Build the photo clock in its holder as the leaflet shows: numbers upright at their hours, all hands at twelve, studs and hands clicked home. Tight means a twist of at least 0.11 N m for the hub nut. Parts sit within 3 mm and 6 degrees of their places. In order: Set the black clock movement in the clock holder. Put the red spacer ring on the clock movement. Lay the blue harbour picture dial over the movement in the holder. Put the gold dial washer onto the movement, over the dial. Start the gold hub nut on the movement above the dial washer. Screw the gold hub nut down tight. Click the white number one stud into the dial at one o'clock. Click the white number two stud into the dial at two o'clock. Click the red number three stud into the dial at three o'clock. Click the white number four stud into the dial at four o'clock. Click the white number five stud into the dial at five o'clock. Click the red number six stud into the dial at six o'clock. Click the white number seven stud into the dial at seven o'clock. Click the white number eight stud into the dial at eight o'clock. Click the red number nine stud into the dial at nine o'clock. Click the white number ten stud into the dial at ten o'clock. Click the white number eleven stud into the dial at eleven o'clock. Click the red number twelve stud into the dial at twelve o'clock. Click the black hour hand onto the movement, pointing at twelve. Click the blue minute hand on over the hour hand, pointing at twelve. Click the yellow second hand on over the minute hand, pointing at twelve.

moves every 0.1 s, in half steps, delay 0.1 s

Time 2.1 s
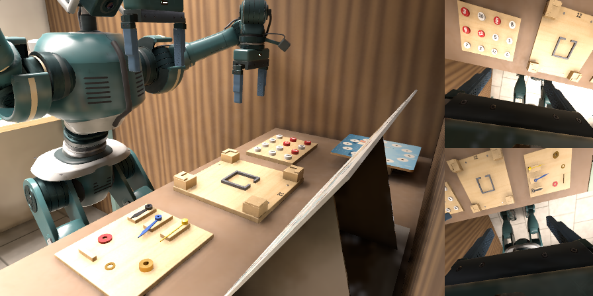C522 R470519410500600500444500417110e411477364 L520546463500600500444500417110e519503538

hold
B502497496
B508491486
B516482473
B523475463
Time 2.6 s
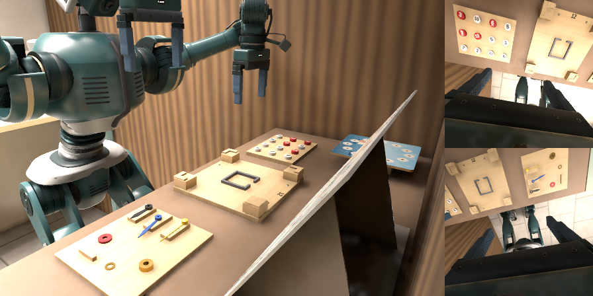C522 R469519405500600500442500419110e409477362 L520546457500600500441500419110e520503534

B526471458
B525471457
B522474461
B517480470
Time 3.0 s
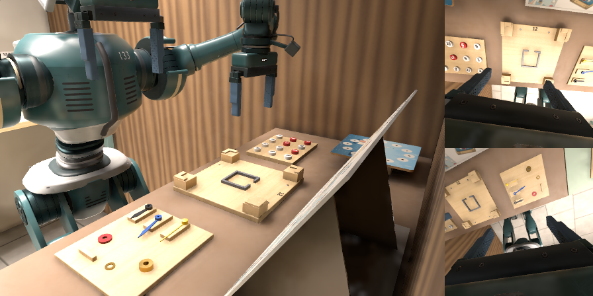C522 R462519381500600500432500427110e398477347 L519546426500600500431500427110e529503504

B510489483
hold
hold
hold
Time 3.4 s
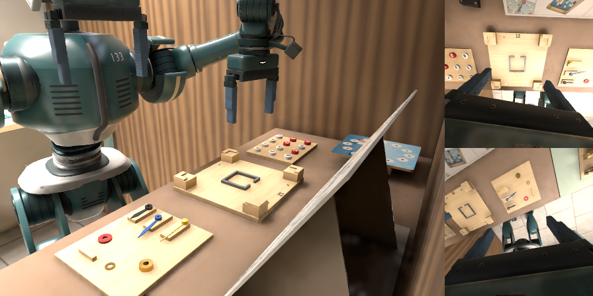C522 R458519373500600500429501430110e391477340 L517546416500600500428500430110e531503489

hold
hold
hold
hold
R500498500 L500498500
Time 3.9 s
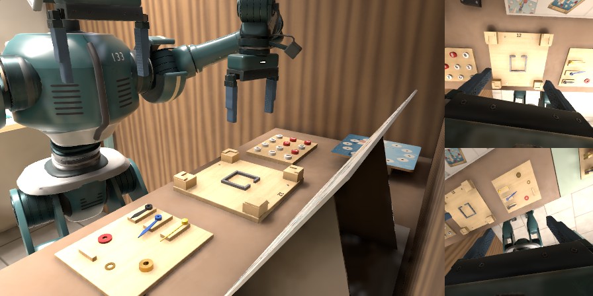C522 R458519374500600500429500430110e391477340 L517546416500600500428500430110e531503490

R500488500e500488500 L500488500e500488500
R500476500e500474500 L500476500e500474500
R500464500e500462500 L500464500e500462500
R500454500e500458500 L500454500e500458500
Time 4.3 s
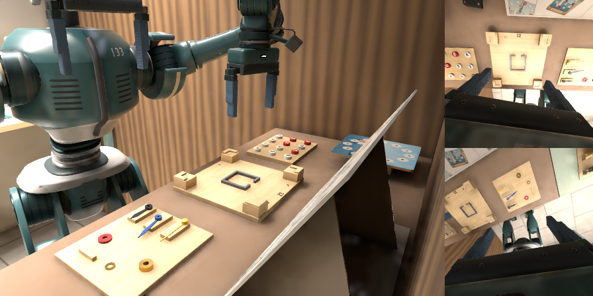C522 R458515373500600500429500430110e391474340 L517542416500600500428500430110e531500490

R500446500e501456502 L500446500e499454498
R500452500e501458502 L500452500e499456498
R500460500e500460500 L500458500e500460500
R500462500e500460500 L500462500e500460500
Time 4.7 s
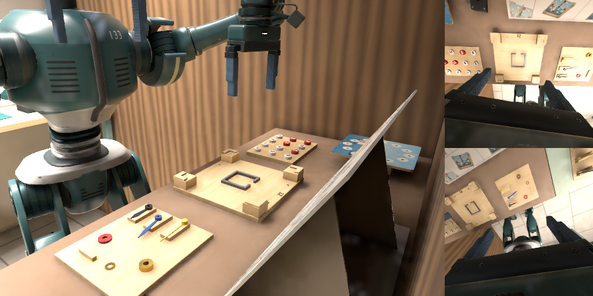C522 R458504373500600500429500430110e391465341 L517531416500600500428500430110e531491489

R500460500e500458500 L500460500e500460500
R500460500e500458500 L500460500e500460500
R500458500e500458500 L500458500e500458500
R500458500e500458500 L500458500e500458500
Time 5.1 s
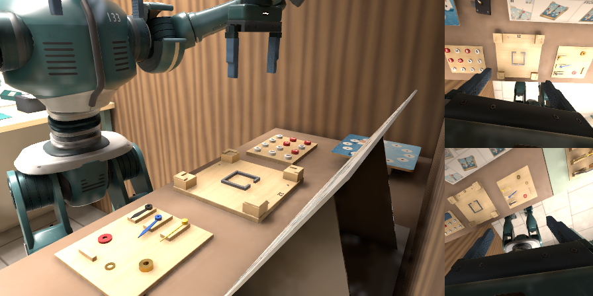C522 R458496373500600500429500430110e391456341 L517522416500600500428500430110e531482489

R500458500e500458500 L500460500e500458500
R500460500e500458500 L500460500e500458500
R500462500e500460500 L500460500e500460500
R500468500e500462497 L500468500e500464500
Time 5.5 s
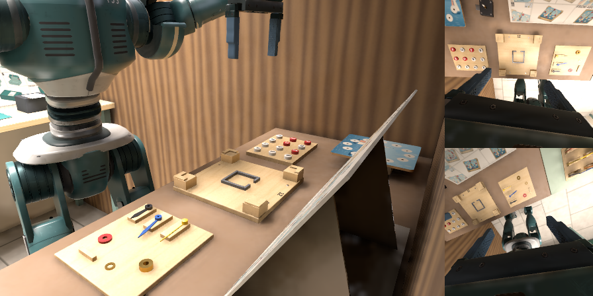C522 R458486373500600500429500430110e391447341 L517513416500600500428500430110e531473489

R500480500e500472497 L500482500e501474502
hold
hold
hold
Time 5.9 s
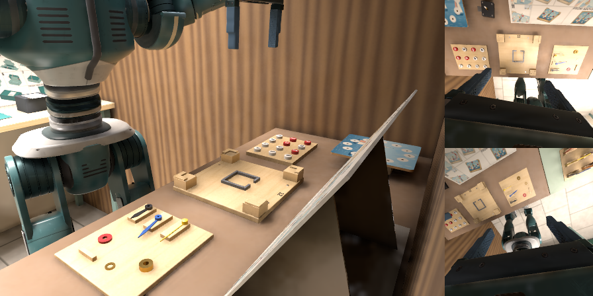C522 R458483374500600500429500430110e391441340 L517510416500600500428500430110e531467490

R500498500
hold
R500500500
R504508495
R508526487498500501500
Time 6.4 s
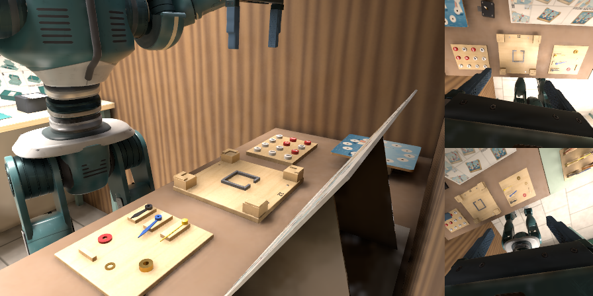C522 R458483373500600500429500430110e391441340 L517510416500600500428500430110e531467490

R512546476e513528480
R516568468498500501500e517542470
R518588464497498502500e519554466
R517604462e521564464
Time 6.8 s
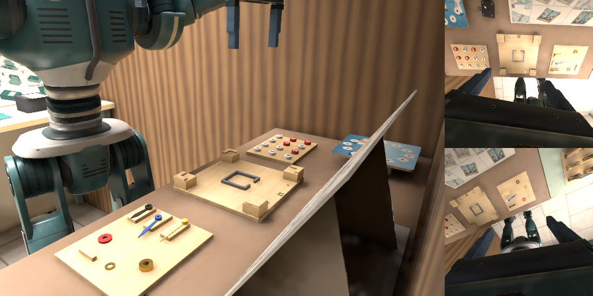C522 R461495368499600499429499430110e394447336 L517509416500600500428500430110e531467490

R513618465497496502500e518576461
R507630470497494502500e517582462
R500636477498492501500e512588466
R494636489500490500500e505592471
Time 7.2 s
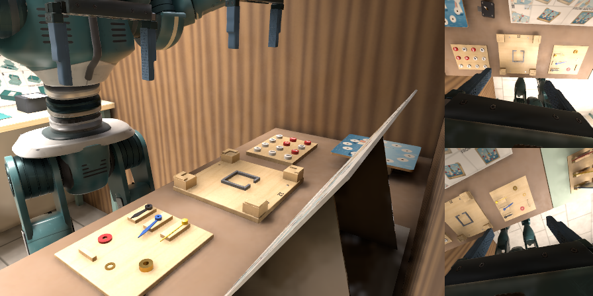C522 R464522360497600497432496427110e398463328 L517509416500600500428500430110e531467490

R487630500500488500500e503590478 L500500500
R483620508500488497500e497588482
R479608516502488496500e494580489
R479594521503488498500e491572492
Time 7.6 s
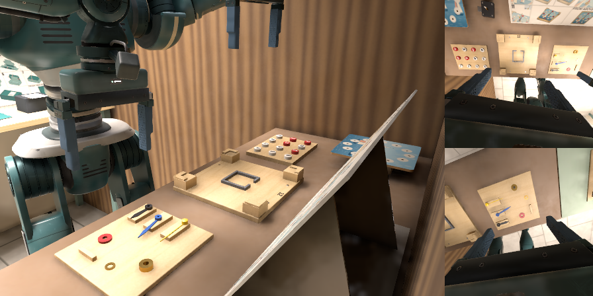C522 R461550361498600497438497421110e399483323 L517510416500600500428500430110e531467490

R481574522503490498500e493562498
R484554519503494498500e492546499
R488536514502496499500
R493518508
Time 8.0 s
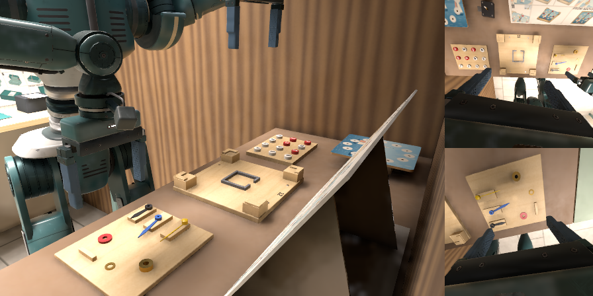C522 R457565365500600500443500418110e397496322 L517509416500600500428500430110e531467490

hold
hold
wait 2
R493516498502490499460 L515516504497488502470
R484536495502480499460 L532534509495472506500
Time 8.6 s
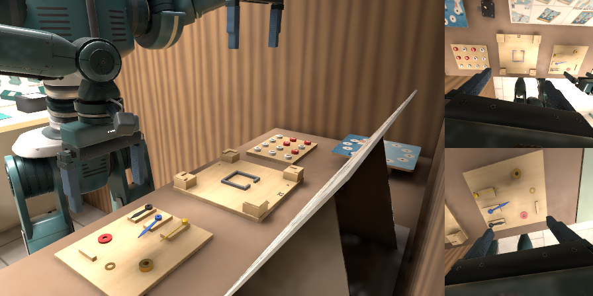C522 R457566366500600500444500417110e397498322 L517510416500600500428500430110e531467490

R481552494501476502460 L554556515491456512500
R484558495501476502460 L569572518489444516500
R489550496500486500460 L576580520490436517500
R494536499500496500460 L577582519492434519500
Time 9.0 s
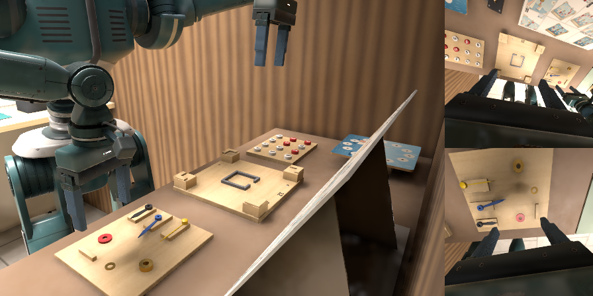C522 R454576364500600501458500409082e394502322 L528521419493599493453490412082e532475498

R499520498500500500462 L579582521492434519500
R500510500 L580582520491436522500
L579582521494436525500
L579582521498436527500
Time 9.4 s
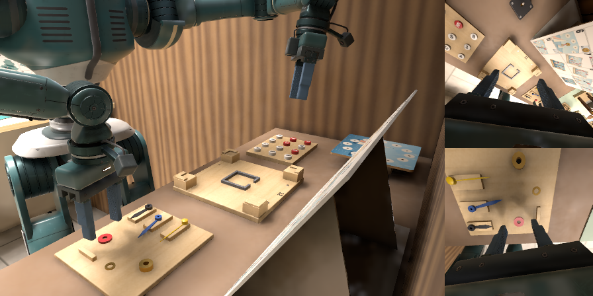C522 R453582364500600501460501408046e394505322 L545539423484597481503481402080e531484506

L580580520499438528500e506518485
L580580520500438530500
L576576518500442530500
L569570518502448529500
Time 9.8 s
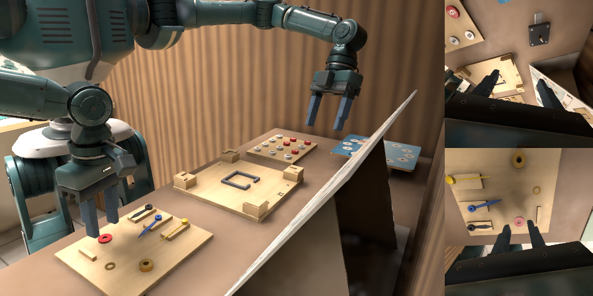C522 R453582364500600501460501408035e394505322 L563557428474592470552487416080e532490503

L551552511503460523500
L532532506501474514500
L516514501499488506500
L506506501498496501500
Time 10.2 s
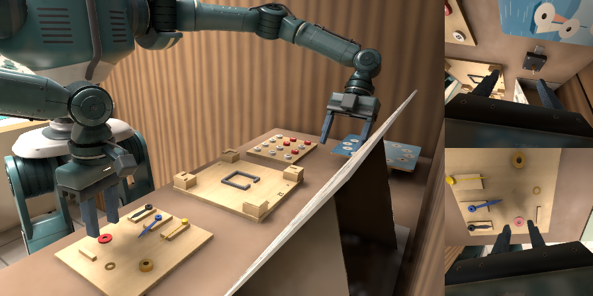C522 R453582364500600501460501408035e394505322 L574569431469587462577500436080e534496495

L502502499
hold
hold
hold
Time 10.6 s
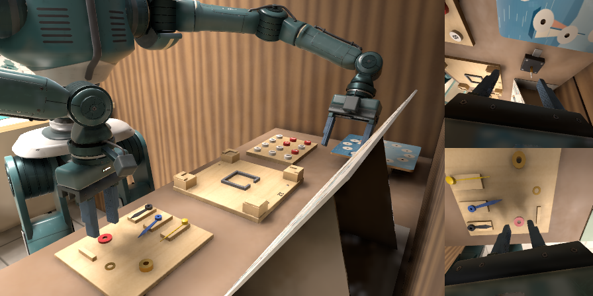C522 R453582364500600501460501408035e394505322 L575570431469586461578500437080e534497494

hold
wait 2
R502512499 L508514487500500500496
R500522497 L515530474
R499524498 L518542464501502502500
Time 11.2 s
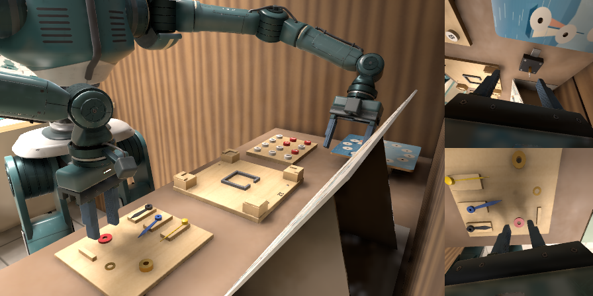C522 R453583364500600501460500408035e394506322 L576571429469586460578500437076e535498492

R500520500 L518546461
R501512502 L509544468502502499500
R500506500499500498477 L497538477
L491532484
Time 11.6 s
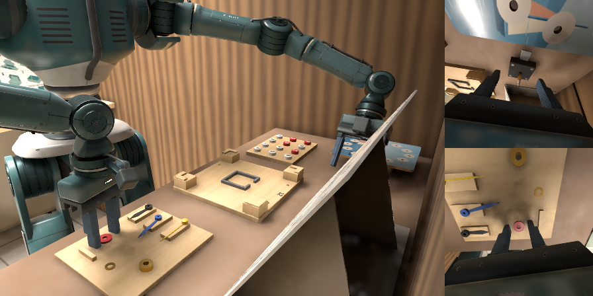C522 R453587364500600500460500408035e394508322 L579581422468587462577501436076e535505478

L492528489
L495518494
L498506497500500500468
L499500498
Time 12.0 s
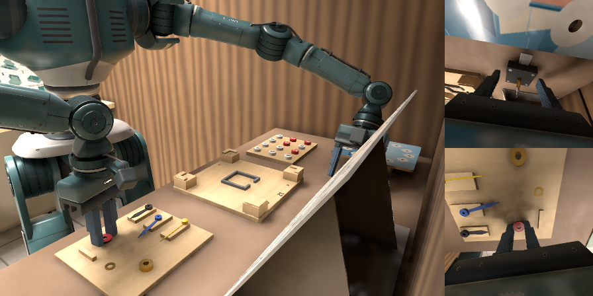C522 R453587364500600500460500408022e394508322 L577586420468587462577500436076e535509475

L500500500
hold
hold
hold
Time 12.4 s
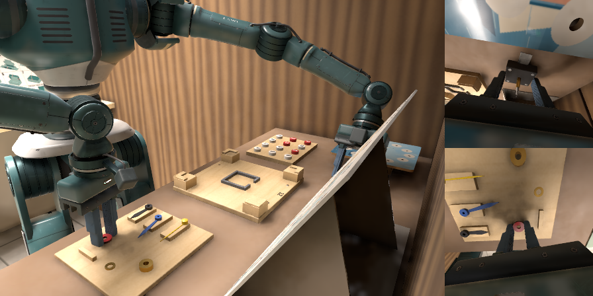C522 R453587364501600500460500408022e394508322 L577586420468587462577500436055e535509475

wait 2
R500498500
R500482500
R500462500
R501444502
R502434499
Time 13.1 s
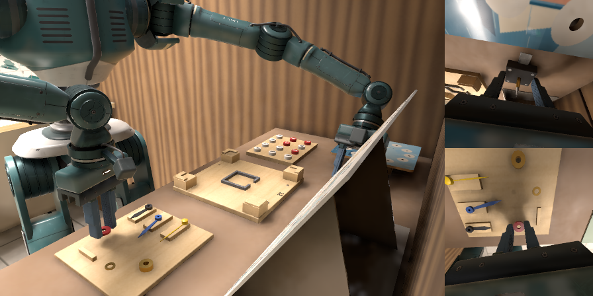C522 R453582364501600500460500408022e394506322 L577586420468587462577500436055e535509475

R502444499
R500460500 L500496500
R500480500 L500476500e502476513
L498452501e507462525
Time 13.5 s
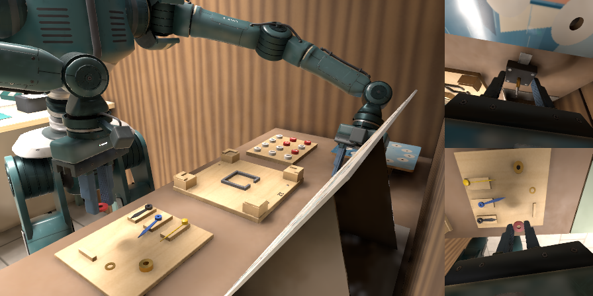C522 R453571364501600500460500408022e392500321 L577585420468587462577501436055e535508475

L483434510e503448558
L464434522e501446577
L437456536
L413484538498508501500
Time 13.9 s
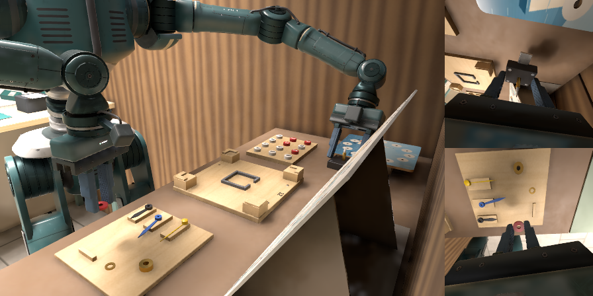C522 R453570364500600500460500408022e392500321 L572572423469587462577500436055e536498487

L406496521498538501500
L410498500500568503500
L414498485501580502500e513496458
L414500480501582502500e511494449
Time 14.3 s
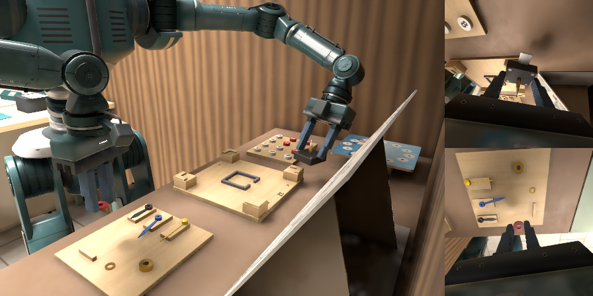C522 R453571364500600500460500408022e392500321 L552571426457587474552500414055e534495498

L417498480500584500500e511496444
L419498479501584502500e508496438
L420498478501582502500e508496431
L423498478498578501500
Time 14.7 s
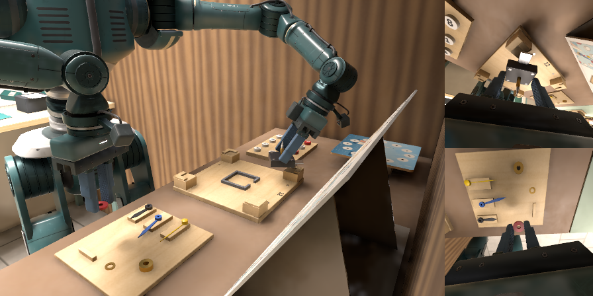C522 R453571364500600500460500408022e393500321 L534571422450587505491500400055e536494486

L437502483498570501500
L452510486500556500500
L473522491501532502500
L489528496
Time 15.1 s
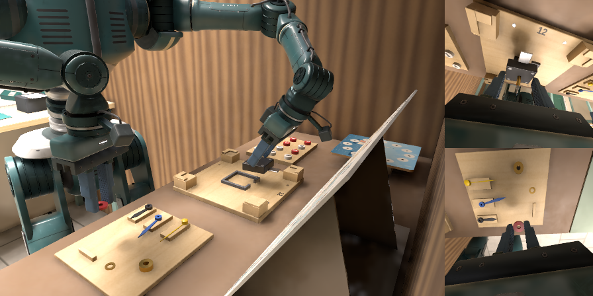C522 R453571364500600500460500408022e392500321 L521572418458587527446500416055e536494473

L497522500500500500500
L500510500
L500504500
hold
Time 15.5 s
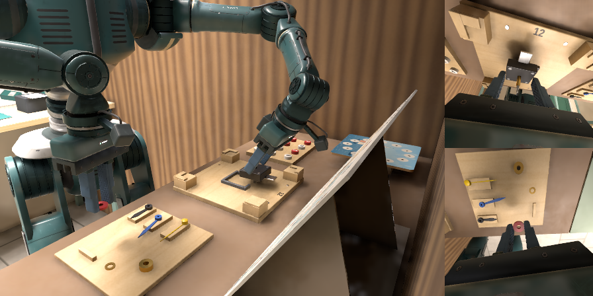C522 R453571364500600500460500408022e392500321 L521576418458586528445500417055e536496470

L500500500
hold
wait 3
L484502505501502492500
L464504509502502486500e501484504
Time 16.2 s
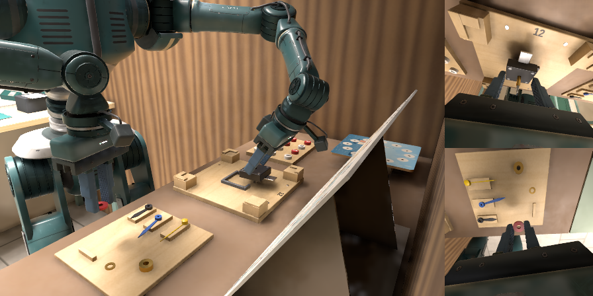C522 R453571364500600500460500408022e392500321 L520576418459587528445501417055e536497470

L460504510504502485500e500480497
L466502508503502488500e500488493
L481508504501502492500
L494512502
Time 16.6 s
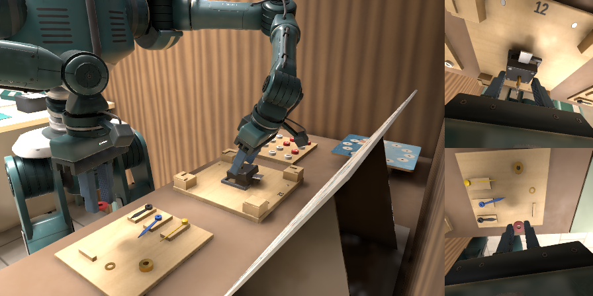C522 R453571364500600500460500408022e392500321 L512577420469590531443508418055e536493470

L498510501
L500506500
L497504500
L494502499501500502500
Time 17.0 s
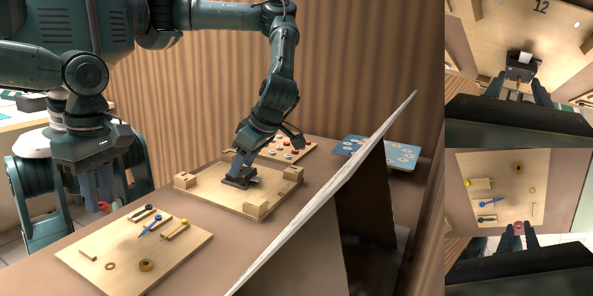C522 R453571364500600500460500408022e393500321 L512579420470590530443508418055e536494470

L497506500498500514500
L503510500495500524500
L503512500496500518500
L503510500
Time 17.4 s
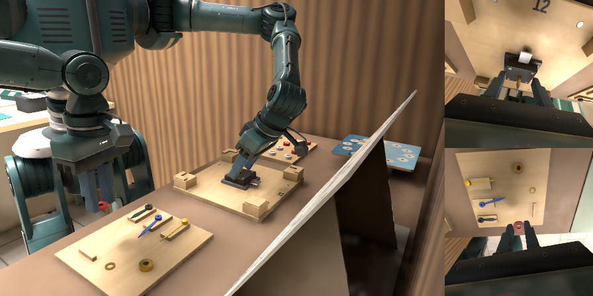C522 R453571364500600500460500408022e393500321 L512581420460587529443501418055e536497471

hold
hold
hold
L500504500500500500513
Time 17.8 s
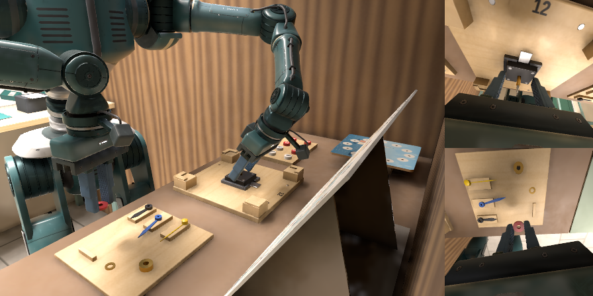C522 R453571364500600500460500408022e392500321 L512582420459586529443500418055e536498471

hold
hold
hold
L500488500
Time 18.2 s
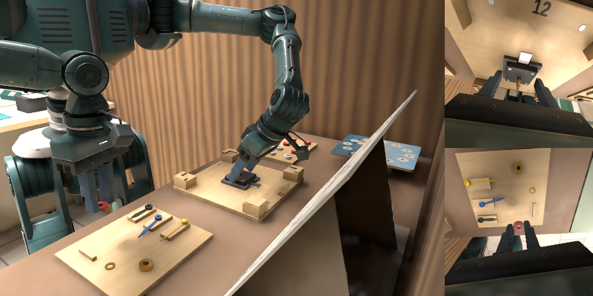C522 R453571364500600500460500408022e392500321 L512582420459586529443500418068e536498471

L500472500
L500452500
L502434499
L500434500
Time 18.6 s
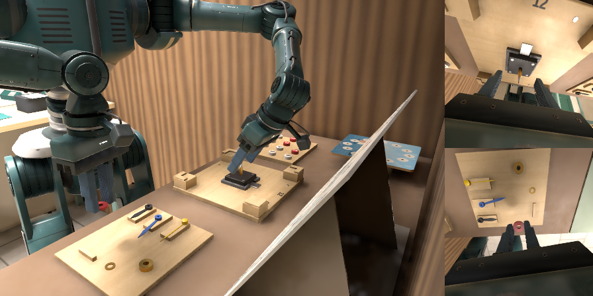C522 R453571364500600500460500408022e392500321 L512575420459587529443500418068e536496472

L500450500e500474510
L500470500e500480503
hold
hold
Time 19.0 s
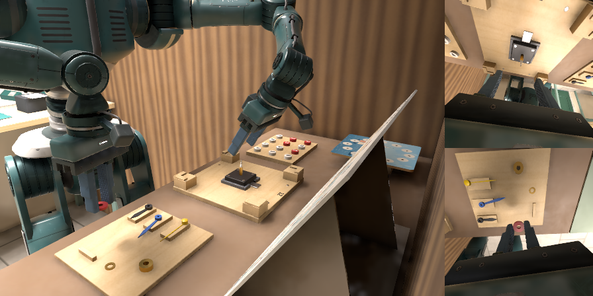C522 R453571364500600500460500408022e393500321 L512565420459587529443500418068e536490475

L500500500
hold
B498501505
B492501517
B484502535
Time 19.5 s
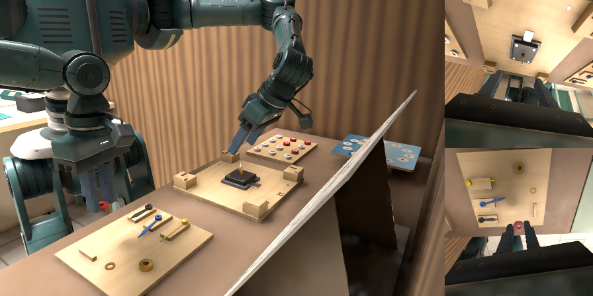C522 R454571365500600500461500408022e393500321 L512565422458586528444500417068e536490476

B476502550
B472502560
B470502564
B472502561
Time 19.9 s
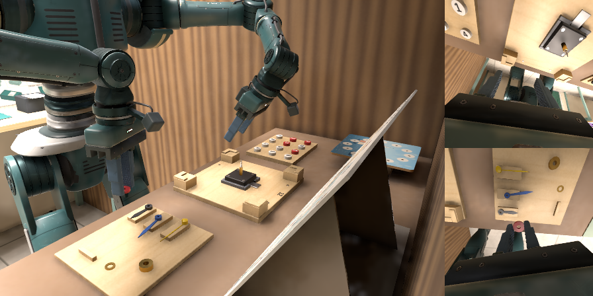C522 R459571381500600500476500403022e404500327 L508565446454586521458500409068e525490500

B477502551
B483502537
B491501520
hold
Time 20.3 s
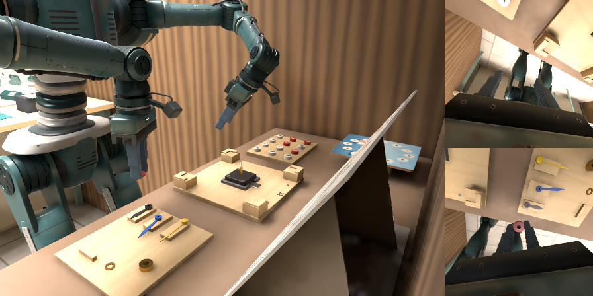C522 R461570396500600500490500401022e416500336 L501565468452586515471500404068e508490525

hold
hold
hold
hold
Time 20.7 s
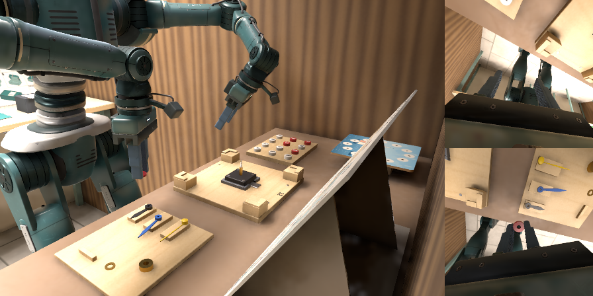C522 R461571395500600500490500401022e417500336 L501565467452586515471500404068e507490527

hold
R503500501 L506500498497498499520
R518498509500504500500 L530498494487490488500
R538496518500506500500 L556494491476482473500
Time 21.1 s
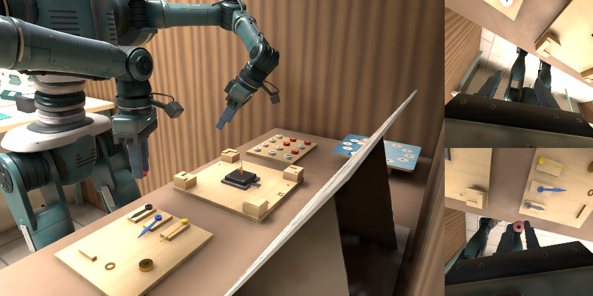C522 R462571396500600500489500401022e417500336 L502565467453587512472499404073e507490527

R566496532500510500500 L573492485468476464500
R589494541500516500500 L583492482465472461500
R601492547500518500500 L588494478463470460500
R609492551499518498500 L591494475463468460500e477500544
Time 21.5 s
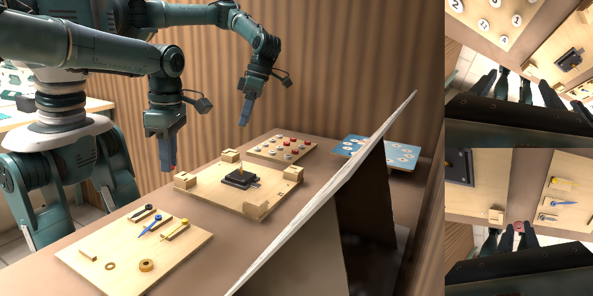C522 R477569403499600500480500402022e428501344 L518563464479596483488481403088e503489538

R611492550499518498500 L587496471463466462500
R609492551499518498500 L585500470463466462500
R606492550499518498500 L582504473466464463500
R599498546499518498500 L578506475469464466500
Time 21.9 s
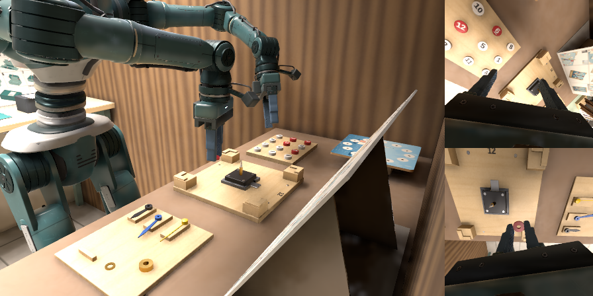C522 R501568415499600500467500406022e444502362 L537563458514589457503456410088e498491546

R568512529499512498500 L572508477472468469500
R532526514499506498500 L565510481474470473500
R511522502 L560512490475472477500
R504510501 L558512497474474480500
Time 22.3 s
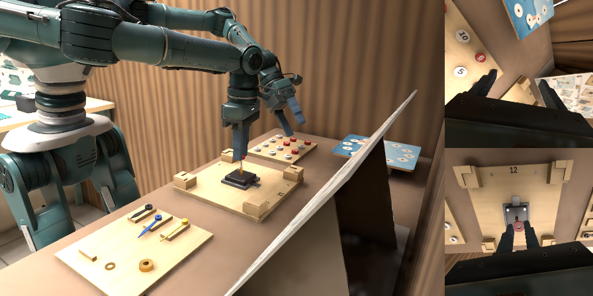C522 R513571421499600500459500409022e452504378 L553564453543573446512437423088e498496546

R503504501 L558512507473476484500
L557512516472478487500
L555510529471480489500
L554508538470482492500
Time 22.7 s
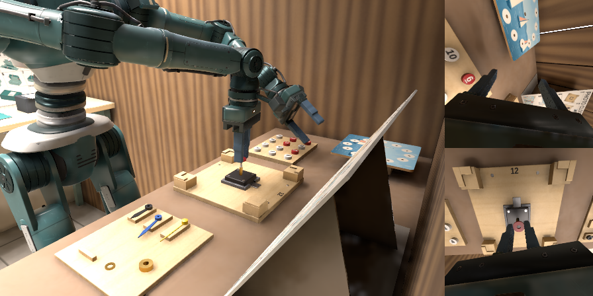C522 R514572421500600500459500409022e452505379 L565567455560555442515421440088e497506546

L555504548468486494500
L555502553467488497500
L553498560466490499500
L550496563466492501500
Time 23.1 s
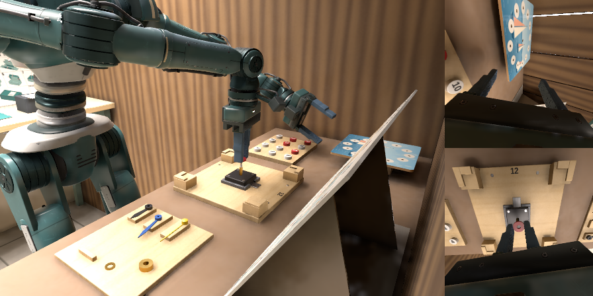C522 R513571421500600500460500409022e452505379 L577567466567539437518409463088e491517550

L547492560466492501500
L539492550471494502500
L523496530484498502500
L511496513494498500500
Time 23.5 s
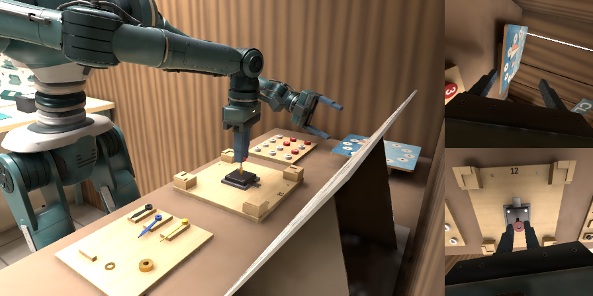C522 R513571421500600500460500409022e452505379 L586566478570525433520403485088e487525550

hold
hold
hold
hold
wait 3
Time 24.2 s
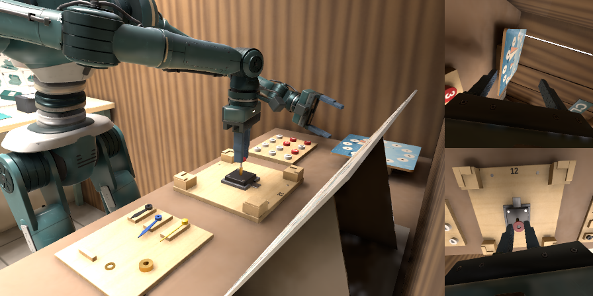C522 R513571421500600500460500409022e452505379 L587566479570524433520403487088e487525550

R501510504
R502520506
R501528504
R500528500
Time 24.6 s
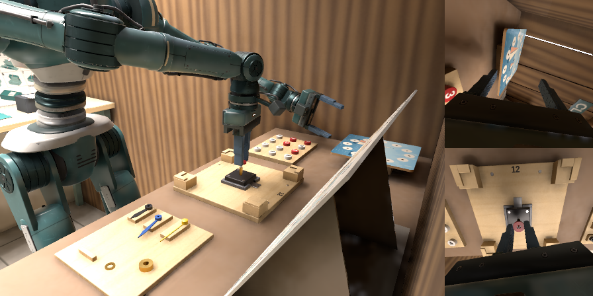C522 R514574422500600500460500409022e452506380 L587566479570524433520403487088e487525550

R500518500
hold
hold
hold
R500516500 L513510489500502500500
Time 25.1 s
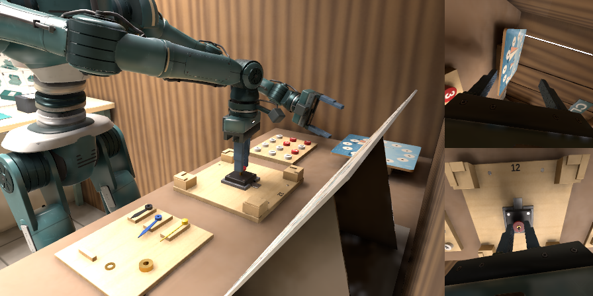C522 R514578422500600500459500409022e452508381 L587566479570524433520403487088e487525550

R500528500 L526518476
R500524500 L531520468500502500500
R500510500499500498510 L532518470500502500500
R500502500499500498509 L529514473
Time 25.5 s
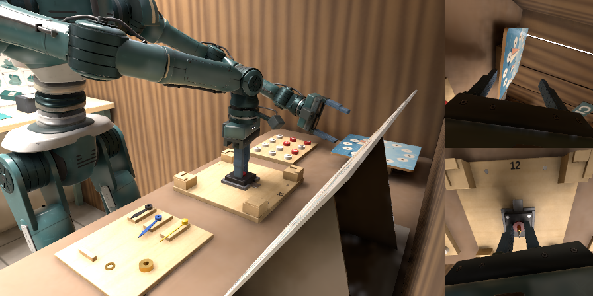C522 R514581422500600500459500409022e452510382 L591569475569524432520403487088e491527543

R500502500 L524512477500500500460
L512506487500500500460
L503502497500500500460
L500500500500500500460
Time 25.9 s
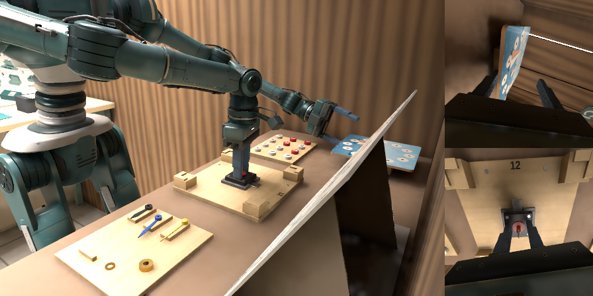C522 R514582422500600500459500409031e452510382 L596571470569524431520403486075e495528535

L500500500500500500460
L502500499500500500460
L500500500500500500460
L500500500500500500461
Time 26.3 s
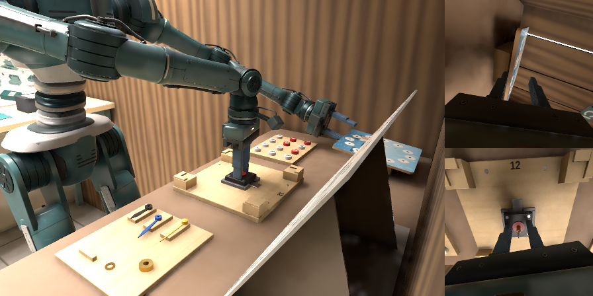C522 R514582422500600500459500409031e452510382 L596571470569524431520403486039e495528535

L500500500
hold
hold
hold
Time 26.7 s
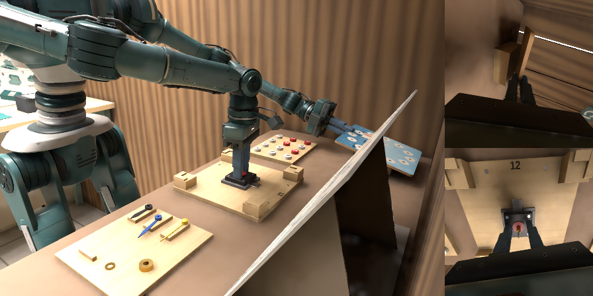C522 R514582422500600500459500409031e452510382 L596571470569524431520403486006e495528535

R500500500
R500490500
R499476498
R495452493
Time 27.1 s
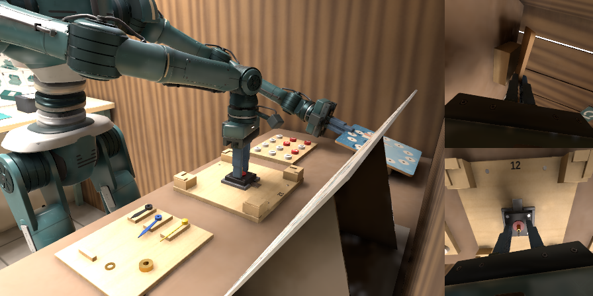C522 R514580422500600500459500409031e452510382 L596571470569524431520403487006e495528535

R486432486500498500500
R463432462501496502500
R443442440501494502500
R432450426500494500500
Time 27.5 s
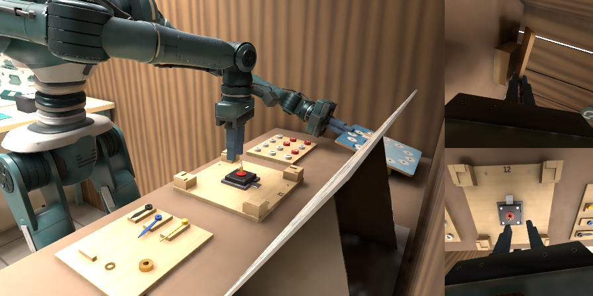C522 R506566414500600500462500407031e447501368 L596571470569523431520403487006e495528535

R427454424501494502500
R428460428501492502500
R437470435501492502500
R457496456
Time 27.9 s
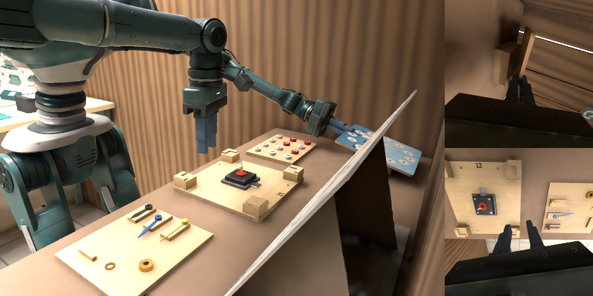C522 R493557400501600500467500406031e437496352 L596571470569524431520403487006e495528535

R479520478
R494522494
R497512497
hold
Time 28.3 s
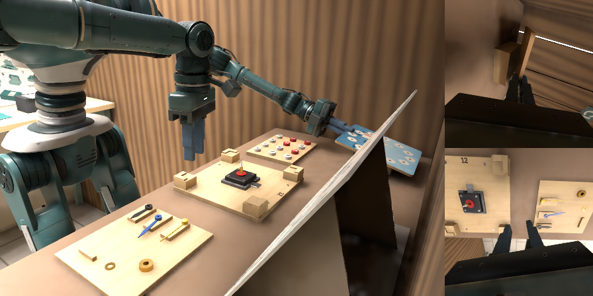C522 R489560395500600500468500405031e432497347 L596571470569524431520403487006e495528535

L498498501
L492486503499500496500
L484472503495500491500
L480456505491500486500
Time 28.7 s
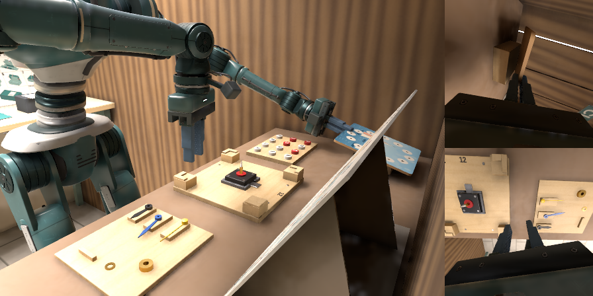C522 R489560395500600500467500405031e431497346 L595570470569522432519403487006e494528536

L476450504488500485500
L480454505489500487500
L484466502492502490500
L492482501495502493500
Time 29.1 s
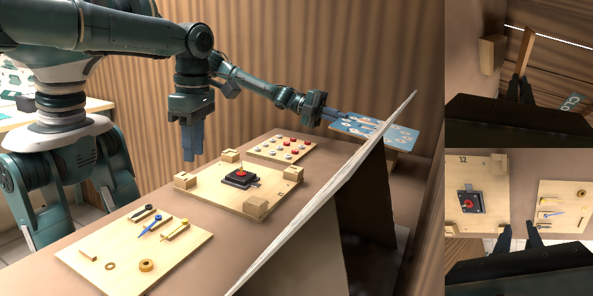C522 R489560395500600500467500405031e431497347 L591560471571511430509401494006e489531543

L498494501499500496500
hold
hold
R500500500 L500498500497500499500
hold
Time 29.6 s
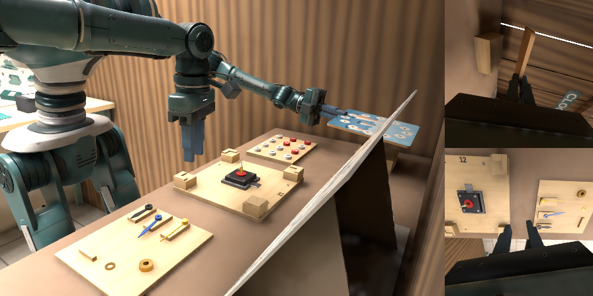C522 R489560395500600500467500405031e431497347 L590559471571509430508400494006e487531544

hold
Le504490501
Le510482503
L500498500e510480505
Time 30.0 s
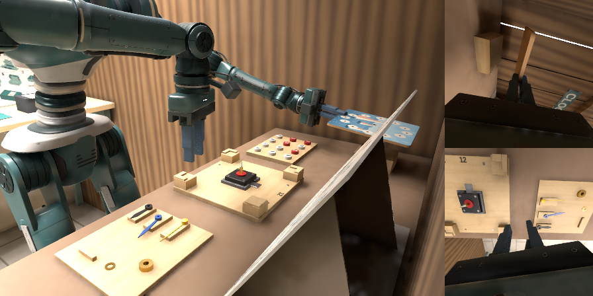C522 R489560395500600500467500405031e432497347 L590559471571509430508400495006e488530544

Le510480503
Le510480503
Le511482500
Le511478500
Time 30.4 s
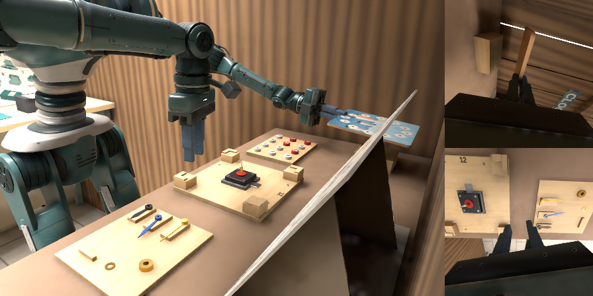C522 R489560395500600500467500405031e432497347 L590559471571509430507400495006e490526545

L489498498
L473498495499500498500
L446502485
L420502477497500497500
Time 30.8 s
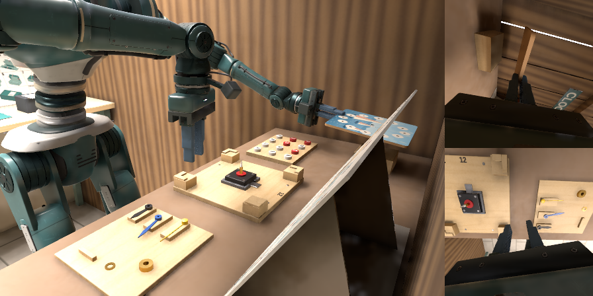C522 R489560395500600500467500405031e432497347 L587559471571509430507400495006e490524547

L403500471496502495500e433550534
L398498468e421564523
L400496467496502495500e402590505
L398498468
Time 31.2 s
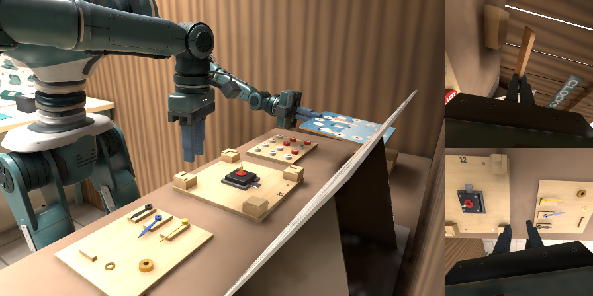C522 R489560395500600500467500405031e432497347 L568559465571507430506400496006e475535553

L398496474496500495500e362612451
L396496475495498493500e361588443
L393496472e375556451
L391496468498498494500e387532461
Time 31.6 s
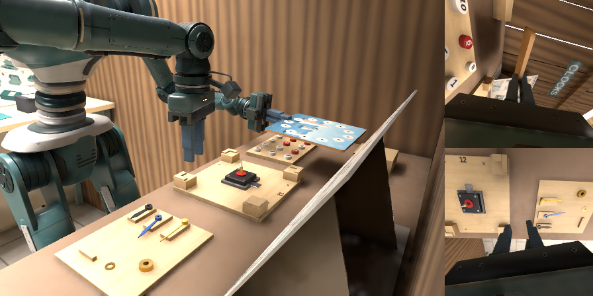C522 R489560395500600500467500405031e432497347 L545560459571504430504400498006e446558544

L391498466496500495500
L389498467
L393500466497500497500
L400506457496500495500
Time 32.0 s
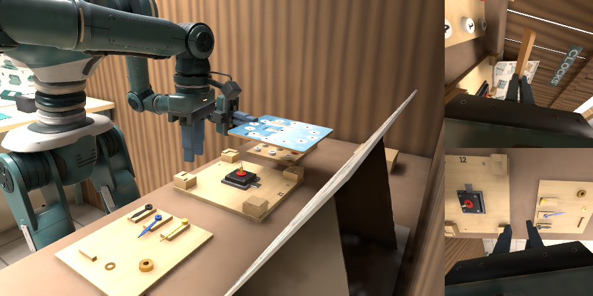C522 R489560395500600500467500405031e432497347 L521560453572502431502400499006e421562537

L413514446
L434526438
L453532438
L471534455
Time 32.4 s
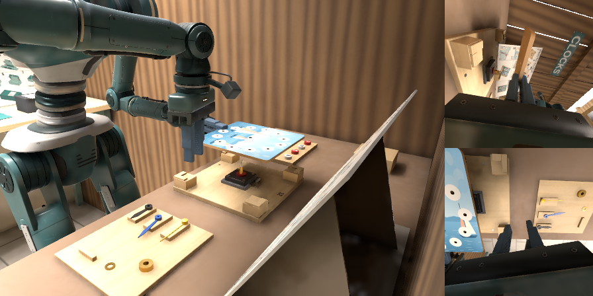C522 R489560395500600500467500405031e432497347 L502563442572500431500400500006e406561531

L485528476
L495518491
L499506496
hold
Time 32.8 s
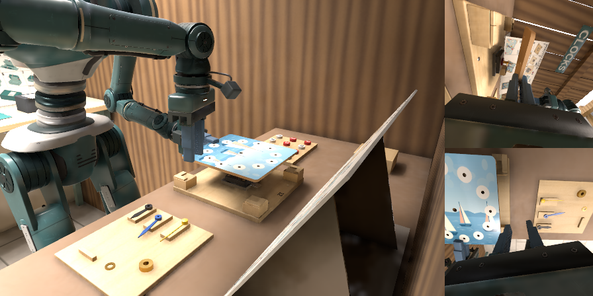C522 R489560395500600500467500405031e432497347 L498569436572500431500400500006e407562528

hold
hold
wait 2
L500500500
hold
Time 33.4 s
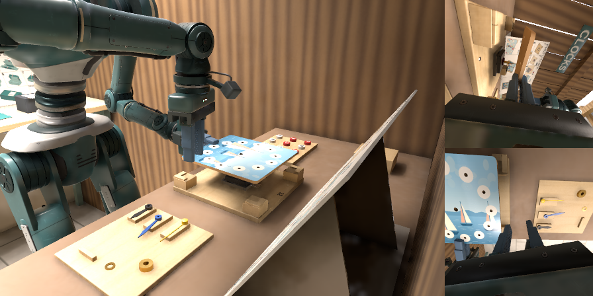C522 R489560395500600500467500405031e432497347 L498569436572500431500400500006e407562528

hold
L499510498497498499500
L501524496
L501534496497498499500
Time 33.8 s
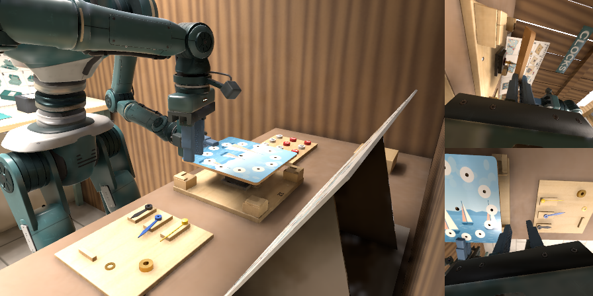C522 R489560395500600500467500405031e432497347 L498571435573499431500400501006e407562528

L499534498
L500522500
hold
hold
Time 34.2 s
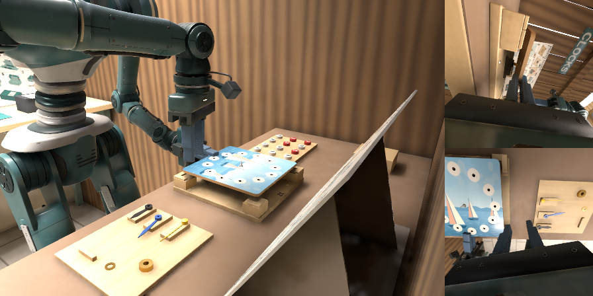C522 R489560395500600500467500405031e432497347 L498577435573499432500400501006e412563530

hold
hold
L503502501501502496500
L504506501501502491500
L504508501499500492500
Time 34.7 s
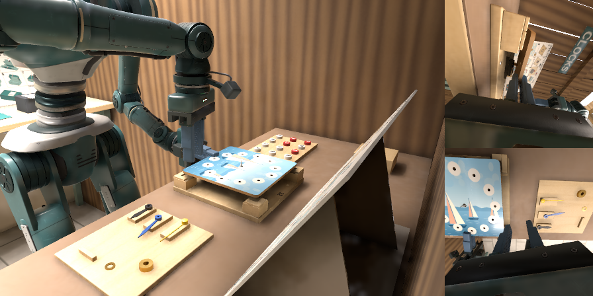C522 R489560395500600500467500405031e432497347 L499578435573498431498400501006e413563531

L502508499500500494500
L500504500
L499502498
L499498496
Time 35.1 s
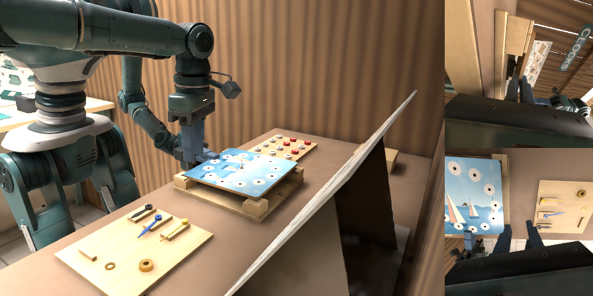C522 R489560395500600500467500405031e432497347 L499579435572496431494400500006e417563532

L496500495
L499502496496500501500
L500506500493500505500
L497504503
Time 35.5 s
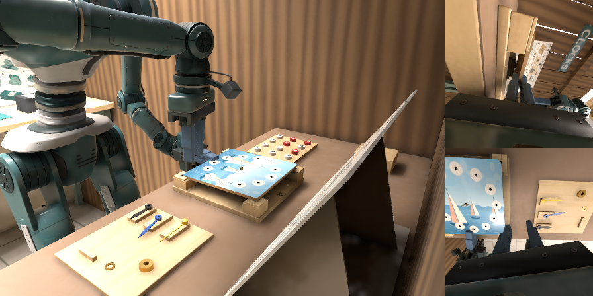C522 R489560395500600500467500405031e432497347 L499580434573496431496400502006e416563532

L493500505
L495500504501500502500
L495502504502500506500
hold
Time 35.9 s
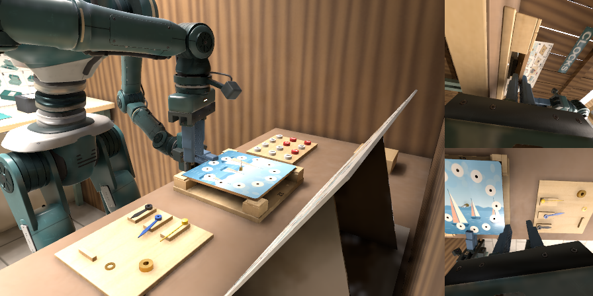C522 R489560395500600500467500405031e432497347 L498580435573497431498400502006e416563532

hold
L500500500
hold
hold
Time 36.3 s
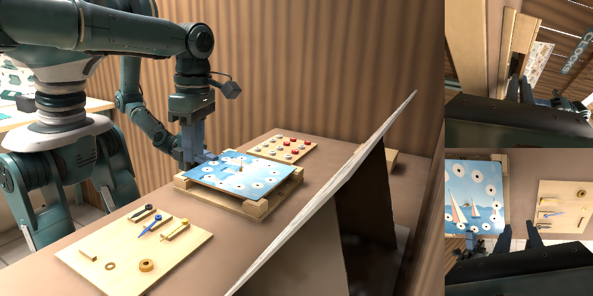C522 R489560395500600500467500405031e432497347 L498580435573499431500400502006e415563531

hold
R490506484500500500496 L498500501499500498510
R479512463500502500500 L500500500500500500508
R463520437 L500500500
R452528417500504500500 L498500501
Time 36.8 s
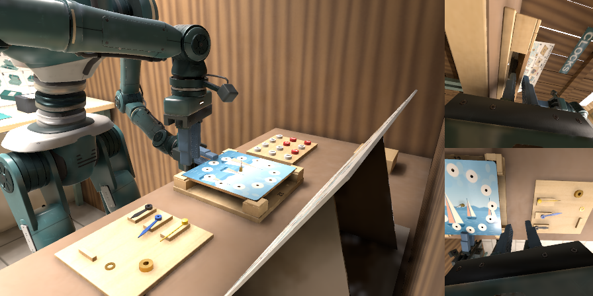C522 R487561391500600500467500406027e428497344 L498580435573499431499400501014e415563531

R445532405500506500500 L489500510
R442532402500506500500 L479500518
R440534400500504500500 L478500521
R440534400500504500500 L479500520
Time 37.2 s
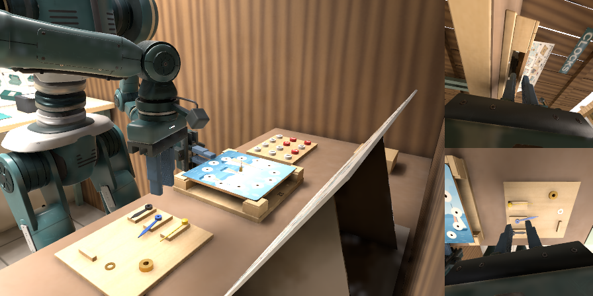C522 R476568371500600500463500407027e412499333 L496580437573499431500400501014e413562534

R443536405500506500500 L475492526498506505500
R452538417 L471480531496510508500
R469540449499502503500 L470474534496514508500
R486538477499502503500 L473472531496516508500
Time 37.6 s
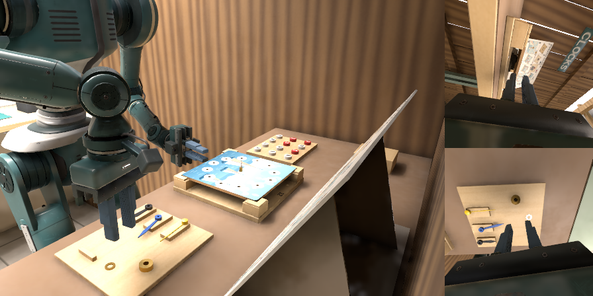C522 R464576351501600501460501408027e394501328 L490578443570500429503400503014e412557542

R497526492 L482474527498518507500
L489474523501518502500
R500502500 L502474516504520499500
L516476509506520498519
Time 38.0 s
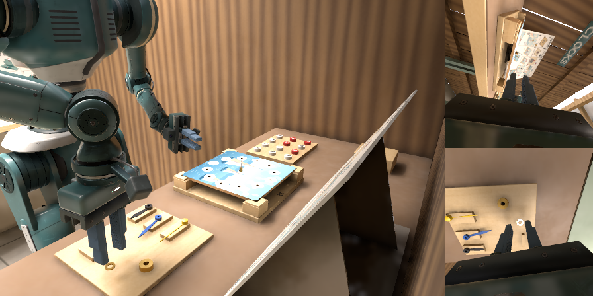C522 R462582348500600500460500409027e393503328 L486573449560502420507400503014e419549556

L534480501509520495500
L547486496514520493500
L562488491520518491500
L574492489526516489500
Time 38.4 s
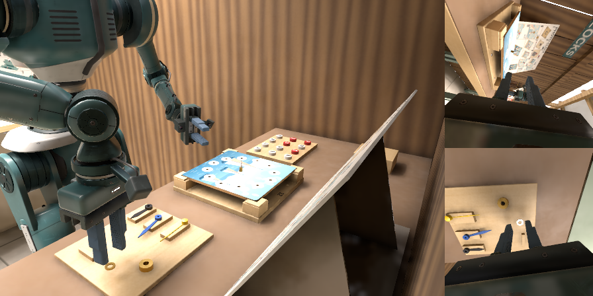C522 R462582348500600500460500409027e393503328 L492568449547507412504400495033e436543563

L587496488532514489500
L597498491537512491500
L603498498542510494500
L606498505547508496500
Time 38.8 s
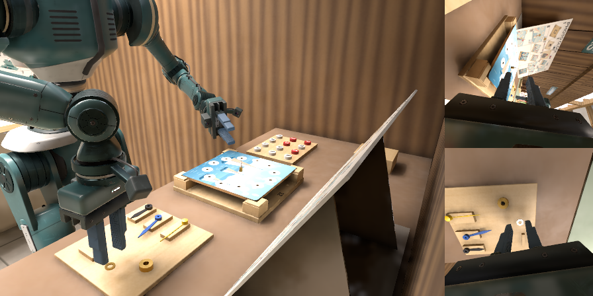C522 R462582348500600500460500409027e393503328 L510567447538524411495404472033e456540562

L605498516553508500500
L604498529556506504500
L598494544560504509500
L587492554562504514500
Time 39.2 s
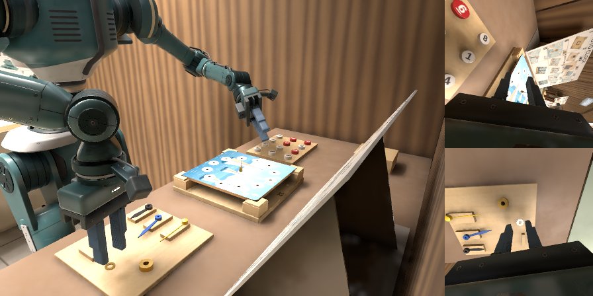C522 R462582348500600500460500409027e393503328 L533567450533557424492422438033e476531556

L576488565564504518500
L566486574565504522500
L554482583562504525500
L543480587558504526500
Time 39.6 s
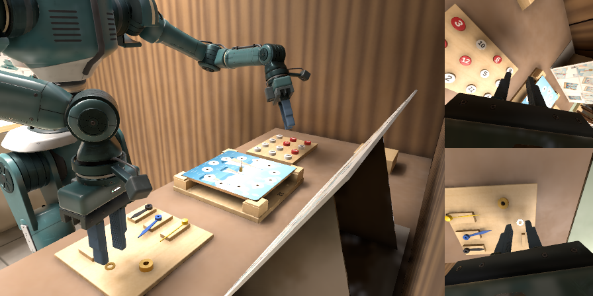C522 R462582348500600500460500409027e393503328 L551565464521589458497458409033e491525544

L531480582554502526500
L521482571546502522500
L511488545528502513500
L505496520510500505500
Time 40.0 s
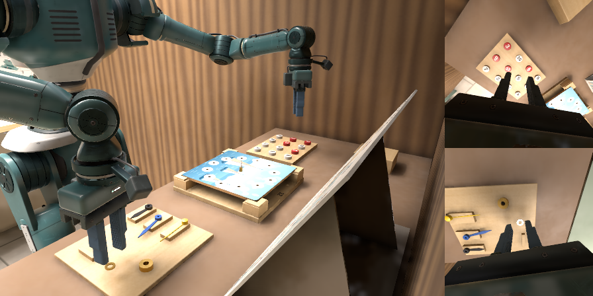C522 R462582348500600500460500409027e393503328 L558560481502600495499495400033e500517533

hold
hold
hold
hold
hold
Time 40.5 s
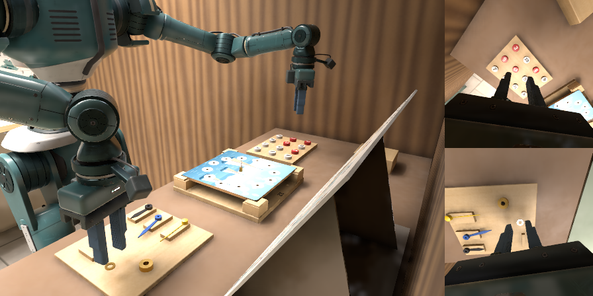C522 R462582348500600500460500409027e393503328 L559560484500600500499500400033e501517531

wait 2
R497512499 L485512486
R495522498 L468526469500498500500
R495526498 L448542448500494500500e493522498
R499522498e503504501 L433554437500494500500
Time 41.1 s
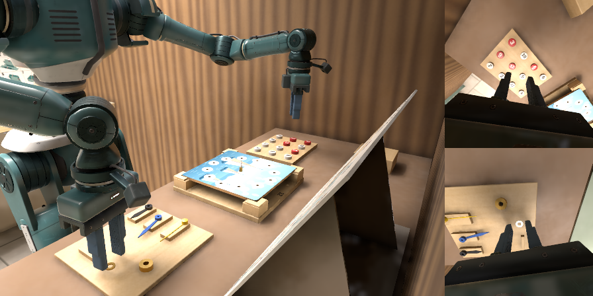C522 R461585348500600500459500409027e393504328 L554563479500600500500500400033e500519531

R502514499e504498501 L428560434500494500500
R500504500500500500480 L435562440500494500500
L459556461
R500502500 L483546483
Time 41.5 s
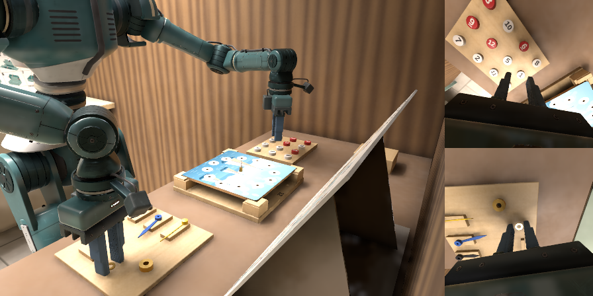C522 R461587348500600500459500409017e394505328 L539577466500600500504500400033e498526529

L496528495
L497510499
L499502498
hold
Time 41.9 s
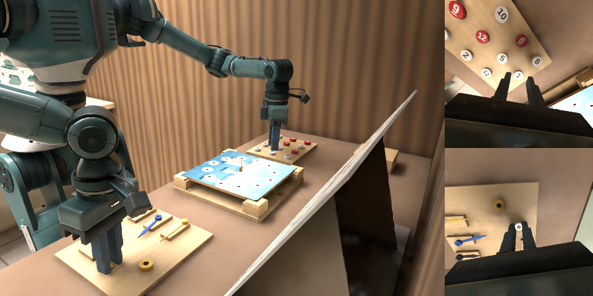C522 R461587348500600500459500409014e394505328 L538581464500600500504500400033e497529528

hold
R500500500 L500500500
R500490500
R503478503
R519462523
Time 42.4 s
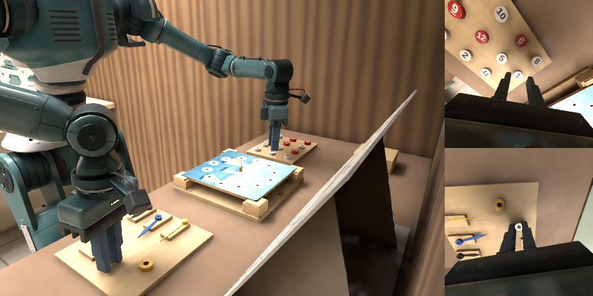C522 R462586348500600500460500409014e394504328 L538582464500600500504500400033e497529528

R536454549
R556460576
R566474591500500500500
R572480598
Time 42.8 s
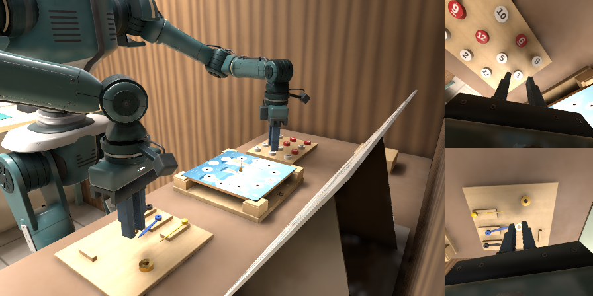C522 R470577360500600500460500409014e401503330 L538582464500600500504500400033e497529528

R573480599499500498500
R573480599e595496554
R573480599
R573480599
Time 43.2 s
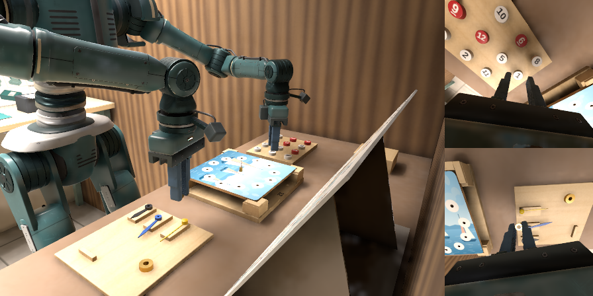C522 R486573382500600500460500409014e422503340 L538582464500600500504500400033e497529528

R573478599
R573478599
R571480600
R571482598
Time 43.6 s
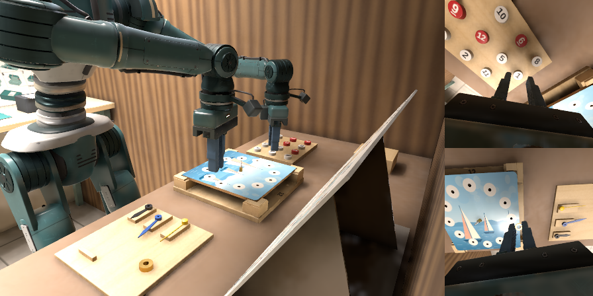C522 R502568404499600500460500409014e440503357 L538582464500600500504500400033e497529528

R565486589
R545504561
R523522530
R510522509 L500500500
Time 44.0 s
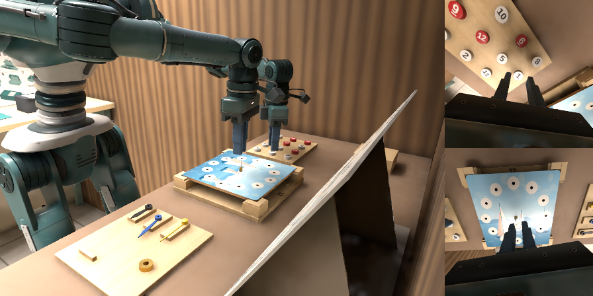C522 R513568421499600500460500409014e451503377 L538582464500600500504500400033e497529528

R505510502
R501504502
hold
R499502498
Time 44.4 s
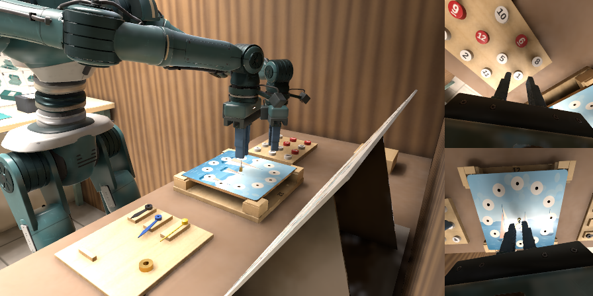C522 R514570422500600500460500408014e452504380 L538582464500600500504500400033e497529528

hold
hold
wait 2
R500514500
R500530500
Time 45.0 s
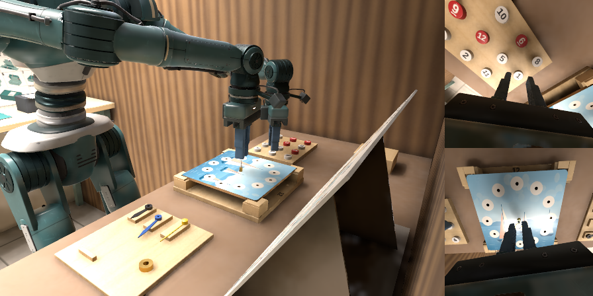C522 R514570422500600500460500409014e452504380 L538582464500600500504500400033e497529528

R500536500
R500534500
R500522500
hold
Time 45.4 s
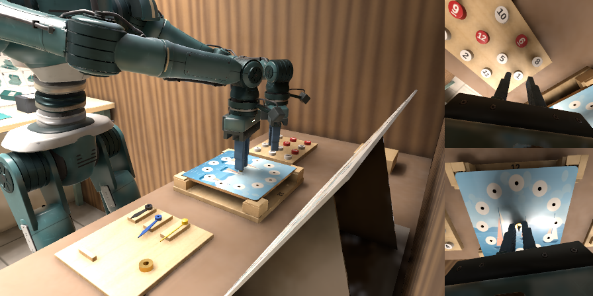C522 R514578422500600500460500409014e452508381 L538582464500600500504500400033e497529528

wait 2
R500506500
R499510498
R498508501
R500504500500500500510
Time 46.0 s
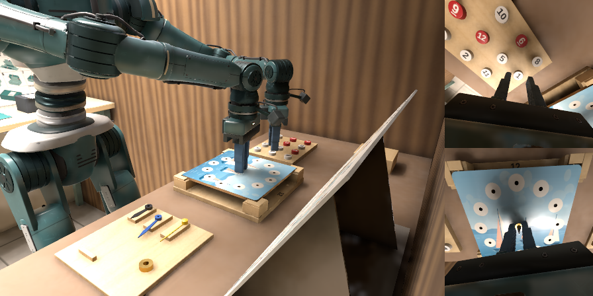C522 R514579422500600500460500409014e452509382 L538582464500600500504500400033e497529528

R500502500500500500509
hold
hold
hold
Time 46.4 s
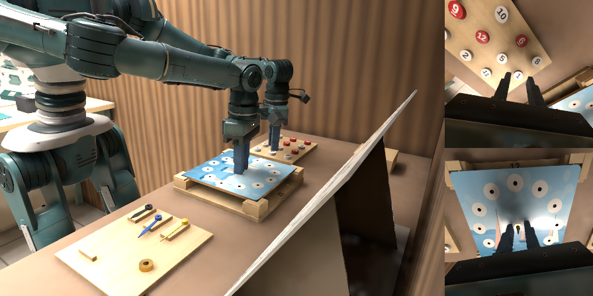C522 R514579422500600500460500409023e452509381 L538582464500600500504500400033e497529528

R501492502
R497478499500500500510
R491460482500498500500
R482450460500494500500
R465468432500490500500
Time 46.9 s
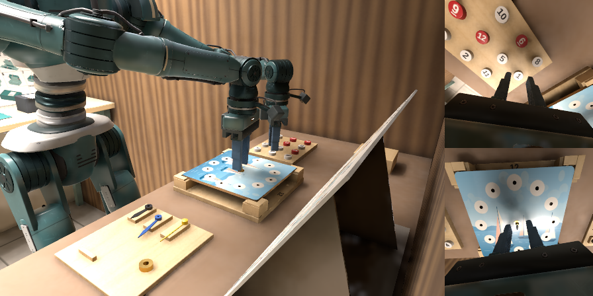C522 R513575420500600500460500408033e451507378 L538582464500600500504500400033e497529528

R450494407500488500500
R444508395501486502500
R443508393501486502500
R444508395501486502500
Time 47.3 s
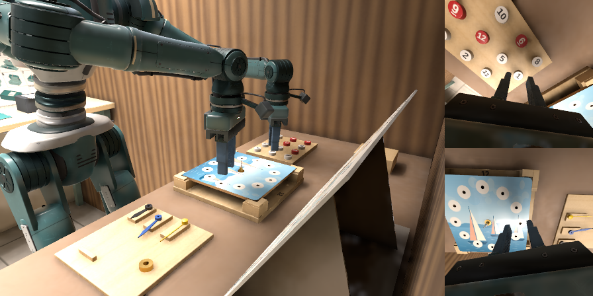C522 R503571402500600500468500405033e442504359 L538582464500600500504500400033e497529528

R444510395500486500500
R444510395500486500500
R444510395501486502500
R444508395499486503500
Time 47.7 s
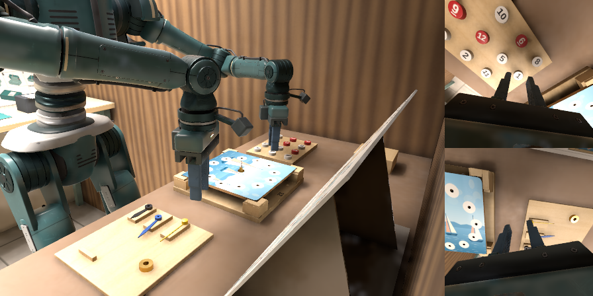C522 R492573378501600500479500402033e426503343 L538582464500600500504500400033e497529528

R445510397499486503500
R447512402501486502500
R452518413500488500500
R469528443500492500500
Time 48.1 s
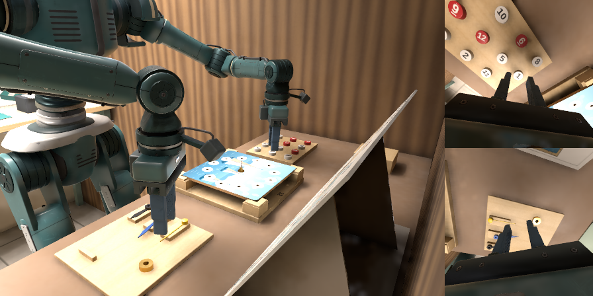C522 R480575356500600500490500401033e410502333 L538582464500600500504500400033e497529528

R487534475
R497524492
R499512498
hold
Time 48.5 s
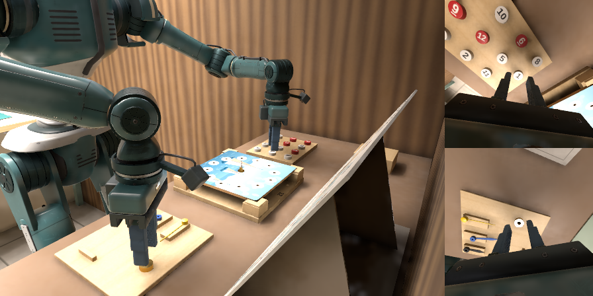C522 R476581348500600501493501400033e405504331 L538582464500600500504500400033e497529528

hold
hold
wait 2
R498510501
R498520501
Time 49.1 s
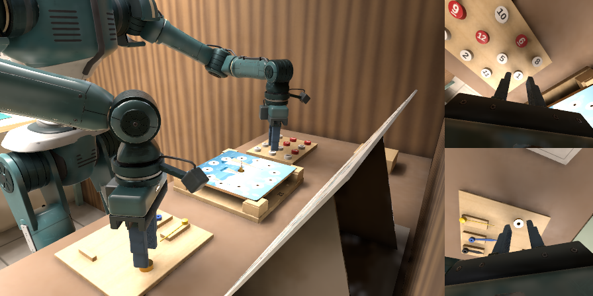C522 R476582348500600500493500400033e405504331 L538582464500600500504500400033e497529528

R498524501
R501520502
R500512500
R500506500500500500477
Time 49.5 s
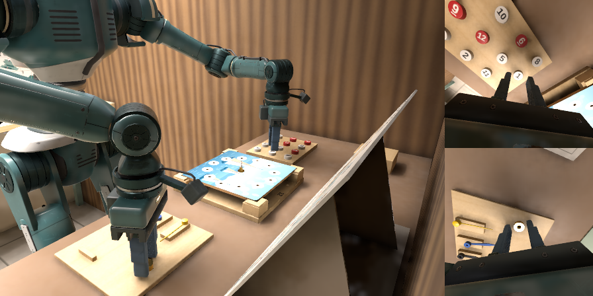C522 R476586348500600500493500400033e406506332 L538582464500600500504500400033e497529528

hold
hold
hold
hold
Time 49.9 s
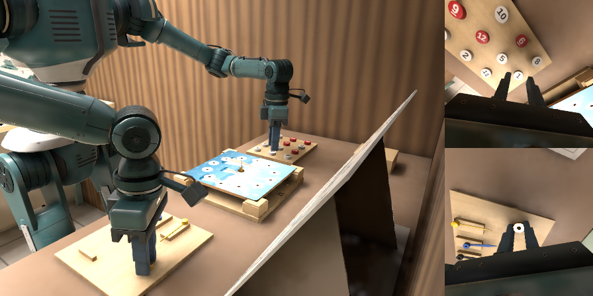C522 R476587348500600500493500400020e406507332 L538582464500600500504500400033e497529528

hold
R500498500
R500488500
R501476504
R512464523500496500500
R525458548500492500500
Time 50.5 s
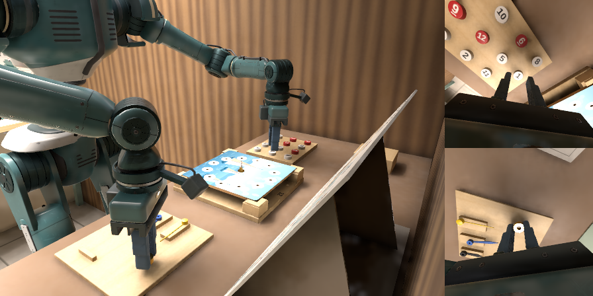C522 R476583349500600500493500400020e406506332 L538582464500600500504500400033e497529528

R541464575498488501500e549484519
R550474593500484500500e568492531
R554480600500482500500e575494539
R554482600500482500500
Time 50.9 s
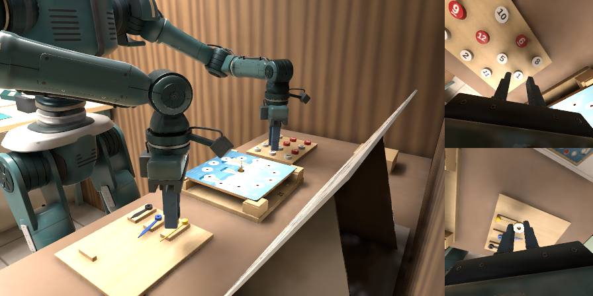C522 R485576366500600500504500400020e415503336 L538582464500600500504500400033e497528528

R555480602500482500500
R555478602502482499500
R552480600502482499500
R554480600499482498500
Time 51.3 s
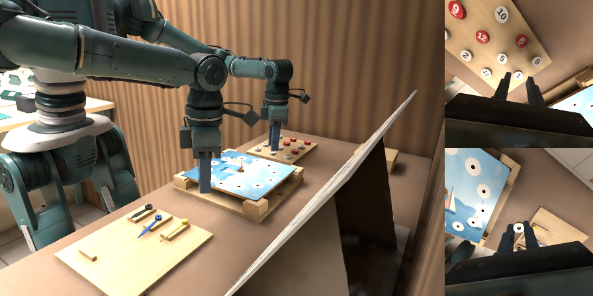C522 R496572388500600500517500402020e432502347 L538582464500600500504500400033e497529528

R555480602499482498500
R554480600500484500500
R551482597500484500500
R546488590499484498500
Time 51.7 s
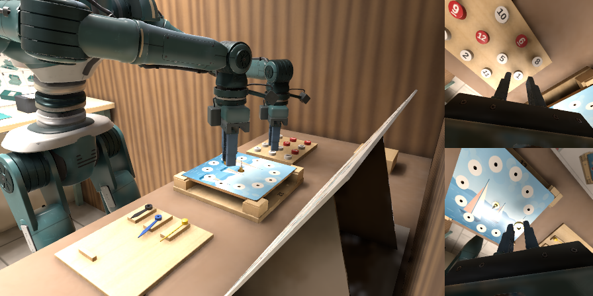C522 R508567410499600500530500405020e445502364 L538582464500600500504500400033e497529528

R532506561499488498500
R516522528
R505520507
R501510502502500499500
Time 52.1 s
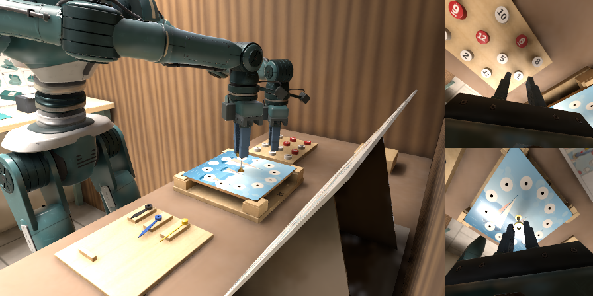C522 R513569422500600500537500407020e452503379 L538582464500600500504500400033e497529528

R501504502
hold
hold
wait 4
R500514500
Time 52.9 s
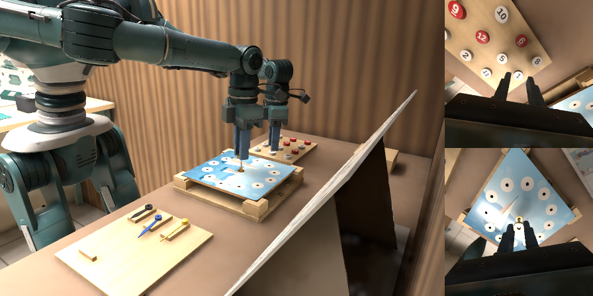C522 R513570422500600500537500407020e452504379 L538582464500600500504500400033e497529528

R500528500
R500536500
R500534500
R500520500
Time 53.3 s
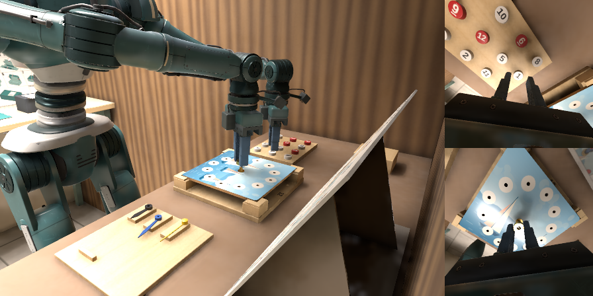C522 R513575422500600500537500407020e452506380 L538582464500600500504500400033e497529528

hold
hold
R500502500500548500500
R500502500499598498500
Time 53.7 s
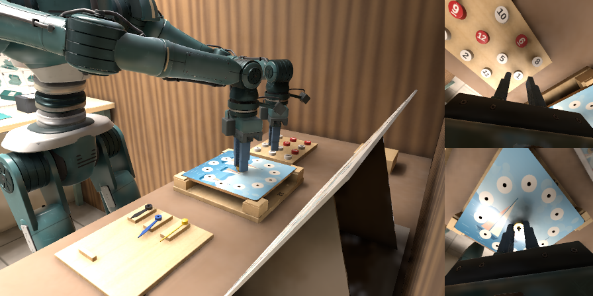C522 R514577422500600500537500407020e452508381 L538582464500600500504500400033e497529528

R498502501499616498500
R498502501499618498500
R498502501500618500500
R500502500500618500500
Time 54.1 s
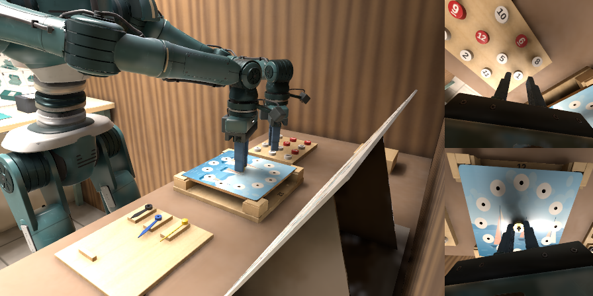C522 R514577422501600500459500409020e452508381 L538582464500600500504500400033e497529528

R500502500500618500500
R500502500499618498500
R500502500499618498500
R500502500499618498500
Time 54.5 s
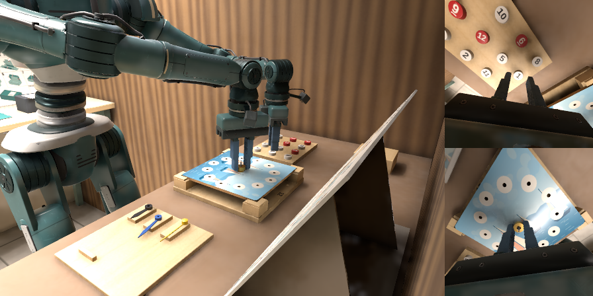C522 R514578422500600500403500475020e452509381 L538582464500600500504500400033e497529528

R500502500499616498500
R500502500499616498500
R500502500501618497500
R500502500501618497500
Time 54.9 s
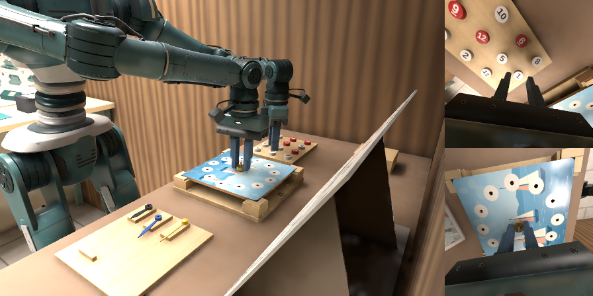C522 R514578422500600500419500558020e451510381 L538582464500600500504500400033e497529528

R500502500499618498500
R500502500499618498500
R498502501499616498500
R498502501500616500500
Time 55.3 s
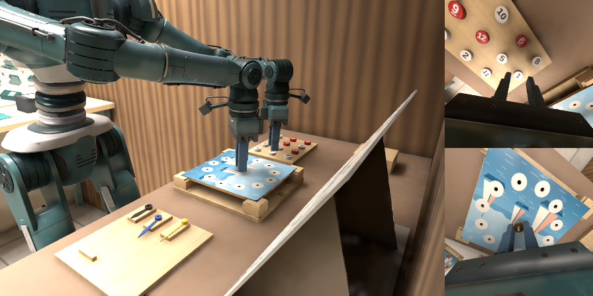C522 R514578422500600500495500600020e451511381 L538582464500600500504500400033e497529528

R500502500500618500500
R498502501499618498500
R498502501499618498500
R498502501500618500500
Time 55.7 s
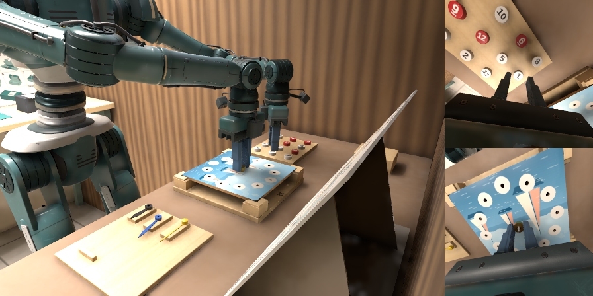C522 R514578422501600500574499568020e451512381 L538582464500600500504500400033e497529528

R500502500500618500500
R498502501500616500500
R499502503500616500500
R499502503500610500510
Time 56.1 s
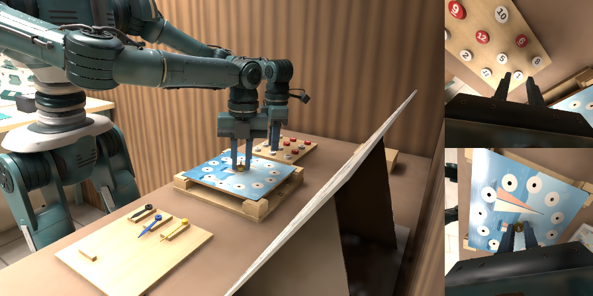C522 R514578422500600500599500486020e450514381 L538582464500600500504500400033e497529528

R500502500500570500509
hold
hold
R500500500500492500500
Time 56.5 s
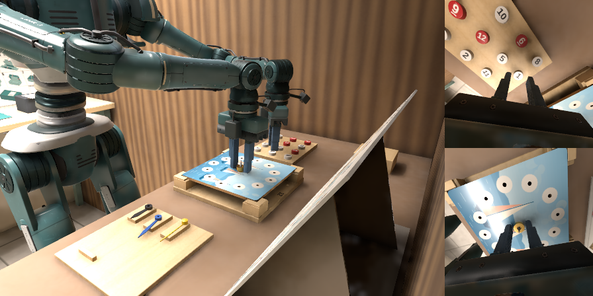C522 R513578422500600500578500438029e450515382 L538582464500600500504500400033e497529528

R500500500500450500500
R501500502500406500500
R500500500500386500500
R500500500501384502500
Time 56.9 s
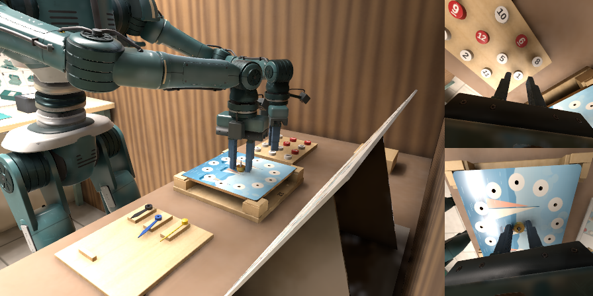C522 R514578422500600500595500470029e450514381 L538582464500600500504500400033e497529528

R500500500501384502500
R500500500501382502500
R500498500500382500500
R500498500500382500500
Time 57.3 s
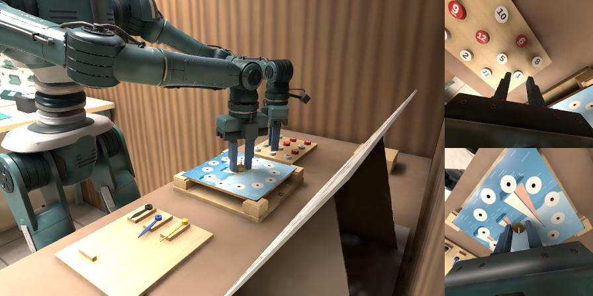C522 R513578422500600500584500554029e451512381 L538582464500600500504500400033e497529528

R500500500501382502500
R502500499501384502500
R500500500501384502500
R500500500500382500500
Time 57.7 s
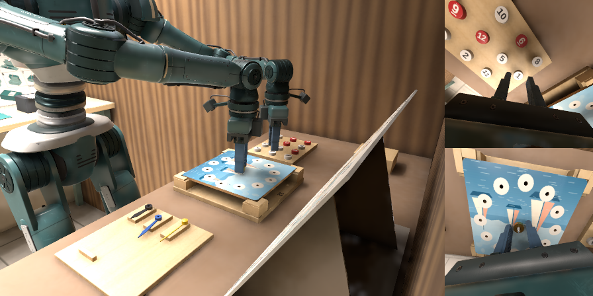C522 R514578422500600500511500599029e451511381 L538582464500600500504500400033e497529528

R500500500500382500500
R500500500501382502500
R500500500501382502500
R500500500501384502500
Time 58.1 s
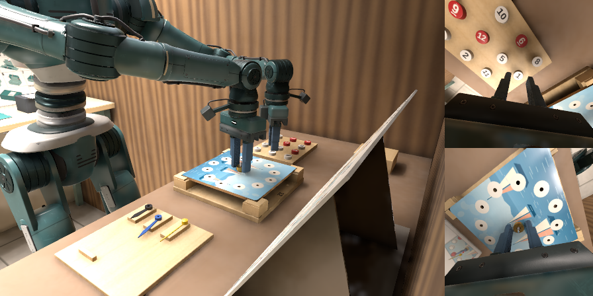C522 R513578422500600500430500571029e451509381 L538582464500600500504500400033e497529528

R500500500501384502500
R500500500501382502500
R500500500501382502500
R500500500500382500500
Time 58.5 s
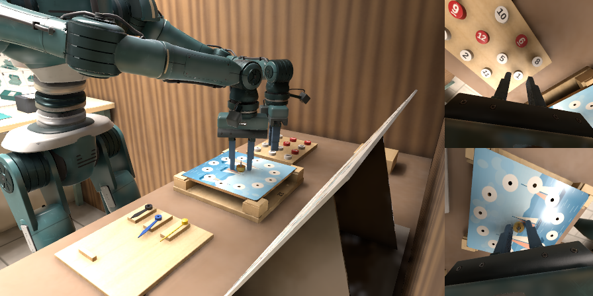C522 R513578422500600500400500491029e452508381 L538582464500600500504500400033e497529528

R500500500500382500500
R500500500501384502500
R500500500501384502500
R500500500501382502500
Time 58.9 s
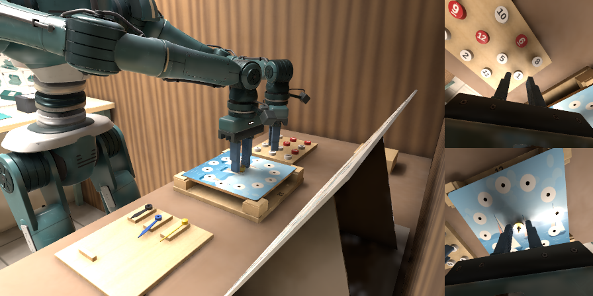C522 R513578422500600500444500417029e452508381 L538582464500600500504500400033e497529528

R500500500501382502500
R500500500500390500481
R500500500500432500500
R499500498498476501500
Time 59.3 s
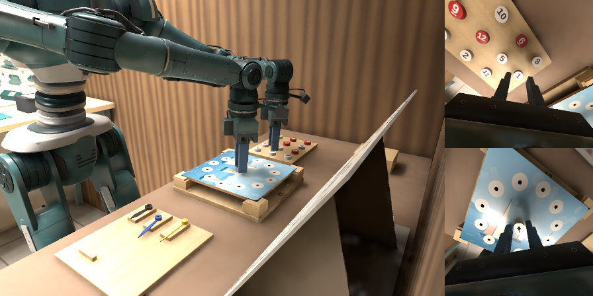C522 R513578422500600500527500404029e452507381 L538582464500600500504500400033e497529528

R500500500
hold
hold
hold
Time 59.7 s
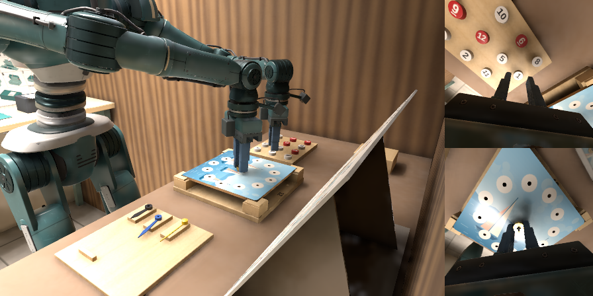C522 R513578422500600499537499407020e452507381 L538582464500600500504500400033e497529528

hold
R500500500502550499500
R500500500502598499500
R500500500499616498500
R500500500499618498500
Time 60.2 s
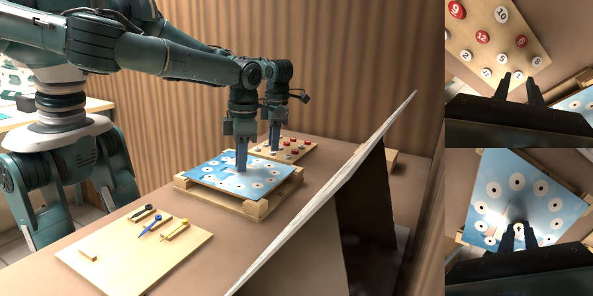C522 R513578422500600500502500400020e452507381 L538582464500600500504500400033e497529528

R500500500499618498500
R500500500499616498500
R500500500499616498500e498512501
R500500500499618498500
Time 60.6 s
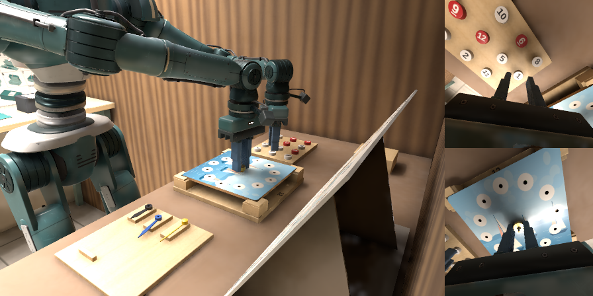C522 R513578422500600500424500435020e452508381 L538582464500600500504500400033e497529528

R499502498499618498500
R499502498499618498500
R499500498500618500500
R499500498500618500500
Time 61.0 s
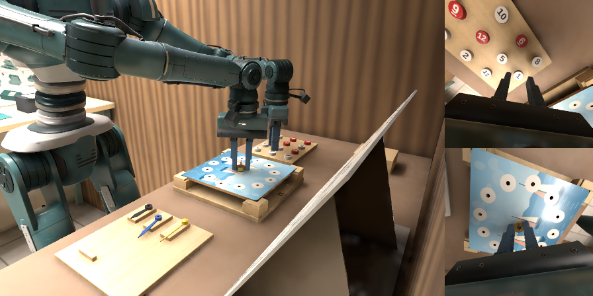C522 R514578422500600500402500518020e451510381 L538582464500600500504500400033e497529528

R500500500497618499500
R500500500497618499500
R498500501499616498500
R498500501499616498500
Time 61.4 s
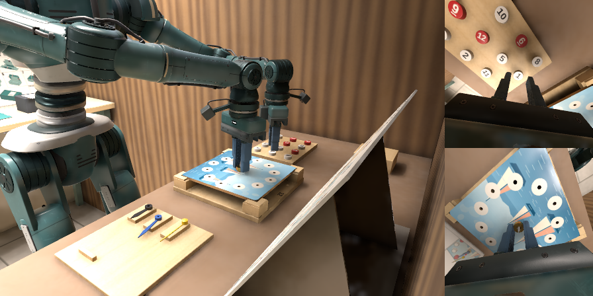C522 R514578422500600500452500588020e451511381 L538582464500600500504500400033e497529528

R498502501500618500500
R498502501500618500500
R498502501500618500500
R498502501498618501500
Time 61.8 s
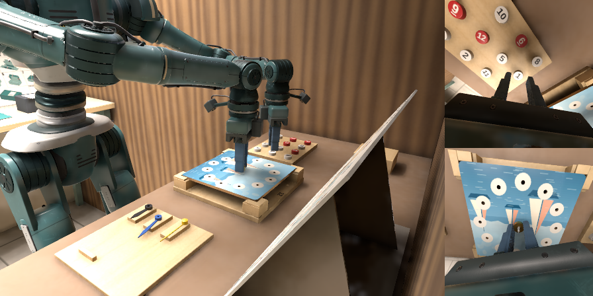C522 R514578422500600501538499593020e451512381 L538582464500600500504500400033e497529528

R498502501498616501500
R498502501498616501500
R498502501499618498500
R499502503499618498500
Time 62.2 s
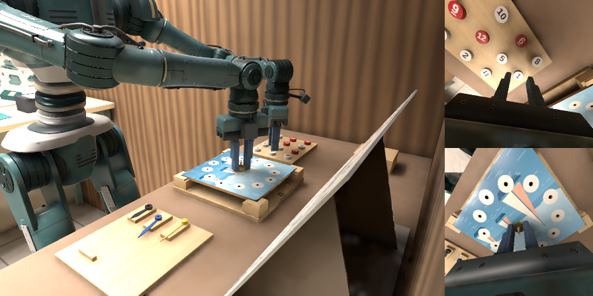C522 R514578422500600500595500530020e450513381 L538582464500600500504500400033e497529528

R499502503500618500500
R501500502500610500510
R501500502500568500509
R501500502500524500500
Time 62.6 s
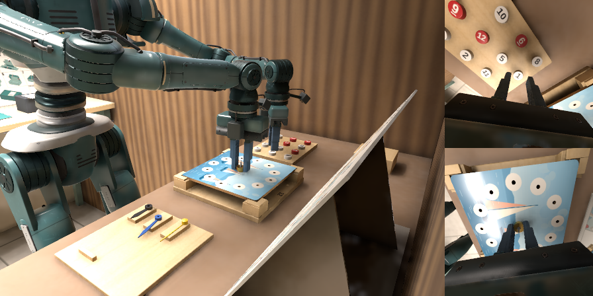C522 R514578422500600500584500446019e450515382 L538582464500600500504500400033e497529528

hold
hold
hold
R499500498500492500500
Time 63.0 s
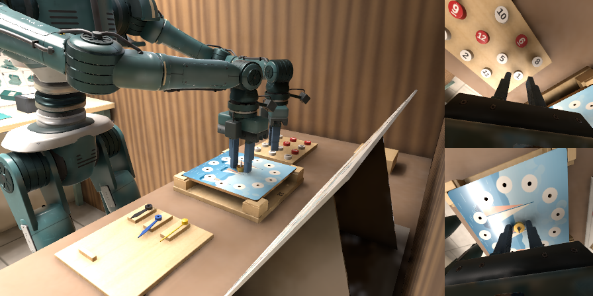C522 R514578422500600500578500438030e450515382 L538582464500600500504500400033e497529528

R499500498500450500500
R500500500500406500500
R500500500501386502500
R500500500501384502500
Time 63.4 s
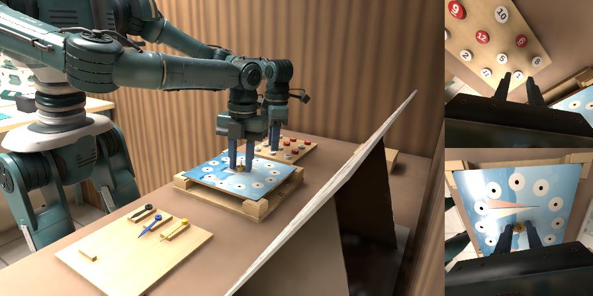C522 R513578422500600500595500470028e450514381 L538582464500600500504500400033e497529528

R502500499500384500500
R500500500500382500500
R500500500501382502500
R500500500501382502500
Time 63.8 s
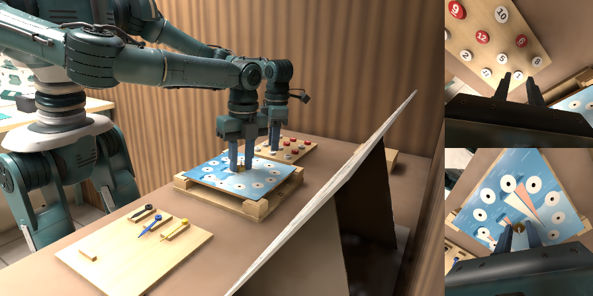C522 R513578422500600500584500554028e451513381 L538582464500600500504500400033e497529528

R500500500501382502500
R500500500500384500500
R500500500500384500500
R500500500501382502500
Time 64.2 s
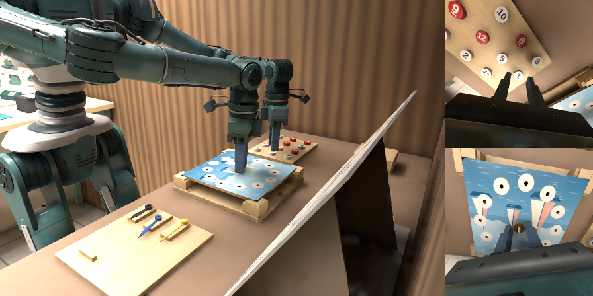C522 R514578422500600500511500599028e451511381 L538582464500600500504500400033e497529528

R500498500501382502500
R500498500501382502500
R500500500501382502500
R500502500500384500500
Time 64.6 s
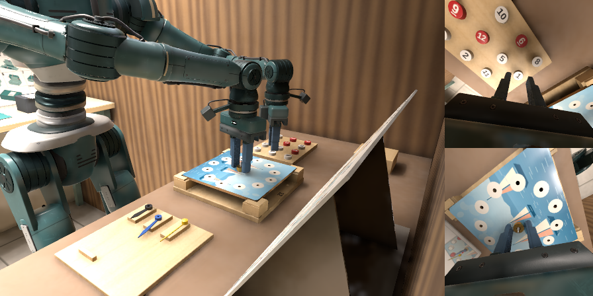C522 R513578422500600500430500571028e451510381 L538582464500600500504500400033e497529528

R500500500500384500500
R500500500501382502500
R500500500501382502500
R500500500501382502500
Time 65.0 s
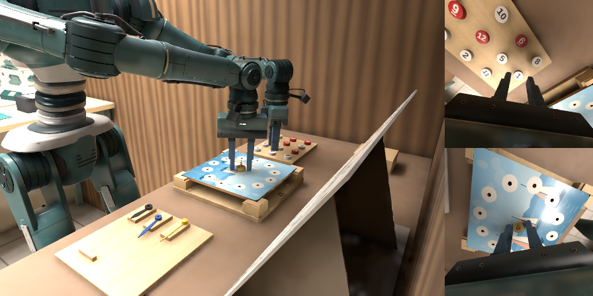C522 R513578422500600500400500491028e452509381 L538582464500600500504500400033e497529528

R500500500501382502500
R502500499501384502500
R500500500500384500500
R500500500500382500500
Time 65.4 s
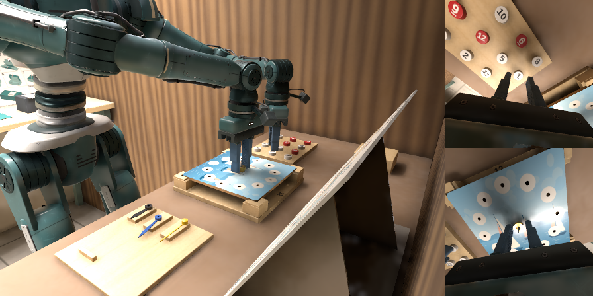C522 R514578422500600500444500417028e452508381 L538582464500600500504500400033e497529528

R500500500501382502500
R500500500501390502481
R500500500500432500500
R500500500498476501500
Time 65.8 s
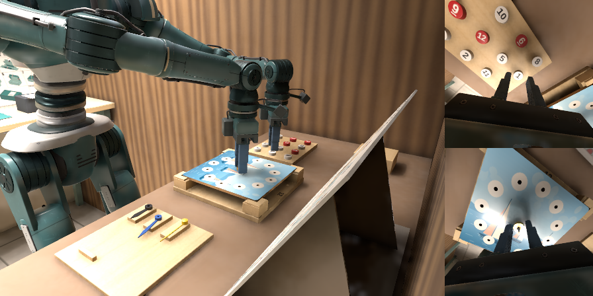C522 R514578422500600500527500404027e452507381 L538582464500600500504500400033e497529528

hold
hold
hold
R500500500500550500500
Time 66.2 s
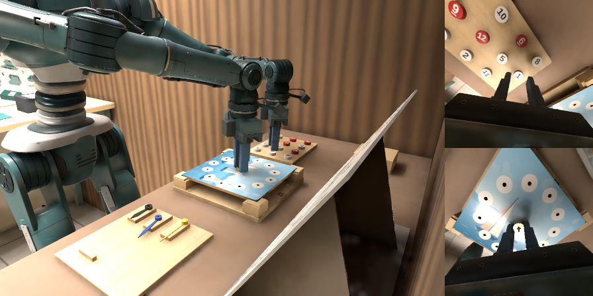C522 R514578422500600500537500407021e452507381 L538582464500600500504500400033e497529528

R500500500499598498500
R500500500499616498500
R500500500499618498500
R499500498499618498500
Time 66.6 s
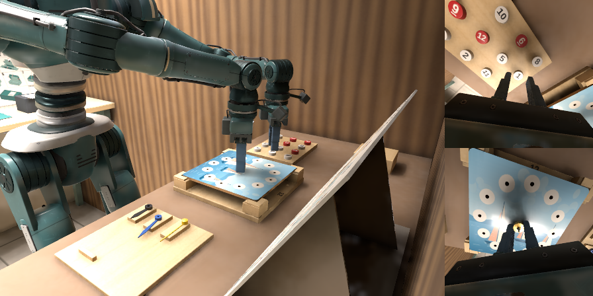C522 R514578422500600500480500402021e452507381 L538582464500600500504500400033e497529528

R499500498499616498500
R500500500499618498500
R500500500500618500500e499510503
R500500500500618500500
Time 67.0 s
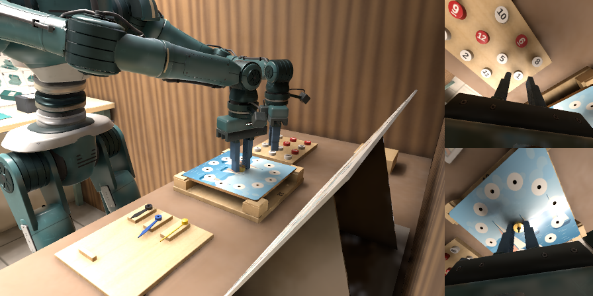C522 R514578422500600500411501454021e452508381 L538582464500600500504500400033e497529528

R500500500499618498500
R500500500497616499500
R500500500500616500500
R498500501499618498500
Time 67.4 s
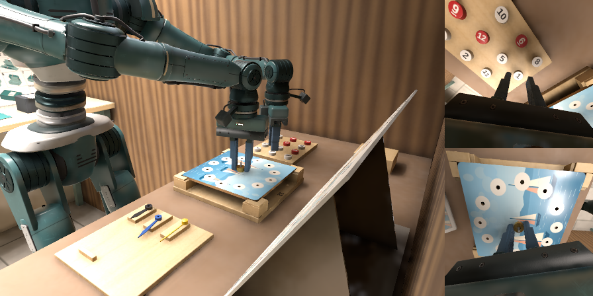C522 R514578422500600500408500539021e451510381 L538582464500600500504500400033e497529528

R498500501499618498500
R498500501499618498500
R500500500500618500500
R500500500500618500500
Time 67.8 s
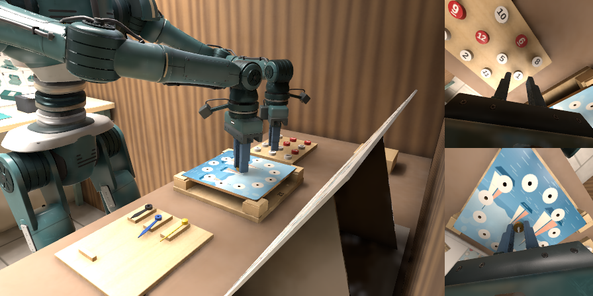C522 R514578422501600500473500596021e451510381 L538582464500600500504500400033e497529528

R498500501499616498500
R498500501499616498500
R498502501500618500500
R498502501500618500500
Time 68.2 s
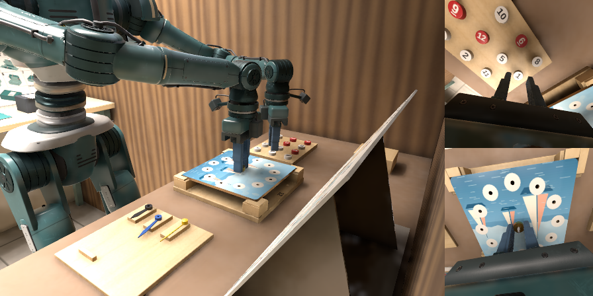C522 R514578422501600500557499582021e451512381 L538582464500600500504500400033e497529528

R498502501498618501500
R498500501500618500500
R498500501500618500500
R498500501500616500500
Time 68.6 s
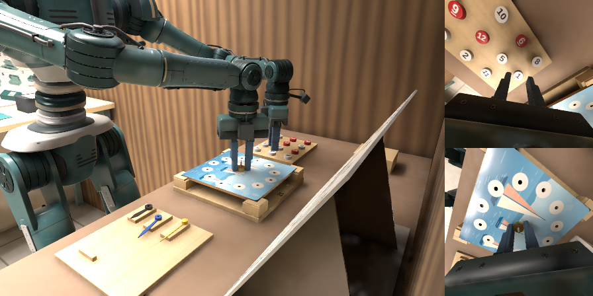C522 R514578422501600500600499507021e450513381 L538582464500600500504500400033e497529528

R498500501500608500510
R498500501500568500507
R500500500500526500500
hold
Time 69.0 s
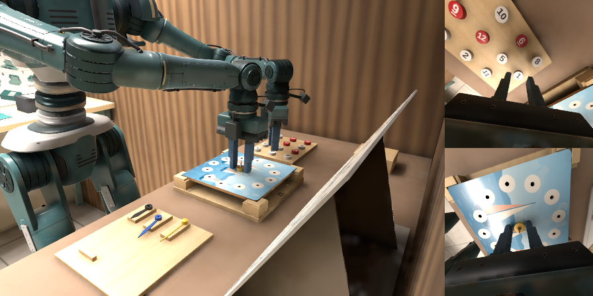C522 R513578422500600500579500439028e450515381 L538582464500600500504500400033e497529528

R502500499500492500500
R500500500500450500500
R500500500500406500500
R500500500501386502500
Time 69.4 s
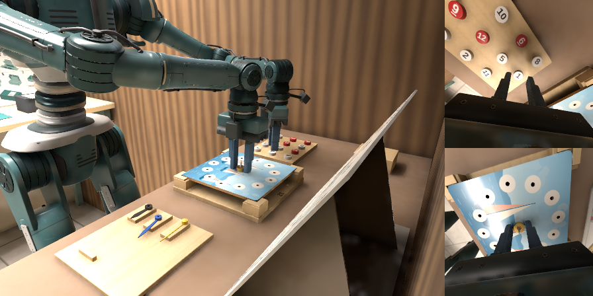C522 R513578422500600500587500450028e450514382 L538582464500600500504500400033e497529528

R502500499501382502500
R500500500500382500500
R500500500500382500500
R500498500501382502500
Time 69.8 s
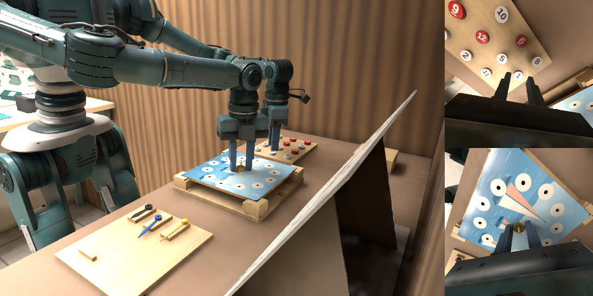C522 R513579422500600500594500535028e451513381 L538582464500600500504500400033e497529528

R500500500501384502500
R500500500500384500500
R500500500500382500500
R500500500501382502500
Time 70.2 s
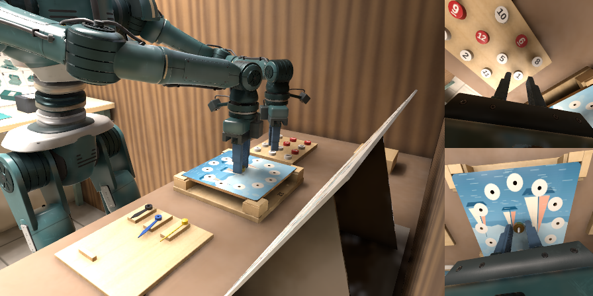C522 R514578422500600500533500594028e451511381 L538582464500600500504500400033e497529528

R500500500501382502500
R500500500500382500500
R500500500500384500500
R500500500501384502500
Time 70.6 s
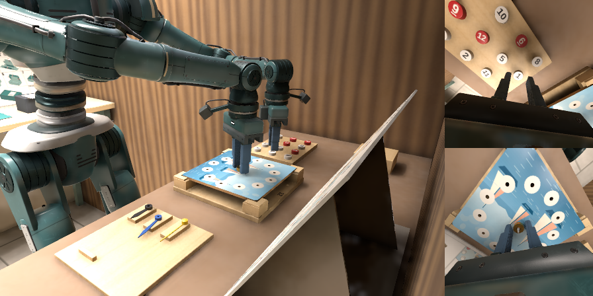C522 R513578422500600500447500585028e451510381 L538582464500600500504500400033e497529528

R500500500501382502500
R500500500501382502500
R500500500501382502500
R500500500500382500500
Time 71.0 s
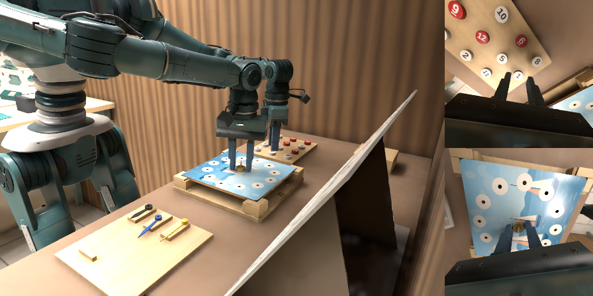C522 R513578422500600500401500513028e451509381 L538582464500600500504500400033e497529528

R500500500500384500500
R500498500501384502500
R502498499501382502500
R500500500501382502500
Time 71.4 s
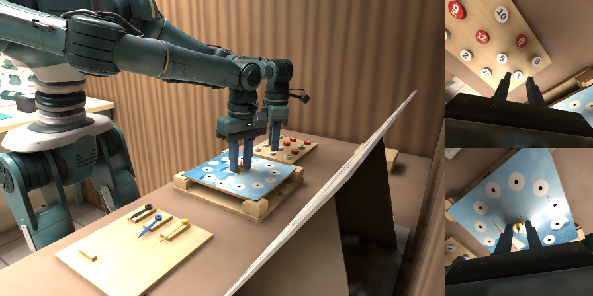C522 R513578422500600500427500432028e452508381 L538582464500600500504500400033e497529528

R500502500500382500500
R500500500500382500500
R500500500499392503482
R500500500499432503500
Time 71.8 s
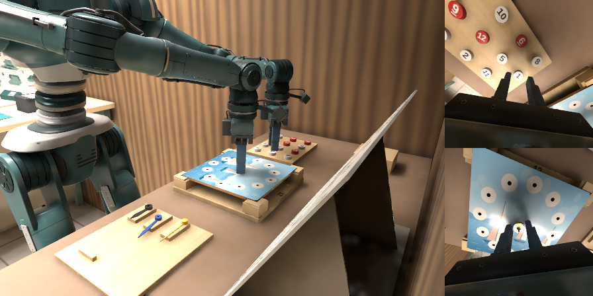C522 R514578422500600500507500400028e452507381 L538582464500600500504500400033e497529528

R500500500500476500500
hold
hold
R500500500500500500500
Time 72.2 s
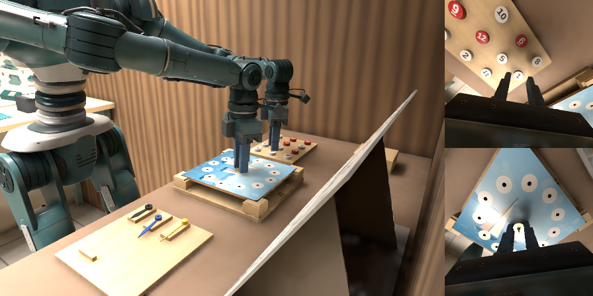C522 R514578422500600500537500407020e452507381 L538582464500600500504500400033e497529528

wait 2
R500500500500550500500
R500500500499598498500
R500500500499616498500
R500500500499618498500
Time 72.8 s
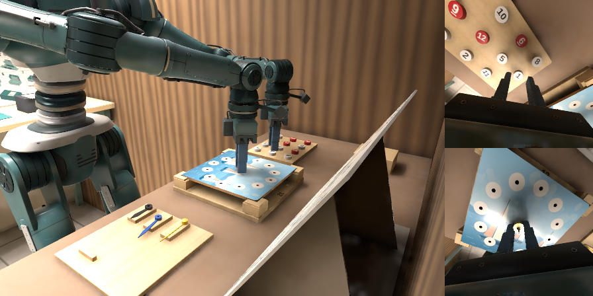C522 R514578422500600500502500400020e452507381 L538582464500600500504500400033e497529528

R500500500499618498500e497510499
R500500500499616498500
R500500500499616498500
R500500500499618498500
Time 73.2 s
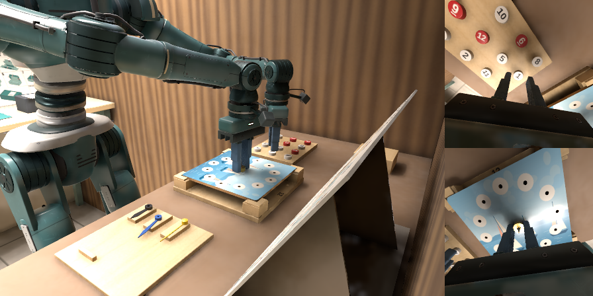C522 R514578422500600500424500435020e452509381 L538582464500600500504500400033e497529528

R500500500499618498500
R500500500499618498500
R500500500499618498500
R500500500499618498500
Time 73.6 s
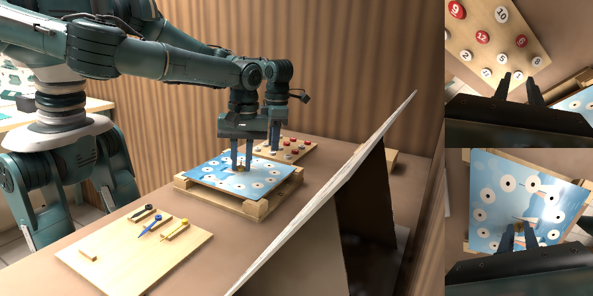C522 R514578422500600500402500518020e451509382 L538582464500600500504500400033e497529528

R498500501499616498500
R498500501499616498500
R500502500499618498500
R500502500499618498500
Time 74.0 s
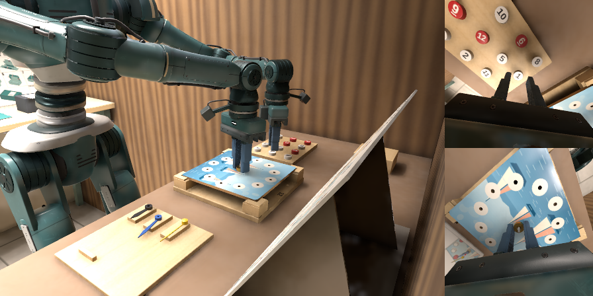C522 R514578422500600500452500588020e451510381 L538582464500600500504500400033e497529528

R498502501499618498500
R498502501499618498500
R498502501500618500500
R498502501500616500500
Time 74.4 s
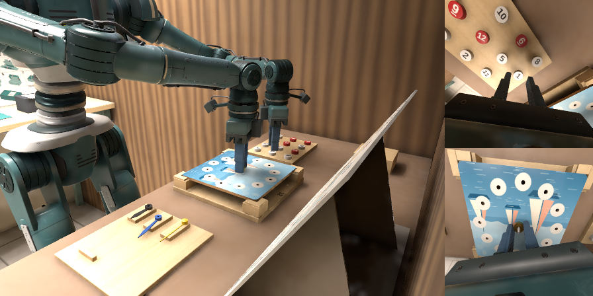C522 R514578422501600500538500593020e451511381 L538582464500600500504500400033e497529528

R498502501500616500500
R498502501500618500500
R498500501500618500500
R498500501500618500500
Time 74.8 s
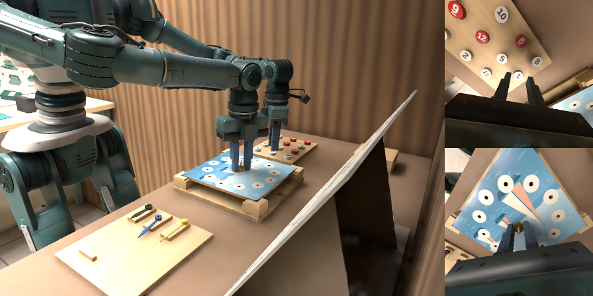C522 R514579422500600500596500530020e450513381 L538582464500600500504500400033e497529528

R498500501500618500500
R498500501500610500510
R500500500500568500508
R500500500500524500500
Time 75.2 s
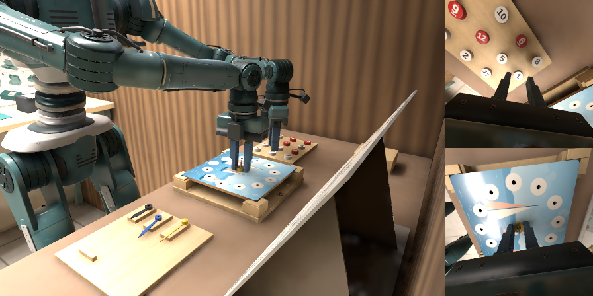C522 R513579422500600500584500446024e450515381 L538582464500600500504500400033e497529528

hold
R500500500500492500500
R500500500500452500500
R500500500500408500500
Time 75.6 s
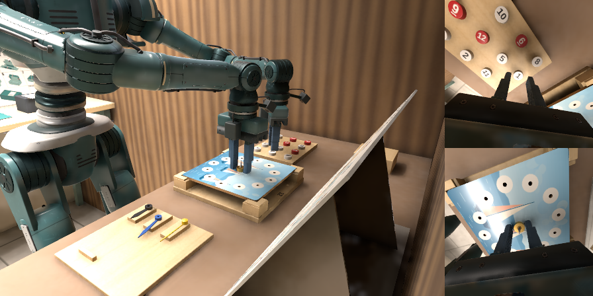C522 R513579422500600500580500439028e450515382 L538582464500600500504500400033e497529528

R502500499501388502500
R502500499501384502500
R500500500500384500500
R500500500500386500500
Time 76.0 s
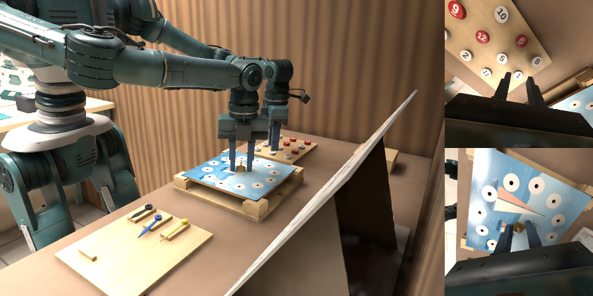C522 R514579422500600500599500512028e451513382 L538582464500600500504500400033e497529528

R500500500500386500500
R500500500501384502500
R500498500501384502500
R500500500500386500500
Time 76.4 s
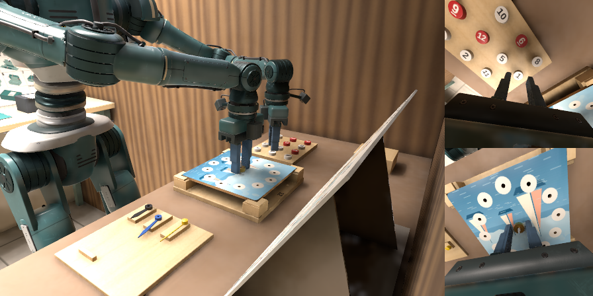C522 R514579422500600500555500583028e451512381 L538582464500600500504500400033e497529528

R500500500500386500500
R500500500501384502500
R500500500501384502500
R500500500500384500500
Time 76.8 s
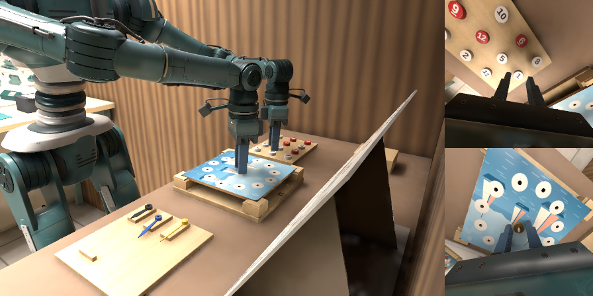C522 R513579422500600500472500596028e451510381 L538582464500600500504500400033e497529528

R500500500500386500500
R500500500501386502500
R500500500501384502500
R500500500501384502500
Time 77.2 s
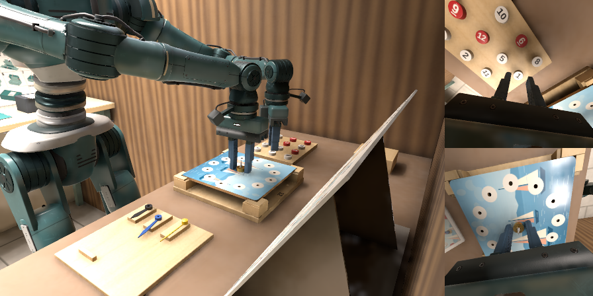C522 R513579422500600500409500541028e451509381 L538582464500600500504500400033e497529528

R500500500501386502500
R500500500500386500500
R500500500500384500500
R500500500501392502481
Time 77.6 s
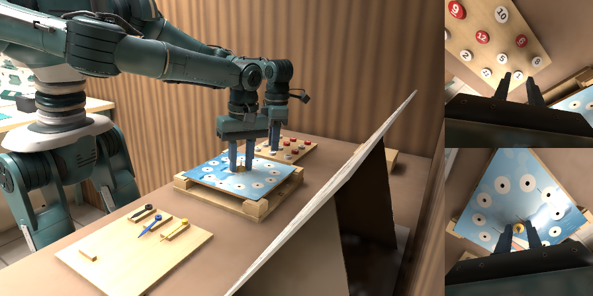C522 R513579422500600500410500457028e452508381 L538582464500600500504500400033e497529528

R500500500501434502500
R500500500500476500500
hold
hold
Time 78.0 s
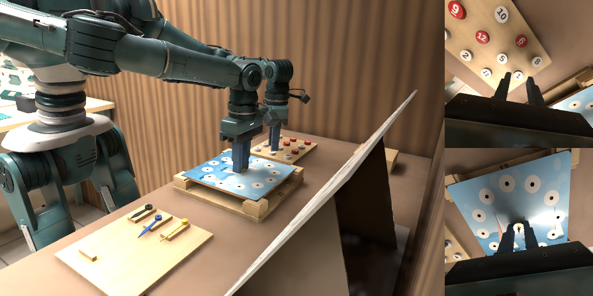C522 R513579422500600500444500417020e452508381 L538582464500600500504500400033e497529528

hold
R500500500500548500500
R500500500499594498500
R500500500499610498500
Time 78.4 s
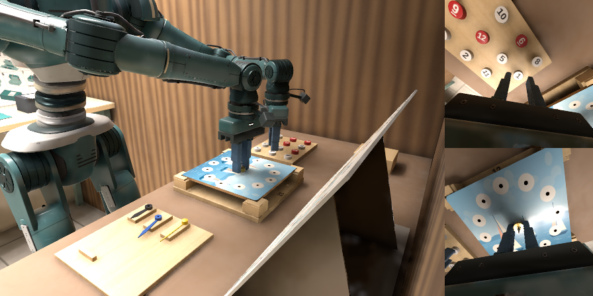C522 R513579422500600500425500434019e452508381 L538582464500600500504500400033e497529528

R500500500499610498500
R500500500500610500500
R500500500499610498500
R500500500499612498500e497510499
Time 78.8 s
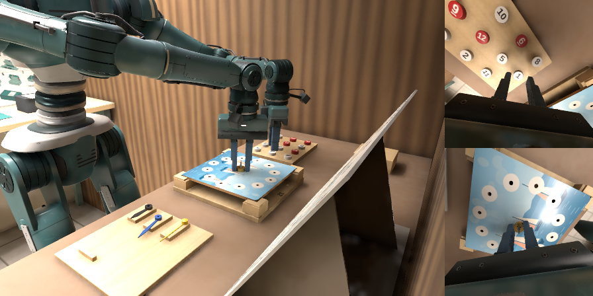C522 R514579422500600500401500510019e452509381 L538582464500600500504500400033e497529528

R500500500499612498500
R500500500500610500500
R500500500500610500500
R500500500497612499500
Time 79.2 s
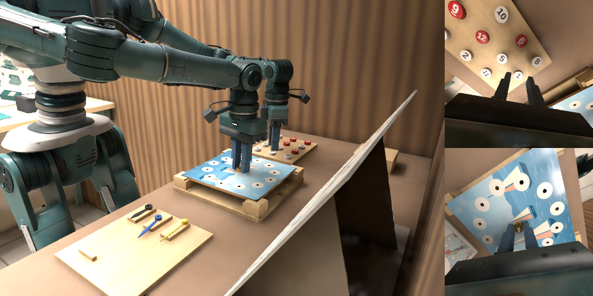C522 R514579422500600501441499581019e451510381 L538582464500600500504500400033e497529528

R500500500497604499500
R498500501499564498500
R498500501500522500500
hold
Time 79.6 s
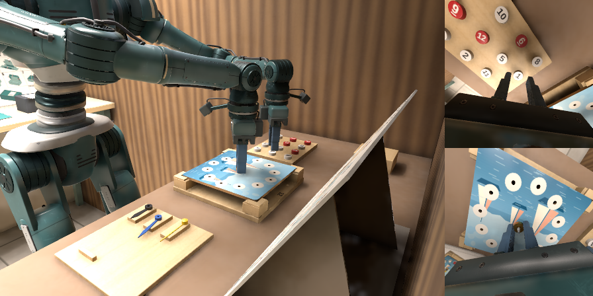C522 R514579422500600500497500600019e451511381 L538582464500600500504500400033e497529528

hold
R498500501498538501500
R498500501497578499500
R498500501499592498500
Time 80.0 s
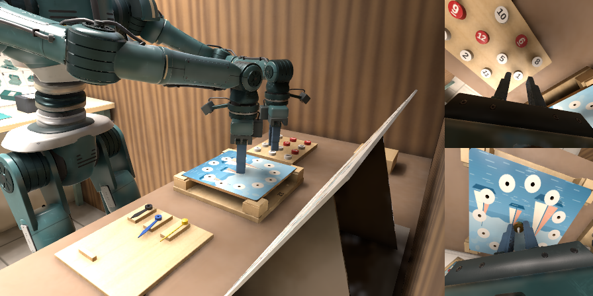C522 R514579422500600500517500599020e451511381 L538582464500600500504500400033e497529528

R498500501500586500500
R498500501500554500500
hold
hold
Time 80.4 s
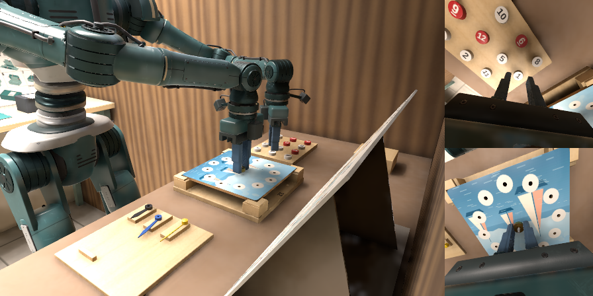C522 R514579422500600500562500579019e451512381 L538582464500600500504500400033e497529528

hold
R498500501500528500500
R498500501500552500500
R498500501500538500500
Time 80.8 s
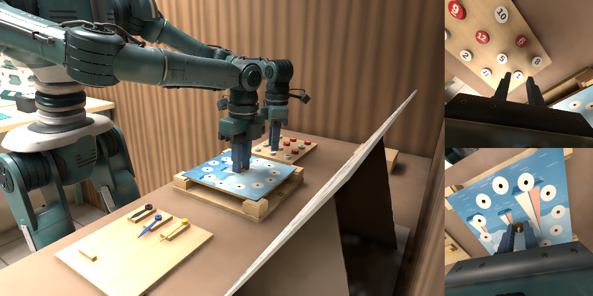C522 R514579422500600500572500569019e451512381 L538582464500600500504500400033e497529528

hold
hold
R498500501500502500510 L498510501500498500500
R498500501500502500509 L498520501
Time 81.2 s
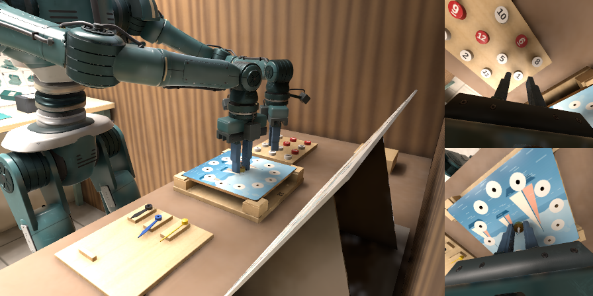C522 R514579422500600500579500561019e451512381 L538582464500600500504500400033e497529528

L498522501
R502498499 L500518500
R502488499 L500512500
R499476498500496500500 L500506500500500500477
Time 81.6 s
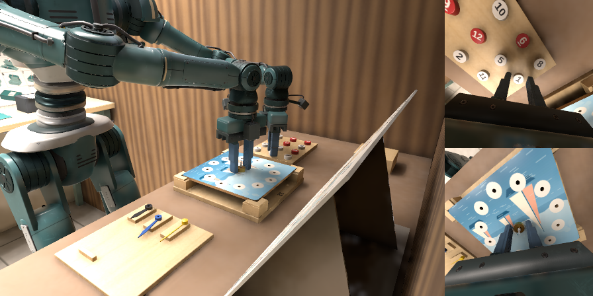C522 R513578422500600500580500560028e451512381 L538586464500600500505500400033e496530528

R488462489500482500500
R476456479501462502500
R461468463501436502500 L500500500
R447486453501416502500
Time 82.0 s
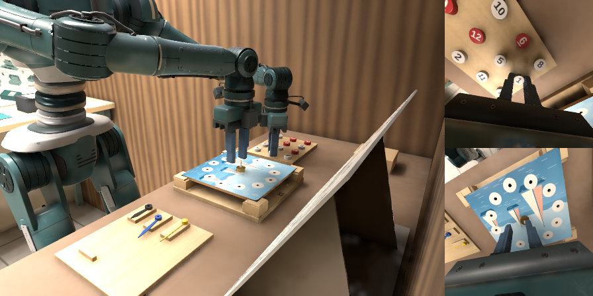C522 R510570419500600500566500576028e450509376 L538587464500600500505500400020e496530527

R441496447501406502500
R440498445501404502500
R441498447501406502500
R439496447501406502500 L500498500
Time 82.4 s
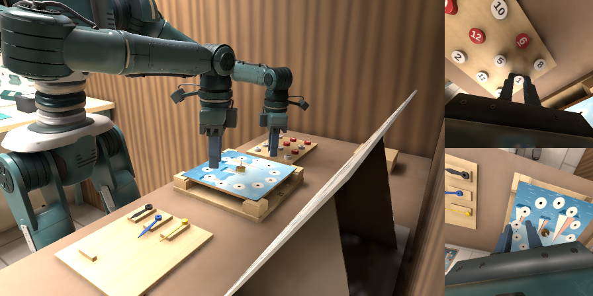C522 R497569407500600500501500600028e441506359 L538587464500600500505500400020e496530527

R439496447501404502500 L500490500
R441496447501404502500 L499478496
R441496447501404502500 L492460471500502500500
R440496445501404502500 L486448441500506500500
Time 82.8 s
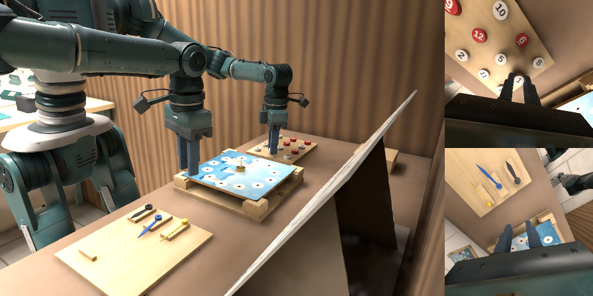C522 R484568395501600500435500576028e430504346 L538583464500600500505500400020e497530528

R440496445499406503500 L478452412500508500500
R441496447501406502500 L472462391500510500500
R441496447501404502500 L471476381500512500500
R441498447501404502500 L470488379500512500500
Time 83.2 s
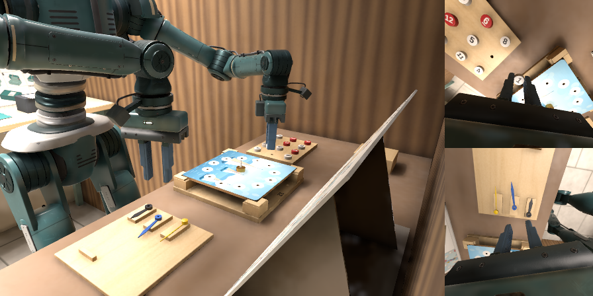C522 R471567383500600500401500514028e416501336 L533574443500600500498500400020e500529514

R445502452501408502500 L468496380500512500500e501488394
R454508459501418502500 L468496380500512500500
R469522473500448500500 L470498383499510498500
R484534484500478500500 L472502391497510499500
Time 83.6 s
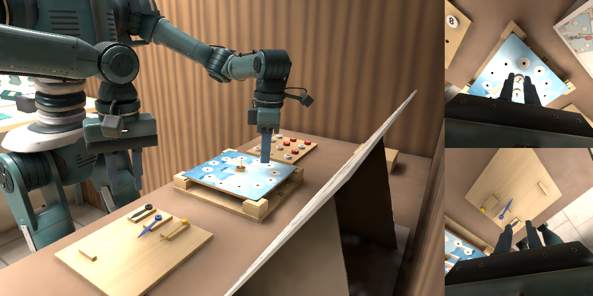C522 R461568373500600500412500452028e401499329 L526572417499600501489501401020e501527490

R494524494 L482516426497508499500
L492528465
L499524490
R501500502 L499512496
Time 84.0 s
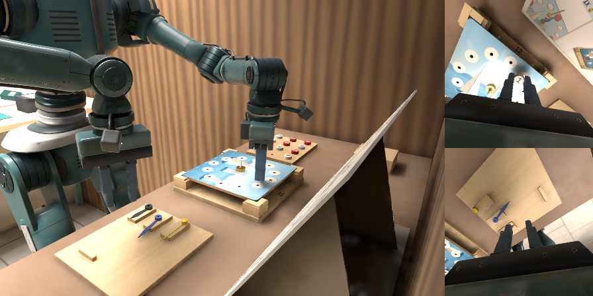C522 R459573371500600500415501448028e399501329 L522576403500600500485500401020e496525474

hold
hold
L500500500
R500500500
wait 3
L496502495
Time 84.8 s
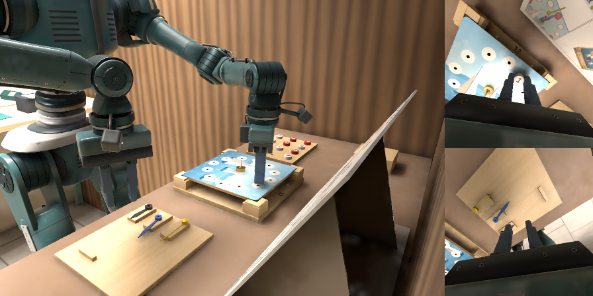C522 R459573371500600500414500448028e399501329 L522577403500600500485500401020e495525474

L494504489
L495506493
L499510496
L500514500
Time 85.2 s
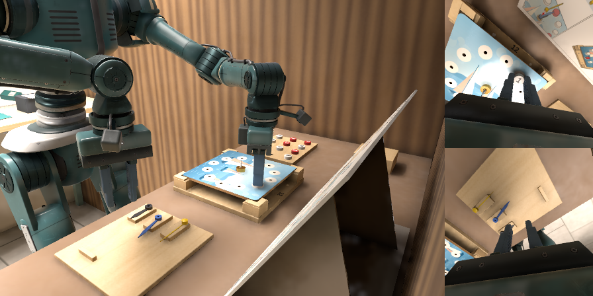C522 R459573371500600500414500448028e399501329 L521578401500600500485500401020e495525472

L500516500
L500516500
L500520500
L500512500
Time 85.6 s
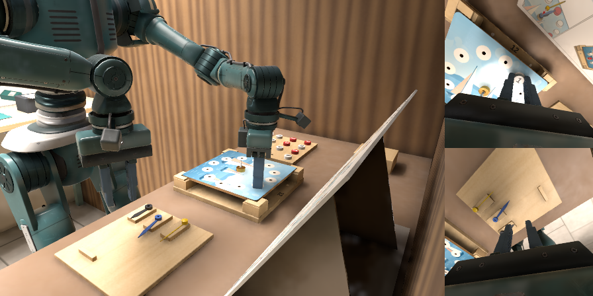C522 R459572372500600500414501448028e399501329 L522579401501600499485499401020e494526472

L500502500
L500500500
hold
hold
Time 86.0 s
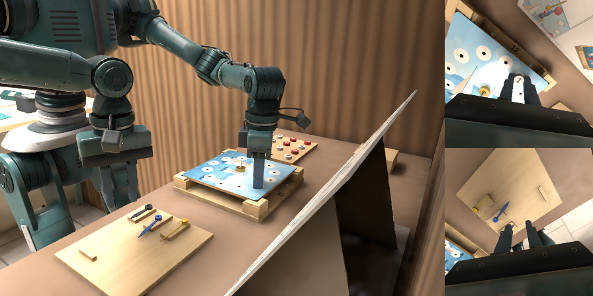C522 R459573371500600500414500448028e399501329 L522580401500600500485500401020e494526472

hold
L500500500500500500510
L500500500500500500509
hold
hold
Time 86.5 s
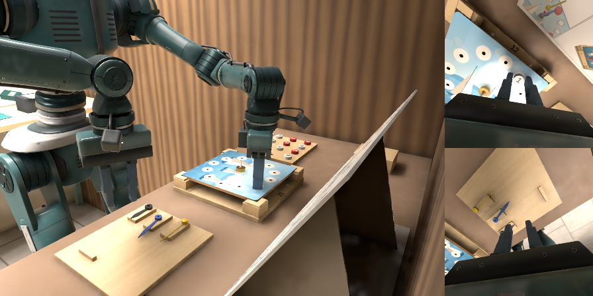C522 R459573371500600500414500448028e399501329 L521580401500600500485500401029e494526472

L500498500
L500488500
L502478506500500500504
L508474535
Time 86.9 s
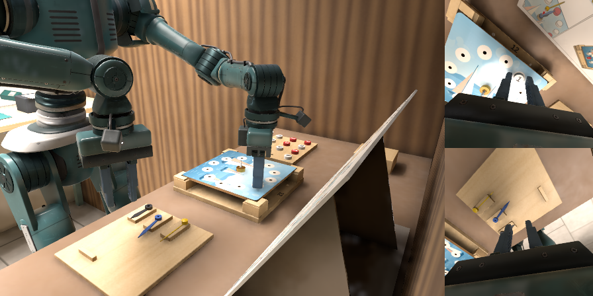C522 R459573371500600500414500448028e399501329 L521578402500600500485500401029e495526472

L516476569500498500500e528504568
L522488600e529510596
L526498616501496502500e521514609
L526504622501496502500e514514614
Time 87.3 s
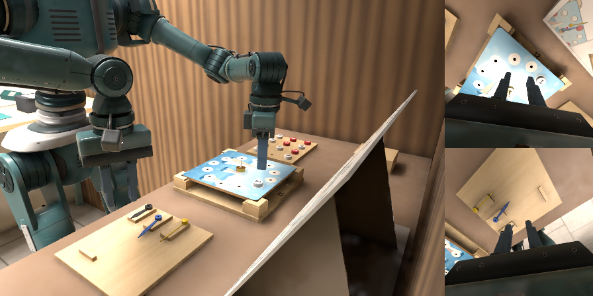C522 R459573371500600500414500448028e399500329 L525574418501600499486500401033e499527486

L529502624
L529504624501496502500
L529504624
L527504624503496501500
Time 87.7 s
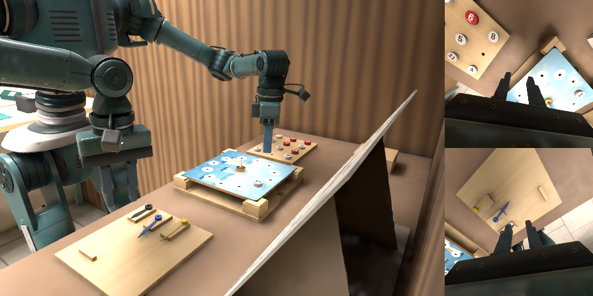C522 R459573371500600500414500448028e399501329 L531575445500600499489499401033e501529511

L529502624502496499500
L528502622500496500500
L528504622500496500500e476470589
L527506618
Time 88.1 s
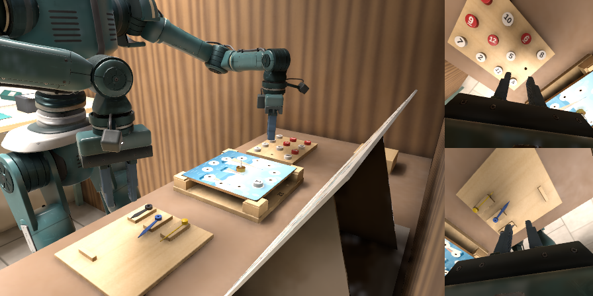C522 R459573371500600500414500448028e399501329 L537575472500600499492499400033e497526533

L523510607501498502500
L516524571
L509534533502498499500
L503526509
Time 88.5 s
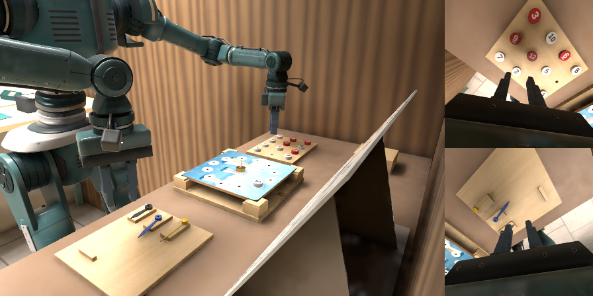C522 R459573372500600500414500448028e399501329 L542579491499600500494500400033e491521547

L499512503
hold
L501500502
hold
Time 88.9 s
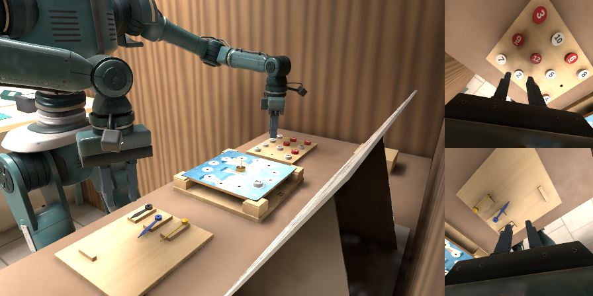C522 R459573371500600500414500448028e399501329 L542582492500600500494500400033e491522547

hold
hold
L500510500
L502520499
L500524500
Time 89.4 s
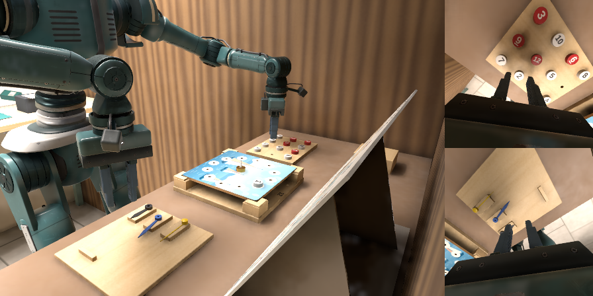C522 R459573371500600500414500448028e399501329 L542583492500600500494500400033e490522547

L500520500
L500512500
L500506500500498500477
hold
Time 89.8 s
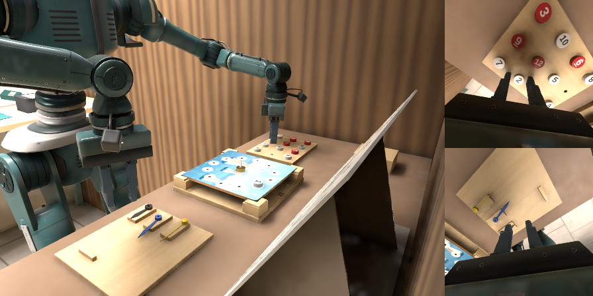C522 R459573371500600500414500448028e399501329 L542586492500600500494500400033e490523546

hold
hold
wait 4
L500498500
L500490500
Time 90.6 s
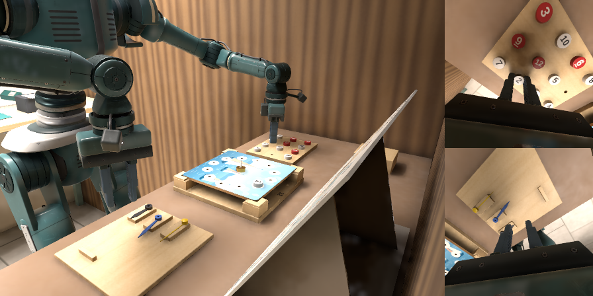C522 R459573371500600500414500448028e399501329 L542587492500600500495500400020e490523546

L499478496
L490466472
L482460443
L472466414
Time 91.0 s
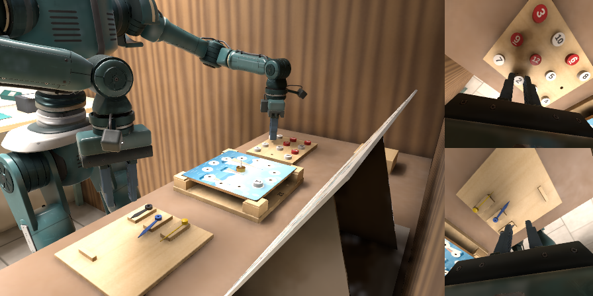C522 R459573372500600500414500448028e399501329 L541582490500600500495500400020e491523546

L466476397
L463482390
L463482388e526514423
L463482388498500501500
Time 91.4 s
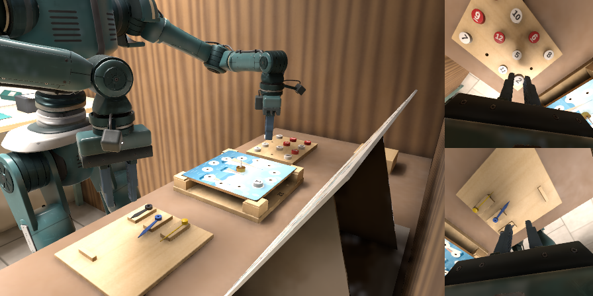C522 R459573371500600500414500448028e399501329 L534576469500600501495501400020e496527534

L463480388
L463482390
L463482390
L463482390
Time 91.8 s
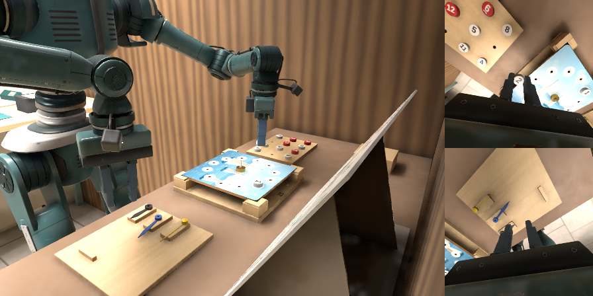C522 R459573371500600500414500448028e399501329 L526572445500600500495500400020e500529514

L463484388
L463492388
L463502390e486486399
L465512396
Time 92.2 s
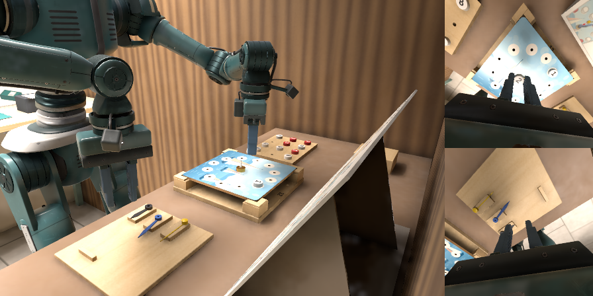C522 R459573371500600500414500448028e399501329 L518569420499600500495500400020e500529492

L469522407
L479532440
L492534471
L499526492
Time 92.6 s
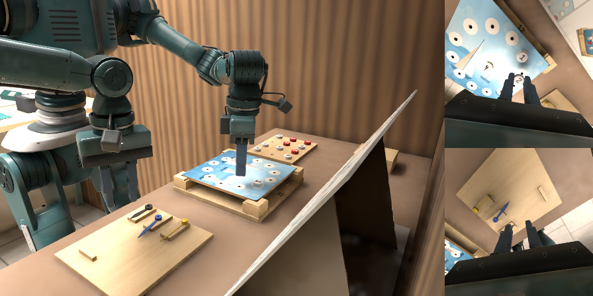C522 R459573371500600500414500448028e399500329 L512573401500600501495501400020e495527474

L499512498
L499504498
hold
hold
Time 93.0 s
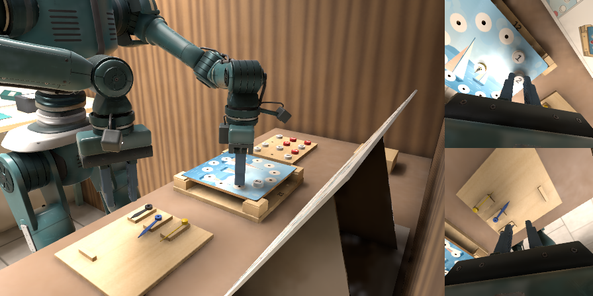C522 R459573371500600500414500448028e399500329 L511577399500600500495500400020e494528473

L501500502
hold
hold
hold
L501504502
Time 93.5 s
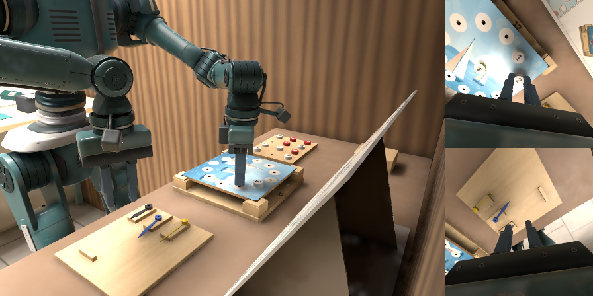C522 R459573371500600500414500448028e399500329 L511577400500600500495500400020e494528473

L503506501
L503510501
L500512500
L500514500
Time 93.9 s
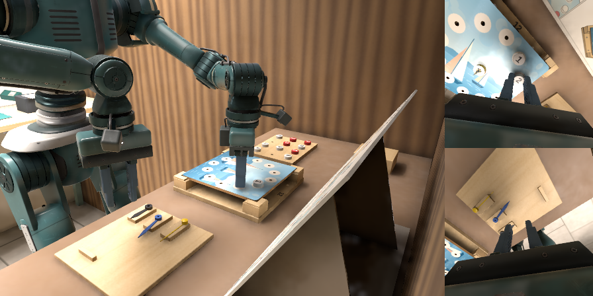C522 R459573371500600500414500448028e399500329 L512578400500600500495500400020e493528473

L501516502
L501518502
L501520502
L501514502
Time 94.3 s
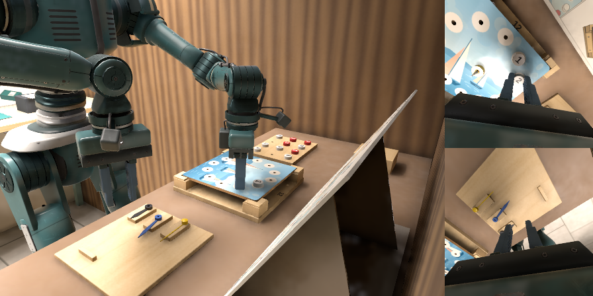C522 R459572372500600500414501448028e399500329 L512579400500600499495499400020e493529473

L501504502
L501502502
hold
hold
L501502502500500500510
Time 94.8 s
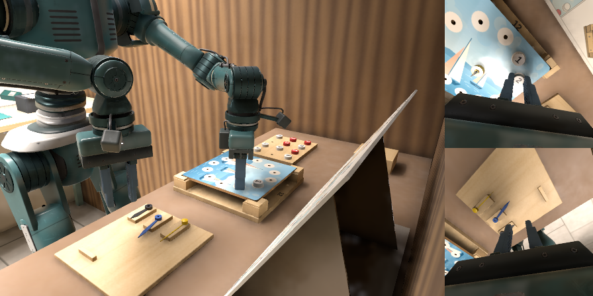C522 R459573371500600500414500448028e399501329 L512579400500600500495500400020e493529473

L501502502500500500509
L500500500
hold
L499492498
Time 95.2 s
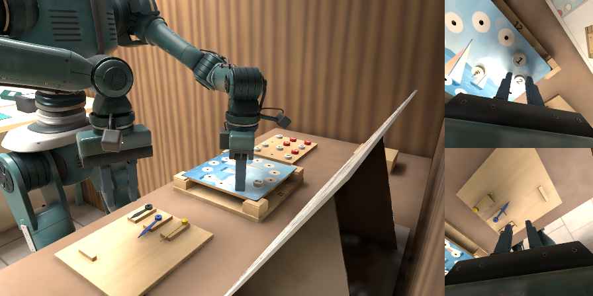C522 R459573372500600500414500448028e399500329 L512580400500600500495500400029e493529473

L500484500
L512476515500500500504
L530472544500502500500
L549478572500504500500
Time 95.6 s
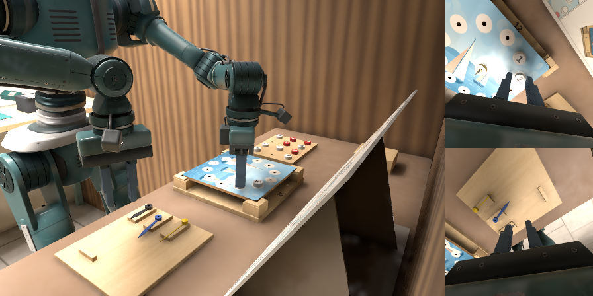C522 R459573371500600500414500448028e399500329 L512576401500600500495500400030e494528474

L560492593e531496582
L566502604500504500500
L569504605500504500500
L569502605503504501500
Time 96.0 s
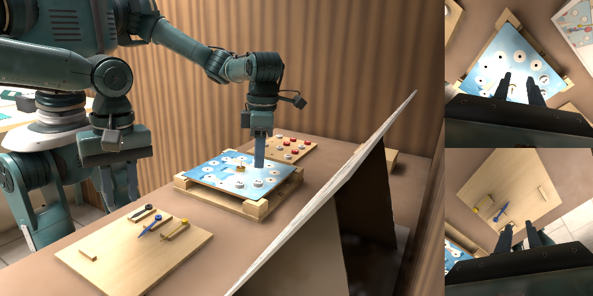C522 R459573371500600500414500448028e399500329 L525574420500600499492499400033e500528491

L569502605503504501500
L569502605500504500500
L569504605500504500500
L568502603500504500500e504480560
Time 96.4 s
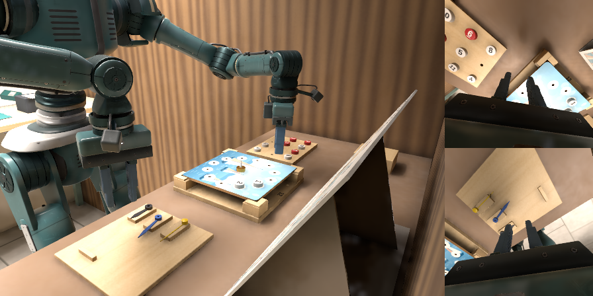C522 R459573371500600500414500448028e399500329 L540574443500600500489500401033e502526508

L568502603500504500500e504478554
L571502605500504500500e501480546
L569502605502504499500e502480535
L567502601502504499500
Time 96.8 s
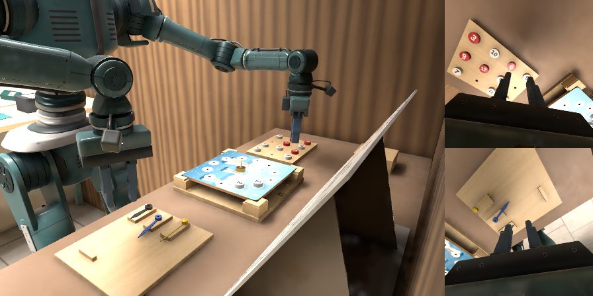C522 R459573371500600500414500448028e399501329 L555575466499600500485499401033e503522520

L564508598500504500500
L550518576499504498500
L528530543
L512530515
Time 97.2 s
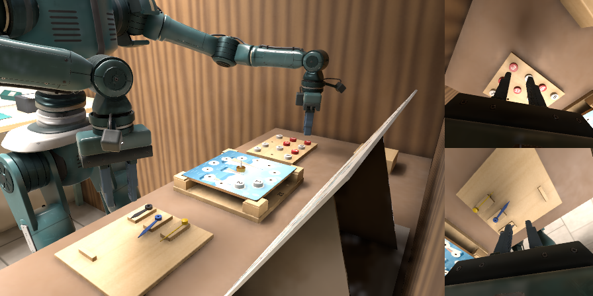C522 R459573371500600500414500448028e399501329 L568577486500600499482499402033e503519524

L503518503
L500506500
L500502500
hold
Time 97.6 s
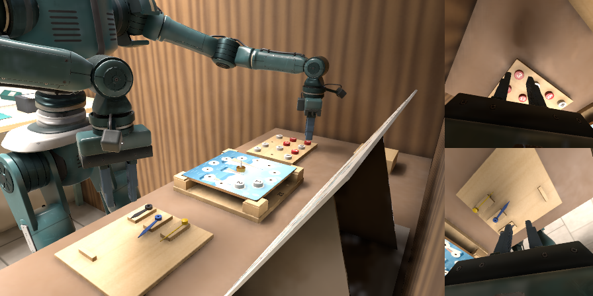C522 R459573371500600500414500448028e399501329 L570581489500600500482500402033e503520523

hold
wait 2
L499512498
L499522498
L499524498
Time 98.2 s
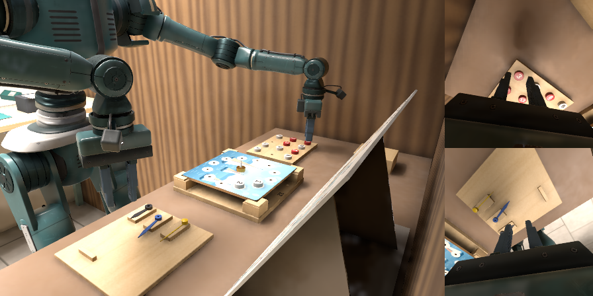C522 R459573371500600500414500448028e399501329 L570583488500600500482500402033e503520522

L500520500
L500512500
L500504500500500500477
hold
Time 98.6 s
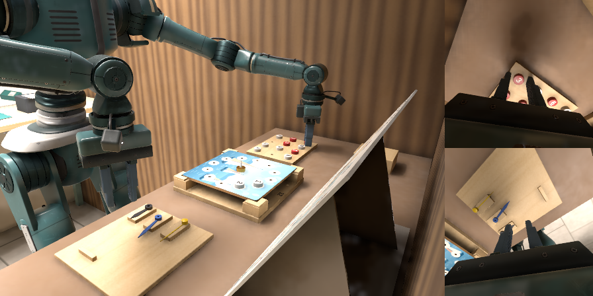C522 R459573371500600500414500448028e399501329 L570587488500600500482500402033e502522521

L500500500
hold
hold
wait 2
L500490500
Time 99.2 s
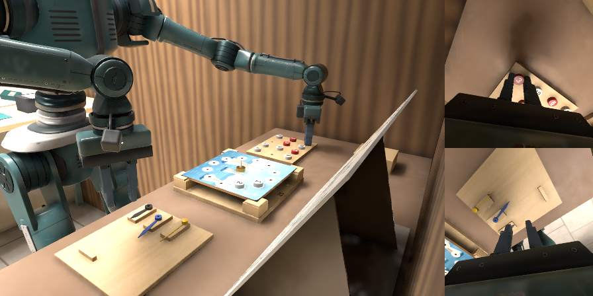C522 R459573371500600500414500448028e399501329 L570587488500600500482500402020e502522521

L496478495
L480466473500498500500
L458460447500494500500
L437466423501492502500
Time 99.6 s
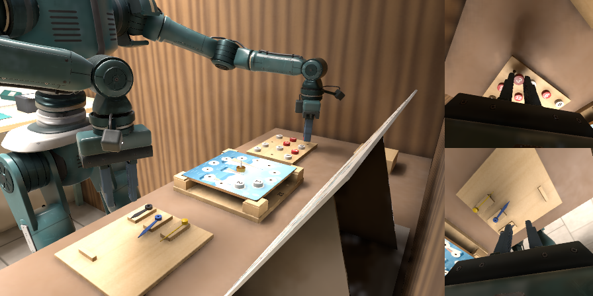C522 R459573372500600500414500448028e399501329 L567581484501600500483500401020e502521523

L423478408501492502500e497508497
L418484399501492502500
L419482397498492501500
L419482397498492501500
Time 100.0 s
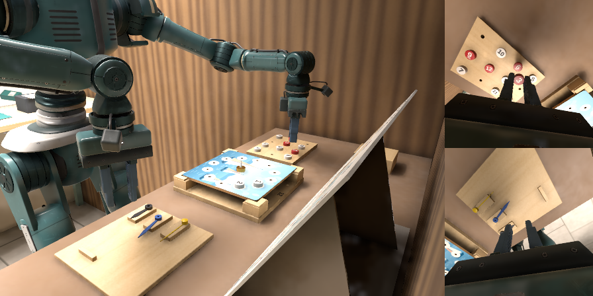C522 R459573371500600500414500448028e399501329 L550576464500600500489500401020e502523522

L421482401501492502500
L419482401501492502500
L418482399500492500500e501508436
L420482399500492500500
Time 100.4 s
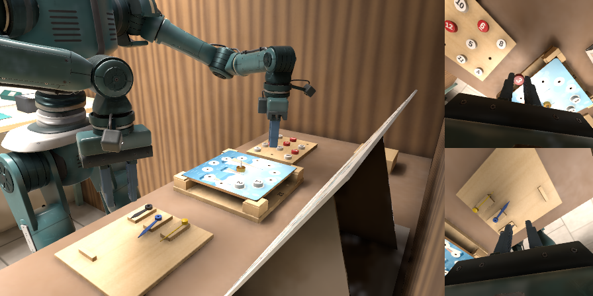C522 R459573371500600500414500448028e399501329 L533572442500600500496500400020e502527512

L420482399498492501500
L420490399498492501500
L421498401500492500500
L422510404500492500500
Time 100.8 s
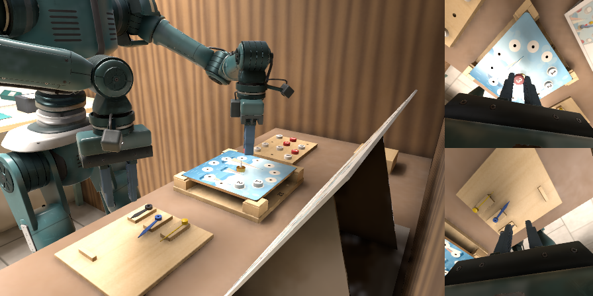C522 R459573371500600500414500448028e399500329 L515569420500600500502500400020e500529495

L429522413500492500500
L452532441
L477536472
L492528490e495506498
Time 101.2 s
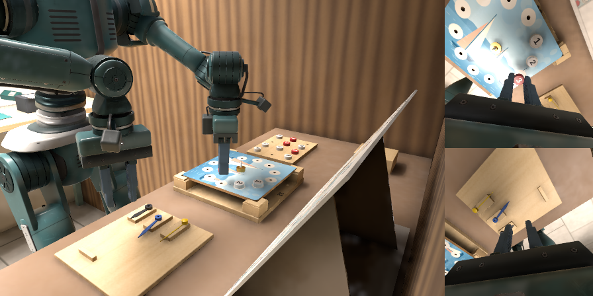C522 R459573371500600500414500448028e399500329 L502574404500600501506501400020e494531478

hold
L500502500
hold
hold
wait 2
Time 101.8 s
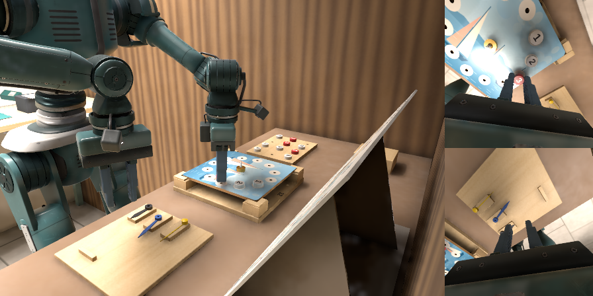C522 R459573371500600500414500448028e399501329 L501577403500600500506500400020e493532478

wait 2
L502504499
L502508499
L502510499
L500512500
L500514500
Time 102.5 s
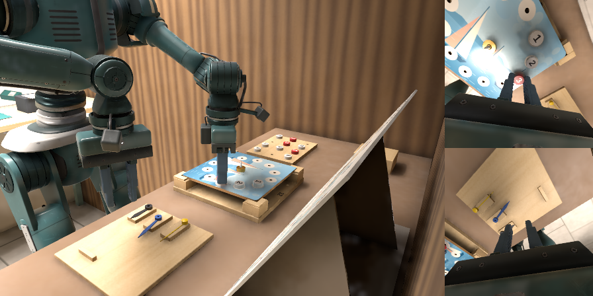C522 R459573371500600500414500448028e399501329 L502578403500600500506500400020e493533478

L500516500
L500518500
L500520500500498500500
L500514500
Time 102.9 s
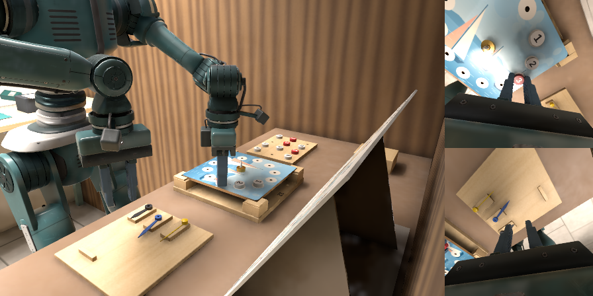C522 R459572372500600500414501448028e399500329 L502579403500600500506500400020e493533477

L500504500500500500500
L500502500
hold
hold
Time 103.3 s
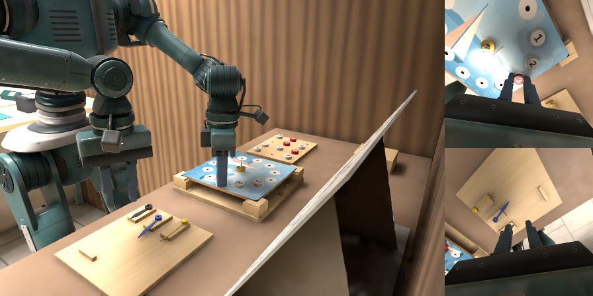C522 R459573371500600500414500448028e399501329 L502579403500600500507500400020e493533478

L500502500500500500510
L500502500500500500509
hold
hold
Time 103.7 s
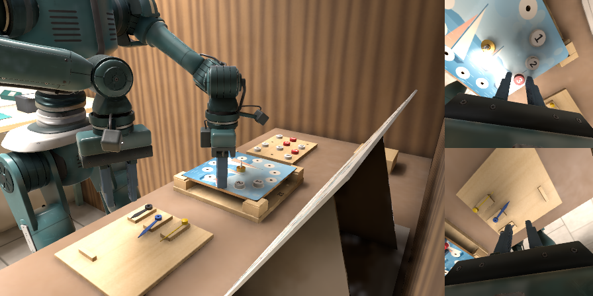C522 R459573371500600500414500448028e399501329 L502580403500600500507500400030e493533478

L500494500
L500484500
L507470514500500500504
L517460543500498500500
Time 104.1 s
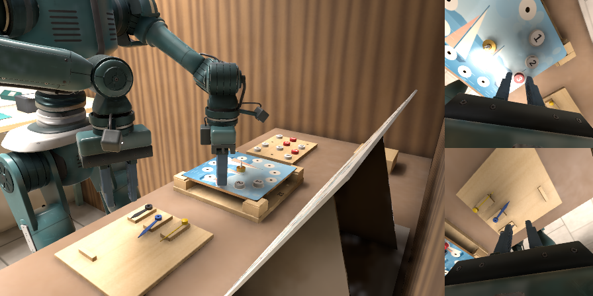C522 R459573371500600500414500448028e399501329 L502577403500600500507500400029e493533478

L530462572
L538474595500496500500e534488590
L542488608e533478607
L544500612503496501500e521482609
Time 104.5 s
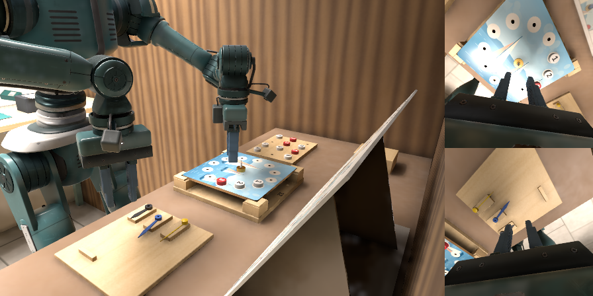C522 R459573371500600500414500448028e399501329 L509570420501600499509499400033e498531491

L542508613501496502500
L544512612501496502500
L544514612502496499500
L544516612502496499500
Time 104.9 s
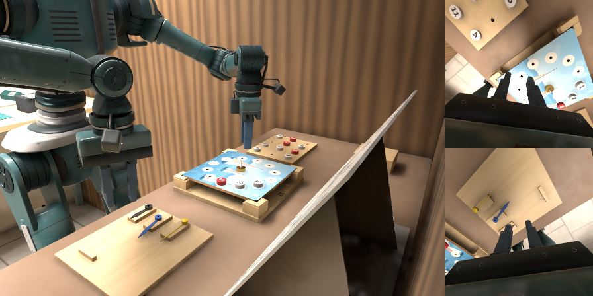C522 R459573371500600500414500448028e399501329 L518572445500600500512500401033e500529515

L540518609500496500500
L538520601
L531526576500498500500
L516534541
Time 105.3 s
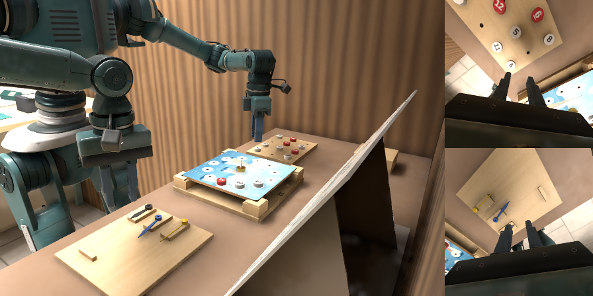C522 R459573372500600500414500448028e399501329 L527576468500600499514499401033e496526535

L505530515
L501518504
hold
hold
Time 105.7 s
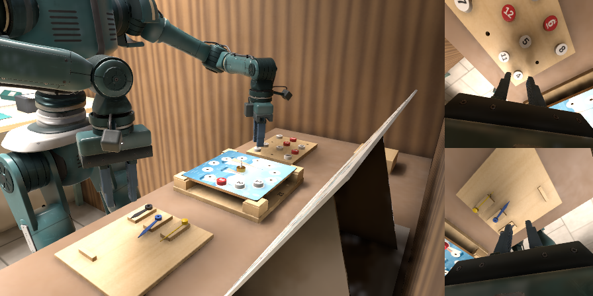C522 R459573371500600500414500448028e399501329 L528582471500600499515499401033e494526539

hold
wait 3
L499512503
L499522503
L499524503
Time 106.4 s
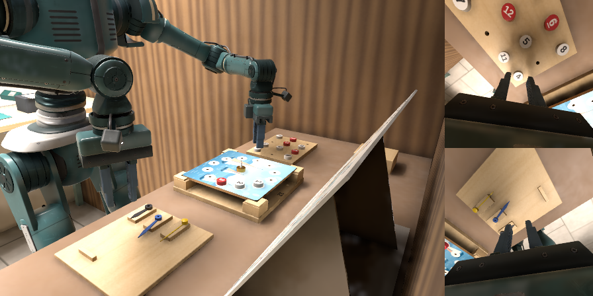C522 R459573371500600500414500448028e399501329 L528583472500600500515500401033e493526539

L500518500
L500512500
L500506500500500500477
hold
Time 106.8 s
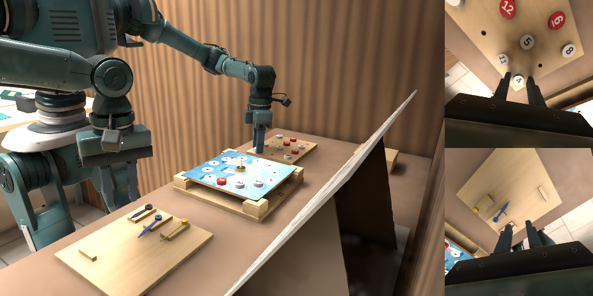C522 R459573371500600500414500448028e399501329 L528587472500600500515500401033e493528539

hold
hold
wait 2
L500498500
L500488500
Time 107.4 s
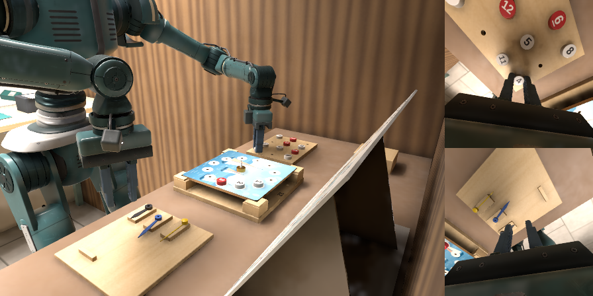C522 R459573371500600500414500448028e399501329 L528587472500600500515500401020e493528539

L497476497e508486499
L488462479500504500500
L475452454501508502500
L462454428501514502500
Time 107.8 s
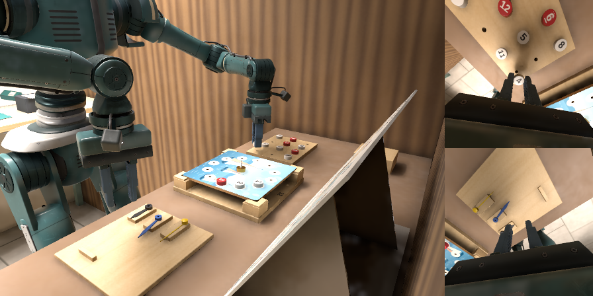C522 R459573372500600500414500448028e399501329 L526581469500600500513500401022e494526538

L452462413500518500500
L447476404500518500500
L446486400500518500500
L445494398500520500500
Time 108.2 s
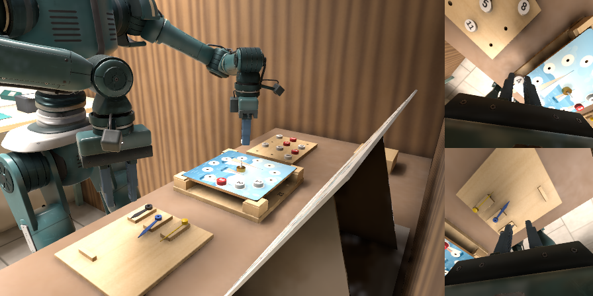C522 R459573371500600500414500448028e399501329 L516573449500600500500500400020e498528525

L446496400500520500500
L446498400500518500500e503504406
L446498400498518501500
L449498403498520501500
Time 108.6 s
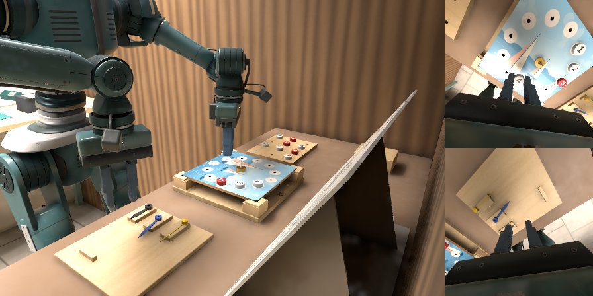C522 R459573371500600500414500448028e399501329 L504573427500600501485501401020e500531504

L453504415500518500500
L469516443499512498500
L486526473
L495522493
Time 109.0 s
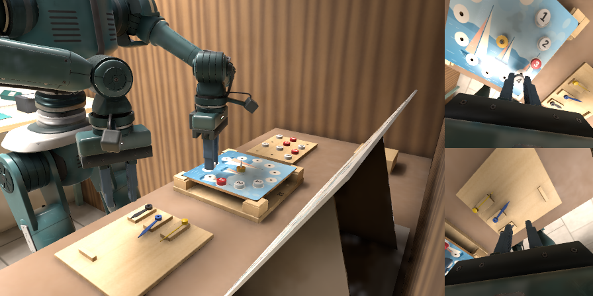C522 R459573371500600500414500448028e399501329 L495575412500600501475501403020e497531487

L497512499
hold
hold
hold
hold
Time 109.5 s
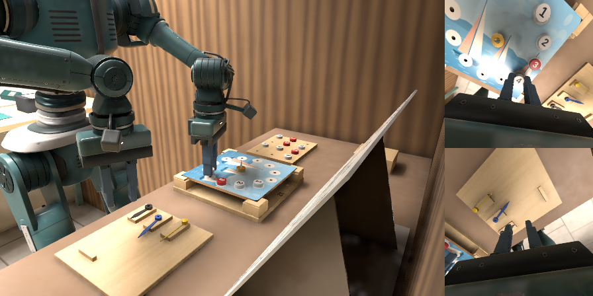C522 R459573371500600500414500448028e399501329 L495577411500600500475500403020e496532486

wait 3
L501502497
L501506497
L499510498
L499512498
L500514500
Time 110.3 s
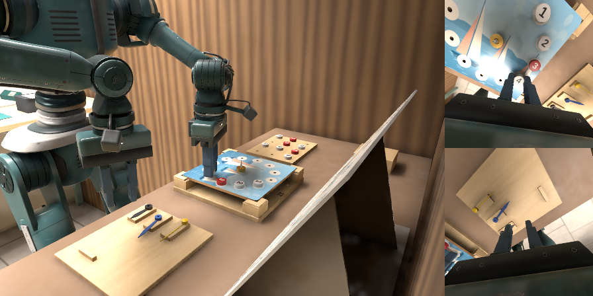C522 R459573371500600500414500448028e399501329 L495578411500600500475500403020e496533486

L500514500
L500516500
L500520500
L500512500
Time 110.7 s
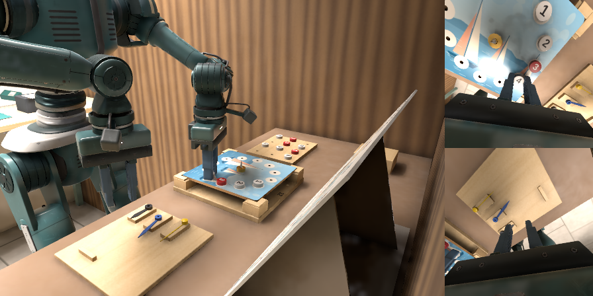C522 R459572372500600500414501448028e399501329 L495579411501600500475500403020e496533486

L500502500
L500500500
hold
hold
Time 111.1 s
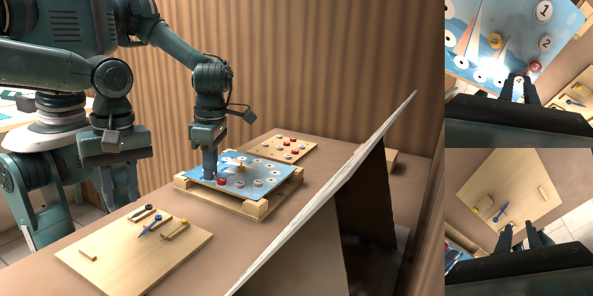C522 R459573371500600500414500448028e399501329 L495580411500600500475500403020e496534486

L500500500500500500510
L500500500500500500509
hold
hold
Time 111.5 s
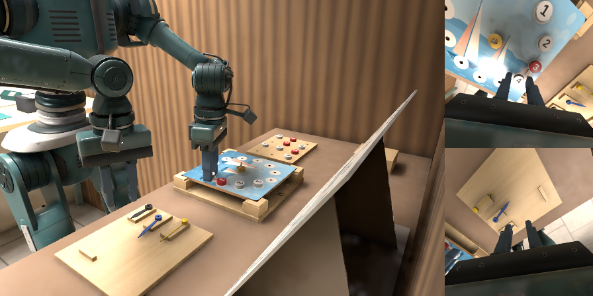C522 R459573371500600500414500448028e399501329 L495580411500600500475500403029e496534486

L500494500
L500484500
L511470513500498500504
L534460541500494500500
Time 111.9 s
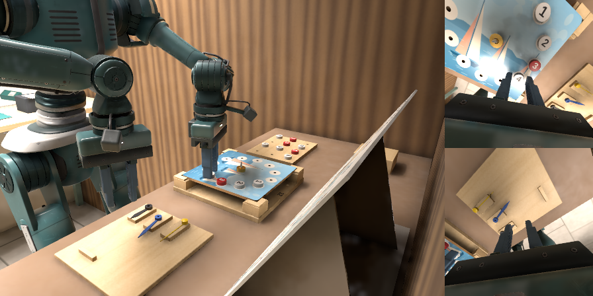C522 R459573371500600500414500448028e399501329 L495577411500600500475500403031e496533486

L554464570500490500500e527478565
L570476590501488502500
L577490600501488502500
L581504603500488500500
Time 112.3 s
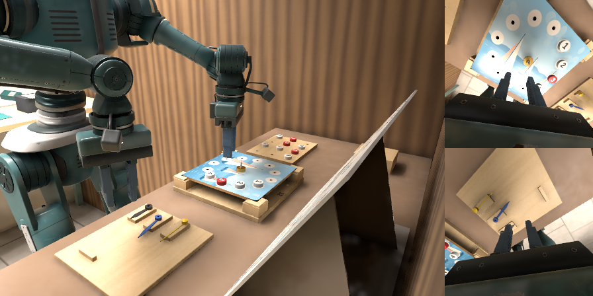C522 R459573371500600500414500448028e399501329 L508570427500600500482500402033e501529499

L581510603500486500500
L581512603500486500500
L581514603502486499500
L580512601502486499500e492478568
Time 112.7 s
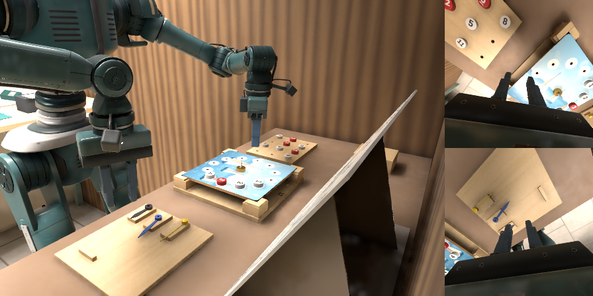C522 R459573371500600500414500448028e399501329 L526573450500600499492499400033e501527519

L577512600500486500500e493476560
L574516597500486500500
L559524577502490499500
L534534541
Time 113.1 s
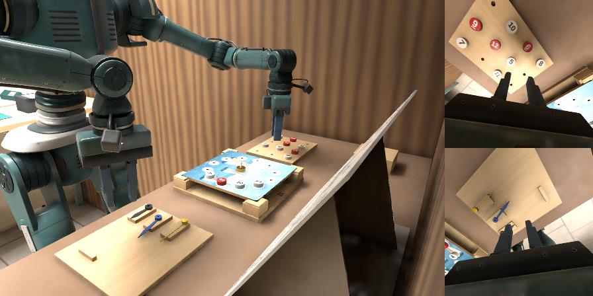C522 R459573372500600500414500448028e399501329 L542576471500600500503500400033e499523532

L514532514500498500500
L504520505
hold
L500502500
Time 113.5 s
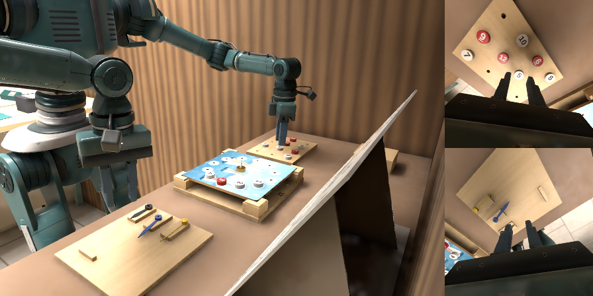C522 R459573371500600500414500448028e399501329 L545582475499600500504500400033e498524533

hold
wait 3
L499510498
L499520498
L500524500
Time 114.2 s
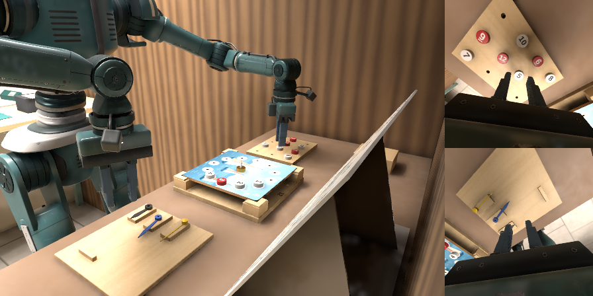C522 R459573371500600500414500448028e399501329 L545582475500600500504500400033e497524533

L500520500
L500512500
L500506500500500500477
hold
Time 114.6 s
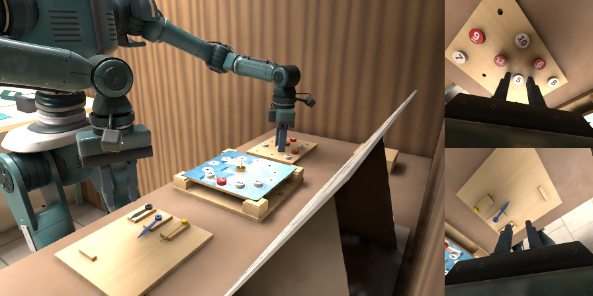C522 R459573371500600500414500448028e399501329 L545587475500600500504500400033e497526532

hold
hold
hold
hold
L500498500
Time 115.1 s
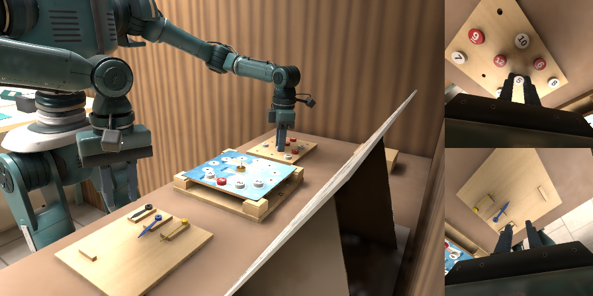C522 R459573371500600500414500448028e399501329 L545587475500600500504500400020e497526532

L500488500
L497476497
L480464479500502500500
L458458458500504500500
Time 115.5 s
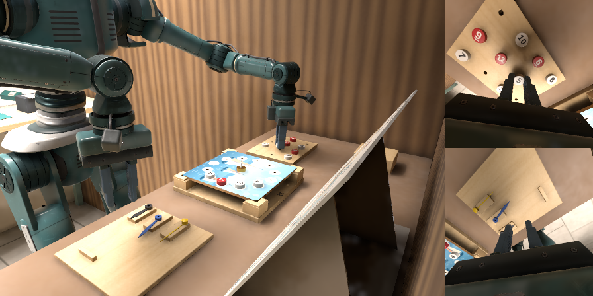C522 R459573371500600500414500448028e399501329 L544583474500600500504500400020e497525533

L437462435500506500500
L425470420500508500500
L419476414500508500500e510508456
L417478415500508500500e511508447
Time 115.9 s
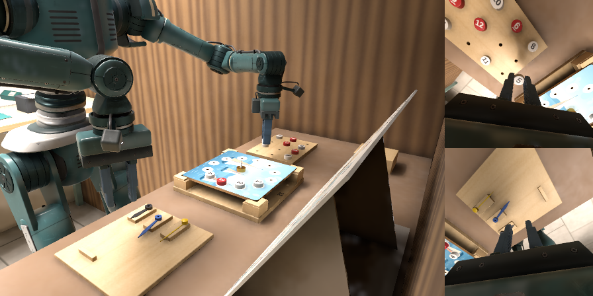C522 R459573371500600500414500448028e399501329 L530576459500600500499500400020e498526529

L415486415501510502500
L416492413501510502500
L416496413500508500500
L416498413500508500500
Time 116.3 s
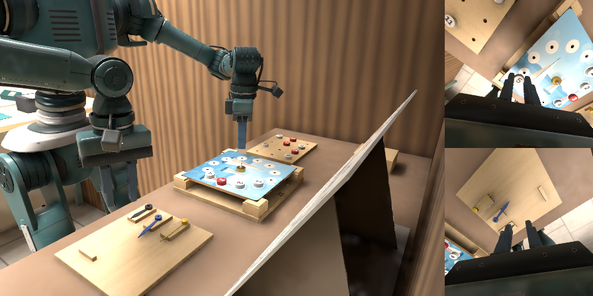C522 R459573371500600500414500448028e399501329 L512573440500600500492500400020e500529516

L418498417498508501500e496510421
L427500424498508501500e502492427
L450514450e500492451
L476528474
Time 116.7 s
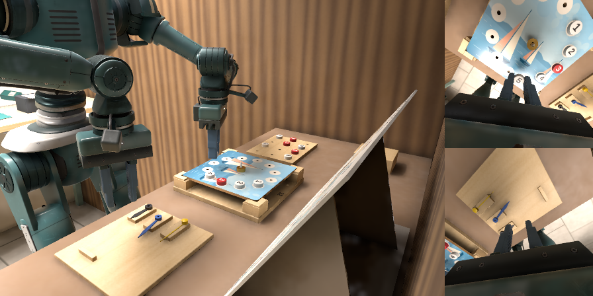C522 R459573371500600500414500448028e399501329 L495573423500600500486500401020e500531499

L490524491
L497512497
hold
hold
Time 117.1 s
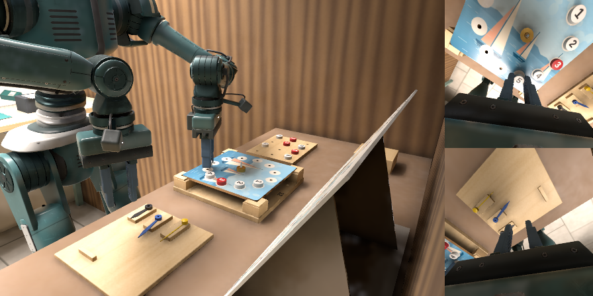C522 R459573371500600500414500448028e399500329 L493577421500600500486500401020e499532496

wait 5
L500504500
L500506500
L500510500
L500512500
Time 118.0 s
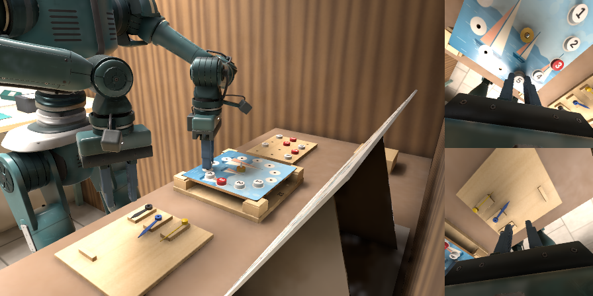C522 R459573371500600500414500448028e399500329 L493578421500600500486500401020e499532496

L500514500
L500514500
L500514500
L500518500
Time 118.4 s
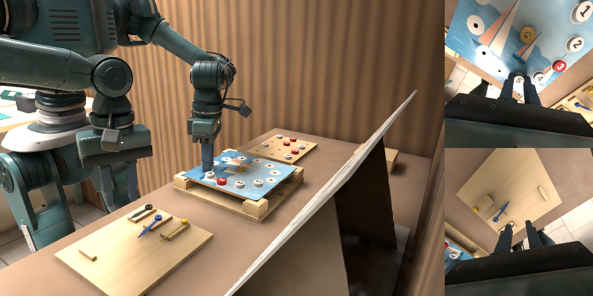C522 R459573372500600500414500448028e399500329 L493579421500600500486500401020e498533496

L500510500
L500500500
hold
L500498500
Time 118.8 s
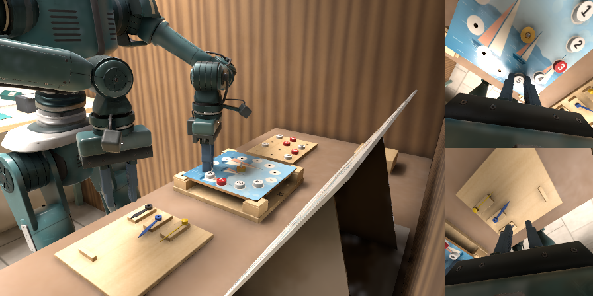C522 R459573371500600500414500448028e399500329 L493580421500600500486500401020e498533496

hold
hold
L499498498500500500510
L499498498500500500508
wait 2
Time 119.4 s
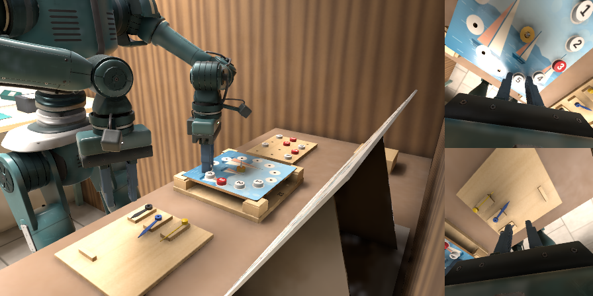C522 R459573371500600500414500448028e399500329 L493579421500600500486500401028e498533496

hold
L500490500
L504478505500500500504
L529474522
L557476541
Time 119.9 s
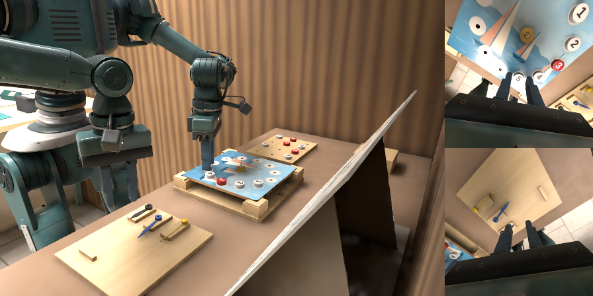C522 R459573371500600500414500448028e399500329 L493577421500600500486500401032e498532496

L580486559500498500500
L593498571
L599504576500498500500e511474566
L600504575500496500500
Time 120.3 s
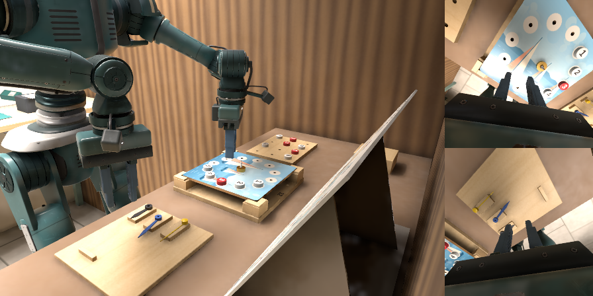C522 R459573371500600500414500448028e399500329 L509574433500600500487500401032e501528508

L600502575
L599504576500498500500
L601504575502498499500
L600504573502498499500
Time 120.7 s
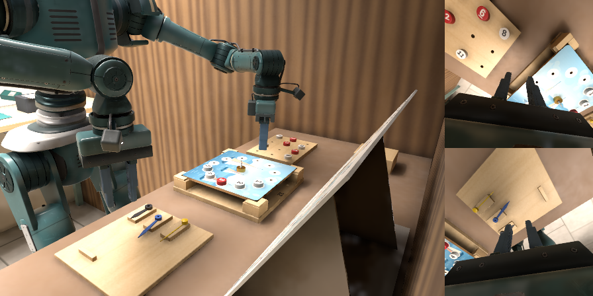C522 R459573371500600500414500448028e399500329 L531575450500600500489499401032e502523520

L595506571500496500500
L585512566
L555524542
L526534519
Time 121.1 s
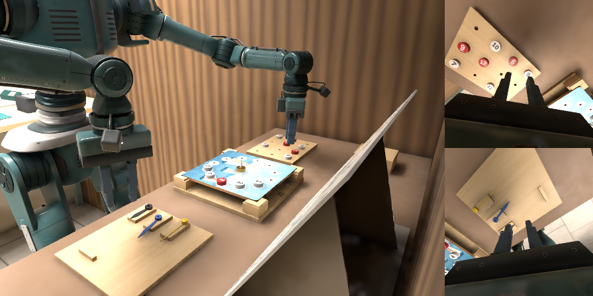C522 R459573371500600500414500448028e399500329 L552577465499600500492500400032e503520522

L508526504501500497500
L502512499
L500504500
hold
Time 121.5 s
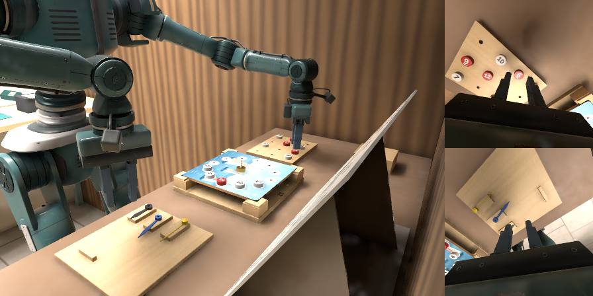C522 R459573371500600500414500448028e399500329 L555581468500600500492500400032e502521521

hold
hold
hold
L500510500
L500520500
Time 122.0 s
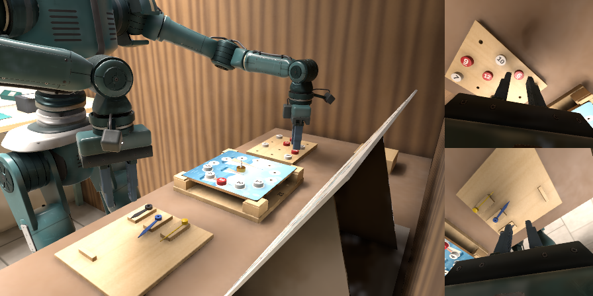C522 R459573371500600500414500448028e399500329 L555582468500600500492500400032e502521521

L500524500
L502518499
L499512498
L499506498500500500478
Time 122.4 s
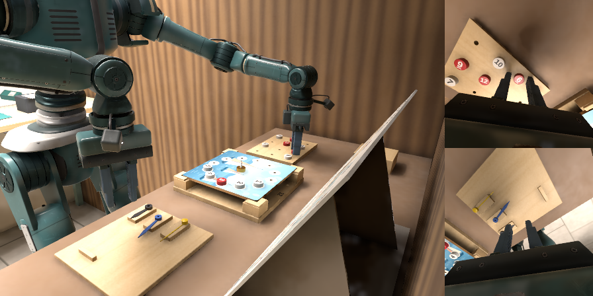C522 R459573371500600500414500448028e399500329 L556586468500600500492500400032e502523520

hold
hold
hold
hold
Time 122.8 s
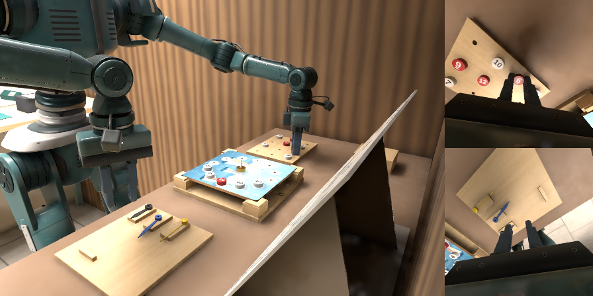C522 R459573371500600500414500448028e399500329 L556587468500600500492500400020e502523520

hold
L500498500
L500490500
L496478499e505486509
L476466487
L454458472500498500500
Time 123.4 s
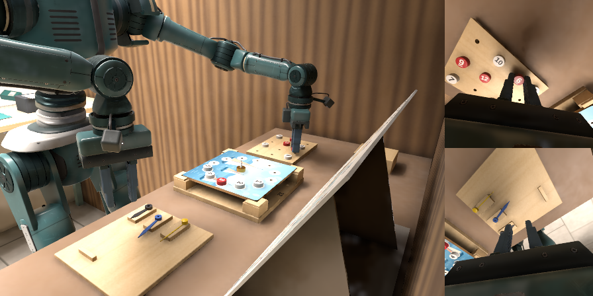C522 R459573371500600500414500448028e399500329 L555583467500600500492500400020e502522521

L429464455
L412474444501498502500
L405478440501498502500
L405480440500496500500
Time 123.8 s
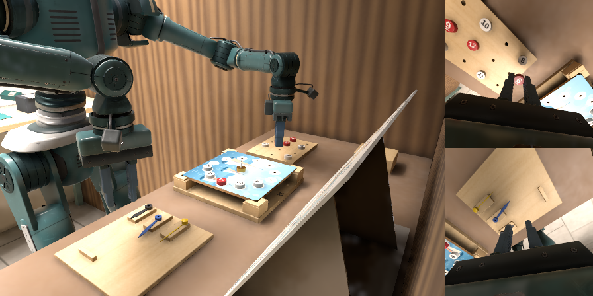C522 R459573371500600500414500448028e399501329 L538576457500600500493500400020e502522523

L405484440
L405490440499498503500e501512468
L402492439499496503500e501512461
L404494438
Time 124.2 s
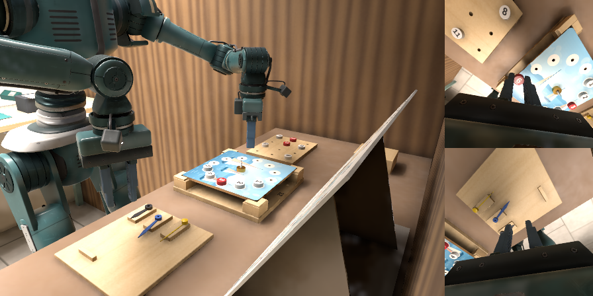C522 R459573371500600500414500448028e399501329 L517573444500600500496500400020e502525519

L407498441500498500500
L418502448500498500500
L446516466
L473526484
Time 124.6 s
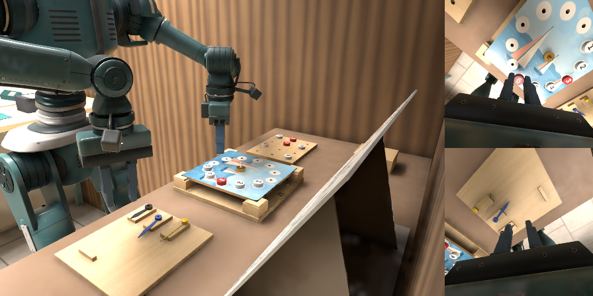C522 R459573371500600500414500448028e399500329 L499573432500600500497500400020e501529508

L492522494
L497512499
hold
hold
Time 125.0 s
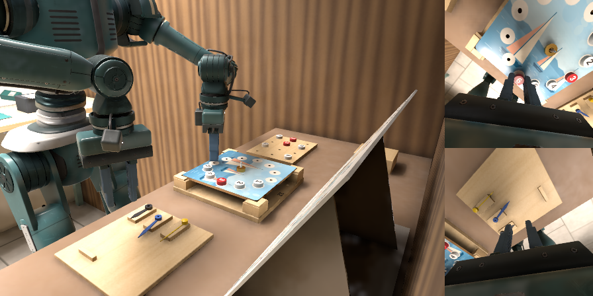C522 R459573371500600500414500448028e399501329 L496577431500600500498500400020e499532506

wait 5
L500502500
L500506500
L500510500
L500512500
L500514500
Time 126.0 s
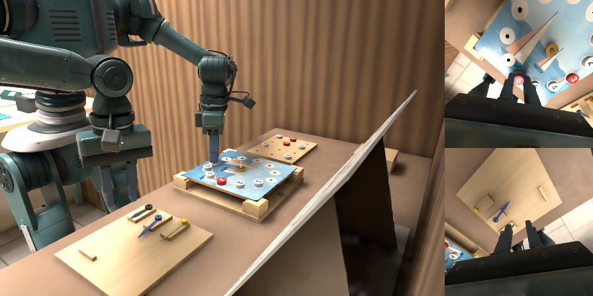C522 R459573371500600500414500448028e399501329 L497578431500600500498500400020e499532506

L498514501
L500514500
L500518500
L500510500
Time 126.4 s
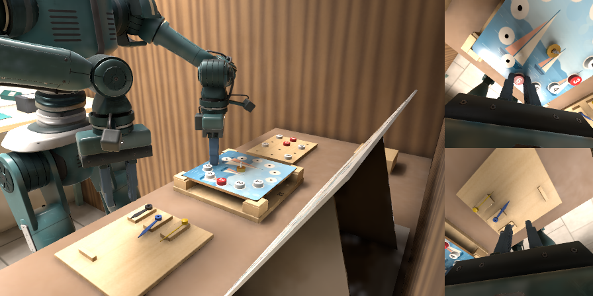C522 R459573372500600500414500448028e399500329 L497579431500600500497500400020e499533506

L500500500
L500498500
L500498500500498500500
hold
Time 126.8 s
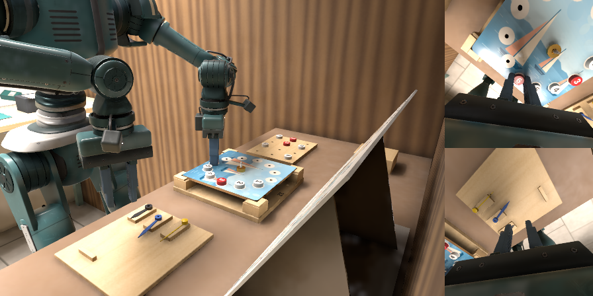C522 R459573371500600500414500448028e399501329 L497580431500600500497500400020e499533506

hold
L499498498500500500510
L500498500500500500509
hold
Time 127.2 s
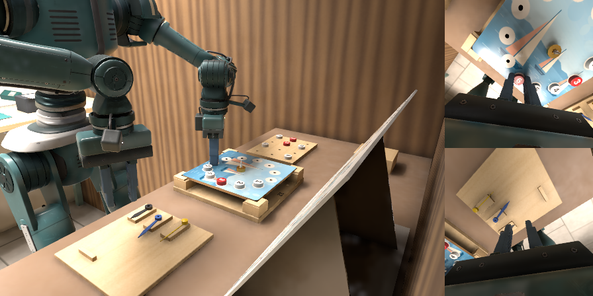C522 R459573371500600500414500448028e399501329 L496580431500600500498500400021e499533506

L500500500
L500498500
L500490500
L503480503500500500504
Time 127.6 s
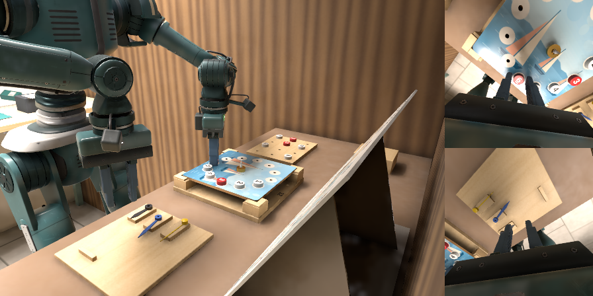C522 R459573371500600500414500448028e399500329 L496579431500600500498500400029e499533506

L520474527500502500500
L538474554500504500500
L558486579500506500500e507470580
L569498593500506500500
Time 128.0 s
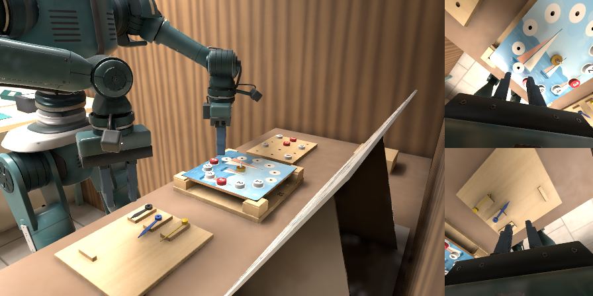C522 R459573371500600500414500448028e399501329 L502574439500600500496500400033e500530511

L572502598500506500500
L571504598500508500500
L571504598501508502500
L572502598500506500500
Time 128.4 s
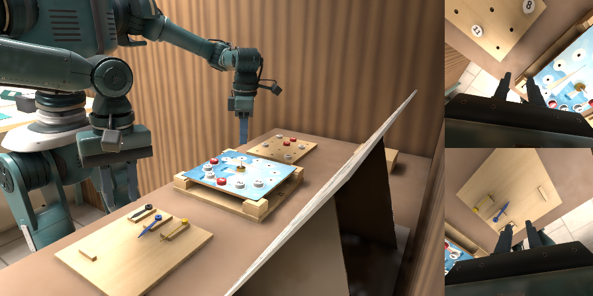C522 R459573371500600500414500448028e399500329 L518574460500600500491500400033e498524531

L572502598500506500500
L571504598500506500500
L571504598502506499500
L572502598502506499500
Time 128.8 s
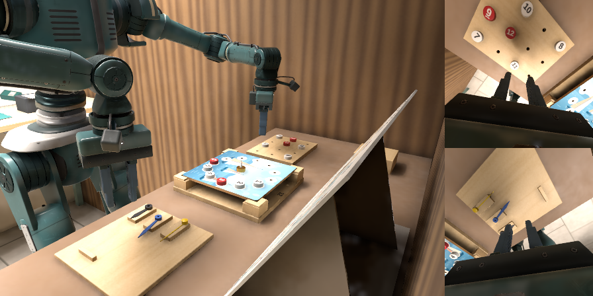C522 R459573371500600500414500448028e399500329 L534575482500600499486499401033e494518545

L569506593500508500500
L561512583500506500500e493484517
L538524554e498492507
L519532525501502497500
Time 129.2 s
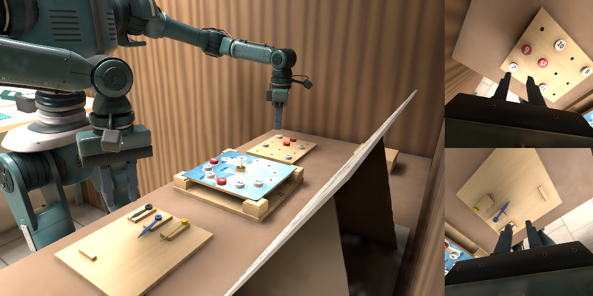C522 R459573372500600500414500448028e399500329 L548577501499600500482500402033e492514550

L505526507
L501510502
L500502500
hold
L500502500
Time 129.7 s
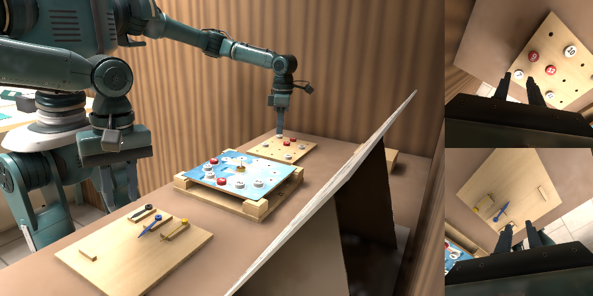C522 R459573371500600500414500448028e399501329 L549581502500600500481500402033e491514550

hold
L500500500
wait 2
L500510500
L500520500
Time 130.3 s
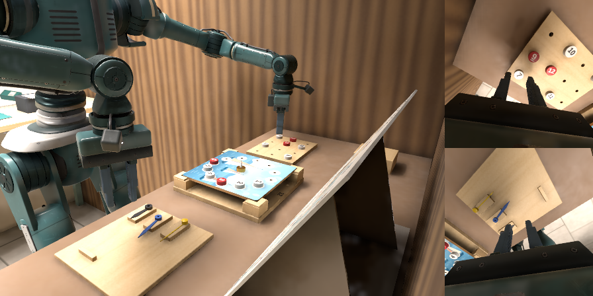C522 R459573371500600500414500448028e399501329 L549582502501600500481500402033e491514550

L500522500
L500518500
L500512500
L500506500500500500477
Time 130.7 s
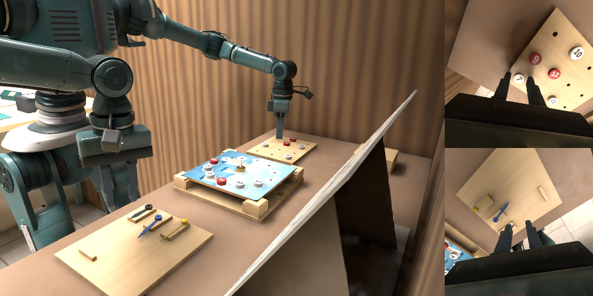C522 R459573371500600500414500448028e399501329 L549586503500600500481500402033e491516549

hold
hold
hold
hold
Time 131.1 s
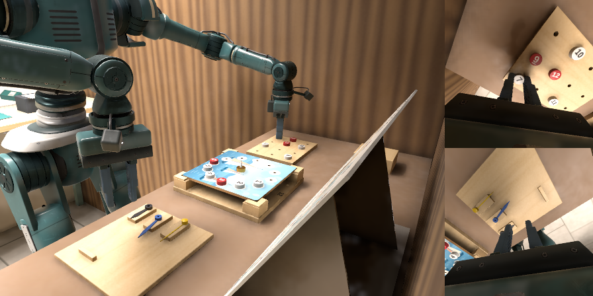C522 R459573371500600500414500448028e399501329 L549587503500600500481500402020e491516549

hold
L500498500
L500490500
L496478495
L482468472500498500500
L464462445501494502500
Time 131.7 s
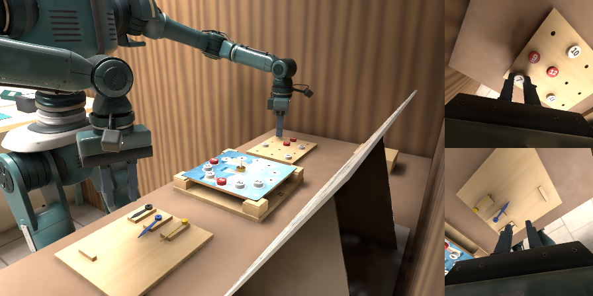C522 R459573372500600500414500448028e399501329 L548583502500600500481500402020e491515550

L446468419501490502500
L434480402500488500500
L430486397500486500500
L430486397498486501500e520518455
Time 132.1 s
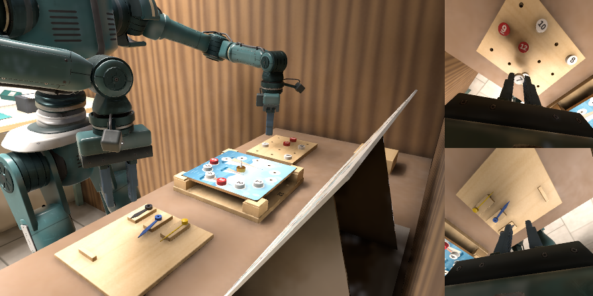C522 R459573371500600500414500448028e399501329 L536577483500600500489501401020e493517547

L430486397498488501500
L428486398500488500500
L428488398500486500500
L430488397500486500500
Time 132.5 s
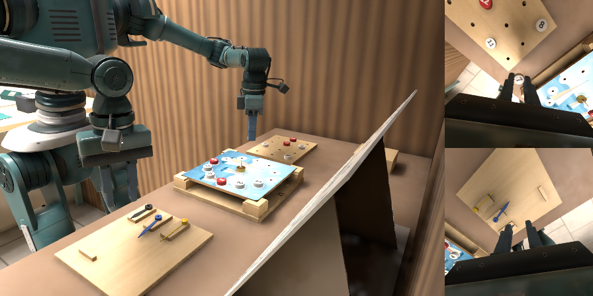C522 R459573371500600500414500448028e399500329 L520574461500600500499500400020e498522535

L431490399501488502500
L436496408498490501500e509520416
L457512439498492501500e502516444
L479526469e496514472
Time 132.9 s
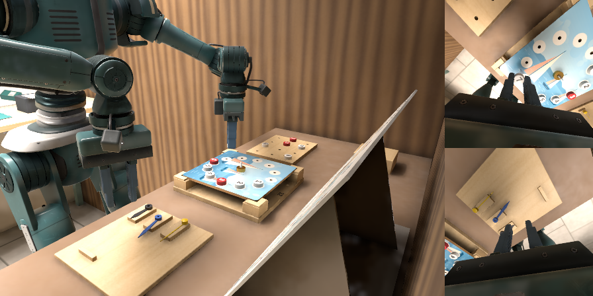C522 R459573371500600500414500448028e399500329 L506573440500600500507500400020e501527516

L492524488
L499512496
hold
L500500500
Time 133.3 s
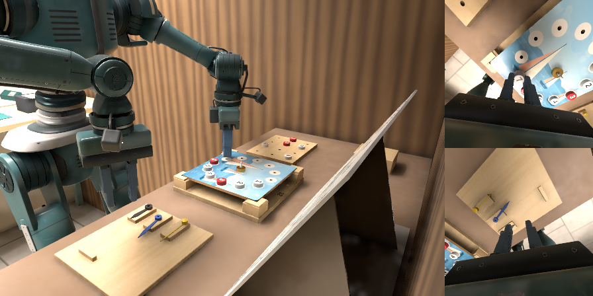C522 R459573371500600500414500448028e399500329 L504577438500600500509500400020e500530513

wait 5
L500502500
L500506500
L500510500
L500512500
L500514500
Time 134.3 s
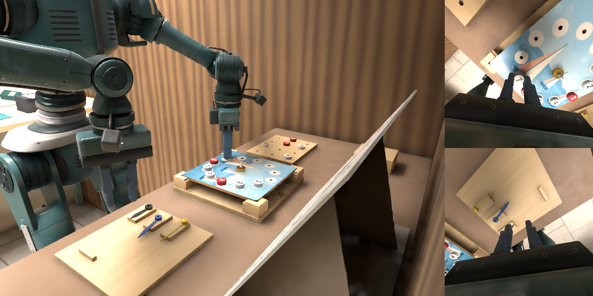C522 R459573371500600500414500448028e399500329 L504578438500600500508500400020e500530513

L500516500
L500516500
L500520500
L500512500
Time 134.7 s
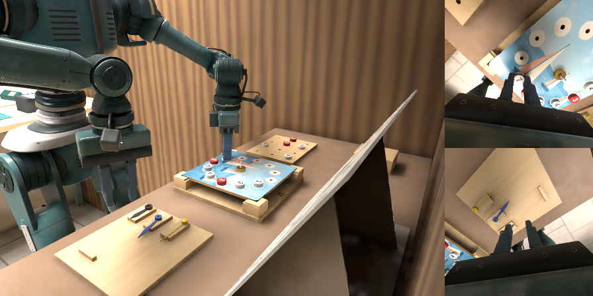C522 R459572372500600500414501448028e399500329 L504579438500600500508500400020e499531513

L502502499
L502500499
hold
L500500500
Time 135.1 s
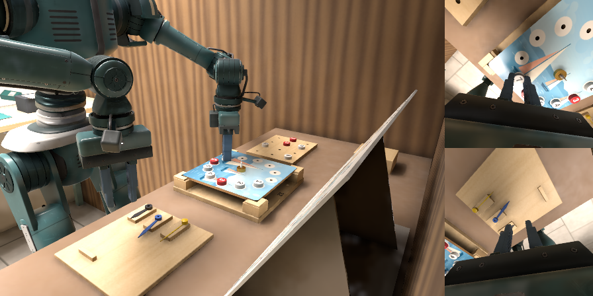C522 R459573371500600500414500448028e399501329 L504579437500600500508500400020e499531513

hold
L500500500500498500510
L500500500500498500509
hold
hold
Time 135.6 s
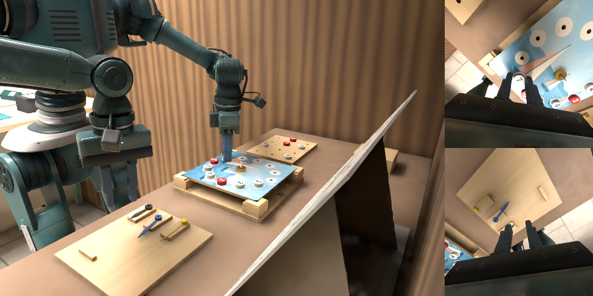C522 R459573371500600500414500448028e399500329 L504579438500600500509500400030e499531513

L500498500
L500490500
L505478502500500500504
L530474513
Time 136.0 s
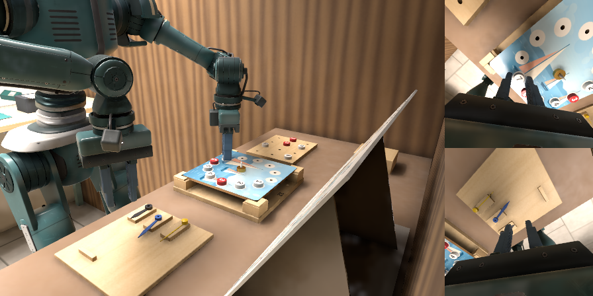C522 R459573371500600500414500448028e399500329 L505578438500600500509500400030e500531513

L561476528
L589488541500498500500
R500500500 L603500546500496500500
L610506548
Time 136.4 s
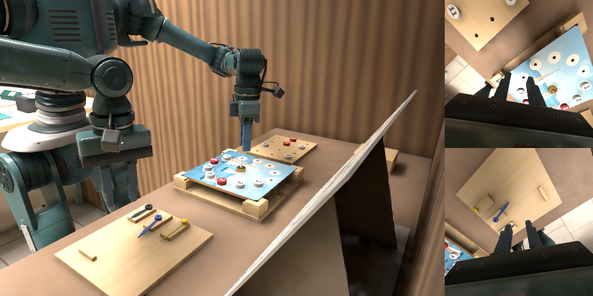C522 R459573371500600500414500448028e399500329 L519574444500600500510500401033e501526517

L610506548500498500500
L603510546499496498500
L594514543
L561524527e506492492
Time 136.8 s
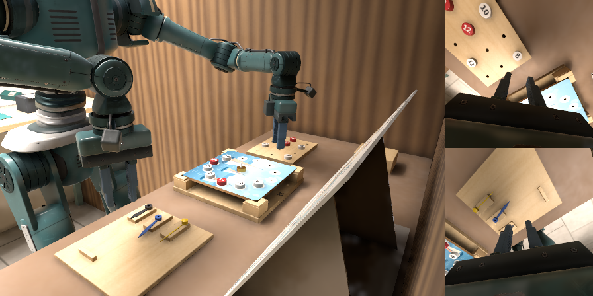C522 R459573371500600500414500448028e399500329 L542576455499600500513500401033e502523519

L527532512e502500493
L508526504
L503514501
hold
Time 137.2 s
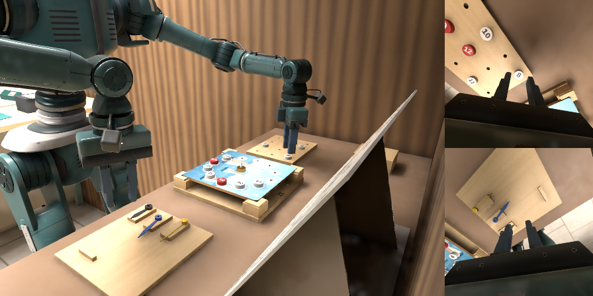C522 R459573371500600500414500448028e399501329 L549581458500600500513500401033e503522518

hold
hold
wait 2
L497510499
L497520499500498500500
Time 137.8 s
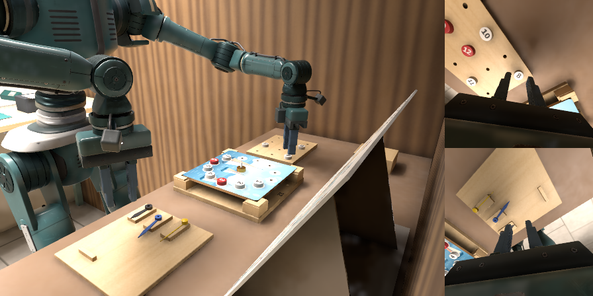C522 R459573371500600500414500448028e399500329 L549581457500600500513500401033e503523518

L500524500
L500520500
L500512500
L500506500500500500477
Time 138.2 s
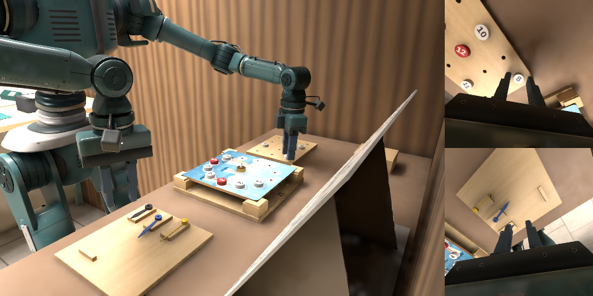C522 R459573371500600500414500448028e399500329 L548586457500600500514500401033e502524517

hold
hold
hold
hold
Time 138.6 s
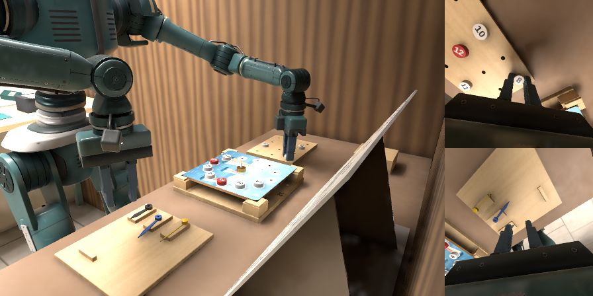C522 R459573371500600500414500448028e399500329 L548587457500600500514500401021e502525517

hold
L500498500
L500488500
L495476498500502500500
L472462487500510500500
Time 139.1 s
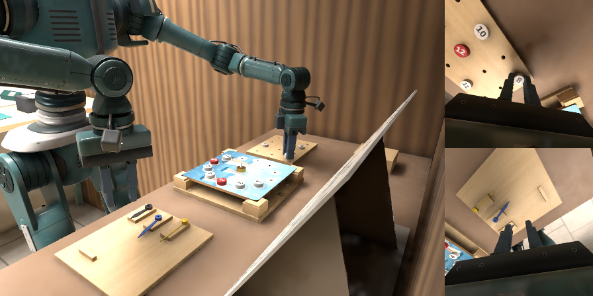C522 R459573371500600500414500448028e399501329 L548585457500600500513500401020e502524517

L445450471501518502500
L416450455501526502500
L398460445500532500500
L391474443500534500500e503502484
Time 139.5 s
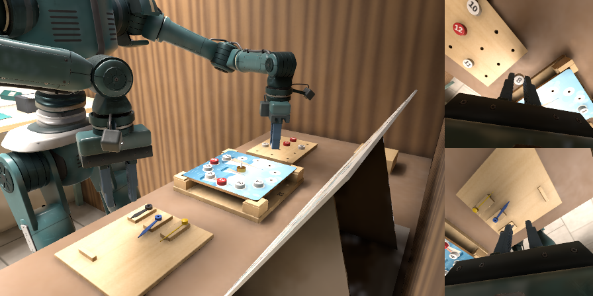C522 R459573371500600500414500448028e399500329 L534575450500600500498500400020e502523519

L396488445501534502500
L429508461501524502500
L461526480501512502500
L485524493
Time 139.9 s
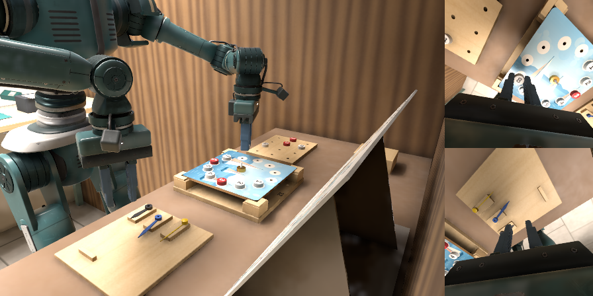C522 R459573371500600500414500448028e399501329 L516574440500600500477500403020e502525515

L495512498
hold
hold
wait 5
L500504500
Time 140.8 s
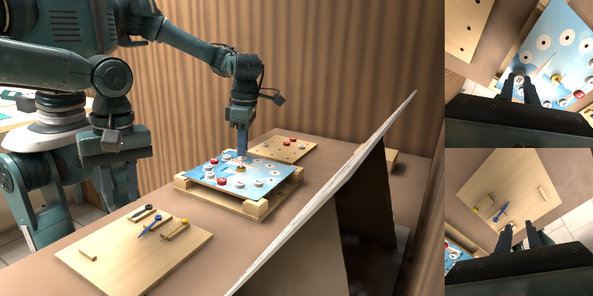C522 R459573371500600500414500448028e399501329 L515576439500600500477500403020e502526514

L502508499
L502510499
L500512500
L500514500
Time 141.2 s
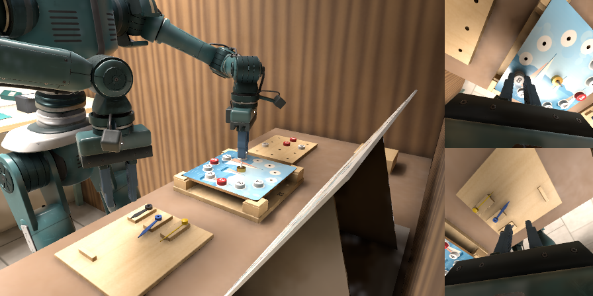C522 R459573371500600500414500448028e399501329 L515578439500600500477500403020e502527514

L500514500
L500514500
L500518500
L500510500
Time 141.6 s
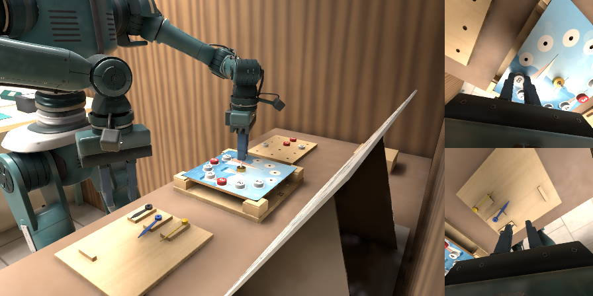C522 R459572372500600500414501448028e399501329 L515579439500600500477500403020e501527514

L500500500
L500498500
hold
hold
hold
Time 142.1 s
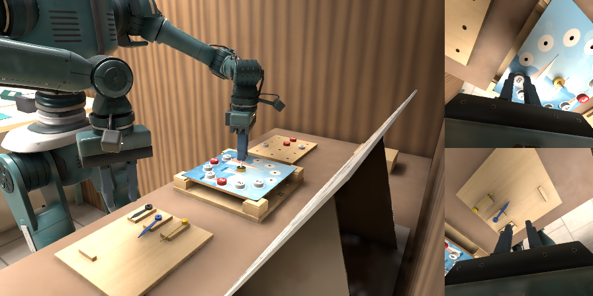C522 R459573371500600500414500448028e399501329 L515580439500600500477500403020e501528514

L500498500
hold
L500498500500502500510
L500498500500502500509
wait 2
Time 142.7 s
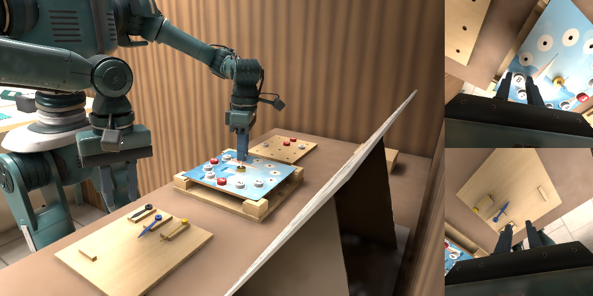C522 R459573371500600500414500448028e399501329 L515579439500600500476500403030e501527514

L500494500
L500484500
L511476513500498500504
L530474536500494500500
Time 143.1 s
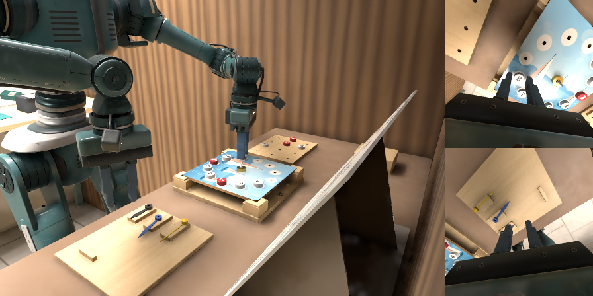C522 R459573371500600500414500448028e399501329 L515578439500600500476500403029e501527514

L549480561500492500500
L564494579500490500500
L572502589500488500500e493476564
L572504591500488500500
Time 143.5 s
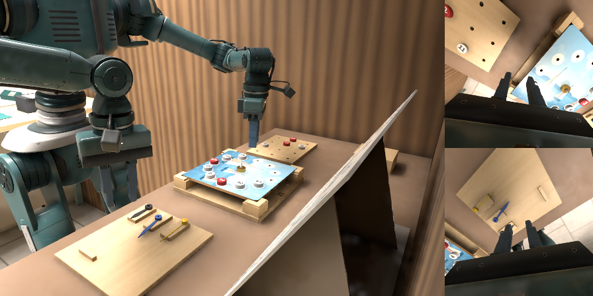C522 R459573371500600500414500448028e399501329 L524574451500600500481500402033e501523523

L574502591500488500500
L572504591500488500500
L572504591502488499500
L572504591502488499500
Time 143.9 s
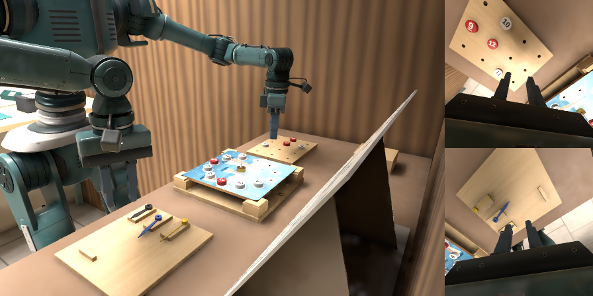C522 R459573371500600500414500448028e399501329 L540575471500600499490499400033e499519535

L569506588500488500500
L565510583500488500500
L550518563
L526528533501496497500
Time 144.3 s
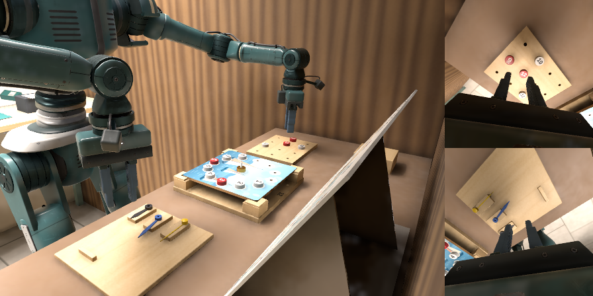C522 R459573371500600500414500448028e399501329 L555576491499600500499500400033e498517539

L510528511
L503518503
L500508500
hold
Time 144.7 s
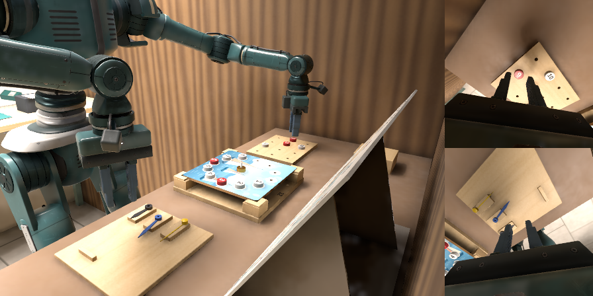C522 R459573371500600500414500448028e399501329 L559581495500600500501500400033e498518538

hold
hold
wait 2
L500510500
L502520499e502500495
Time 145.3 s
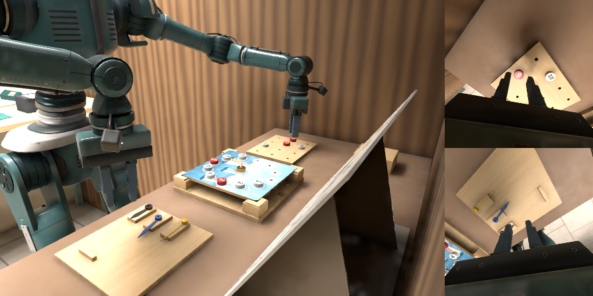C522 R459573371500600500414500448028e399501329 L559582495500600500501500400033e498518538

L502524499
L500518500
L498512501
L500506500500500500477
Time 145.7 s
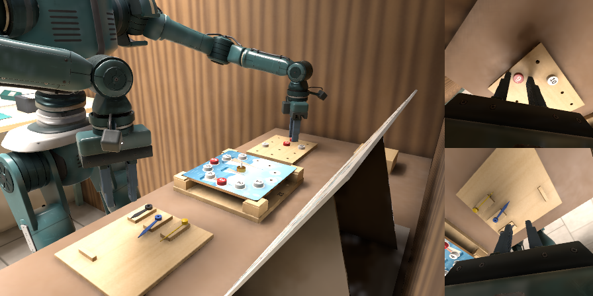C522 R459573371500600500414500448028e399500329 L559586495500600500501500400033e498519537

hold
hold
hold
hold
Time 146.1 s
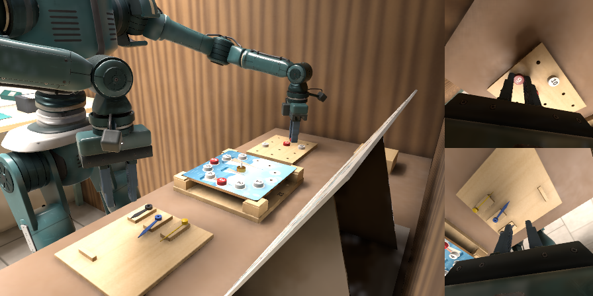C522 R459573371500600500414500448028e399501329 L559587495500600500501500400020e498519537

hold
L500498500
L500488500
L496478495
L483468470500502500500
L466462440500504500500
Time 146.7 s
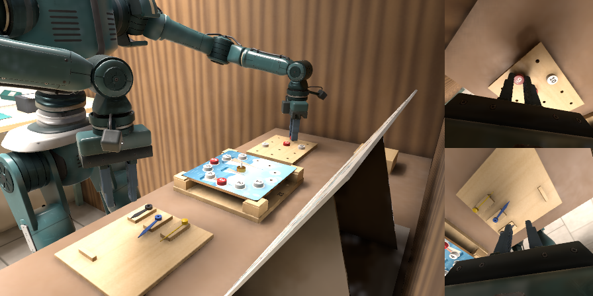C522 R459573371500600500414500448028e399500329 L559584495500600500501500400020e498518538

L448468412500506500500
L438478395501506502500
L435484387501506502500
L435486387498508501500e516510448
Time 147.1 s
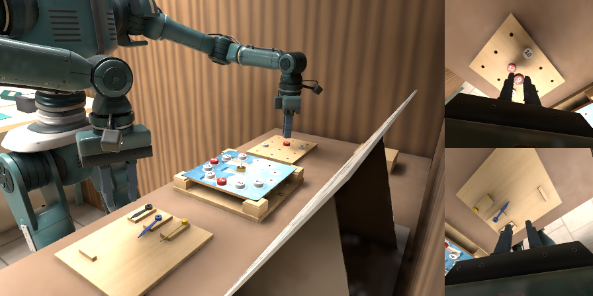C522 R459573371500600500414500448028e399500329 L549577477500600500497500400020e499519534

L433486388498508501500e516508442
L433484388500508500500e514510431
L436484389500508500500
L441488398498506501500
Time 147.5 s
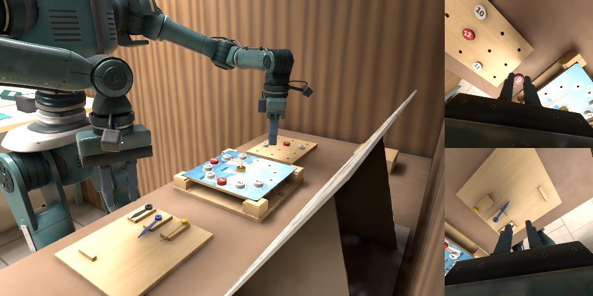C522 R459573371500600500414500448028e399500329 L534574453500600500492500400020e502522521

L458508430498504501500
L479524463500504500500
L490522484
L498512494
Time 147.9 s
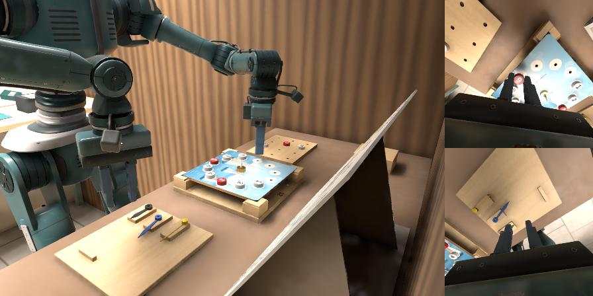C522 R459573371500600500414500448028e399500329 L525575437500600500488500401020e503525509

hold
hold
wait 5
L498502501
L498506501
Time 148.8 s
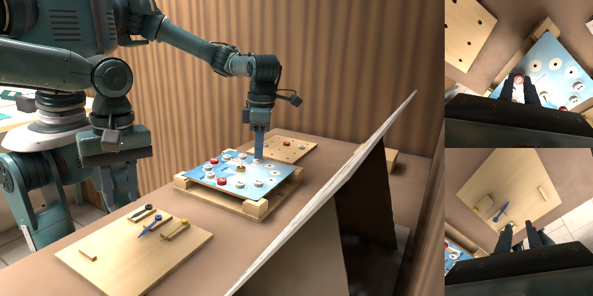C522 R459573371500600500414500448028e399500329 L525577436500600500487500401020e503525508

L500510500
L500512500
L499514498
L500514500
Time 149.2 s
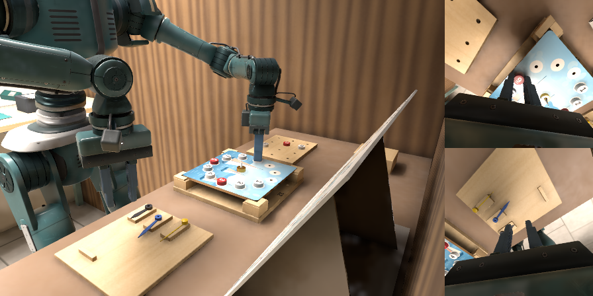C522 R459573371500600500414500448028e399500329 L524579436500600500487500401020e502526508

L500514500
L500518500
L500510500
L500502500
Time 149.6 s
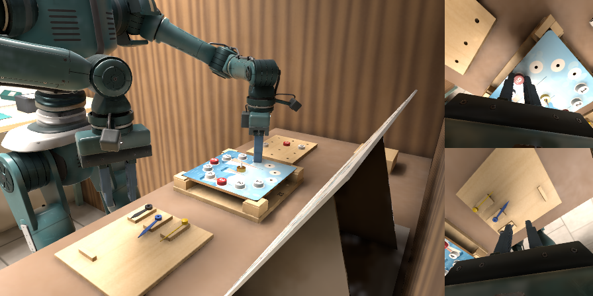C522 R459573372500600500414501448028e399500329 L524579436500600500487500401020e502526508

L500498500
hold
hold
L500498500500500500510
L500498500500500500509
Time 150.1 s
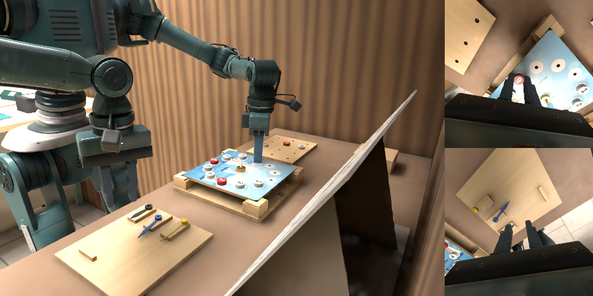C522 R459573371500600500414500448028e399500329 L524579436500600500487500401020e502526508

hold
hold
L500494500
L500484500
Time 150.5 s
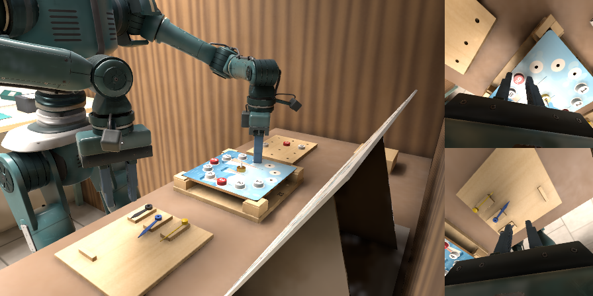C522 R459573371500600500414500448028e399500329 L524579436500600500487500401029e502526508

L512476511500498500504
L531474534
L551482556
L566494574e505478549
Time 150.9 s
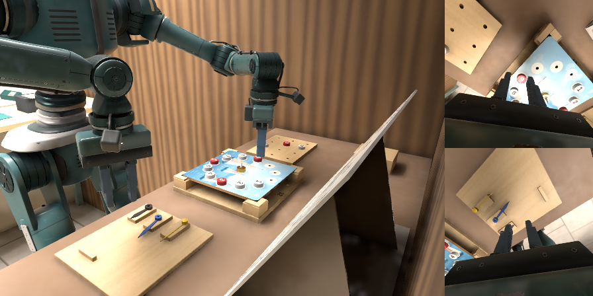C522 R459573371500600500414500448028e399500329 L527575439500600500488500401033e503524510

L573502582
L577504585500498500500
L576504584
L578506583
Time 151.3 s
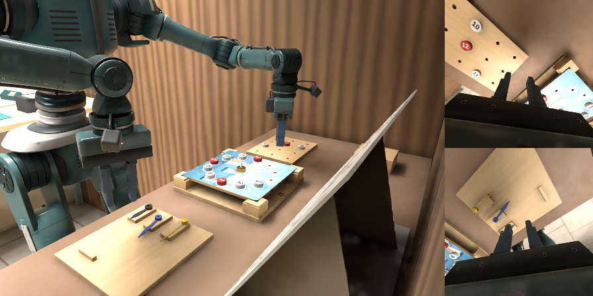C522 R459573371500600500414500448028e399501329 L543574456500600500489500401033e503520520

L575508580
L567512576500498500500
L550520557
L527530529
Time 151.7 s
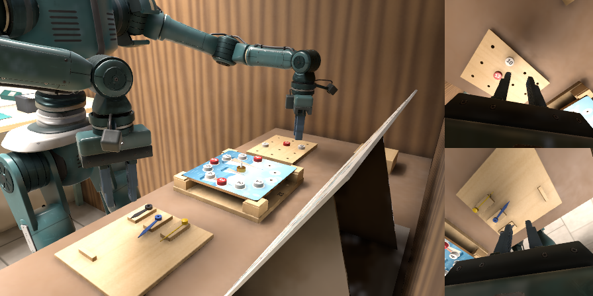C522 R459573371500600500414500448028e399501329 L559576474499600500489500401033e503518524

L510528509
L503516501
L500506500
L500502500
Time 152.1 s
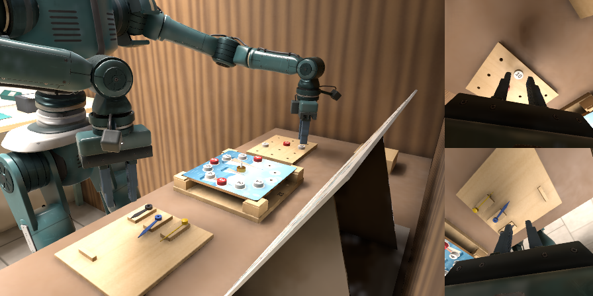C522 R459573371500600500414500448028e399501329 L563581478499600500490500401033e503519523

hold
hold
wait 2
L500510500
L499520503
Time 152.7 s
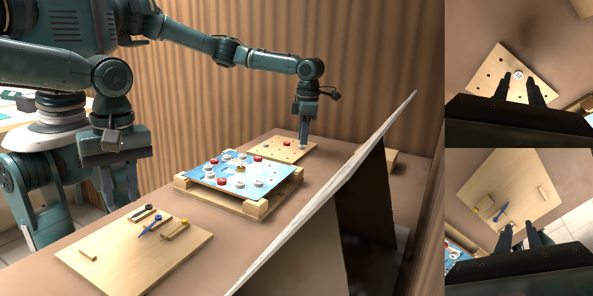C522 R459573371500600500414500448028e399501329 L563582478500600500490500401033e503519523

L498524501
L500520500
L500512500
L500506500500500500477
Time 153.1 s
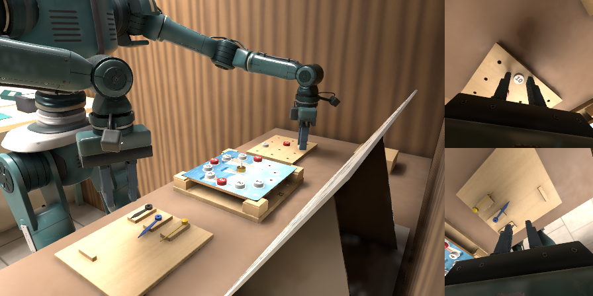C522 R459573371500600500414500448028e399501329 L563586478500600500490500401033e502521522

hold
hold
hold
hold
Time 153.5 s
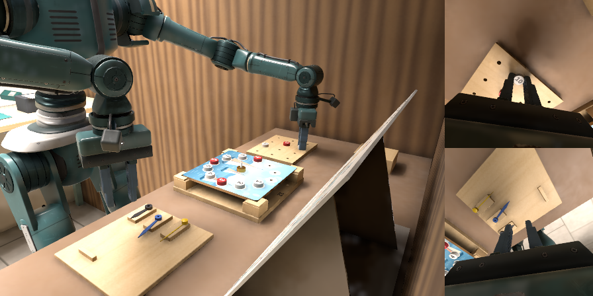C522 R459573371500600500414500448028e399501329 L563587478500600500490500401020e502521522

hold
L500498500
L500490500
L497478497e505486507
L485466476500498500500
L469460449
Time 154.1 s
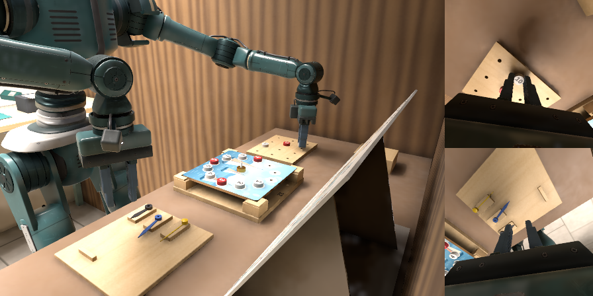C522 R459573371500600500414500448028e399501329 L562583477500600500490500400020e503520523

L453468425500496500500
L443478410500494500500
L438484403500494500500
L438482403500494500500
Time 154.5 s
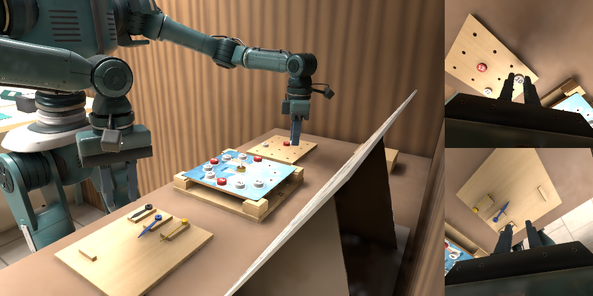C522 R459573371500600500414500448028e399501329 L551577460500600500493500400020e503520520

L438482403501494502500e506502445
L440484402500496500500e506498439
L442486406500496500500
L447492415498494501500
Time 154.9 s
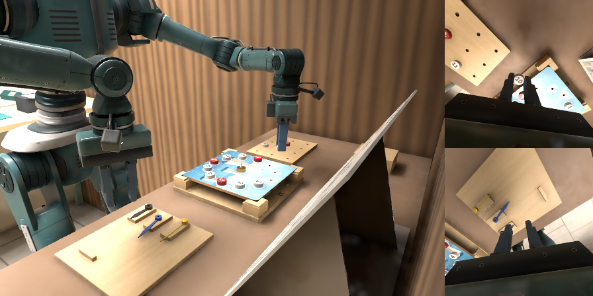C522 R459573371500600500414500448028e399500329 L538573439500600500497500400020e505521508

L465510442
L482524472
L493522492500500500500
L499510498
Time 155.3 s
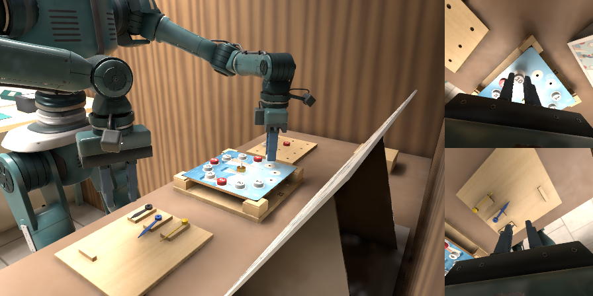C522 R459573371500600500414500448028e399500329 L531576428500600500500500400020e503523499

L499504498
hold
hold
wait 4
L502504499
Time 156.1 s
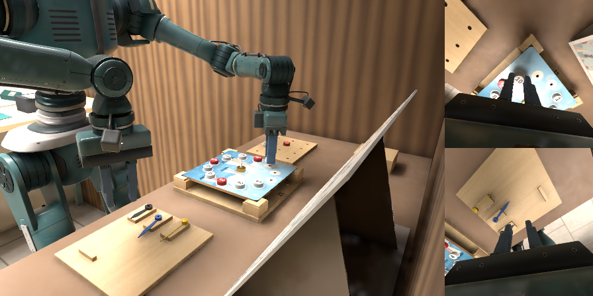C522 R459573371500600500414500448028e399500329 L531576428500600500500500400020e503524498

L502508499
L500510500
L500512500
L500514500
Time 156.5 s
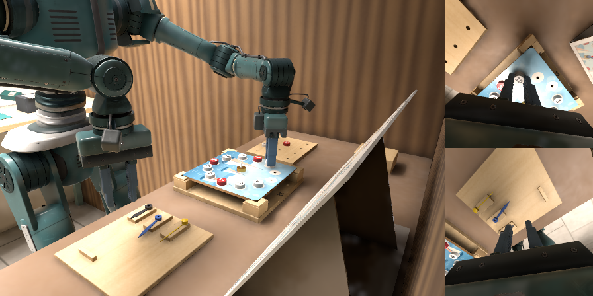C522 R459573371500600500414500448028e399500329 L531578428500600500500500400020e503524498

L500516500
L500516500
L500520500
L500512500
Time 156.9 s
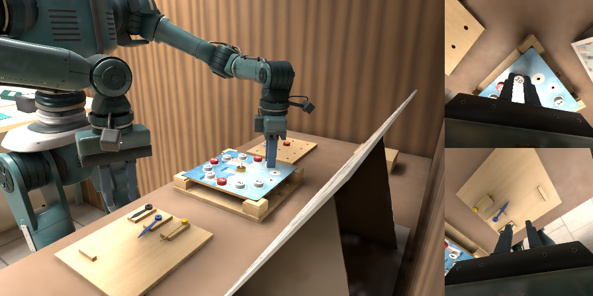C522 R459572372501600500414501448028e399500329 L531579428500600500500500400020e502525498

L501504502
L500500500
hold
hold
L500500500500500500510
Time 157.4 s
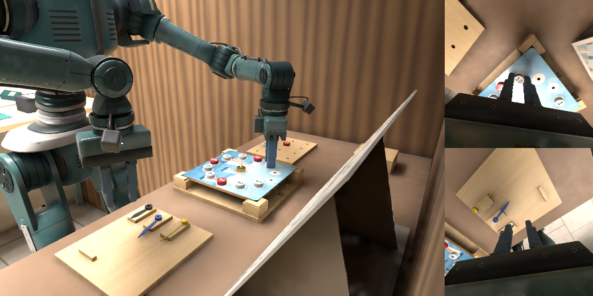C522 R459573371500600500414500448028e399501329 L531579428500600500500500400020e503525498

L500500500500500500509
hold
hold
L500494500
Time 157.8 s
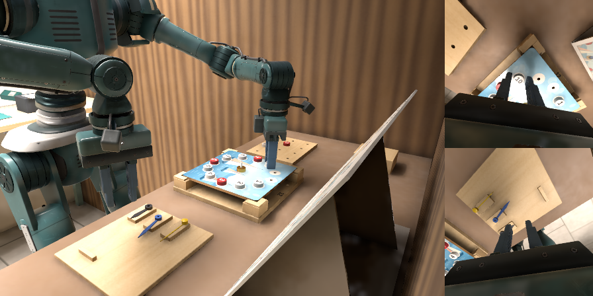C522 R459573371500600500414500448028e399500329 L531579428500600500500500400029e502525498

L500484500
L503476520500502500504
L505472556500506500500
L507480593500510500500e506488589
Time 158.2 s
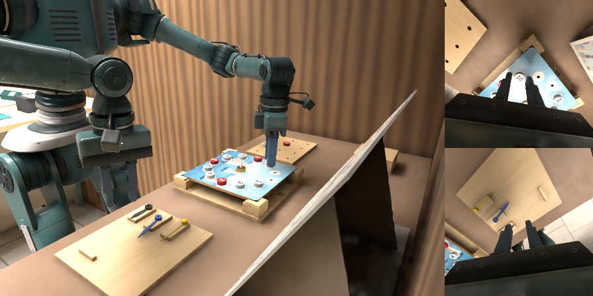C522 R459573371500600500414500448028e399500329 L531577430500600500499500400033e503524500

L508494618500514500500e497488611
L509504628501514502500e486488617
L510506630501514502500
L509508628501516502500
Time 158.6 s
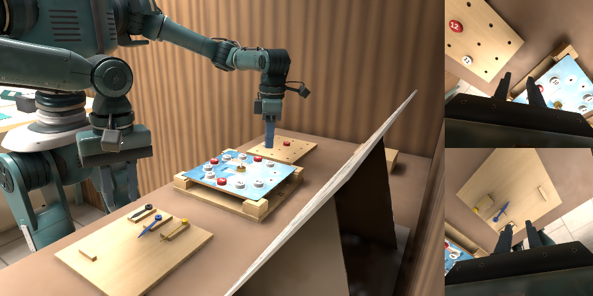C522 R459573371500600500414500448028e399500329 L533574453500600500490500400033e502522522

L508508624500516500500
L507518597500510500500
L504532554500506500500
L501532521
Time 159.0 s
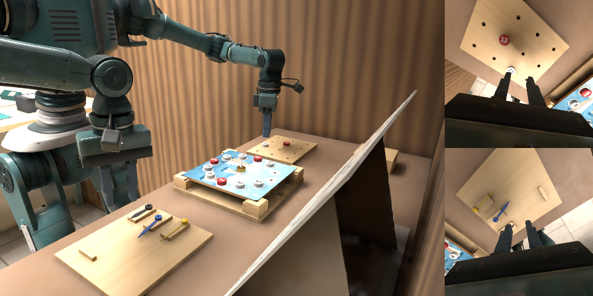C522 R459573372500600500414500448028e399500329 L535577479500600499480499402033e495518543

L500520506
hold
L500502500
hold
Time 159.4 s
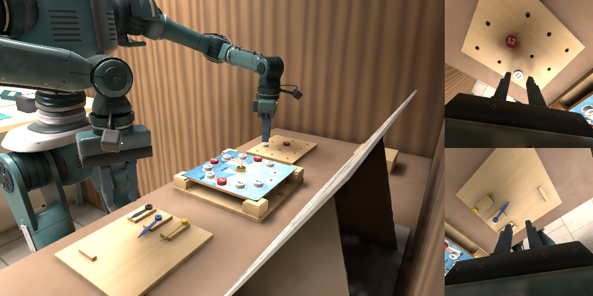C522 R459573371500600500414500448028e399500329 L535581482500600500478500402033e494518545

hold
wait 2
L500510500
L499520503
L499524503
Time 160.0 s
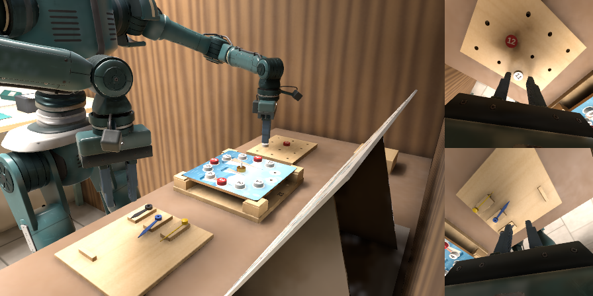C522 R459573371500600500414500448028e399500329 L535583482500600500479500402033e494519545

L500520500
L499512498
L500506500500500500477
hold
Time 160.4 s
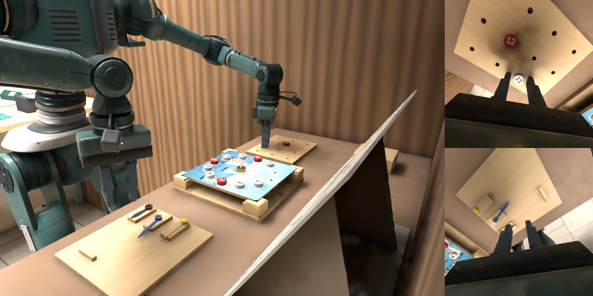C522 R459573371500600500414500448028e399500329 L535586482500600500479500402033e493520544

hold
hold
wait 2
L500498500
L500490500
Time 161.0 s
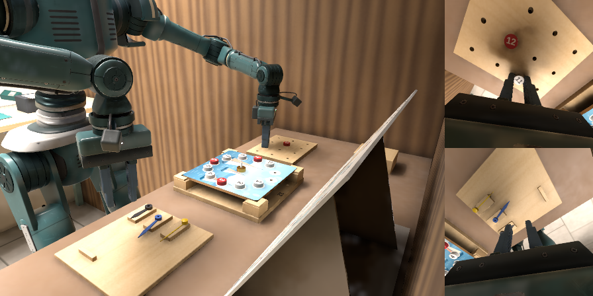C522 R459573371500600500414500448028e399500329 L535587482500600500479500402020e493520544

L500478494
L499464466500496500500
L498458435500490500500
L498464405502486499500e534506429
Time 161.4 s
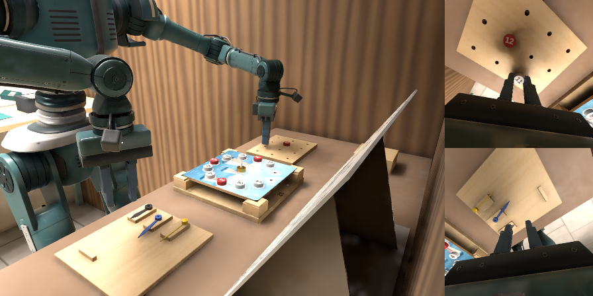C522 R459573372500600500414500448028e399500329 L535582479500600499480500402020e494520543

L498472386502484499500
L497476378500482500500
L496478379498482501500
L495484377500482500500
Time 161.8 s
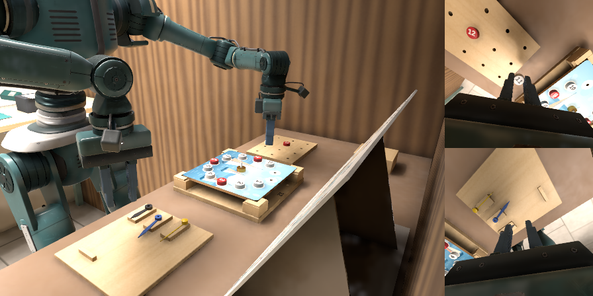C522 R459573371500600500414500448028e399501329 L534575456500600500492500400020e502522524

L497488376500482500500
L497492378499482498500
L498498391499484498500
L498514427499490498500
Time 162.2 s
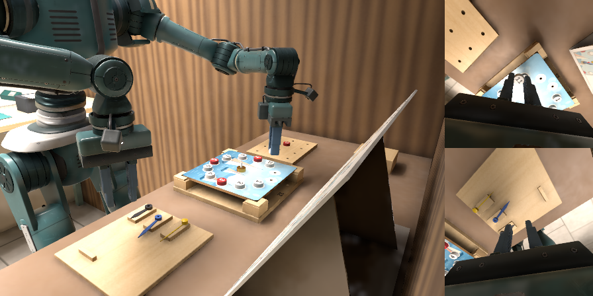C522 R459573371500600500414500448028e399501329 L533572429499600501506501400020e504522498

L499528462499494498500
L502524487
L501512496
hold
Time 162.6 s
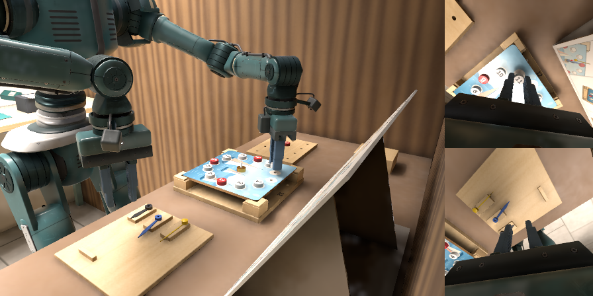C522 R459573371500600500414500448028e399501329 L533576418500600501511501401020e502522486

hold
hold
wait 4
L503504501
L503508501
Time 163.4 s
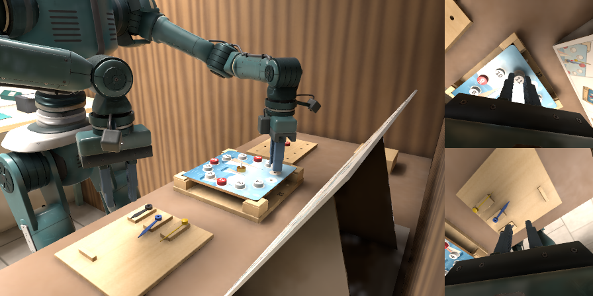C522 R459573371500600500414500448028e399501329 L533577418500600500511500401020e501523486

L500510500e501498502
L500512500
L500514500
L500518500
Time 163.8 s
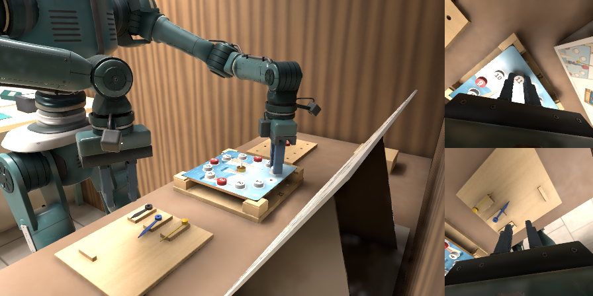C522 R459573371500600500414500448028e399501329 L533579418500600500511500401020e501523486

L500518500
L500518500
L500512500
L500502500
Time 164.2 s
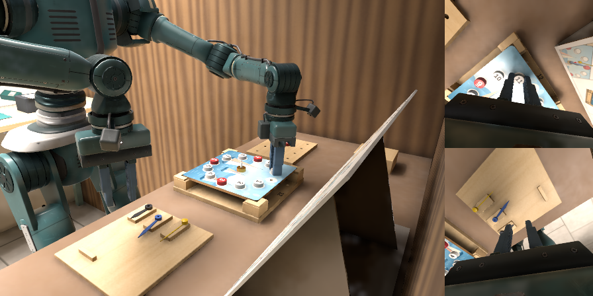C522 R459572372501600500414501448028e399500329 L533579418500600500511500401020e501523486

hold
L500500500
hold
hold
L500500500500500500510
L500500500500500500509
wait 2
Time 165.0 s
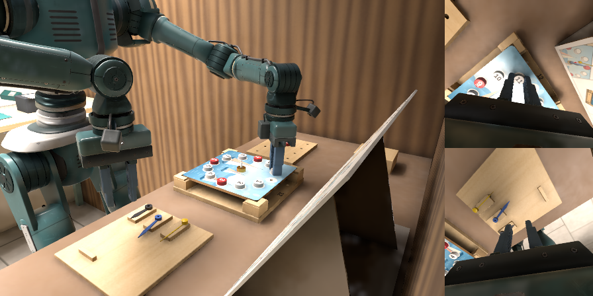C522 R459573371500600500414500448028e399501329 L533579418500600500511500401020e501523486

hold
hold
L500498500
L500490500
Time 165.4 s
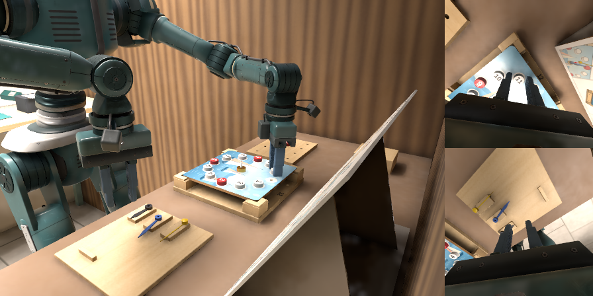C522 R459573371500600500414500448028e399501329 L533579418500600500511500401029e501523486

L502480506500500500504
L510474528
L518476557
L524486587
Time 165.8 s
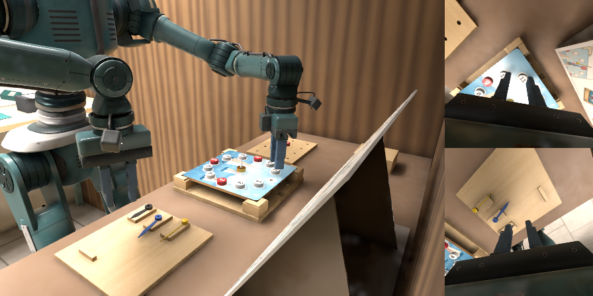C522 R459573371500600500414500448028e399501329 L535575422500600500511500401033e502522489

L528498605e510498594
L530504610e504496596
L530504610e498494592
L532504610
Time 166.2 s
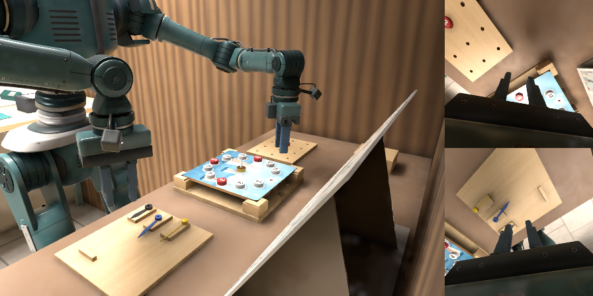C522 R459573371500600500414500448028e399501329 L541575445500600500511500401033e504522508

L532502610
L530504610
L530504608
L529508602
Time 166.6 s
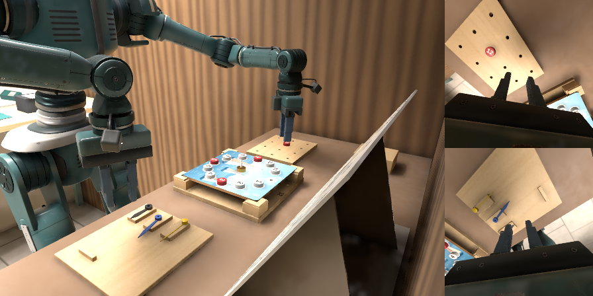C522 R459573371500600500414500448028e399501329 L548575469500600500511500401033e502520526

L525514589
L515524556
L507530525500500500500
L503524508
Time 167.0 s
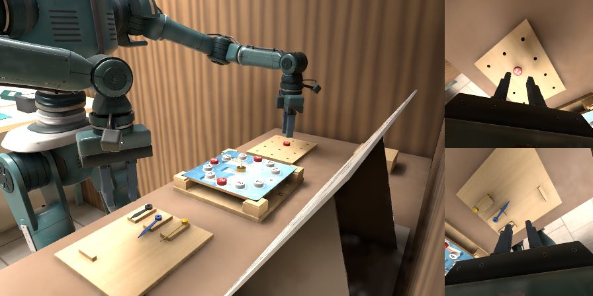C522 R459573371500600500414500448028e399501329 L552579485500600500511500401033e498519537

L501512502
L500504500
hold
hold
hold
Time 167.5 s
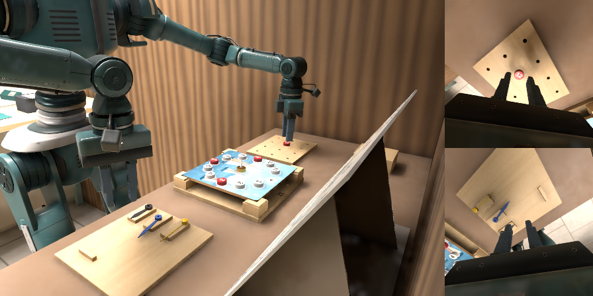C522 R459573371500600500414500448028e399501329 L552582485500600500511500401033e498520537

hold
L500510500
L500520500
L500524500
L500518500
L500512500
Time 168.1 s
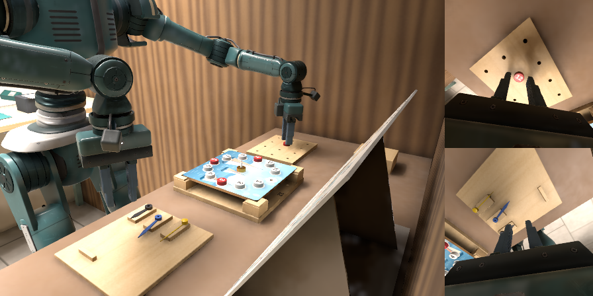C522 R459573371500600500414500448028e399501329 L552585485500600500511500401033e497521536

L500506500500500500477
hold
hold
hold
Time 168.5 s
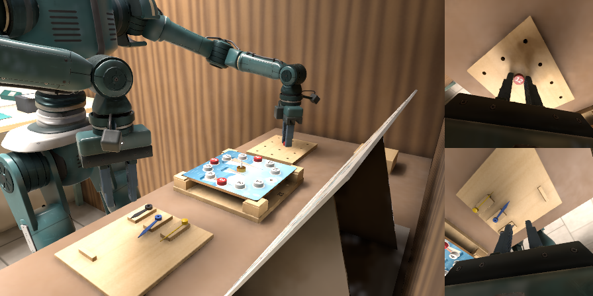C522 R459573371500600500414500448028e399501329 L552587485500600500511500401022e497522536

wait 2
L500498500
L500488500
L498478494
L491466467500504500500e509486490
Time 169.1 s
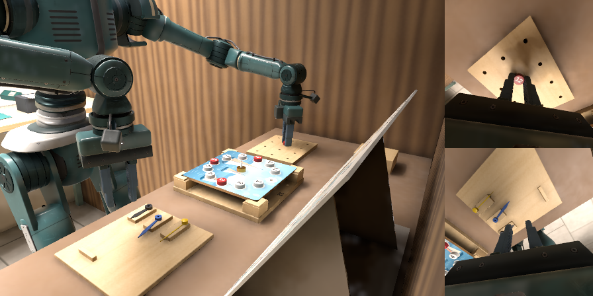C522 R459573371500600500414500448028e399501329 L552586485500600500511500401020e497521536

L482460436500508500500
L473466406500510500500
L467478387501514502500
L466482378500516500500
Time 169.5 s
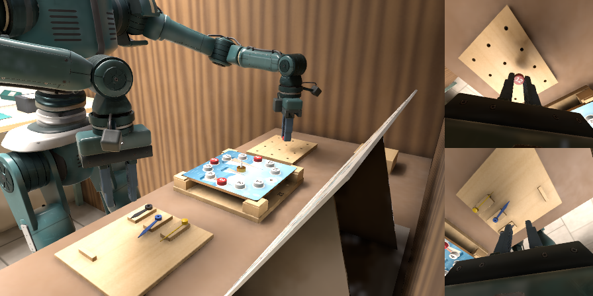C522 R459573371500600500414500448028e399500329 L549578473500600500506500400020e500520531

L466482378500514500500
L463482377500514500500e515498410
L463486377500516500500
L465490377498516501500
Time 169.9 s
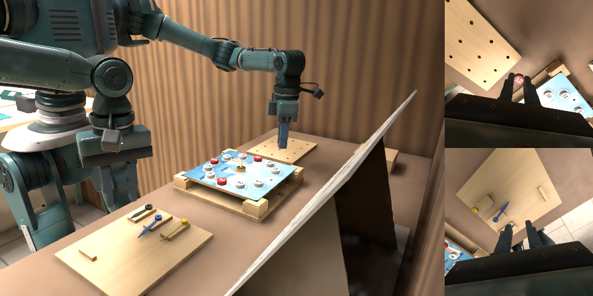C522 R459573371500600500414500448028e399501329 L541574446500600501495501400020e504521512

L466492378498514501500
L465494383499514498500
L468500390499514498500
L478514425499510498500
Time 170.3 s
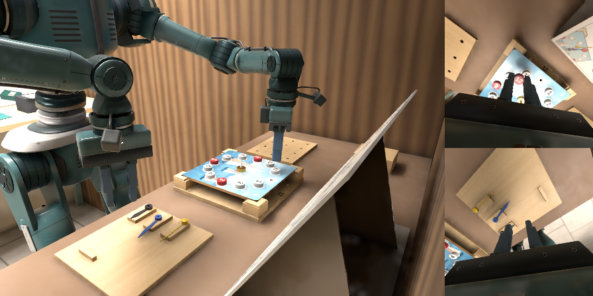C522 R459573371500600500414500448028e399501329 L533572419500600500483500401020e503520488

L489528462
L497524486498502501500
L499510496
L500502500
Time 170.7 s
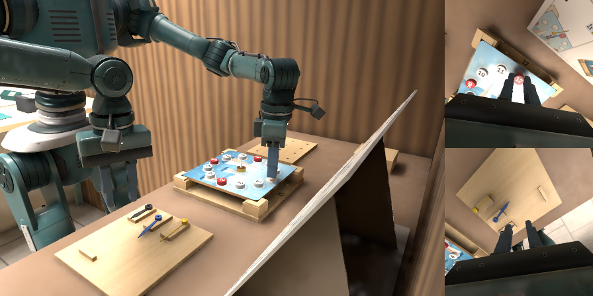C522 R459573371500600500414500448028e399501329 L530576408500600500479500402020e499520477

L500502500
hold
hold
hold
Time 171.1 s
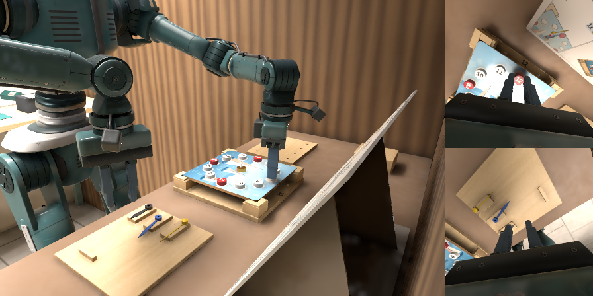C522 R459573371500600500414500448028e399501329 L530577408500600500478500402020e499521477

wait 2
R505500507500516500497 L500502500
R510502518498536501500 L498506501
R516504528498558501500 L498510501
R520504538499578498500e536506513 L501512502
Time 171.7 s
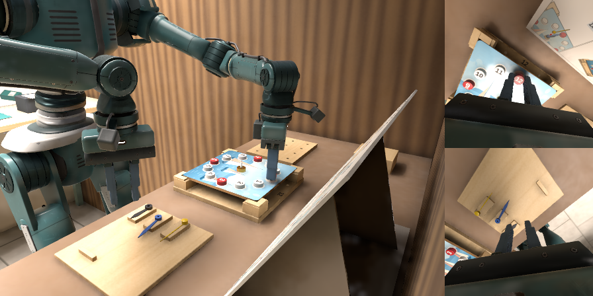C522 R461573374500600500406500465025e401501330 L530578408500600500478500402020e499521477

R522504543499588498500 L500514500
R523506543500590500500 L500516500
R521510537500588500500 L500518500
R519516529499580498500 L500520500
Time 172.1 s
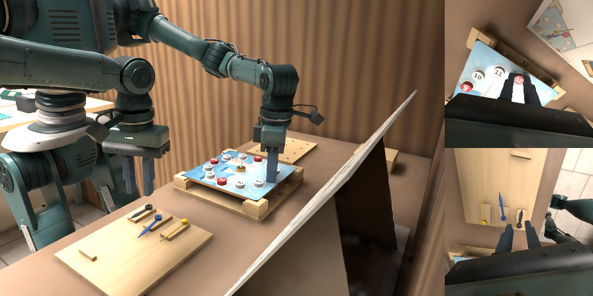C522 R465574383500600500404500529025e409504333 L530579408500600500478500402020e499522477

R514526521499550498500 L500512500
R507532513500520500500 L500504500
R504524505 L500502500
R501512502
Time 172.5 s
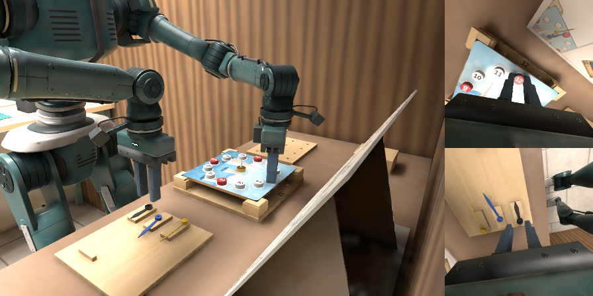C522 R467580387500600499418500557025e414509336 L530579408500600500478500402020e499522477

R500504500 L500500500
hold
hold
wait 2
R497508499500498500500 L500500500500500500510
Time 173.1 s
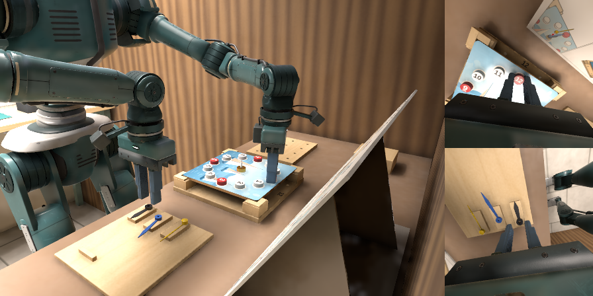C522 R467580387500600500418500557025e414510336 L530579408500600500478500402020e499522477

R493518498 L500500500500500500509
R496520499
R498518501
R500512500 L500490500e505490502
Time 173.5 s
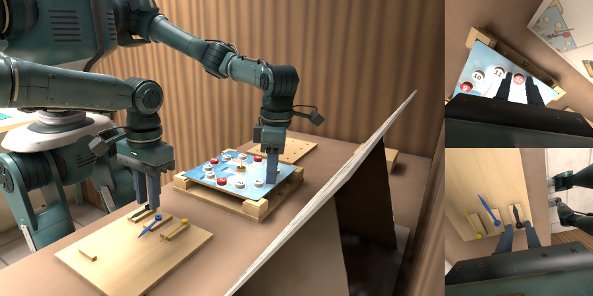C522 R467584387500600500418500557025e414511337 L530579408500600500478500402029e499522477

R500506500500500500481 L502478506
L507466533
L512460566
L519462597
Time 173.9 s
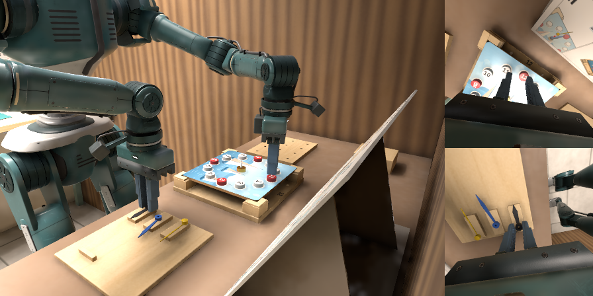C522 R467585387500600500417500556015e414512337 L531574413500600500478500402029e501520481

L519470614
L522476622e514492614
L522476624
L522476624
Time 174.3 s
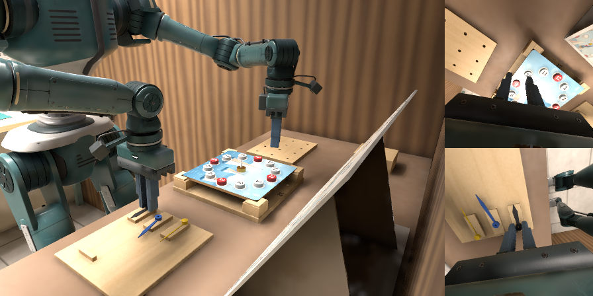C522 R467585387500600500417500557014e414512337 L535567438501600500478500402029e505520504

R500498500 L522476622
R500490500 L522478617
R503478503500496500500 L521486607
R522466515500478500500 L513510574
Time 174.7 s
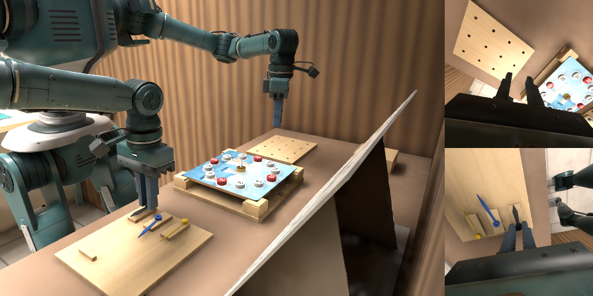C522 R467583387500600500417500556014e414511337 L540562464500600500478500402029e503516527

R548460534500454500500 L507530538
R572464549500434500500 L503526514
R588472562501418502500
R593474567500412500500
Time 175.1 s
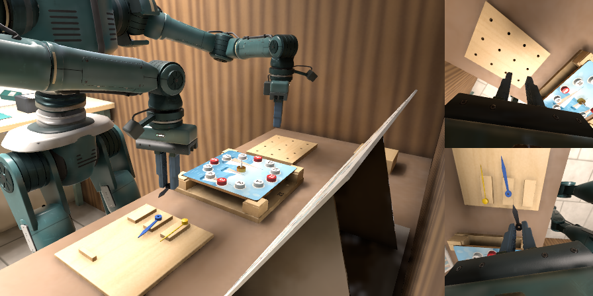C522 R478576396500600500402500520014e423508342 L541566472500600500478500402029e500516535

R593474567502410499500
R593474567502410499500
R593474567500410500500
R590476564499414498500
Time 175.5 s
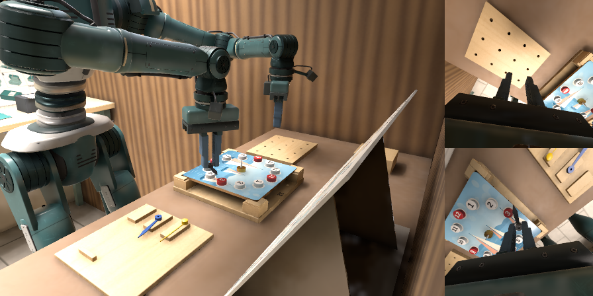C522 R499570411499600500411500454014e441505358 L541566471500600500478500402029e500516535

R579484557499420498500
R553502536500446500500
R525520517500476500500
R510522505501492497500
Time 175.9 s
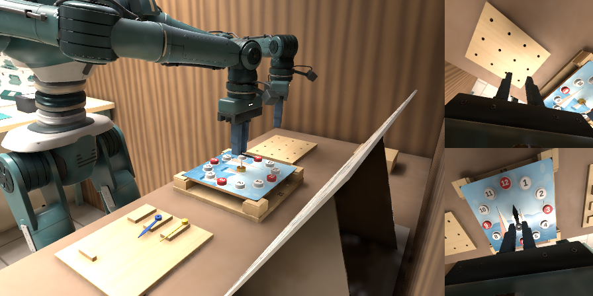C522 R513568422499600500443499418014e451503378 L541566472500600500478500402029e500516535

hold
R500504500
hold
R500502500
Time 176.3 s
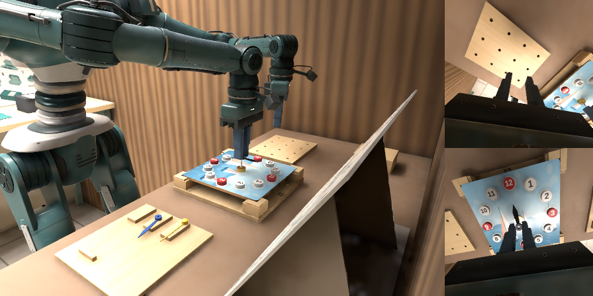C522 R513570422500600500444500417014e452504379 L541566472500600500478500402029e500516535

hold
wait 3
R502510499
R502518499
R502522499
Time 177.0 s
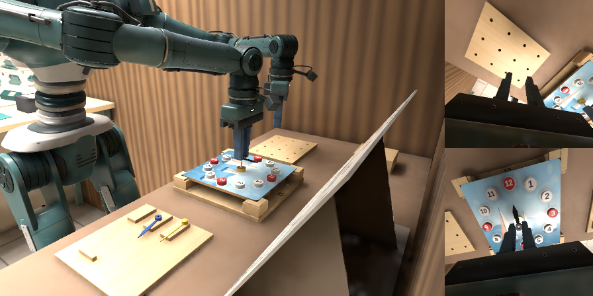C522 R514571422500600500444500417014e452505380 L541566471500600500478500402029e500516535

R502522499
R500514500
hold
R500500500
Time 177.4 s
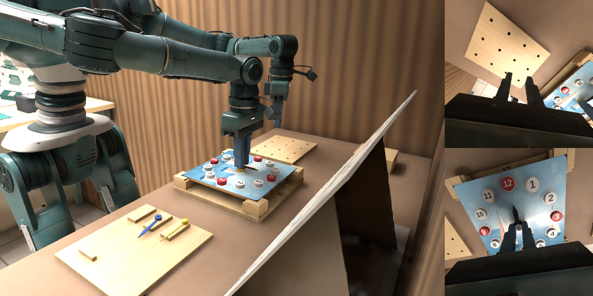C522 R514576422500600500444500417014e452507381 L541566471500600500478500402029e500516535

hold
R500502500
R500506500
R500512500
R500518500
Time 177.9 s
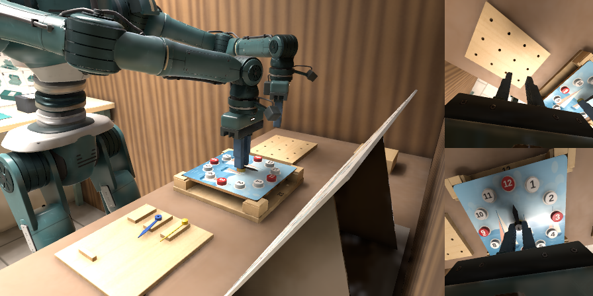C522 R514576422501600500444500417014e452507381 L541566472500600500478500402029e500516535

R500520500
R500512500
R500502500
hold
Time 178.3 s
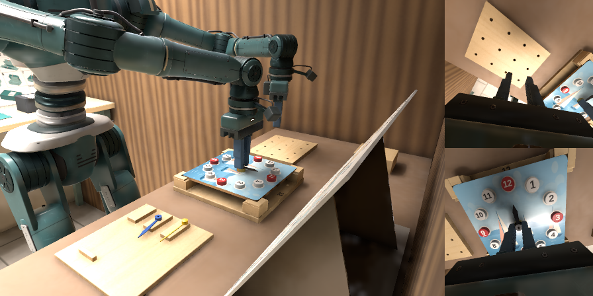C522 R514576422501600500444500417014e452508381 L541566472500600500478500402029e500516535

R500500500
hold
hold
R500500500500500500510
R500500500500500500508
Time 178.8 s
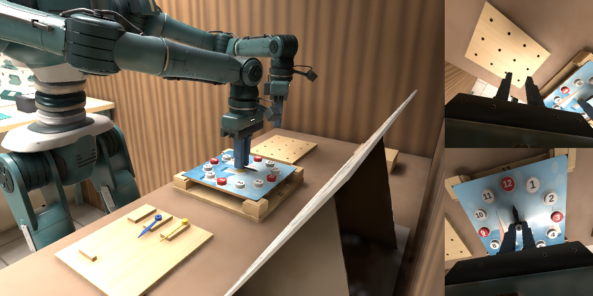C522 R514576422500600500444500417014e452507381 L541566471500600500478500402029e500516535

hold
hold
hold
R500490500
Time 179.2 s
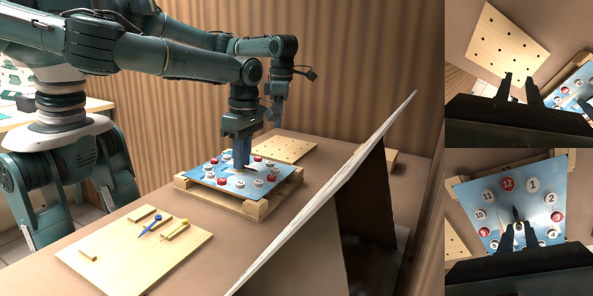C522 R514576422500600500444500417022e452507381 L541566471500600500478500402029e500516535

R497478497500504500500
R480470479500520500500
R459470457500538500503
R438484433500558500500
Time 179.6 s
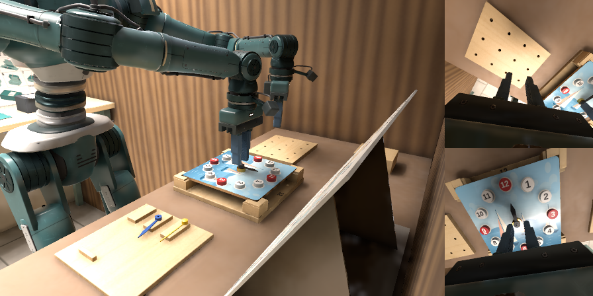C522 R512572420500600500439500421022e451505377 L541566472500600500478500402029e500516535

R423502419500572500500
R416512413500578500500
R416512413501578502500
R416512413501578502500
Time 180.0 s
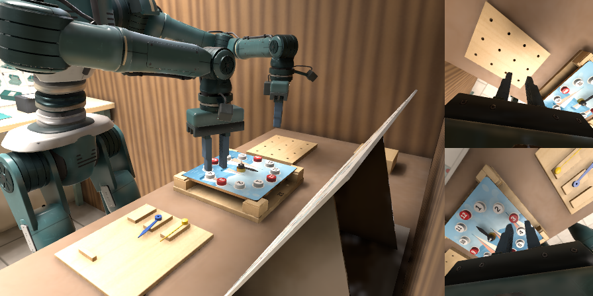C522 R497571403501600500408501460025e439504356 L541566471500600500478500402029e500516535

R417514415501578502500
R421518420500576500500
R432522428500570500500
R456530454501542502500
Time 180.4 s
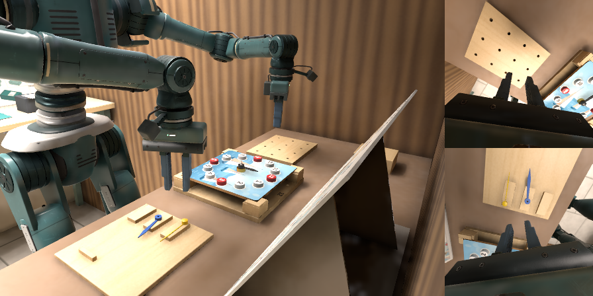C522 R480574385501600500401501517025e420505339 L541566471500600500478500402029e500516535

R480534479499514503500
R494524496
R497512499500500500500
L500500500
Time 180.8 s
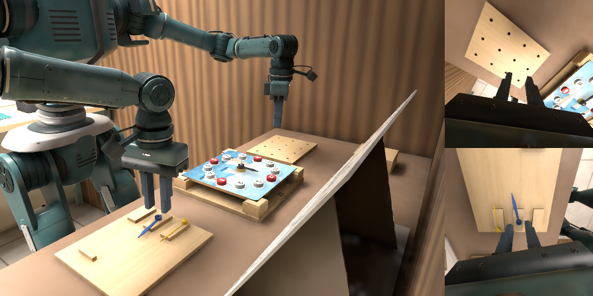C522 R474580378500600500407500536025e414508336 L541566472500600500478500402029e500516535

hold
hold
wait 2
R500510500
R500518500
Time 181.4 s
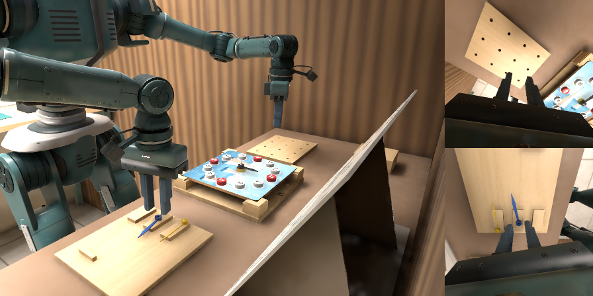C522 R474581378500600500407500536025e413508336 L541566472500600500478500402029e500516535

R500520500
R500516500
R500510500
R500504500500500500475
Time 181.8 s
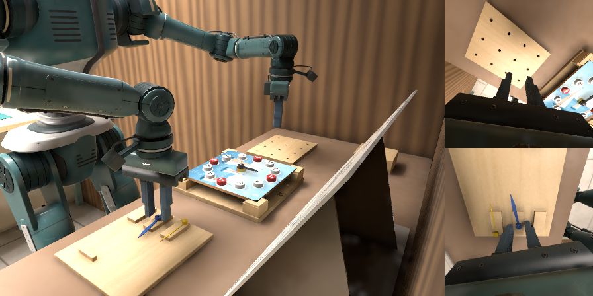C522 R474584378500600500407500536025e413510336 L541566472500600500478500402029e500516535

R500502500
hold
hold
hold
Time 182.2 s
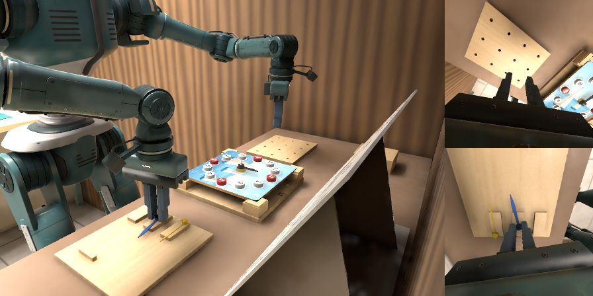C522 R474585378500600500407500536013e414510336 L541566472500600500478500402029e500516535

hold
R500498500
R500490500
R505478502500496500500
R522466522500480500500e526476508
R543460544500462500500e550476523
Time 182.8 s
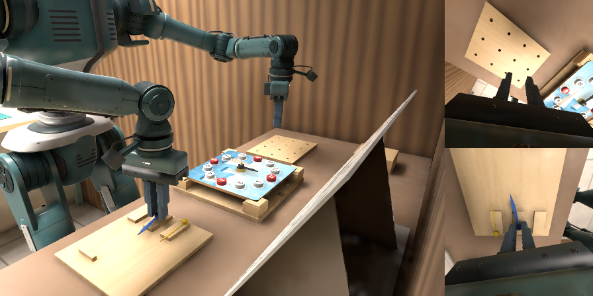C522 R474583378500600500406500535012e414509336 L541566471500600500478500402029e500516535

R563464565498444501500
R574470578500432500500
R579474585500426500500
R580474584500424500500
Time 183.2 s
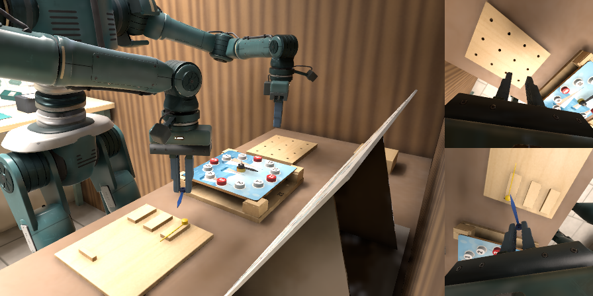C522 R486575391500600500400500496012e428505345 L541566472500600500478500402029e500516535

R580474584500424500500
R580476582500426500500
R577476581502428499500
R569482575502432499500
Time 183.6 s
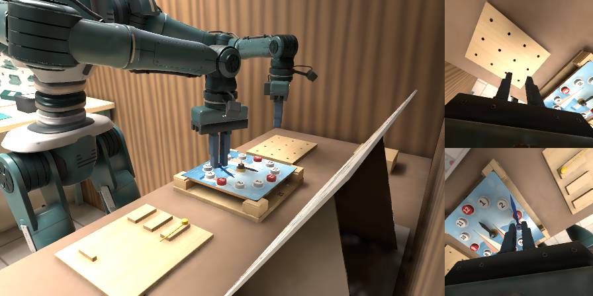C522 R503569410499600499418499442012e445503364 L541566472500600500478500402029e500516535

R547502549499454498500
R522522522499478498500
R508522506
R503510501
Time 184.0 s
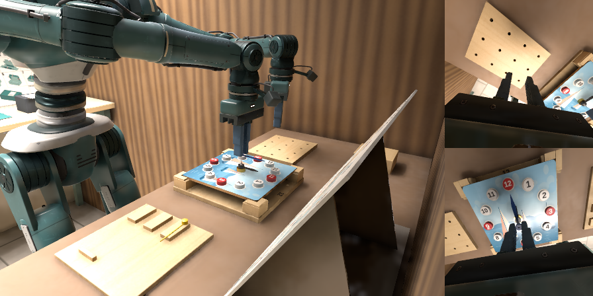C522 R513569422500600500443500418012e452504379 L541566472500600500478500402029e500516535

hold
R500502500500500500500
hold
hold
hold
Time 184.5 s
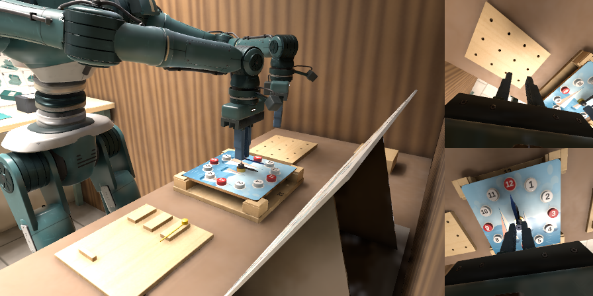C522 R514571422500600500444500417012e452504380 L541566472500600500478500402029e500516535

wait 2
R499506498
R499512498
R500516500
R500516500
hold
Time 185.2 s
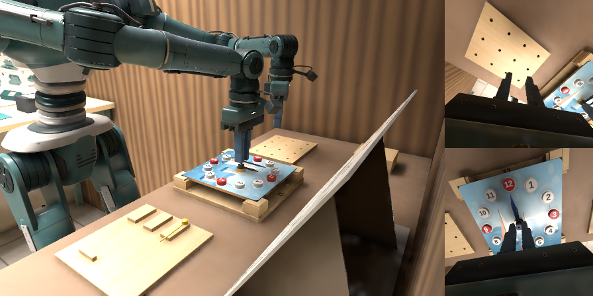C522 R514573422500600500444500417012e452505380 L541566472500600500478500402029e500516535

hold
R500500500
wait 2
R500506500
R500512500
R500518500
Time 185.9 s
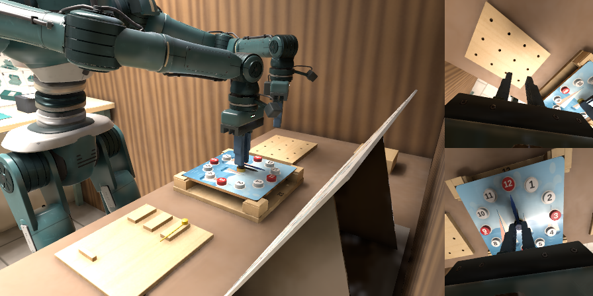C522 R514574422500600500444500417012e452506381 L541566472500600500478500402029e500516535

R500522500
R500512500
R500504500
R500502500
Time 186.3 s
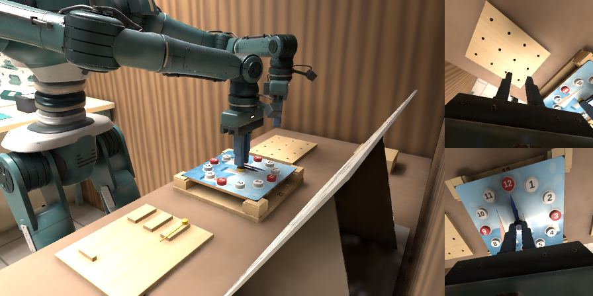C522 R514574422500600500444500417012e452506381 L541566472500600500478500402029e500516535

hold
hold
hold
R500502500500498500510
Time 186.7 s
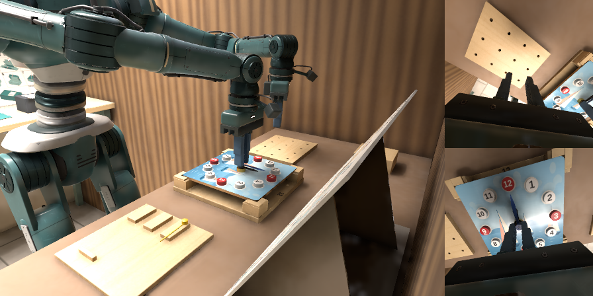C522 R514574422500600500444500417012e452506381 L541566472500600500478500402029e500516535

R500502500500498500508
hold
hold
R500498500
R500488500
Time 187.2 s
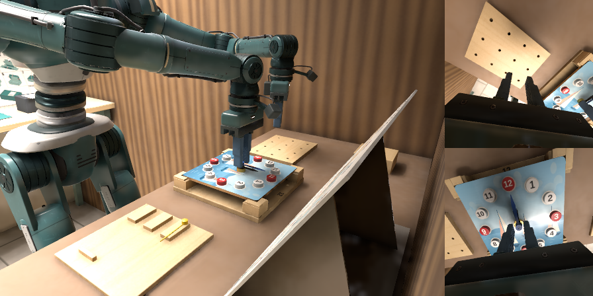C522 R514575422500600500444500417020e452506380 L541566472500600500478500402029e500516535

R497478497500504500500
R486476477500524500503
R473480452500546500500
R457492426500568500500
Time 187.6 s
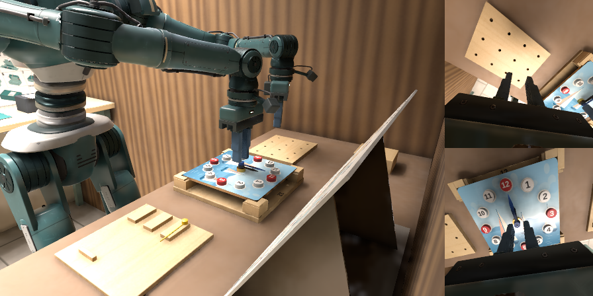C522 R512571420500600500438500421020e451504377 L541566472500600500478500402029e500516535

R447504410500582500500
R443510405500588500500
R442512406500590500500
R442512406500590500500
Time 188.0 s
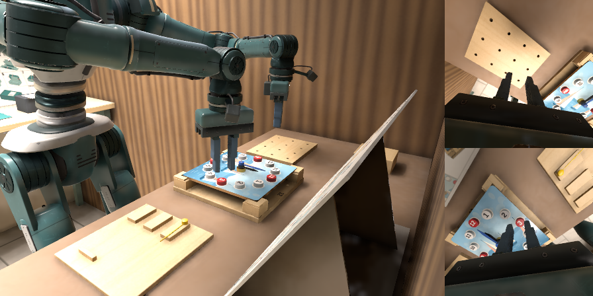C522 R502571401500600500405500468023e441504358 L541566471500600500478500402029e500516535

R444512407500590500500
R449514416500586500500
R456520429500574500500
R471528455500544500500
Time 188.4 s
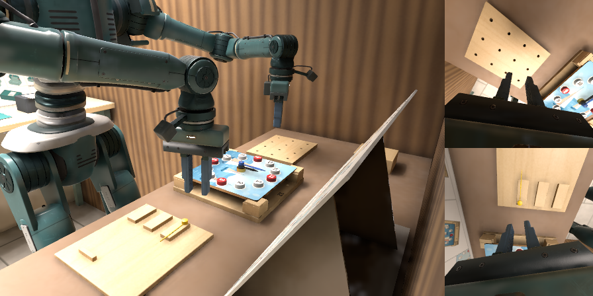C522 R490574381501600500406501534023e426505343 L541566471500600500478500402029e500516535

R486532479499516503500
R496524495
R501512497
hold
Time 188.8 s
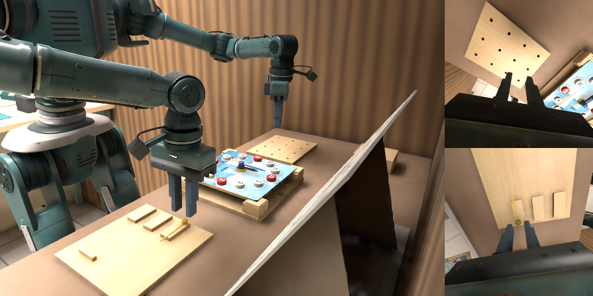C522 R487579375500600500415500552023e422507340 L541566472500600500478500402029e500516535

hold
hold
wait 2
R499510503
R499520503
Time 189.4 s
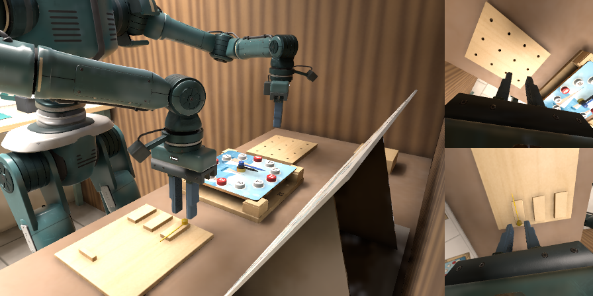C522 R487580375500600500415500552023e422507341 L541566472500600500478500402029e500516535

R500524500
R500520500
R500512500
R500506500499500498477
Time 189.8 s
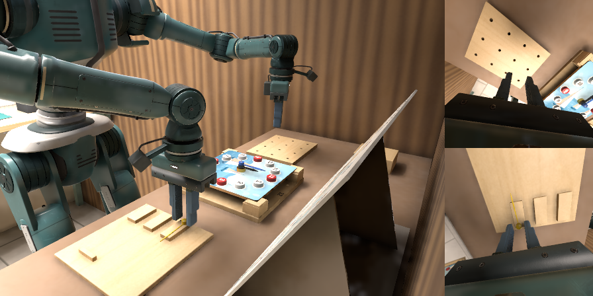C522 R487584375499600500415500552023e422510341 L541566472500600500478500402029e500516535

hold
hold
hold
hold
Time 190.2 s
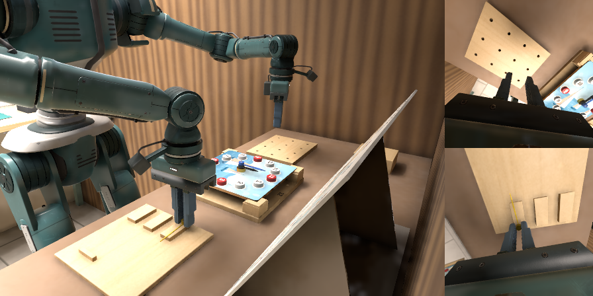C522 R487585375500600499415501552011e422510341 L541566472500600500478500402029e500516535

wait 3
R500498500
R500490500
R503478503500496500500
R514466523501480502500
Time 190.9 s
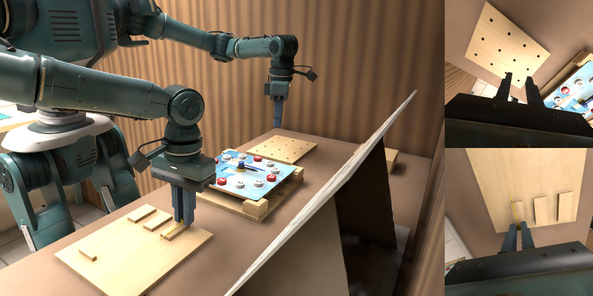C522 R487584375500600500414500552011e422510341 L541566472500600500478500402029e500516535

R529460545501458502500
R543464570500436500500
R553470585502420499500
R556472593500414500500
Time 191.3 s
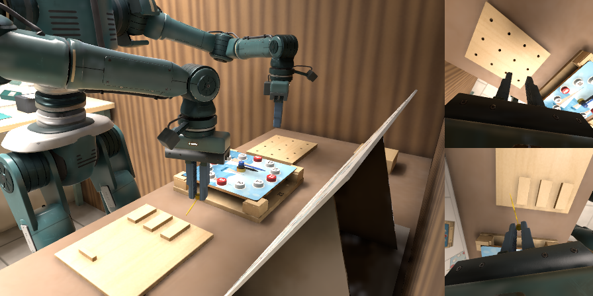C522 R494576387500600500401500517011e429506346 L541566472500600500478500402029e500516535

R556474593500412500500
R556474593500412500500
R555474591500414500500
R553476585500416500500
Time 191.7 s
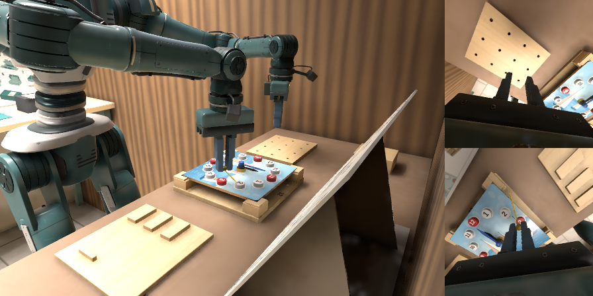C522 R505570407500600500412500452011e443504361 L541566472500600500478500402029e500516535

R546484577500424500500
R529504551502450499500
R514520523502476499500
R506520504
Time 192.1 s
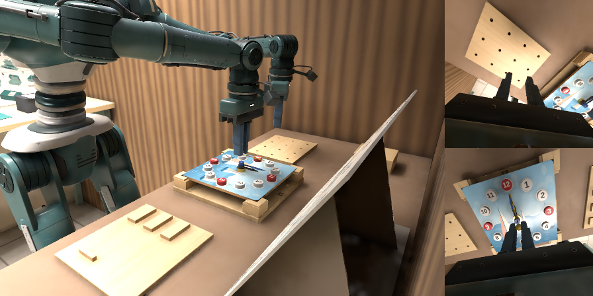C522 R513569421500600500443500418011e452503378 L541566472500600500478500402029e500516535

R503510503
R501504502
hold
hold
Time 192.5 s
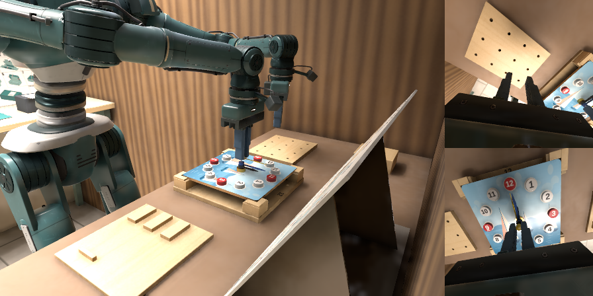C522 R514571422500600500444500417011e452504380 L541566472500600500478500402029e500516535

hold
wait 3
R500506500
R500512500
R500510500
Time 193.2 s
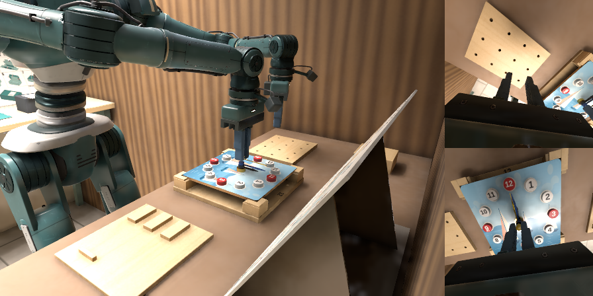C522 R514572422500600500444500417011e452505380 L541566472500600500478500402029e500516535

hold
hold
hold
R500506500
R500512500
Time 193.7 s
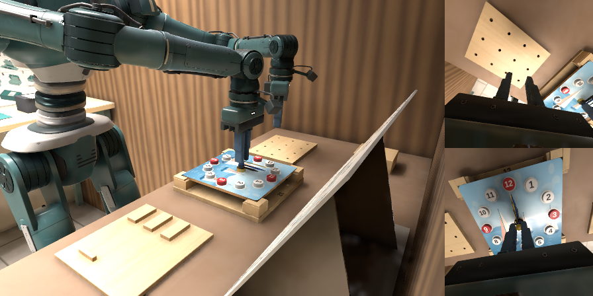C522 R514573422500600500444500417011e452505380 L541566472500600500478500402029e500516535

R500516500
R500520500
R500512500
R500502500
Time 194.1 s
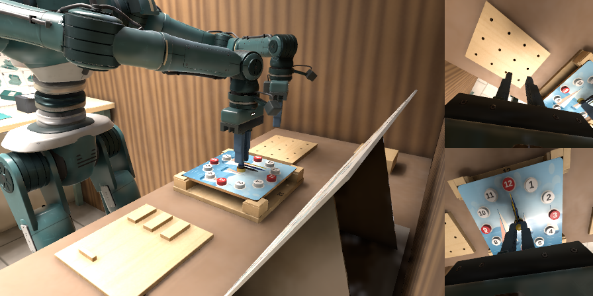C522 R514573422500600500444500417011e452506380 L541566472500600500478500402029e500516535

R500500500
hold
hold
R500500500500500500510
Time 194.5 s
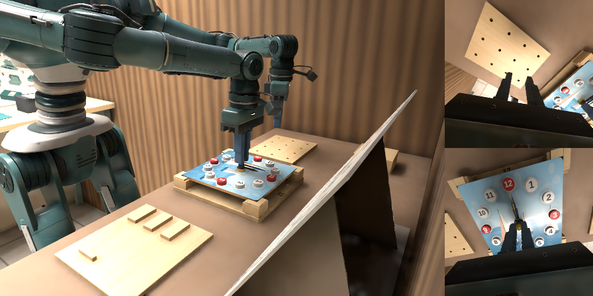C522 R514573422500600500444500417011e452506380 L541566472500600500478500402029e500516535

R500500500500500500508
hold
hold
R500494500
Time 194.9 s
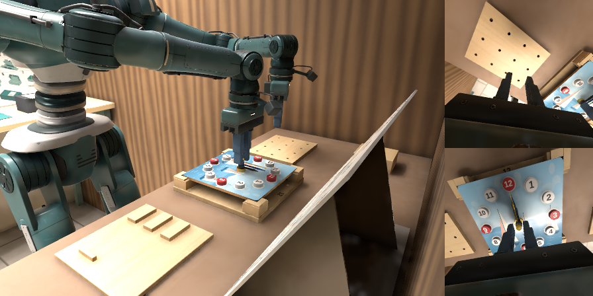C522 R514573422500600500444500417019e452506380 L541566472500600500478500402029e500516535

R500484500
R493468486500500500521
R481454458
R469450428
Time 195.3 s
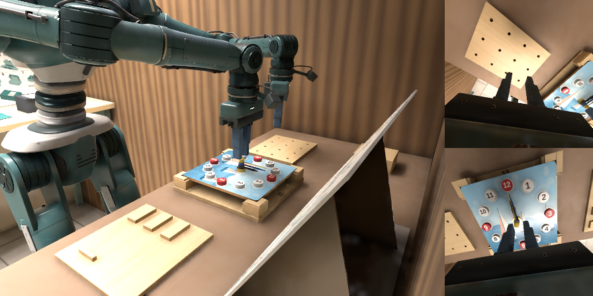C522 R513568419500600500444500417024e451504378 L541566472500600500478500402029e500516535

R457454407
R452458400
R452462400
R461482420
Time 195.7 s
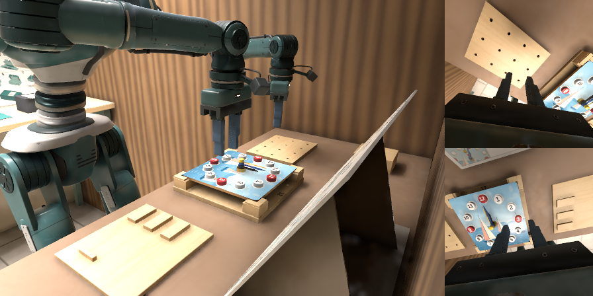C522 R504558399501600500444501417040e442498359 L541566471500600500478500402029e500516535

R477512453
R491526480499498503500
R497518492
hold
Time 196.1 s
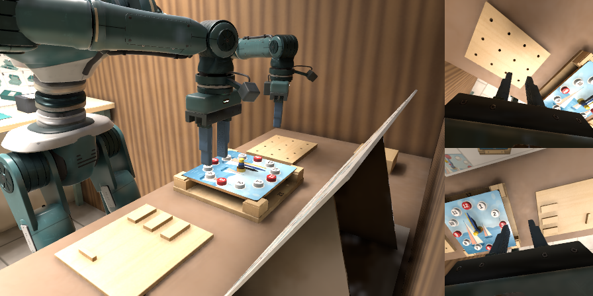C522 R499560390500600500445500417040e435497350 L541566472500600500478500402029e500516535

R499502498
hold
hold
hold
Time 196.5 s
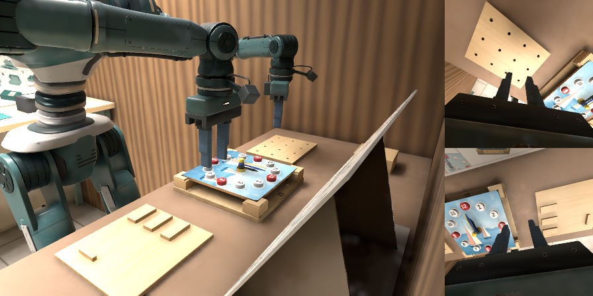C522 R499560390500600500445500417040e435498350 L541566472500600500478500402029e500516535

hold
hold
hold
hold
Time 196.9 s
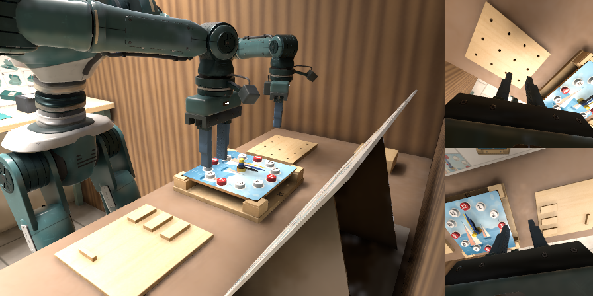C522 R499560390500600500445500417040e435498350 L541566472500600500478500402029e500516535

hold
hold
hold
hold
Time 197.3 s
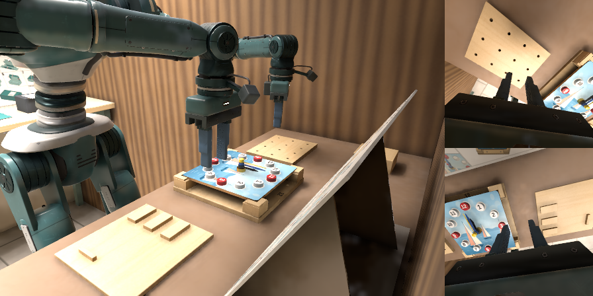C522 R499560390500600500445500417040e435498350 L541566472500600500478500402029e500516535

done
